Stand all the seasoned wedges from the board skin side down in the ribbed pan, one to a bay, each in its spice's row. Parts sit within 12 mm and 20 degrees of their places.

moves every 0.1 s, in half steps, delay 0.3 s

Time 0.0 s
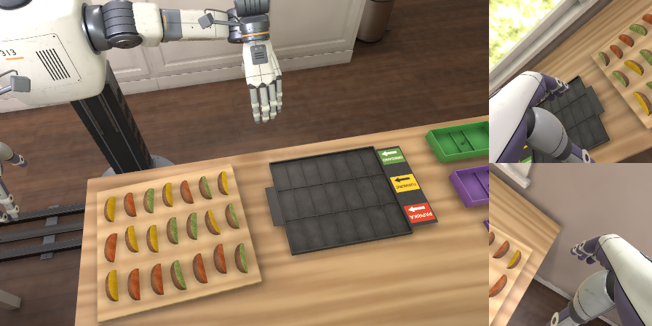C556 R386644334500600500519500402096t515488623i521606624m504606625r487607622l472604602e301620350 L499656399500600500481500598096t515512623i521394624m504394625r487393622l472396602e490664482

hold
R500494500 L500494500
R500480500e500482500 L500480500e500482500
R500464500e500464500 L500464500e500464500
R500452500e500452500 L500452500e500454500
R499452501e500454500 L499454501e500454500
R500460500e500458500 L500460500e499458501
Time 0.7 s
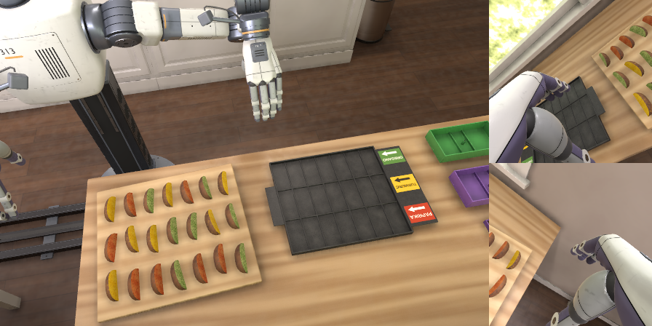C556 R386641334500600500519500402096t515488623i521606624m504606625r487607622l472604602e301619350 L499653399500600500481500598096t515512623i521394624m504394625r487393622l472396602e491663482

R500476500e499472499 L500476500e497472503
hold
hold
hold
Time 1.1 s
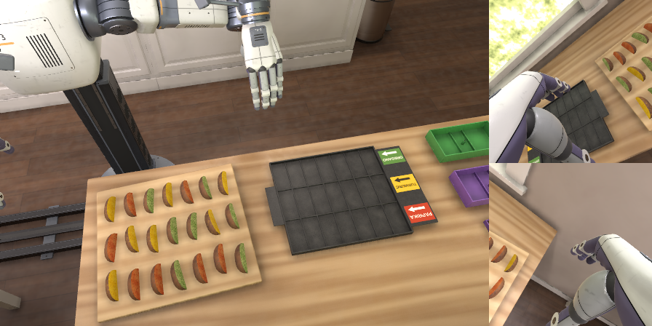C556 R385631334500600500519500402096t515488623i521606624m504606625r487607622l472604602e301608350 L499644399500600500481500598096t515512623i521394624m504394625r487393622l472396602e490652482

hold
L500498500
hold
B500508500
B500523500
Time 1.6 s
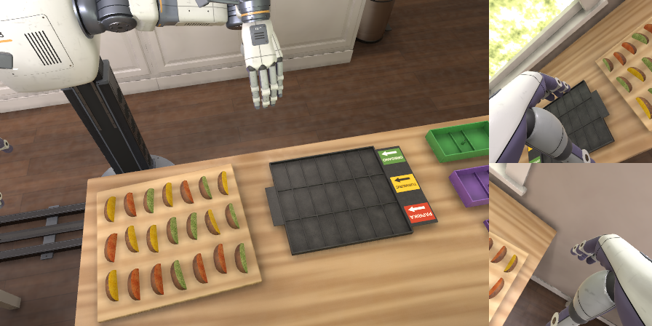C556 R385631334500600500519500402096t515488623i521606624m504606625r487607622l472604602e301608350 L499644399500600500481500598096t515512623i521394624m504394625r487393622l472396602e490652482

B501538500
B501549500
B500552501
B501548501
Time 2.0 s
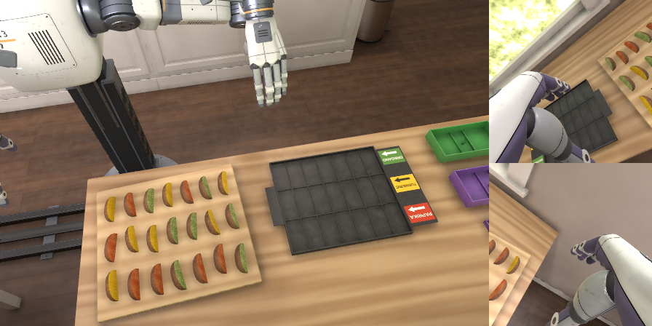C556 R392631335501600500519500402096t515488623i521606624m504606625r487607622l472604602e309608351 L505643400501600500481500598096t515512623i521394624m504394625r487393622l472396602e499652483

B501536500
B500521500
hold
hold
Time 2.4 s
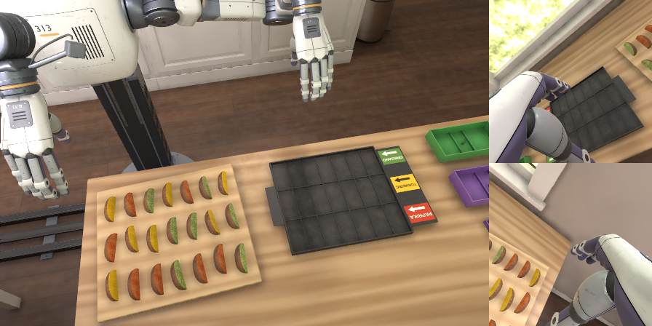C556 R415631339500600500519500402096t515488623i521606624m504606625r487607622l472604602e326608354 L528644405500600500481500598096t515512623i521394624m504394625r487393622l472396602e515652487

hold
hold
hold
hold
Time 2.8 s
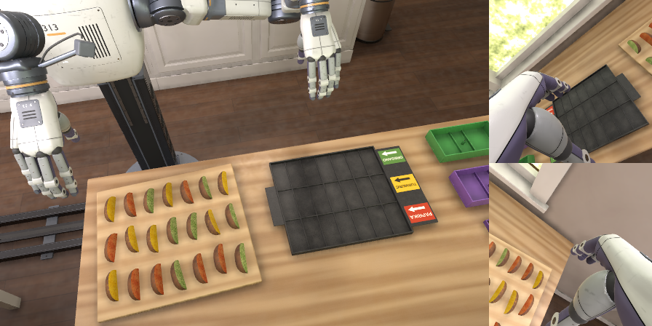C556 R416631339500600500519500402096t515488623i521606624m504606625r487607622l472604602e332608355 L529643405500600500481500598096t515512623i521394624m504394625r487393622l472396602e521652488

hold
hold
hold
Li499500500m500505500r500501500
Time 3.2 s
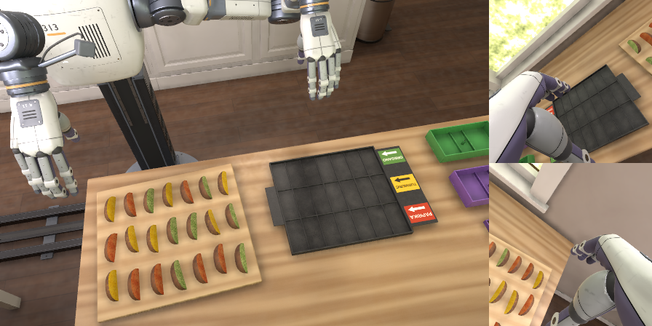C556 R416631339500600500519500402096t515488623i521606624m504606625r487607622l472604602e332608355 L529644405500600500481500598096t515512623i521394624m504394625r487393622l472396602e521652488

Li497500500m500529496r500518501l500505503
Li495500500m501554477r501547490l503533506
Li495500500m502554460r502563461l507560489
Lm502533455r502546449l507559461
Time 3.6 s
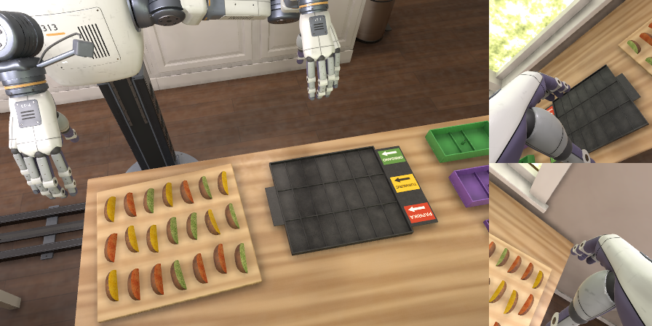C556 R416631339500600500519500402096t515488623i521606624m504606625r487607622l472604602e332608355 L529644405500600500481500598096t515512623i520394624m504402625r487397622l472396603e521652488

Lm501512470r501520456l502532454
Lm500501488l501507468
Lm500501496r501501493l501499490
Lt500498501i500504501r501500497l501500495
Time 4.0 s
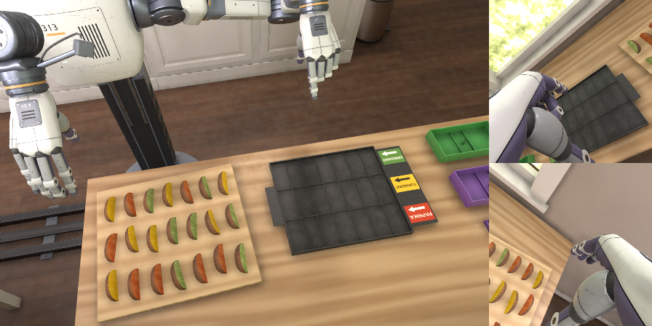C556 R416631339500600500519500402096t515488623i521606624m504606625r487607622l472604602e332608355 L529644405500600500481500598072t515512623i515395624m506455582r489459580l478461582e521652488

R477500500e473490504 L487508493499500504500t500495502i500509502
R446500499e439482509 L472520482498500510500r500500499
R414498497e412490512 L454538472498502516500t500495501
R393500498 L443556466497502520500
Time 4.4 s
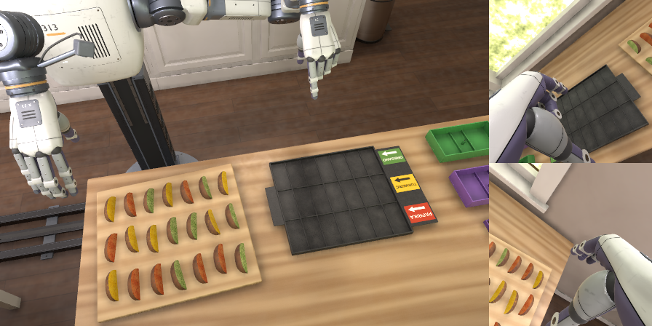C556 R416631339500600500519500402096t515488623i521606624m504606625r487607622l472604602e332608355 L529644405500600500481500598070t515512623i515397624m506457575r490460567l479461561e521652488

R384500498 L438572465495502524500t500493501i500507501m500500498r500500499l500499499
R384500498 L443578466494502525500t500498500i499500500m500500499r499500500l500499500
R387500498 L446580466494502525500t500494501i500505501r500500499
R387500498 L447584468497502525500t500501500i500498500m500500501r500500501
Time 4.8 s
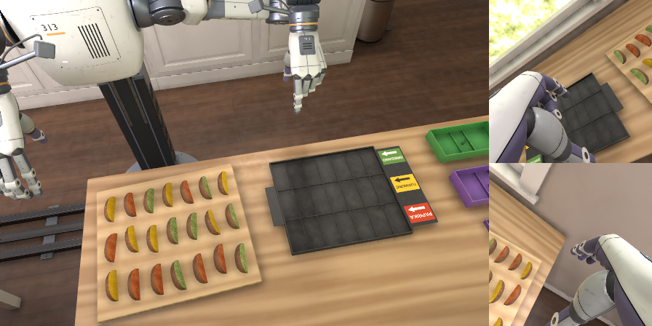C556 R397631339501600500519500402096t515488623i521606624m504606625r487607622l472604602e315606357 L519653399488599498482500598060t515506625i515403626m506457575r490460566l479461559e520654489

R390500498 L445584469497502525500t500496501i501504501m500500499r500500499l501500499e486520514
R391500496 L444584471495502524500t500492501i501508501m500500497r500500497l501500497e486520514
R410500498 L445582472494502525500t500489501i500511500
R431500500 L445584472494502525500t500490501i500510500m500500497r500500497
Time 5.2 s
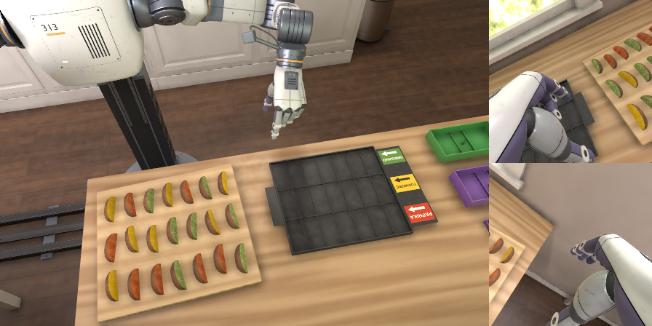C556 R371631338501600500519500402096t515488623i521606624m504606625r487607622l472604602e287612368 L505672391468595495484500599055t515502625i515407627m506457574r490460566l478460559e515661492

R460500499 L447584473495502524500t499508498i499489498m500500499r500500499
L448584475495502524500t500511498m500500504r500500502l500501502
L451574481497500523500
L456558486497500517500l500500502
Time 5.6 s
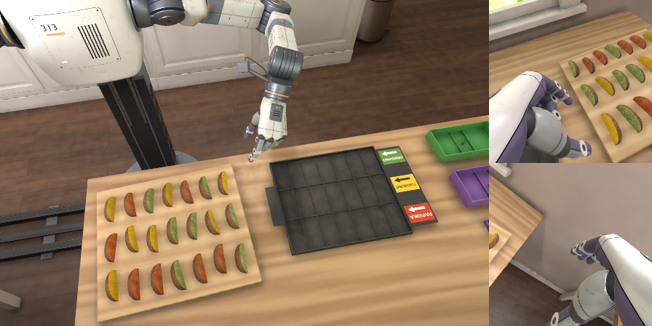C556 R355631338501600500519500402096t515488623i521606624m504606625r487607622l472604602e275616377 L493689385452587493486501599041t515492626i515416627m506457570r490460562l479460556e513666493

L473534492498500510500r500500502l500500502
L489512497499500504500
hold
L501500501
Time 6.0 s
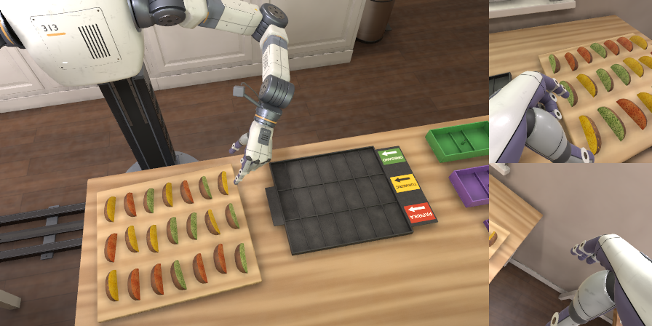C556 R355631338500600500519500402096t515488623i521606624m504606625r487607622l472604602e275616377 L484701381441580491486501599058t515503624i515403625m506457575r490460565l479461559e510671492

hold
L497506500499500501500
L490526498498500507500
L484548498498500513500
L482564495498500516500e479530498
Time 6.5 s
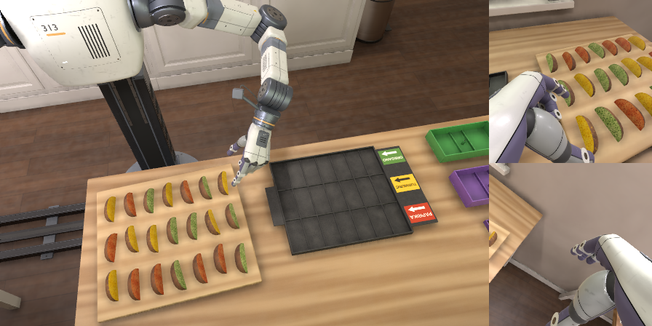C556 R355631338500600500519500402096t515488623i521606624m504606625r487607622l472604602e275616377 L484702381441580491486501599058t515503624i515403625m506457575r490460566l479461560e509672492

L480566497498500516500
L483558497
L487542498
L493522498500500500500
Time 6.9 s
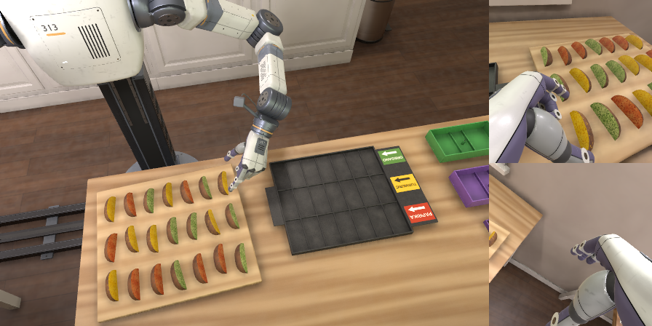C556 R355631338500600500519500402096t515488623i521606624m504606625r487607622l472604602e275616377 L480712381434574490486501599058t515503624i515403625m506457575r490460566l479461560e505678492

hold
Lt499500500
Lt498500500
Lt498497500i500503500
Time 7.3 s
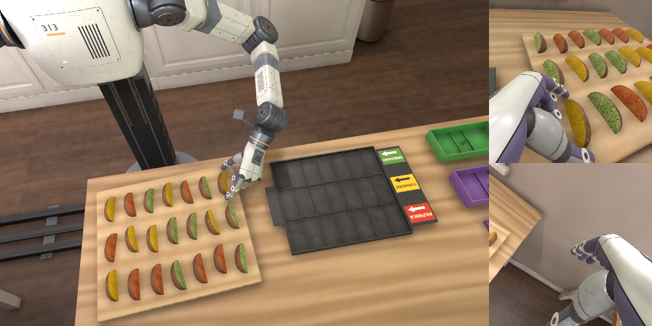C556 R355631338500600500519500402096t515488623i521606624m504606625r487607622l472604602e275616377 L478719380432572490486501599058t516503624i515403625m506457575r490460566l479461560e503681491

Lt498488500i500512500
L500502503t499488500i500512500
Lt499497500i500503500
L500504500t498494501i500506501m500500497r500499498l500499498
Li500507501r500500497l501500497
Lt498491500i500508500m500500497
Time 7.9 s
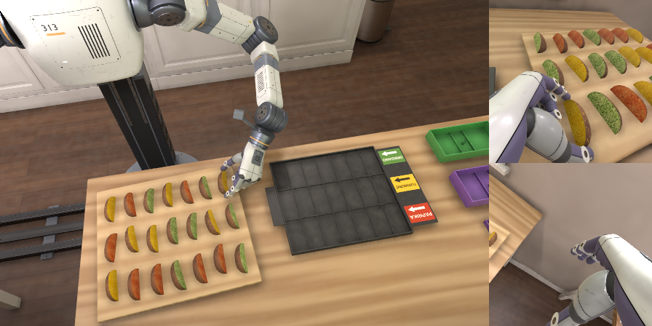C556 R355631338500600500519500402096t515488623i521606624m504606625r487607622l472604602e275616377 L478719381432572490486501599048t517497624i515410625m506457575r490460566l479461560e503681491

L501494501m500500497r500500497l501499497
L504482501m500500497r500500497l501500498
L514458500502500490500
L525440503503500475500t501493500m500500497r500500497l500500498
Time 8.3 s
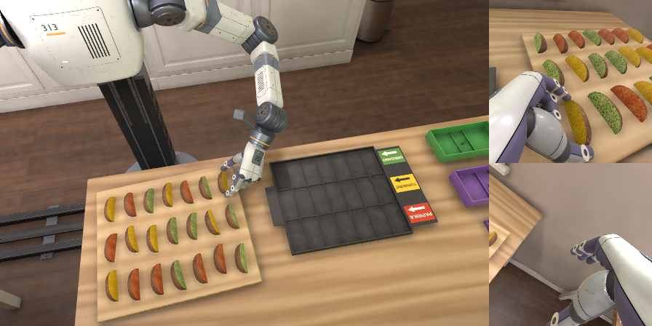C556 R355631338500600500519500402096t515488623i521606624m504606625r487607622l472604602e275616377 L478719380431572490486501599048t517497625i515411626m506457572r490460564l479461557e503681491

L523448503503500475500
Lm500500497l500499498
L503496500
Lm500499498r500499499l500499499
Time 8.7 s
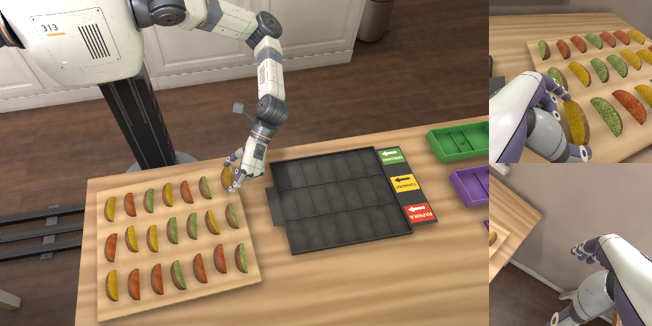C556 R355631338500600500519500402096t515488623i521606624m504606625r487607622l472604602e275616377 L481712381438578491486501599047t515496624i515411625m506457569r490460561l479461555e507675492

hold
L508496500500500497500
L534488498502500484500r499499499
L562480496503500475500
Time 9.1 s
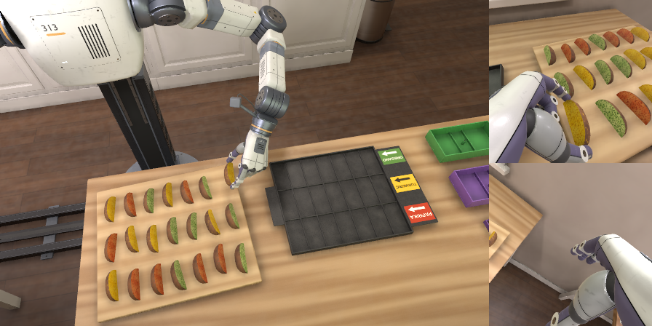C556 R355631338500600500519500402096t515488623i521606624m504606625r487607622l472604602e275616377 L483709381442581491486501599047t516496624i515411625m506456566r490460559l479460553e509672492

L581478495505500468500
L589480495506498463500
L591484493505498462500
L591486493505500462500
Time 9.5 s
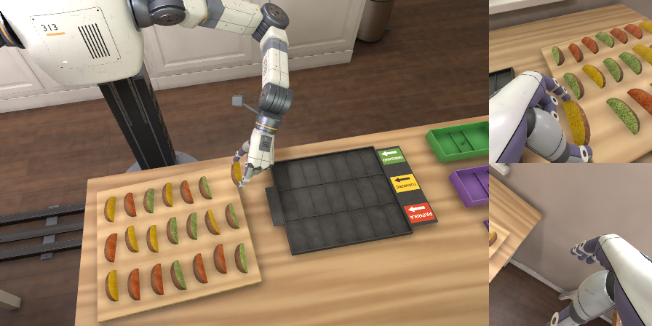C556 R355631338500600500519500402096t515488623i521606624m504606625r487607622l472604602e275616377 L489707381450586492486501599048t516496624i515411625m506456565r490459558l479459553e512669491

L593488493506500461500
L592490492506500461500t502492501r500499499
L594492491504500460500
L592494492505500462500e517466486
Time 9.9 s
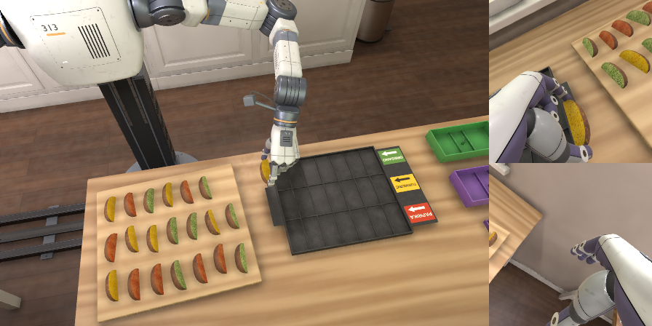C556 R355631338500600500519500402096t515488623i521606624m504606625r487607622l472604602e275616377 L512703380478597496486500599048t516496624i515411625m506456565r490459558l478459553e518660487

L592496495505498462500e517464483
L592498495505498462500
L592500492505500462500t499493500
R500500500 L591502491506500461500
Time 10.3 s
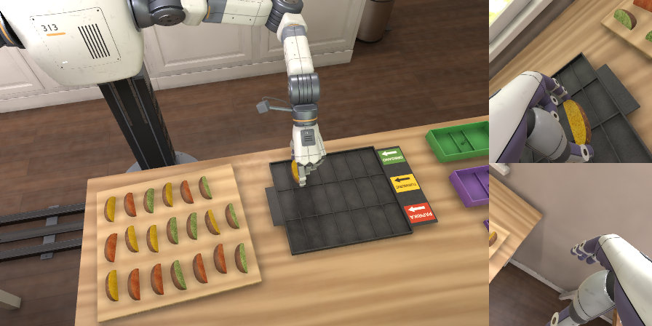C556 R355631338500600500519500402096t515488623i521606624m504606625r487607622l472604602e275616377 L533702378505600500486500599048t517496625i515411625m506456565r490458557l478459552e522652484

L592504492506500461500
L588506493505500462500
L577508493502500468500e513458473
L567512494503498472500e512458472
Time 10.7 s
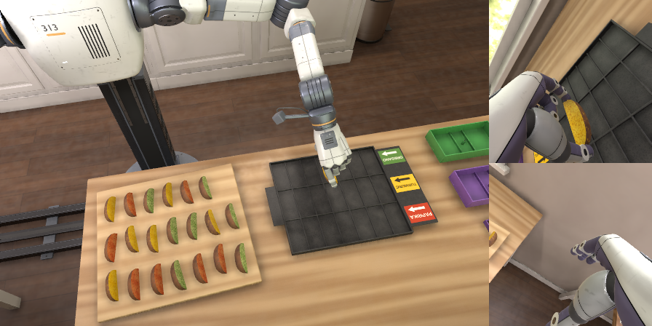C556 R355631338500600500519500402096t515488623i521606624m504606625r487607622l472604602e275616377 L550702377529596504485500599048t517496625i515411625m506456565r490458557l478459552e524648480

L564512497503498472500e505498476
L574520496503500469500e493554484
L576534496504500466500
L575552497505500465500
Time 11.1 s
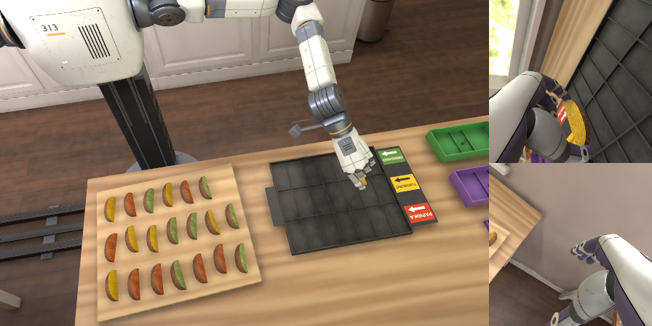C556 R355631338500600500519500402096t515488623i521606624m504606625r487607622l472604602e275616377 L568703376551586507485500599048t516496625i515411625m506456565r490458557l478459552e527639474

L561562500505500468500
L537562501503500477500
L517548500
L504528501
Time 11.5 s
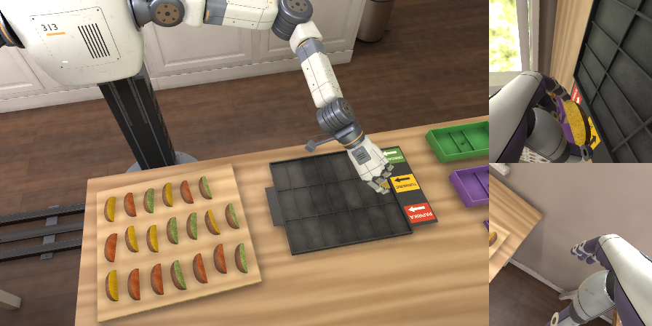C556 R355631338500600500519500402096t515488623i521606624m504606625r487607622l472604602e275616377 L584709376569571510485501599048t516496625i515411625m506456565r490458557l478459552e524653471

hold
hold
hold
Lt500495500i500505500
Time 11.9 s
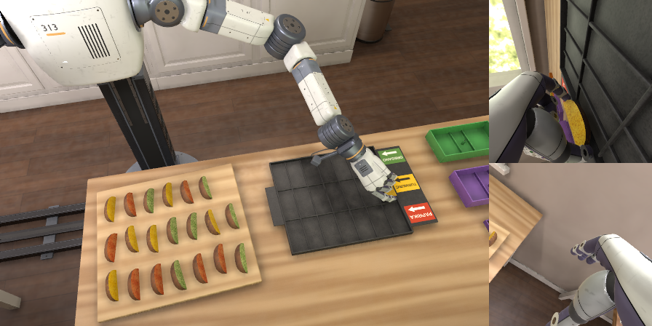C556 R355631338500600500519500402096t515488623i521606624m504606625r487607622l472604602e275616377 L590718375576564511485501599048t516496625i515411625m506456565r490458557l478459552e521664467

Lt500498500i500501500
Lt500501500i500499500
Lt500503500i500497500
Lt500506500i500494500r500500501
Lt499507500i500493500m500501504r500500502l500500502
Lt499503500i500495500m500500506r500503504l500501503
Lt499501500m500501507r500502506
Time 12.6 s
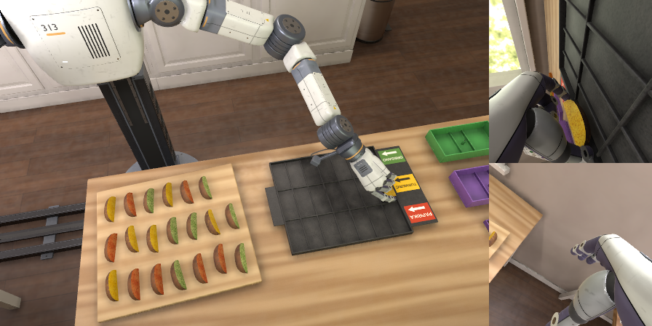C556 R355631338500600500519500402096t515488623i521606624m504606625r487607622l472604602e275616377 L590719376576564511485501599051t516499625i515409625m506456565r490458557l478459552e521664468

L500496500m500500505r500500504l500501502
L497478500500500503500i500501500m500500504r500500504l500500502
L486458497497500508500
L462448492495498521500r500500502l501500502
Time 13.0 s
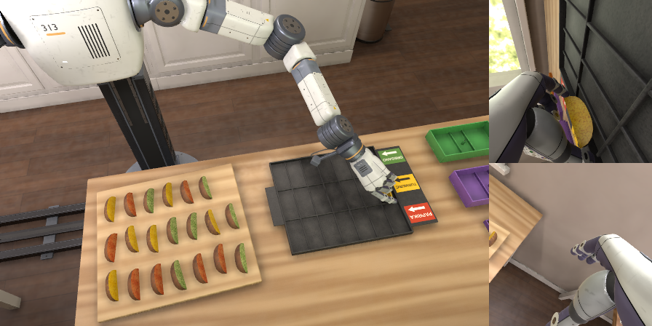C556 R355631338500600500519500402096t515488623i521606624m504606625r487607622l472604602e275616377 L590719376576564511485501599059t515503625i515403625m506456571r490460562l478460555e521664468

L437450489494496531500
L422460486492496535500r500500501
L415472484492498538500l500500501
L414478483491498539500
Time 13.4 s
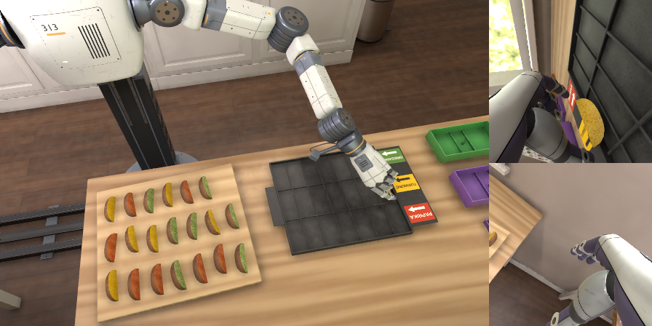C556 R355631338500600500519500402096t515488623i521606624m504606625r487607622l472604602e275616377 L586712375571569510484502599058t515503625i515404625m506456574r490460565l478460557e523658470

L414482483491496539500
L415488484491496539500l500501501
L414490486491498539500
L414492486491498537500
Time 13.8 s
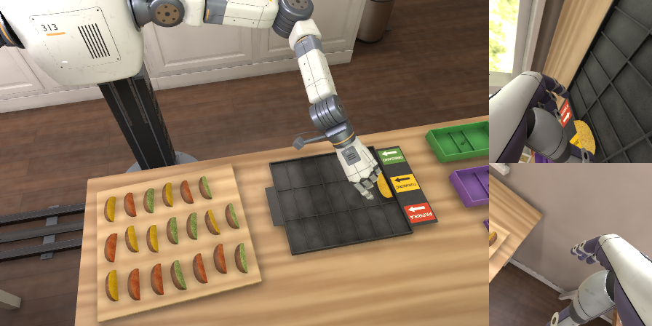C556 R355631338500600500519500402096t515488623i521606624m504606625r487607622l472604602e275616377 L568706371551586507482503598058t515503625i515404625m506456574r490460566l478460558e526649472

L413496484492496538500
L413500484492496538500l501500500
L411500483491498539500
L415502484491498537500
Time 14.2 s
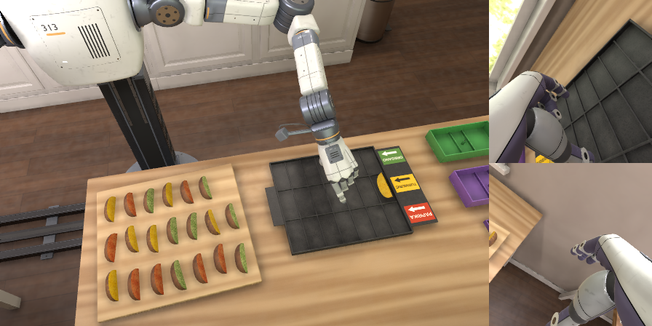C556 R355631338500600500519500402096t515488623i521606624m504606625r487607622l472604602e275616377 L547704367522597501478505597058t515503625i515404625m506456574r490460566l478461559e526648473

L415504484491496537500
L415506484492496538500
L413508484491498539500
L413512484491498539500
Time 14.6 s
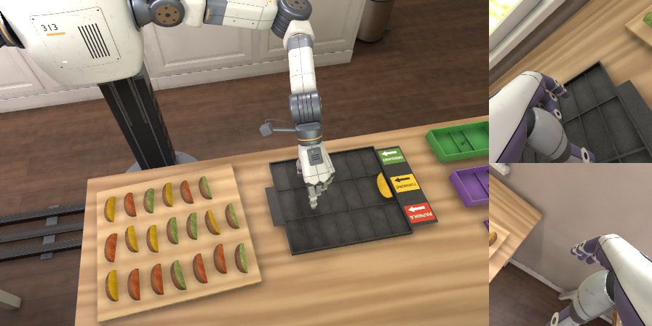C556 R355631338500600500519500402096t515488623i521606624m504606625r487607622l472604602e275616377 L527704364495600494475504597058t515503625i515404625m506456574r490460566l479461559e524654473

L414514483491498537500
L414516483491498537500
L415518484491496537500
L428520486492496532500
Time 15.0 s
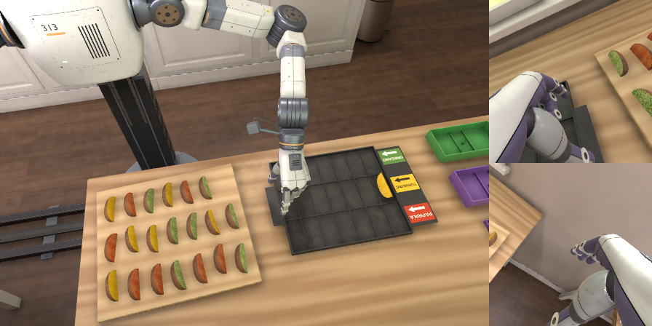C556 R355631338500600500519500402096t515488623i521606624m504606625r487607622l472604602e275616377 L510705361471595489472503596058t515503625i515404625m506456574r490460566l479461559e521661472

L444520488494498528500
L469512491
hold
hold
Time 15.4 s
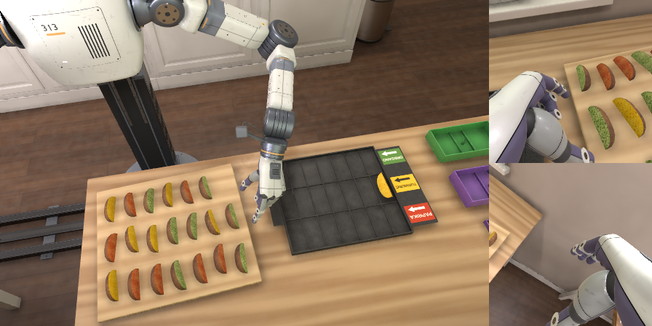C556 R355631338500600500519500402096t515488623i521606624m504606625r487607622l472604602e275616377 L493709357449584482469502595058t515503625i515404625m506456574r490460566l479461559e516672472

hold
L493518498496500513500
L485538495493502521500
L482548495494502520500
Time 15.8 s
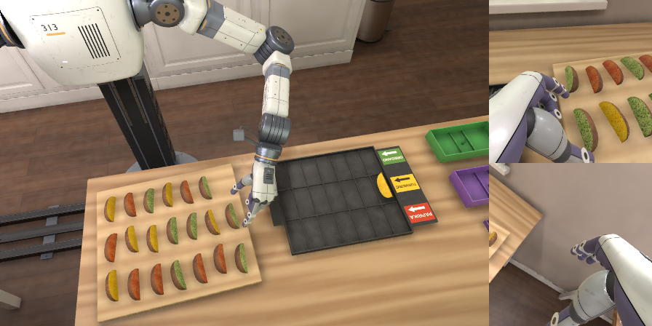C556 R355631338500600500519500402096t515488623i521606624m504606625r487607622l472604602e275616377 L488710356444580481469501595058t515503625i515404625m506456574r490460566l479461559e514676471

L486540494
L492524497
L497508500500500500500
hold
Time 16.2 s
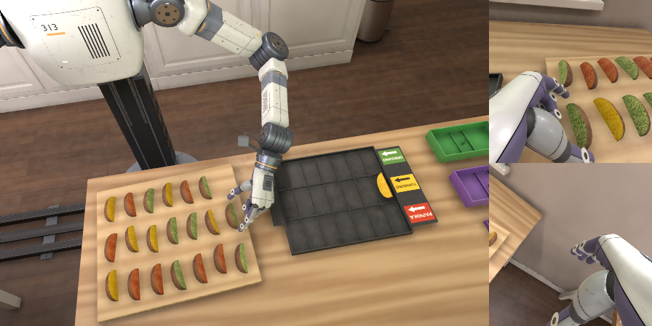C556 R355631338500600500519500402096t515488623i521606624m504606625r487607622l472604602e275616377 L485717355434572478470501595058t515503625i515404625m506456574r490460566l479461559e510681471

hold
Lt499500500
L500502500t499489500i500512500
hold
Lt499489500i500505500
Lt499500500i500501500
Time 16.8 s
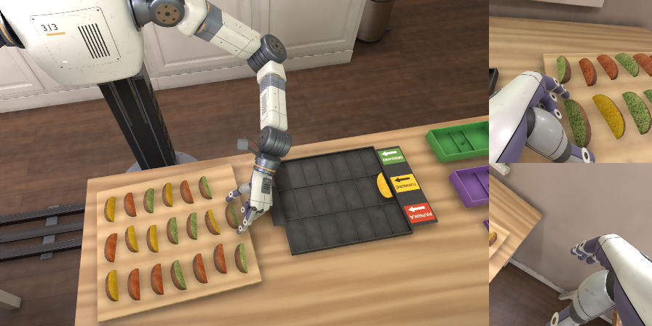C556 R355631338500600500519500402096t515488623i521606624m504606625r487607622l472604602e275616377 L485719355434572478470501595056t516503625i515406625m506456574r490460566l479461559e508683471

Lt499496501i501506501m500500499r500500499l500500499
Lt499495501i501510501m500500497r500500497l500500497
L500496500t498494500i500509500
L501484501t498493500m500500497r500500497
L511464503502500493500m500500497r500500497l501499498
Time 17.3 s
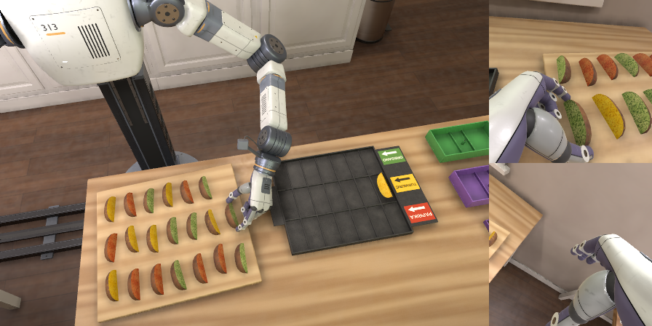C556 R355631338500600500519500402096t515488623i521606624m504606625r487607622l472604602e275616377 L485719355434572478470501595049t517498625i515411625m506456574r490460566l479461559e508683471

L525442506506500477500t501492500i500506500m500500497l501499498
L525444506509500475500m500500497r500500497l501499498
L514468503505500485500m500500497r500500497l500500498
hold
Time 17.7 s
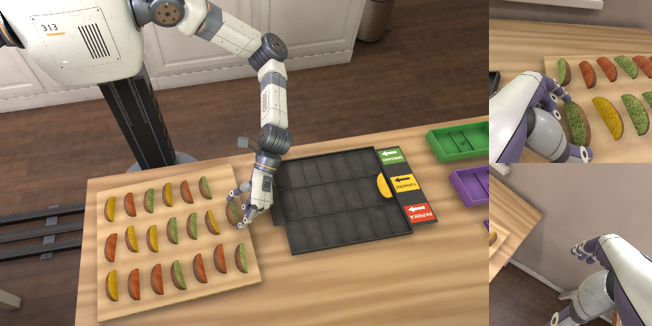C556 R355631338500600500519500402096t515488623i521606624m504606625r487607622l472604602e275616377 L486714355437575479470501595049t515498625i515413625m506456570r490460562l479461556e512678471

Lt501493501m500500497r500499498l500499498
hold
L506498503501500499500
L527490513503502489500m500499499r500498499
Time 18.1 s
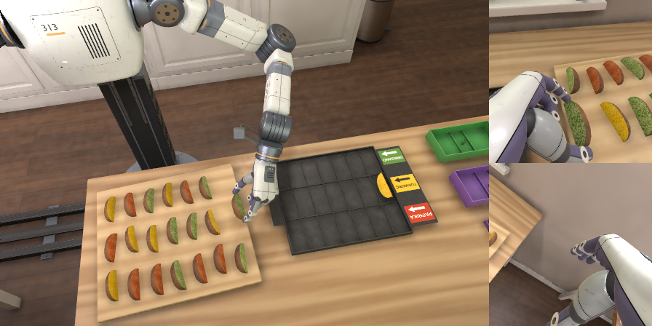C556 R355631338500600500519500402096t515488623i521606624m504606625r487607622l472604602e275616377 L489708356445581482470501595048t516498624i515412625m506456567r490460559l479460553e515674471

L550480524505502476500
L570476533508504468500
L577480537508504465500
L581484538509504463500
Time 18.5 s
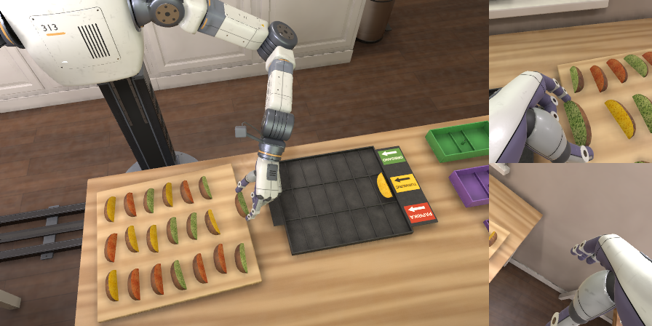C556 R355631338500600500519500402096t515488623i521606624m504606625r487607622l472604602e275616377 L493707358449584483470501596049t516498625i515413625m506456564r490458558l479459552e516672471

L583486537509502463500
L583488537508502462500
L581490538508504462500
L581492538509504463500
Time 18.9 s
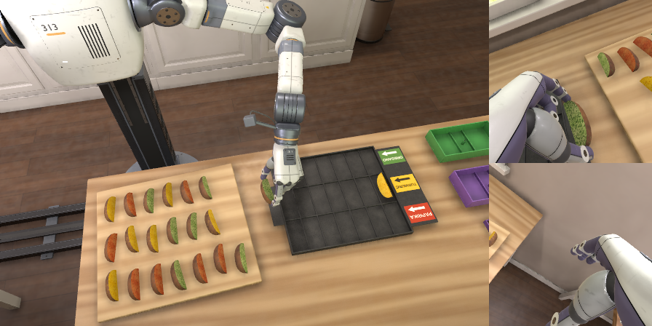C556 R355631338500600500519500402096t515488623i521606624m504606625r487607622l472604602e275616377 L513703367475596490474503596049t516498625i515413625m506455564r490458557l479459552e522656478

L581494538509502463500
L581496538508502462500
L583498540509504461500
L583500540511504462500
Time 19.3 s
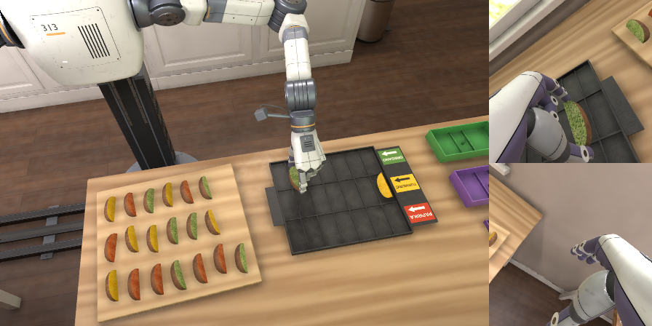C556 R355631338500600500519500402096t515488623i521606624m504606625r487607622l472604602e275616377 L531702375501600496477504597049t516498625i515413625m506455564r490458557l479459552e522653483

L583502540509502463500
L583506540508502462500
L583508540508502462500e491502522
L583510540509504461500
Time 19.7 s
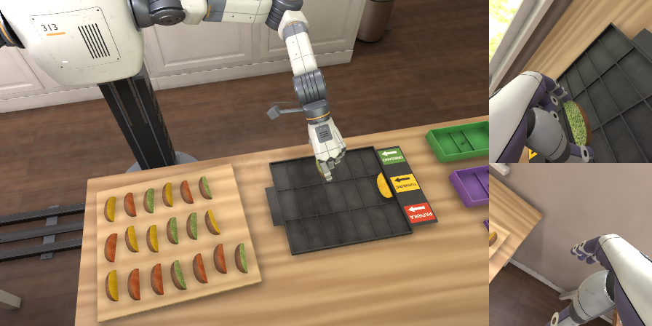C556 R355631338500600500519500402096t515488623i521606624m504606625r487607622l472604602e275616377 L549701384528596502480503598049t516498625i515413625m506455564r490458557l479459552e519655488

L581516538509504461500
L581524538508504462500
L578532536508502462500
L570548530508502462500
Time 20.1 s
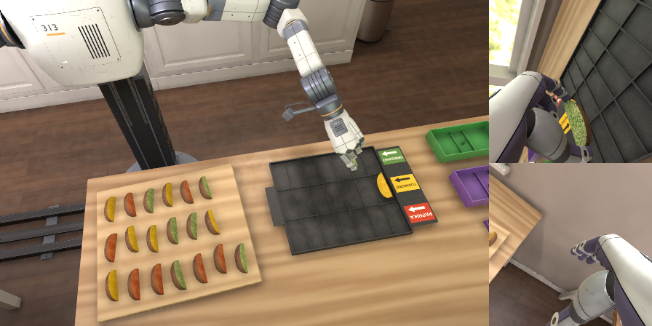C556 R355631338500600500519500402096t515488623i521606624m504606625r487607622l472604602e275616377 L567703392553584507483502598049t516498625i515413625m506455564r490458557l479459552e517656492

L558560520506502466500
L537562512505502479500
L518550505
L507528502
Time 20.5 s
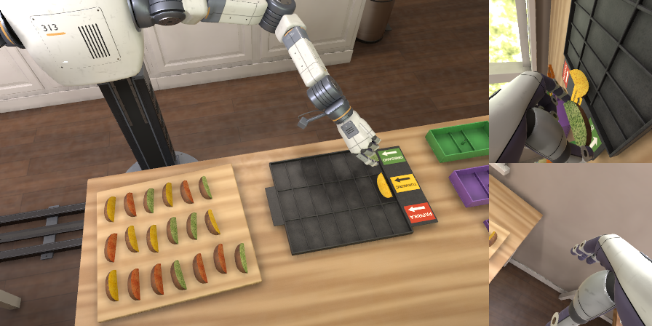C556 R355631338500600500519500402096t515488623i521606624m504606625r487607622l472604602e275616377 L582710398571569510485501599049t516498625i515413625m506455564r490458557l479459552e516660493

hold
L500500500
L500500500500500500500
hold
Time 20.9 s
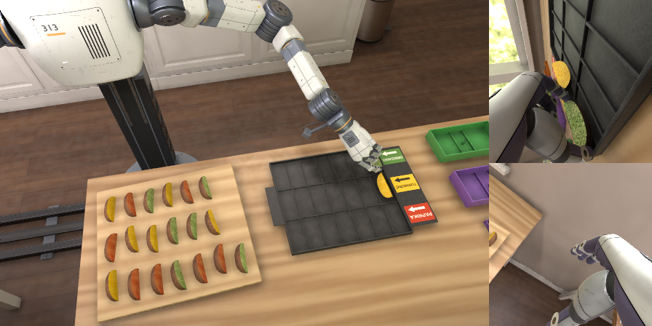C556 R355631338500600500519500402096t515488623i521606624m504606625r487607622l472604602e275616377 L586719399576564511486500599049t516498625i515413625m506455564r490458557l479459552e513667491

Lt499496500i500503500
Lt501500500i500500501
Lt500502500i500498500
Lt500504500i500496500
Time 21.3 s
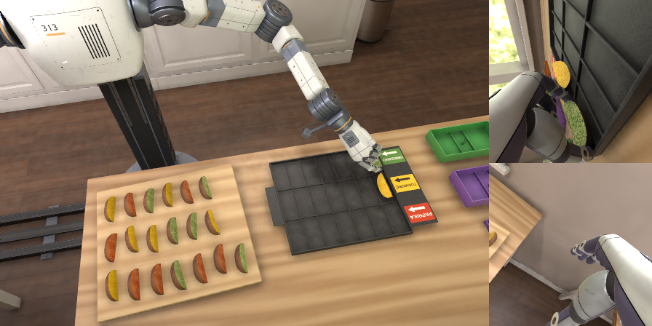C556 R355631338500600500519500402096t515488623i521606624m504606625r487607622l472604602e275616377 L586719399576564511486500599049t516498625i515413625m506455564r490458557l479459552e513667490

Lt499507500i500491499m500501503r500500502l500501502
Li500492500m500501505r500500503
Lt499501500i500496500m500500506r500501504l500501505
Lm500500506r499500504l500501504
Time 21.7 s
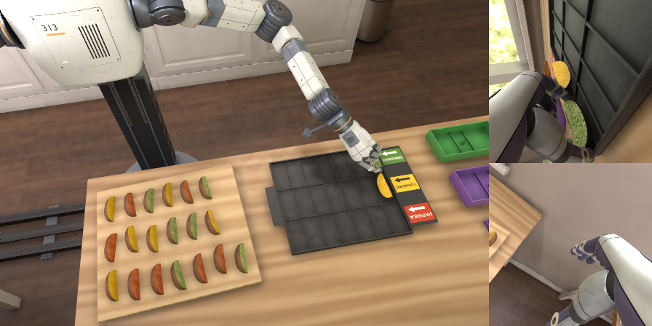C556 R355631338500600500519500402096t515488623i521606624m504606625r487607622l472604602e275616377 L586719399576564511486500599056t516502625i515407625m506455565r490458558l479459552e513667490

L497490500m500500505r499500502l500501504
L494470497500500503500r500500502
L478454485498500513500m500500502r500500502l500500502
L454448467497500525500
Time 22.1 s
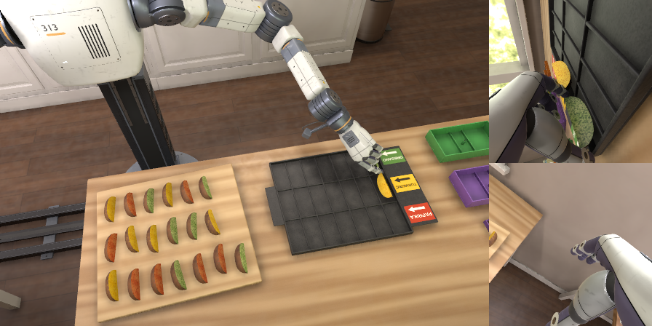C556 R355631338500600500519500402096t515488623i521606624m504606625r487607622l472604602e275616377 L586718399576564511486500599058t515503625i515403625m506456572r490458562l478461557e513666491

L435452449495500535500r500501502
L426464441495500538500e532448470
L424474435495500538500
L425482433495500538500r500501501l501500500
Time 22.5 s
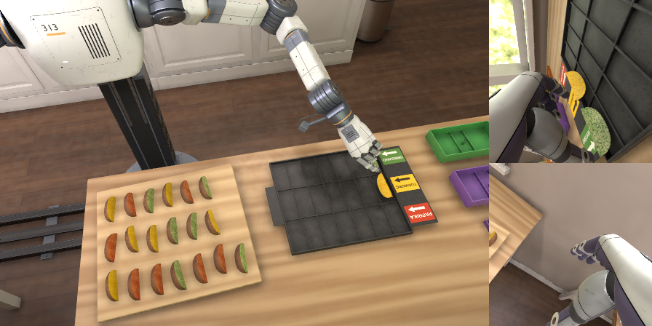C556 R355631338500600500519500402096t515488623i521606624m504606625r487607622l472604602e275616377 L577709393565576509485501599058t515503625i515403625m506456574r490458564l478461559e518657490

L425484431494500539500
L424488429494500539500
L433492439495500535500e524432447
L450494454497500528500e512470461
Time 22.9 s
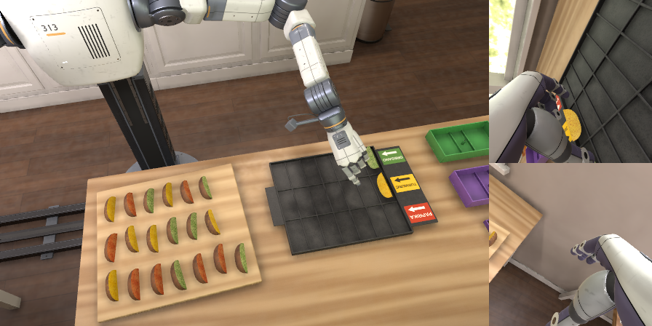C556 R355631338500600500519500402096t515488623i521606624m504606625r487607622l472604602e275616377 L562705381545589506485501599058t515503625i515403625m506456574r490460566l479461559e523650483

L461496462497498523500e499530476
L463500464495500521500e492562480
L453500457494500525500e486576471
L439500442495500532500e483578456
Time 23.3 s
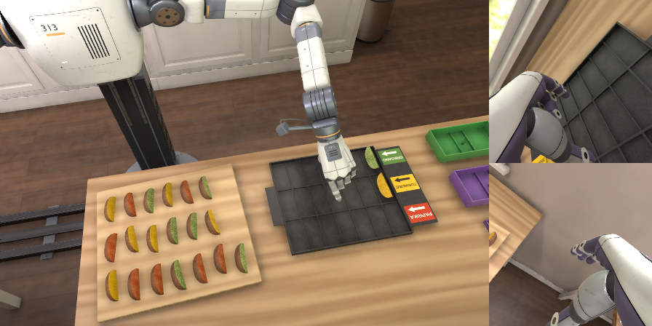C556 R355631338500600500519500402096t515488623i521606624m504606625r487607622l472604602e275616377 L548704368522598503485500599058t515503625i515403625m506456574r490460566l479461559e527642472

L428502431494500537500
L424502426494502537500
L424506429495502538500
L425506431494500539500
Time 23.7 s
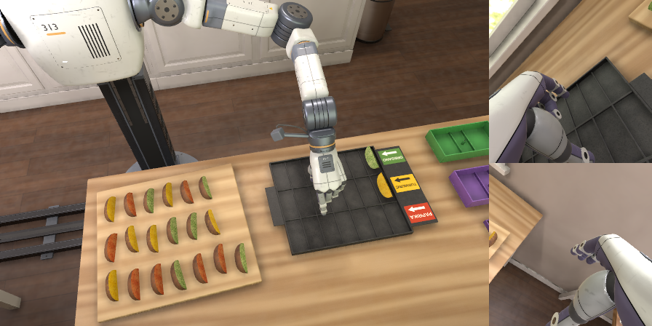C556 R355631338500600500519500402096t515488623i521606624m504606625r487607622l472604602e275616377 L535704357500600499485501599058t515503625i515403625m506456574r490460566l479461559e524658463

L425510431494498539500
L425512433495500538500
L424514435495500538500
L422518436492500538500
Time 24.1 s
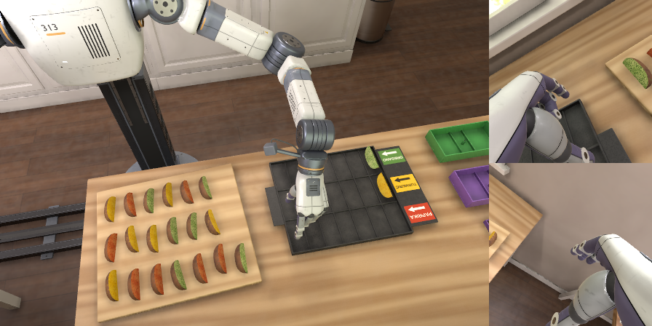C556 R355631338500600500519500402096t515488623i521606624m504606625r487607622l472604602e275616377 L520705343475597495485501599058t515503625i515403625m506456574r490460566l479461559e519667452

L427520448494500534500
L436520462495500530500
L458516479497498520500
L482508493
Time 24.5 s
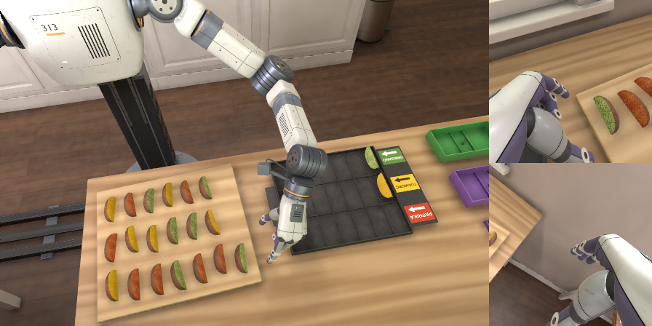C556 R355631338500600500519500402096t515488623i521606624m504606625r487607622l472604602e275616377 L503708330450586492485501599058t515503625i515403625m506456574r490460566l479461559e511676439

hold
hold
hold
L493520498498500513500
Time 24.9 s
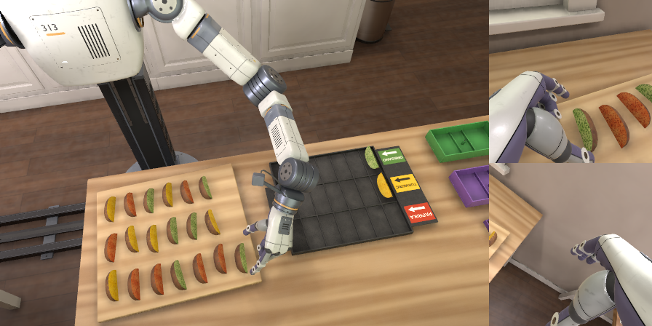C556 R355631338500600500519500402096t515488623i521606624m504606625r487607622l472604602e275616377 L495710326441580490484501599058t515503625i515403625m506456574r490460566l479461559e506681435

L484538498497502523500
L482548498498502518500
L486538497498500510500
L490524498
hold
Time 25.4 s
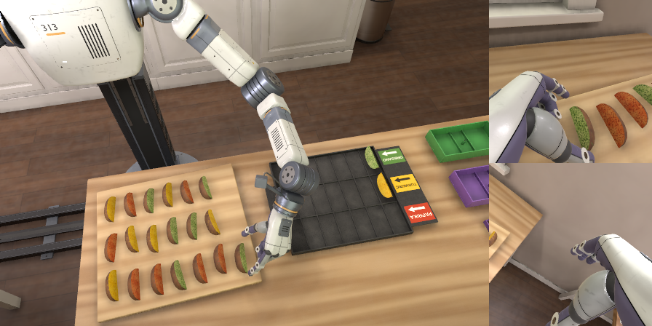C556 R355631338500600500519500402096t515488623i521606624m504606625r487607622l472604602e275616377 L493715326433573489485501599058t515503625i515403625m506456574r490460566l479461559e502685434

hold
hold
hold
L500502500t499489500i500512500
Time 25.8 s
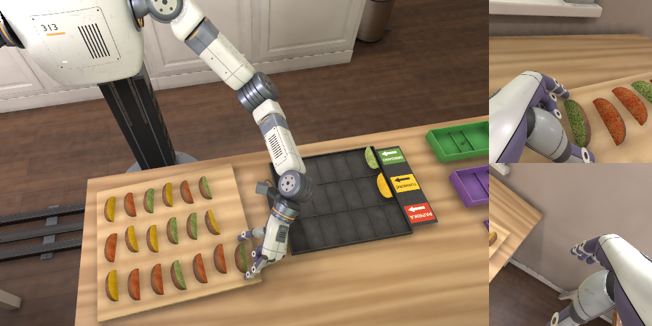C556 R355631338500600500519500402096t515488623i521606624m504606625r487607622l472604602e275616377 L491719325431572489485501599058t515503625i515403625m506456574r490460566l479461559e501686434

hold
Lt499489500
Lt499501500i501500500
Lt499496500i500504500m500500499r500500499l500500499
Lt499494501i500507501m500500497r500500497l500500497
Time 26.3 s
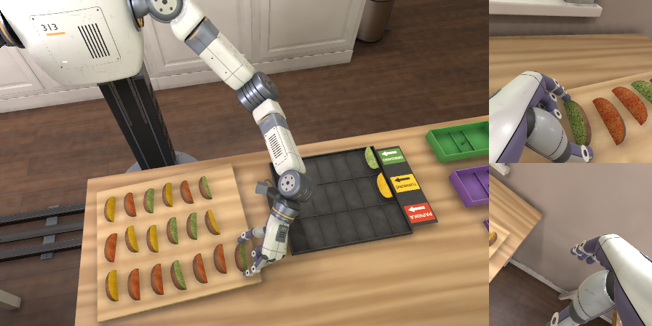C556 R355631338500600500519500402096t515488623i521606624m504606625r487607622l472604602e275616377 L491719325431572489485501599049t516497625i515411625m506456574r490460566l479461559e501686434

L500490500t498492500i500508500
L506474500500500497500t499492500i500508500m500500497r500500497
L518452502502500484500m500500497r500500497l501499498
L528440503503500472500m500500497l501499498
L523454503503500477500m500500497r500500497l501499498
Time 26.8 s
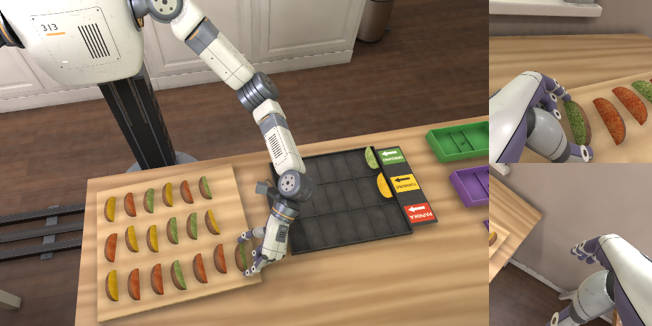C556 R355631338500600500519500402096t515488623i521606624m504606625r487607622l472604602e275616377 L491718325431572489485501599048t516497625i515412626m506456572r490460564l479461557e501686434

Lm500500497r500500497l500500498
hold
Lt501492500m500500497r500499498l500499498
hold
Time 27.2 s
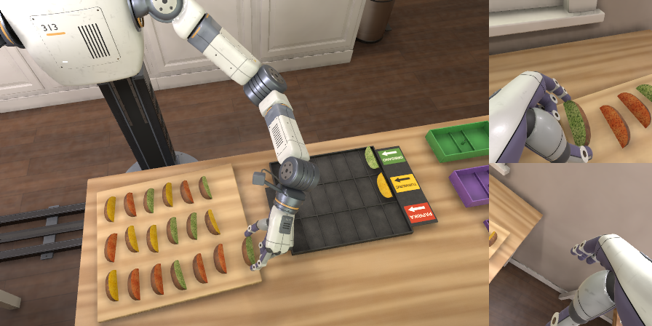C556 R355631338500600500519500402096t515488623i521606624m504606625r487607622l472604602e275616377 L496709326442581490485501599048t515497624i515412625m506456568r490460561l479460555e507680435

L510494510500500494500
L529484530502500482500r500499499
L550478549505500470500
L561478561506500466500
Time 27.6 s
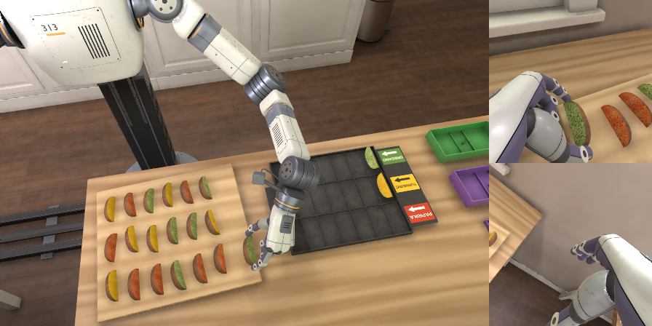C556 R355631338500600500519500402096t515488623i521606624m504606625r487607622l472604602e275616377 L496709326442581491485501599048t516497624i515412625m506456565r490459558l479459552e507680436

L567480564506500463500
L568484565505500462500
L565486565505500462500
L564490564506500463500
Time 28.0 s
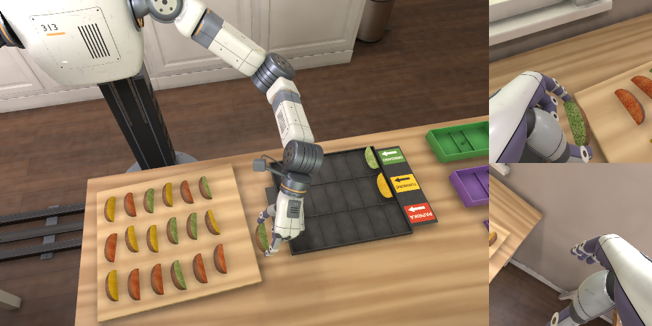C556 R355631338500600500519500402096t515488623i521606624m504606625r487607622l472604602e275616377 L507705337461592493485501599048t516497624i515412625m506456564r490458557l479459552e515673446

L565490565508500462500
L567492566506500463500
L565496568505500462500e527420563
L567498569506500461500
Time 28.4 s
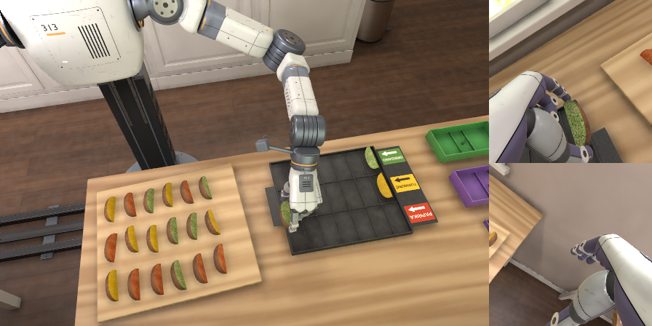C556 R355631338500600500519500402096t515488623i521606624m504606625r487607622l472604602e275616377 L520703349484599496485501599048t516497624i515412625m506456564r490458557l479459552e520665456

L558498561506500466500e522384543
L546498548505500473500e518350513
L537500539503502477500e509334489
L537502539503500477500e498368483
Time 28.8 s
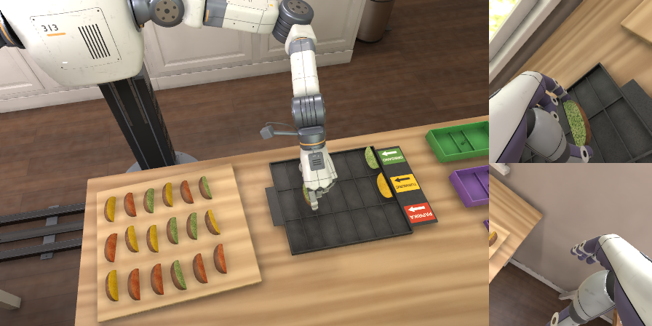C556 R355631338500600500519500402096t515488623i521606624m504606625r487607622l472604602e275616377 L535702363512599501485501599048t516497624i515412625m506456564r490458557l479459552e526649469

L546504550505500473500
L560504562506500466500
L567510569506500463500
L565516568505498462500
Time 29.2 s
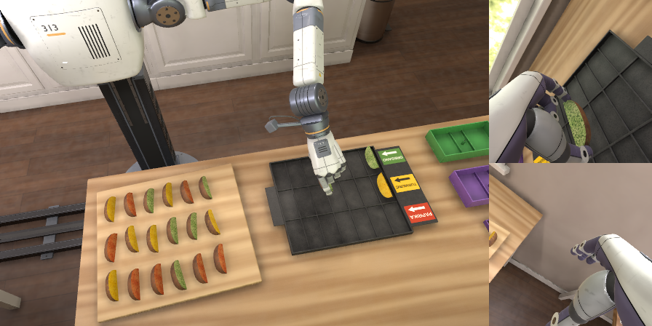C556 R355631338500600500519500402096t515488623i521606624m504606625r487607622l472604602e275616377 L545702372530595504485501599048t516497624i515412625m506456564r490458557l479459552e528619469

L565524565505500462500
L564532558506500461500
L560548548506500461500
L553562535505500465500
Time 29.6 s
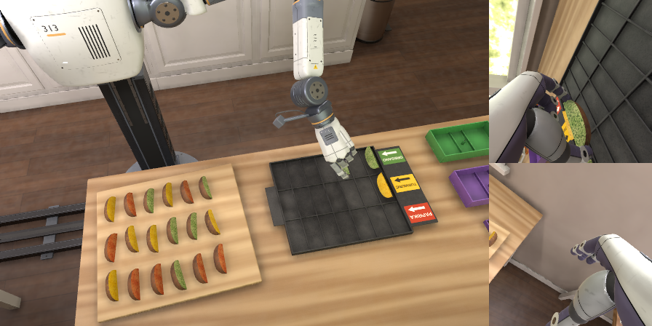C556 R355631338500600500519500402096t515488623i521606624m504606625r487607622l472604602e275616377 L559703386553585507485501599048t516497624i515412625m506456564r490458557l479459552e526611472

L535562519503500477500
L518550507
L506528503
hold
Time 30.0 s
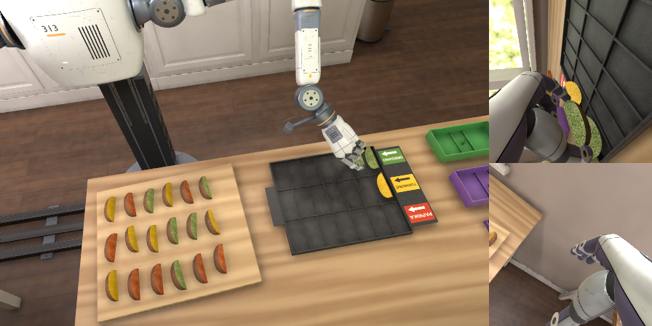C556 R355631338500600500519500402096t515488623i521606624m504606625r487607622l472604602e275616377 L573714397574566511485501599048t516497624i515412625m506456564r490458557l479459552e528623473

hold
hold
L501500499
Lt500496500i500504500
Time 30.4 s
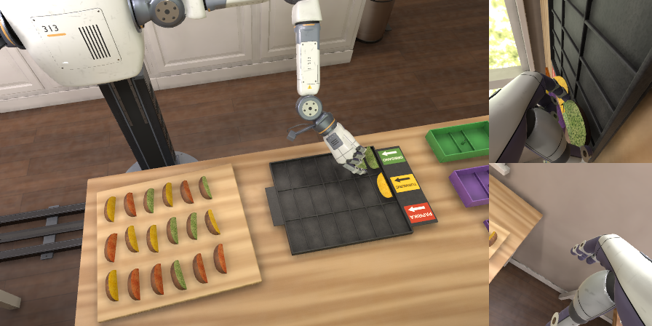C556 R355631338500600500519500402096t515488623i521606624m504606625r487607622l472604602e275616377 L574719398576564511485501599048t516497624i515412625m506456564r490458557l479459552e528626473

Lt501500500i500500501
Lt500502500i500498500
Lt500504500i500496500
Lt499508500i500492499m500500502r500500502l500501502
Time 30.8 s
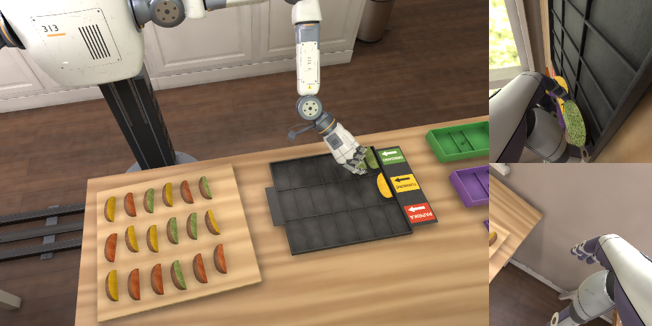C556 R355631338500600500519500402096t515488623i521606624m504606625r487607622l472604602e275616377 L574719397576564511485501599049t516498624i515411625m506456564r490458557l479459552e528626473

Lt499505500i500493500m500500506r500502503l500500503
Lt499502500i500496500m500501507r500501506l500501503
Lm500500506
L497490500m500500504r500500504l500500502
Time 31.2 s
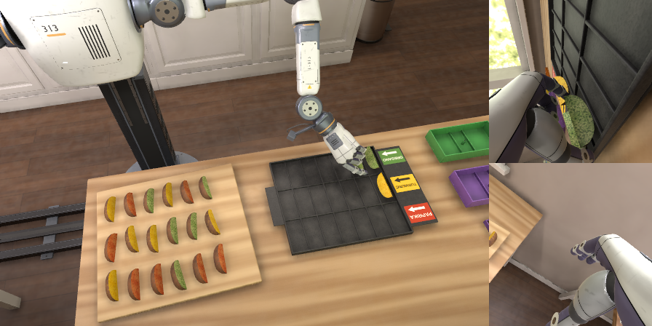C556 R355631338500600500519500402096t515488623i521606624m504606625r487607622l472604602e275616377 L574719397576564511485501599059t516504624i515403625m506456566r490459559l479459554e528626473

L493470498499500504500m500500503l500500502
L476452495497498514500r500500502
L449446490494498525500l500500502
L427454487492498532500
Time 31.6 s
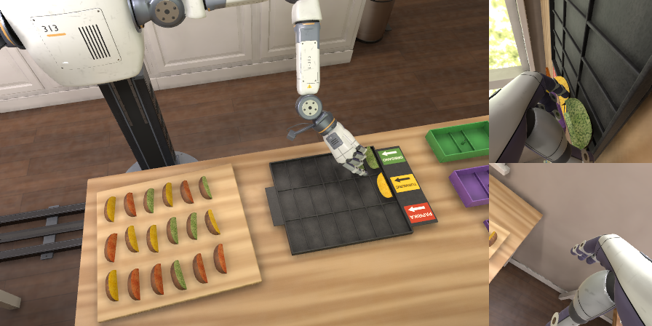C556 R355631338500600500519500402096t515488623i521606624m504606625r487607622l472604602e275616377 L574716397575565511485501599059t515503624i515403625m506457573r491460564l478460556e528623473

L415464484491496537500l500500501
L411474483491496539500r500500501l501501502e490454501
L411482485492496538500e492462500
L410486484492496538500l500501501e493470498
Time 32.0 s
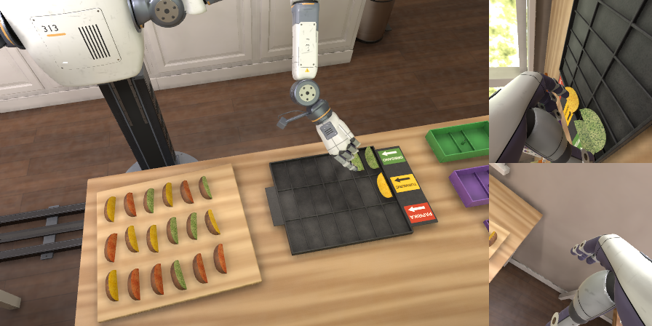C556 R355631338500600500519500402096t515488623i521606624m504606625r487607622l472604602e275616377 L562708395562578509484502599058t515503624i515403625m506457574r490460565l478460558e526613474

L410490484489496538500e493478501
L408490483489496538500
L411494485492496538500
L408496485492498538500
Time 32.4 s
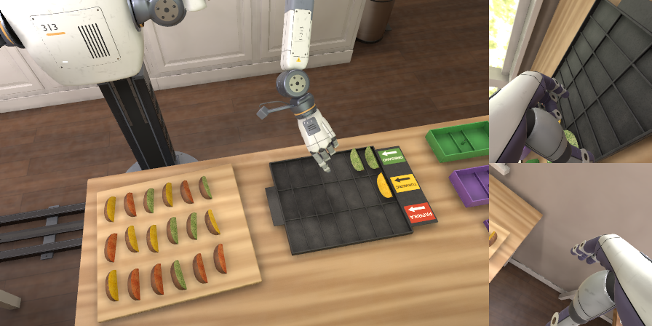C556 R355631338500600500519500402096t515488623i521606624m504606625r487607622l472604602e275616377 L539704391535594503479504598058t515503624i515403625m506457574r490460566l479461560e524604474

L408500485489498538500
L408502485489496538500
L411502485491496539500
L410506487492496538500
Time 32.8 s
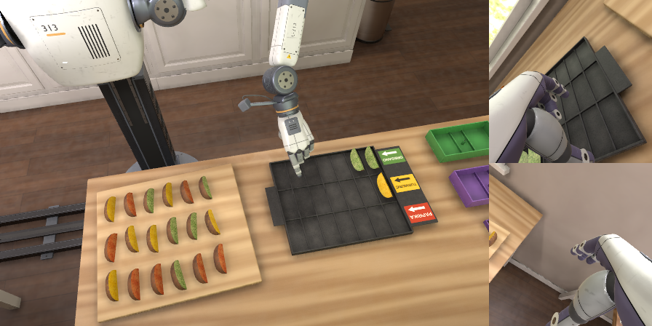C556 R355631338500600500519500402096t515488623i521606624m504606625r487607622l472604602e275616377 L519704388509600497476505597058t515503624i515403625m506457574r490460566l478461560e524604475

L408508485492496538500
L408510485489498538500
L410512484489498538500
L411514483491496537500
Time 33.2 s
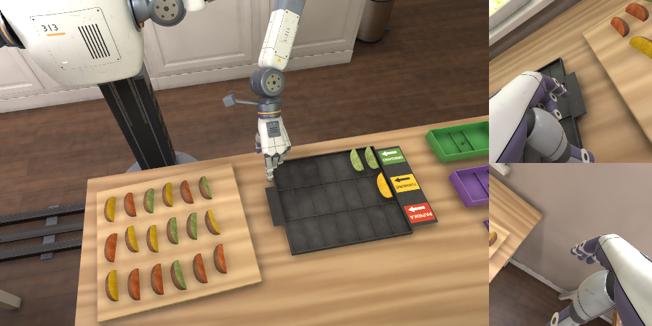C556 R355631338500600500519500402096t515488623i521606624m504606625r487607622l472604602e275616377 L499705384482598491472504596058t515503624i515403625m506457574r490460566l478461560e525611475

L410516484492496538500
L418520484492498535500
L430522484492498530500
L452516488495498521500
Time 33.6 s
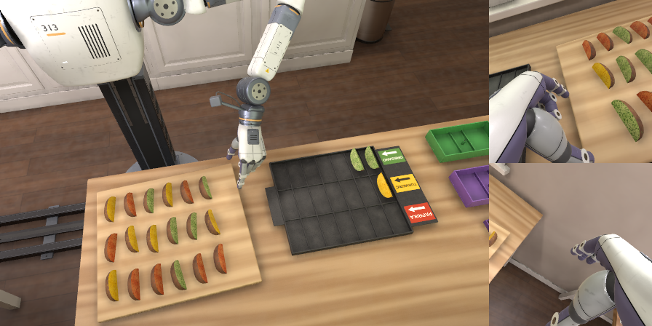C556 R355631338500600500519500402096t515488623i521606624m504606625r487607622l472604602e275616377 L482707381460590484469503595058t515503624i515403625m506457574r490460566l478461560e527620475

L477508494497498511500
hold
hold
hold
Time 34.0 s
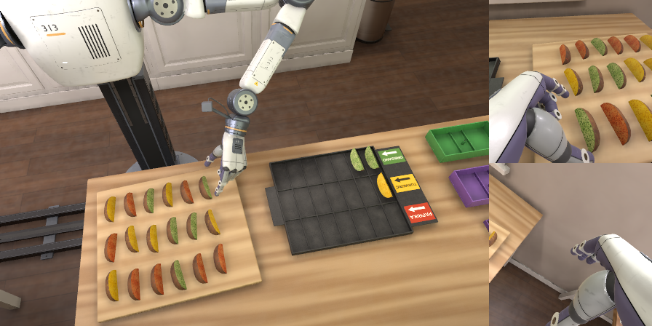C556 R355631338500600500519500402096t515488623i521606624m504606625r487607622l472604602e275616377 L468710378443580480467501594058t515503624i515403625m506457574r490460566l478461560e528633471

L493516496496500510500
L486536494493500521500
L483546497495502518500
L486542497498500510500
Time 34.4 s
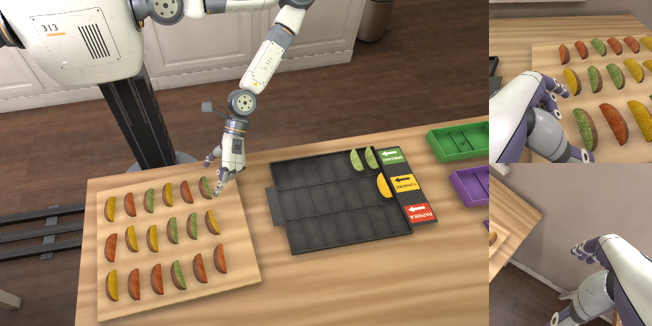C556 R355631338500600500519500402096t515488623i521606624m504606625r487607622l472604602e275616377 L468711378442578478467501594058t515503624i515403625m506457574r490460566l478461560e528634471

L492524497
L496510499
hold
L500500500
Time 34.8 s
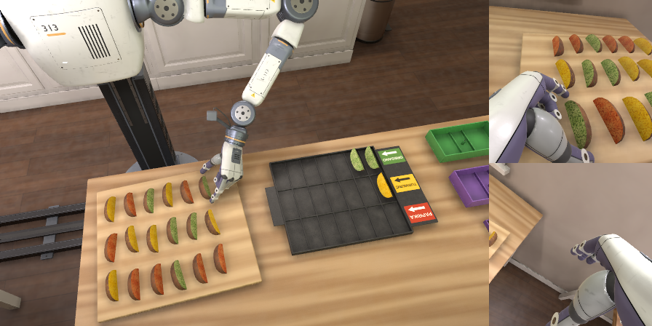C556 R355631338500600500519500402096t515488623i521606624m504606625r487607622l472604602e275616377 L465718377434572477467500595058t515503624i515403625m506457574r490460566l478461560e527641470

hold
Lt499487500i500512500
L500502500
Lt499497500i500501500
Lt499495501i500504501m500500499r500500498l501500499
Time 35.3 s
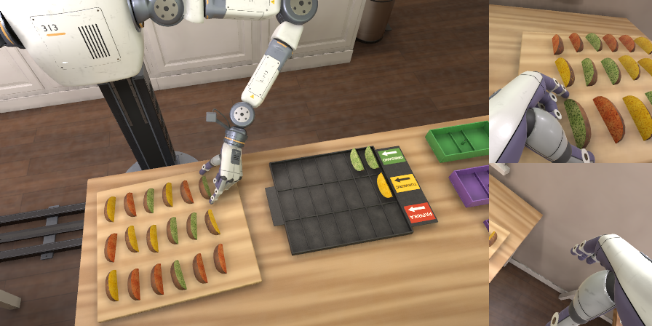C556 R355631338500600500519500402096t515488623i521606624m504606625r487607622l472604602e275616377 L465719377435572477467500594059t516504624i515403625m506457574r490460566l478461560e527642470

Lt499494501i500506501m500500497r500500497l501500497
Lt499492500i500508500
L501496499i500507500m500500497r500500497
L503484500m500500497r500500497l500500498
L510466502502500493500t500493500m500500497l500500498
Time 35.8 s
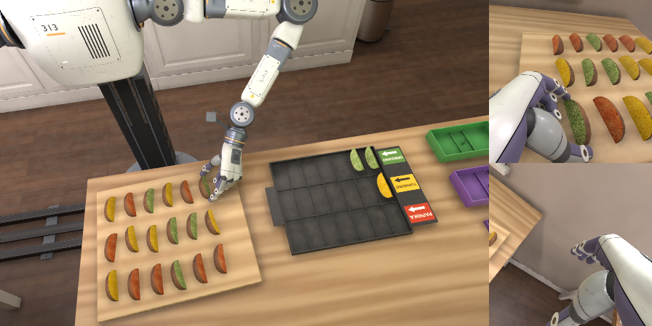C556 R355631338500600500519500402096t515488623i521606624m504606625r487607622l472604602e275616377 L465719377435572477467501594048t516496625i515409626m506457573r491460565l479461559e527642470

L521450505505500482500m500500497r499500497l500499498
L524446508508502476500m500500497r499500497l500499498
L515466507506502483500
Lm500499498r500499498l500499498
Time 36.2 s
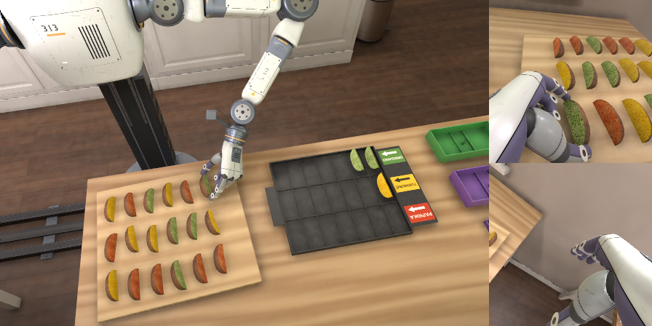C556 R355631338500600500519500402096t515488623i521606624m504606625r487607622l472604602e275616377 L466715377436573477467501594047t515496624i515410625m506457569r491460561l479461556e528639470

hold
hold
L504498501501500499500m500500499r500498499
L525488506503500489500
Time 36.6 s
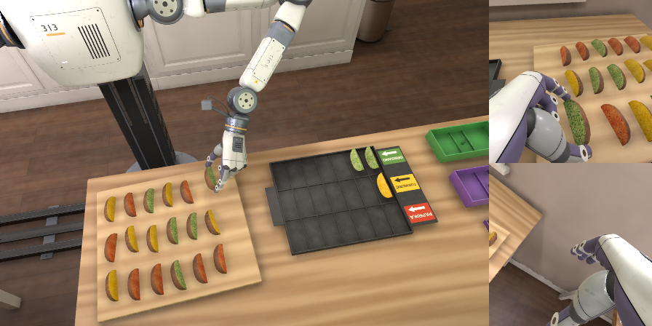C556 R355631338500600500519500402096t515488623i521606624m504606625r487607622l472604602e275616377 L469708378445581480468501595047t515496624i515410625m506456566r490459558l478459553e528631472

L551480510506502475500
L569478511508504468500
L578480514509504463500
L580484514509504463500
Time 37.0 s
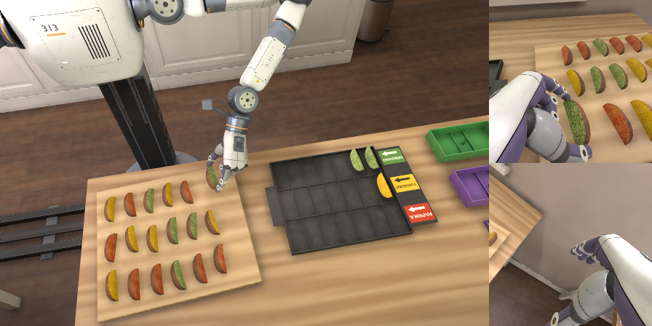C556 R355631338500600500519500402096t515488623i521606624m504606625r487607622l472604602e275616377 L473707379449584482468501595047t515496624i515410625m506456565r490458557l478459553e528626473

L580486514508504462500
L580488514508504462500
L580490514509502463500
L580492514509502463500
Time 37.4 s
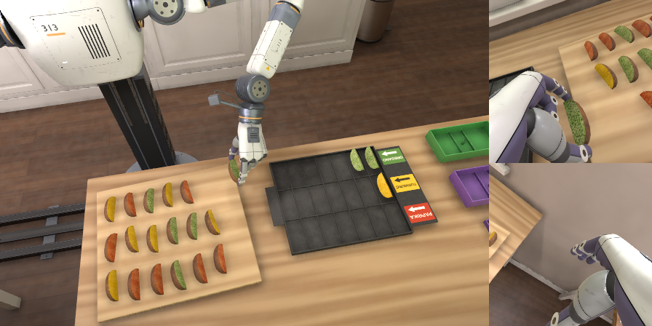C556 R355631338500600500519500402096t515488623i521606624m504606625r487607622l472604602e275616377 L490704382472595489471503596047t515496624i515410625m506456565r490457557l478459553e526616477

L580494514508504462500
L580496514508504462500
L580498514509504463500
L580500514511502462500
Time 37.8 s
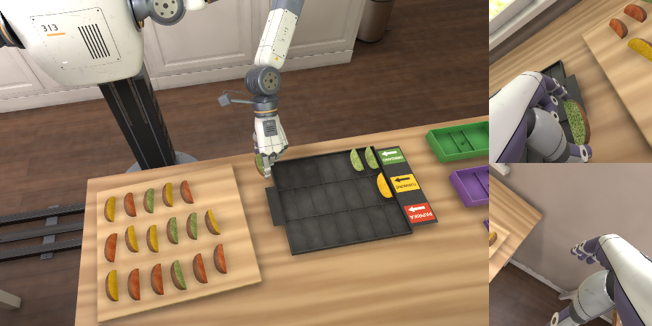C556 R355631338500600500519500402096t515488623i521606624m504606625r487607622l472604602e275616377 L508702386499600495474505597047t515496624i515410625m506456565r490457557l478459553e525609478

L580502514508502462500
L580504514508504462500
L579508516509504463500t501493500
L579512516509502463500
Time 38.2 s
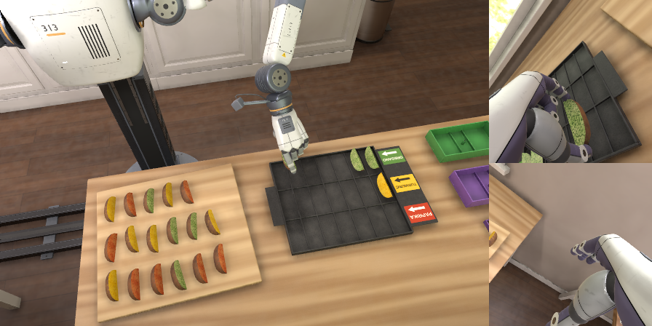C556 R355631338500600500519500402096t515488623i521606624m504606625r487607622l472604602e275616377 L523701389522598501478504597047t515496624i515410625m506456565r490457557l478459553e524607478

L579516516508504462500
L578524514508504462500
L575534514509504463500
L563548511509502463500
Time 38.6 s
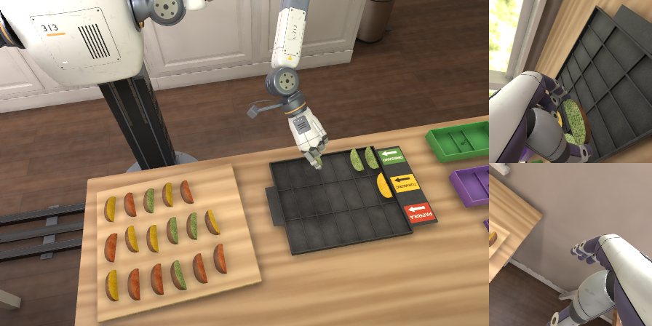C556 R355631338500600500519500402096t515488623i521606624m504606625r487607622l472604602e275616377 L543703392550586506481504598047t516495624i515410625m506456565r490457557l478459553e525610477

L554560510508502465500
L534560506505502476500
L520550503
L507528502
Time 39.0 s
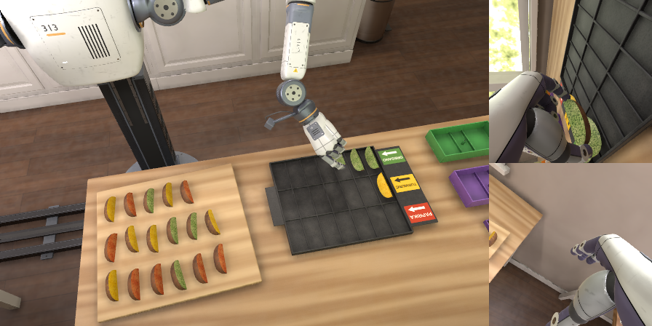C556 R355631338500600500519500402096t515488623i521606624m504606625r487607622l472604602e275616377 L558709395569572509484502599047t516495624i515410625m506456565r490457557l478459553e527617475

L501510501
hold
hold
hold
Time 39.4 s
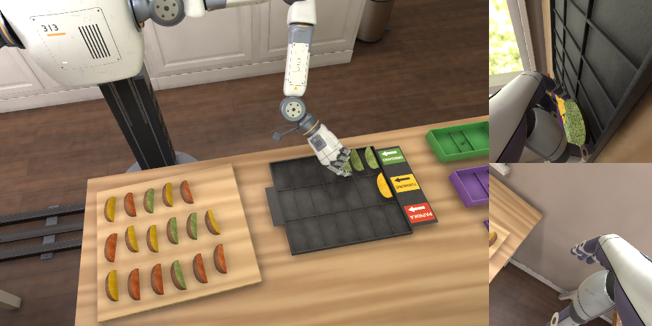C556 R355631338500600500519500402096t515488623i521606624m504606625r487607622l472604602e275616377 L563719396576564510485502599047t516495624i515410625m506456565r490457557l478459553e528627473

Lt500497500i500503500
Lt501500500i500500501
Lt500502500i500498500
Lt500504500i500496500
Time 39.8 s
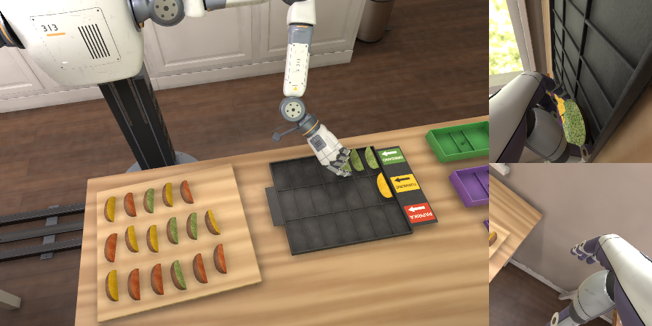C556 R355631338500600500519500402096t515488623i521606624m504606625r487607622l472604602e275616377 L563719396576564510485502599047t516495624i515410625m506456565r490457557l478459553e528627473

Lt499508500i500494500m500500502r500500502l500500502
Li500495500m500501506r500502504l500500503
Lt499504500i500498500m500501507r500501504l500500503
Lm500500506r500499504l501502503
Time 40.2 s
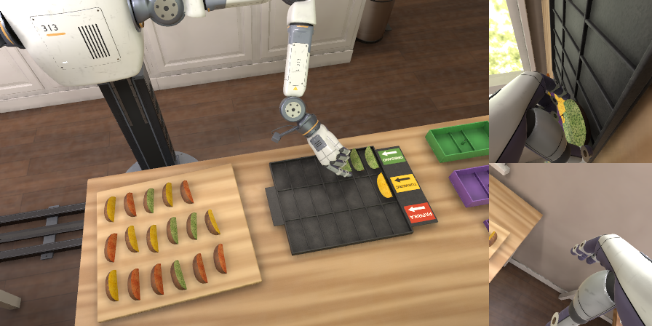C556 R355631338500600500519500402096t515488623i521606624m504606625r487607622l472604602e275616377 L563719396576564510485502599052t516498624i515407626m506456565r490457557l478459553e528627473

L497490500m500500504r500501505l501502503
L493470498499500504500l501501503
L479452490497498514500
L458446479494496525500m500500501l500500502
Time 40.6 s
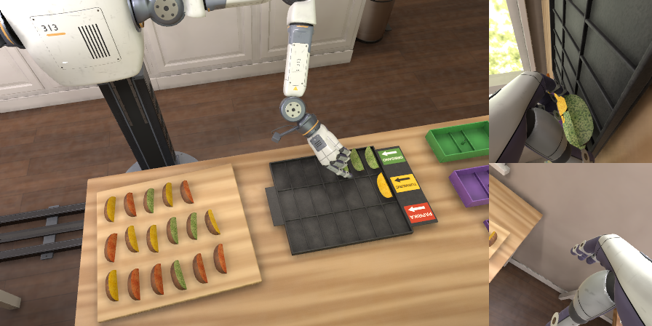C556 R355631338500600500519500402096t515488623i521606624m504606625r487607622l472604602e275616377 L563719396576564510485502599059t515504624i515403626m506457571r490458562l478459556e528627473

L438454470491496534500
L430464465489496538500
L427474462489496538500
L427480459491496537500
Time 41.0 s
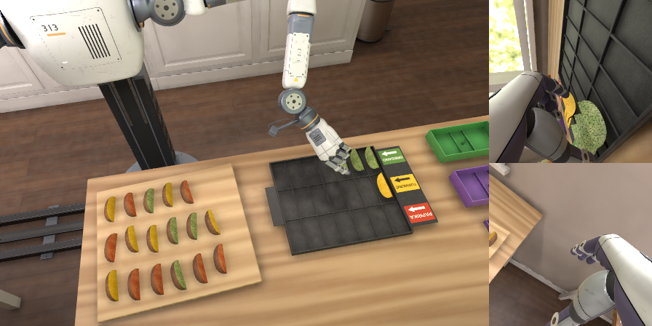C556 R355631338500600500519500402096t515488623i521606624m504606625r487607622l472604602e275616377 L556710393567573509483503599059t515504624i515403626m506457574r490460566l479461559e527618475

L427486462491496537500
L424490459489496538500
L426492460489494538500
L426494460489494538500
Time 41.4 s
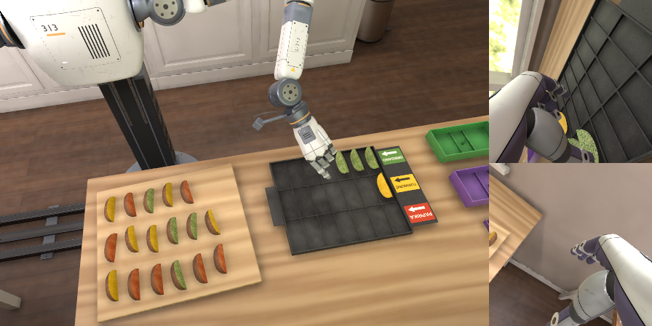C556 R355631338500600500519500402096t515488623i521606624m504606625r487607622l472604602e275616377 L540705385545589505479505598059t515504624i515403626m506457574r490460566l479461560e527618475

L427496462491496537500
L426498460491496537500
L426502460489496538500
L427504459489496538500
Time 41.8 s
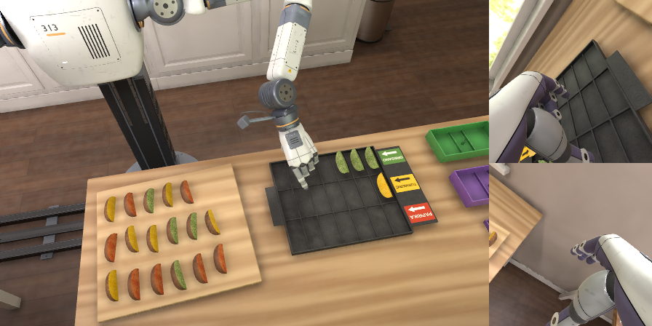C556 R355631338500600500519500402096t515488623i521606624m504606625r487607622l472604602e275616377 L524704376519598499474506596059t515504624i515403626m506457574r490460566l479461560e528623473

L429506460491496537500
L427508462491496537500
L427508462489496535500
L426510460489496538500
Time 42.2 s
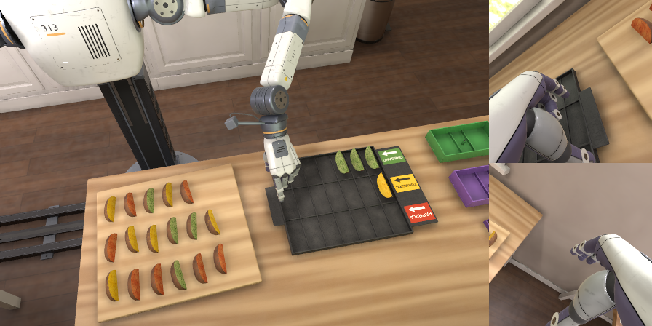C556 R355631338500600500519500402096t515488623i521606624m504606625r487607622l472604602e275616377 L509704369496600493470506595059t515504624i515403626m506457574r490460566l479461560e528630471

L427514462489494538500
L426518463489494538500
L430520467491496534500
L437522472491496531500e486550477
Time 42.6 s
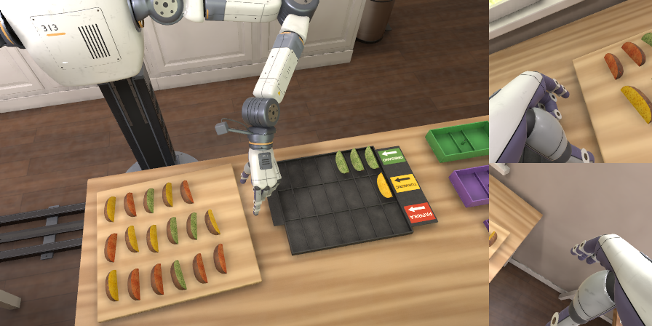C556 R355631338500600500519500402096t515488623i521606624m504606625r487607622l472604602e275616377 L491706359467593484466504594059t515504624i515403626m506457574r490460566l479461560e527645465

L457518481494498523500e489536486
L480508491e494518494
L496502499e499504499
hold
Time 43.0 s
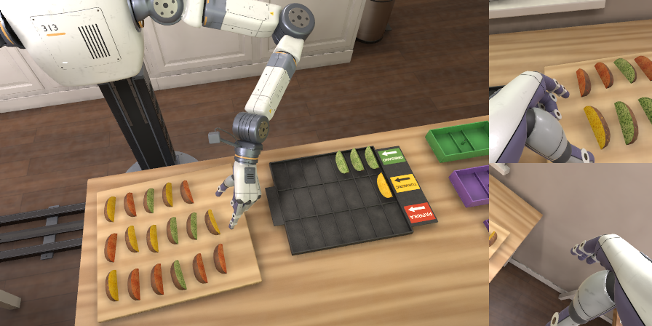C556 R355631338500600500519500402096t515488623i521606624m504606625r487607622l472604602e275616377 L477709353448583478462501593059t515504624i515403626m506457574r490460566l479461560e525653461

hold
L492520497494500511500
L486538494493498521500
L485546495493498518500
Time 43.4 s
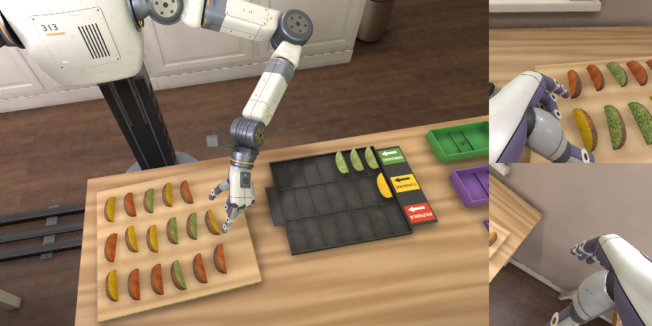C556 R355631338500600500519500402096t515488623i521606624m504606625r487607622l472604602e275616377 L474710352445580477462501593059t515504624i515403626m506457574r490460566l479461560e524656460

L489540494496500510500
L492524497
hold
hold
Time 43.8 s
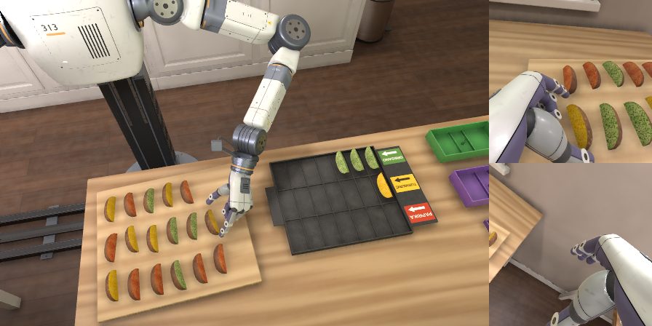C556 R355631338500600500519500402096t515488623i521606624m504606625r487607622l472604602e275616377 L472716351437573473462501592059t515504624i515403626m506457574r490460566l479461560e523660461

Lt499499500
hold
Lt499488500i500511500
L501502499t499487500
Li500510500
L500504500t499499500i500499500
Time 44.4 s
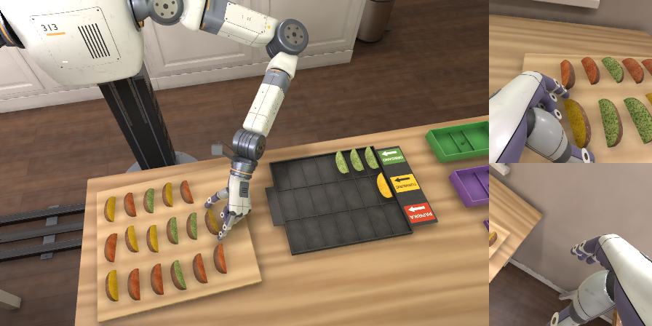C556 R355631338500600500519500402096t515488623i521606624m504606625r487607622l472604602e275616377 L471719350436572473462501592058t516503624i515403626m506457574r490460566l479461560e522662460

Lt499495501i500504501m500500497r500500498l500500498
Li500505501r500500497l501500497
L500496500t498492500i500508500m500500497
L501484499m500500497r500500497l501499497
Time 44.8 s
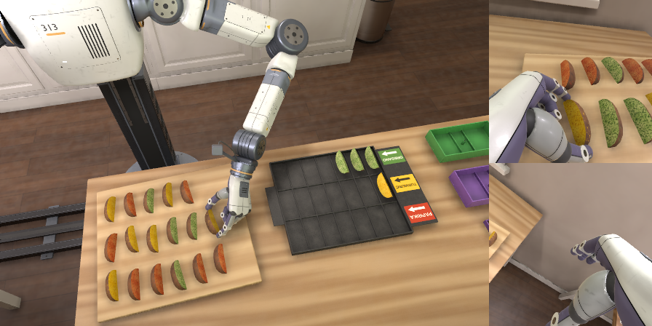C556 R355631338500600500519500402096t515488623i521606624m504606625r487607622l472604602e275616377 L471719350436572473462501592048t516496624i515410626m506457574r490460566l479461560e522662460

L510464502503500492500
L524442508509500478500t501493500m500500497r500500497l500500498
L527444510510500476500m500500497r500500497l500500498
L515470507506500486500
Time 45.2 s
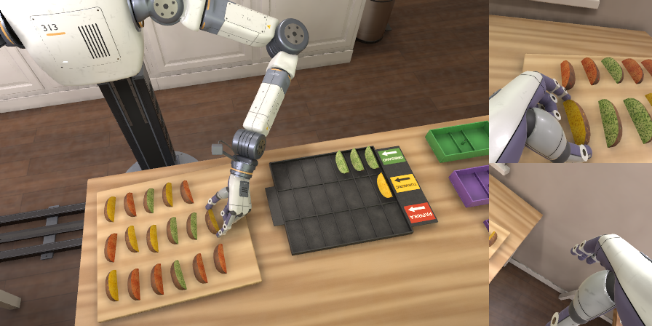C556 R355631338500600500519500402096t515488623i521606624m504606625r487607622l472604602e275616377 L471717350436572473462501592047t514496624i515410626m506457570r490460562l479460556e523660460

Lm500500497r500499498l500499498
hold
hold
Lt501493500m500499499r499499499l500499499
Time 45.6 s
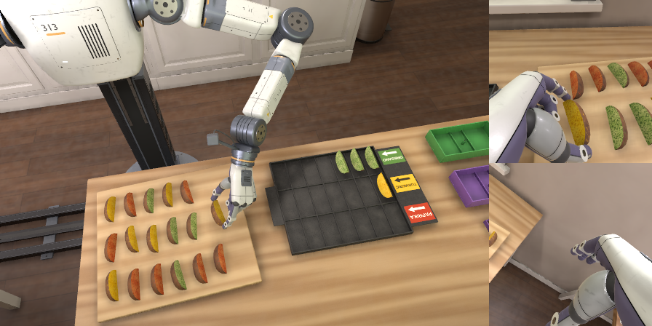C556 R355631338500600500519500402096t515488623i521606624m504606625r487607622l472604602e275616377 L476708352446581477462501592047t515496624i515410625m506457567r490460559l479460554e525654461

hold
L514494503502500493500
L541484508505502482500
L566478511508504473500
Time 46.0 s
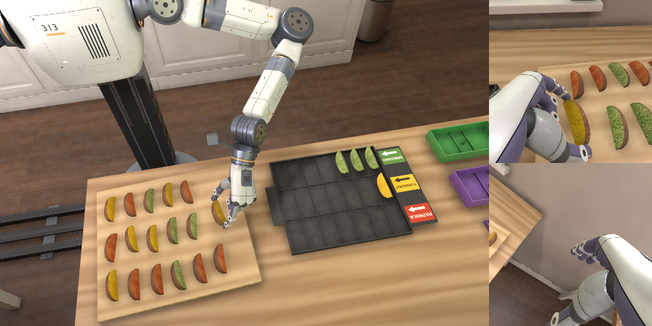C556 R355631338500600500519500402096t515488623i521606624m504606625r487607622l472604602e275616377 L476709352446581477462501592047t516496624i515410625m506456565r490459558l478459552e525655461

L582478516509506466500
L589482517509506463500
L589484517511504462500
L589486517511504462500
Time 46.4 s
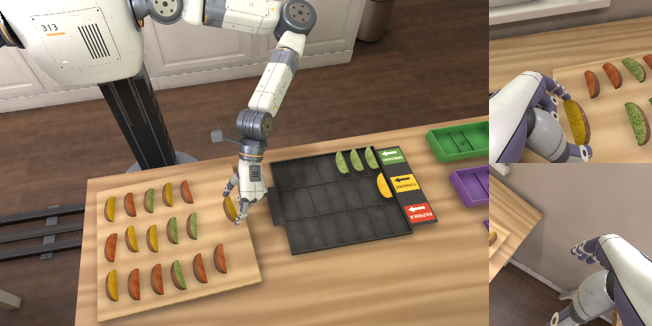C556 R355631338500600500519500402096t515488623i521606624m504606625r487607622l472604602e275616377 L486706354458589481464502593047t516496624i515410625m506456564r490459558l478459552e526649462

L587488519511504462500
L589492517511504462500
L590494519511504462500
L587496519511506465500
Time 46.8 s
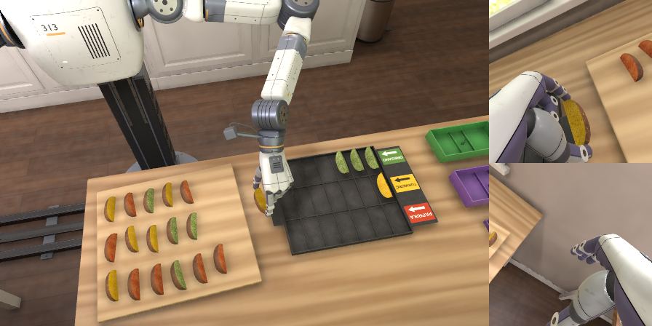C556 R355631338500600500519500402096t515488623i521606624m504606625r487607622l472604602e275616377 L505703358483598489468505595047t516496624i515410625m506456564r490459558l478459552e528641465

L590496519511506465500
L589498517511504462500
L590500519511504462500
L589504517511504462500
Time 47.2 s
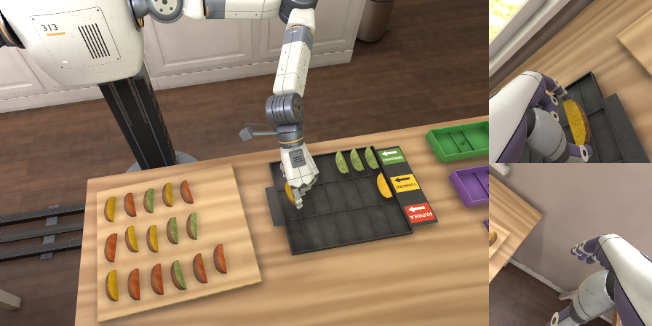C556 R355631338500600500519500402096t515488623i521606624m504606625r487607622l472604602e275616377 L527702363512599498473505596047t516496624i515410625m506456564r490459558l478459552e528636467

L587506519509506463500
L587510519511506462500
L587512519511504462500
L589520517509504463500
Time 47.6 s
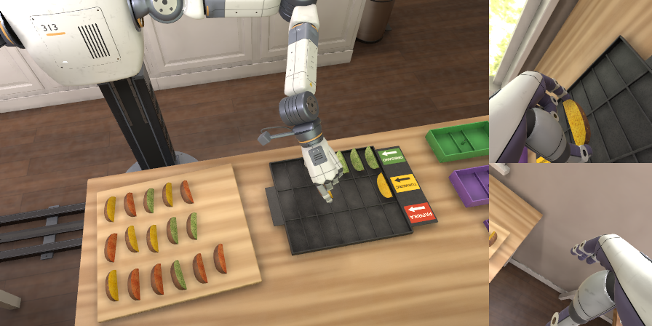C556 R355631338500600500519500402096t515488623i521606624m504606625r487607622l472604602e275616377 L545702366535594504477504597047t516496624i515410625m506456564r490459558l478459552e528635468

L586528517509506463500
L580540517511506462500
L569556514509504463500
L551562510508504470500
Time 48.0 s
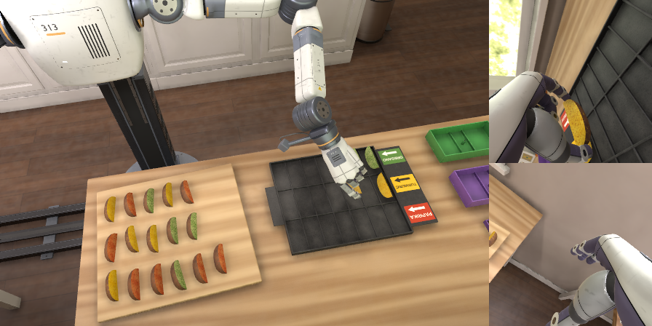C556 R355631338500600500519500402096t515488623i521606624m504606625r487607622l472604602e275616377 L566705371561579509482502598047t516496624i515410625m506456564r490459558l478459552e528637468

L530558505
L513540502500500494500
L501518501
hold
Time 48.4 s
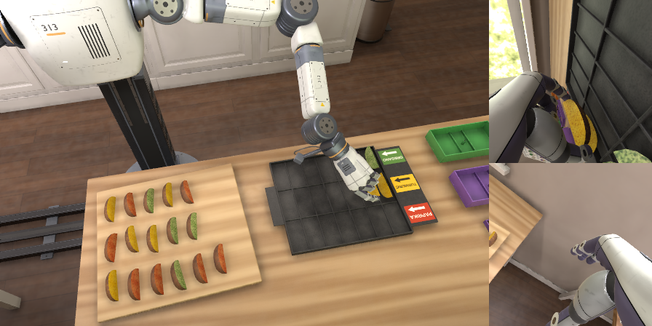C556 R355631338500600500519500402096t515488623i521606624m504606625r487607622l472604602e275616377 L578716373575565511485500599047t516496624i515410625m506456564r490459558l478459552e527646465

hold
L500500500
Lt500495500i500505500r500499500
Lt500498500i500502500
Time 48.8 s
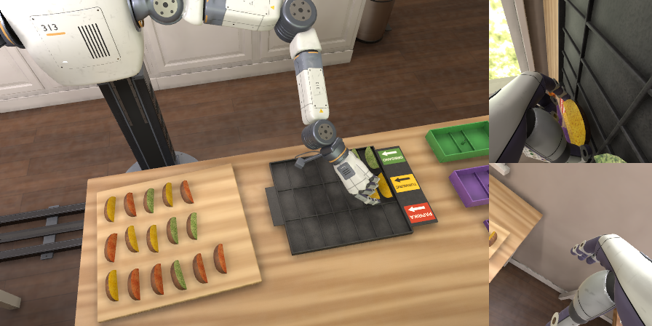C556 R355631338500600500519500402096t515488623i521606624m504606625r487607622l472604602e275616377 L578719374576564511485501599047t516496624i515410625m506456564r490459558l478459552e527648464

Lt500501500i500499500r500501500
Lt500503500i500497500r500501500
Lt500505500i500495500
Lt499507500i500493500m500501504r500500503l500501502
Lt499505500i500496500m500500506r500500504l501503503
Lm500500506r500501503l501503504
L500496500m500500506r500500502l501502503
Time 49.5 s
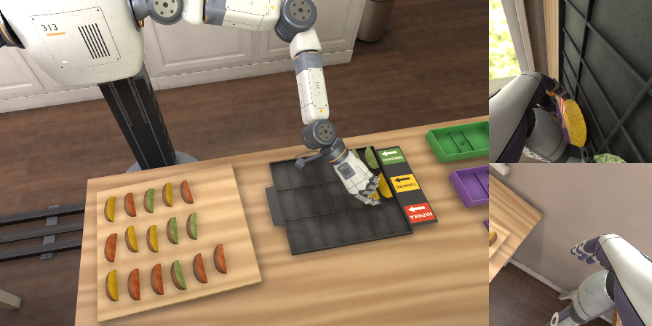C556 R355631338500600500519500402096t515488623i521606624m504606625r487607622l472604602e275616377 L579719374576564511485501599052t516499624i515407625m506456564r490459558l478459552e527648464

L496480499500500503500r500500502
L487460496498500507500r500500502l500500502
L465448484497500520500m500500501r500500502
L443448472495500530500r500500502
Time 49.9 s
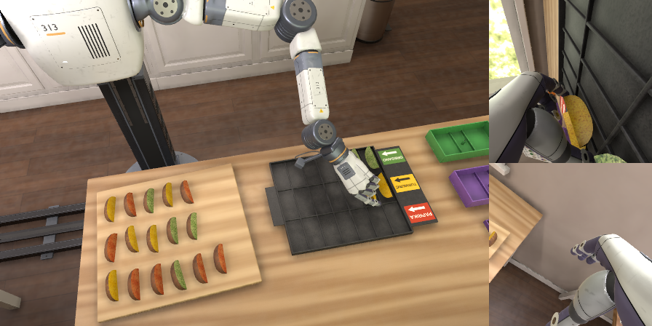C556 R355631338500600500519500402096t515488623i521606624m504606625r487607622l472604602e275616377 L578718374576564511485500599059t515504624i515403625m506456572r490460562l479462556e527647464

L426458463494498537500r500500502l500500501
L420470460494498539500r500500502
L420478457494500539500l501499501
L419484456492500538500
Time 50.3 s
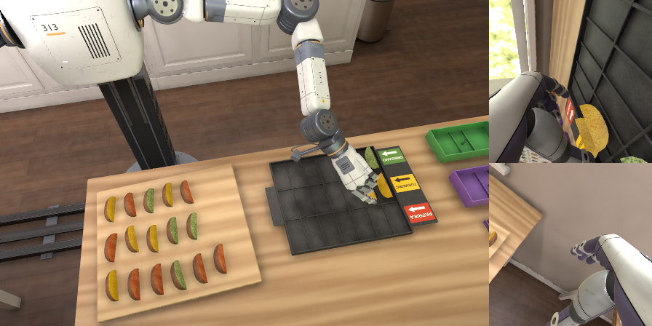C556 R355631338500600500519500402096t515488623i521606624m504606625r487607622l472604602e275616377 L569708369565576509485501599059t515504624i515403625m506457574r490460564l479462558e528641465

L417488457492500538500l500499501e499512476
L417490457494498539500l500500501e498516472
L419492456495498538500e496522470
L417496454494500537500
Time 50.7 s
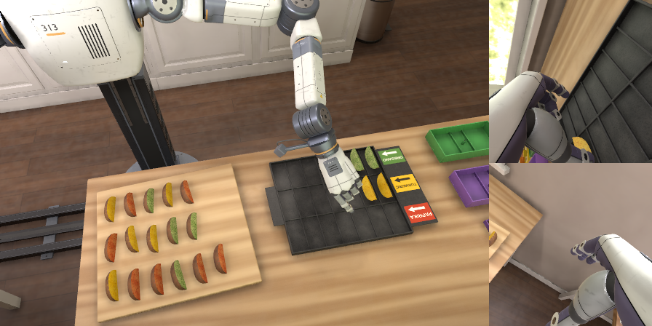C556 R355631338500600500519500402096t515488623i521606624m504606625r487607622l472604602e275616377 L551705360541591505484502599059t515504624i515403625m506457574r490460566l479461559e528643462

L417498454492500538500
L419500456494500539500
L419502456494498539500
L417504454492498538500
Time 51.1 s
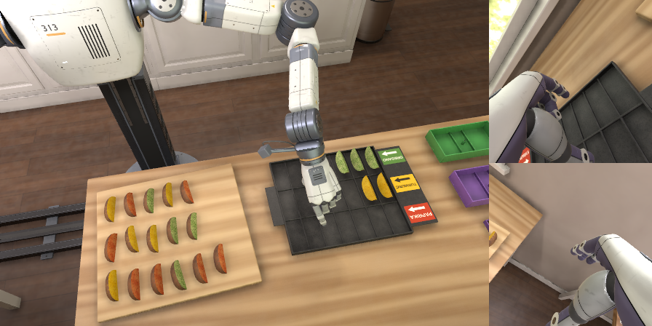C556 R355631338500600500519500402096t515488623i521606624m504606625r487607622l472604602e275616377 L535704352519598502483502598059t515504624i515403625m506457574r490460566l479461560e527647457

L417506454492498538500
L419508456492500538500
L420510457492500538500
L417514457494500539500
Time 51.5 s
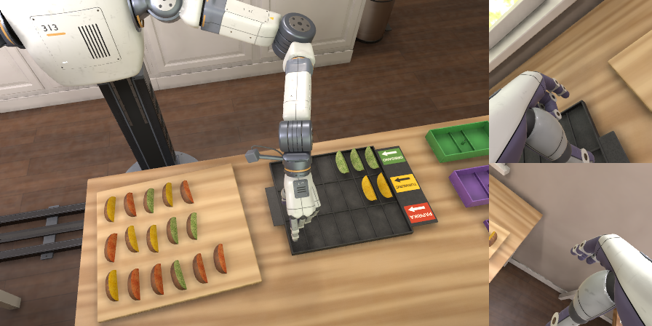C556 R355631338500600500519500402096t515488623i521606624m504606625r487607622l472604602e275616377 L515704341488599496481502598059t515504624i515403625m506457574r490460566l479461560e524655449

L417516457494498539500
L420518460494498537500
L430520470494498531500
L441522479494500525500e480528485
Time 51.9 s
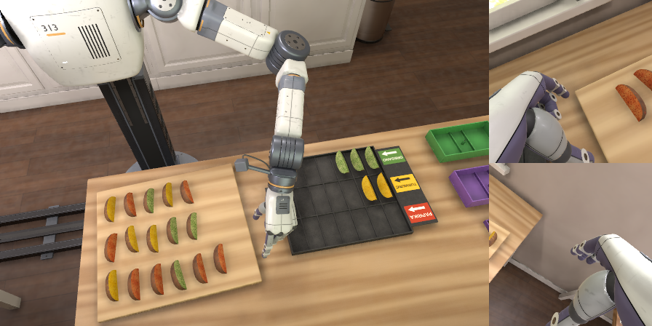C556 R355631338500600500519500402096t515488623i521606624m504606625r487607622l472604602e275616377 L496706332460591491481501598059t515504624i515403625m506457574r490460566l479461560e519664442

L466512488495500515500
L489504497
hold
hold
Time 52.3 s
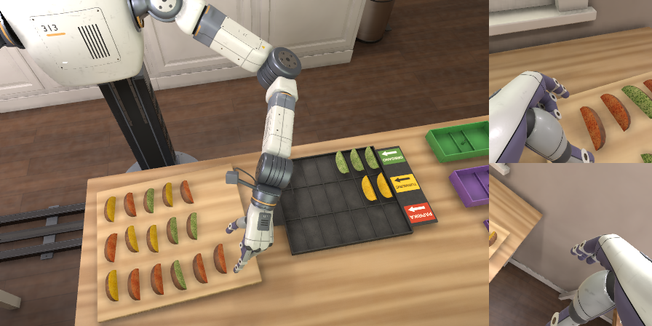C556 R355631338500600500519500402096t515488623i521606624m504606625r487607622l472604602e275616377 L483709326444582488480501598059t515504624i515403625m506457574r490460566l479461560e515670438

hold
L493518498498500513500
L485538495497500523500
L483546497497500520500
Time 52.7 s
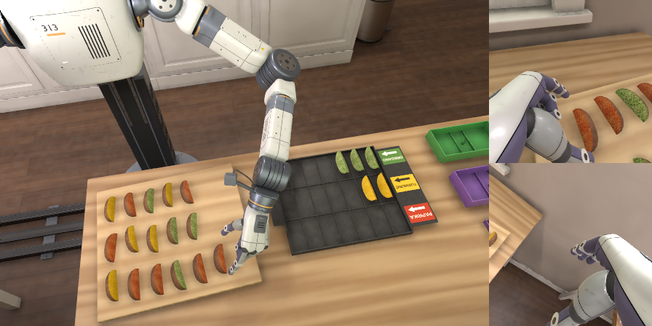C556 R355631338500600500519500402096t515488623i521606624m504606625r487607622l472604602e275616377 L482710326441580487480501598059t515504624i515403625m506457574r490460566l479461560e515670438

L486540497
L492524500
L496510501500500500500
hold
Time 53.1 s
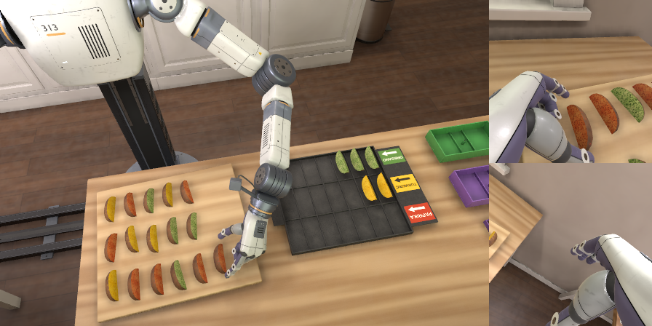C556 R355631338500600500519500402096t515488623i521606624m504606625r487607622l472604602e275616377 L479717325433572486480501598059t515504624i515403625m506457574r490460566l479461560e511676438

hold
hold
L499502499t499487500i500512500
hold
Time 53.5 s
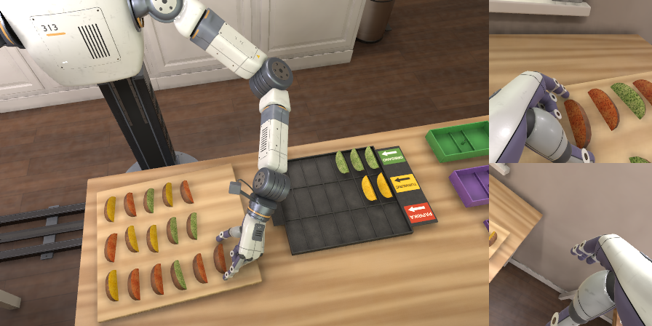C556 R355631338500600500519500402096t515488623i521606624m504606625r487607622l472604602e275616377 L478719325432572485480501598059t516504624i515403625m506457574r490460566l479461560e510677438

Lt499494500i500504500
Lt499497500i500502500m500500499r500500499l500500499
Lt499494501i500505501m500500497r500500497l501500497
hold
L501490501t499492500i500509500m500500497r500500497
L506476500500500497500m500500497r500500497l501500497
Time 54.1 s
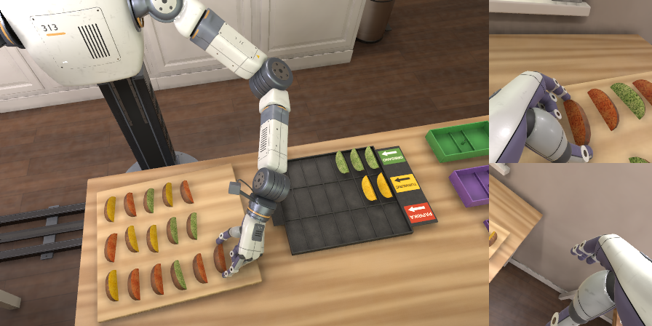C556 R355631338500600500519500402096t515488623i521606624m504606625r487607622l472604602e275616377 L478719325432572485480501598049t516497624i515410625m506456573r490460565l479461559e510677438

L518452502503500486500m500500497
L528440506506500475500i501507500m500500497r500500497
L524454505505500479500t501492500m500500497r500499497l500499498
hold
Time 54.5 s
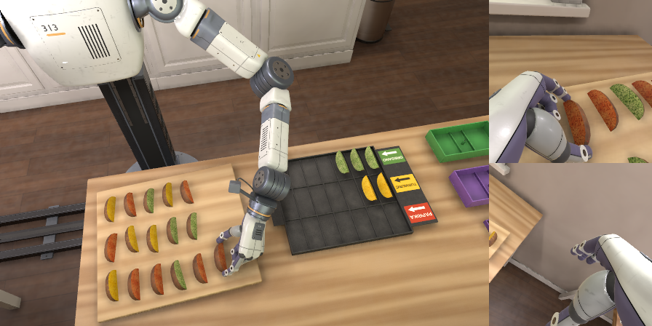C556 R355631338500600500519500402096t515488623i521606624m504606625r487607622l472604602e275616377 L479716325434573486480501598047t515496624i515411625m506456569r490460562l479461556e513674438

Lm500499498
hold
Lm500499499r499499499l500499499
L514494503500500494500
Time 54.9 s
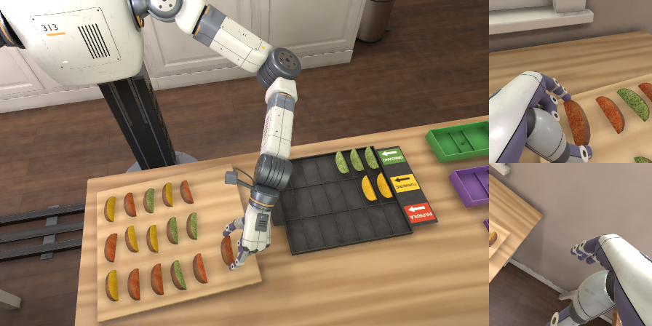C556 R355631338500600500519500402096t515488623i521606624m504606625r487607622l472604602e275616377 L483708326443581488480500598047t516496624i515411625m506456566r490459559l479460553e515669438

L541484511502500482500
L569476517503500472500
L586478520506502466500
L596480522506502463500
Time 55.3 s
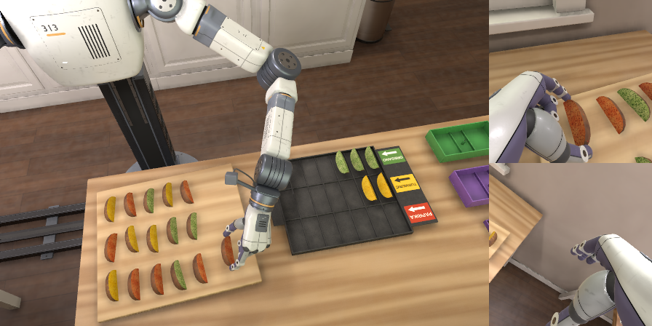C556 R355631338500600500519500402096t515488623i521606624m504606625r487607622l472604602e275616377 L485708326445583488480501598048t516496624i515411625m506455565r490458558l479459552e517667439

L599484522506500461500
L597486523506500461500
L597490523506502461500
L599492522505502462500
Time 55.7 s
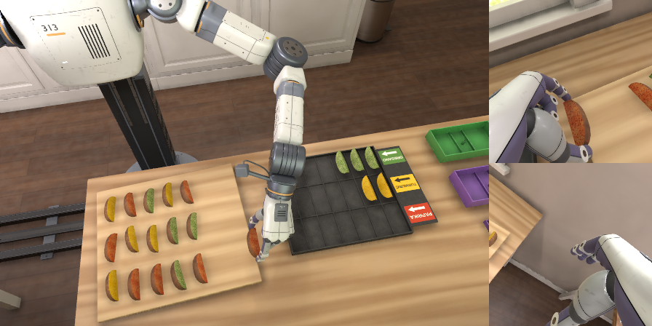C556 R355631338500600500519500402096t515488623i521606624m504606625r487607622l472604602e275616377 L501704330464593492481502598048t516496624i515411625m506455565r490458558l478459552e520662441

L596494522506500463500e511472512
L597494523508500462500
L597494523506500461500
L596498522505500462500
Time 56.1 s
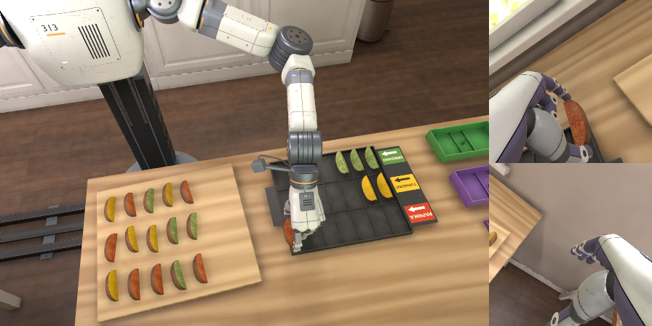C556 R355631338500600500519500402096t515488623i521606624m504606625r487607622l472604602e275616377 L525702336494600496482503598048t516496624i515411625m506455565r490458558l478459552e524654444

L596500522505500462500
L597504523506502461500
L597506523506502461500
L597510523506500461500
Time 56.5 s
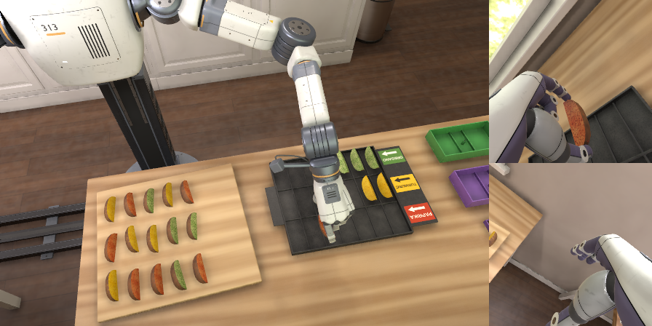C556 R355631338500600500519500402096t515488623i521606624m504606625r487607622l472604602e275616377 L544701340518598500483503598048t516496624i515411625m506455565r490458558l478459552e525652446

L597514523505500462500
L594520523505502462500
L596526522506502461500t501492501i499507501r500499499
L587540519506500461500
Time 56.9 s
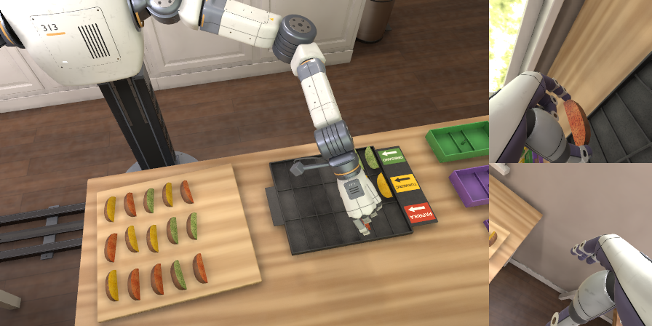C556 R355631338500600500519500402096t515488623i521606624m504606625r487607622l472604602e275616377 L565702345545589505484503599048t516496624i515411625m506455565r490458558l478459552e525651447

L573556516506500463500
L552564511503500472500
L531560506502500484500
L513542502
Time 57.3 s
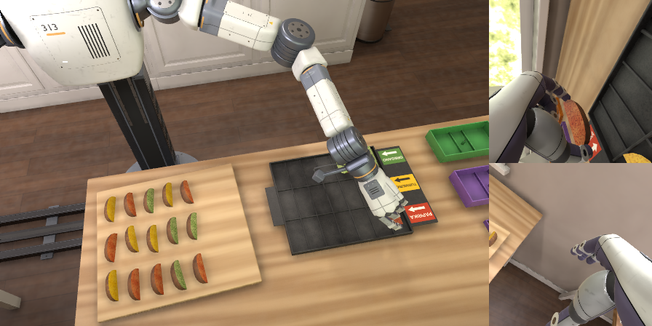C556 R355631338500600500519500402096t515488623i521606624m504606625r487607622l472604602e275616377 L588708351569571509485502599048t517496625i514410626m506455565r490458557l478459552e523656445

L503518500
hold
hold
Lt500497500i501504500
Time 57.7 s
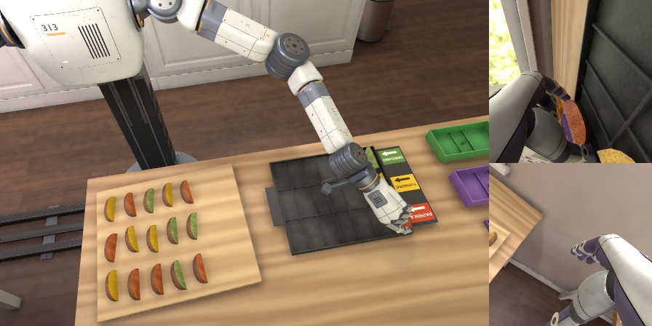C556 R355631338500600500519500402096t515488623i521606624m504606625r487607622l472604602e275616377 L594719352576564510486502599048t517496625i514410626m506455565r490458557l479459552e520661441

Lt499500500i500501500
Lt500502500i500498500
Lt500504500i499496500
Li500496500
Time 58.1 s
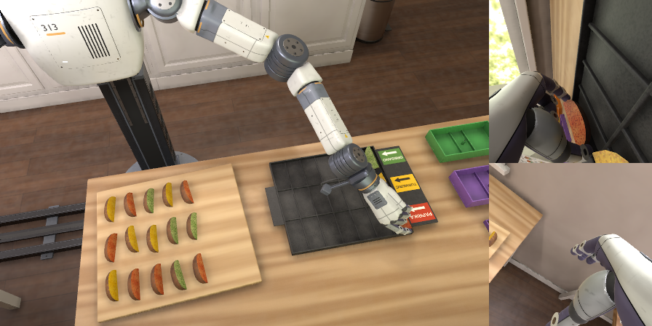C556 R355631338500600500519500402096t515488623i521606624m504606625r487607622l472604602e275616377 L594719352576564510486502599049t517496625i514410626m506455565r490458557l479459552e520661441

Lt500504500m500500501r500500501l500500501
Lt499503500i501498500m500501505r500501504l500501504
Li501498500m500501507l500501503
L497490500m500501507
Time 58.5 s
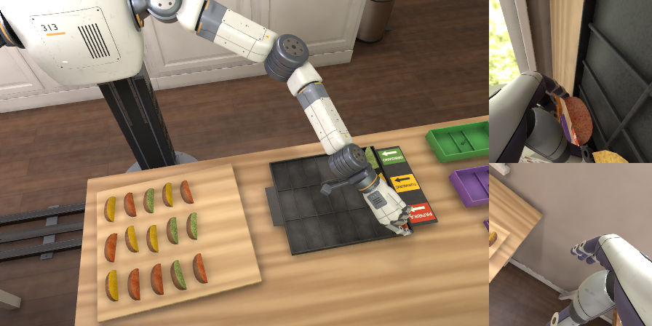C556 R355631338500600500519500402096t515488623i521606624m504606625r487607622l472604602e275616377 L594719352576564510486502599055t517500625i514406626m506455565r490458557l478459552e520661441

L493472501500500503500t499501500r500500502l500500502
L473456504497500511500i500499500r500500502e521464527
L446448507494498520500m500500501
L421456513494496528500m500500501r500500502l501500502
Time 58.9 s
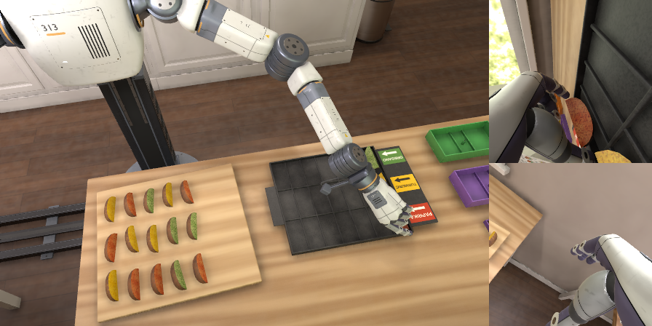C556 R355631338500600500519500402096t515488623i521606624m504606625r487607622l472604602e275616377 L594717352576564510486502599057t516503625i515404626m506457572r490459561l478460555e520661442

L405466516494496531500r500500502
L399476519492498532500r500500502
L396482519491496534500l500500501
L396486519492496535500r500501501l500501501
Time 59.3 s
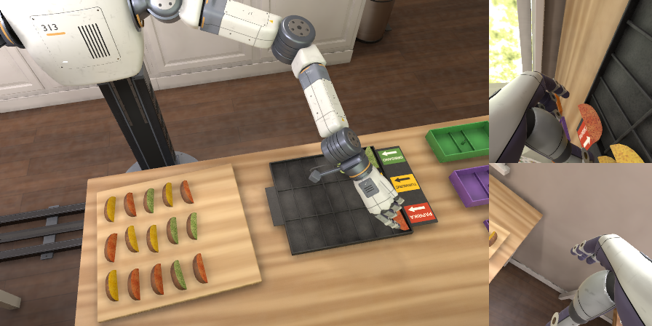C556 R355631338500600500519500402096t515488623i521606624m504606625r487607622l472604602e275616377 L578708354563577508483504599058t515503625i515403626m506457574r490459564l478460558e526651452

L396490522494496534500
L396492522494496534500r500501501
L396492522492496535500
L395494521492496535500
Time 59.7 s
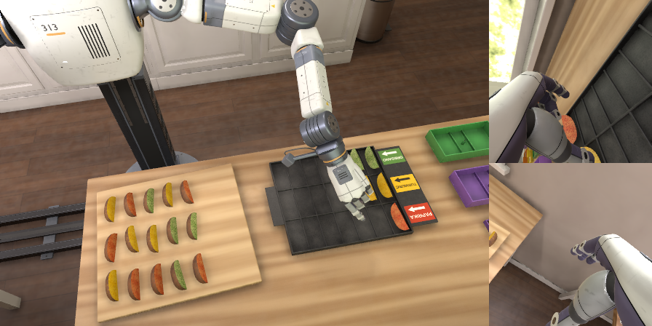C556 R355631338500600500519500402096t515488623i521606624m504606625r487607622l472604602e275616377 L556705358544590504480506598058t515503625i515403626m506457574r490459565l478461559e527644461

L398496521491496534500
L396498522491498534500
L399500525492498532500
L398500523494496534500
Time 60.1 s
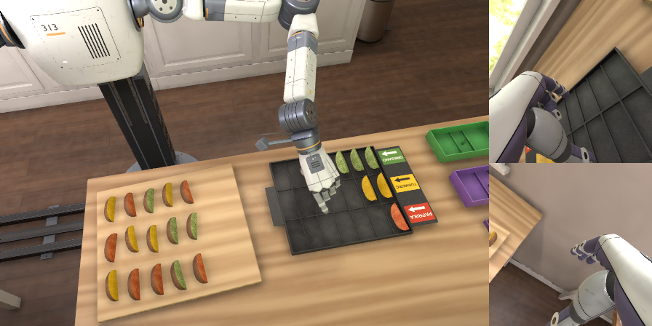C556 R355631338500600500519500402096t515488623i521606624m504606625r487607622l472604602e275616377 L533704362521598499476506597058t515503625i515403626m506457574r490460566l478461559e528637466

L399502522494496534500
L398504523491496534500
L398506523491498534500
L398506523492498532500
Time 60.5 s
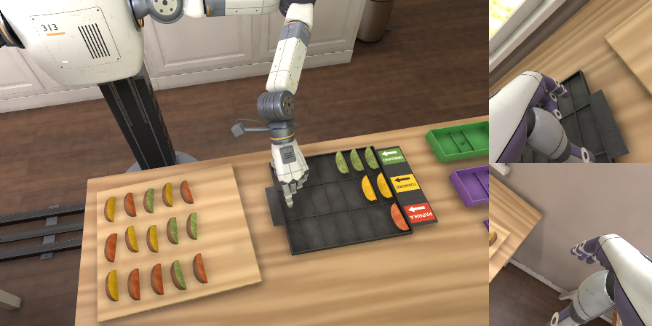C556 R355631338500600500519500402096t515488623i521606624m504606625r487607622l472604602e275616377 L511704367498600494472506596058t515503625i515403626m506457574r490460566l478461559e528632470

L401508521492496532500
L398510521494496534500
L396512519494498534500
L398514518492498532500
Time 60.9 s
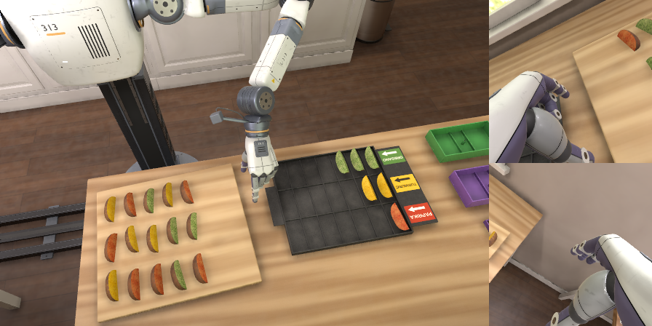C556 R355631338500600500519500402096t515488623i521606624m504606625r487607622l472604602e275616377 L489705371476596487469505595058t515503625i515403626m506457574r490460566l478461559e528631471

L399516516492496532500
L411516511492496530500
L426518504492498524500e493550484
L452514499495498515500e493540487
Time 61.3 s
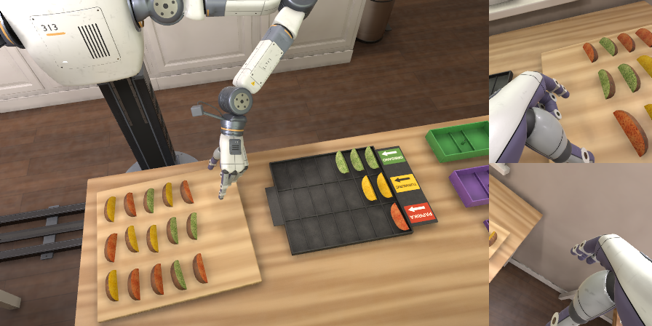C556 R355631338500600500519500402096t515488623i521606624m504606625r487607622l472604602e275616377 L466707375454587481466502594058t515503625i515403626m506457574r490460566l478461559e528638469

L479506498
L494504500500500503500
L500500500
hold
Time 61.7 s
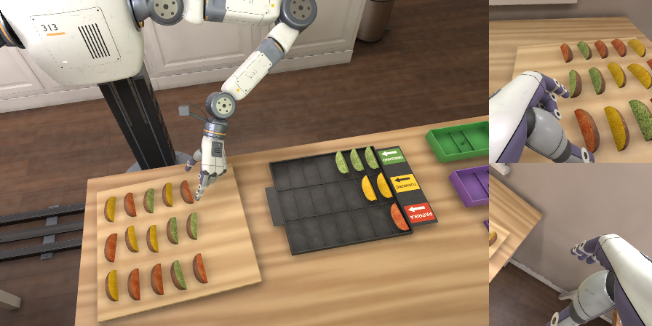C556 R355631338500600500519500402096t515488623i521606624m504606625r487607622l472604602e275616377 L455710375445580477464501593058t515503625i515403626m506457574r490460566l478461559e527646467

L501502499501500501500
L493518496497500511500
L486536494493500521500
L482546495494500517500
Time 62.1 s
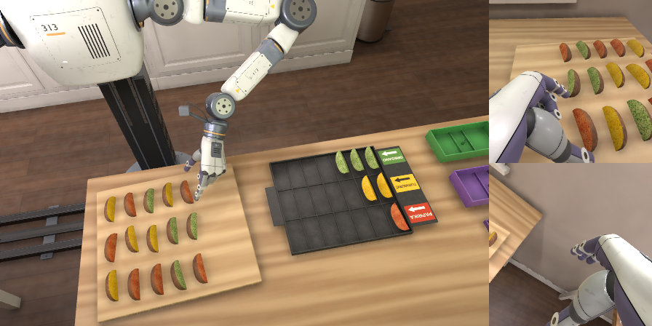C556 R355631338500600500519500402096t515488623i521606624m504606625r487607622l472604602e275616377 L455710375444579478465501593058t515503625i515403626m506457574r490460566l478461559e527646467

L486542497497500508500
L492524497
hold
hold
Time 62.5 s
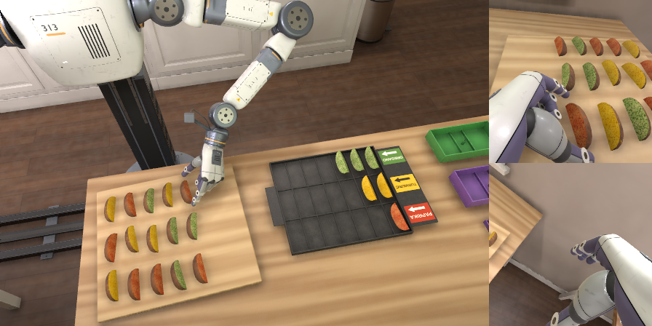C556 R355631338500600500519500402096t515488623i521606624m504606625r487607622l472604602e275616377 L452718374436572475465501593058t515503625i515403626m506457574r490460566l478461559e524655468

hold
L500502500t499489500i500511500
hold
Lt499489500i500510500
Lt499501500i500499500
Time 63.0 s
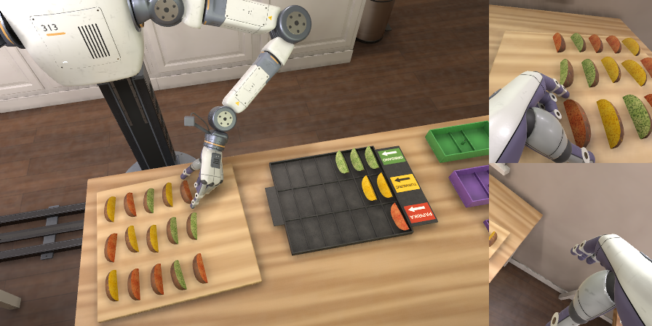C556 R355631338500600500519500402096t515488623i521606624m504606625r487607622l472604602e275616377 L451719374435572475464501593057t516503625i515405626m506457574r490460566l478461559e524656468

Lt499497501i500503501m500500498r500500498l501500499
L501500499t499496501i500505501m500500497r500500497l501500497
L503490500t499494500i500507500m500500497
L506476503500500497500t499494500i500506500m500500497r500500497
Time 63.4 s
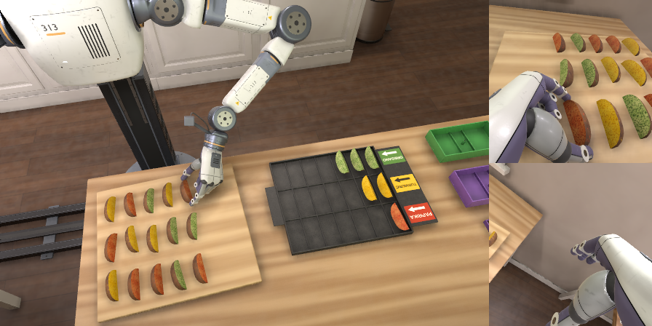C556 R355631338500600500519500402096t515488623i521606624m504606625r487607622l472604602e275616377 L451719374435572475464501593049t516498625i515410626m506457574r490460566l478461559e524656468

L517452506503500486500m500500497r500500497l501500498
L527440508509500475500t500493500m500500497l501499498
L521456507509500480500m500500497r500500497l500499498
Lm500500497l500499498
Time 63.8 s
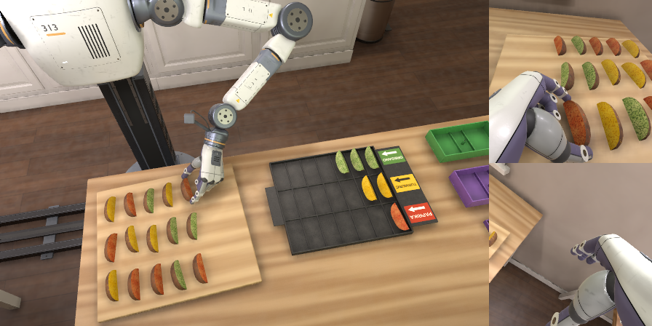C556 R355631338500600500519500402096t515488623i521606624m504606625r487607622l472604602e275616377 L452715374437573475464501593048t515497625i515412626m506456570r490460562l479461556e525654468

hold
L500500500t501494500m500499498r500499498l500499498
hold
L514494497500500494500
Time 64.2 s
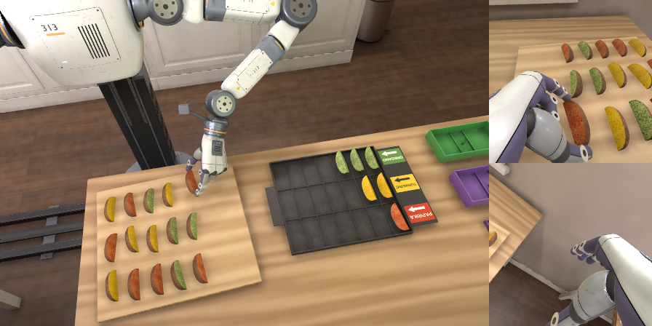C556 R355631338500600500519500402096t515488623i521606624m504606625r487607622l472604602e275616377 L456708375445581478464501593048t515497625i515411626m506456566r490460559l479460554e527644467

L541486491505502485500m500500499r500498499
L570480483508504476500
L590480478508504470500
L598482478508504468500
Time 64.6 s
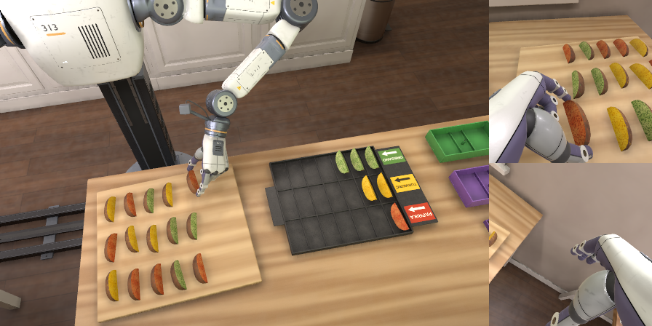C556 R355631338500600500519500402096t515488623i521606624m504606625r487607622l472604602e275616377 L460707375449584480465501594048t516497624i515411626m506455565r490459558l478459552e527642468

L602484477508504465500
L601486475509504463500
L601490475509504463500
L601492475508504465500
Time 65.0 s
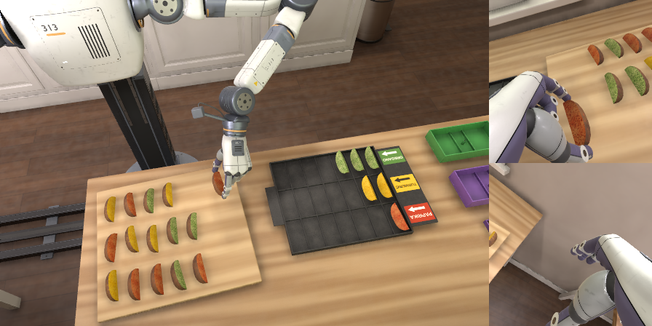C556 R355631338500600500519500402096t515488623i521606624m504606625r487607622l472604602e275616377 L480704370469594486468504595048t516497624i515411626m506456564r490457557l479459552e528634469

L602494477508504465500
L602494477508504465500
L599494477509504466500
L598496475509504466500
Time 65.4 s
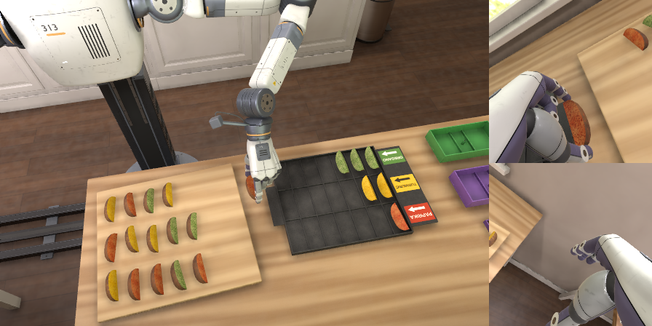C556 R355631338500600500519500402096t515488623i521606624m504606625r487607622l472604602e275616377 L500702366490599492472505596048t516497624i515411626m506456564r490457557l479459552e528634468

L601498475509504463500
L602502474508504462500
L601504475508504465500
L601504475508504465500e498520472
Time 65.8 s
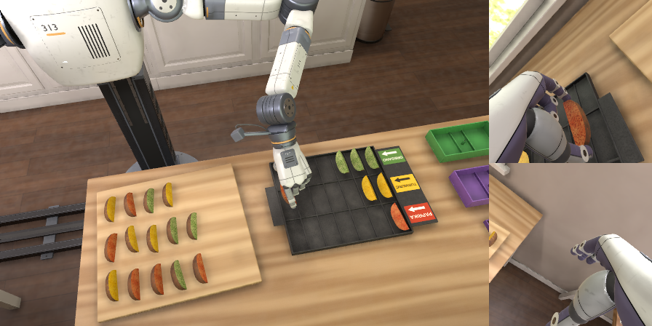C556 R355631338500600500519500402096t515488623i521606624m504606625r487607622l472604602e275616377 L525701361518598500476505597048t516497624i515411626m506456564r490457557l479459552e528638465

L600506474508504465500
L601508472508504465500
L601514475508504465500
L601520478509504463500
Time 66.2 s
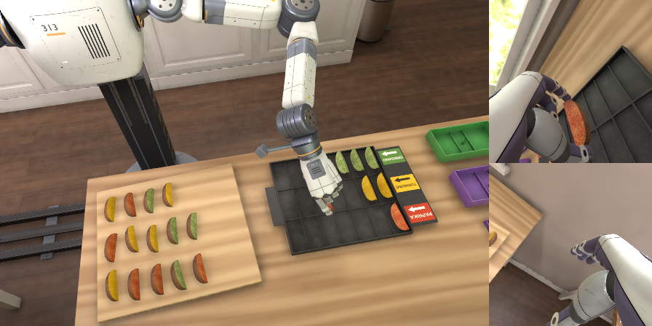C556 R355631338500600500519500402096t515488623i521606624m504606625r487607622l472604602e275616377 L544702357539592504480504598048t516497624i515411626m506456564r490457557l479459552e528642461

L598528478508504465500
L591540482508504465500
L579556487508504465500
L555562494505504473500
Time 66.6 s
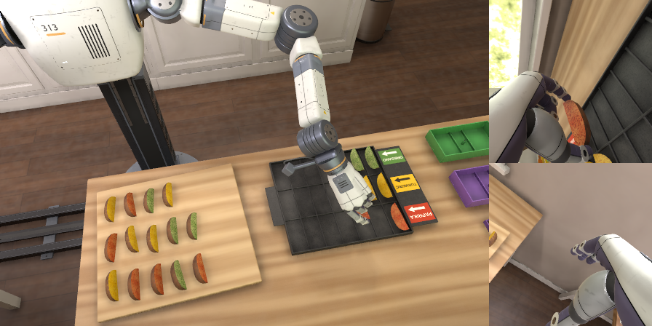C556 R355631338500600500519500402096t515488623i521606624m504606625r487607622l472604602e275616377 L566705352560579509483502599048t516497624i515411626m506456564r490457557l479459552e526648453

L530558499
L513540502
hold
L500504500
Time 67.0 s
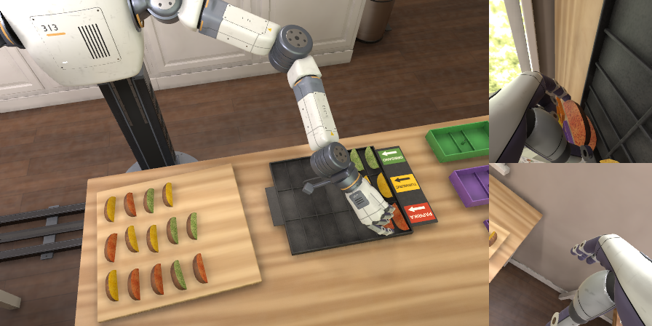C556 R355631338500600500519500402096t515488623i521606624m504606625r487607622l472604602e275616377 L582716350576565510486500599048t516497624i515411626m506456564r490457557l479459552e522658444

hold
hold
Lt500497500i500503500
Lt501500500i500501500
Lt500502500i500498500
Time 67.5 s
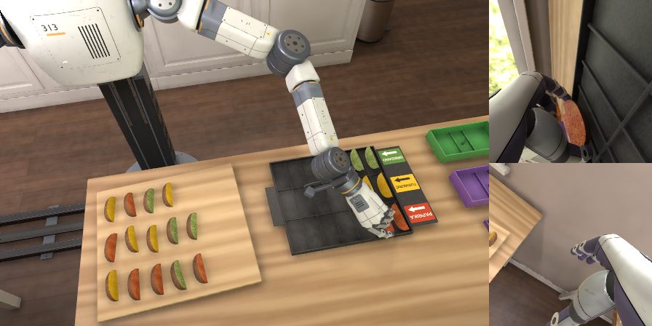C556 R355631338500600500519500402096t515488623i521606624m504606625r487607622l472604602e275616377 L583719350576564510486501599048t516497624i515411626m506456564r490457557l479459552e521660444

Lt500504500i500496500
Lt499506500i500494500m500500502r500501502l500500502
Li500495500m500501506r500502503
Lm500500506r500503504l500502505
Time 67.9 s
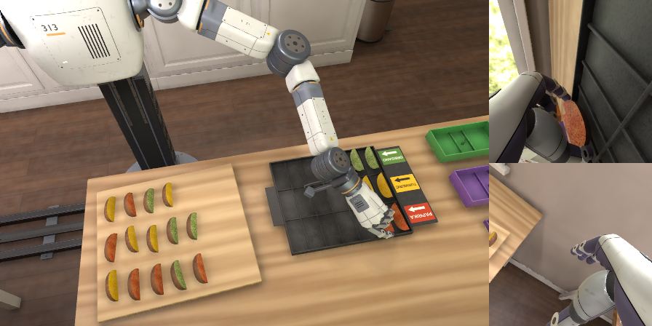C556 R355631338500600500519500402096t515488623i521606624m504606625r487607622l472604602e275616377 L583719350576564510486501599050t517498624i515410626m506456564r490457557l479459552e521660444

Lt499500500i500499500m500500506r500503504
L497490500m500500505r500502503l500500503
L492470500500500503500r500500502l501500502
L472452499498500513500r500500502
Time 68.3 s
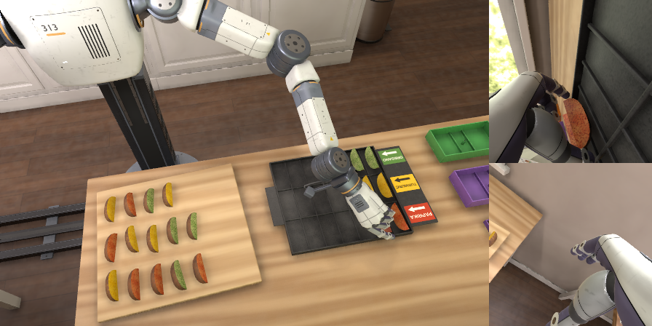C556 R355631338500600500519500402096t515488623i521606624m504606625r487607622l472604602e275616377 L583719350576564510486501599058t516504624i515404626m506456570r490460561l478460556e521660444

L443448499497500525500
L418452498496500534500r500500502l500500501
L402464499495500538500r500499501l500500501e514464523
L397474499496500540500
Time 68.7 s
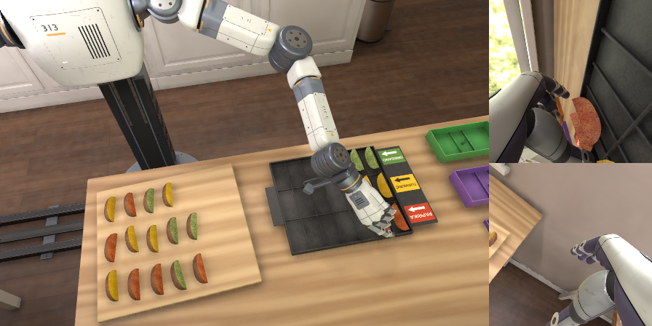C556 R355631338500600500519500402096t515488623i521606624m504606625r487607622l472604602e275616377 L579712350572569509486501599058t515503624i515404626m506456574r491461564l479461558e524655447

L394482499496502540500r499499501
L393486498495502541500
L395490501495500541500
L392492501495500541500
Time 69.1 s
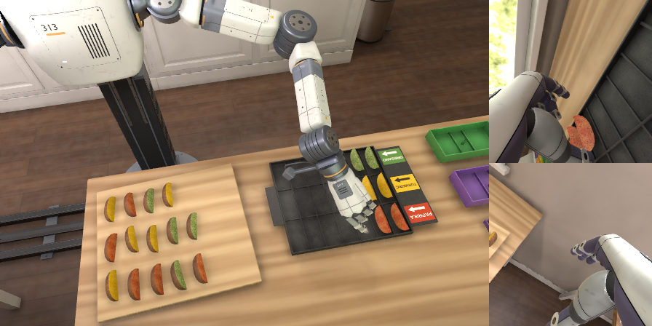C556 R355631338500600500519500402096t515488623i521606624m504606625r487607622l472604602e275616377 L558706349551586506486501599058t515503624i515404626m506456574r491460565l479461559e526649452

L394496499496500540500
L395496498495500541500
L395498501495502541500
L395502501496502540500
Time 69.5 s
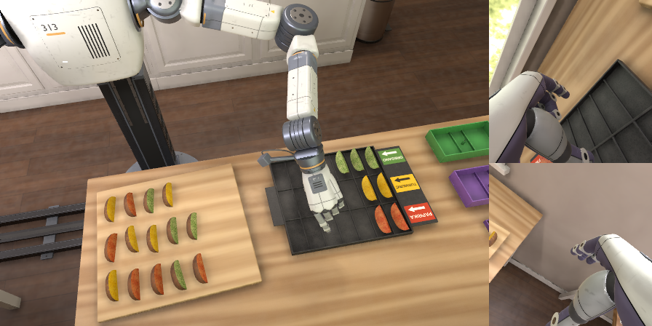C556 R355631338500600500519500402096t515488623i521606624m504606625r487607622l472604602e275616377 L537704349529596503487501599058t515503624i515404626m506456574r490460566l479461559e527647454

L395504501496500540500
L395506501495500541500e499506499
L394508499495500541500
L397508499495502538500
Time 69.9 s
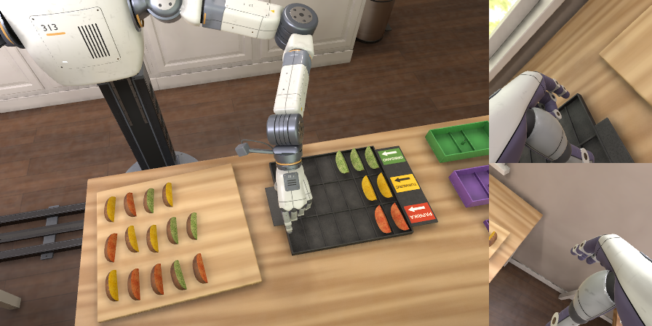C556 R355631338500600500519500402096t515488623i521606624m504606625r487607622l472604602e275616377 L511704349498600499488501599058t515503624i515404626m506456574r490460566l479461559e526649454

L397512499495502538500
L397514499494500539500
L398516498495500541500
L405520500496502537500
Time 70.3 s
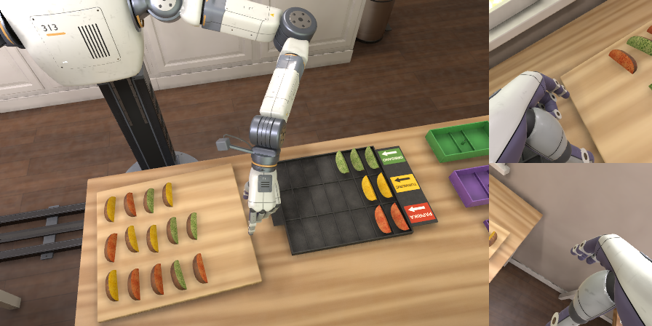C556 R355631338500600500519500402096t515488623i521606624m504606625r487607622l472604602e275616377 L491705349473596496488501599058t515503624i515404626m506456574r490460566l479461559e526651454

L422520497497502528500
L449516496497500520500
L477508500
L496502501
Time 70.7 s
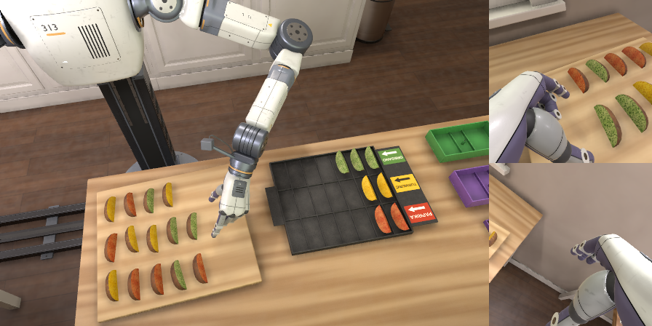C556 R355631338500600500519500402096t515488623i521606624m504606625r487607622l472604602e275616377 L467708348445584493489501599058t515503624i515404626m506456574r490460566l479461559e522660451

hold
hold
L493520498500502511500
L483538497498502521500
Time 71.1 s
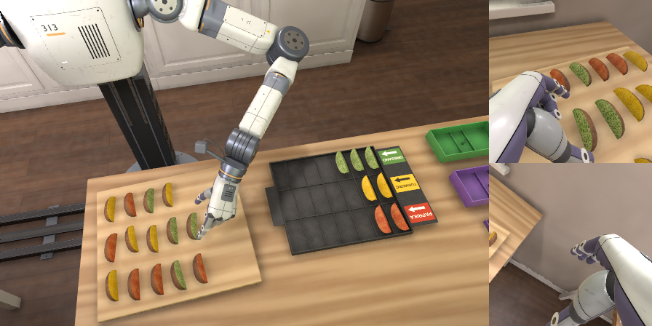C556 R355631338500600500519500402096t515488623i521606624m504606625r487607622l472604602e275616377 L462710348440580492488501599058t515503624i515404626m506456574r490460566l479461559e522662451

L483546497498500518500
L487540498498498510500
L492524500
hold
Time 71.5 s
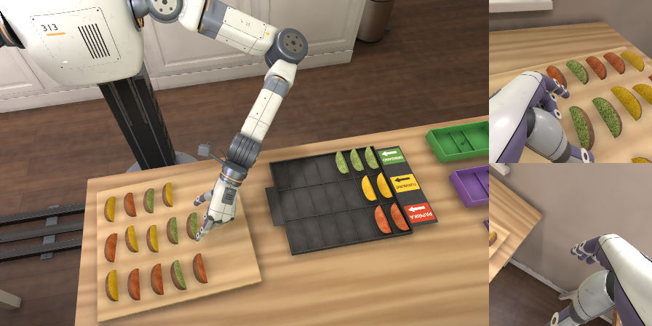C556 R355631338500600500519500402096t515488623i521606624m504606625r487607622l472604602e275616377 L460714347433574492489501599058t515503624i515404626m506456574r490460566l479461559e520666451

L500502500
L500502500
hold
Lt499488500i500510500
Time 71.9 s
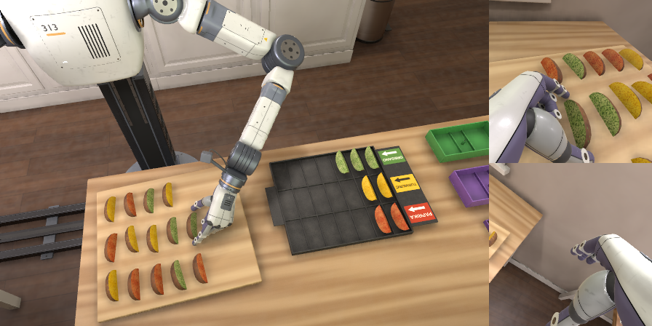C556 R355631338500600500519500402096t515488623i521606624m504606625r487607622l472604602e275616377 L458719347431572491488501599058t515503624i515404626m506456574r490460566l479461559e519668451

hold
L500502500i500510500
L500504500t499498500i501500500
Lt499494501i500504501m500500497r500499498l500500498
Lr500500497
L500496500t499492500i500508500m500500497l501500497
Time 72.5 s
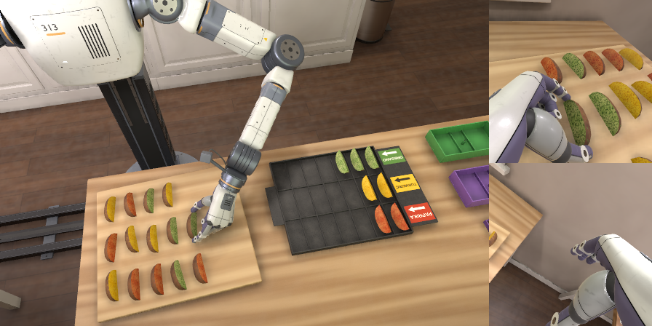C556 R355631338500600500519500402096t515488623i521606624m504606625r487607622l472604602e275616377 L458719347431572491488501599048t516497624i515410626m506456574r490460566l479461559e519668451

L503484500m500500497r500500497
L511464500500502492500m500500497r500500497l501499498
L524442502503502477500m500500497l500500498
L527444502503500475500m500500497r500500497l500500498
L516468502m500500497l500500498
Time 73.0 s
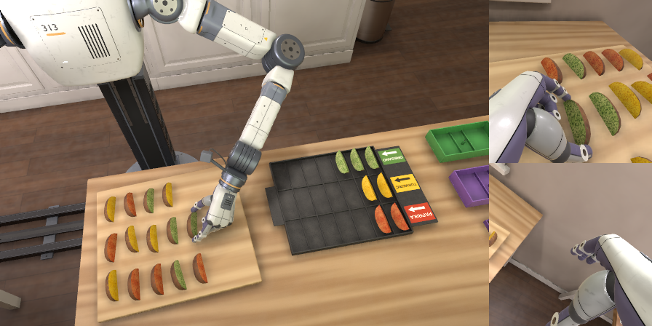C556 R355631338500600500519500402096t515488623i521606624m504606625r487607622l472604602e275616377 L458718347431572491488501599047t516496625i515411626m506456570r490460563l479461557e519667451

hold
L501500499500500500500m500499498r500499498l500499498
L501500499
L504498501500500497500
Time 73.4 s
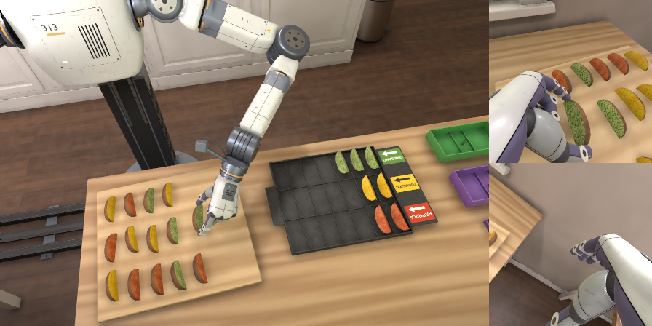C556 R355631338500600500519500402096t515488623i521606624m504606625r487607622l472604602e275616377 L463708348442581493489501599047t515496624i515411626m506456566r490460559l478460554e522661451

L524488513502500487500r500498499
L548480526502500476500
L564478535502498468500
L573480541504498463500
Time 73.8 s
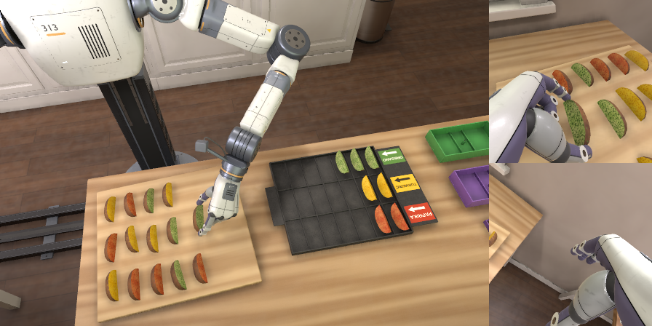C556 R355631338500600500519500402096t515488623i521606624m504606625r487607622l472604602e275616377 L464708348443582493489501599048t515496624i515411626m506455565r490459558l478459552e523659452

L576484541505500462500
L576486541505500462500
L576488541506500461500
L574490543506498461500
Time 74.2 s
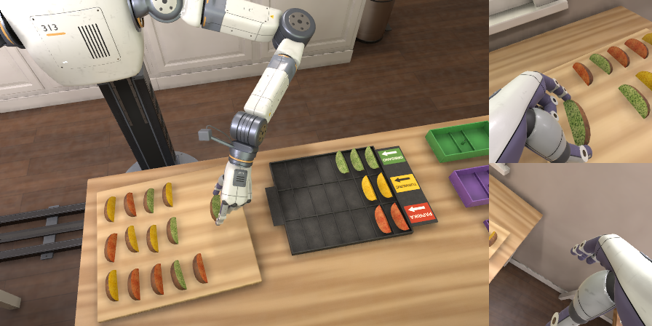C556 R355631338500600500519500402096t515488623i521606624m504606625r487607622l472604602e275616377 L476705355461592494488501599048t515496624i515411626m506455565r490458557l478459552e526651457

L574492543505498462500
L574494543505500465500t502493500
L574496543506500463500
L574498543505498462500
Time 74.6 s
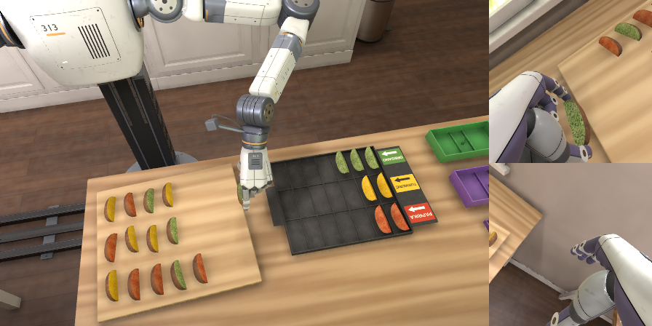C556 R355631338500600500519500402096t515488623i521606624m504606625r487607622l472604602e275616377 L495702365491600498487501599048t515496624i515411626m506455565r490458557l478459552e528637466

L574500543505498462500
L574504543505500462500t499493500
L575506544505500462500
L574508543505498462500
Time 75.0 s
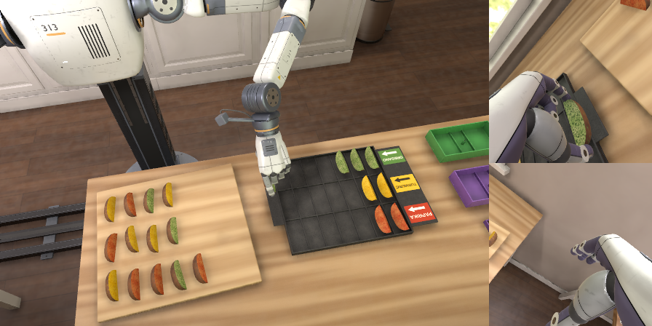C556 R355631338500600500519500402096t515488623i521606624m504606625r487607622l472604602e275616377 L510701373515599501487501599048t517496624i515411626m506455565r490458557l478459552e528630471

L575512544505498462500
L574516543505498462500
L576524541505498462500
L571532537505500462500
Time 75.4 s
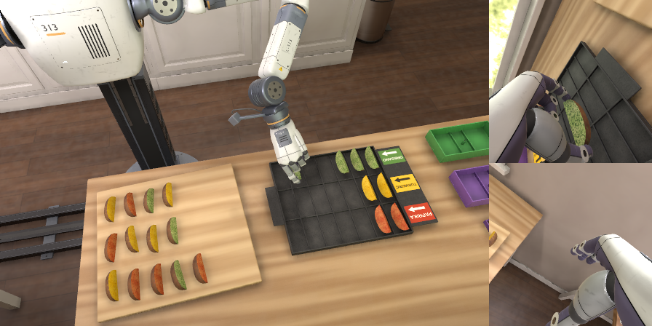C556 R355631338500600500519500402096t515488623i521606624m504606625r487607622l472604602e275616377 L528702383544590505486501599048t516496624i515411626m506455565r490458557l478459552e527620475

L564550530505500462500
L552560522505500465500
L534560512503500477500
L517550506
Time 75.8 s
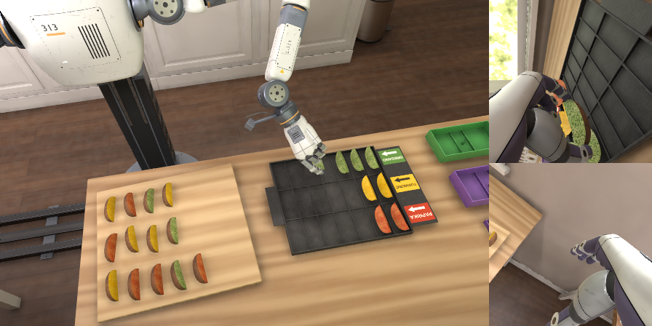C556 R355631338500600500519500402096t515488623i521606624m504606625r487607622l472604602e275616377 L545707391567574509486501599048t516496624i515411625m506455565r490458557l478459552e527622475

L506528503
L500510500
L500500500
hold
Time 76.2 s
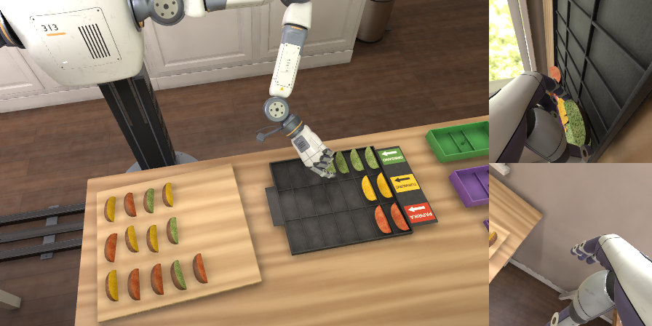C556 R356631338500600500519500402096t515488623i521606624m504606625r487607622l472604602e275616377 L552718394576564510486501599048t516496624i515411626m506455565r490458557l478459552e528630473

hold
Lt501496500i500503500
Lt500499500i500499500
Lt500502500i500498500
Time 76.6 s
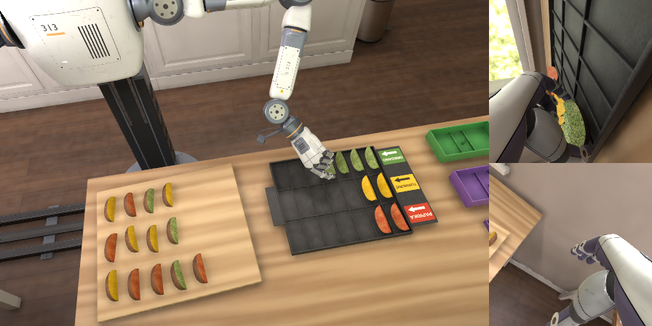C556 R355631338500600500519500402096t515488623i521606624m504606625r487607622l472604602e275616377 L552719394576564510486501599048t516496624i515411625m506455565r490458557l478459552e528630472

Lt500505500i500496500
Lt500508500i500494500m500501502r500500502l500500502
Li500495500m500501505
Lt499503500m500500506r500502506l501501505
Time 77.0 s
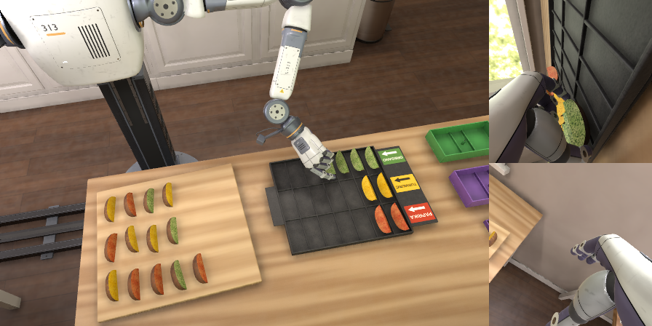C556 R355631338500600500519500402096t515488623i521606624m504606625r487607622l472604602e275616377 L552719394576564510486501599050t516497624i515408625m506455565r490458557l478459552e528630472

Lm500500506
L499490499499500501500m500500505r500500504l500500503
L493470496499498504500r500500502l500500502
L479452484497498511500r500500502l500500502
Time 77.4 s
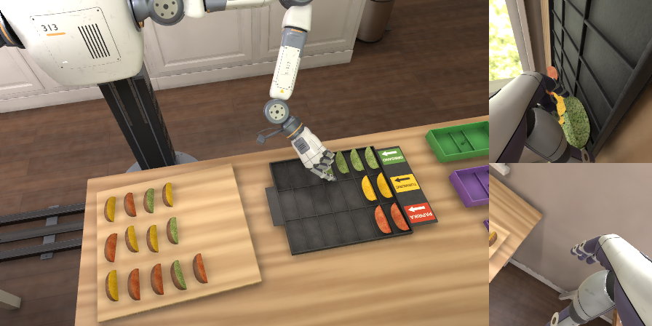C556 R355631338500600500519500402096t515488623i521606624m504606625r487607622l472604602e275616377 L552719394576564510486501599059t515504624i515403625m506456570r490459561l478460556e528630472

L457448467494498525500m500500501
L442452451491498534500r500500502
L433464439492498538500r500500501l500501501
L432476435492498538500
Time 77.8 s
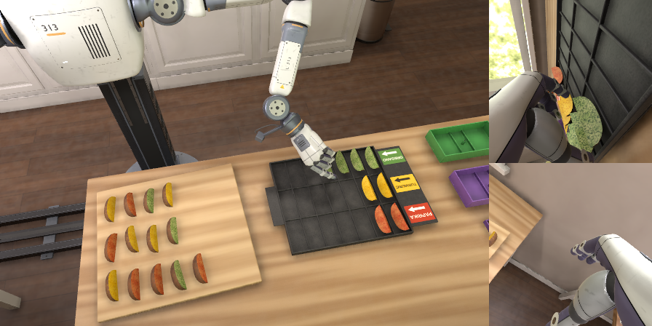C556 R355631338500600500519500402096t515488623i521606624m504606625r487607622l472604602e275616377 L549712392572569510485502599059t515504624i515403625m506456574r490459565l478460559e528625474

L432482432492496538500
L432484432492496538500
L432488432492498538500
L431492431489498538500
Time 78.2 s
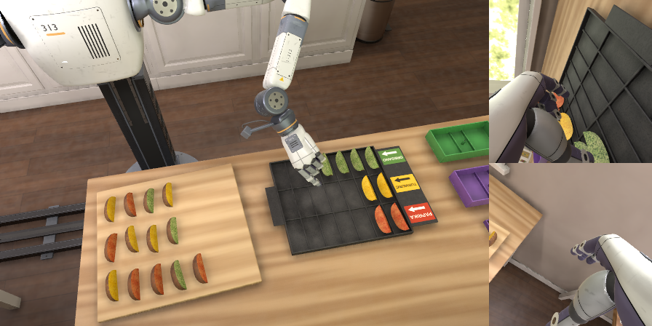C556 R355631338500600500519500402096t515488623i521606624m504606625r487607622l472604602e275616377 L534706379551586506482504598059t515504624i515403625m506456574r490459566l478461560e528630471

L431494431489496538500e498546458
L433496431492496538500
L433498431492498538500
L432502432491498537500
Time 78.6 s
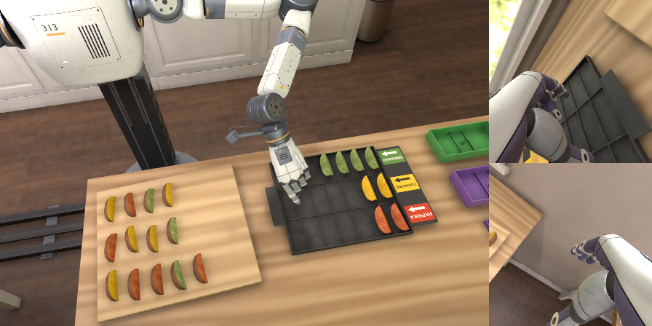C556 R355631338500600500519500402096t515488623i521606624m504606625r487607622l472604602e275616377 L518704364525597501479505598059t515504624i515403625m506456574r490459566l478461560e528641464

L433502431489496538500
L433504431491496539500
L432508432492498538500
L431510431491498537500
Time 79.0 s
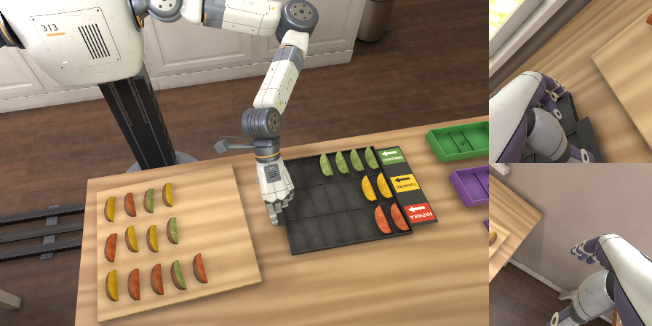C556 R355631338500600500519500402096t515488623i521606624m504606625r487607622l472604602e275616377 L505704352502600496476504597059t515504624i515403625m506456574r490459566l478461560e527648456

L432512432491496537500
L431514436491496537500
L428516436491496539500
L435518446491498534500
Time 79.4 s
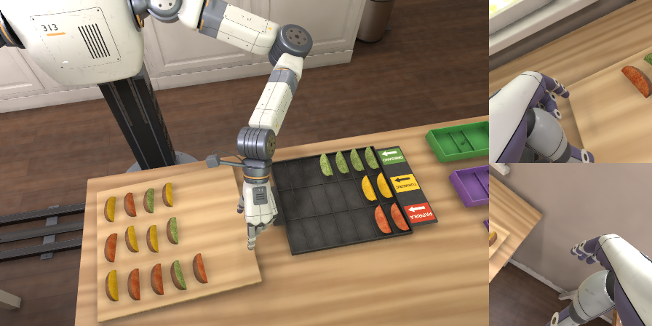C556 R355631338500600500519500402096t515488623i521606624m504606625r487607622l472604602e275616377 L488705335472595489473503596059t515504624i515403625m506456574r490459566l478461560e521661442

L441520456492498530500
L458516474494498520500
L479510490
hold
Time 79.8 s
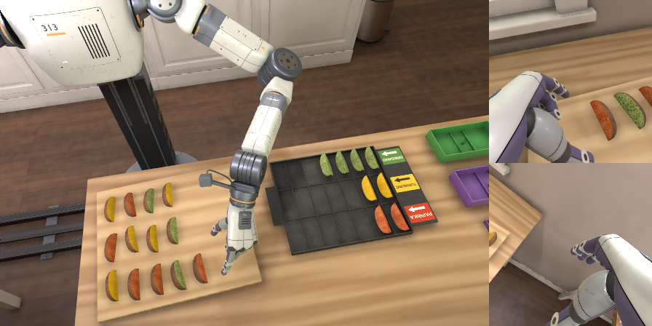C556 R355631338500600500519500402096t515488623i521606624m504606625r487607622l472604602e275616377 L473708323448584483471501596059t515504624i515403625m506456574r490459566l478461560e513671434

hold
hold
L492518497497500514500
L485536495494500523500e489518505
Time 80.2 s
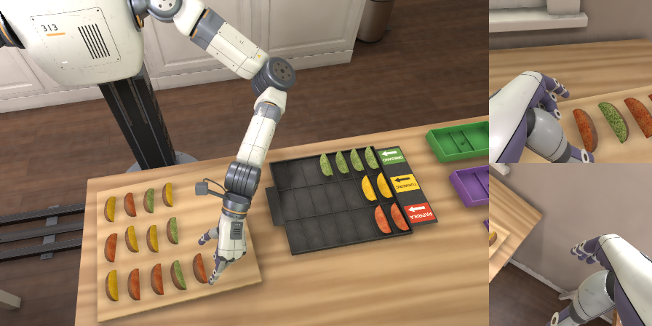C556 R355631338500600500519500402096t515488623i521606624m504606625r487607622l472604602e275616377 L469710320443580481470501595059t515504624i515403625m506456574r490459566l478461560e512673433

L485546495495500518500e486520503
L487540496497498508500e487518498
L492524497
hold
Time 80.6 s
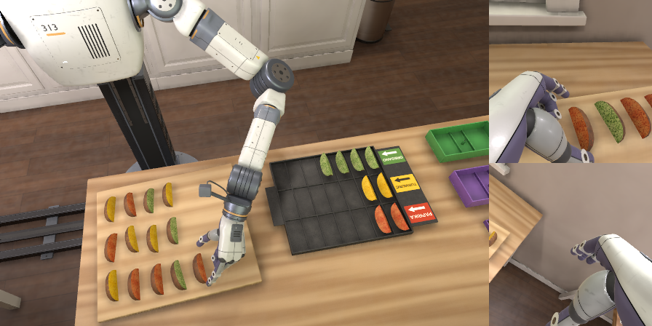C556 R355631338500600500519500402096t515488623i521606624m504606625r487607622l472604602e275616377 L467713319437575479470501595059t515504624i515403625m506456574r490459566l478461560e510675433

L500502500500500500500
hold
hold
L500502503t500487500i500512500
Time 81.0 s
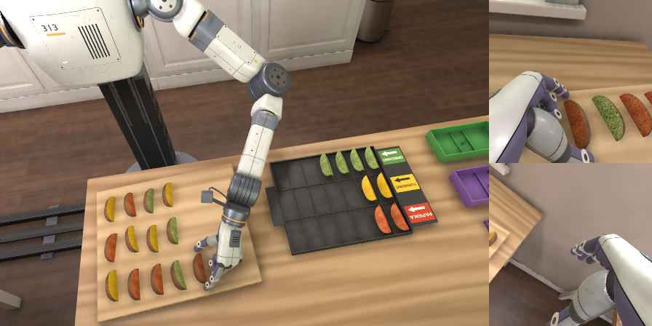C556 R355631338500600500519500402096t515488623i521606624m504606625r487607622l472604602e275616377 L465718319434572478469501595059t515504624i515403625m506456574r490459566l478461560e509677433

hold
Lt499491500i500507500
Lm500500499r500500499l501500499
Lt499494501i500505501m500500497r500500497l501500497
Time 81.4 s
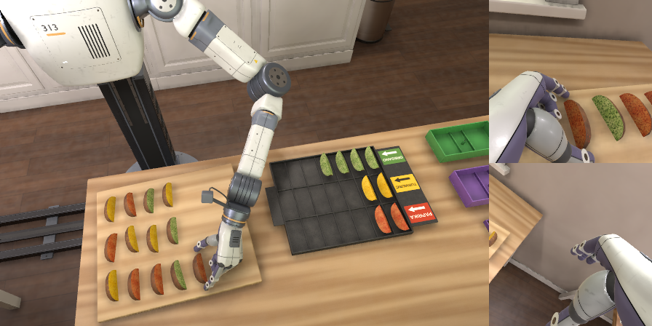C556 R355631338500600500519500402096t515488623i521606624m504606625r487607622l472604602e275616377 L465719319434572478469501595051t516499624i515409626m506456574r490459566l478461560e509677433

L501500499
L503490500t499491500i500509500m500500497r500500497
L506476500500500497500t499491500m500500497r500500497l501500497
L517450503503502486500
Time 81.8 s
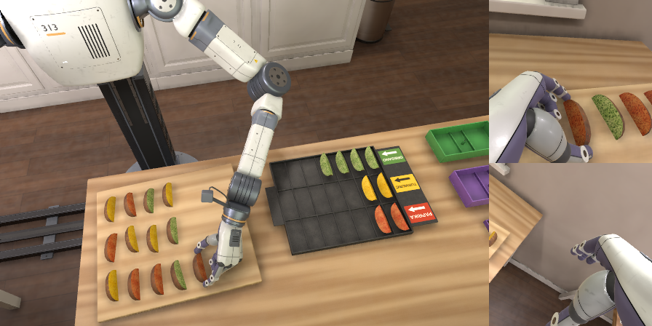C556 R355631338500600500519500402096t515488623i521606624m504606625r487607622l472604602e275616377 L465719319434572478469501595048t516496624i515410626m506456572r490459564l479461558e509677433

L527438508509500475500t501491500m500500497r500500497
L523454506507500479500m500500497r500500497l500499498
L508484503503500492500
Lm500500497r499499498
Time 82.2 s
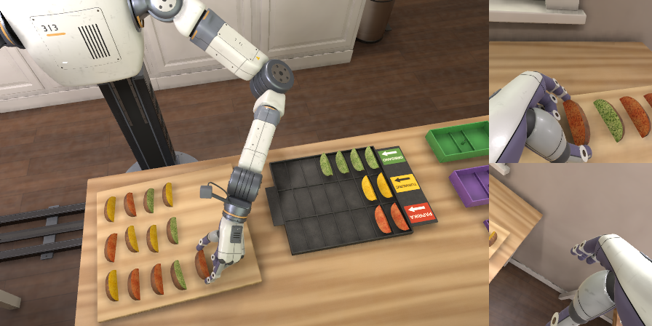C556 R355631338500600500519500402096t515488623i521606624m504606625r487607622l472604602e275616377 L469710320441578480469501595047t515496624i515411625m506456569r490460560l479461555e512672433

hold
Lm500499498l500499499
L513494504502500493500
L539484512505502482500
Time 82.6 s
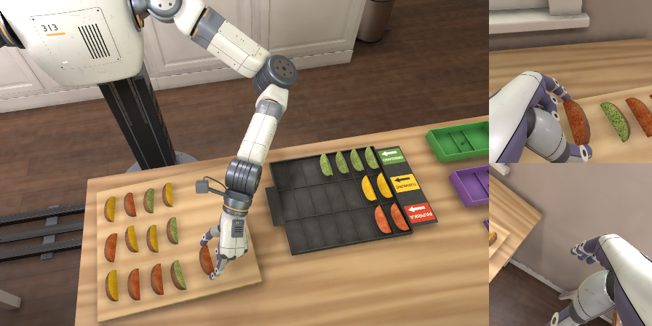C556 R355631338500600500519500402096t515488623i521606624m504606625r487607622l472604602e275616377 L470709321444581481469501595047t516496624i515411625m506456565r490459558l479460553e513671433

L566476517506504472500
L579478521508504468500
L586482523509504463500
L587486524508502462500
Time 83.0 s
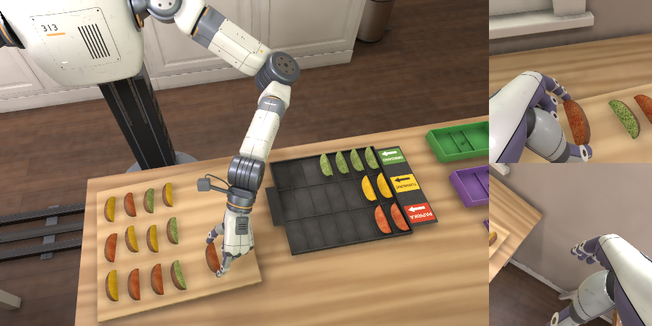C556 R355631338500600500519500402096t515488623i521606624m504606625r487607622l472604602e275616377 L476707322451586483470501595047t516496624i515411625m506455564r490459558l478459552e514669433

L589486523508502462500
L587490524511504462500
L586490523509504463500
L586494523509504463500
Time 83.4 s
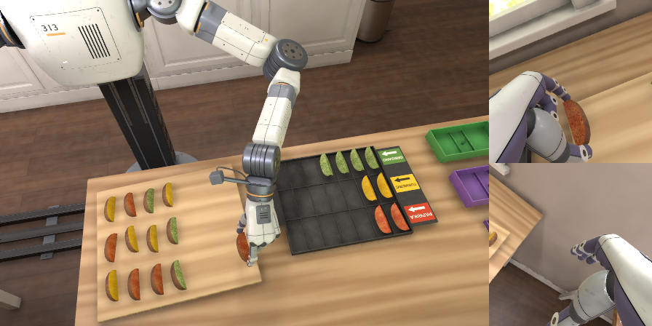C556 R355631338500600500519500402096t515488623i521606624m504606625r487607622l472604602e275616377 L494703327475596490473503596047t516496624i515411625m506455564r490459558l478459552e519661436

L587494522508504462500e512472513
L587496524509502461500
L587498524508502462500
L586502523509504463500
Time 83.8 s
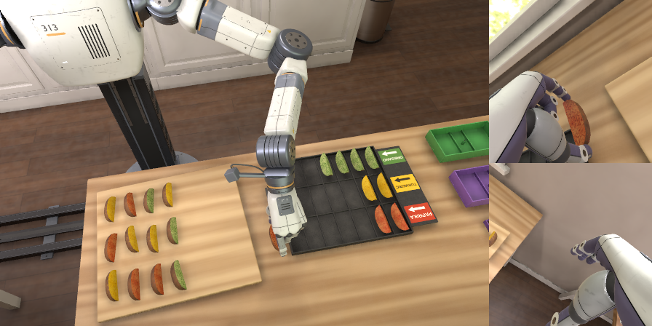C556 R355631338500600500519500402096t515488623i521606624m504606625r487607622l472604602e275616377 L516702333505600497477504597047t516496624i515411625m506455564r490459558l478459552e523654440

L587504524509504463500
L586506523509504463500
L587510524508502462500
L587514524508502462500
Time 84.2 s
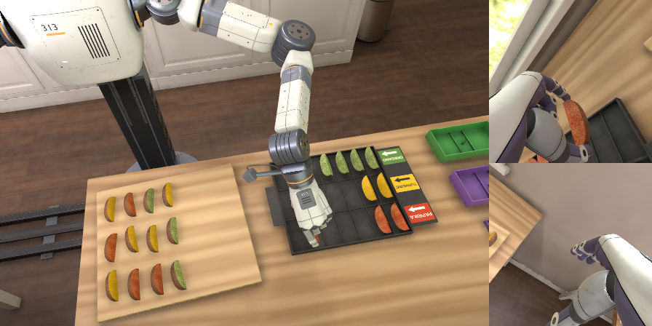C556 R355631338500600500519500402096t515488623i521606624m504606625r487607622l472604602e275616377 L533701338528596503480503598047t516496624i515411625m506455564r490459558l478459552e524652442

L586522526508504462500
L586528523508504462500
L577540520509504463500
L568556516509502463500
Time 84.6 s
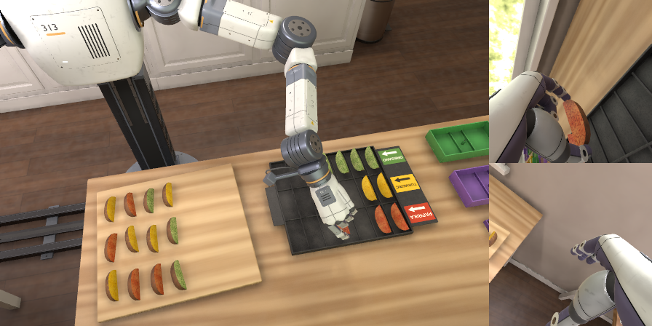C556 R355631338500600500519500402096t515488623i521606624m504606625r487607622l472604602e275616377 L555704344556583508483502598047t516496624i515411625m506455564r490459558l478459552e525651446

L549562511508502470500
L528558506503502483500e490522487
L511540503
hold
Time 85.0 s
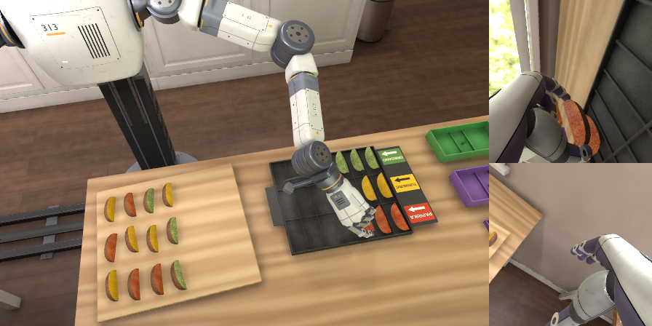C556 R355631338500600500519500402096t515488623i521606624m504606625r487607622l472604602e275616377 L570714348574566512485500599047t516496624i515411625m506455564r490459558l478459552e523656444

hold
hold
L500500500
Lt500494500i501506500r500499500
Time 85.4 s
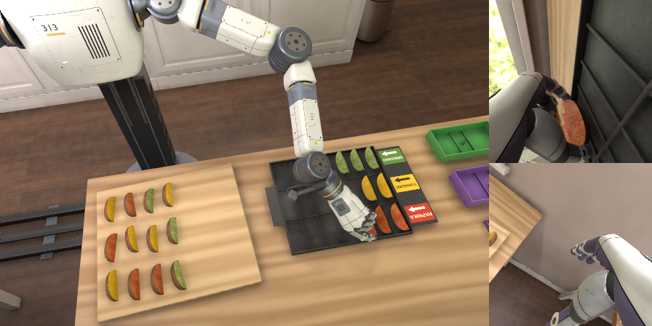C556 R355631338500600500519500402096t515488623i521606624m504606625r487607622l472604602e275616377 L571719348576564511486500599047t516496624i515411625m506455564r490459558l478459552e522657443

Lt500498500i500502500
Lt500501500i500499500r500501500
Lt500503500i500497500r500501500
Lt500505500i500495500
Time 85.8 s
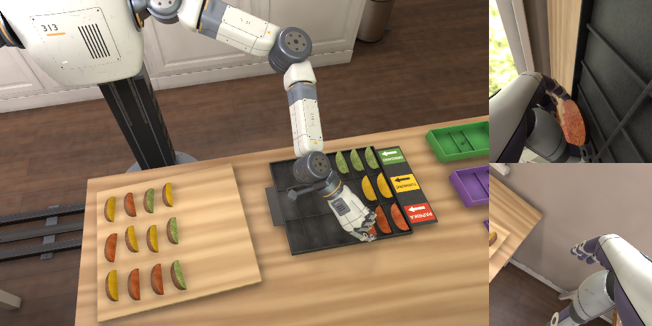C556 R355631338500600500519500402096t515488623i521606624m504606625r487607622l472604602e275616377 L571719348576564511485500599048t516496624i515410625m506455564r490458558l478459552e522657443

Lt500507500i500493500m500501504r500500503l500501503
Li500495500m500500506r500501504l500501504
Lt499502500i500498500m500500506l500501503
L500498500m500500506r500502503l500500502
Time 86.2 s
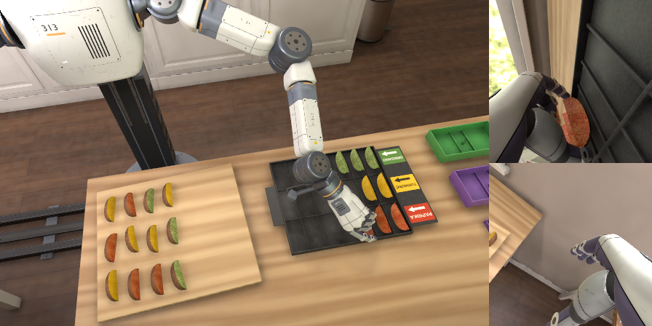C556 R355631338500600500519500402096t515488623i521606624m504606625r487607622l472604602e275616377 L571719348576564511485500599054t516500624i515406625m506455564r490459558l479459552e522657443

L494480500500500503500r500500502l500500502
L484462501498500507500i500501500m500501503r500500502
L459450506497500517500r500500502
L432450513495500527500r500500502l501500502
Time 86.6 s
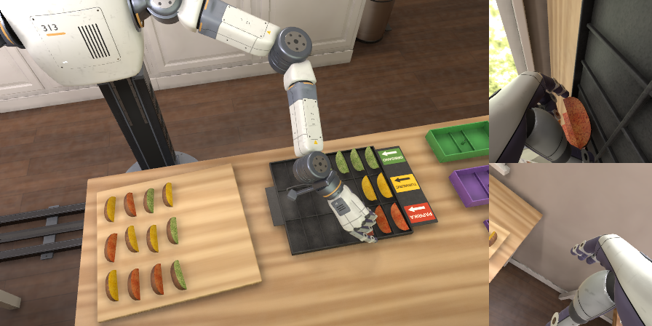C556 R355631338500600500519500402096t515488623i521606624m504606625r487607622l472604602e275616377 L571717348575565511486500599059t515503624i515403625m506456573r490461563l478460557e523657444

L412458515495498532500
L402470519495498535500r500499501
L398480521494500537500r500499501l500501501
L395484523495500538500
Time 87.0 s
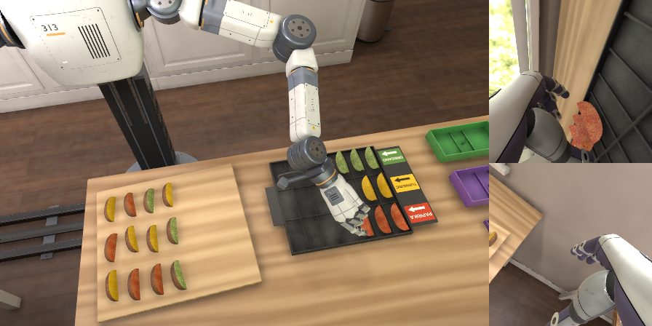C556 R355631338500600500519500402096t515488623i521606624m504606625r487607622l472604602e275616377 L558708350564576509485501599058t515503624i515404625m506457574r490461565l479460559e526650450

L396488525495498538500
L396488525495498538500
L398492523495500535500
L398494523495500535500
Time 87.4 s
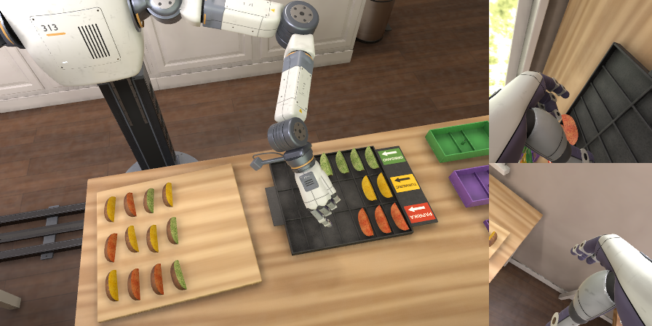C556 R355631338500600500519500402096t515488623i521606624m504606625r487607622l472604602e275616377 L538705354545589506485501599058t515503624i515404625m506457574r490460566l479461560e527646455

L396496525495498538500
L398498523495498538500
L398500523494500537500
L396502525494500537500
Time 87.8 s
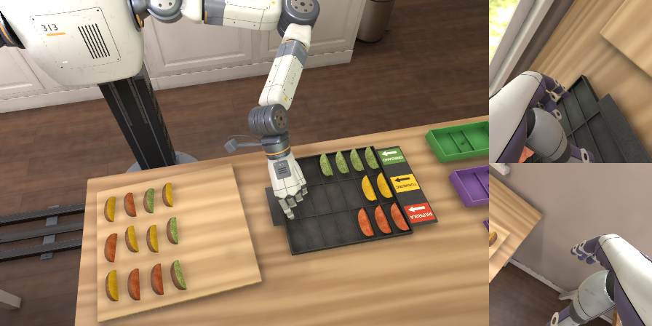C556 R355631338500600500519500402096t515488623i521606624m504606625r487607622l472604602e275616377 L513704359518598502484501599058t515503624i515404625m506457574r490460566l478461560e528642460

L399504525495500535500
L399506525495500535500
L399508525494500537500e499500501
L399508522494500537500
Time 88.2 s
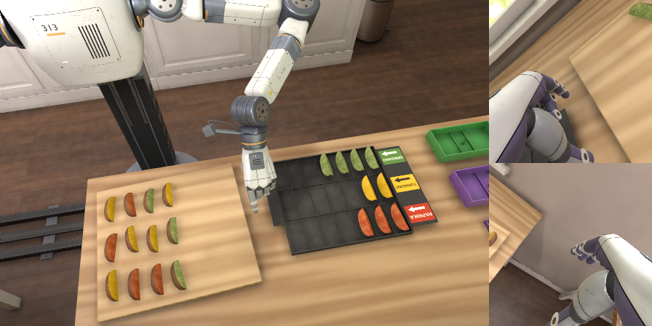C556 R355631338500600500519500402096t515488623i521606624m504606625r487607622l472604602e275616377 L490704364492600497483502599058t515503624i515404625m506457574r490460566l478461560e528641463

L398510523494500537500
L396512522495500535500
L399514519495500535500
L401518518495500535500
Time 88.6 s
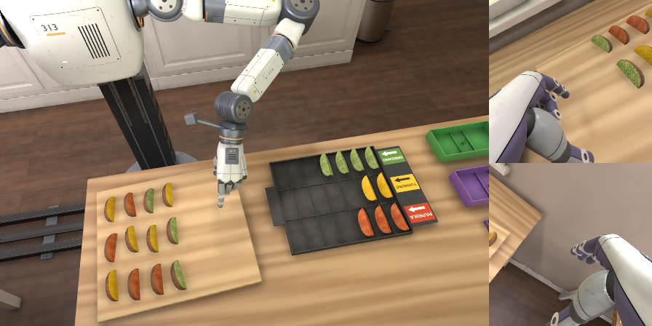C556 R355631338500600500519500402096t515488623i521606624m504606625r487607622l472604602e275616377 L468705369467594493483502599058t515503624i515404625m506457574r490460566l478461560e528643463

L419520511495500530500
L435518504497500523500
L465510501498498513500
hold
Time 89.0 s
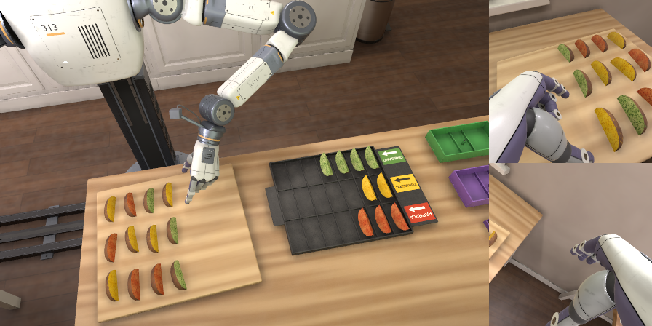C556 R355631338500600500519500402096t515488623i521606624m504606625r487607622l472604602e275616377 L449708372448585490482501598058t515503624i515404625m506457574r490460566l478461560e526650461

hold
hold
L493520498497502511500
L485538495497502523500
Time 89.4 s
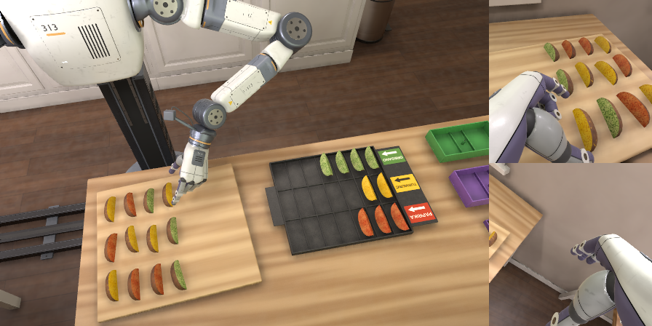C556 R355631338500600500519500402096t515488623i521606624m504606625r487607622l472604602e275616377 L442710372441580488482501598058t515503624i515404625m506457574r490460566l478461560e524657460

L482546498497500520500
L486540497
L492524500500500503500
L497510500
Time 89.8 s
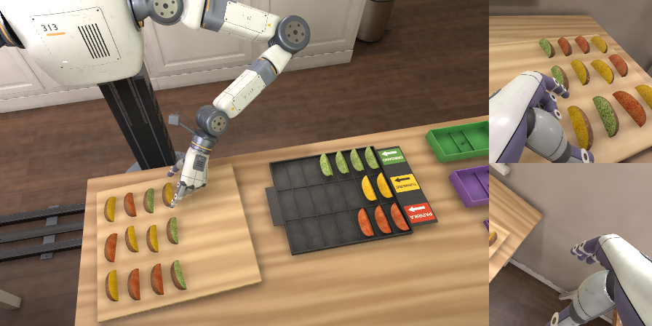C556 R355631338500600500519500402096t515488623i521606624m504606625r487607622l472604602e275616377 L440716371433573487482501598058t515503624i515404625m506457574r490460566l478461560e522661461

hold
hold
Lt500493500i500507500
L500502500t500497501i500503501
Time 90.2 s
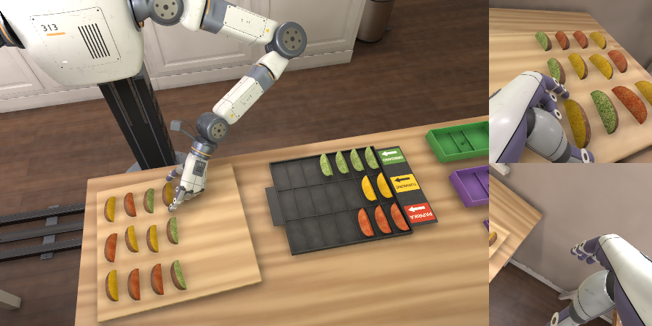C556 R355631338500600500519500402096t515488623i521606624m504606625r487607622l472604602e275616377 L439719371432572487482501598058t515503624i515404625m506457574r490460566l478461560e521664461

Lt500492501i501507501m500500499r500500498l501499498
Lt500491501i501508501m500500497r500500497
Li500508500l501500497
L501500499m500500497r500500497l500500497
L501490499m500500497r500500497
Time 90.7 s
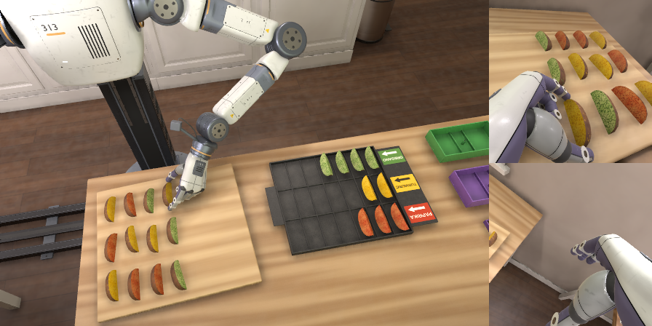C556 R355631338500600500519500402096t515488623i521606624m504606625r487607622l472604602e275616377 L439719371432572487482501598049t516498625i516410626m506457573r490460565l479460558e521664461

L506474500500500497500t499494500m500500497r500500497l500500498e510478496
L518450502502500484500m500500497r500500497l500499498e519456493
L527440505505500473500i501506500m500500497l500499498e521446491
L521456505503500480500
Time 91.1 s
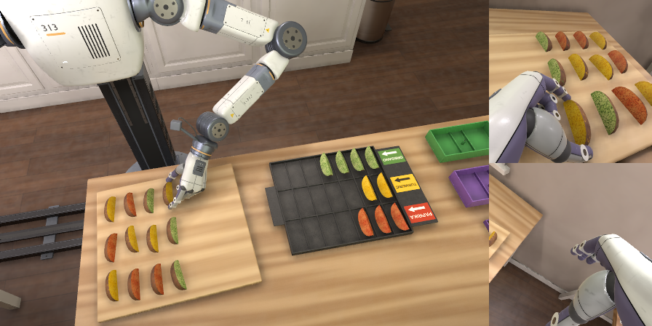C556 R355631338500600500519500402096t515488623i521606624m504606625r487607622l472604602e275616377 L439716371432572487482501598048t516497625i515411626m506457569r490460561l479460555e522662461

Lt500494500m500499498r500499498l500499498
L500498500501500499500
L500500500
L500500500t501493500m500500499r499498499
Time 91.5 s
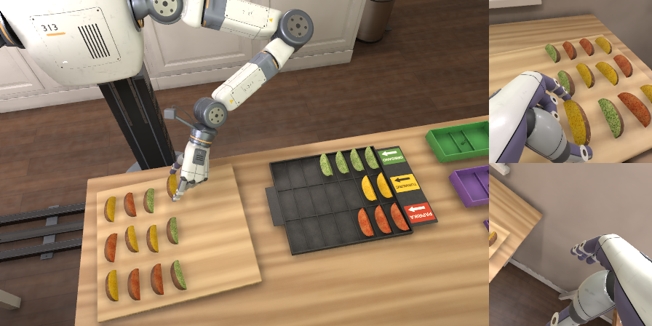C556 R355631338500600500519500402096t515488623i521606624m504606625r487607622l472604602e275616377 L444708372442581489482501598048t515497625i516411625m506456566r490460559l478459553e525655460

hold
L516494499500500494500
L545486498502500484500
L576478499505500473500
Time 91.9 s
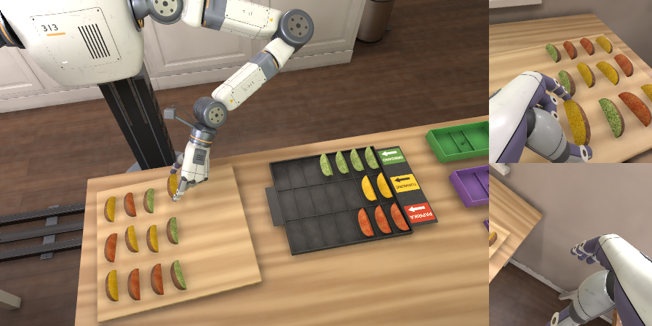C556 R355631338500600500519500402096t515488623i521606624m504606625r487607622l472604602e275616377 L444708372442581489482500598048t515496625i516411625m506456565r490458557l478459552e525655460

L596478499506500466500
L603482498506500463500
L606484498506500461500
L606488498506500461500
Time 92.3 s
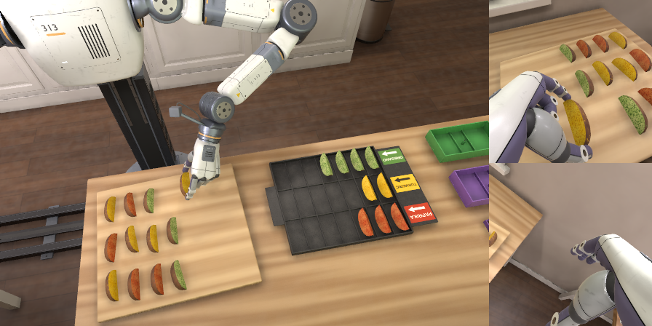C556 R355631338500600500519500402096t515488623i521606624m504606625r487607622l472604602e275616377 L455706372454588491482501598048t516496625i516411625m506456565r490457557l478459552e527648462

L609490498506500461500
L610492497508500462500
L608492497506500463500
L608494497506500461500
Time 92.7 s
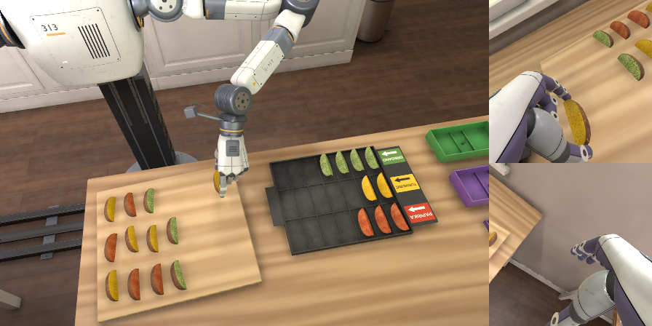C556 R355631338500600500519500402096t515488623i521606624m504606625r487607622l472604602e275616377 L478703372480598495482501598048t516496625i516411625m506456565r490457557l478459552e528637466

L606498498506500461500
L608498497506500461500
L608500497508500462500
L610504497506500461500
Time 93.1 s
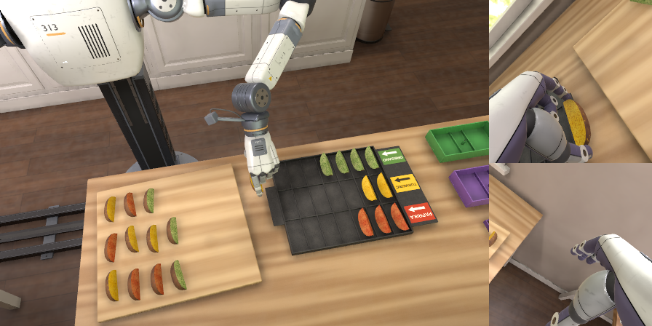C556 R355631338500600500519500402096t515488623i521606624m504606625r487607622l472604602e275616377 L505702372511599501483501598048t516496625i516411625m506456565r490457557l478459552e528632469

L608506497505500462500
L608510497506500461500
L606512498508500462500
L606518498506500461500
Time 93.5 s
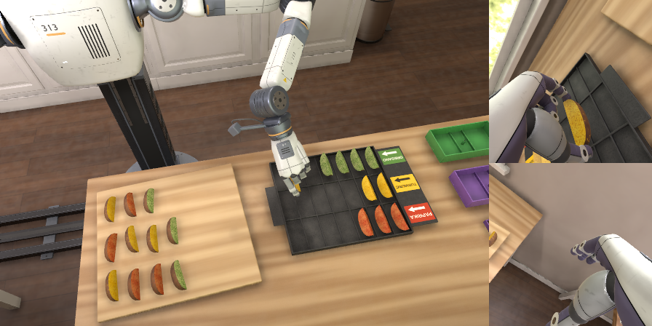C556 R355631338500600500519500402096t515488623i521606624m504606625r487607622l472604602e275616377 L529702371537593506483501599048t516496625i516411625m506456565r490457557l478459552e528632469

L606526498505500462500
L596540499505502462500
L585556502506502463500
L562564501505500470500
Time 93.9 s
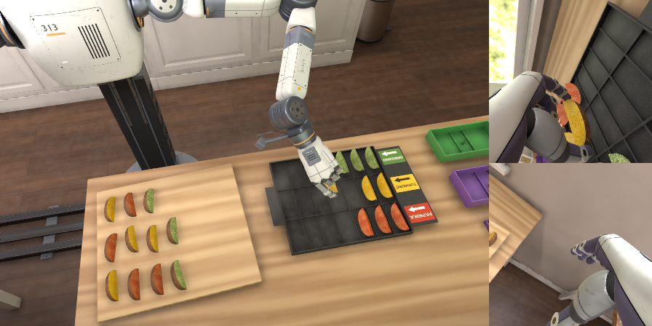C556 R355631338500600500519500402096t515488623i521606624m504606625r487607622l472604602e275616377 L553705371561579510483501598048t516496625i516411625m506456565r490457557l478459552e528636467

L535560502502500484500e495536477
L513542502
L503520500
hold
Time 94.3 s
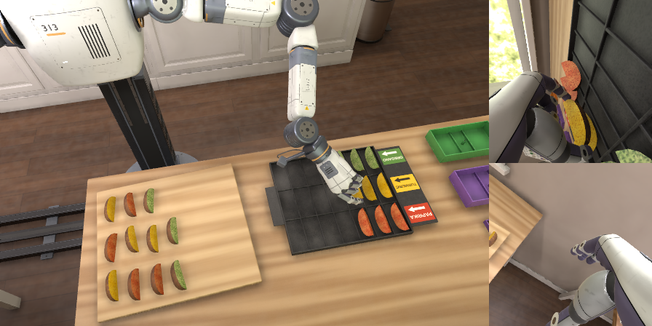C556 R356631338500600500519500402096t515488623i521606624m504606625r487607622l472604602e275616377 L567716371575565513483500599048t516496625i516411625m506456565r490457557l478459552e527645463

hold
hold
Lt501496500i499505500
Lt501498500i500502500
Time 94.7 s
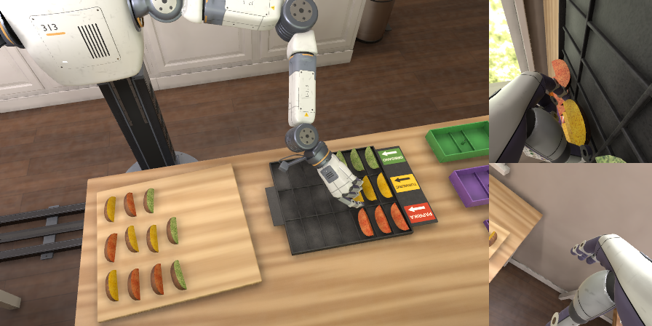C556 R355631338500600500519500402096t515488623i521606624m504606625r487607622l472604602e275616377 L567719371575564512483501599048t516496625i516411625m506456565r490457557l478459552e527646462

Lt500501500i500499500
Lt500503500i501496500
Lt500505500i501495500
Lt499506500i500493500m500501504r500500503l500501502
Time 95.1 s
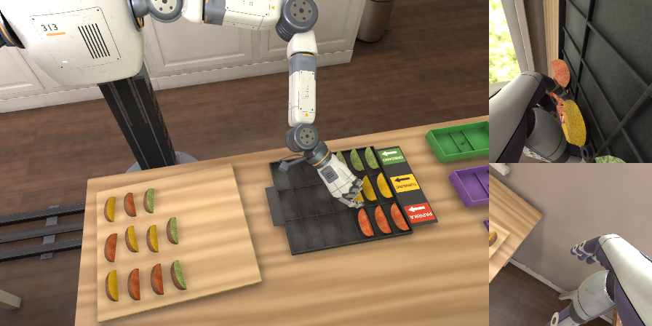C556 R355631338500600500519500402096t515488623i521606624m504606625r487607622l472604602e275616377 L567719371575564512483501599049t516497624i515410625m506456565r490457557l478459552e527646462

Lt499504500i499496500m500500506r500500504l501503503
Lm500501507r500500504l501503504
L500496500m500500506r500502505l501502503
L494480500500500503500
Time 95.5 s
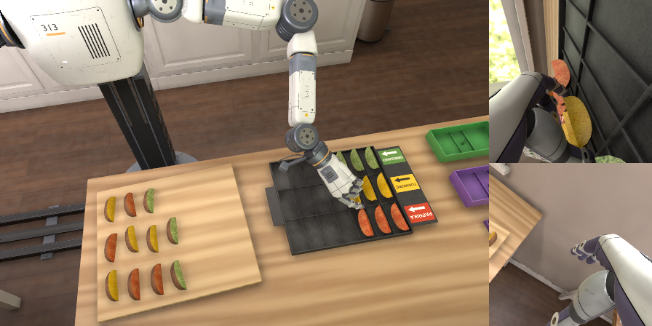C556 R355631338500600500519500402096t515488623i521606624m504606625r487607622l472604602e275616377 L567719371575565512483501599058t515503624i515403625m506457568r490458559l478460554e527646462

L485460495498500507500r500502503l500500502
L458448491497500517500r500500502
L430450484495500530500m500500501r500500502
L410458481494498537500l501499501
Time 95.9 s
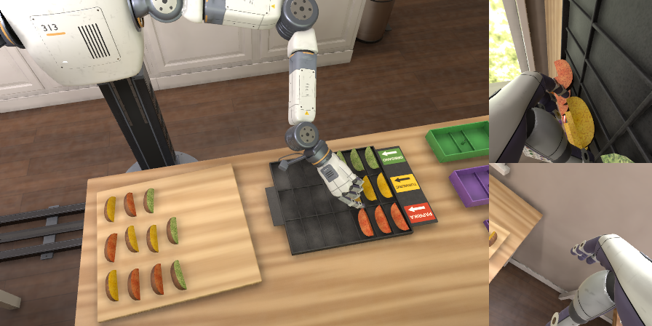C556 R355631338500600500519500402096t515488623i521606624m504606625r487607622l472604602e275616377 L566715371574566512483501599058t515503624i515403625m506457574r490460564l479462557e528643463

L401470478492498538500l501499501
L399478475492500538500
L397484477494500539500l500500501
L397488477494500539500l500500501
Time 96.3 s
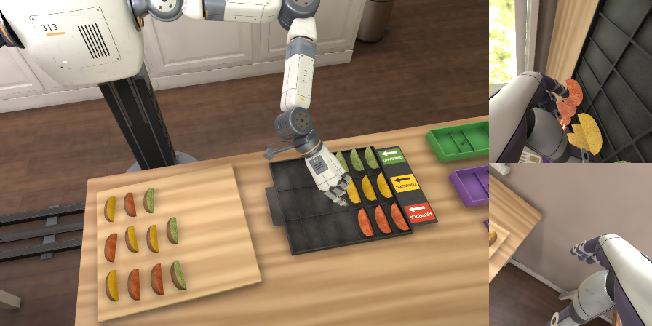C556 R355631338500600500519500402096t515488623i521606624m504606625r487607622l472604602e275616377 L551707368559580510483501598058t515503624i515403625m506457574r490460566l479462558e528639465

L397490477494498539500
L399492475494498539500
L396496475494500539500
L400498477492500538500
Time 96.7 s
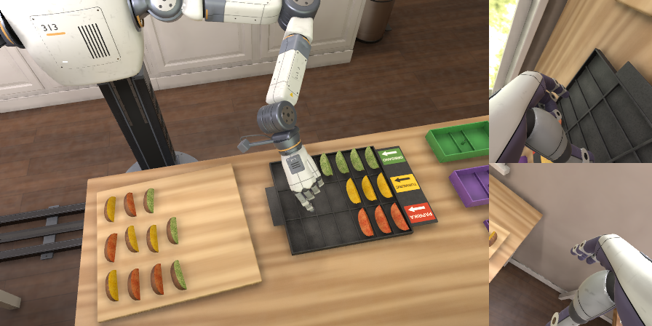C556 R355631338500600500519500402096t515488623i521606624m504606625r487607622l472604602e275616377 L526704362532595504482501598058t515503624i515403625m506457574r490460566l479461559e528640462

L399500478492500538500e498516480
L399502478492500538500
L400504477492500538500
L397506477494500539500
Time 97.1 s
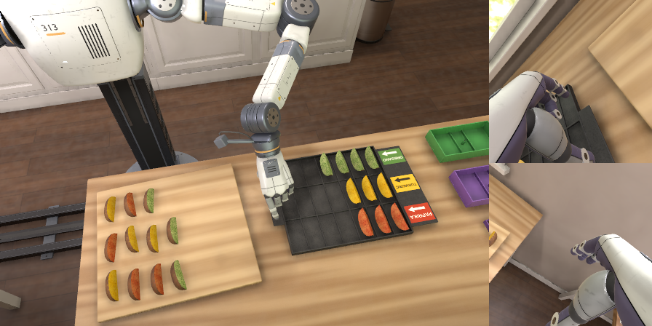C556 R355631338500600500519500402096t515488623i521606624m504606625r487607622l472604602e275616377 L506704358508600500481502598058t515503624i515403625m506457574r490460566l479461560e528644459

L397508477494498539500
L397510477492498538500
L399514478492500538500
L399516478492500538500
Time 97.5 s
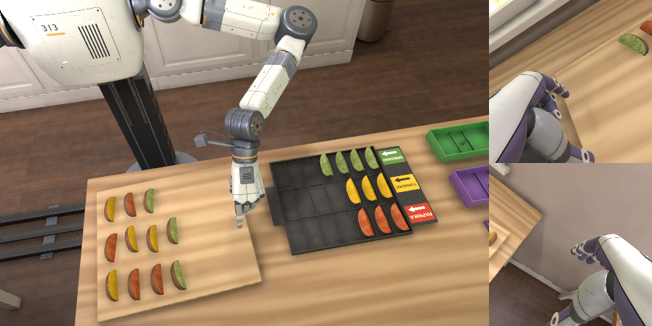C556 R355631338500600500519500402096t515488623i521606624m504606625r487607622l472604602e275616377 L483704352480598495481501598058t515503624i515403625m506457574r490460566l479461560e526649454

L404518478492500538500
L418520481492500532500
L435520487494500525500
L463512494497498514500
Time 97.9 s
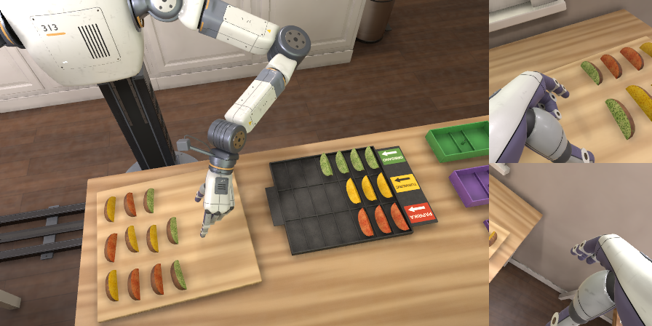C556 R355631338500600500519500402096t515488623i521606624m504606625r487607622l472604602e275616377 L458707347451587489480501598058t515503624i515403625m506457574r490460566l479461560e521663447

hold
hold
hold
L493520498498500513500
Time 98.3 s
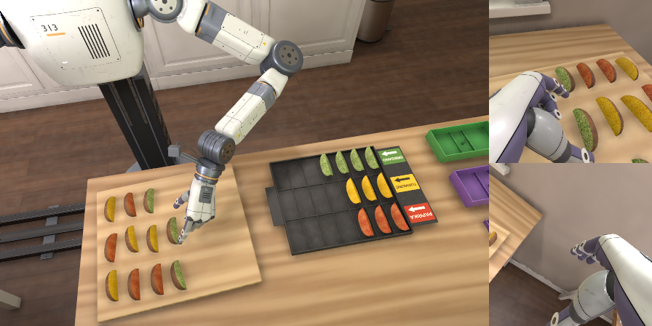C556 R355631338500600500519500402096t515488623i521606624m504606625r487607622l472604602e275616377 L449710345441580486479501598058t515503624i515403625m506457574r490460566l479461560e517669446

L485538495497500523500
L483546497497500520500e490518501
L486540497
L490526498
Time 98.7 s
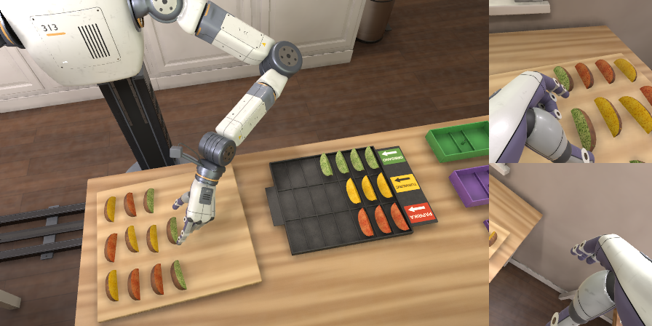C556 R355631338500600500519500402096t515488623i521606624m504606625r487607622l472604602e275616377 L448712345437576486479501598058t515503624i515403625m506457574r490460566l479461560e517670446

hold
L501500501500500500500
hold
Lt499500500
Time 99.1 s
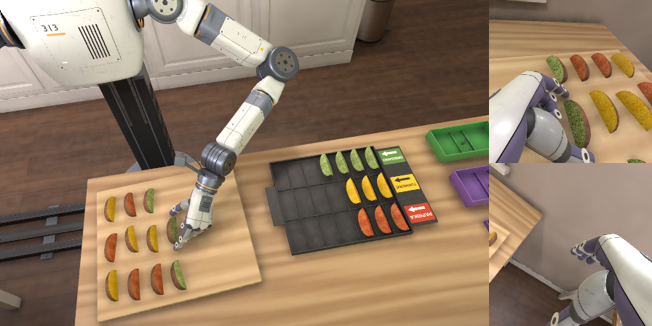C556 R355631338500600500519500402096t515488623i521606624m504606625r487607622l472604602e275616377 L445719344432572485479501598059t516504624i515403625m506457574r490460566l479461560e515673446

Lt499488500i500512500
L500502500
Lt499489500i500510500
Lt499498500i500502500m500500499r500500499l500500499
Lt499495501i500505501m500500497r500500497l501500497
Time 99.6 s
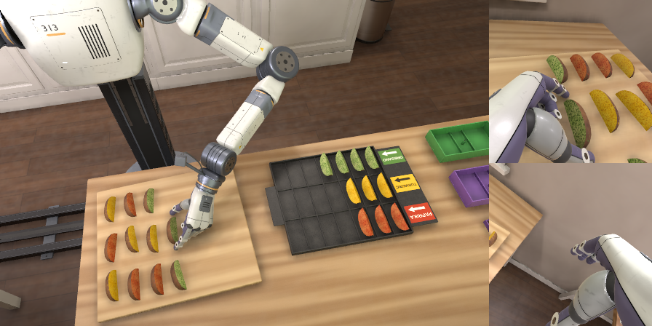C556 R355631338500600500519500402096t515488623i521606624m504606625r487607622l472604602e275616377 L445719344432572485479501598056t516502624i515405625m506457574r490460566l479461560e515673446

hold
L501496499t499491500i500508500m500500497r500500497
L503484500m500500497r500500497l501500497
L513464502500500492500
L524442505503500477500m500500497r500500497
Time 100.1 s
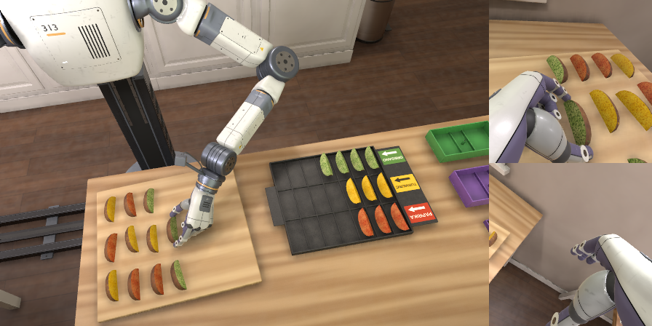C556 R355631338500600500519500402096t515488623i521606624m504606625r487607622l472604602e275616377 L445719344432572485479501598048t516497625i515411626m506457572r490460564l479461557e515673446

L525444506506500475500m500500497r500500497l500499498
L514468503
L504494501501500496500t501492500m500500497r500499498
hold
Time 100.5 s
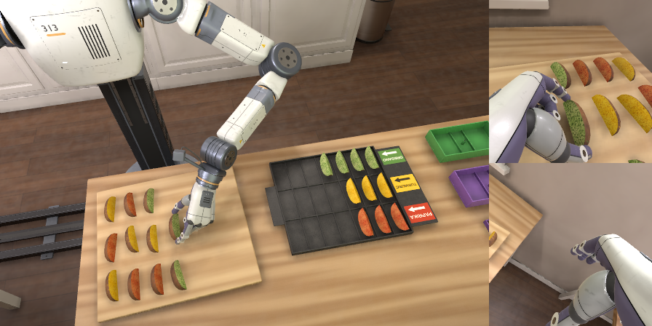C556 R355631338500600500519500402096t515488623i521606624m504606625r487607622l472604602e275616377 L449710345440578486479501598047t515496624i515411625m506457568r490460561l479461554e518668446

Lm500499498l500499499
L504498501501500499500
L524488513502502487500r500499499
L546480525505502476500
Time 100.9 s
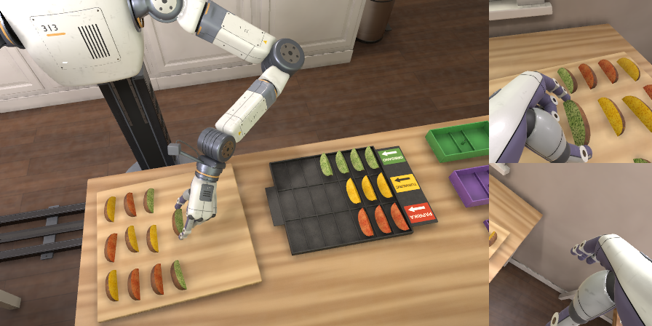C556 R355631338500600500519500402096t515488623i521606624m504606625r487607622l472604602e275616377 L450708345443581487479501598047t515496624i515411625m506456565r490459559l479460553e518667446

L564478535505502468500
L574480540506500463500
L577482540506500463500
L576486541506502463500
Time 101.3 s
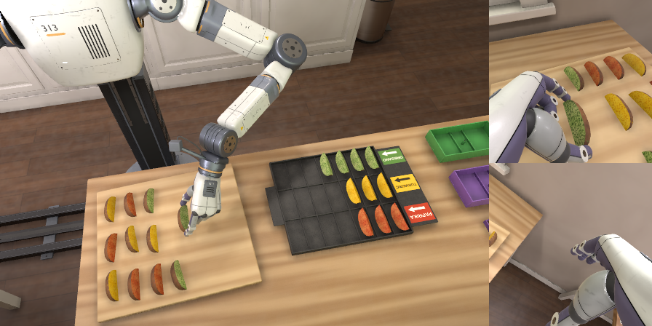C556 R355631338500600500519500402096t515488623i521606624m504606625r487607622l472604602e275616377 L455707348450586489480501598048t516496624i515411625m506456564r490458558l478459552e521663447

L576490541508502462500
L577490543508502462500
L577492543508502462500
L574494543506500463500
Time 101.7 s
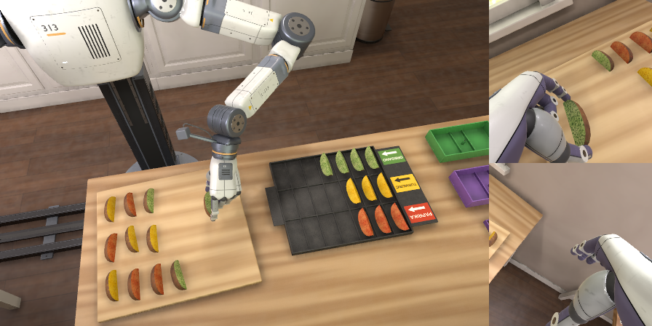C556 R355631338500600500519500402096t515488623i521606624m504606625r487607622l472604602e275616377 L472703356474596493481502598048t516496624i515411625m506456564r490458558l479459552e525652454

L576498541506500463500
L577498543508502462500
L577500543508502462500
L575502544506500461500
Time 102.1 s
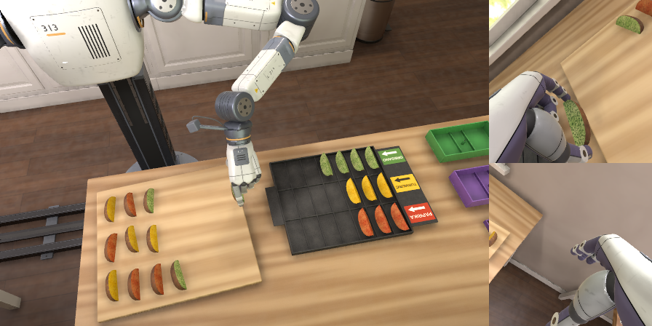C556 R355631338500600500519500402096t515488623i521606624m504606625r487607622l472604602e275616377 L491702367504600498482503598048t516496624i515411625m506456564r490458558l479459552e528640463

L575506544505500462500
L574508543506502463500
L577512543508502462500
L576516541508500462500
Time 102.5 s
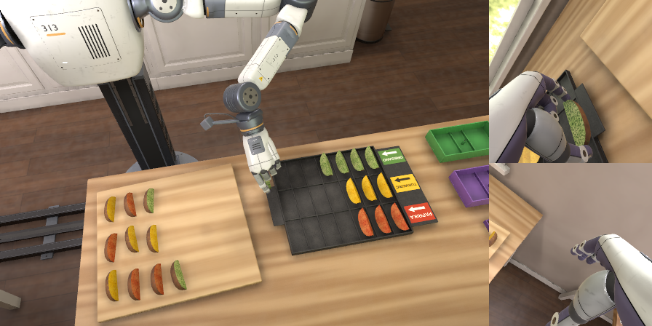C556 R355631338500600500519500402096t515488623i521606624m504606625r487607622l472604602e275616377 L506702375528596503483502599048t516496624i515411625m506456564r490458558l479459552e528634468

L576524541506500463500
L573534538506502463500
L566548531506502463500
L553562524506500463500
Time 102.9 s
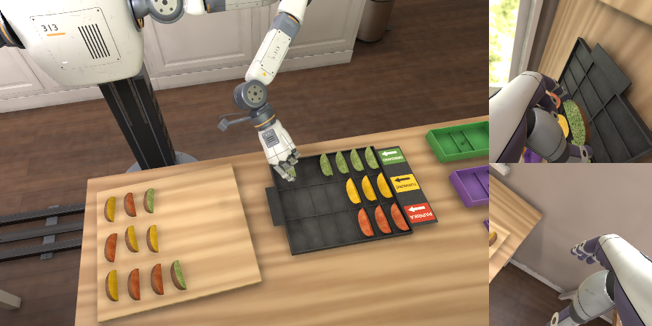C556 R355631338500600500519500402096t515488623i521606624m504606625r487607622l472604602e275616377 L523703384553584507485502599048t516496624i515411625m506456564r490458558l479459552e528627473

L535560513503500477500
L518550505
L507528502500500497500
hold
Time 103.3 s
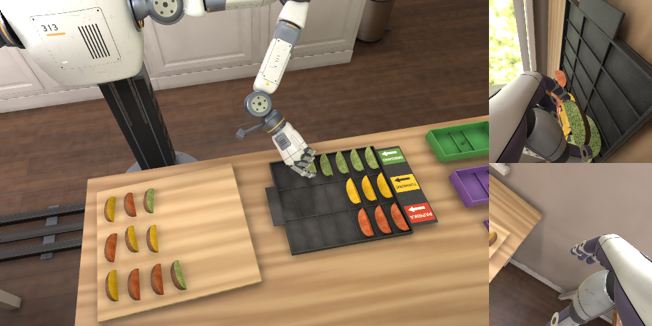C556 R355631338500600500519500402096t515488623i521606624m504606625r487607622l472604602e275616377 L539714391575566510486501599048t516496624i515411625m506456564r490458558l479459552e528633471

hold
hold
hold
Lt500496500i500504500
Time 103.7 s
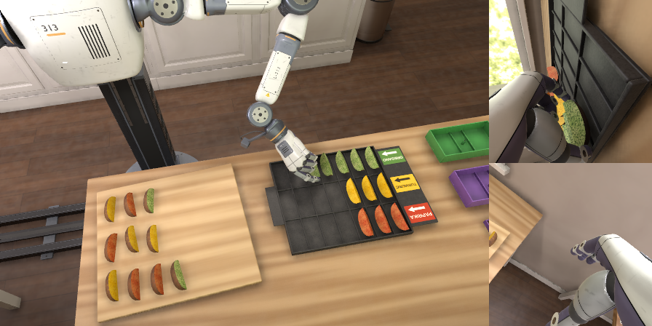C556 R355631338500600500519500402096t515488623i521606624m504606625r487607622l472604602e275616377 L540719392576564510486501599048t515496624i515411625m506456564r490458558l479459552e528636470

Lt501500500i500500501
Lt500502500i500498500
Lt500504500i500496500
Lt499508500i500493499m500500502r500500502l500500502
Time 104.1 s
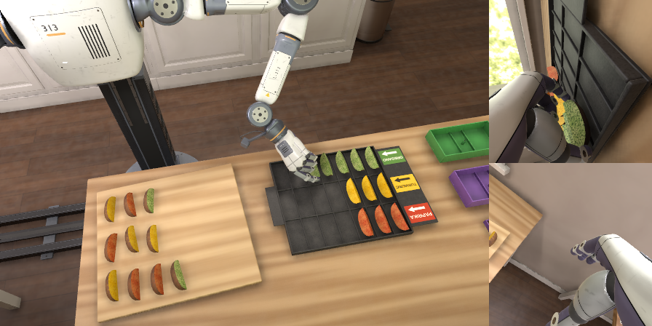C556 R355631338500600500519500402096t515488623i521606624m504606625r487607622l472604602e275616377 L540719392576564510486501599049t515497624i514410625m506456564r490458558l479459552e528636471

Lm500501505r500502503
Lt500503500i501497500m500501507r500501506l500502505
Lm500500506l500501503
L497490500500500503500m500500505r500500504l500500503
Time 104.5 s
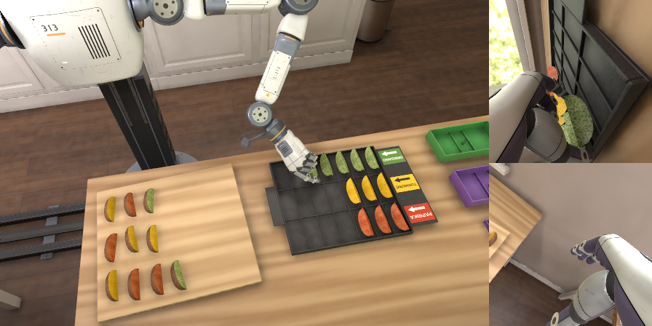C556 R355631338500600500519500402096t515488623i521606624m504606625r487607622l472604602e275616377 L540719392576564510486501599059t515504624i514404625m506456566r490459559l478459553e528636471

L493470496500500506500l500500502
L479452484496498513500r500500502
L457448467492496524500m500500501
L440452449491496534500l501500501
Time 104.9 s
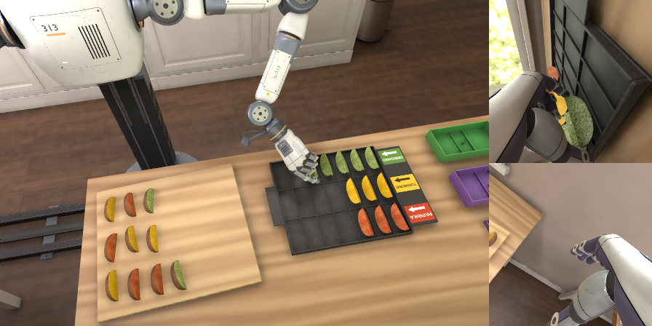C556 R355631338500600500519500402096t515488623i521606624m504606625r487607622l472604602e275616377 L540717392575565510486501599059t515504624i515403625m506456573r490460564l478460557e528635471

L432464438491496537500
L429474432489496538500
L428482431489496538500l500500501
L431486431491494537500e499544459
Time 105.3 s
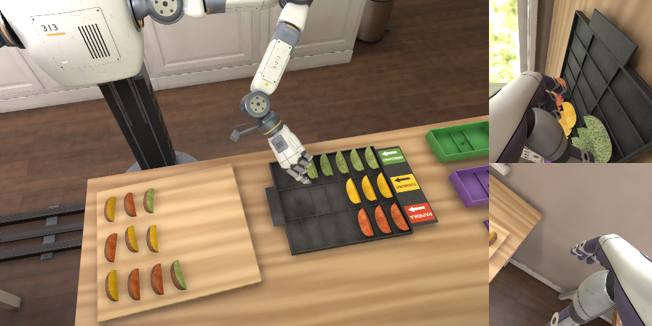C556 R355631338500600500519500402096t515488623i521606624m504606625r487607622l472604602e275616377 L530708384562578508483504598058t515504624i515403625m506457574r490460566l479461558e528631471

L431488431491494537500
L429490429489496538500
L429494429489496538500
L431496431489494538500
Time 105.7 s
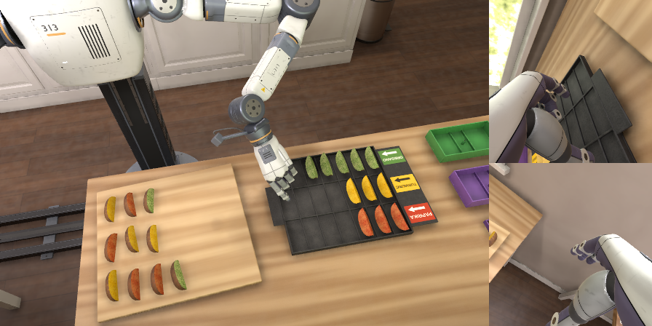C556 R355631338500600500519500402096t515488623i521606624m504606625r487607622l472604602e275616377 L514705369539592504478505597058t515504624i515403625m506457574r490460566l479461559e528640465

L431498431489494538500
L431502431489496538500
L431502431488496537500
L431504431488496537500
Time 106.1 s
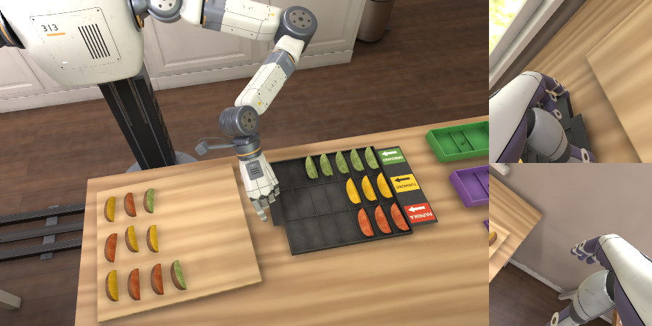C556 R355631338500600500519500402096t515488623i521606624m504606625r487607622l472604602e275616377 L498704354512599498473506596058t515504624i515403625m506457574r490460566l479461560e526650454

L431506431489494538500
L431510431489494538500
L429512432489496538500
L429514435488496537500e463542458
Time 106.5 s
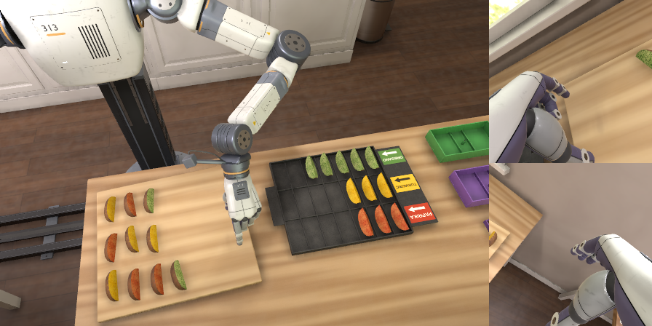C556 R355631338500600500519500402096t515488623i521606624m504606625r487607622l472604602e275616377 L483704339485598490469505595058t515504624i515403625m506457574r490460566l479461560e521660443

L428516436488494537500e460542458
L429520443491494534500
L440522455492496530500
L460516472494498520500
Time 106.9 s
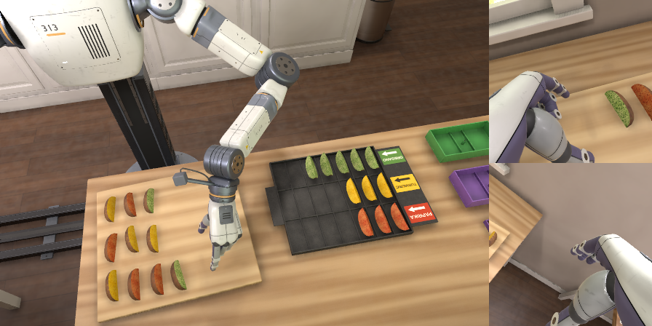C556 R355631338500600500519500402096t515488623i521606624m504606625r487607622l472604602e275616377 L465707323457588481464503593058t515504624i515403625m506457574r490460566l479461560e512671431

L482508490496498510500
L496500499
hold
hold
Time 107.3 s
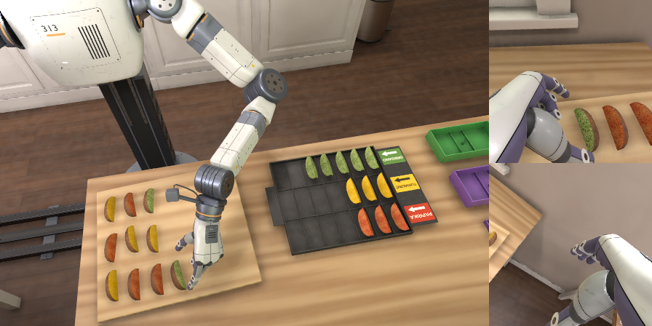C556 R355631337500600500519500402096t515488623i521606624m504606625r487607622l472604602e275616377 L455710316445580477462501592058t515504624i515403625m506457574r490460566l479461560e506677427

L493520496496500510500
L486538494493500521500
L485548495493500518500
L487538496
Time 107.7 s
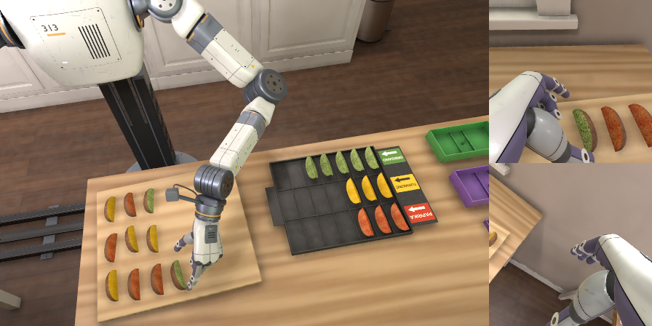C556 R355631338500600500519500402096t515488623i521606624m504606625r487607622l472604602e275616377 L455710316444579475461501592058t515504624i515403625m506457574r490460566l479461560e506678427

L492524497499500501500
L496510499
hold
hold
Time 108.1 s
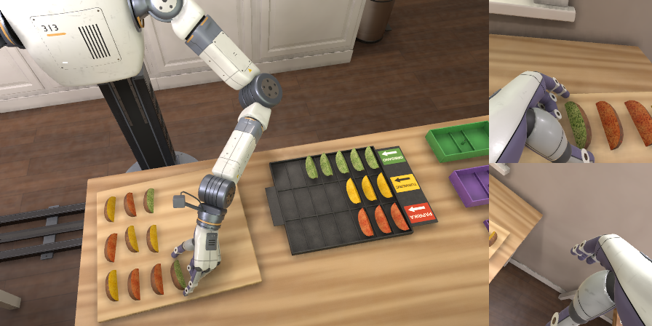C556 R355631338500600500519500402096t515488623i521606624m504606625r487607622l472604602e275616377 L452719315436572473461501592058t515504624i515403625m506457574r490460566l479461560e502683429

L500502500t500493500i500507500
Lt500497501i500503501
Lt499492501i500507501m500500498r500500499l500500499
Lt499491501i500508501m500500497r500500497l500500497
L500502500t499491500i500508500m500500497l501500497
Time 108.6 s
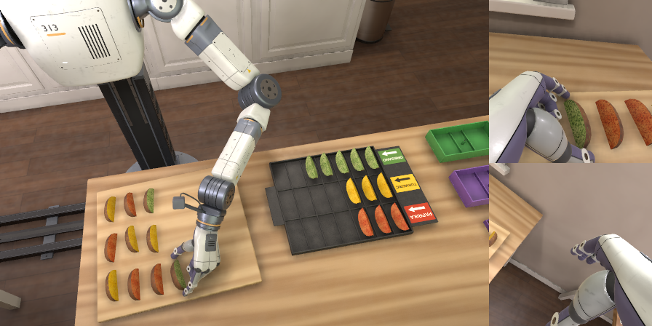C556 R355631338500600500519500402096t515488623i521606624m504606625r487607622l472604602e275616377 L452719315436572473461501592053t516501624i515408625m506457574r490460566l479461560e502683429

L500500500m500500497r500500497
L501490501m500500497r500500497l501499498
L507474502501500499500t499493500i500506500m500500497l500500498
L517452506506500486500i500507500m500500497r500500497l500500498
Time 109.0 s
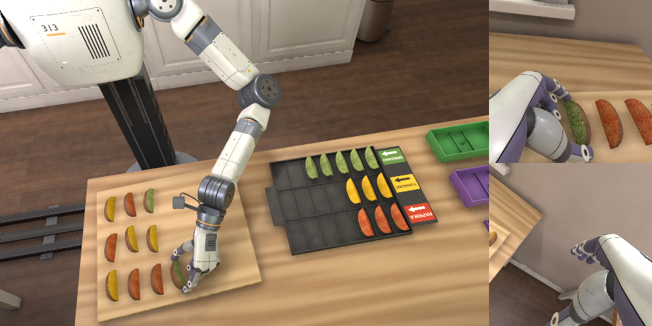C556 R355631338500600500519500402096t515488623i521606624m504606625r487607622l472604602e275616377 L452719315436572473461501592048t517497625i515411626m506456571r490460563l479460557e502683429

L527438510510500476500m500500497r500500497l500500498
L522454509507500479500
Lm500499498r499499498l500499498
hold
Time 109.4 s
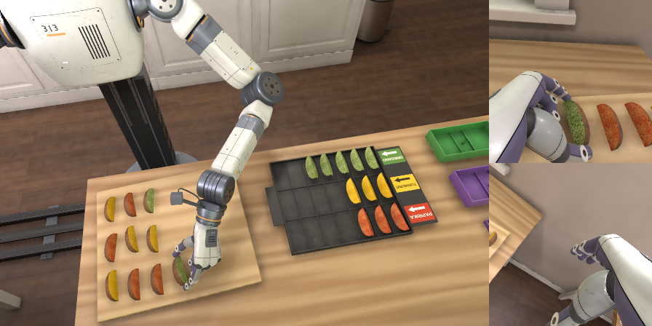C556 R355631338500600500519500402096t515488623i521606624m504606625r487607622l472604602e275616377 L454712316441577475461501592048t515497625i515411626m506456568r491460560l479460555e504681429

hold
Lt501493500m500500499r500498499
hold
hold
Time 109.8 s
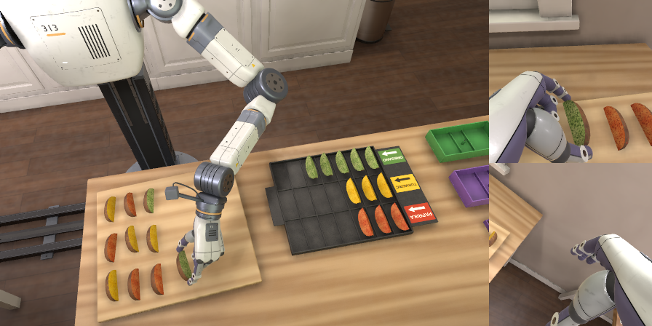C556 R355631338500600500519500402096t515488623i521606624m504606625r487607622l472604602e275616377 L456708317446581477461501592048t515497625i515411626m506455565r490459558l478459552e506677427

L499498499
hold
L499500499
hold
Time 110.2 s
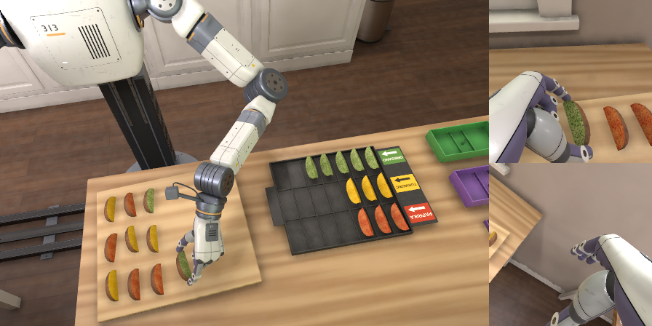C556 R355631338500600500519500402096t515488623i521606624m504606625r487607622l472604602e275616377 L456708317446581477461501592048t516497624i515411626m506456565r490457557l478459552e506677427

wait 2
L521490522503502489500
L542480543508504476500
L555476558511504468500e545452529
L557480562511504465500
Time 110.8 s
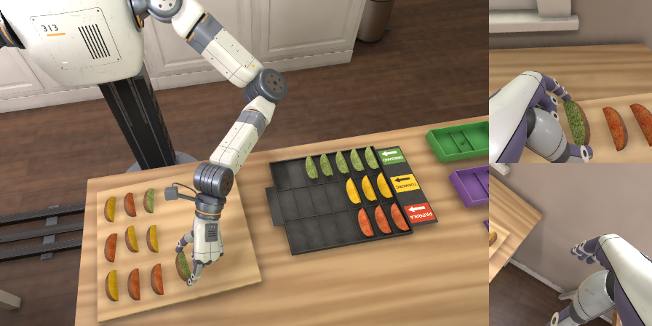C556 R355631338500600500519500402096t515488623i521606624m504606625r487607622l472604602e275616377 L456708317447581477462501592048t516497624i515411626m506456565r490457557l478459552e507676428

L560482565511504462500
L560486565511506462500
L560488565512506463500
L561490566512506463500
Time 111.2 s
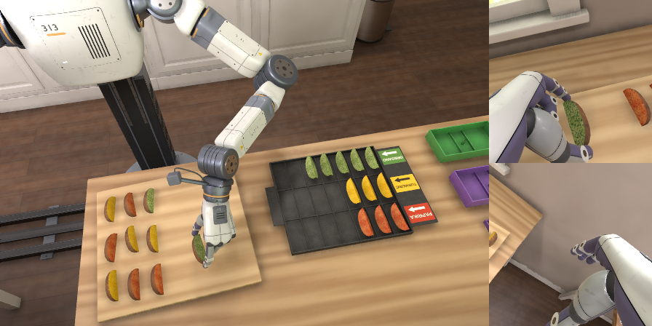C556 R355631338500600500519500402096t515488623i521606624m504606625r487607622l472604602e275616377 L467705328464592483464503593048t516497624i515411626m506456565r490457557l478459552e514669433

L561492566512506463500
L561494566511504465500
L561496566509504463500
L559500568511504462500
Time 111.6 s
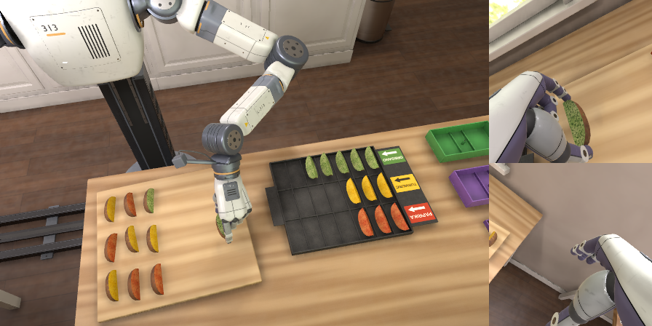C556 R355631338500600500519500402096t515488623i521606624m504606625r487607622l472604602e275616377 L482702344492599492469505595048t516497624i515411626m506456565r490457557l478459552e522658444

L558502569512506463500
L557502568512506463500
L557504568512504463500
L557508568511504465500
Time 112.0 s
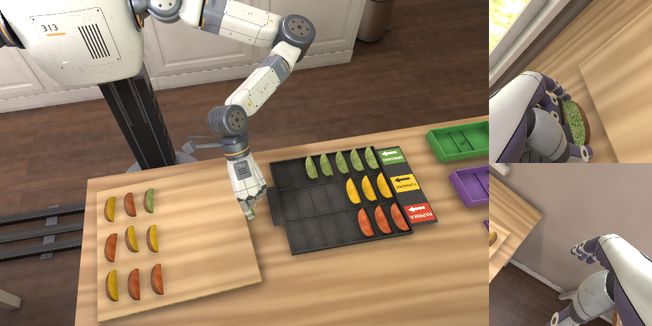C556 R355631338500600500519500402096t515488623i521606624m504606625r487607622l472604602e275616377 L496701358519598499474506596048t516497624i515411626m506456565r490457557l478459552e526650454

L558512566511504465500
L559516568512504463500
L560522565511504462500
L560532559511506462500
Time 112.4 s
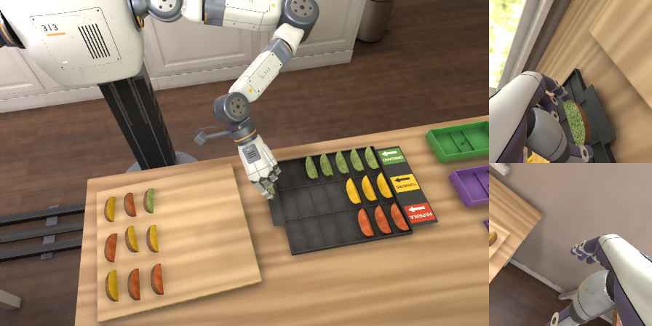C556 R355631338500600500519500402096t515488623i521606624m504606625r487607622l472604602e275616377 L509702373544590506478504598048t516497624i515411626m506456565r490457557l478459552e528641463

L556550549512506463500
L547562535509504466500
L534562520506502477500
L517550509
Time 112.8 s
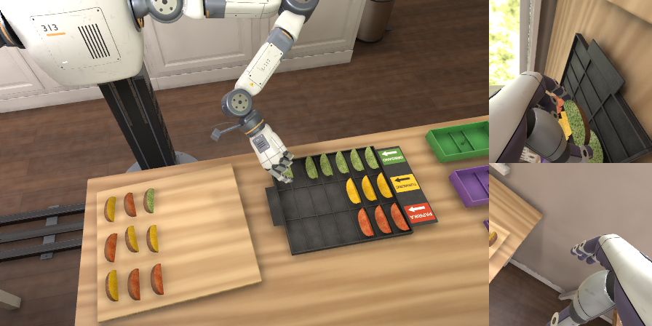C556 R355631338500600500519500402096t515488623i521606624m504606625r487607622l472604602e275616377 L522707386567574510483502599048t516497624i515411626m506456565r490457557l478459552e528637469

L507528502
hold
hold
hold
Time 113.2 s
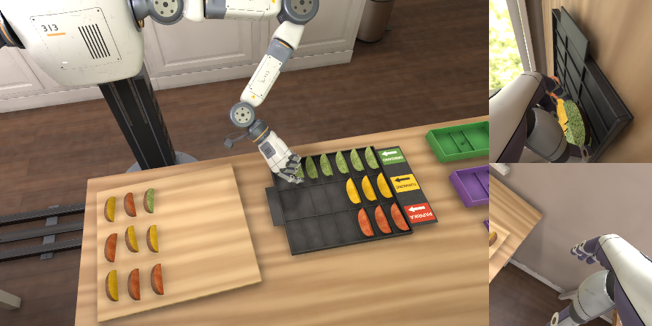C556 R355631338500600500519500402096t515488623i521606624m504606625r487607622l472604602e275616377 L529718390576564512484500599048t516497624i515411626m506456565r490457557l478459552e528642467

L500500500
Lt499497500i500503500
Lt500499500i500500501
Lt500502500i500498500
Lt500504500i500496500
Lt500507500i500494499m500500502r500500502l500500502
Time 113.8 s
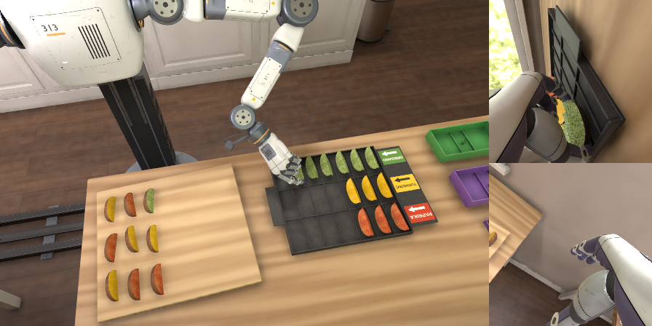C556 R355631338500600500519500402096t515488623i521606624m504606625r487607622l472604602e275616377 L529719390576564512484500599048t516497624i515411625m506456565r490457557l478459552e527643467

Li500494500m500501505r500502503
Lt499503500m500501507r500502504l500502505
Li500499500m500500506r500501502
L497490500500500503500m500500505r500500502l500500503
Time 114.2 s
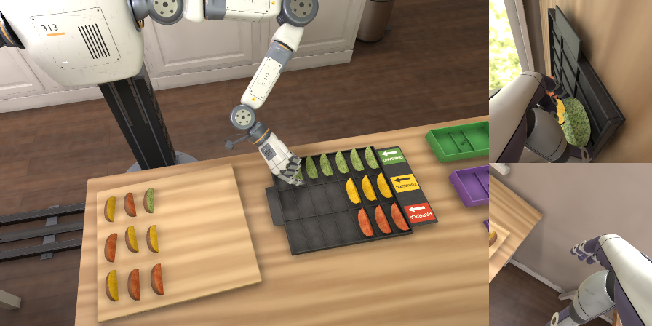C556 R355631338500600500519500402096t515488623i521606624m504606625r487607622l472604602e275616377 L529719390576564512484500599056t516502624i515405625m506456565r490457558l478459553e527642467

L493470498499500504500r500500502l501500502
L477454494498500513500
L454446489497500525500r500500502
L432452484495500535500r500500502l500500501
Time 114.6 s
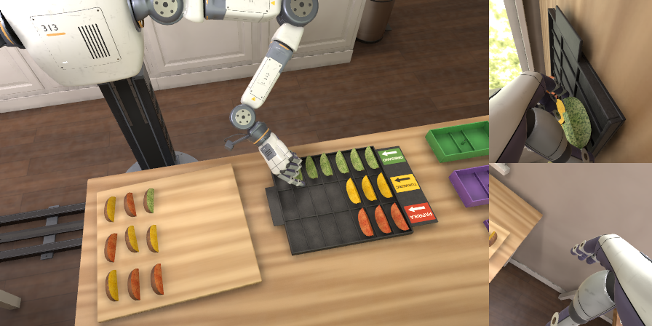C556 R355631338500600500519500402096t515488623i521606624m504606625r487607622l472604602e275616377 L528718390575565512484500599059t515504624i515403625m506456572r490459561l478461557e527642467

L423464483495500538500r500500502l500500501
L418474481495502538500r500500502
L417480480495502538500
L417484480495500538500r500501501
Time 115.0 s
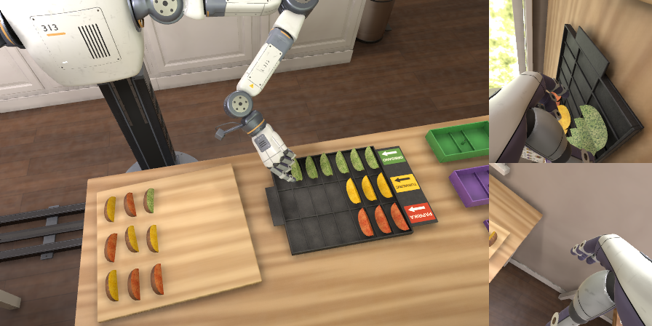C556 R355631338500600500519500402096t515488623i521606624m504606625r487607622l472604602e275616377 L517708387561578510485500599059t515504624i515403625m506457574r490459564l479461559e528635469

L416488478494500539500
L416492478494500539500
L417494480495500538500e499520479
L414496480495500538500e499522476
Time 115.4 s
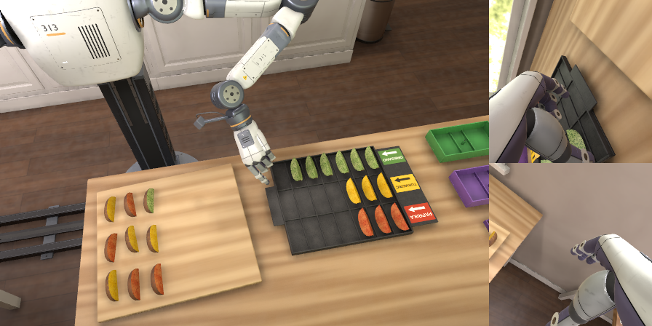C556 R355631338500600500519500402096t515488623i521606624m504606625r487607622l472604602e275616377 L499704383538592506485500599059t515504624i515403625m506457574r490460566l479461559e528638467

L417498480494500537500
L417502480494500539500
L417502480494502539500
L417504480494502539500
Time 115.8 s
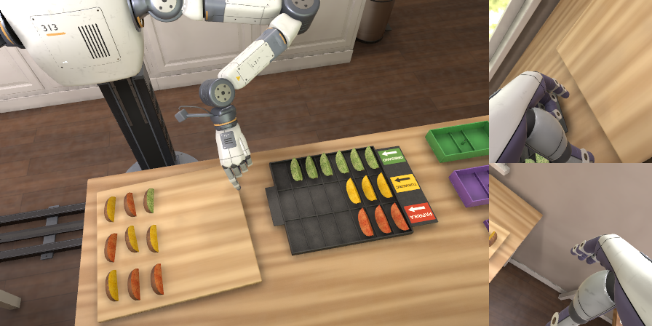C556 R355631338500600500519500402096t515488623i521606624m504606625r487607622l472604602e275616377 L480704378511599502486500599059t515504624i515403625m506457574r490460566l479461559e528643462

L417506480495500538500
L416510478495500538500
L414512480494500539500
L417514480492500538500
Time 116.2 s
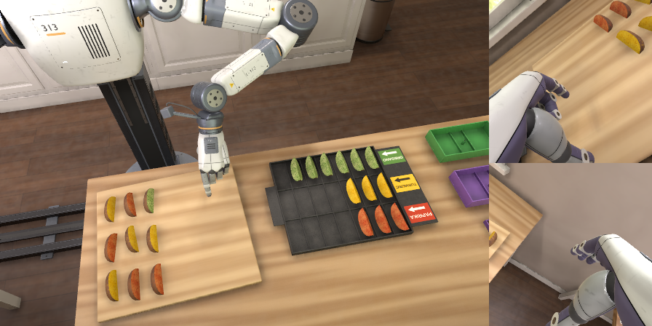C556 R355631338500600500519500402096t515488623i521606624m504606625r487607622l472604602e275616377 L462704374484599497486501599059t515504624i515403625m506457574r490460566l479461559e526650457

L418516481494500537500
L424518484495500535500e476550484
L432520487495500532500
L453516492497500523500
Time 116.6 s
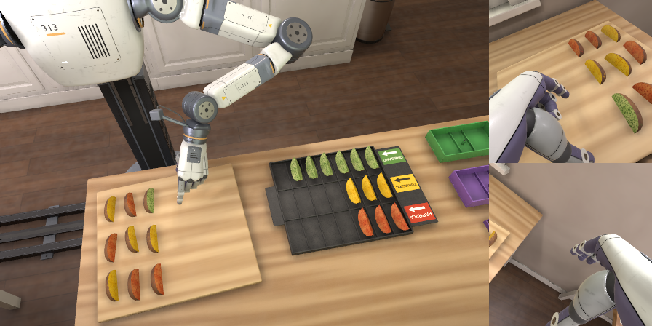C556 R355631338500600500519500402096t515488623i521606624m504606625r487607622l472604602e275616377 L445706370460592494486501599059t515504624i515403625m506457574r490460566l479461559e523659454

L479510498
hold
L500500500
hold
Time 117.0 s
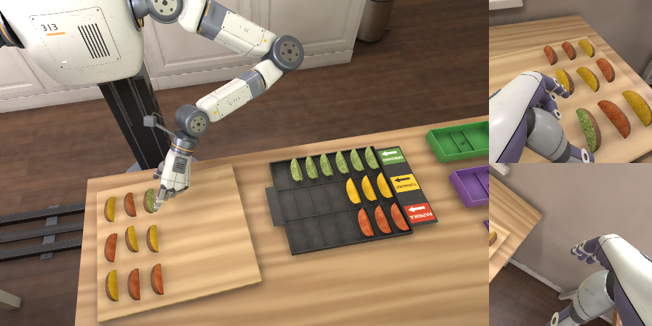C556 R355631338500600500519500402096t515488623i521606624m504606625r487607622l472604602e275616377 L430709367441580491486501599059t515504624i515403625m506457574r490460566l479461559e518669451

L499502499500500503500
L493518498498500513500
L486536497498500521500
L483544500498500518500
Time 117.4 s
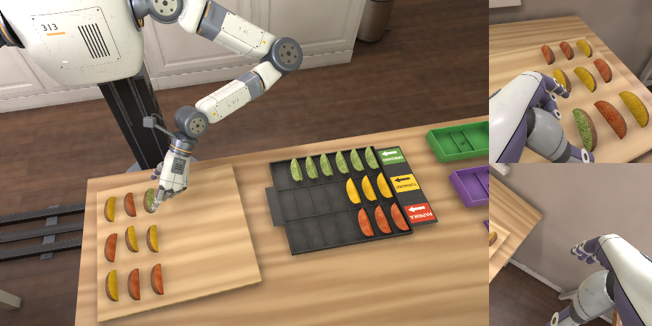C556 R355631338500600500519500402096t515488623i521606624m504606625r487607622l472604602e275616377 L430710367440580491486501599059t515504624i515403625m506457574r490460566l479461559e518670451

L486540500498500510500
L490526501
hold
L500500500
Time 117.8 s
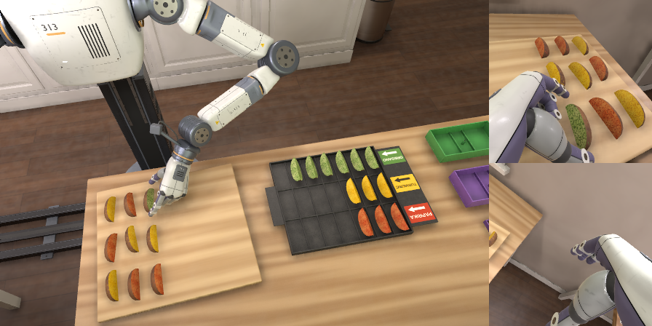C556 R355631338500600500519500402096t515488623i521606624m504606625r487607622l472604602e275616377 L427716367432572490486500599059t515504624i515403625m506457574r490460566l479461559e516673453

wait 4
L501500499
hold
hold
hold
Lt500487500i500512500
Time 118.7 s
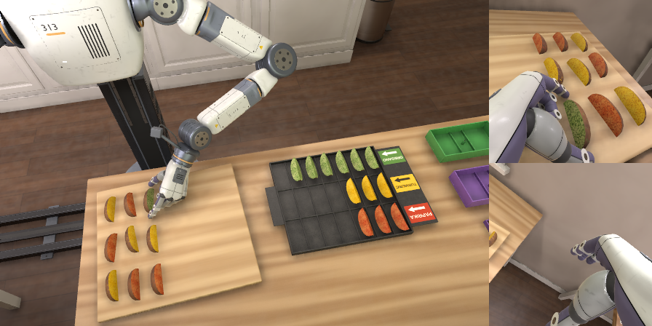C556 R355631338500600500519500402096t515488623i521606624m504606625r487607622l472604602e275616377 L426718366431572490486501599059t515504624i515403625m506457574r490460566l479461559e515675454

L500502503
Lt500497500i500501500
Lt500497501i501503501m500500499r500499499l500500499
Lt499495501i500506501m500500497r500500497l501500497
L500500500t499493500i500508500
L501488499t499493500m500500497r500500497
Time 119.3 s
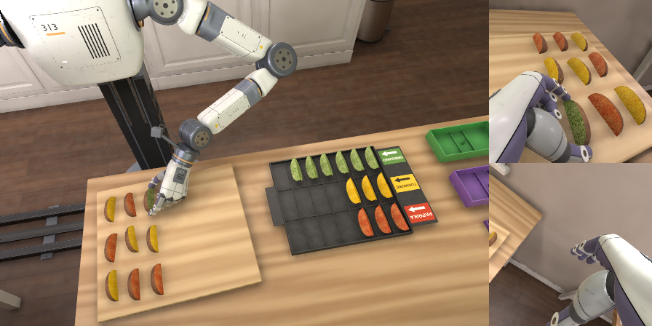C556 R355631338500600500519500402096t515488623i521606624m504606625r487607622l472604602e275616377 L426719367431572490486501599048t516496624i515410625m506457574r490460566l479461559e515675454

L506474500500500497500m500500497r500500497l500500498
L518452502502500484500m500500497l500500498
L528440503502500473500t501493500m500500497r500500497l500500498
L521456502502500479500m500500497l500499498
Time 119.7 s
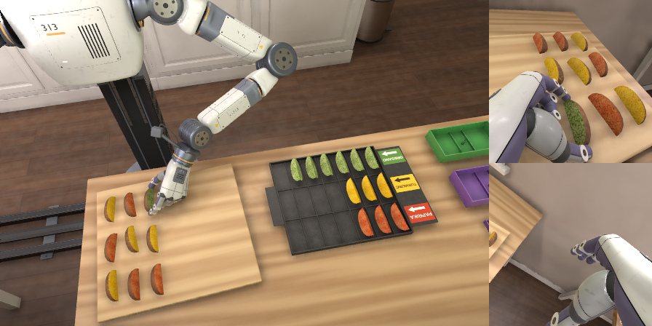C556 R355631338500600500519500402096t515488623i521606624m504606625r487607622l472604602e275616377 L426718367431572490486500599048t515496625i515411626m506457571r490460563l479461557e515675454

L508482500
Lm500499498r500499498l500499498
L500500500
hold
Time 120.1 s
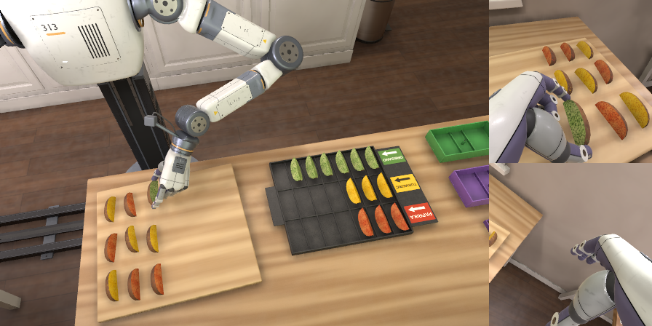C556 R355631338500600500519500402096t515488623i521606624m504606625r487607622l472604602e275616377 L431708367441580491486501599047t515496625i515410625m506456567r490460560l479461554e518669452

L514494503502500493500m500500499r499499499l500499500
L537484509503500480500
L558478514503500469500
L569480517505500465500
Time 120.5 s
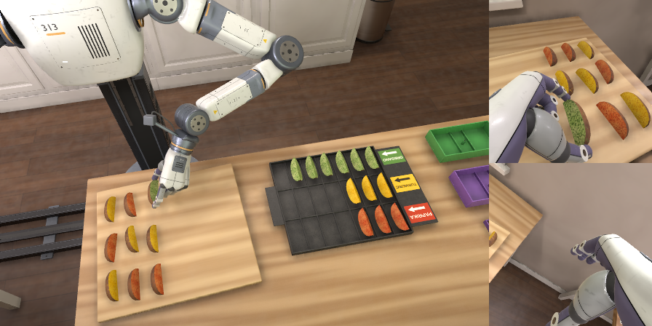C556 R355631338500600500519500402096t515488623i521606624m504606625r487607622l472604602e275616377 L432708368443582492486501599048t516496624i515410625m506456565r490459558l478459552e519668452

L575482517505500462500
L573484518506500461500
L573486518508500462500
L573490518506500463500
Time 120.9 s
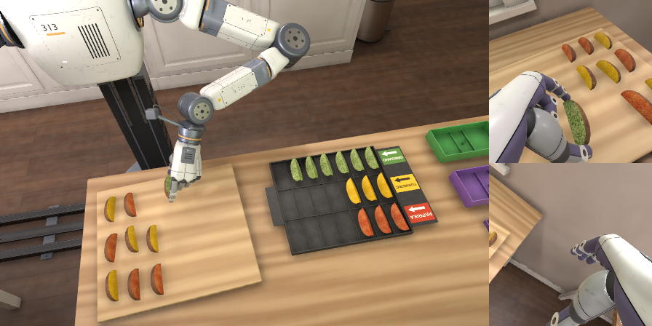C556 R355631338500600500519500402096t515488623i521606624m504606625r487607622l472604602e275616377 L444704370461592494486501599048t516496624i515410625m506456565r490459557l478459552e522661453

L573492516505500462500
L573494518505500462500
L573494518505500462500
L573496518506500463500
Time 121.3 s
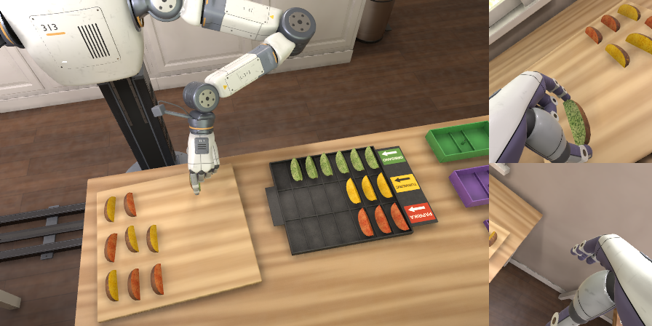C556 R355631338500600500519500402096t515488623i521606624m504606625r487607622l472604602e275616377 L461702374487599498486500599048t516496624i515410625m506456565r490459557l478459552e526652456

L572500517506500463500
L575502517505500462500
L572504517505500462500
L573506518505498462500
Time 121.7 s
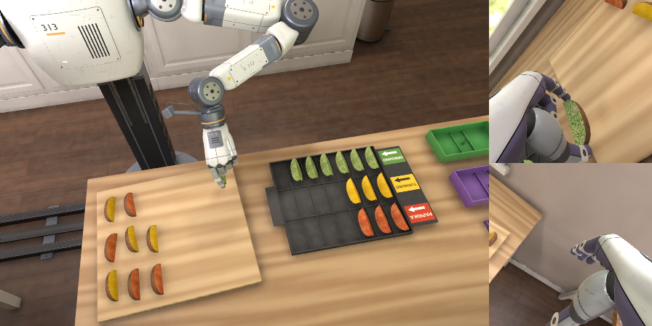C556 R355631338500600500519500402096t515488623i521606624m504606625r487607622l472604602e275616377 L479701379518598502486500599048t516496624i515410625m506456565r490459557l478459552e527644460

L573510518505498462500
L573516518505500462500
L572522517506500463500
L569530517506500463500
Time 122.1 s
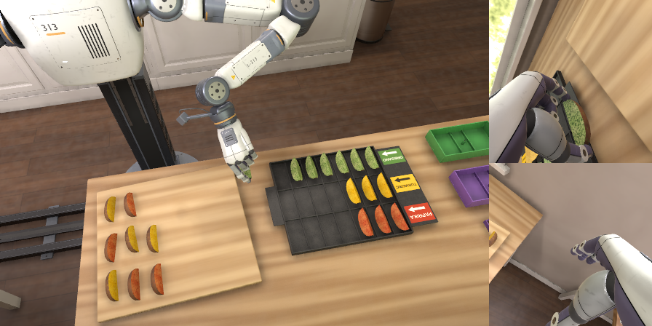C556 R355631338500600500519500402096t515488623i521606624m504606625r487607622l472604602e275616377 L496702383544590506485500599048t516496624i515410625m506456565r490459557l478459552e528641464

L563540514505500462500
L554554512505500462500e493534484
L539560509505500470500
L523554503502500484500
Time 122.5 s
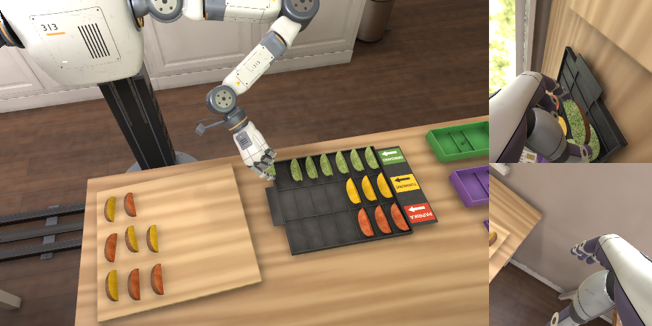C556 R355631338500600500519500402096t515488623i521606624m504606625r487607622l472604602e275616377 L510707386563577509486500599048t516496624i515410625m506456565r490459557l478459552e528641465

L510538502
L503518500
hold
hold
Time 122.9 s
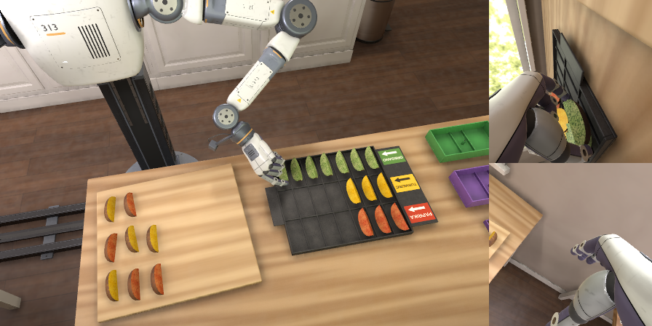C556 R355631338500600500519500402096t515488623i521606624m504606625r487607622l472604602e275616377 L517718388576564511485500599048t516496624i515410625m506456564r490459557l478459552e526648463

hold
Lt500497500i501503500
Lt500499500i500500501
Lt500502500i500498500
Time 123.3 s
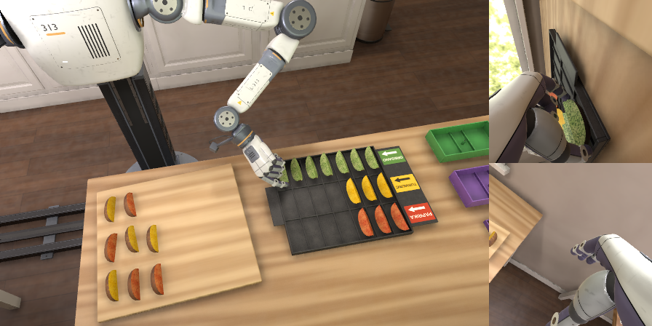C556 R355631338500600500519500402096t515488623i521606624m504606625r487607622l472604602e275616377 L517719388576564511485500599048t516496624i515410625m506456564r490459557l478459552e526649463

Lt500504500i499496500
Lt500507500i500494500m500500502r500500502l500500502
Li500495500m500501506r500502503
Lm500500506r500501506l501503503
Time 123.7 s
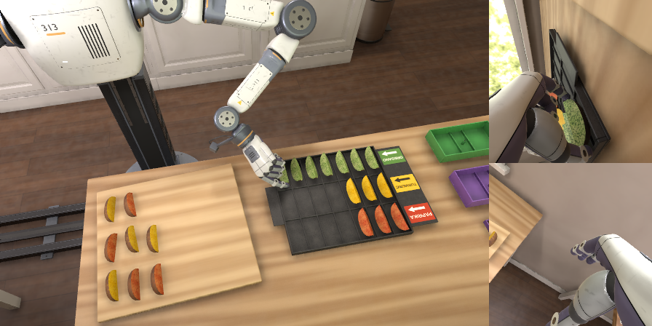C556 R355631338500600500519500402096t515488623i521606624m504606625r487607622l472604602e275616377 L517719388576565511485500599051t516498624i515408625m506456564r490459557l478459552e526649463

Lt499501500m500500506l501502503
L497490500m500500504r500500504l500500503
L493470498499500504500m500500503l500500503
L480454491497500514500m500500502r500500502
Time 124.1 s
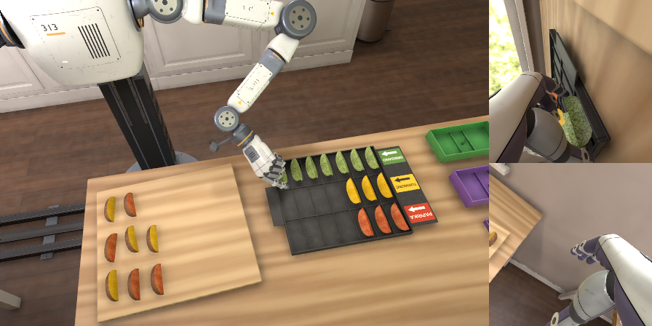C556 R355631338500600500519500402096t515488623i521606624m504606625r487607622l472604602e275616377 L517719388576565511485500599059t515503624i515403626m506456571r490460563l479461556e526649463

L464448479495498527500r500500502
L447454468494498534500l501500501
L437464461494498537500
L432474458492498538500
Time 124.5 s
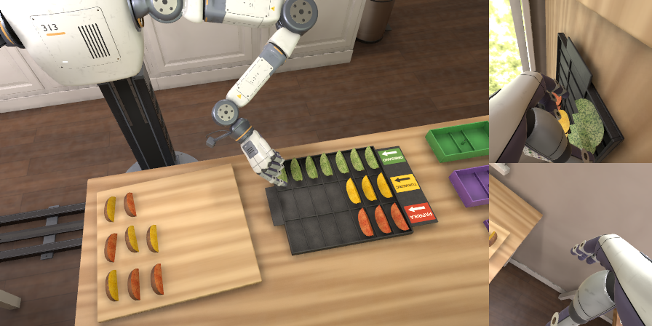C556 R355631338500600500519500402096t515488623i521606624m504606625r487607622l472604602e275616377 L513711386569572510485501599059t515503624i515403626m506456574r490460565l478461559e527644464

L432480458492498538500
L434486458494498537500
L434488455494498537500
L432490455492498538500
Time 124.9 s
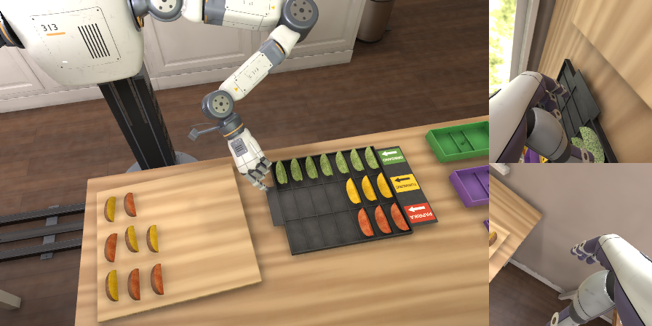C556 R355631338500600500519500402096t515488623i521606624m504606625r487607622l472604602e275616377 L500706378550586507483502599059t515503624i515403626m506456574r490460566l479461559e527646461

L434494455492500538500e494518470
L434496455492500538500
L434498455492498538500
L433502456492498538500
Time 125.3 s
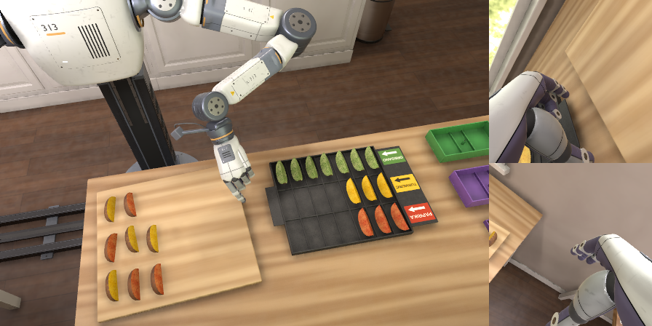C556 R355631338500600500519500402096t515488623i521606624m504606625r487607622l472604602e275616377 L484704368522598502482502598059t515503624i515403626m506456574r490460566l479461559e525652453

L434504455492498538500
L433504453492498538500
L433506456492498538500
L433510456492498538500
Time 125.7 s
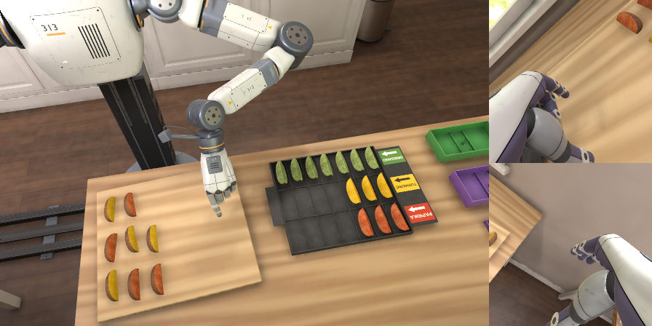C556 R355631338500600500519500402096t515488623i521606624m504606625r487607622l472604602e275616377 L469704358495600497480502598059t515503624i515403626m506456574r490460566l479461559e522658446

L434512458492498538500
L432514458492498538500e475538477
L431516460491498537500
L436518465492498535500
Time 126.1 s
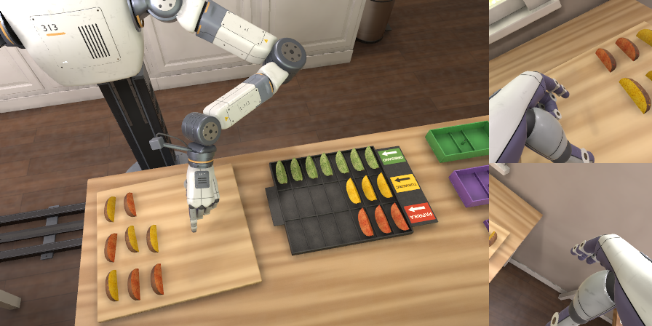C556 R355631338500600500519500402096t515488623i521606624m504606625r487607622l472604602e275616377 L454705348468594491478501598059t515503624i515403626m506456574r490460566l479461559e518667441

L443522472492498532500
L458518482494498523500
L479508493497500511500
hold
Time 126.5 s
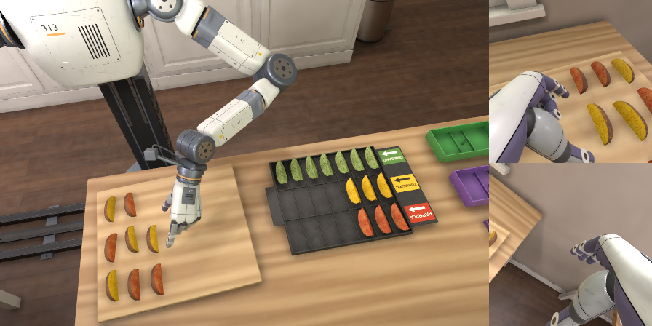C556 R355631338500600500519500402096t515488623i521606624m504606625r487607622l472604602e275616377 L439709341446583486477501597059t515503624i515403626m506456574r490460566l479461559e511675437

L500500500500500500500
hold
L500504500500500503500
L493518498497500511500
L486536497495500521500
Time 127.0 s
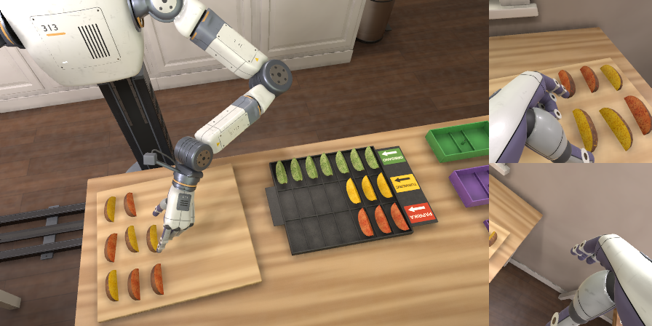C556 R355631338500600500519500402096t515488623i521606624m504606625r487607622l472604602e275616377 L436710340441580485477501597059t515503624i515403626m506456574r490460566l479461559e510677437

L483544497495500518500
L486540497
L490526498
hold
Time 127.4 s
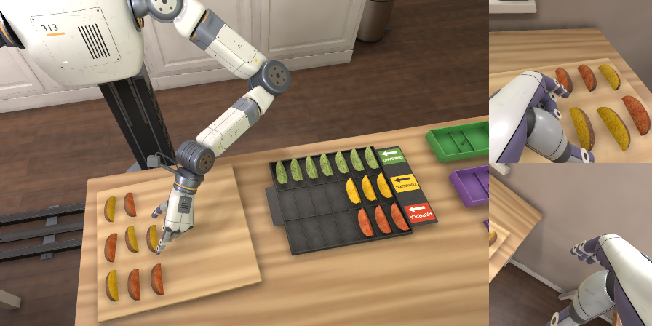C556 R355631338500600500519500402096t515488623i521606624m504606625r487607622l472604602e275616377 L435713339436575484477501597059t515503624i515403626m506456574r490460566l479461559e509680439

hold
hold
Lt500488500i501511500
L500502500i500511500
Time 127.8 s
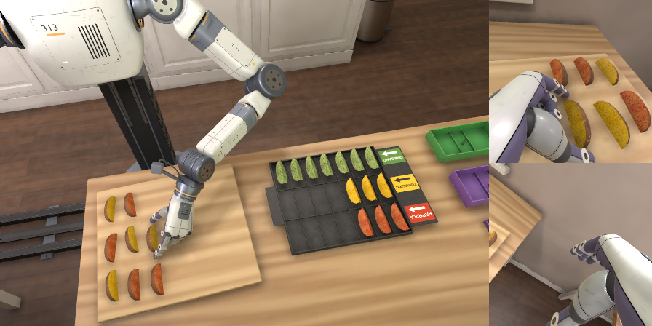C556 R355631338500600500519500402096t515488623i521606624m504606625r487607622l472604602e275616377 L433719339433572483477501597059t515503624i515403626m506456574r490460566l479461559e506683439

Lt499489500i500510500
Lt499499500i500500501
Lt499495501i501504501m500500497r500500497l500500498
L501500499
L503490500t499494500i500507500m500500497r500500497l501500497
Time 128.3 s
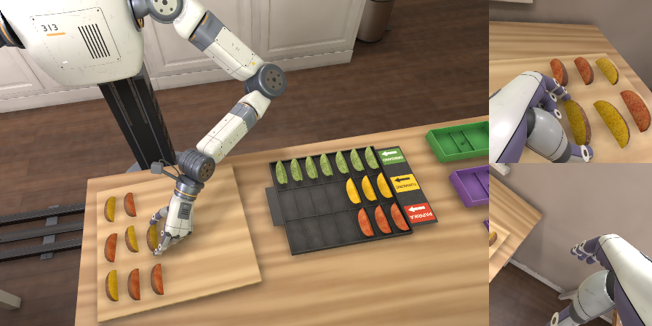C556 R355631338500600500519500402096t515488623i521606624m504606625r487607622l472604602e275616377 L433719339433572483477501597049t516497624i515410626m506456574r490460566l479461559e506683440

L506474500501500499500m500500497r500500497
L517450503503500486500m500500497r500500497l501499498
L527440508506500475500t500493500m500500497l500500498
L523456506505500479500m500500497r500500497l500500498
L508484503
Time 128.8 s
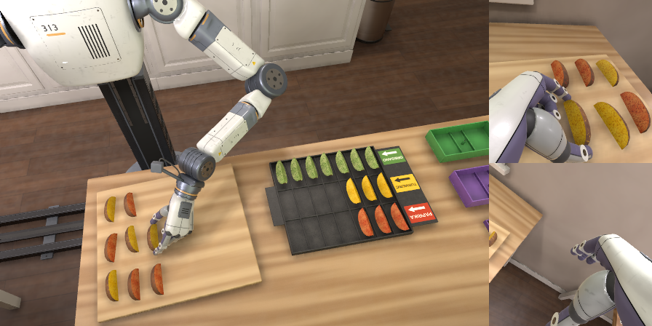C556 R355631338500600500519500402096t515488623i521606624m504606625r487607622l472604602e275616377 L434715339434573484476500597048t515497624i515411626m506456570r490460562l479461556e508680439

Lm500500497r500499498l500499498
hold
hold
Lt501494500m500499499r500499499l500499499
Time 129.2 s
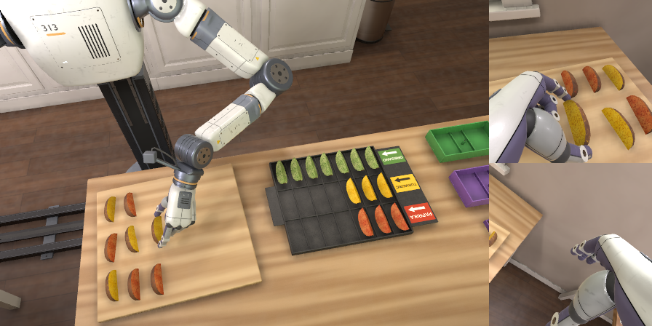C556 R355631338500600500519500402096t515488623i521606624m504606625r487607622l472604602e275616377 L438708340443581486476501597048t515496624i515411626m506456566r490460559l479460554e510677437

L504498501500500497500
L528490506503500489500e518474502
L559480513505500479500r500499499
L584478519506502469500
L596480525506502463500
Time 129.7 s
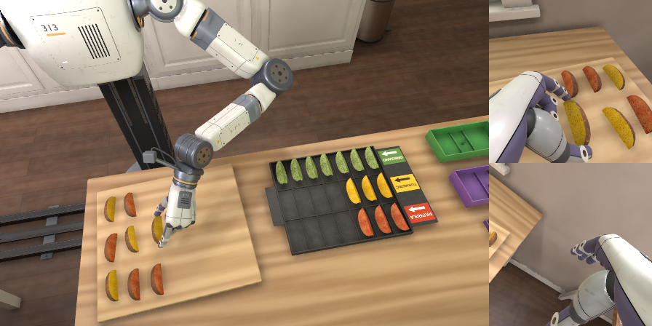C556 R355631338500600500519500402096t515488623i521606624m504606625r487607622l472604602e275616377 L438708340444582486477501597048t516496624i515411626m506455564r490459558l478459552e510677437

L603482526508502462500
L606484526508502462500
L604488525508502462500
L601490525508502462500
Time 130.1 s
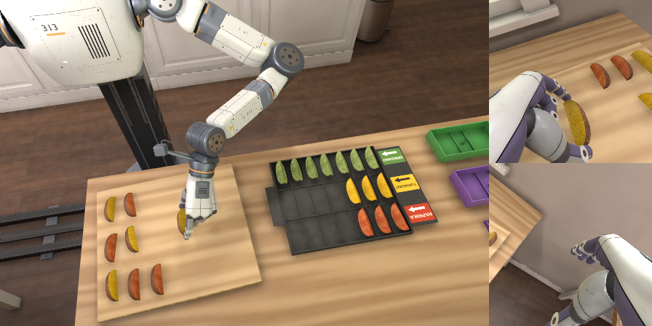C556 R355631338500600500519500402096t515488623i521606624m504606625r487607622l472604602e275616377 L457704345464593490477502597048t516496624i515411626m506455564r490458557l478458552e518666440

L603492526508502462500
L603494526508502462500
L604496525508502462500
L601498525508502462500
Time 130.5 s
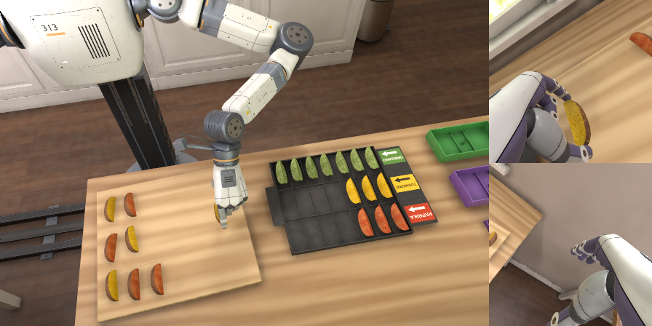C556 R355631338500600500519500402096t515488623i521606624m504606625r487607622l472604602e275616377 L482702351494600496480502598048t516496624i515411626m506455564r490458557l478458552e524654448

L603500526506502461500
L603502526506502461500
L603504526506500463500
L603508526508500462500
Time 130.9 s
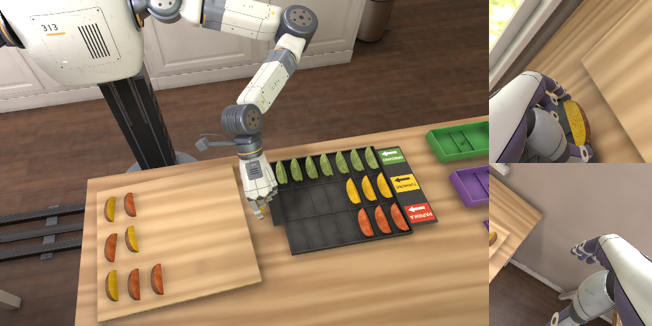C556 R355631338500600500519500402096t515488623i521606624m504606625r487607622l472604602e275616377 L502701356518598501481502598048t516496624i515411626m506455564r490458557l478458552e526648453

L604512528508502462500
L601516525508502462500
L603522526506502461500
L599532525506502461500
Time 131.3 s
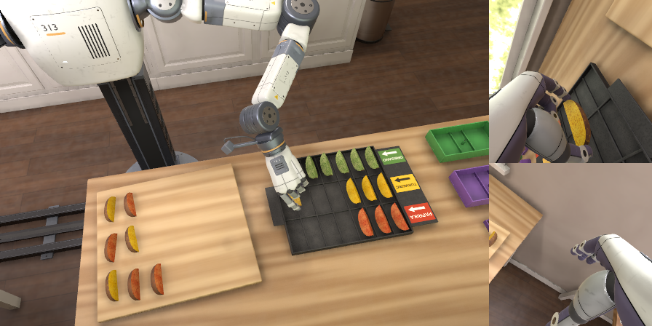C556 R355631338500600500519500402096t515488623i521606624m504606625r487607622l472604602e275616377 L525702362544590506483502598048t516496624i515411626m506455564r490458557l478458552e528643459

L587548522506502463500
L572562517506502466500e496524487
L545560509505500479500
L521550505
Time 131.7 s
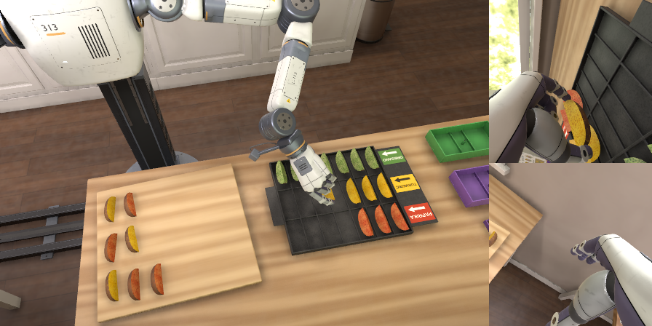C556 R355631338500600500519500402096t515488623i521606624m504606625r487607622l472604602e275616377 L547707367567574510484501599048t516496624i515411626m506455564r490458557l478458552e528641463

L507530502
hold
hold
hold
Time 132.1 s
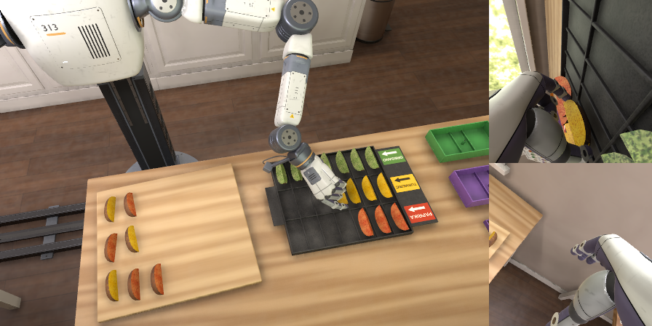C556 R355631338500600500519500402096t515488623i521606624m504606625r487607622l472604602e275616377 L556719369576564511485500599048t516496624i515411626m506455564r490458557l478458552e527647460

hold
Lt500497500i500503500
Lt501500500i500500501
Lt500502500i500498500
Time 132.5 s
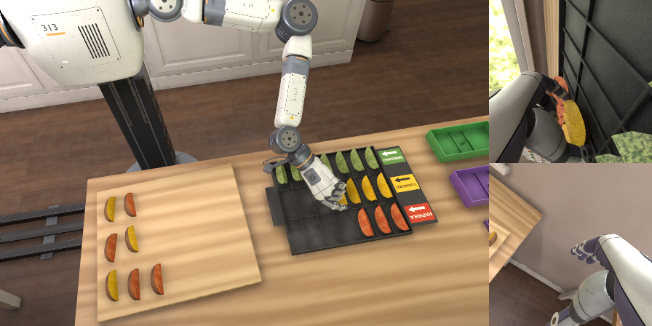C556 R355631338500600500519500402096t515488623i521606624m504606625r487607622l472604602e275616377 L556719369576565511485500599048t516496624i515411626m506455564r490458557l478458552e527647460

Lt500504500i500496500
Lt499507500i500494499m500501503r500500502l500500502
Lm500501505l500502504
Lt499503500i500497500m500500506r500502506l500501503
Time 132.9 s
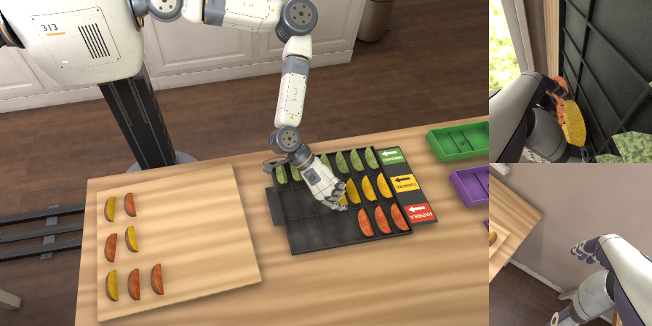C556 R355631338500600500519500402096t515488623i521606624m504606625r487607622l472604602e275616377 L556719369576565511485500599050t516498624i515409626m506455564r490458557l478458552e527647460

Lm500500506r500501505l501502504
L496490499m500500505r500500504l501501504
L492468497499500504500r500500502
L472452488497500511500m500500502r500500502
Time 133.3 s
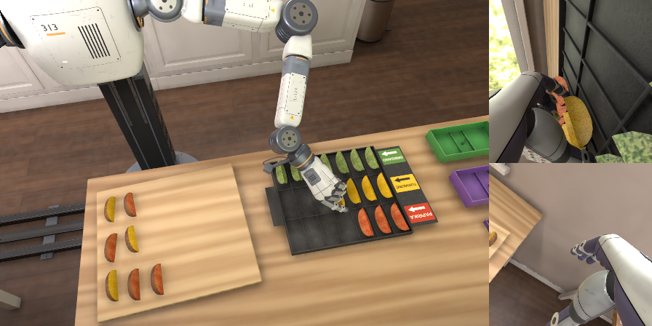C556 R355631338500600500519500402096t515488623i521606624m504606625r487607622l472604602e275616377 L556719369576565511485500599059t515504624i515403626m506456569r490459561l478460555e527647460

L444446473495500524500l500500501
L420454460494498534500r500500502
L409464454492498538500
L403476451492498538500
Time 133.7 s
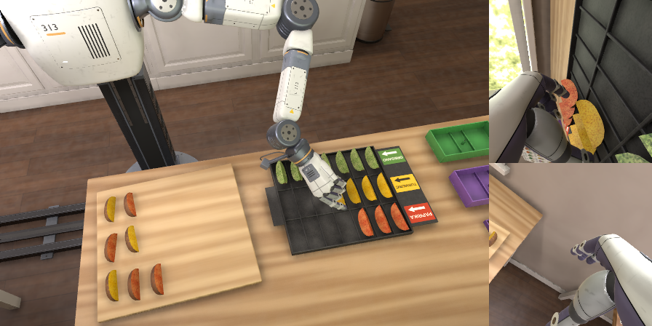C556 R355631338500600500519500402096t515488623i521606624m504606625r487607622l472604602e275616377 L552712368572569510485501599059t515504624i515403626m506456574r490459565l479461559e527644461

L403482449492498538500
L402486447494498539500
L403488449494498539500e491522456
L402490447491498539500
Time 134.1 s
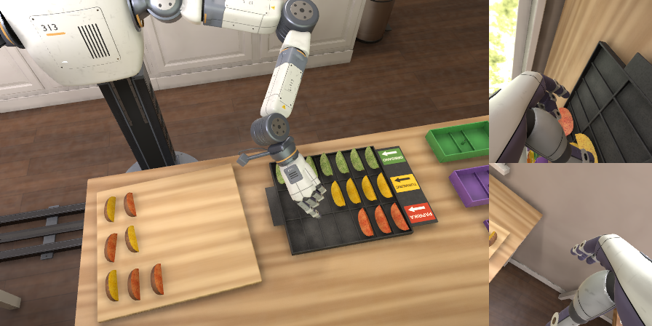C556 R355631338500600500519500402096t515488623i521606624m504606625r487607622l472604602e275616377 L532706358551586507483502599059t515504624i515403626m506456574r490459566l479461559e527645458

L402494447492500538500
L403498449492500538500
L405498450492498538500
L406500449492498538500
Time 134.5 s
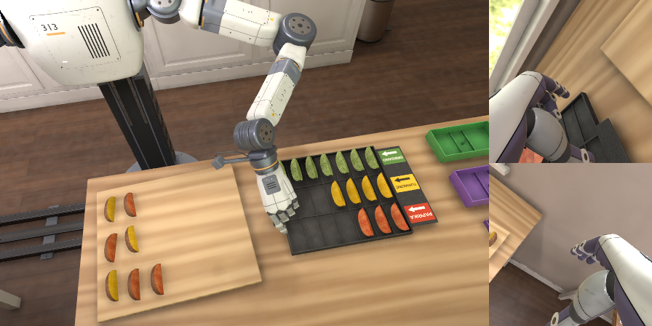C556 R355631338500600500519500402096t515488623i521606624m504606625r487607622l472604602e275616377 L511704347525597502481503598059t515504624i515403626m506456574r490459566l479461559e525651448

L406504449492498538500
L403506449492498541500e473532454
L401508448492498541500
L403508449492498538500
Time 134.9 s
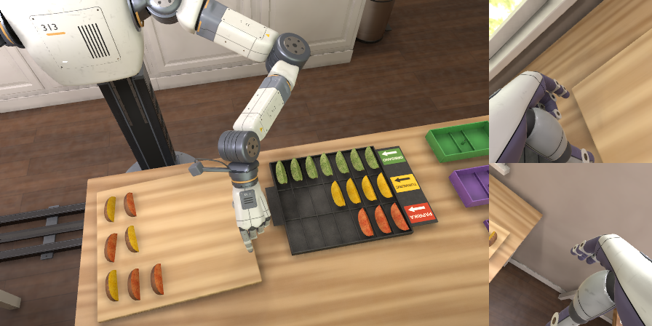C556 R355631338500600500519500402096t515488623i521606624m504606625r487607622l472604602e275616377 L487704334494600496479503598059t515504624i515403626m506456574r490459566l479461559e519660436

L403512449492498538500
L403514451492498538500
L402518453492498538500
L413518459491498534500
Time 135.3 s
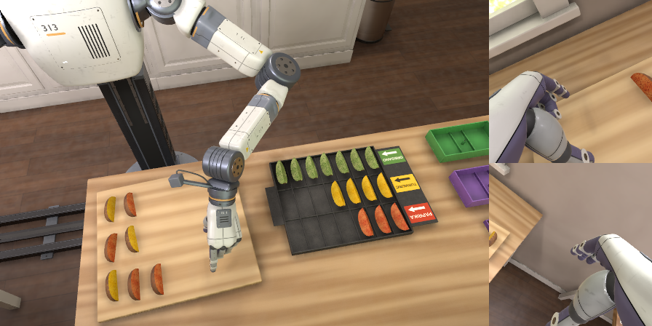C556 R355631338500600500519500402096t515488623i521606624m504606625r487607622l472604602e275616377 L465705323467594491477502597059t515504624i515403626m506456574r490459566l479461559e512668427

L428520469494498528500
L451516481495498518500
L476508492497500508500
hold
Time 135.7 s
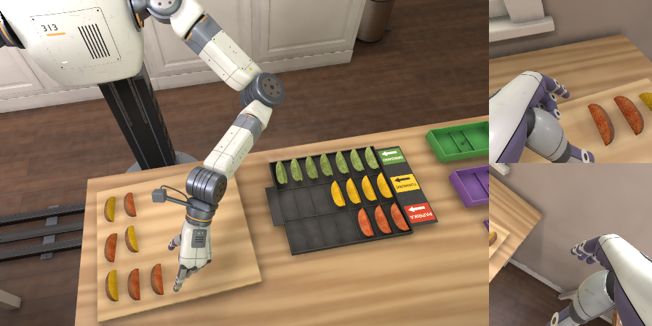C556 R355631338500600500519500402096t515488623i521606624m504606625r487607622l472604602e275616377 L448708315447584486476501597059t515504624i515403626m506456574r490459566l479461559e504676422

hold
hold
L493520498498500513500
L485538495495500524500
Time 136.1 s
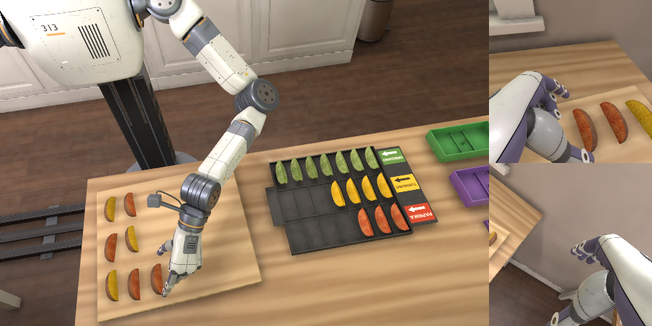C556 R355631338500600500519500402096t515488623i521606624m504606625r487607622l472604602e275616377 L443710313442580485476501597059t515504624i515403626m506456574r490459566l479461559e500679420

L483546497495500518500
L486538497497498508500e489514503
L493524498
L497510500
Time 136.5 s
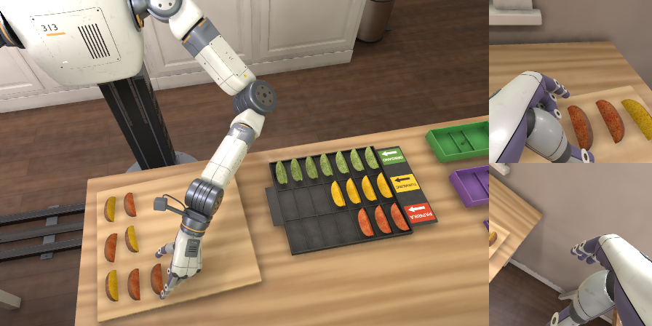C556 R355631338500600500519500402096t515488623i521606624m504606625r487607622l472604602e275616377 L441715313434573483476500597059t515504624i515403626m506456574r490459566l479461559e499681421

hold
hold
hold
L500502500t500487500i500510499
hold
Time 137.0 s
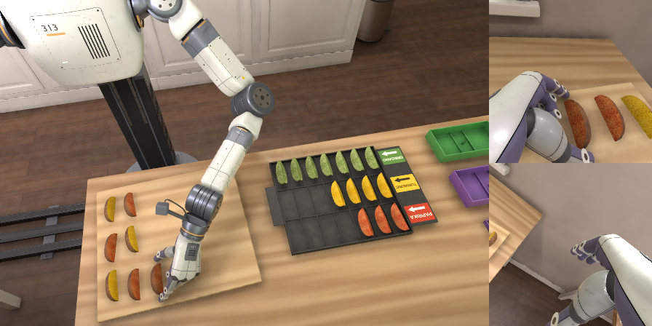C556 R355631338500600500519500402096t515488623i521606624m504606625r487607622l472604602e275616377 L439719312433572482475501597059t515503624i515403626m506456574r490459566l479461559e497683422

Li500509499
Lt499499500i500501500
Lt499495500i501506501m500500499r500500498l500500499
Lt499493500i501508501m500500497r500500497l501500497
L501490499t499491500i501510500
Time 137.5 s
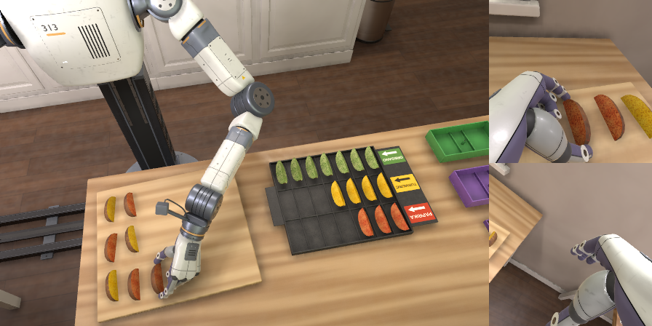C556 R355631338500600500519500402096t515488623i521606624m504606625r487607622l472604602e275616377 L439719313433572482475501597048t516496624i515410625m506456574r490459566l479461559e497683422

L504474501500502497500i500509500m500500497r500500497
L517450503503502486500m500500497r500500497l500500498
L528440506506500475500
L524454505505498479500m500500497r499500497l500500498
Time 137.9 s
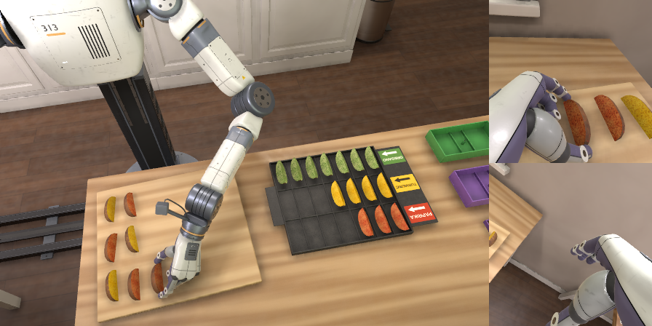C556 R355631338500600500519500402096t515488623i521606624m504606625r487607622l472604602e275616377 L440718312433572483475500597047t515496624i516411625m506456571r490459564l479461557e497683422

hold
Lt501491501m500500497r500499497l500499498
hold
hold
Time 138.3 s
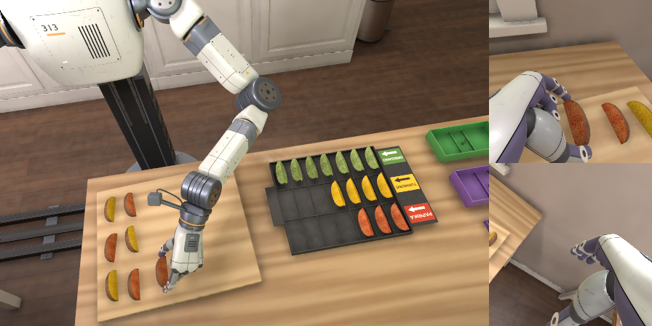C556 R355631338500600500519500402096t515488623i521606624m504606625r487607622l472604602e275616377 L444708314443581485475501597047t515496624i515411625m506456568r490460560l479461554e501678420

L500498500t501491500m500499498r499499499l500499499
hold
L499498501
hold
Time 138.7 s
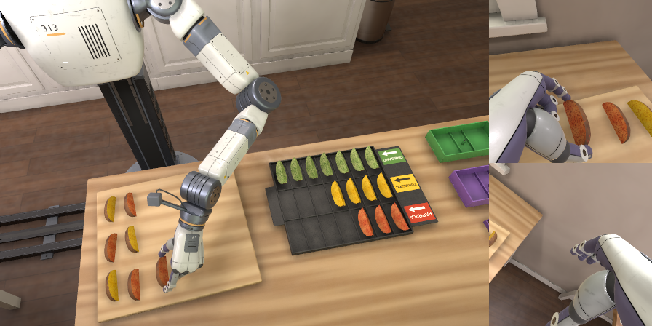C556 R355631338500600500519500402096t515488623i521606624m504606625r487607622l472604602e275616377 L444708314443581485475501597047t516496625i515411625m506456566r490459558l479460553e501678420

hold
hold
L528490506503502489500
L559480515506502477500
L583476523506502469500
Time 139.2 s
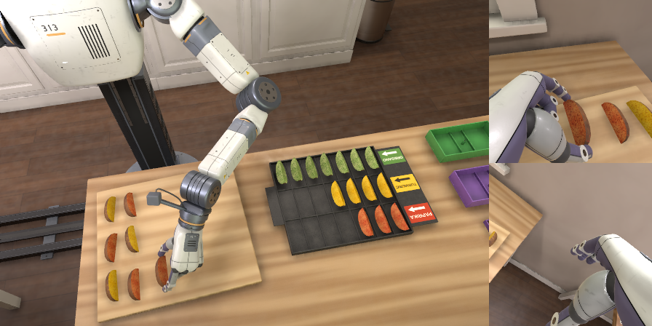C556 R355631338500600500519500402096t515488623i521606624m504606625r487607622l472604602e275616377 L444708314443581485475501597048t516496624i515411625m506455564r489458558l478459552e501678420

L593480527508502465500
L600482526508502462500
L601486527508502462500
L600488529508502462500
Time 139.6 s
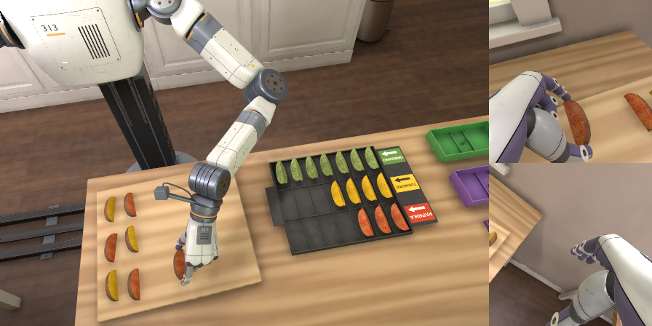C556 R355631338500600500519500402096t515488623i521606624m504606625r487607622l472604602e275616377 L460705318460591489477501597048t516496624i515411625m506455564r489458558l478459552e508671423

L603490529508502462500e532458525
L600492529508502462500e528460523
L603494529509502461500
L600496529508502462500
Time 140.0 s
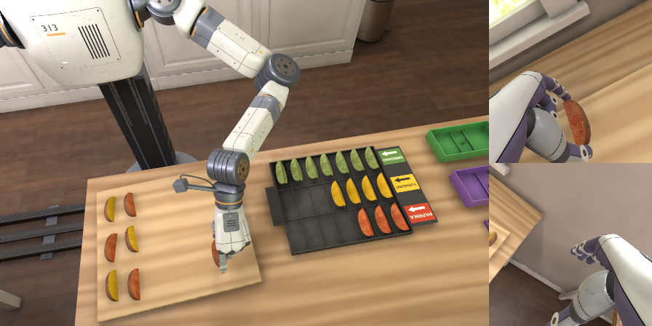C556 R355631338500600500519500402096t515488623i521606624m504606625r487607622l472604602e275616377 L482702324486599495478502598048t516496624i515411625m506455564r489458558l478459552e515662428

L601498527508502462500
L601500528508502462500
L601502527508502462500
L600504529508502462500
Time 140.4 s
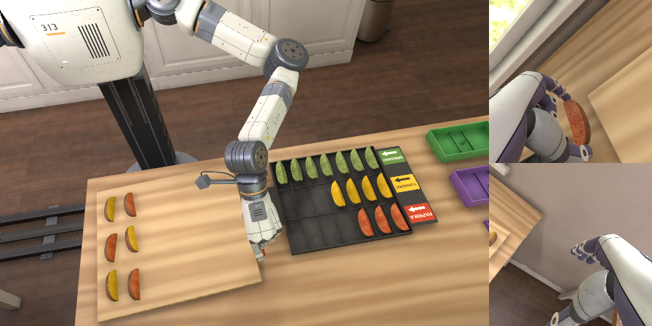C556 R355631338500600500519500402096t515488623i521606624m504606625r487607622l472604602e275616377 L502701330511599500480502598048t516496624i515411625m506455564r489458558l478459552e519657432

L600508529508502462500
L600512529508502462500
L601516530506502461500
L600522529506502461500e508490520
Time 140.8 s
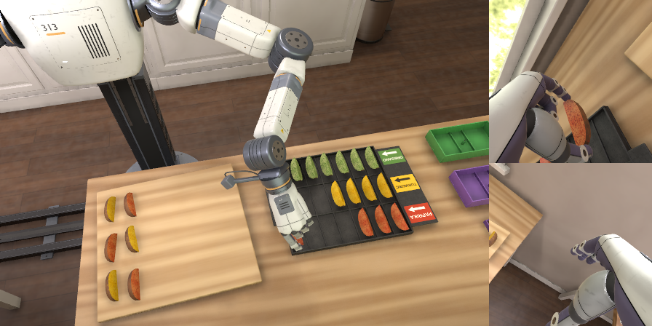C556 R355631338500600500519500402096t515488623i521606624m504606625r487607622l472604602e275616377 L524702336537593505482502598048t516496624i515411625m506455564r489458558l478459552e522654437

L597530526508502462500
L584548522506502463500
L570562518506502466500
L544562511505502479500
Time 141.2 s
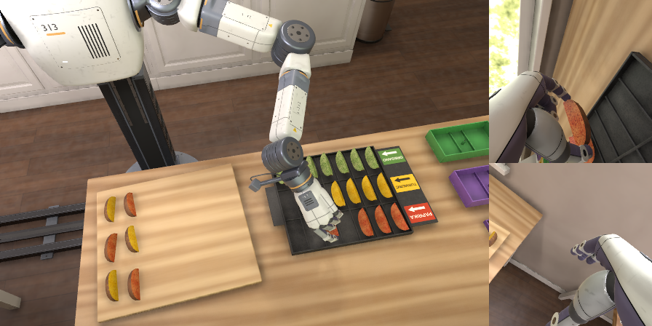C556 R355631338500600500519500402096t515488623i521606624m504606625r487607622l472604602e275616377 L549706343564576510484501599048t516496624i515411625m506455564r489458558l478459552e524652443

L523552506
L507530502500500497500
hold
hold
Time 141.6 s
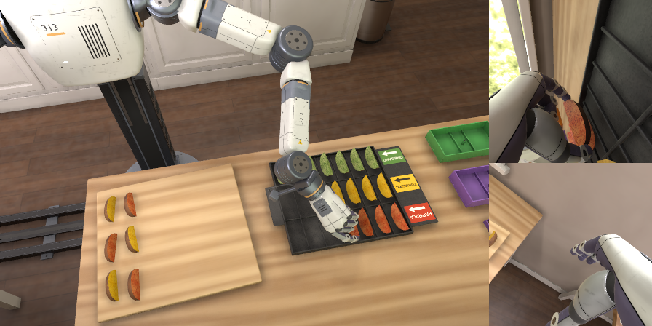C556 R355631338500600500519500402096t515488623i521606624m504606625r487607622l472604602e275616377 L560717346575565512485500599048t516496624i515411625m506455564r489458558l478459552e522657442

hold
L500500500
hold
hold
L500502500
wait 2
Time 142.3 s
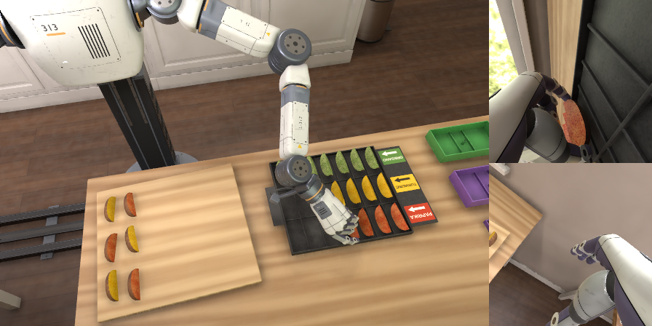C556 R355631338500600500519500402096t515488623i521606624m504606625r487607622l472604602e275616377 L560719346576564512485500599048t516496624i515411625m506455564r489458558l478459552e522657442

hold
Lt501496500i500504500
Lt501500500i501500500
Lt500502500i500498500
Lt500504500i500496500
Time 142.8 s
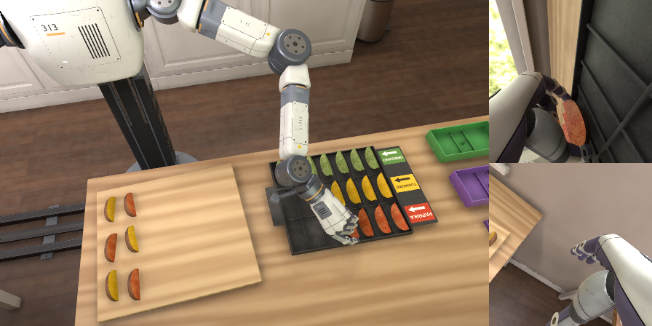C556 R355631338500600500519500402096t515488623i521606624m504606625r487607622l472604602e275616377 L560719346576564512485500599048t516496624i515411625m506455564r489458558l478459552e522658442

L501500499t499507500i499492500m500501502r500500502l500500502
Lt499505500i500494500m500501505r500500503l500500503
Lm500501507r500501504l500501503
Lm500501507r500500504l500500503
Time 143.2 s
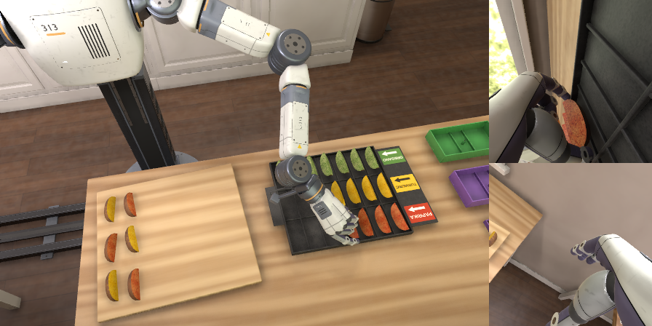C556 R355631338500600500519500402096t515488623i521606624m504606625r487607622l472604602e275616377 L560719346576564512485500599055t516500624i515406625m506455564r489458558l478459553e522658442

L497488500499500501500i500501500m500500505r500500502
L492470500499500504500m500500503r500500502l501500502
L472454502498498510500r500500502
L440450507495498521500
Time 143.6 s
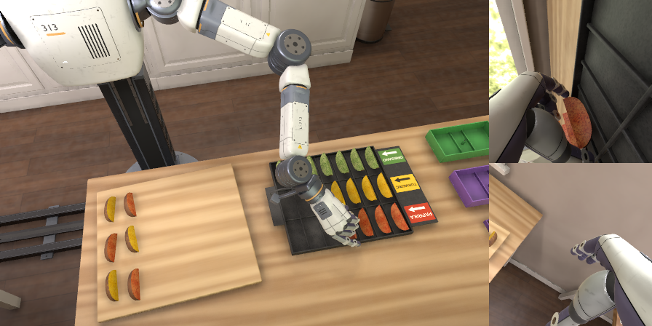C556 R355631338500600500519500402096t515488623i521606624m504606625r487607622l472604602e275616377 L560718346576564511485500599058t515503624i515403625m506457573r490458563l478459557e522657442

L415456512494498528500r500500502l500500501
L401466515492496530500r500501501
L395476515492496532500l500501501
L395484515492496532500r500501501e507484513
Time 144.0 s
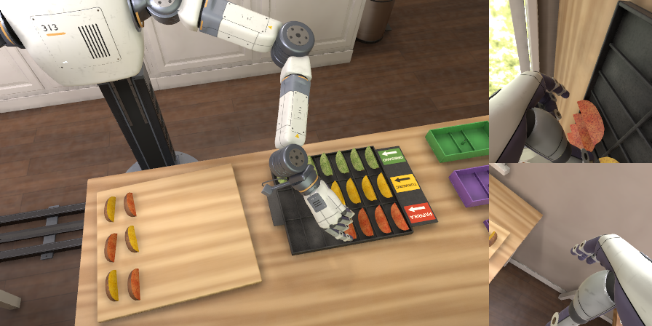C556 R355631338500600500519500402096t515488623i521606624m504606625r487607622l472604602e275616377 L551710346569572510484501599058t515503624i515404625m506456574r490458564l478460558e524654444

L394488516494496534500
L394488519494496534500l501500501
L394490519492496532500
L394492519492496532500
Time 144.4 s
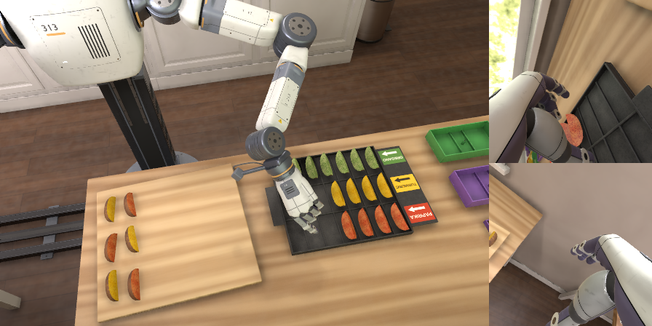C556 R355631338500600500519500402096t515488623i521606624m504606625r487607622l472604602e275616377 L526705350548587506481503598058t515503624i515404625m506456574r490460566l478461559e526650448

L395494518492498532500
L394496519491498534500
L394498519492496532500
L395500521494496534500
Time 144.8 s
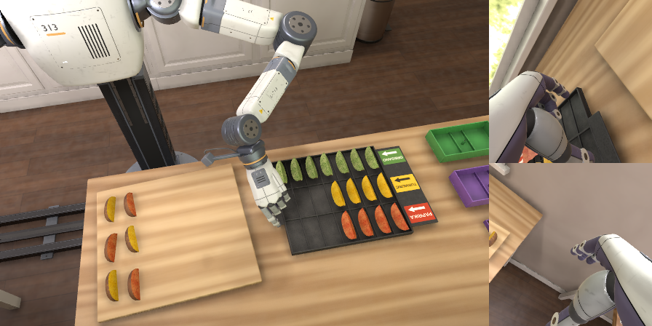C556 R355631338500600500519500402096t515488623i521606624m504606625r487607622l472604602e275616377 L506704353530596503478504597058t515503624i515404625m506456574r490460566l479461560e526650449

L396502519494498534500
L395502521492498532500e493518493
L396504519492496532500
L394504519492496532500
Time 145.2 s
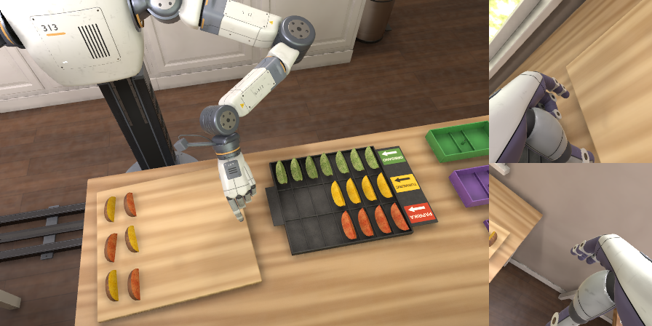C556 R355631338500600500519500402096t515488623i521606624m504606625r487607622l472604602e275616377 L480704357503600496475504597058t515503624i515404625m506456574r490460566l479461560e524654449

L395506521492498532500
L395508521492498532500
L398510518492496532500
L394512516492496532500e468558487
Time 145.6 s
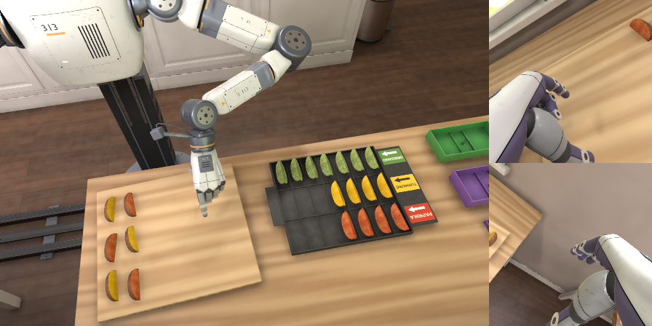C556 R355631338500600500519500402096t515488623i521606624m504606625r487607622l472604602e275616377 L457705361480598490471504596058t515503624i515404625m506456574r490460566l479461560e521661447

L395512515492498532500
L396516513491498531500
L406518509492498530500
L422518503495498524500
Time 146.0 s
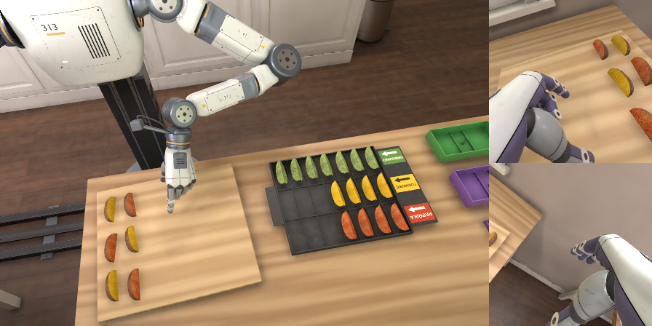C556 R355631338500600500519500402096t515488623i521606624m504606625r487607622l472604602e275616377 L437706364461591485468502595058t515503624i515404625m506456574r490460566l479461560e516670445

L449514499495498515500
L477508500
hold
hold
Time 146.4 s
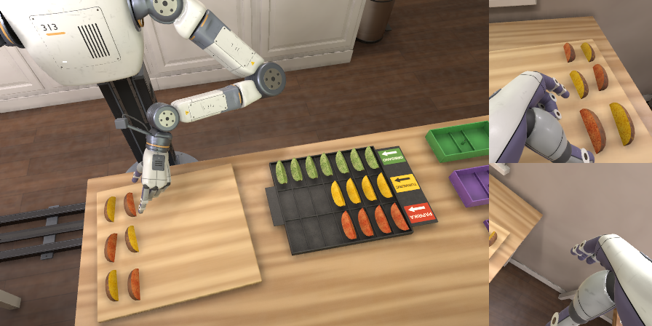C556 R355631338500600500519500402096t515488623i521606624m504606625r487607622l472604602e275616377 L418709365445581480467501594058t515503624i515404625m506456574r490460566l479461560e506684444

hold
hold
L492518497497500511500
L486536494494500523500e497512531
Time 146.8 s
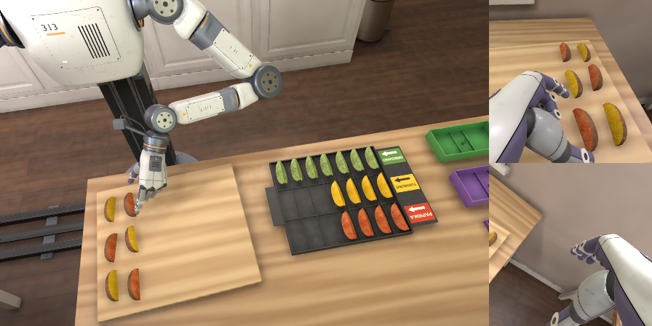C556 R355631338500600500519500402096t515488623i521606624m504606625r487607622l472604602e275616377 L417710365444580479466501594058t515503624i515404625m506456574r490460566l479461560e504686444

L485546495494500520500e491516528
L486540497e487516515
L490524498e490512507
Le497504503
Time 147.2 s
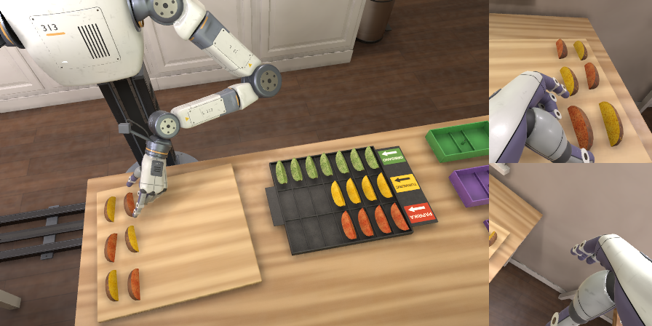C556 R355631338500600500519500402096t515488623i521606624m504606625r487607622l472604602e275616377 L414715364436574477466500594058t515503624i515404625m506456574r490460566l479461560e504688447

hold
L500500500
hold
L500502500t500488500i500512500
L501502499t500495501i500506501l500500499
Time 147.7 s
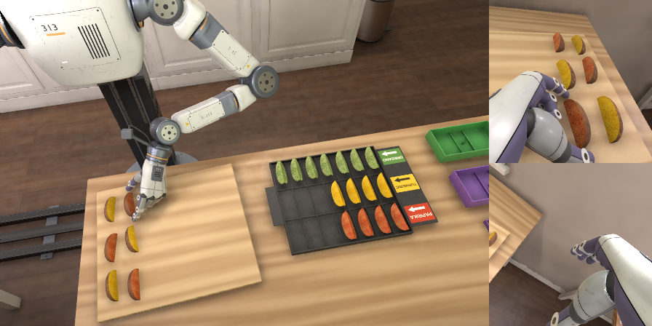C556 R355631338500600500519500402096t515488623i521606624m504606625r487607622l472604602e275616377 L413719364435572476466501594058t515503624i515404625m506456574r490460566l479461560e502690449

Lt499492501i500509501m500500497r500500497l500500497
Lt499493500i500507500
Li500507500m500500497r500500497
Lm500500497r500500497l501499498
L500496500t499492500i500507500m500500497l501499498
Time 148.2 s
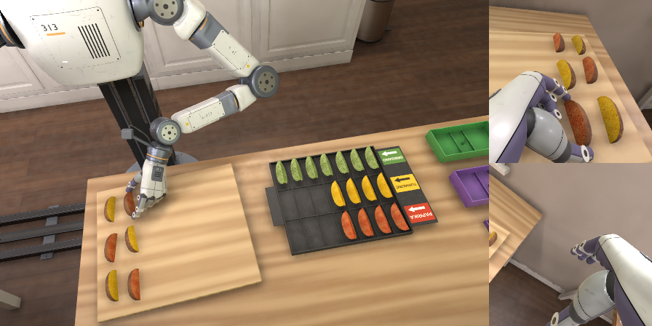C556 R355631338500600500519500402096t515488623i521606624m504606625r487607622l472604602e275616377 L413719364435572476466501594049t516498625i515411626m506456572r490460565l478461558e502690449

L501484501t499491500m500500497r500500497l501499498
L510462502502500493500m500500497r500500497l500500498
L524442508507500479500
L525446509509500478500t501492500i500508500m500500497r500499498l500500498
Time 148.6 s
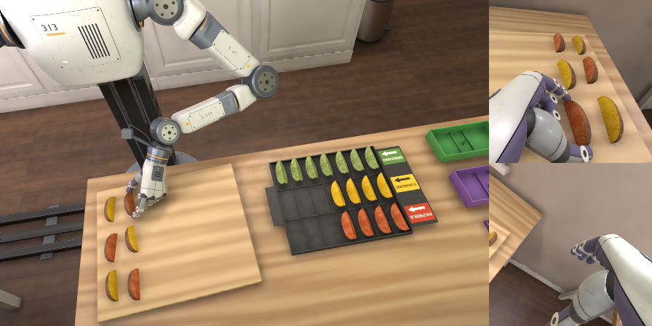C556 R355631338500600500519500402096t515488623i521606624m504606625r487607622l472604602e275616377 L413718364435572476466501594048t515497624i515412625m506456569r490460561l479460555e502690449

L514470506506500486500
hold
Lm500499499r500499499l500499499
hold
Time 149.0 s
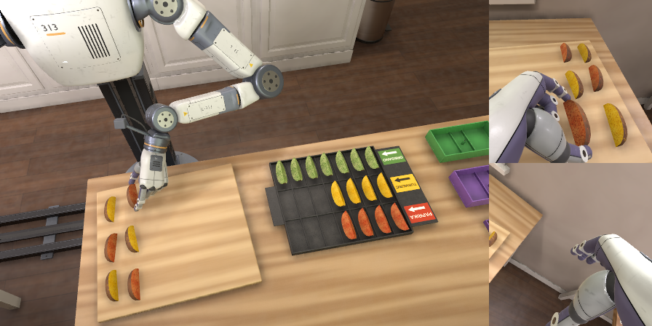C556 R355631338500600500519500402096t515488623i521606624m504606625r487607622l472604602e275616377 L418708366445581480466501594048t515497624i515411625m506456565r490459558l478459553e505685444

L504498499e506492494
L530490494502502490500e521474491
L560482487505502479500e536454488
L584480483506502472500e544440491
L599482482508504468500
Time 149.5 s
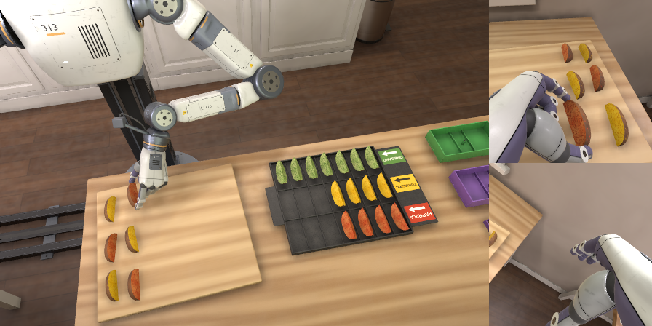C556 R355631338500600500519500402096t515488623i521606624m504606625r487607622l472604602e275616377 L418708366445581480466501594048t516497624i515411625m506455564r490458558l478459552e507683442

L606484481511504465500
L605486479511504465500
L604488478509504466500
L604490478509504466500
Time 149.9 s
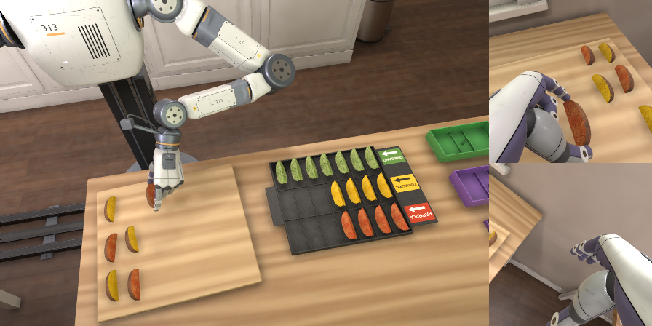C556 R355631338500600500519500402096t515488623i521606624m504606625r487607622l472604602e275616377 L437705362463592485469503595048t516497624i515411625m506455564r490458558l478459552e516670442

L605492479508504465500
L605494479508504465500
L605494479509504466500
L604496478509502466500e511470503
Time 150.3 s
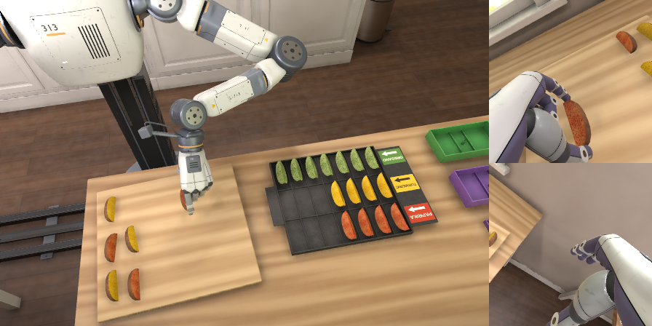C556 R355631338500600500519500402096t515488623i521606624m504606625r487607622l472604602e275616377 L460703358487599493472503596048t516497624i515411625m506455564r490458558l478459552e521660443

L604498478508502465500e510472502
L604500478508504465500
L605502479508504465500
L604502478508504465500
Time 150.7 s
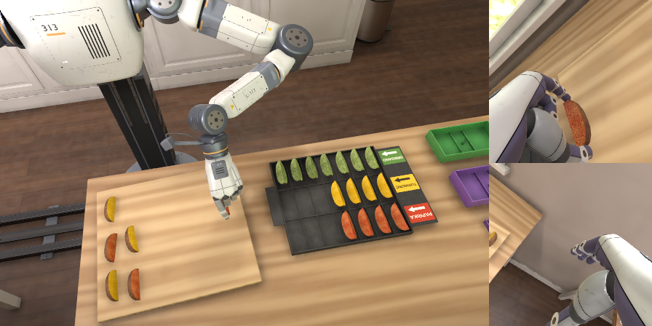C556 R355631338500600500519500402096t515488623i521606624m504606625r487607622l472604602e275616377 L480702355508600498475503597048t516497624i515411625m506455564r490458558l478459552e523655444

L604504478508504465500
L605508477508504465500
L605512477508504465500
L604516478508504465500
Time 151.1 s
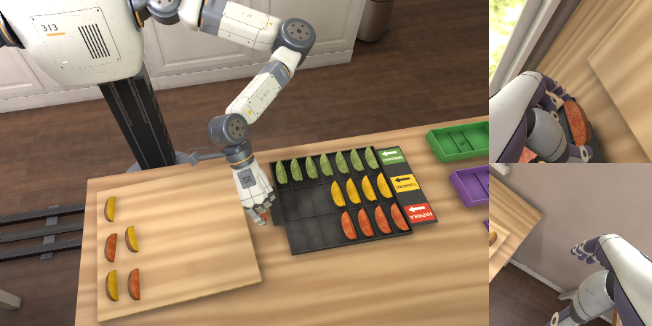C556 R355631338500600500519500402096t515488623i521606624m504606625r487607622l472604602e275616377 L506702350536593504479503598048t516497624i515411625m506455564r490458558l478459552e524652444

L604522481508504465500
L601530484508504465500
L591548488509504466500e492514483
L574562493508504470500
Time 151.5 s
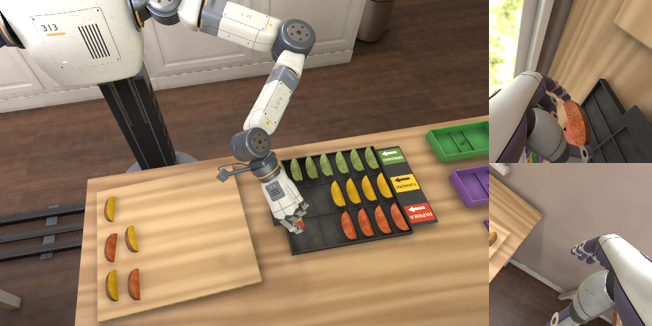C556 R355631338500600500519500402096t515488623i521606624m504606625r487607622l472604602e275616377 L529704346558581509483502598048t516497624i515411625m506455564r490458558l478459552e524653443

L547560497503502480500
L520552500
L507530502
hold
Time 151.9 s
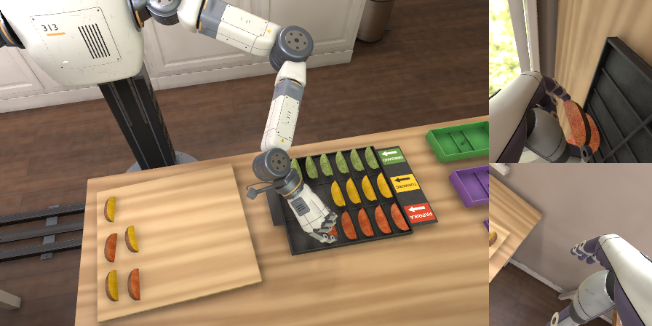C556 R355631338500600500519500402096t515488623i521606624m504606625r487607622l472604602e275616377 L547713344575566512485499599048t516497624i515411625m506455564r490458558l478459552e522657440

hold
hold
hold
Lt500496500i500504500
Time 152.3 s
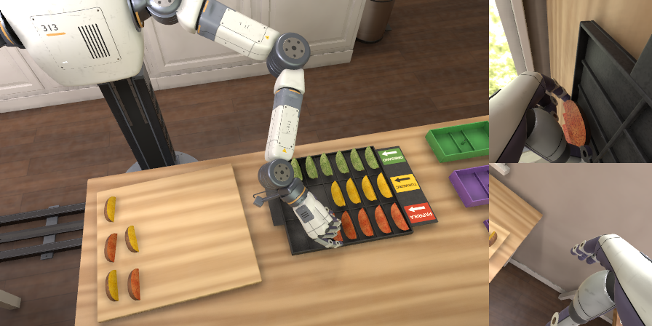C556 R355631338500600500519500402096t515488623i521606624m504606625r487607622l472604602e275616377 L549719344576564512485500599048t516497624i515411625m506455564r490458558l478459552e521658439

Lt500499500i500499500
Lt500502500i500498500
Lt500504500i500496500
Lt500508500i500493500m500501503r500500502l500500501
Lt499506500m500501506r500502503l501502503
Lt499503500m500500506r500501506l500501503
Li501500500m500500506l501502505
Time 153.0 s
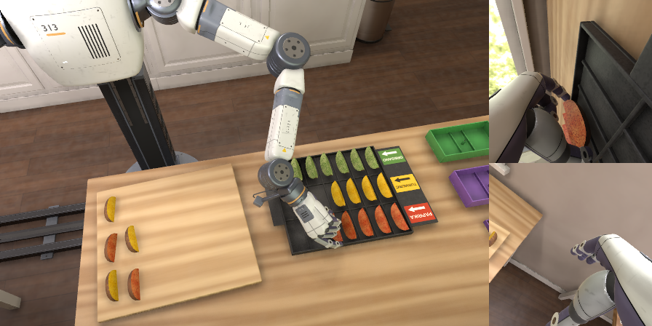C556 R355631338500600500519500402096t515488623i521606624m504606625r487607622l472604602e275616377 L549719344576564512485500599051t516499624i515409625m506455564r490458558l478459552e521658439

L497490500t500499500m500500505r500500504
L493472498500500503500l501501504
L473456498497498511500r500500502l500500502
L446450499495498521500
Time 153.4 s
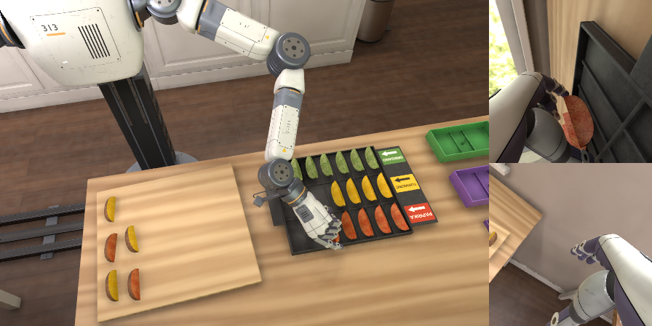C556 R355631338500600500519500402096t515488623i521606624m504606625r487607622l472604602e275616377 L549719344576564512485500599059t515504624i515403625m506456571r490460563l479460556e521658439

L424454498492496530500l500500501
L408462497491496534500
L401476498491496534500e501492496
L398482498491496534500
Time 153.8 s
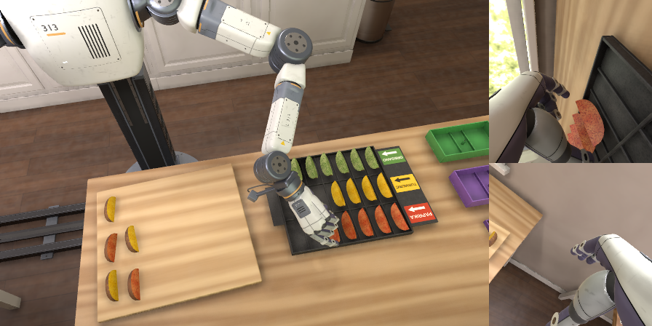C556 R355631338500600500519500402096t515488623i521606624m504606625r487607622l472604602e275616377 L541710343568572510484501599058t515503624i515404625m506456574r490460565l479461559e523655441

L398484498491496537500
L397488499491496537500
L398492501492496535500
L398494501492496535500
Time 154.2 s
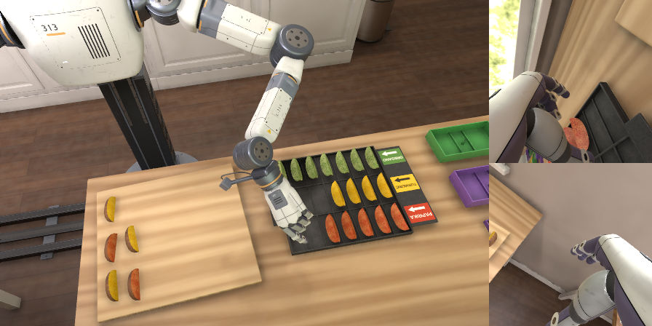C556 R355631338500600500519500402096t515488623i521606624m504606625r487607622l472604602e275616377 L522706343551586507481503598058t515503624i515404625m506456574r490460566l479461560e523654440

L400494499492496535500
L398496501491496537500e490516487
L401500501491496534500e489518488
L398502501491496534500e486526488
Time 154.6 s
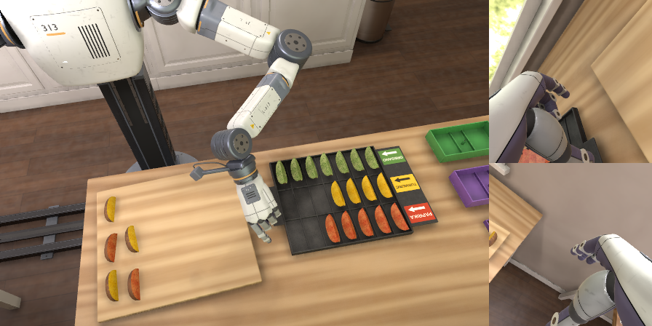C556 R355631338500600500519500402096t515488623i521606624m504606625r487607622l472604602e275616377 L500704342528596502478504597058t515503624i515404625m506456574r490460566l479461560e522656439

L397502502491496537500e482530487
L400504502491496537500e480532488
L398506501491496537500e478536488
L401508501491496534500
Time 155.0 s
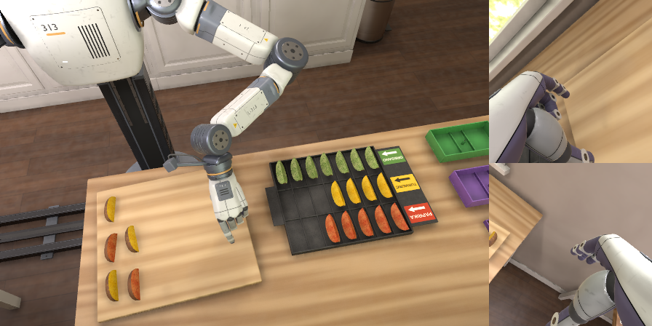C556 R355631338500600500519500402096t515488623i521606624m504606625r487607622l472604602e275616377 L477704342503600496474505596058t515503624i515404625m506456574r490460566l479461560e519661436

L400510499491496534500
L400512499491496534500
L400514499489496535500
L401516498491496534500e456554495
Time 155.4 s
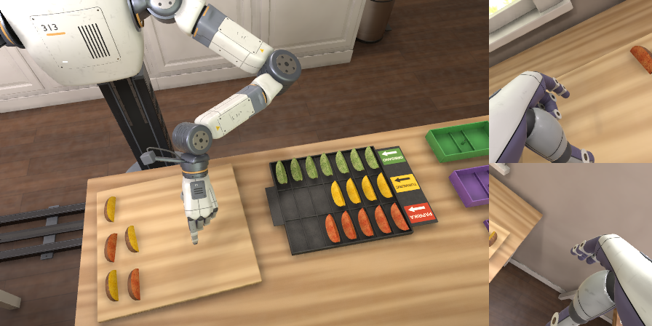C556 R355631338500600500519500402096t515488623i521606624m504606625r487607622l472604602e275616377 L455705342478597489469504595058t515503624i515404625m506456574r490460566l479461560e514669433

L410520495492496532500e456550495
L427520493494496525500
L452516493495498518500
hold
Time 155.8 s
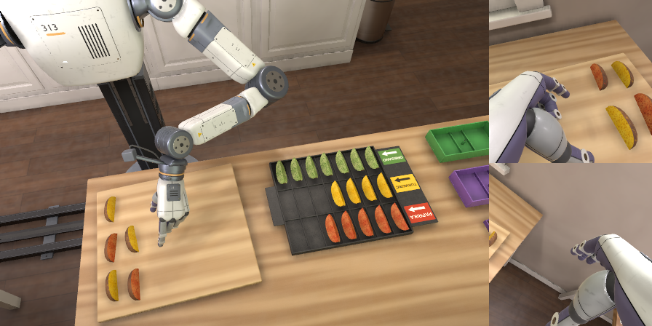C556 R355631338500600500519500402096t515488623i521606624m504606625r487607622l472604602e275616377 L433707342455587481466502594058t515503624i515404625m506456574r490460566l479461560e506680432

L497502500
hold
hold
L492518497496500513500
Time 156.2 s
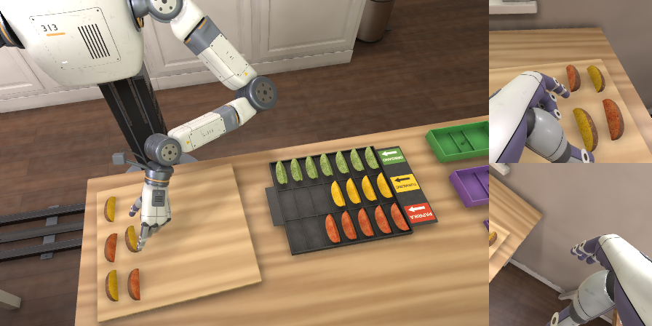C556 R355631338500600500519500402096t515488623i521606624m504606625r487607622l472604602e275616377 L422710340444580478464501593058t515503624i515404625m506456574r490460566l479461560e500686431

L485536493491500522500
L483546494493498518500
L487540496
L492524497499500501500
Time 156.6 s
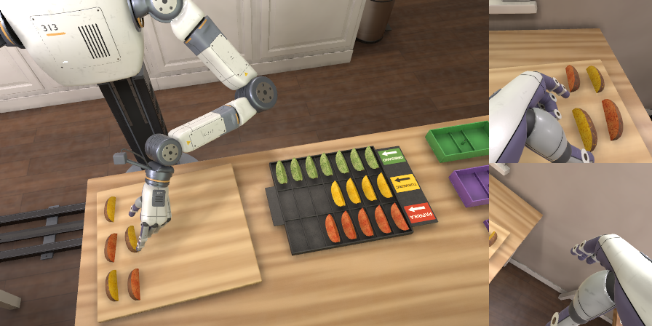C556 R355631338500600500519500402096t515488623i521606624m504606625r487607622l472604602e275616377 L421711340442578477464501593058t515503624i515404625m506456574r490460566l479461560e499687433

hold
hold
hold
L501502501t500492500i500507500
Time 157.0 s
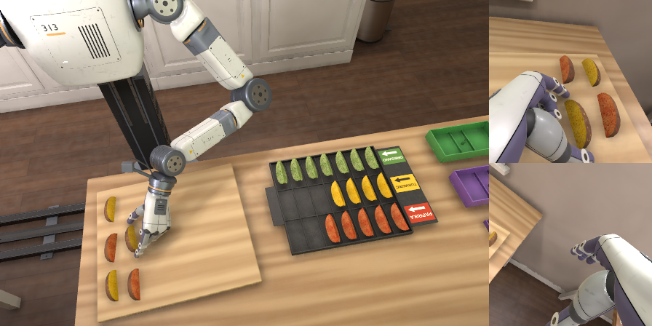C556 R355631338500600500519500402096t515488623i521606624m504606625r487607622l472604602e275616377 L419719339436572474464501593058t515504624i515404625m506456574r490460566l479461560e496692436

Lt500497501i500503501
Lt500492501i500507501m500500499r500500499l500500498
Lt499490501i500508501m500500497r500500497l501500497
hold
Lm500500497r500500497l501499497
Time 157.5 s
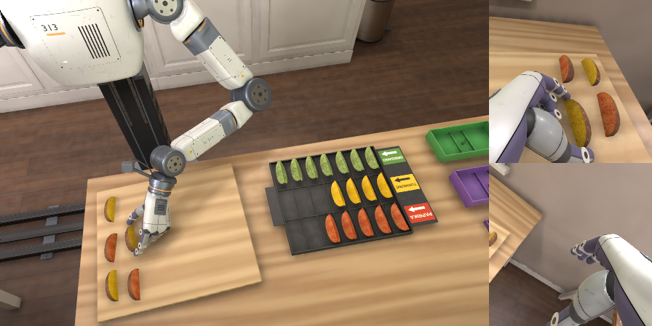C556 R355631338500600500519500402096t515488623i521606624m504606625r487607622l472604602e275616377 L419719339436572474464501593053t516500625i515407626m506456574r490460566l479461560e496692437

L500490500m500500497r500500497
L504474501501500499500m500500497l500500498
L517450503504500487500t500494500i500506500m500500497r500500497l500500498e523470475
L528440509509500475500m500500497l500500498
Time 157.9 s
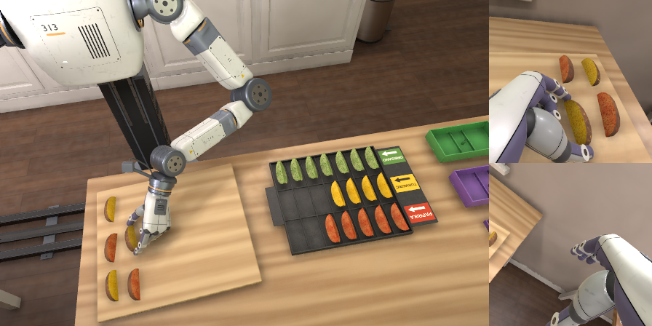C556 R355631338500600500519500402096t515488623i521606624m504606625r487607622l472604602e275616377 L419719339436572474464501593048t517497625i515411626m506456570r490460562l479461556e496692437

L521456507507500479500
L507484504m500499497r500499498l500499499
hold
hold
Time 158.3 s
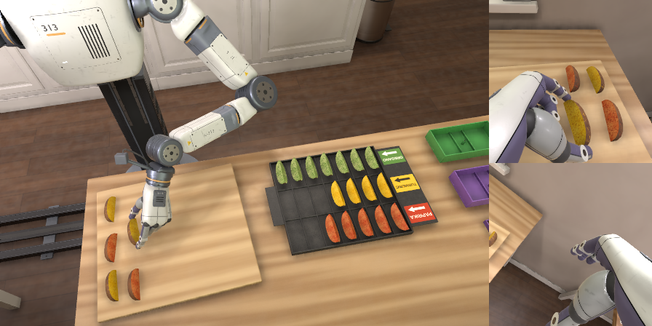C556 R355631338500600500519500402096t515488623i521606624m504606625r487607622l472604602e275616377 L423709340444580477464501593048t515497625i515411626m506456567r490460559l479460554e500687432

Lt501494500r499499499l500499499
L517494503503500494500
L545484509506502483500
L575478514508504473500
L594478520508504468500
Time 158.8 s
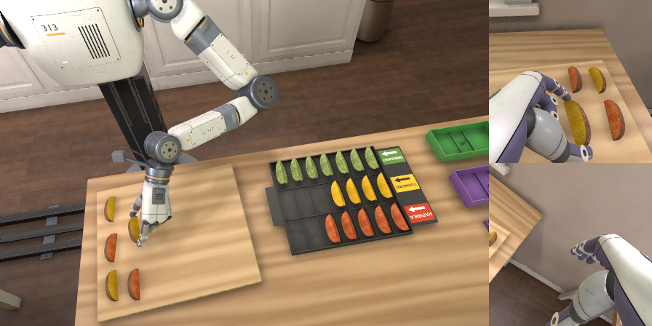C556 R355631338500600500519500402096t515488623i521606624m504606625r487607622l472604602e275616377 L423708341446581478464501593048t516497625i515411626m506455564r490458558l478459552e501685431

L604482522509504463500
L604484522511504462500e551436521
L604486522511506462500e546436522
L604488522509506463500e539444529
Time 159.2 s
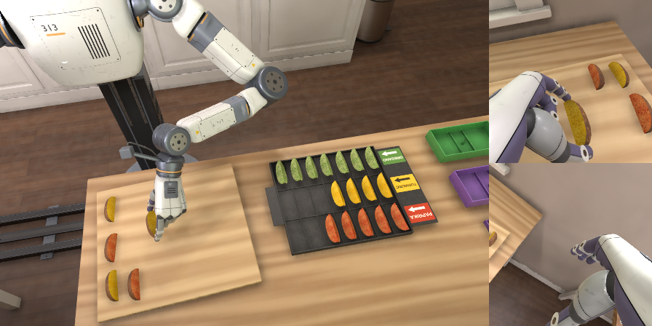C556 R355631338500600500519500402096t515488623i521606624m504606625r487607622l472604602e275616377 L437705344459590483466502594048t516497624i515411626m506455564r490458557l478459552e508677433

L607492522511504462500e535452533
L606494523511504462500e529450530
L608494523511504462500
L606496523509504463500
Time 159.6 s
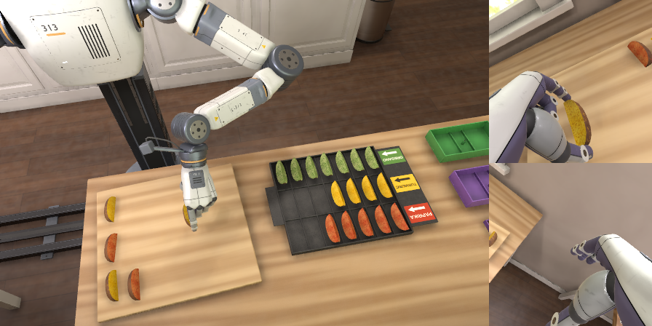C556 R355631338500600500519500402096t515488623i521606624m504606625r487607622l472604602e275616377 L460703349485598491470505595048t516497624i515411626m506455564r490458557l478459552e518665438

L607498522511504462500
L606502523511504462500
L604504522511504462500
L606506523511504462500
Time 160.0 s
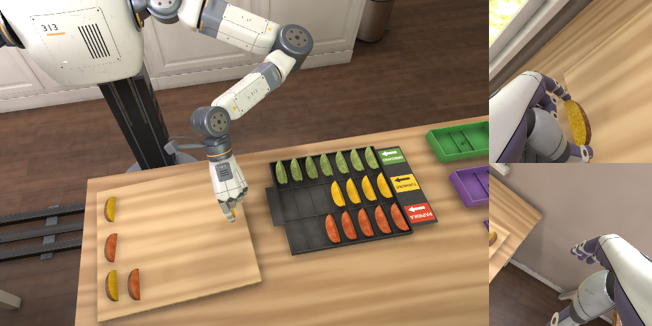C556 R355631338500600500519500402096t515488623i521606624m504606625r487607622l472604602e275616377 L484701354511599498474505596048t516497624i515411626m506455564r490458557l478459552e523655445

L606508523509504463500
L606512523509504463500
L604518525509504461500
L603524523509506461500
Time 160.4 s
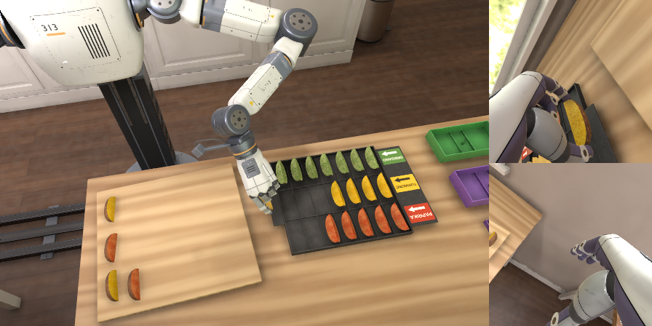C556 R355631338500600500519500402096t515488623i521606624m504606625r487607622l472604602e275616377 L507702359538592505478504598048t516497624i515411626m506455564r490458557l478459552e526649452

L597538520509506463500
L586556517511504465500
L562564513508502473500
L535560508503502486500
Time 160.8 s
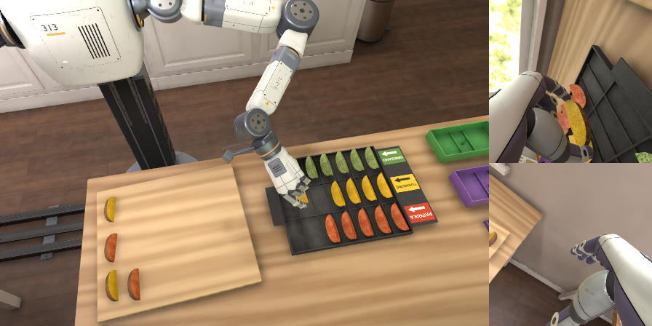C556 R355631338500600500519500402096t515488623i521606624m504606625r487607622l472604602e275616377 L530705364562578509482503598048t516497624i515411626m506455564r490458557l478459552e527645458

L514542503500502494500
L501520501
L500504500
hold
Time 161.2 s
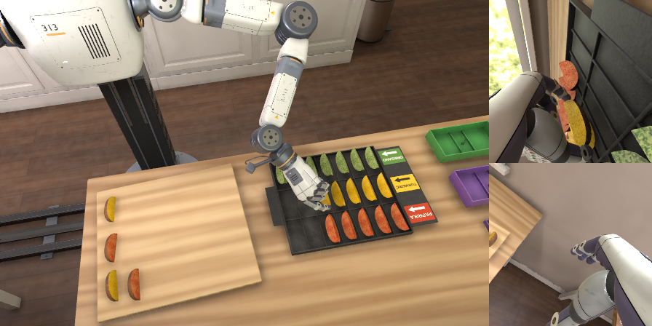C556 R355631338500600500519500402096t515488623i521606624m504606625r487607622l472604602e275616377 L545717367575565511485500599048t516497624i515411626m506455564r490458557l478459552e526650458

hold
Lt500496500i500504500
Lt500499500i500501500
Lt500501500i500499500
Lt500503500i500497500
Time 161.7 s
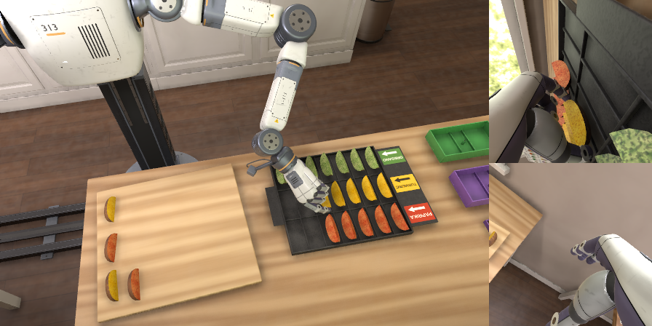C556 R355631338500600500519500402096t515488623i521606624m504606625r487607622l472604602e275616377 L545719367576564511485500599049t516497624i515410626m506455564r490458557l478459552e526650458

Lt500505500i500495500
hold
Li500497500m500501504r500500502l500502502
Lt499502500i500498500m500501507r501503504l500501503
L499496499t499501500m500501507r500501506l500501504
L494480497499500501500m500500506r500500504
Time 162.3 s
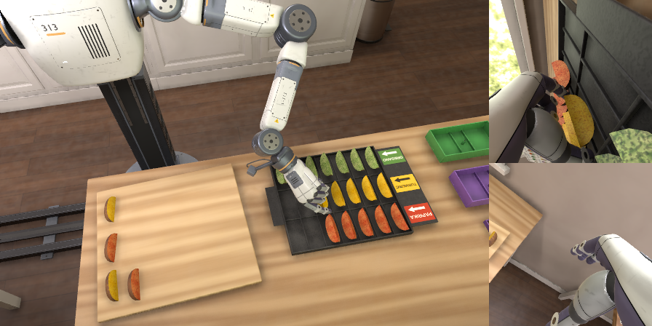C556 R355631338500600500519500402096t515488623i521606624m504606625r487607622l472604602e275616377 L545719367576564511485500599056t516502624i515406626m506455564r490458557l478459552e526650458

L487462496498498507500r500499503
L464452485497498517500r500500502l500500502e506476497
L438450470495500527500m500500501r500500502
L420458460495500532500r500500502
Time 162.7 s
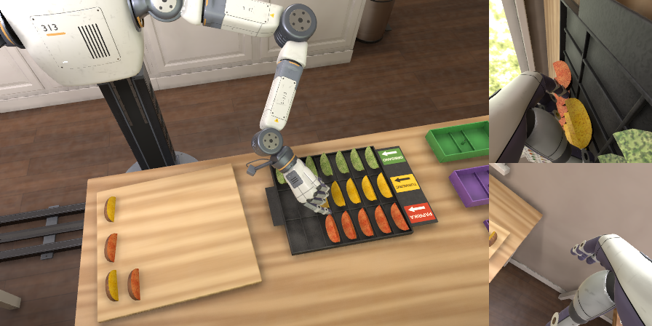C556 R355631338500600500519500402096t515488623i521606624m504606625r487607622l472604602e275616377 L544717367576565511485501599058t515503624i515404626m506457572r490460563l478460556e526649458

L413470456494498534500l501500501
L408478453492498535500
L409484452492498535500
L409488452494498537500l500501501
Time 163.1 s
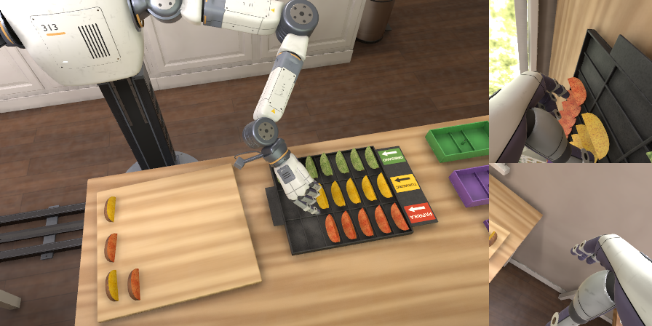C556 R355631338500600500519500402096t515488623i521606624m504606625r487607622l472604602e275616377 L530707361561579509484501599058t515503624i515404626m506456574r490459565l478460558e527648454

L409490451494500537500
L409492451494500537500
L409492451492498535500e481524452
L409496451492498535500e478526451
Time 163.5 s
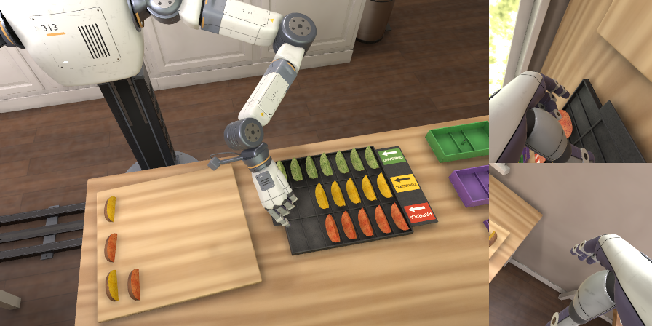C556 R355631338500600500519500402096t515488623i521606624m504606625r487607622l472604602e275616377 L513705352542591505482502598058t515503624i515404626m506456574r490459566l479460558e525652448

L409498451494498534500e477528453
L409500451495500535500
L409502451492500535500
L412504452492498535500
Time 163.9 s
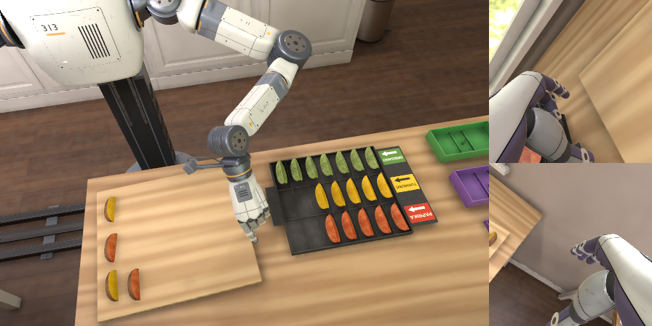C556 R355631338500600500519500402096t515488623i521606624m504606625r487607622l472604602e275616377 L490704340515599500481502598058t515503624i515404626m506456574r490459566l478461559e520659435

L410506453492498535500
L409506451492498535500
L409508451492498535500
L408512453492498535500e455534465
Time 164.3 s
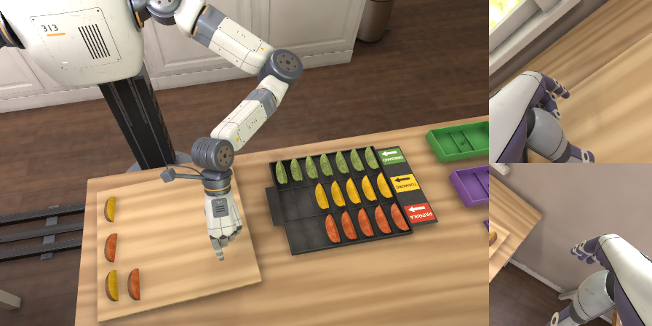C556 R355631338500600500519500402096t515488623i521606624m504606625r487607622l472604602e275616377 L470704330489599496480502598058t515503624i515404626m506456574r490459566l478461559e512667426

L409514454492500535500
L410514456492500535500
L415516460494498534500
L424518467494498528500
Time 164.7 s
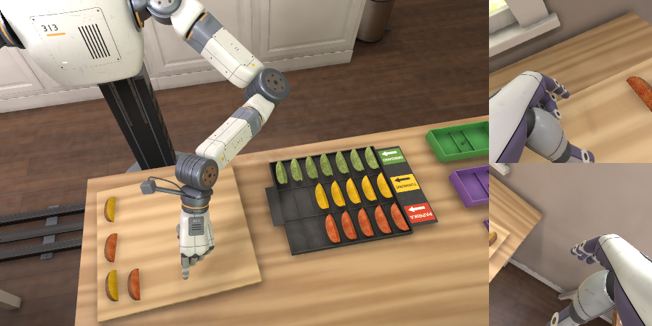C556 R355631338500600500519500402096t515488623i521606624m504606625r487607622l472604602e275616377 L450706319464593490478502598058t515503624i515404626m506456574r490459566l478461559e503674418

L441518476494498523500
L468512489
L489504497499500504500
hold
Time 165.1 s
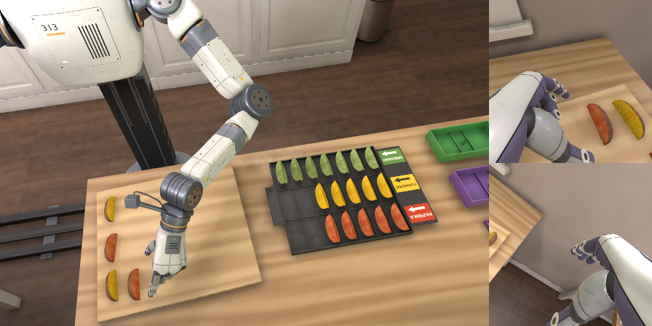C556 R355631338500600500519500402096t515488623i521606624m504606625r487607622l472604602e275616377 L434708312446583487477501597058t515503624i515404626m506456574r490459566l478461559e495680415

hold
hold
L493520498498500513500
L485538495497500523500
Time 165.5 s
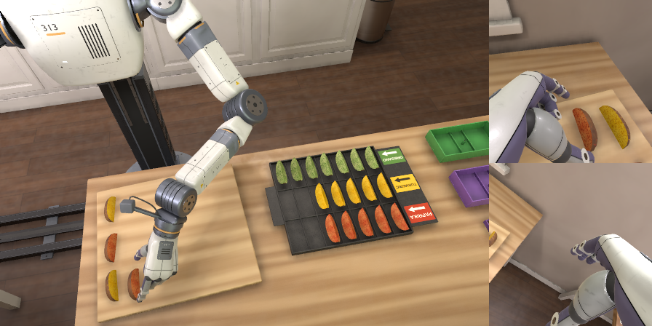C556 R355631338500600500519500402096t515488623i521606624m504606625r487607622l472604602e275616377 L429710310442580485477501597058t515503624i515404626m506456574r490459566l478461559e492682414

L483546497495500518500
L487538496496500510500
L493524498
hold
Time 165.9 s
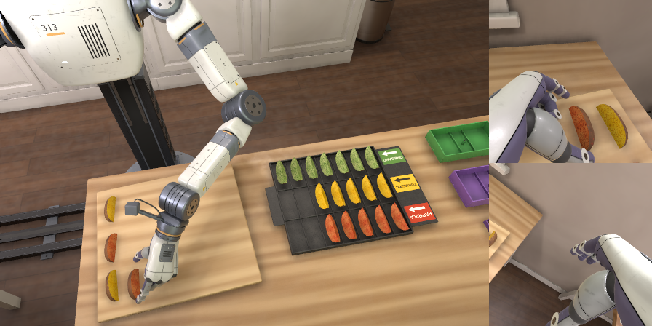C556 R355631338500600500519500402096t515488623i521606624m504606625r487607622l472604602e275616377 L427715310434574484477500597058t515503624i515404626m506456574r490459566l478461559e490686416

L497500500
hold
L500502500
Lt500488500i500511500
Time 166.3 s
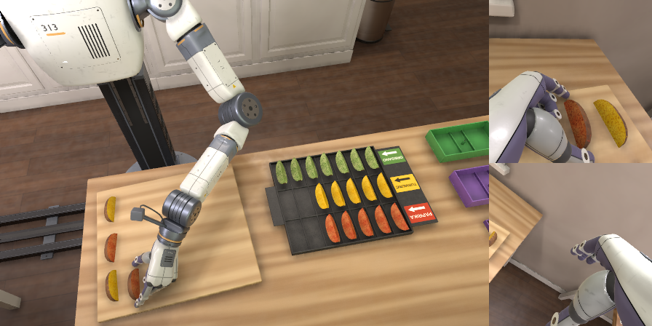C556 R355631338500600500519500402096t515488623i521606624m504606625r487607622l472604602e275616377 L426719309432572483477501597058t515503624i515404626m506456574r490459566l478461559e488687416

hold
L500502500t499489500i500510500
Lt499498500i501500500
Lt499495501i500504501m500500497r500500497l501499498
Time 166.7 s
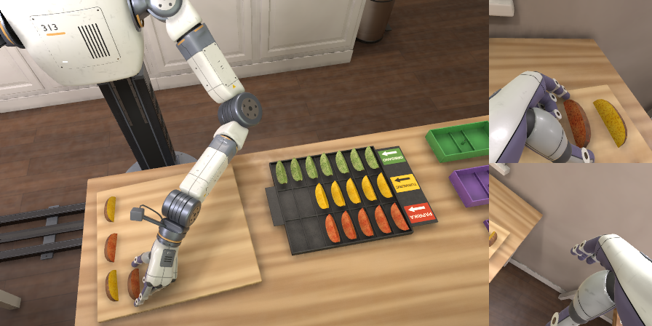C556 R355631338500600500519500402096t515488623i521606624m504606625r487607622l472604602e275616377 L426719309432572483477501597048t516497624i515411626m506456574r490459566l478461559e488687416

hold
L500496500t499492500i500508500m500500497r500500497l501499497
L501484501m500500497r500500497e509492497
L510462502503500492500m500500497l500500498e517480492
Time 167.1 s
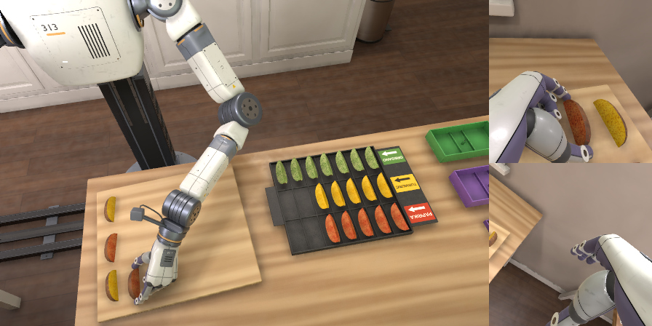C556 R355631338500600500519500402096t515488623i521606624m504606625r487607622l472604602e275616377 L426719309432572483477501597048t516497625i515410626m506456573r490459564l479461558e488687416

L525442503506500477500m500500497r500500497l500500498e526466484
L527444505506498475500m500500497r500500497l500500498
L515470505
L504492501500500494500t501492500m500500497r500499498l500499498
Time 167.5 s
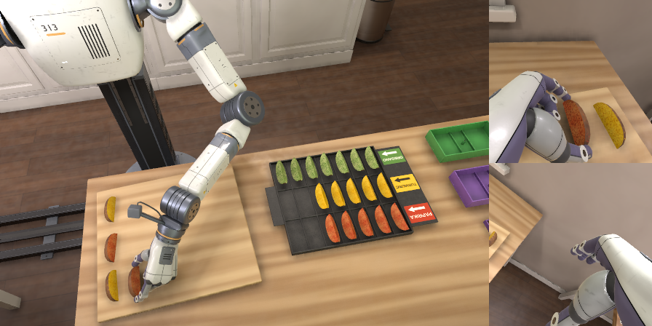C556 R355631338500600500519500402096t515488623i521606624m504606625r487607622l472604602e275616377 L428712310438577485477500597047t515496624i515411625m506456568r490459561l479460555e492683415

hold
hold
hold
hold
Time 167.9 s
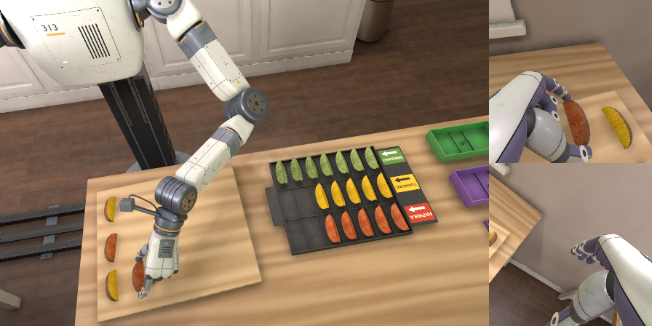C556 R355631338500600500519500402096t515488623i521606624m504606625r487607622l472604602e275616377 L430708310443581485477501597047t516496624i515410625m506456565r490459558l478459553e493681413

hold
L497500500m500499500r499499499
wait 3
L528490509503502489500
L558480517505502476500
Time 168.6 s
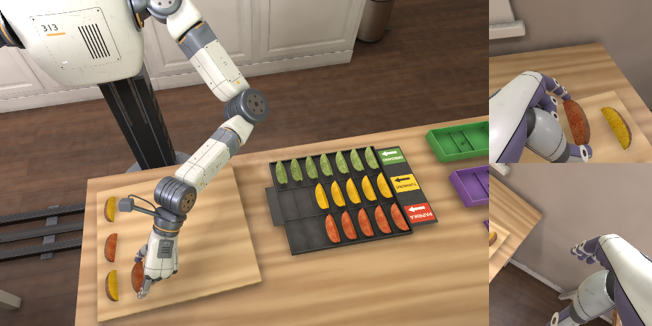C556 R355631338500600500519500402096t515488623i521606624m504606625r487607622l472604602e275616377 L430708310443581486477501597047t516496624i515410625m506456565r490458557l478459552e493681413

L580476523506502469500
L589480526508502465500
L593482527508502462500
L593484527506502461500
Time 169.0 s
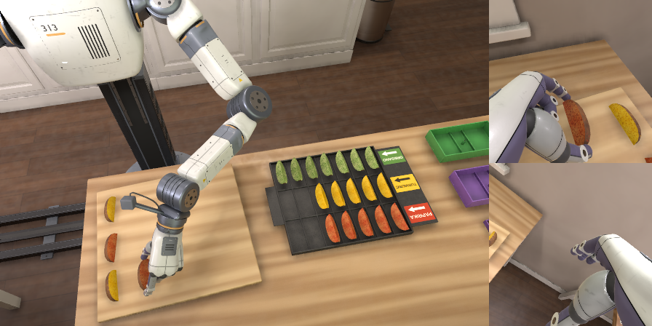C556 R355631338500600500519500402096t515488623i521606624m504606625r487607622l472604602e275616377 L436707312450586487477501597047t516496624i515410625m506455565r489458557l478459552e496678414

L593488527508502462500e539458518
L593490527508502462500e536460518
L596492527508502462500e534464520
L590496527508502462500e529470522
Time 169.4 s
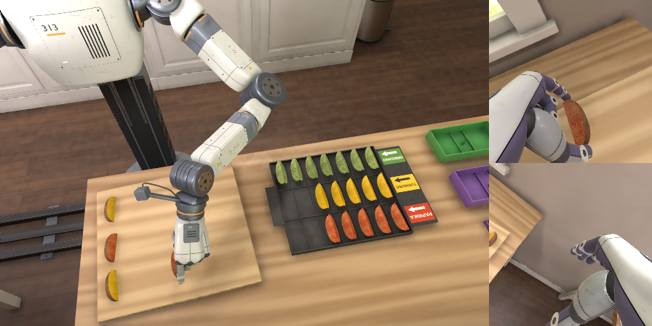C556 R355631338500600500519500402096t515488623i521606624m504606625r487607622l472604602e275616377 L455703318474596492479502598047t516496624i515410625m506455565r489458557l478459552e505670417

L593494527508500462500
L591498529508502462500
L593498527508502462500
L593502527508502462500
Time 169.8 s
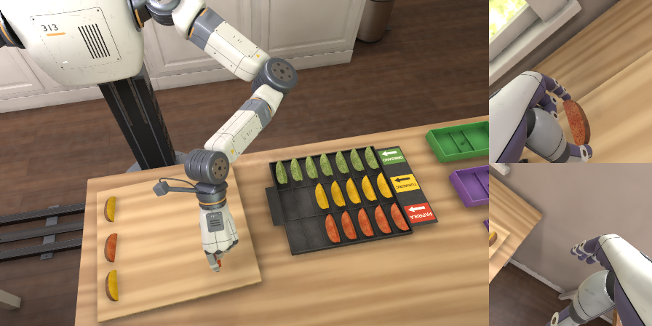C556 R355631338500600500519500402096t515488623i521606624m504606625r487607622l472604602e275616377 L479702325504600498481502598047t516496624i515410625m506455565r489458557l478459552e513661423

L591504529508502462500
L591508529508502462500
L593512530508502462500
L594516529506502461500e515486527
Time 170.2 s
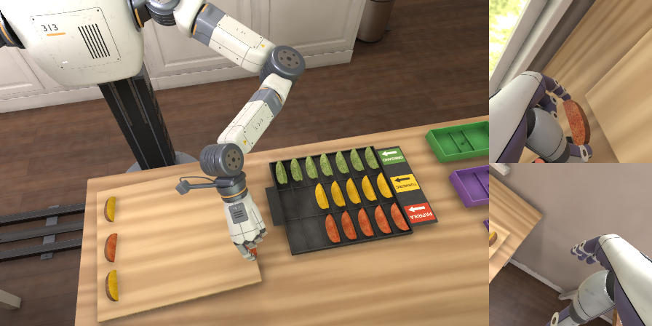C556 R355631338500600500519500402096t515488623i521606624m504606625r487607622l472604602e275616377 L499701331531595504483502598047t516496624i515410625m506455565r489458557l478459552e518657429

L593524527506502461500e514486526
L587532524506500463500e507500521
L579550521506500463500e500512514
L563562517506502466500
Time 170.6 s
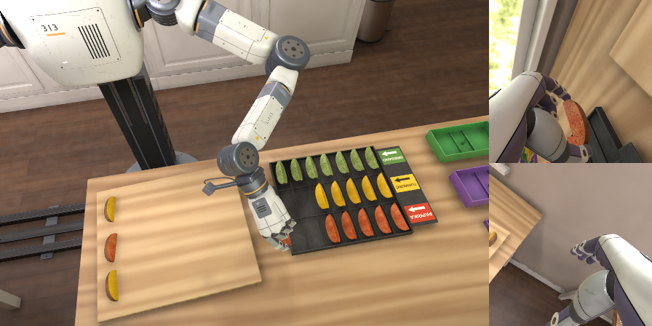C556 R355631338500600500519500402096t515488623i521606624m504606625r487607622l472604602e275616377 L517703337553584508484501599047t516496624i515410625m506455565r489458557l478459552e520655433

L541560511503502477500t501493500
L520550506
L507530502
L500510500500500500500
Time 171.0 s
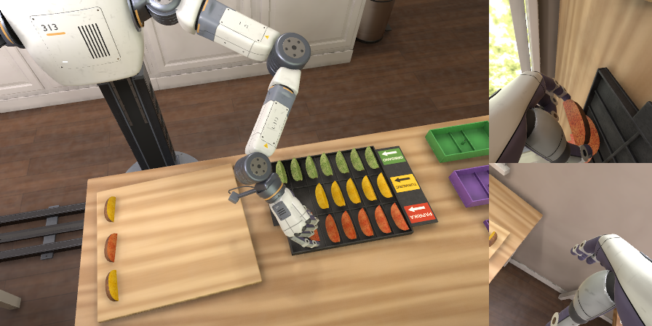C556 R355631338500600500519500402096t515488623i521606624m504606625r487607622l472604602e275616377 L534712341573567511485500599047t516496624i515410625m506455565r489458557l478459552e521657436

hold
hold
L500500500
hold
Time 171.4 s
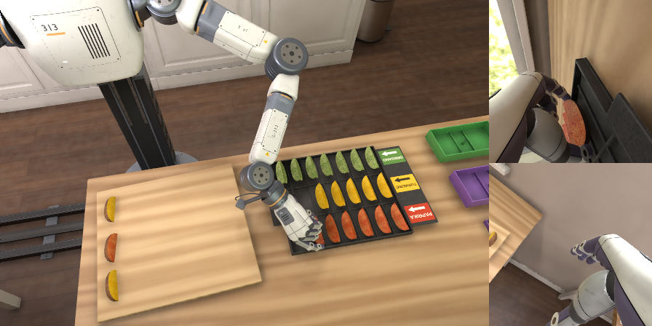C556 R355631338500600500519500402096t515488623i521606624m504606625r487607622l472604602e275616377 L537719342576564511485501599048t517496624i515411625m506455565r489458557l478459552e520660436

hold
L503500500
hold
hold
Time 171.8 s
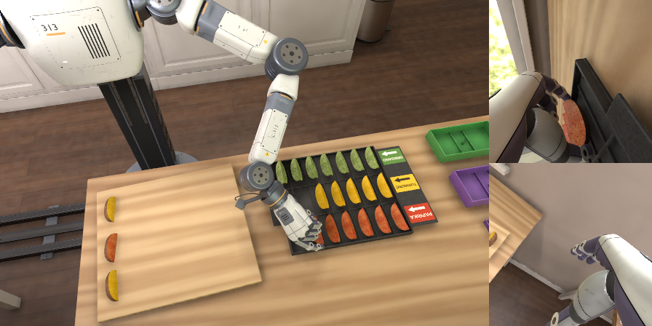C556 R355631338500600500519500402096t515488623i521606624m504606625r487607622l472604602e275616377 L537719342576564511485500599048t517496624i515411625m506455565r489458557l478459552e520660436

L500500500
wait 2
Lt500496500i500504500
Lt499500500i500501500
Lt500502500i500498500
Lt500504500i500496500
Lt500508500i500492500m500501502r500500502l500500502
Lt499506500i500494500m500501505l500500503
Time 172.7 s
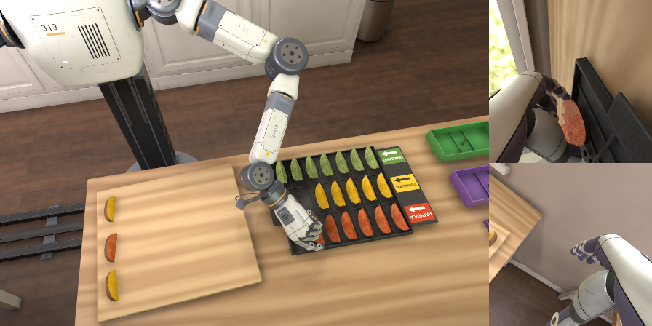C556 R355631338500600500519500402096t515488623i521606624m504606625r487607622l472604602e275616377 L537719342576564511485500599049t516497624i515410625m506455565r489458557l478459552e520660436

Li500497500m500500506r500502506l501502505
Lt499500500m500500506
L497488500i500501500m500500505r500500503l500501502
L492468500500500503500r500500502l500500502
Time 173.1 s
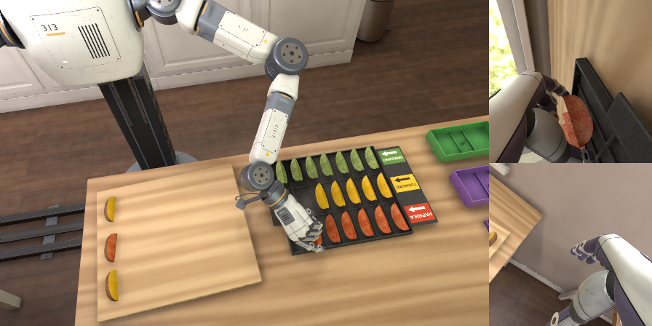C556 R355631338500600500519500402096t515488623i521606624m504606625r487607622l472604602e275616377 L537719342576564511485500599059t516503624i515403625m506456567r490458559l478459554e520660436

L472454502500500511500r500500502
L440448507497500523500r500500502
L413454511495500532500r500500502l501500501
L401466515495500535500
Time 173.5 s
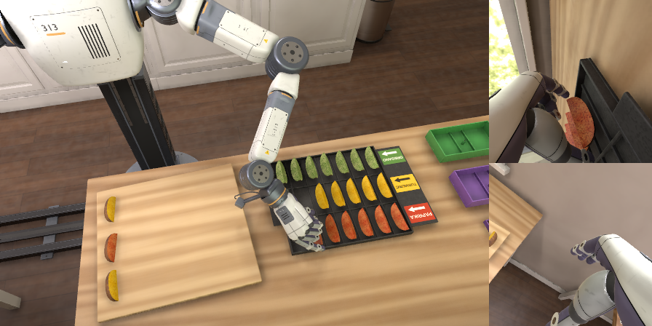C556 R355631338500600500519500402096t515488623i521606624m504606625r487607622l472604602e275616377 L537716342575565511485500599059t515504624i515403625m506456573r490459563l478461558e520659437

L396476516495500535500e503492500
L392482518495500535500e501494499
L392484518495500535500
L394488519496500537500
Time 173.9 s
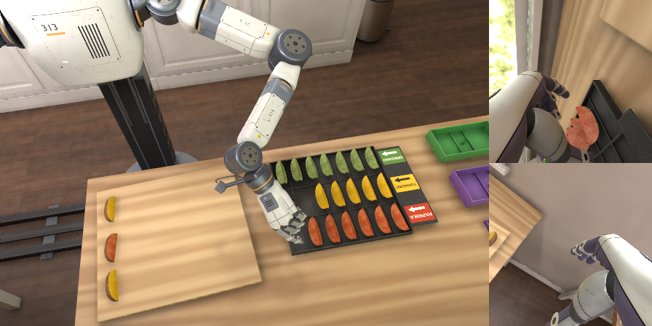C556 R355631338500600500519500402096t515488623i521606624m504606625r487607622l472604602e275616377 L517707344558581508486501599058t515504624i515403625m506456574r490459566l479461559e522655439

L395492518496500537500
L394494519496500537500
L394496519495500535500
L395496518495500535500e492516491
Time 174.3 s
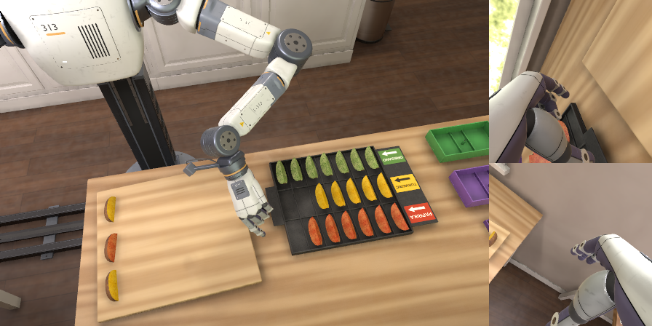C556 R355631338500600500519500402096t515488623i521606624m504606625r487607622l472604602e275616377 L497704348539592505486501599058t515504624i515403625m506456574r490459566l479461559e522655438

L392500520495500535500e490520490
L394500519495500535500
L392502520495500538500
L394504519495500538500
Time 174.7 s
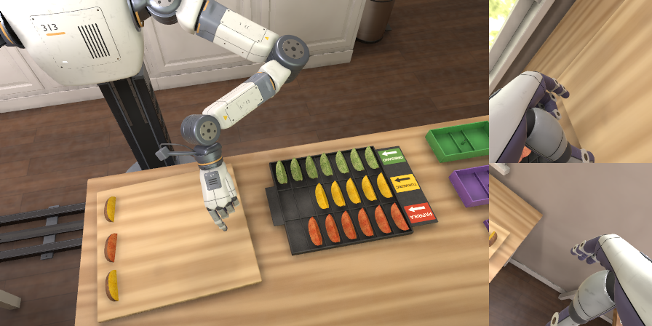C556 R355631338500600500519500402096t515488623i521606624m504606625r487607622l472604602e275616377 L474704351515599501486501599058t515504624i515403625m506456574r490459566l479461559e520659437

L394506519495500535500
L396508519495500535500
L396510519495500535500e470544495
L395512518495500535500e465548495
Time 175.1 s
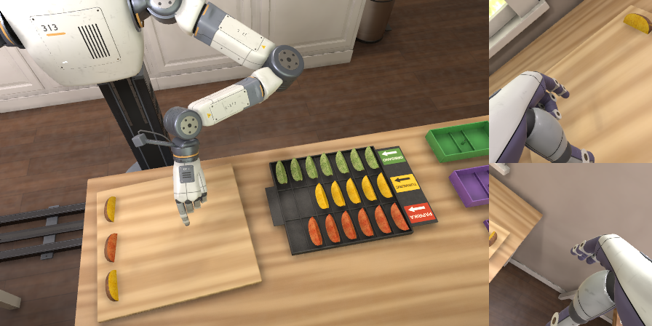C556 R355631338500600500519500402096t515488623i521606624m504606625r487607622l472604602e275616377 L447704356485599497485501599058t515504624i515403625m506456574r490459566l479461559e515668434

L394514516495502535500e459556498
L394516516494502537500e453562503
L405518511495500532500e452558508
L423518507495500527500e456548509
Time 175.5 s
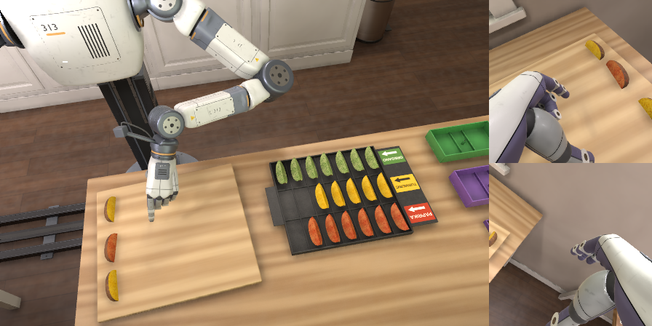C556 R355631338500600500519500402096t515488623i521606624m504606625r487607622l472604602e275616377 L428706359464593494485501599058t515504624i515403625m506456574r490459566l479461559e510676433

L448516503498500518500e469532508
L476510501e486516505
Le497504503
L503500500499500501500
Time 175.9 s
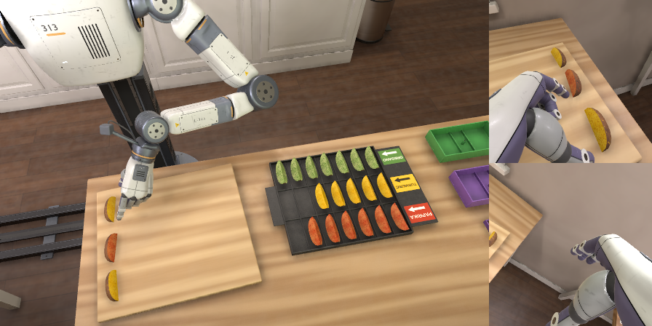C556 R355631338500600500519500402096t515488623i521606624m504606625r487607622l472604602e275616377 L405709361442581491486501599058t515504624i515403625m506456574r490459566l479461559e498689434

hold
L500500500
L497502500
L490520498500500511500
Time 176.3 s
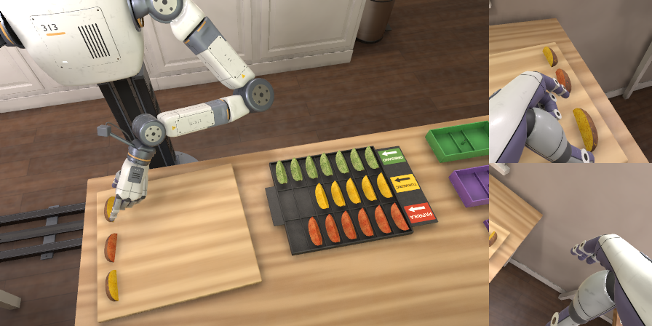C556 R355631338500600500519500402096t515488623i521606624m504606625r487607622l472604602e275616377 L404710361440580491486501599058t515504624i515403625m506456574r490459566l479461559e498689435

L484536498498500521500
L484544498497500520500
L487540498
L492524500
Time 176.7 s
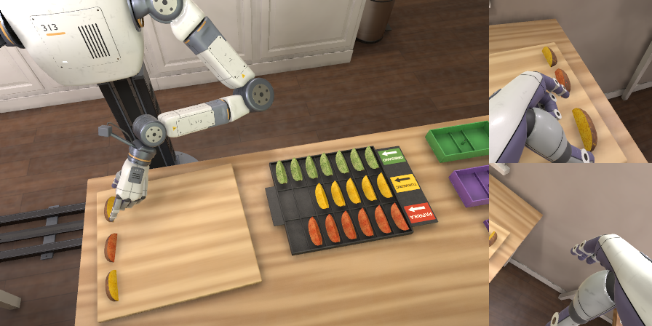C556 R355631338500600500519500402096t515488623i521606624m504606625r487607622l472604602e275616377 L402712361436577490486500599058t515504624i515403625m506456574r490459566l479461559e497691438

hold
hold
L500500500
hold
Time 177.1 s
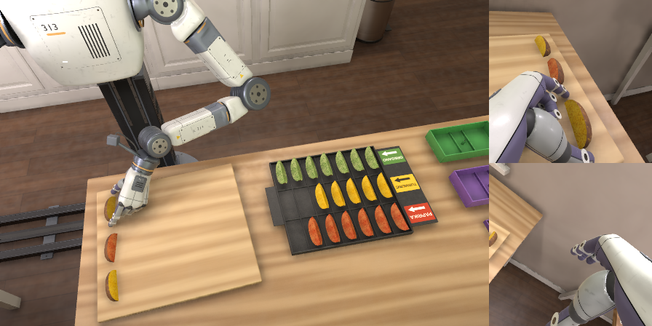C556 R355631338500600500519500402096t515488623i521606624m504606625r487607622l472604602e275616377 L400719361432572490486501599058t515504624i515403625m506456574r490459566l479461559e495694441

Lt500487500i500512500
L500502497t500494501i500504501
Lt500491501i501507501m500500497r500500497l500500497
Lt499493500i500505500
Lm500500497
Lt499493500i500505500m500500497r500500497l501499498
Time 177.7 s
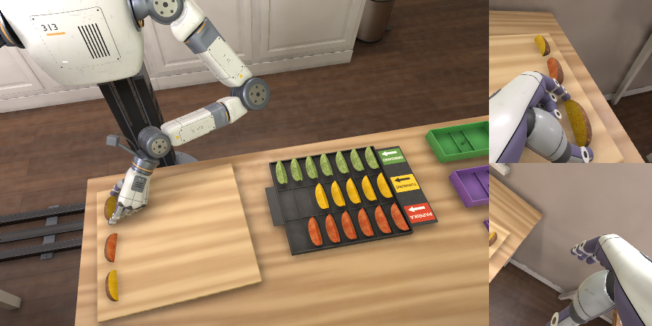C556 R355631338500600500519500402096t515488623i521606624m504606625r487607622l472604602e275616377 L400719360431572489486501599050t516498625i515409626m506456574r490459566l479461559e495694441

L500494500t499492500i500507500m500500497l501499498
L503482500m500500497r500500497l501499498e507494493
L511462500502498493500i500508500m500500497r500500497l500500498e513484479
L524444502503498477500e518472461
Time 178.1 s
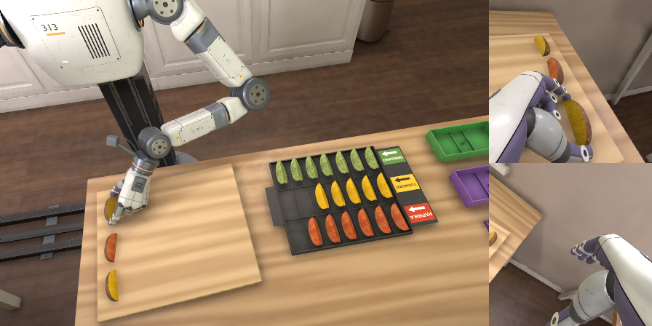C556 R355631338500600500519500402096t515488623i521606624m504606625r487607622l472604602e275616377 L400719360432572490486501599048t516497624i515410626m506456570r490460563l479460556e495694441

L525446503503500475500m500500497r500499498l500500498
L514470503
L504494501
hold
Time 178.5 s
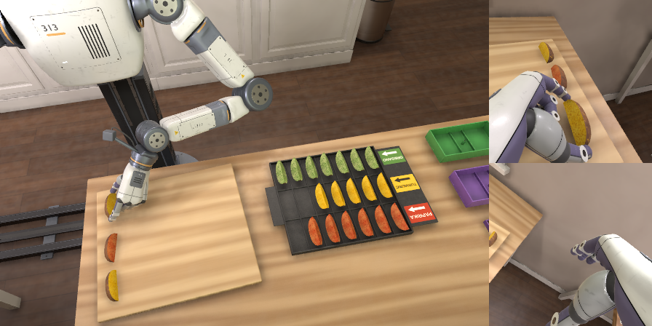C556 R355631338500600500519500402096t515488623i521606624m504606625r487607622l472604602e275616377 L403710361439578490485501599047t515496624i515411625m506456566r490460559l479460554e498689434

Lt501492500m500499500r500499499l500499499
L506498500500500497500
L528490501503500489500
L557482501503500480500
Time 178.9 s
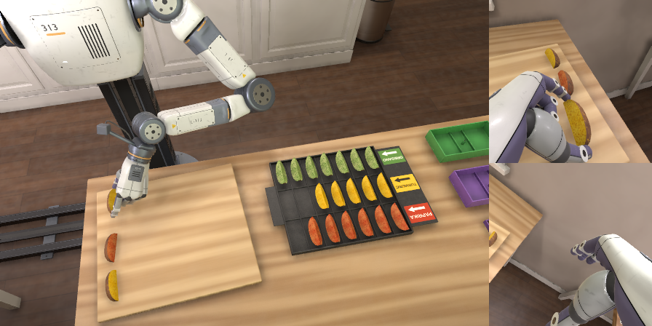C556 R355631338500600500519500402096t515488623i521606624m504606625r487607622l472604602e275616377 L405708361442581491485501599047t515496624i515411625m506456564r490459558l479460553e498689434

L582478502503500472500
L596480502505500468500
L602484502505500465500
L603486503506500463500e549436508
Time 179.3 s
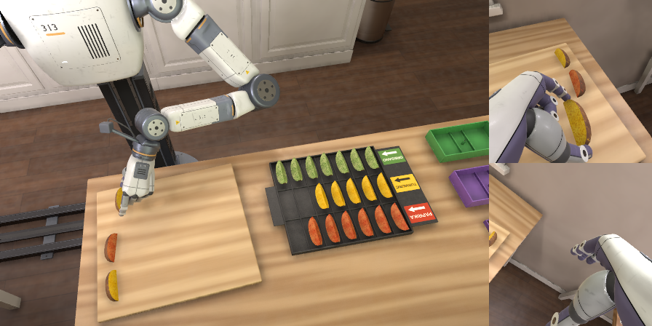C556 R355631338500600500519500402096t515488623i521606624m504606625r487607622l472604602e275616377 L413706361450586492485501599048t516496624i515411625m506455564r490458557l478459552e502685433

L605488502506500463500
L605490502508500465500
L603492503506500466500
L602492502505500465500
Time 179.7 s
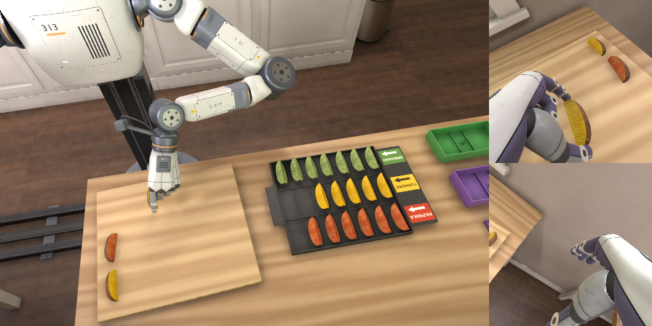C556 R355631338500600500519500402096t515488623i521606624m504606625r487607622l472604602e275616377 L438703362476597496485501599048t516496624i515411625m506455564r490458557l478459552e514670435

L602494502505500465500
L603496501506500463500
L603498501506500463500
L603500501505500465500
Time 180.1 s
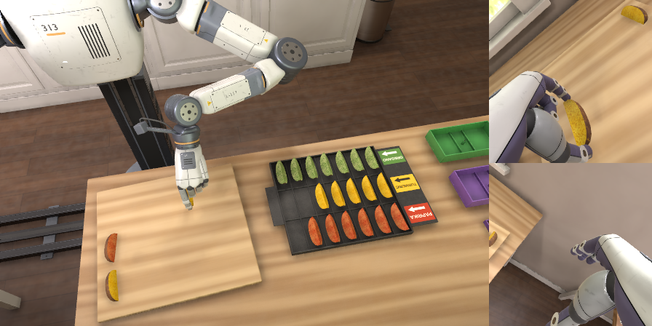C556 R355631338500600500519500402096t515488623i521606624m504606625r487607622l472604602e275616377 L457702363498600499485500599048t516496624i515411625m506455564r490458557l478459552e519662440

L605502502505500465500
L603504503505500465500e514468526
L602506502505500465500e511472523
L603508501506500463500e509478521
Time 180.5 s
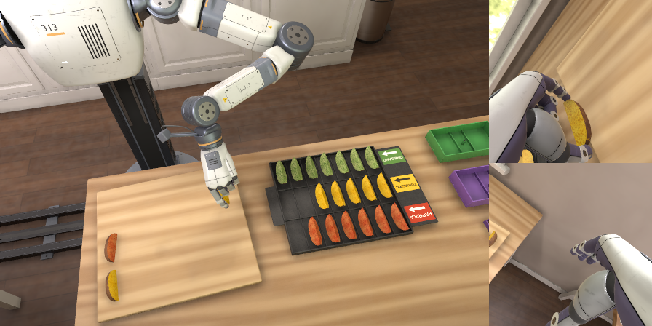C556 R355631338500600500519500402096t515488623i521606624m504606625r487607622l472604602e275616377 L480701363523597504485500599048t516496624i515411625m506455564r490458557l478459552e524655445

L603512501506498463500
L605516502505498465500
L602522505505500465500
L598530503505500465500
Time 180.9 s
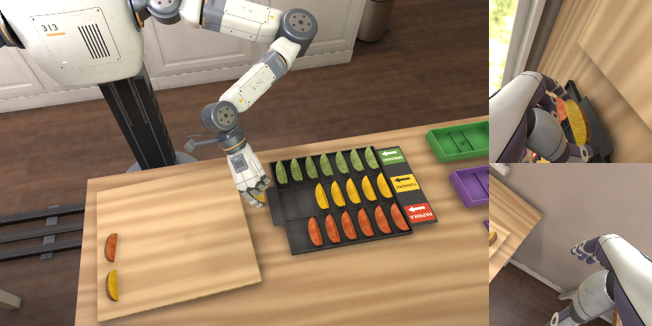C556 R355631338500600500519500402096t515488623i521606624m504606625r487607622l472604602e275616377 L506703364550586508485499599048t516496624i515411625m506455564r490458557l478459552e526649451

L586548503505500465500
L571562504503500469500
L545562504503502480500
L521550502
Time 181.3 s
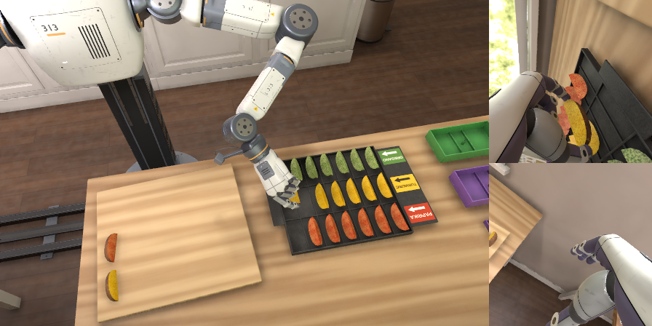C556 R355631338500600500519500402096t515488623i521606624m504606625r487607622l472604602e275616377 L527708365570571512484499599048t516496624i515411625m506455564r490458557l478459552e526649454

L506526500
hold
L499500501
hold
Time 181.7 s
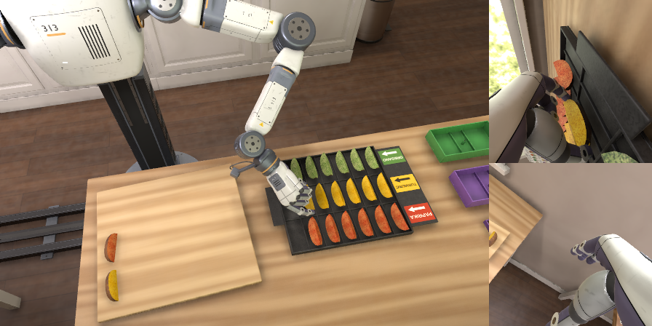C556 R355631338500600500519500402096t515488623i521606624m504606625r487607622l472604602e275616377 L533718365576564512485499599048t516496624i515411625m506455564r490458557l478459552e525653453

hold
Lt500496500i500504500
Lt500501500i500501500
L500500500t500502500i500498500
Lt500504500i500496500
Lt500507500i500492500m500501502r500500502l500500501
Lt499506500i500494500m500501505l501502503
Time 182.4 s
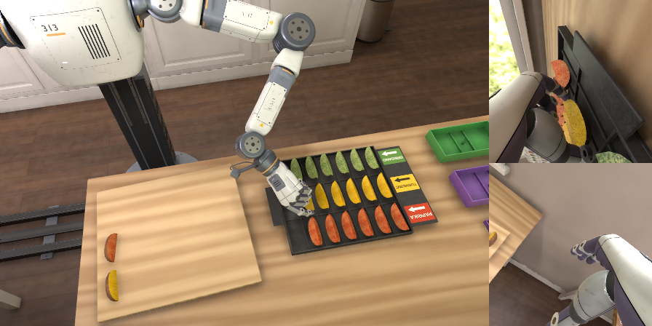C556 R355631338500600500519500402096t515488623i521606624m504606625r487607622l472604602e275616377 L533718366576564512485499599049t516497624i515410625m506455564r490458557l478459552e525653453

Lt499503500i500497500m500500506r500502506l501503504
Lm500500506l500501503
L499490499m500500505r500500504l500500502
L493472498500500503500r500500502l500500502
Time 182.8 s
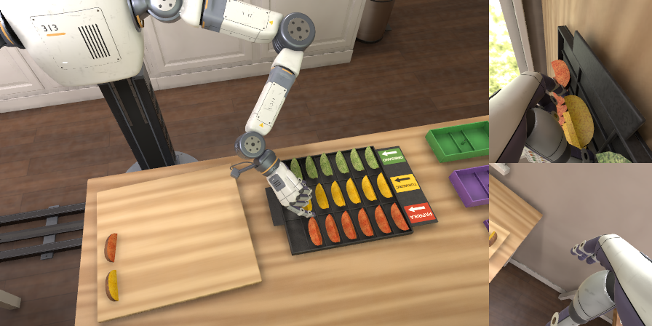C556 R355631338500600500519500402096t515488623i521606624m504606625r487607622l472604602e275616377 L533718366576564512485499599059t516503624i515403625m506456566r490458559l478459553e525653453

L475456494497500511500r500500502l501501503
L448448486497500523500m500500501
L423452480497500531500r500500502
L410464476496500534500l500499501e499496476
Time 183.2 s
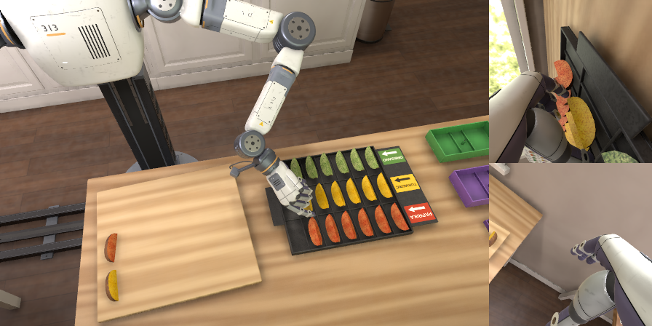C556 R355631338500600500519500402096t515488623i521606624m504606625r487607622l472604602e275616377 L532715365575565512485499599059t515504624i515403625m506456573r490459564l478461557e526651454

L403476474495500535500
L402482473495500535500
L402486473495502535500
L403488474495502535500
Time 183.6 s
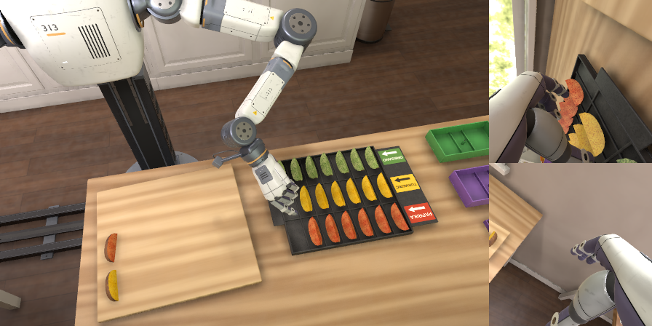C556 R355631338500600500519500402096t515488623i521606624m504606625r487607622l472604602e275616377 L518707362561578510485499599059t515504624i515403625m506456574r490460566l479461559e526650451

L403490474495500538500
L402492473495500538500
L402494473495502535500
L402498473495502535500e480524461
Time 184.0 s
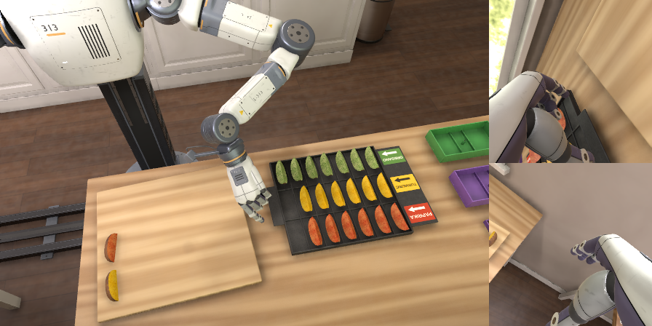C556 R355631338500600500519500402096t515488623i521606624m504606625r487607622l472604602e275616377 L497704356540592506486499599059t515504624i515403625m506456574r490459566l479461559e524654444

L400500471495500535500
L404502473495500535500
L402504473495502538500
L402504473494502537500
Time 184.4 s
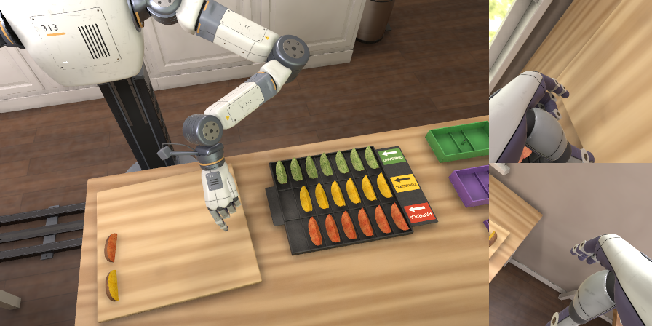C556 R355631338500600500519500402096t515488623i521606624m504606625r487607622l472604602e275616377 L475704350514599503487499599059t515504624i515403625m506456574r490459566l479461559e520660436

L402506473495500535500
L402508473495500535500
L403510474495502535500e462538475
L403512474494502537500e459538478
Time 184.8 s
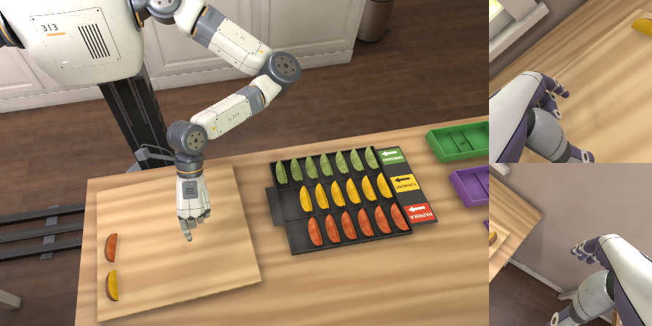C556 R355631338500600500519500402096t515488623i521606624m504606625r487607622l472604602e275616377 L451704343485599499488500599059t515504624i515403625m506456574r490459566l479461559e511669427

L403514474494500537500
L404516475495500535500
L414518480497500531500
L430520484495500527500
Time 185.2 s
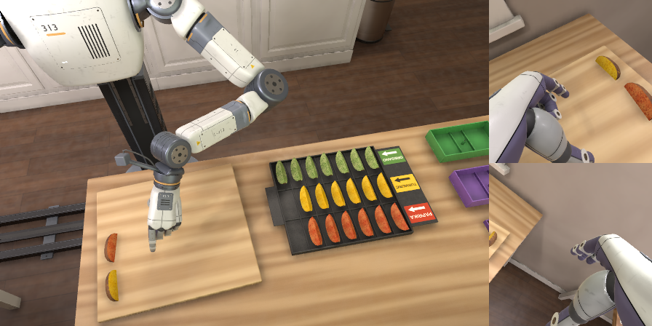C556 R355631338500600500519500402096t515488623i521606624m504606625r487607622l472604602e275616377 L432706338463593496489500599059t515504624i515403625m506456574r490459566l479461559e505675423

L453516492495500518500
L479508498
L496500499
hold
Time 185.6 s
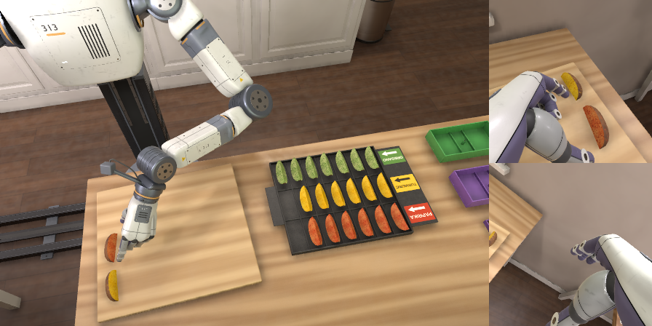C556 R355631338500600500519500402096t515488623i521606624m504606625r487607622l472604602e275616377 L412710333442581493489501599059t515504624i515403625m506456574r490459566l479461559e494686421

hold
L492520500498500513500
L484538498498500524500
L483546500500500520500
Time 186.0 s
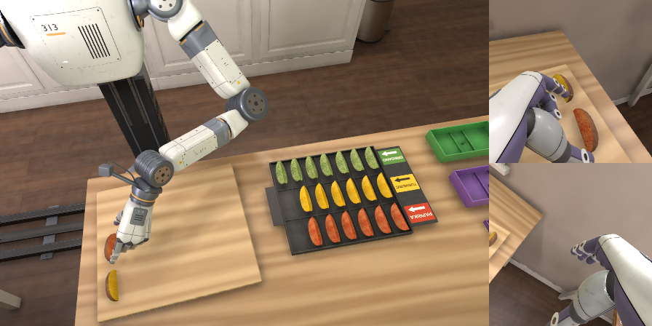C556 R355631338500600500519500402096t515488623i521606624m504606625r487607622l472604602e275616377 L410710333440580493489501599059t515504624i515403625m506456574r490459566l479461559e493686421

L484538498
L489524500500500503500
hold
hold
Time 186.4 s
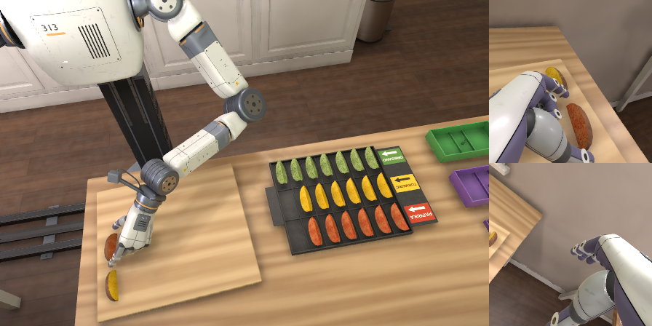C556 R355631338500600500519500402096t515488623i521606624m504606625r487607622l472604602e275616377 L407717333432572492489501599059t515504624i515403625m506456574r490459566l479461559e491690424

hold
L503502500t500487500i500512500
hold
Lt499491500i500507500
Lm500500499r500500499
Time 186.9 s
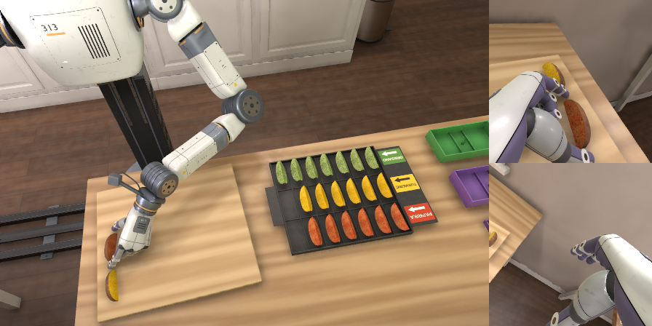C556 R355631338500600500519500402096t515488623i521606624m504606625r487607622l472604602e275616377 L406719333431572492489501599056t515502624i515405625m506456574r490459566l479461559e490691425

Lt499494501i500506501m500500497r500500497l500500497
L500500500l501500497
L503490500t499491500i500509500m500500497r500500497
L506476500500500497500m500500497r500500497l501499498
L517450500500500486500e519474479
L527440502502500473500t501491500m500500497r500500497l500500498
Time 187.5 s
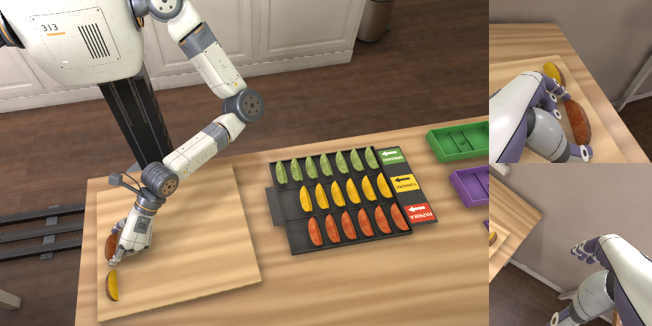C556 R355631338500600500519500402096t515488623i521606624m504606625r487607622l472604602e275616377 L406719333431572492489501599048t516496625i515410626m506456572r490459564l479461557e490691425

L523454503503500477500m500500497r500500497l500500498
L510484502502500490500
Lm500500497r500499498l500499498
hold
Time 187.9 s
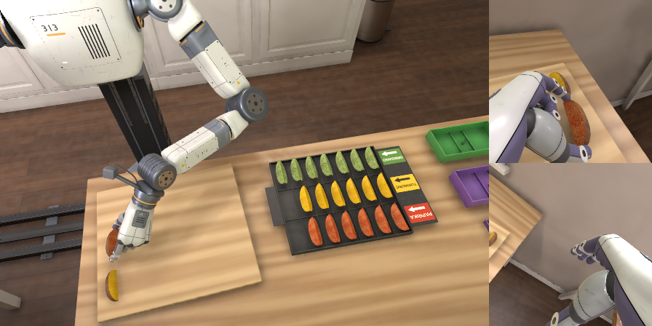C556 R355631338500600500519500402096t515488623i521606624m504606625r487607622l472604602e275616377 L410710333438578492489501599047t515496624i514411625m506456569r490460561l479460555e493687422

hold
Lm500499499r499499499
hold
L497500500
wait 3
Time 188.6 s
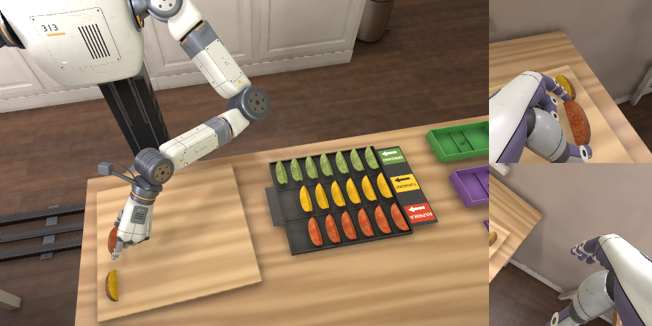C556 R355631338500600500519500402096t515488623i521606624m504606625r487607622l472604602e275616377 L411708333442581493489501599048t515496624i514411625m506455564r490458558l479459552e494685420

L528490501502500490500
L561480503503500477500
L586476503505500468500
L593480505505500462500
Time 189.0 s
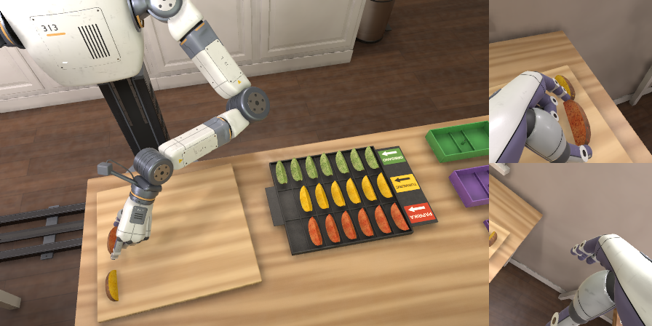C556 R355631338500600500519500402096t515488623i521606624m504606625r487607622l472604602e275616377 L411708333442581493489501599048t515496624i514411625m506455564r490458558l479459552e495684420

L599482505505500462500
L599486505505498462500e541450505
L602488505505498462500
L599490505505500462500
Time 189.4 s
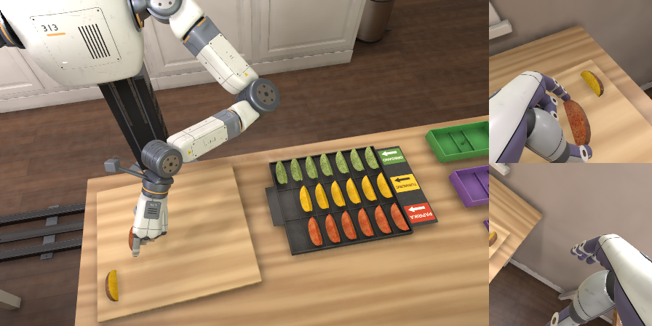C556 R355631338500600500519500402096t515488623i521606624m504606625r487607622l472604602e275616377 L430704334463593496489500599048t515496624i514411625m506455564r490458558l479459552e503675420

L600492503506500461500
L599494505505498459500
L599496505505498462500
L599496505505500462500
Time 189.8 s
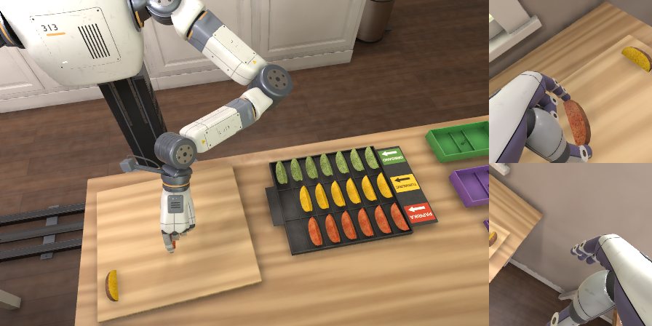C556 R355631338500600500519500402096t515488623i521606624m504606625r487607622l472604602e275616377 L452702335490599499488500599048t515496624i514411625m506455564r490458558l479459552e511666422

L602498505505500462500
L602502505504498460500e520472515
L600506503504498460500
L599506502505500462500
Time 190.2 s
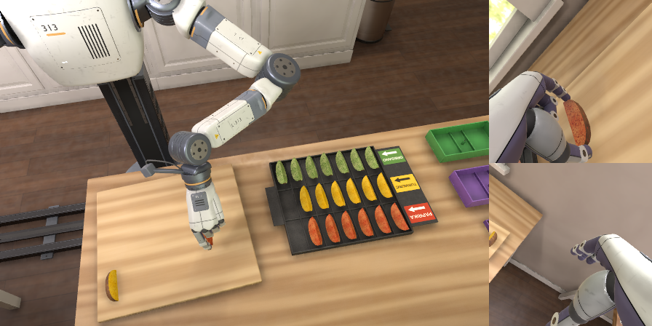C556 R355631338500600500519500402096t515488623i521606624m504606625r487607622l472604602e275616377 L471701336514599502487500599048t515496624i514411625m506455564r490458558l479459552e514662424

L600512503506500461500
L599514505505498462500
L597524506505498462500
L593532505505500462500
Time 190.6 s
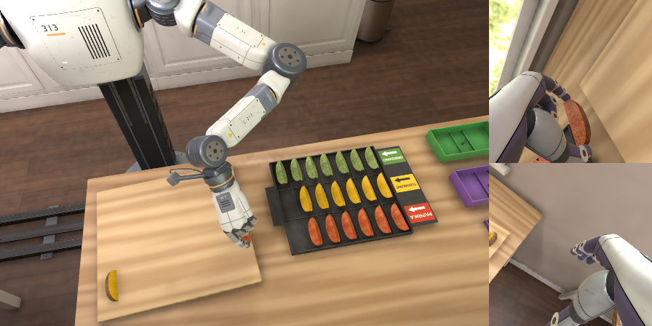C556 R355631338500600500519500402096t515488623i521606624m504606625r487607622l472604602e275616377 L496702338544590506487500599048t515496624i514411625m506455564r490458558l479459552e518657429

L585550507505500462500
L569560506504500466500e494516503
L544562505500500477500e492516497
L521548502
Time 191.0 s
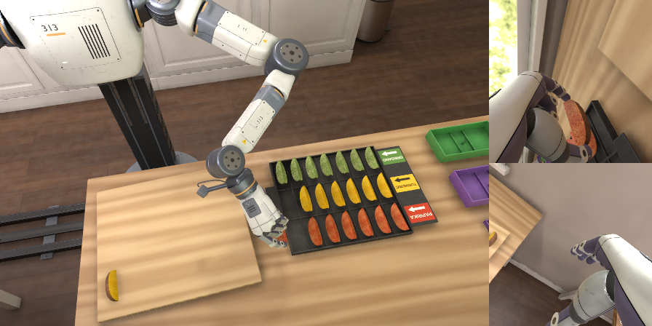C556 R355631338500600500519500402096t515488623i521606624m504606625r487607622l472604602e275616377 L517707339567574510486500599048t515496624i514411625m506455564r490458558l479459552e519658432

L506528500
L500512500500500500500
hold
hold
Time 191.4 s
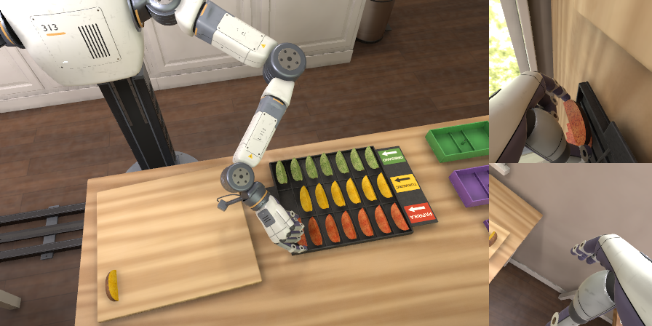C556 R355631338500600500519500402096t515488623i521606624m504606625r487607622l472604602e275616377 L526718340576564511485501599048t516496624i514411625m506455564r490458558l479459552e518661431

hold
Lt500496500i500504500
Lt501500500i500500501
Lt500502500i500498500
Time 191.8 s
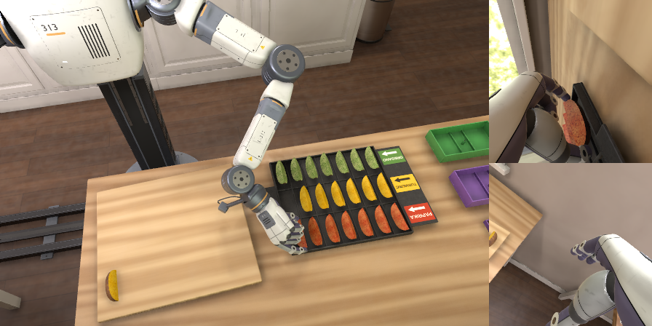C556 R355631338500600500519500402096t515488623i521606624m504606625r487607622l472604602e275616377 L526719340576564511485501599048t516496624i514411625m506455564r490458558l479459552e517661431

Lt500504500i500496500
Lt499508500i500493500m500501503r500500502l500500502
Lt499506500m500501505r500501504l500500503
Li501497500m500501507l500501503
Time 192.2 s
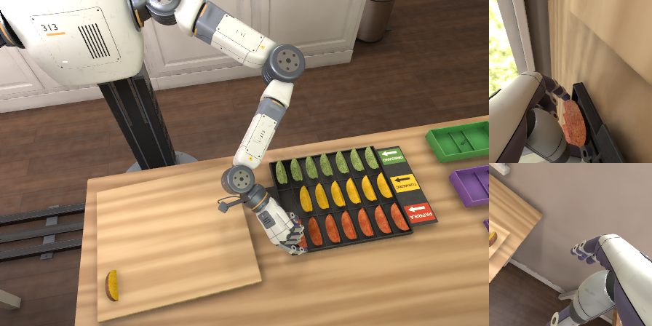C556 R355631338500600500519500402096t515488623i521606624m504606625r487607622l472604602e275616377 L526719340576564511485501599051t516498624i514408625m506455564r490458558l479459552e517661431

Li501501500m500500506r500500504l500500503
L497488500t500499500m500500505r500499503l500500502
L493468498500500503500r500500502l500500502
L475454494498500513500r500500502
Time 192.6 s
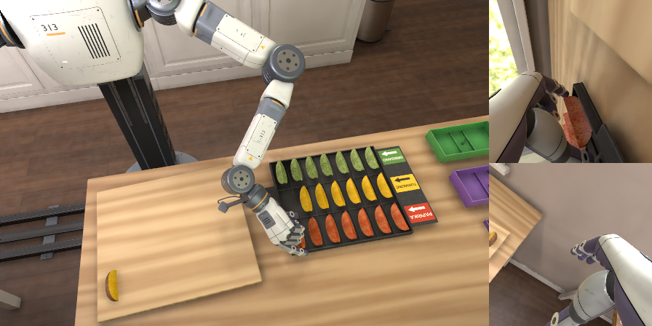C556 R355631338500600500519500402096t515488623i521606624m504606625r487607622l472604602e275616377 L526719340576564511485501599059t515504624i515402625m506457570r490459561l478460555e517661431

L448448486495498527500
L424454479492496535500l500500501
L410464476491496537500r500501501
L406476474491498537500m500500501
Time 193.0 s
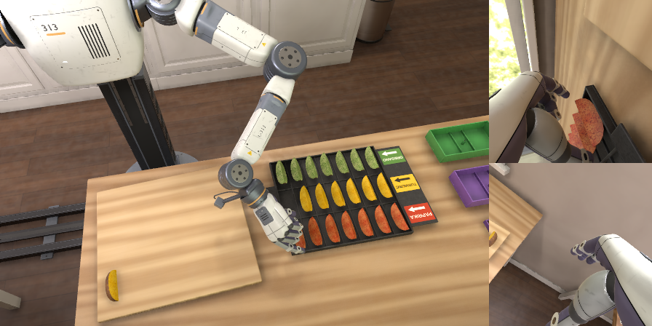C556 R355631338500600500519500402096t515488623i521606624m504606625r487607622l472604602e275616377 L522712339572569510485501599058t515503624i515403625m506457574r490459564l478460558e518659432

L404480473492498538500r500501501l501501501e485504470
L406486474492498538500
L404488473492498538500
L403492474492496538500
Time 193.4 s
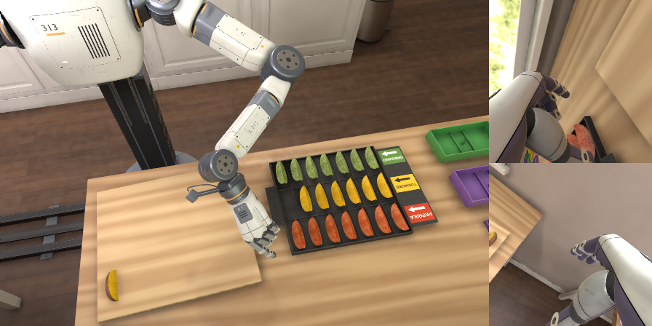C556 R355631338500600500519500402096t515488623i521606624m504606625r487607622l472604602e275616377 L500705333548588506482503598058t515503624i515403625m506457574r490460566l478460559e516659426

L406494474492496538500
L406498474491498539500
L406500474492498538500e475520477
L407502476492498538500
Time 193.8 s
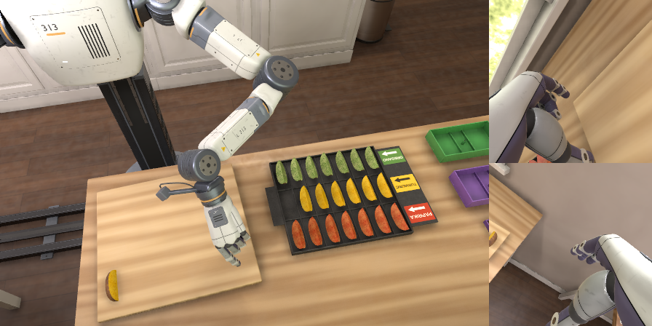C556 R355631338500600500519500402096t515488623i521606624m504606625r487607622l472604602e275616377 L482704328526597502480503598058t515503624i515403625m506457575r490460566l479461559e512662421

L406502474492498538500
L406506474492496538500
L404508475491496539500
L406508474489498538500
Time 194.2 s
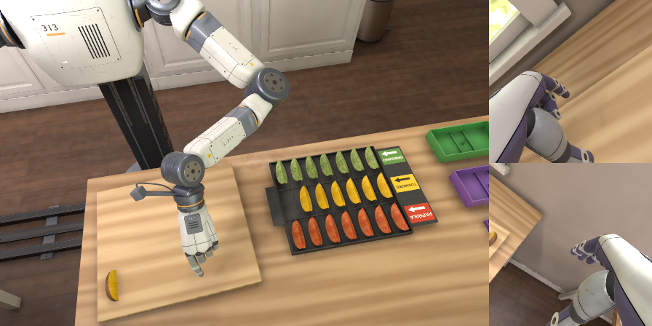C556 R355631338500600500519500402096t515488623i521606624m504606625r487607622l472604602e275616377 L461704322498600496477503597058t515503624i515403625m506457575r490460566l479461559e506667416

L406512474491498537500e459534486
L407514476491498537500
L404518475492496538500
L414520477492496535500
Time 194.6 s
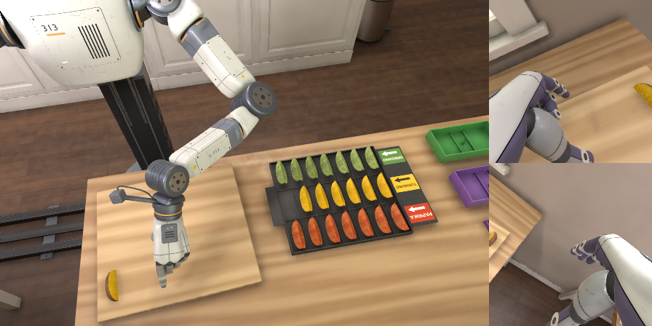C556 R355631338500600500519500402096t515488623i521606624m504606625r487607622l472604602e275616377 L440705316471595490475503597058t515503624i515403625m506457575r490460566l479461559e498674412

L428520480492498530500
L452516488494498520500
L479508495
L496500499499500504500
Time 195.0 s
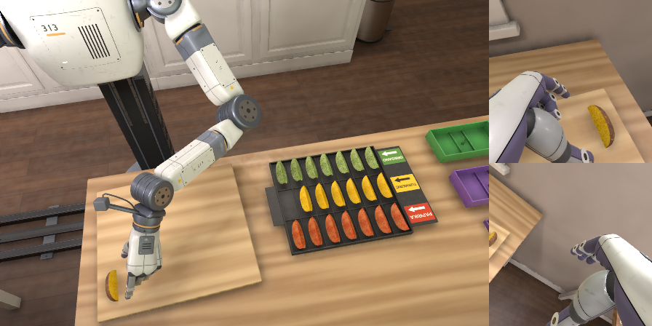C556 R355631338500600500519500402096t515488623i521606624m504606625r487607622l472604602e275616377 L418709311446583483472501596058t515503624i515403625m506457575r490460566l479461559e485684410

hold
L503502500500500500500
hold
L500500500
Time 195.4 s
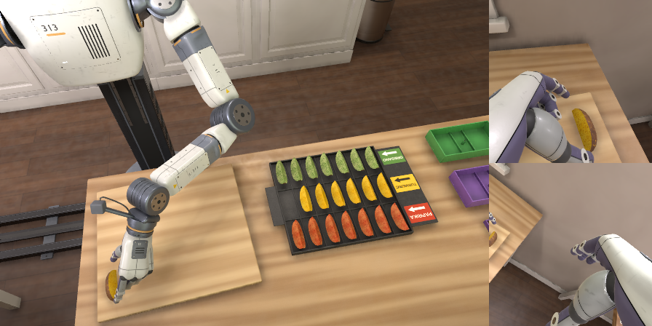C556 R355631338500600500519500402096t515488623i521606624m504606625r487607622l472604602e275616377 L415710310442580482472501596058t515503624i515403625m506457575r490460566l479461559e483686410

L494510500498500507500
L489526497495500518500
L485542495494500520500
L486542494496498513500e487516512
L489534497
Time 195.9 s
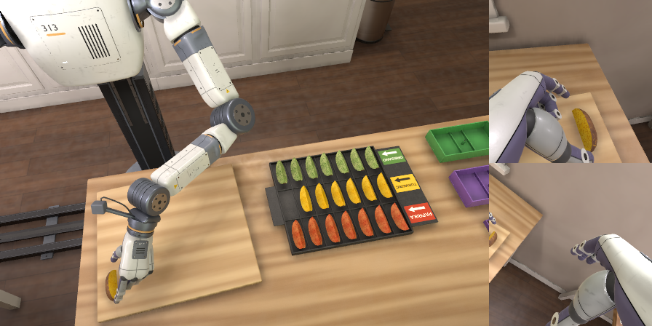C556 R355631338500600500519500402096t515488623i521606624m504606625r487607622l472604602e275616377 L415710310441579482472501596058t515503624i515403625m506457575r490460566l479461559e483686411

hold
hold
hold
L500502500
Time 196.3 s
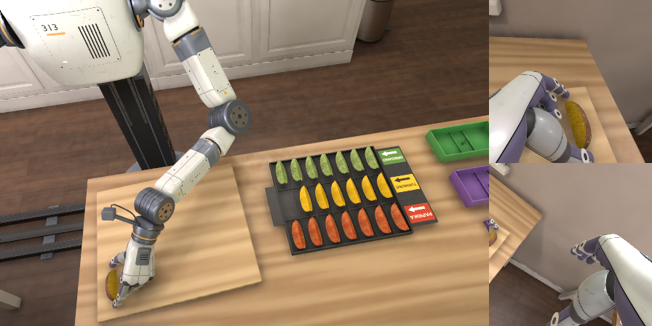C556 R355631338500600500519500402096t515488623i521606624m504606625r487607622l472604602e275616377 L412719309434572479471501596058t515503624i515403625m506457575r490460566l479461559e480690413

Lt500493500i500506500
L500502500t500488500i500512500
Lt500494500i500505500
Lt499493500i500505500m500500498r500500499l500500499
Lt499492501i500506501m500500497r500500497l500500497
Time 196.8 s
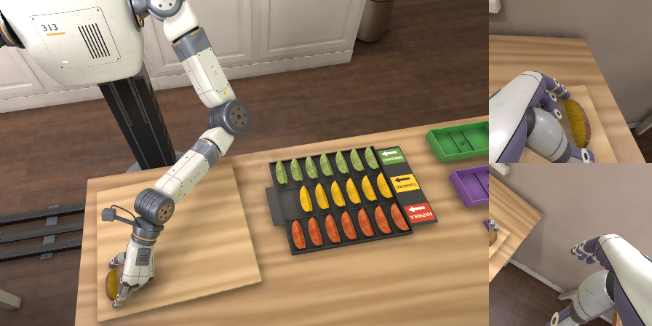C556 R355631338500600500519500402096t515488623i521606624m504606625r487607622l472604602e275616377 L412719309434572479471501596050t516498624i515409626m506457575r490460566l479461559e480690413

Ll501500497
Lt499491500i500508500m500500497r500500497
L503490500m500500497r500500497l501499498
L506476500500500497500m500500497l500500498
L517450503503500486500m500500497r500500497l500500498
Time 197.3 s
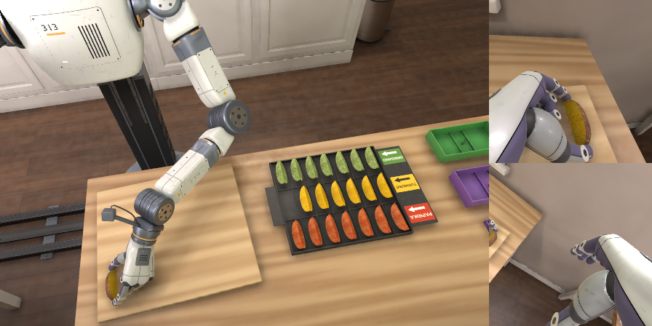C556 R355631338500600500519500402096t515488623i521606624m504606625r487607622l472604602e275616377 L412719309434572479471501596047t516496625i515410626m506456572r490460564l479461557e480690413

L527438508508500476500m500500497r500499497l500500498
L521454507506500480500
L508484503m500500497l500499499
hold
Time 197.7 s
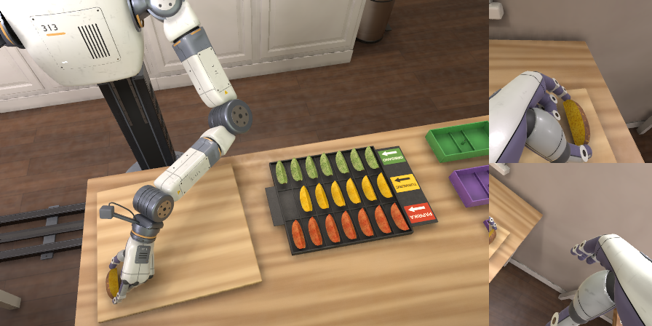C556 R355631338500600500519500402096t515488623i521606624m504606625r487607622l472604602e275616377 L415712309439577480471501596047t515496624i515410625m506456568r490460560l479460554e483686411

L499500499500502500500m500499498r500499499l500499499
hold
hold
L527490513503500489500
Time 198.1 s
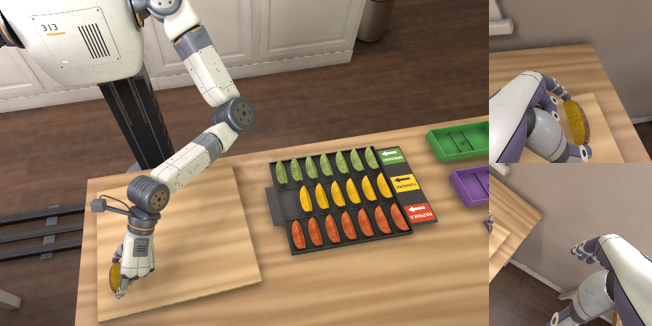C556 R355631338500600500519500402096t515488623i521606624m504606625r487607622l472604602e275616377 L417708310444581482471501596047t515495624i515410625m506456565r490459559l478459553e484685410

L555480528505500476500
L576476538506502469500
L585480546508504465500e560460517
L591484549509504463500e562456518
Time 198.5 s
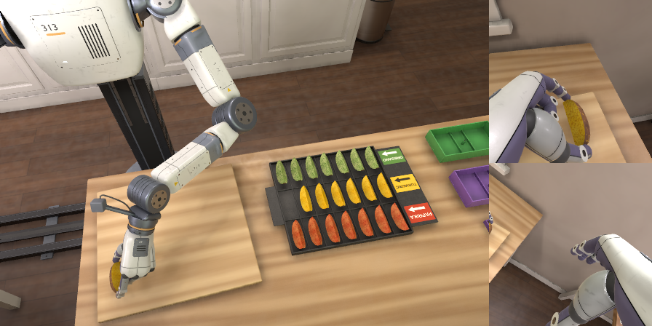C556 R355631338500600500519500402096t515488623i521606624m504606625r487607622l472604602e275616377 L418708311446583483471501596047t515495624i515410625m506455564r490458558l478459552e486684410

L591486549511502462500e556458521
L591488549509502461500e552460525
L590490547509504461500
L592492547509504461500t501492501r500499499
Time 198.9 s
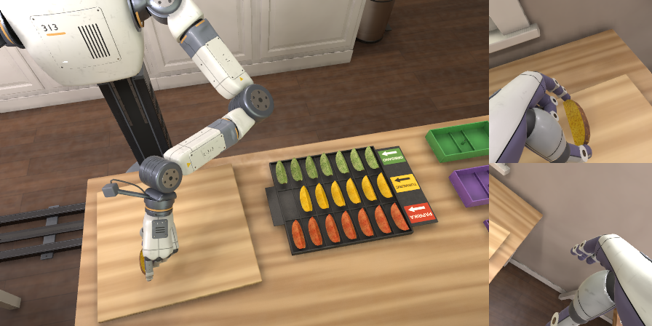C556 R355631338500600500519500402096t515488623i521606624m504606625r487607622l472604602e275616377 L436704320467594488473503596047t515495624i515410625m506455564r490458558l478459552e498676414

L591494549509502463500
L591496549509502463500
L591498549509502461500
L590500550509504461500
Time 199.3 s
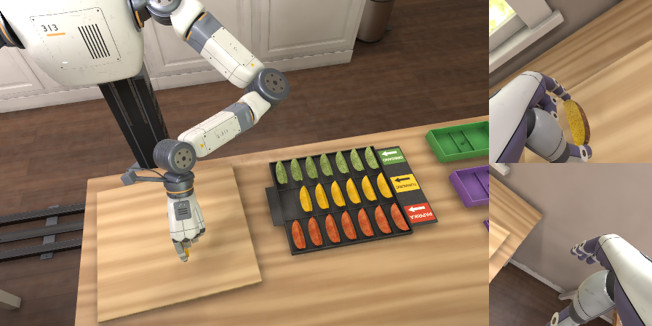C556 R355631338500600500519500402096t515488623i521606624m504606625r487607622l472604602e275616377 L457702331495600495476504597047t515496624i515410625m506455564r490458558l478459552e508669420

L590502550509504463500e534464545
L590504550509502463500
L591506549508502462500
L591512551509502461500
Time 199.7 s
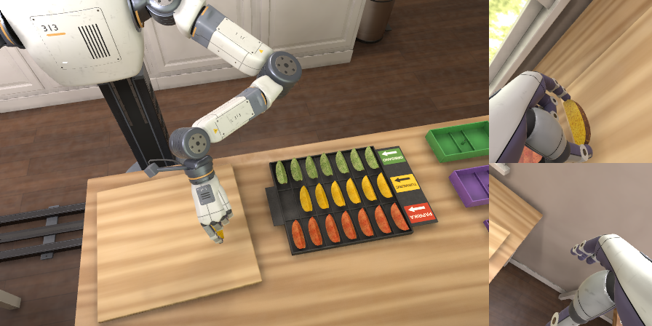C556 R355631338500600500519500402096t515488623i521606624m504606625r487607622l472604602e275616377 L476701341522598500479504598047t516496625i515410625m506455564r490458557l478459552e515663428

L592516550509502461500
L590524547509502463500
L587532544508502462500
L578550538508502462500
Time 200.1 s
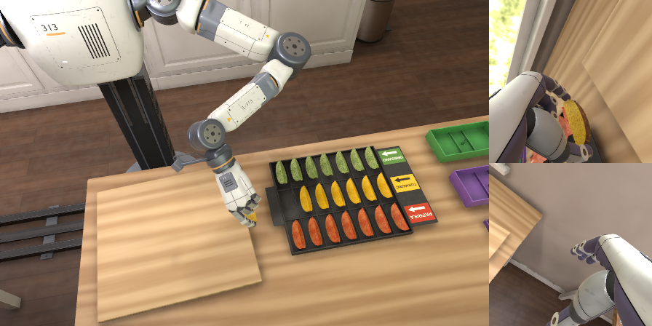C556 R355631338500600500519500402096t515488623i521606624m504606625r487607622l472604602e275616377 L497702352547588506482504598047t516496625i515410625m506455564r490458557l478459552e522656439

L566562528508502465500
L542560515505502479500
L520550506e497510500
L506530503
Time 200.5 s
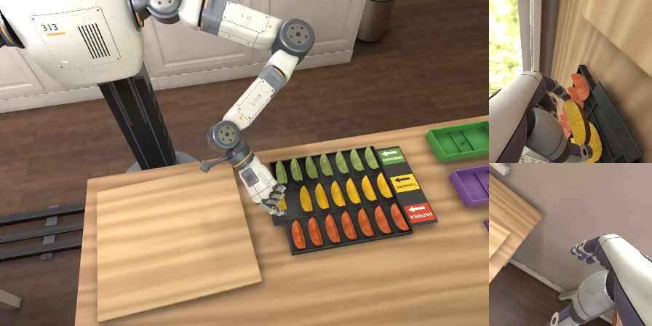C556 R355631338500600500519500402096t515488623i521606624m504606625r487607622l472604602e275616377 L515709361569571510484502599047t516496625i515410625m506455564r490458557l478459552e524654447

hold
L500500500
hold
hold
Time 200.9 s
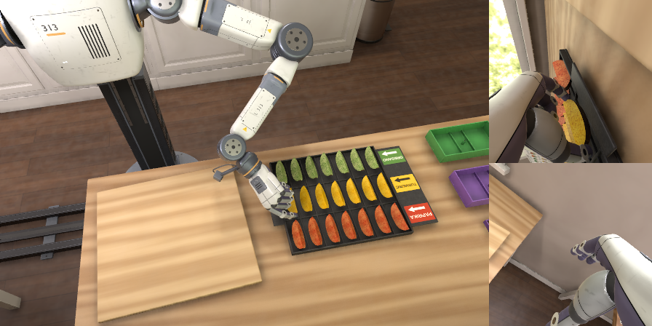C556 R355631338500600500519500402096t515488623i521606624m504606625r487607622l472604602e275616377 L522719364576564511485502599047t516496625i515411625m506455564r490458557l478459552e523656448

hold
Lt500494500i500506501
Lt500498500i500502500
Lt500501500i500499500
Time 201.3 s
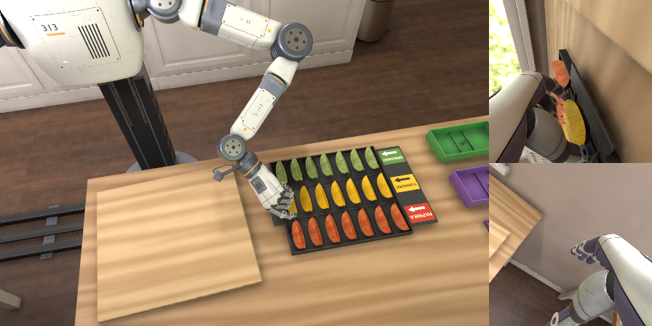C556 R355631338500600500519500402096t515488623i521606624m504606625r487607622l472604602e275616377 L522719364576564511485502599047t516496625i515411625m506455564r490458557l478459552e523656448

Lt500503500i500497500
Lt500505500i500495500
Lt499507500i500493500m500501504r500500503l500501503
Lt499504500i500496500m500500506r500500504
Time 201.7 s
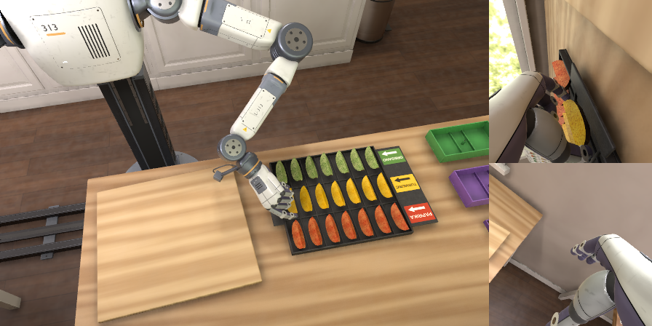C556 R355631338500600500519500402096t515488623i521606624m504606625r487607622l472604602e275616377 L522719364576564511485502599049t516497625i515409625m506455564r490458557l478459552e523656448

Lm500500506r500501503
L500498500m500500506r500503504l500500502
L497482500r500502504
L496460499500500503500m500501503r500502503l500500502
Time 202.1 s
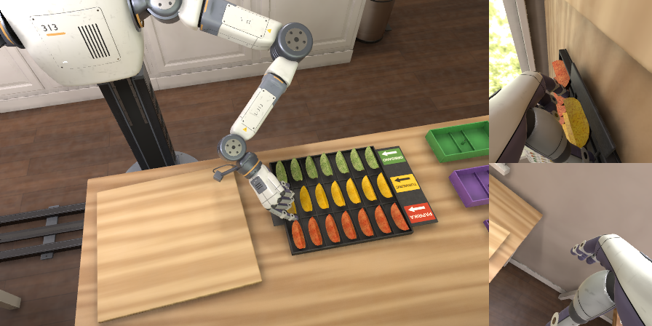C556 R355631338500600500519500402096t515488623i521606624m504606625r487607622l472604602e275616377 L522719364576564511485502599059t515503625i515403625m506456569r490458560l478460555e523656448

L497434500498500513500r500500502
L503416506497500525500m500500501r500500502l500500502
L515408516494498534500l501501503
L529408530494498537500
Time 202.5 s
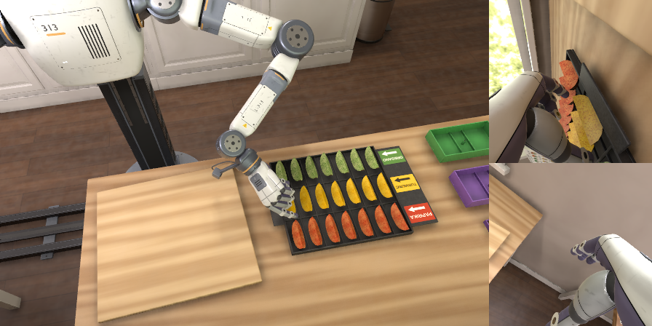C556 R355631338500600500519500402096t515488623i521606624m504606625r487607622l472604602e275616377 L521713363575566511485501599058t515503625i515403625m506457574r490460564l478460557e524655448

L537416539495500538500
L543418545496500537500
L543422548495498538500
L544424549495498538500
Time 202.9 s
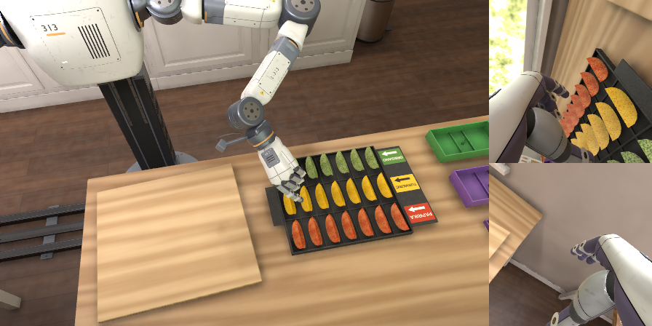C556 R355631338500600500519500402096t515488623i521606624m504606625r487607622l472604602e275616377 L525693369554584508484501599058t515503625i515403625m506456574r490460566l479461560e529636464

L544426549494498537500e477438580
L546428550494498537500
L547430552494498537500
L546432550495498535500
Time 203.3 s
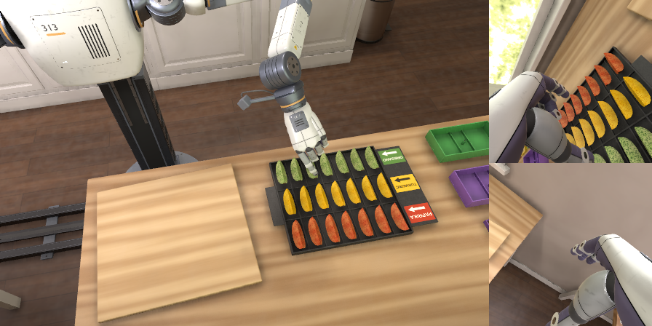C556 R355631338500600500519500402096t515488623i521606624m504606625r487607622l472604602e275616377 L534677379531595505483501599058t515503625i515403625m506456574r490460566l479461560e525620482

L539438543495498532500
L529452536497500525500
L517474520498500516500
hold
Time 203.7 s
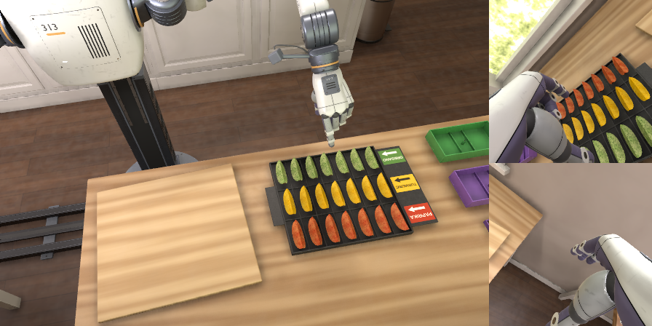C556 R355631338500600500519500402096t515488623i521606624m504606625r487607622l472604602e275616377 L542663389507600500481501598058t515503625i515403625m506456574r490460566l479461560e520613493

hold
hold
hold
hold
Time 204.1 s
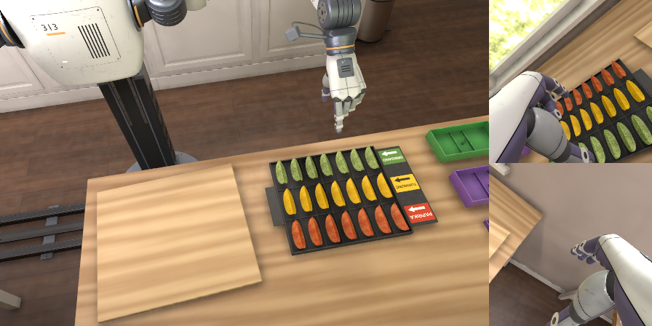C556 R355631338500600500519500402096t515488623i521606624m504606625r487607622l472604602e275616377 L544660392500600499481501598058t515503625i515403625m506456574r490460566l479461560e520613495

hold
hold
hold
hold
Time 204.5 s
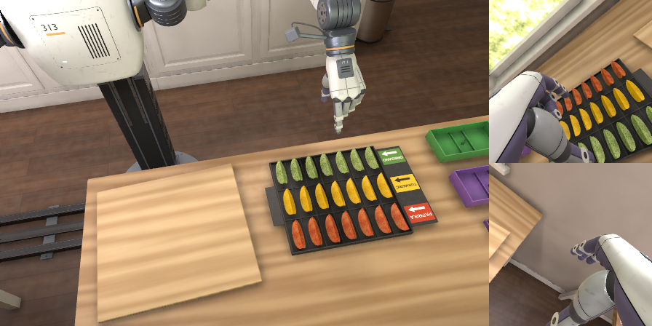C556 R355631338500600500519500402096t515488623i521606624m504606625r487607622l472604602e275616377 L544660392500600500481500598058t515503625i515403625m506456574r490460566l479461560e520613495

hold
hold
hold
hold
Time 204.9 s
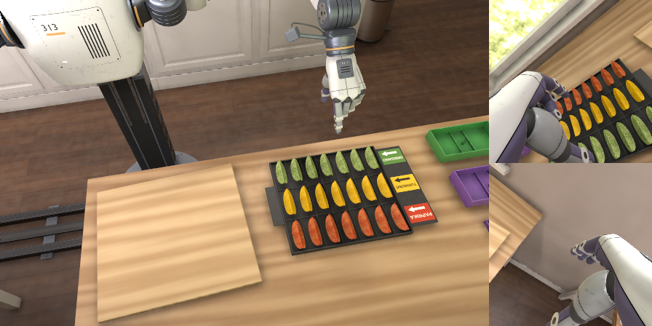C556 R355631338500600500519500402096t515488623i521606624m504606625r487607622l472604602e275616377 L544660391500600500481500598058t515503625i515403625m506456574r490460566l479461560e520613495

done
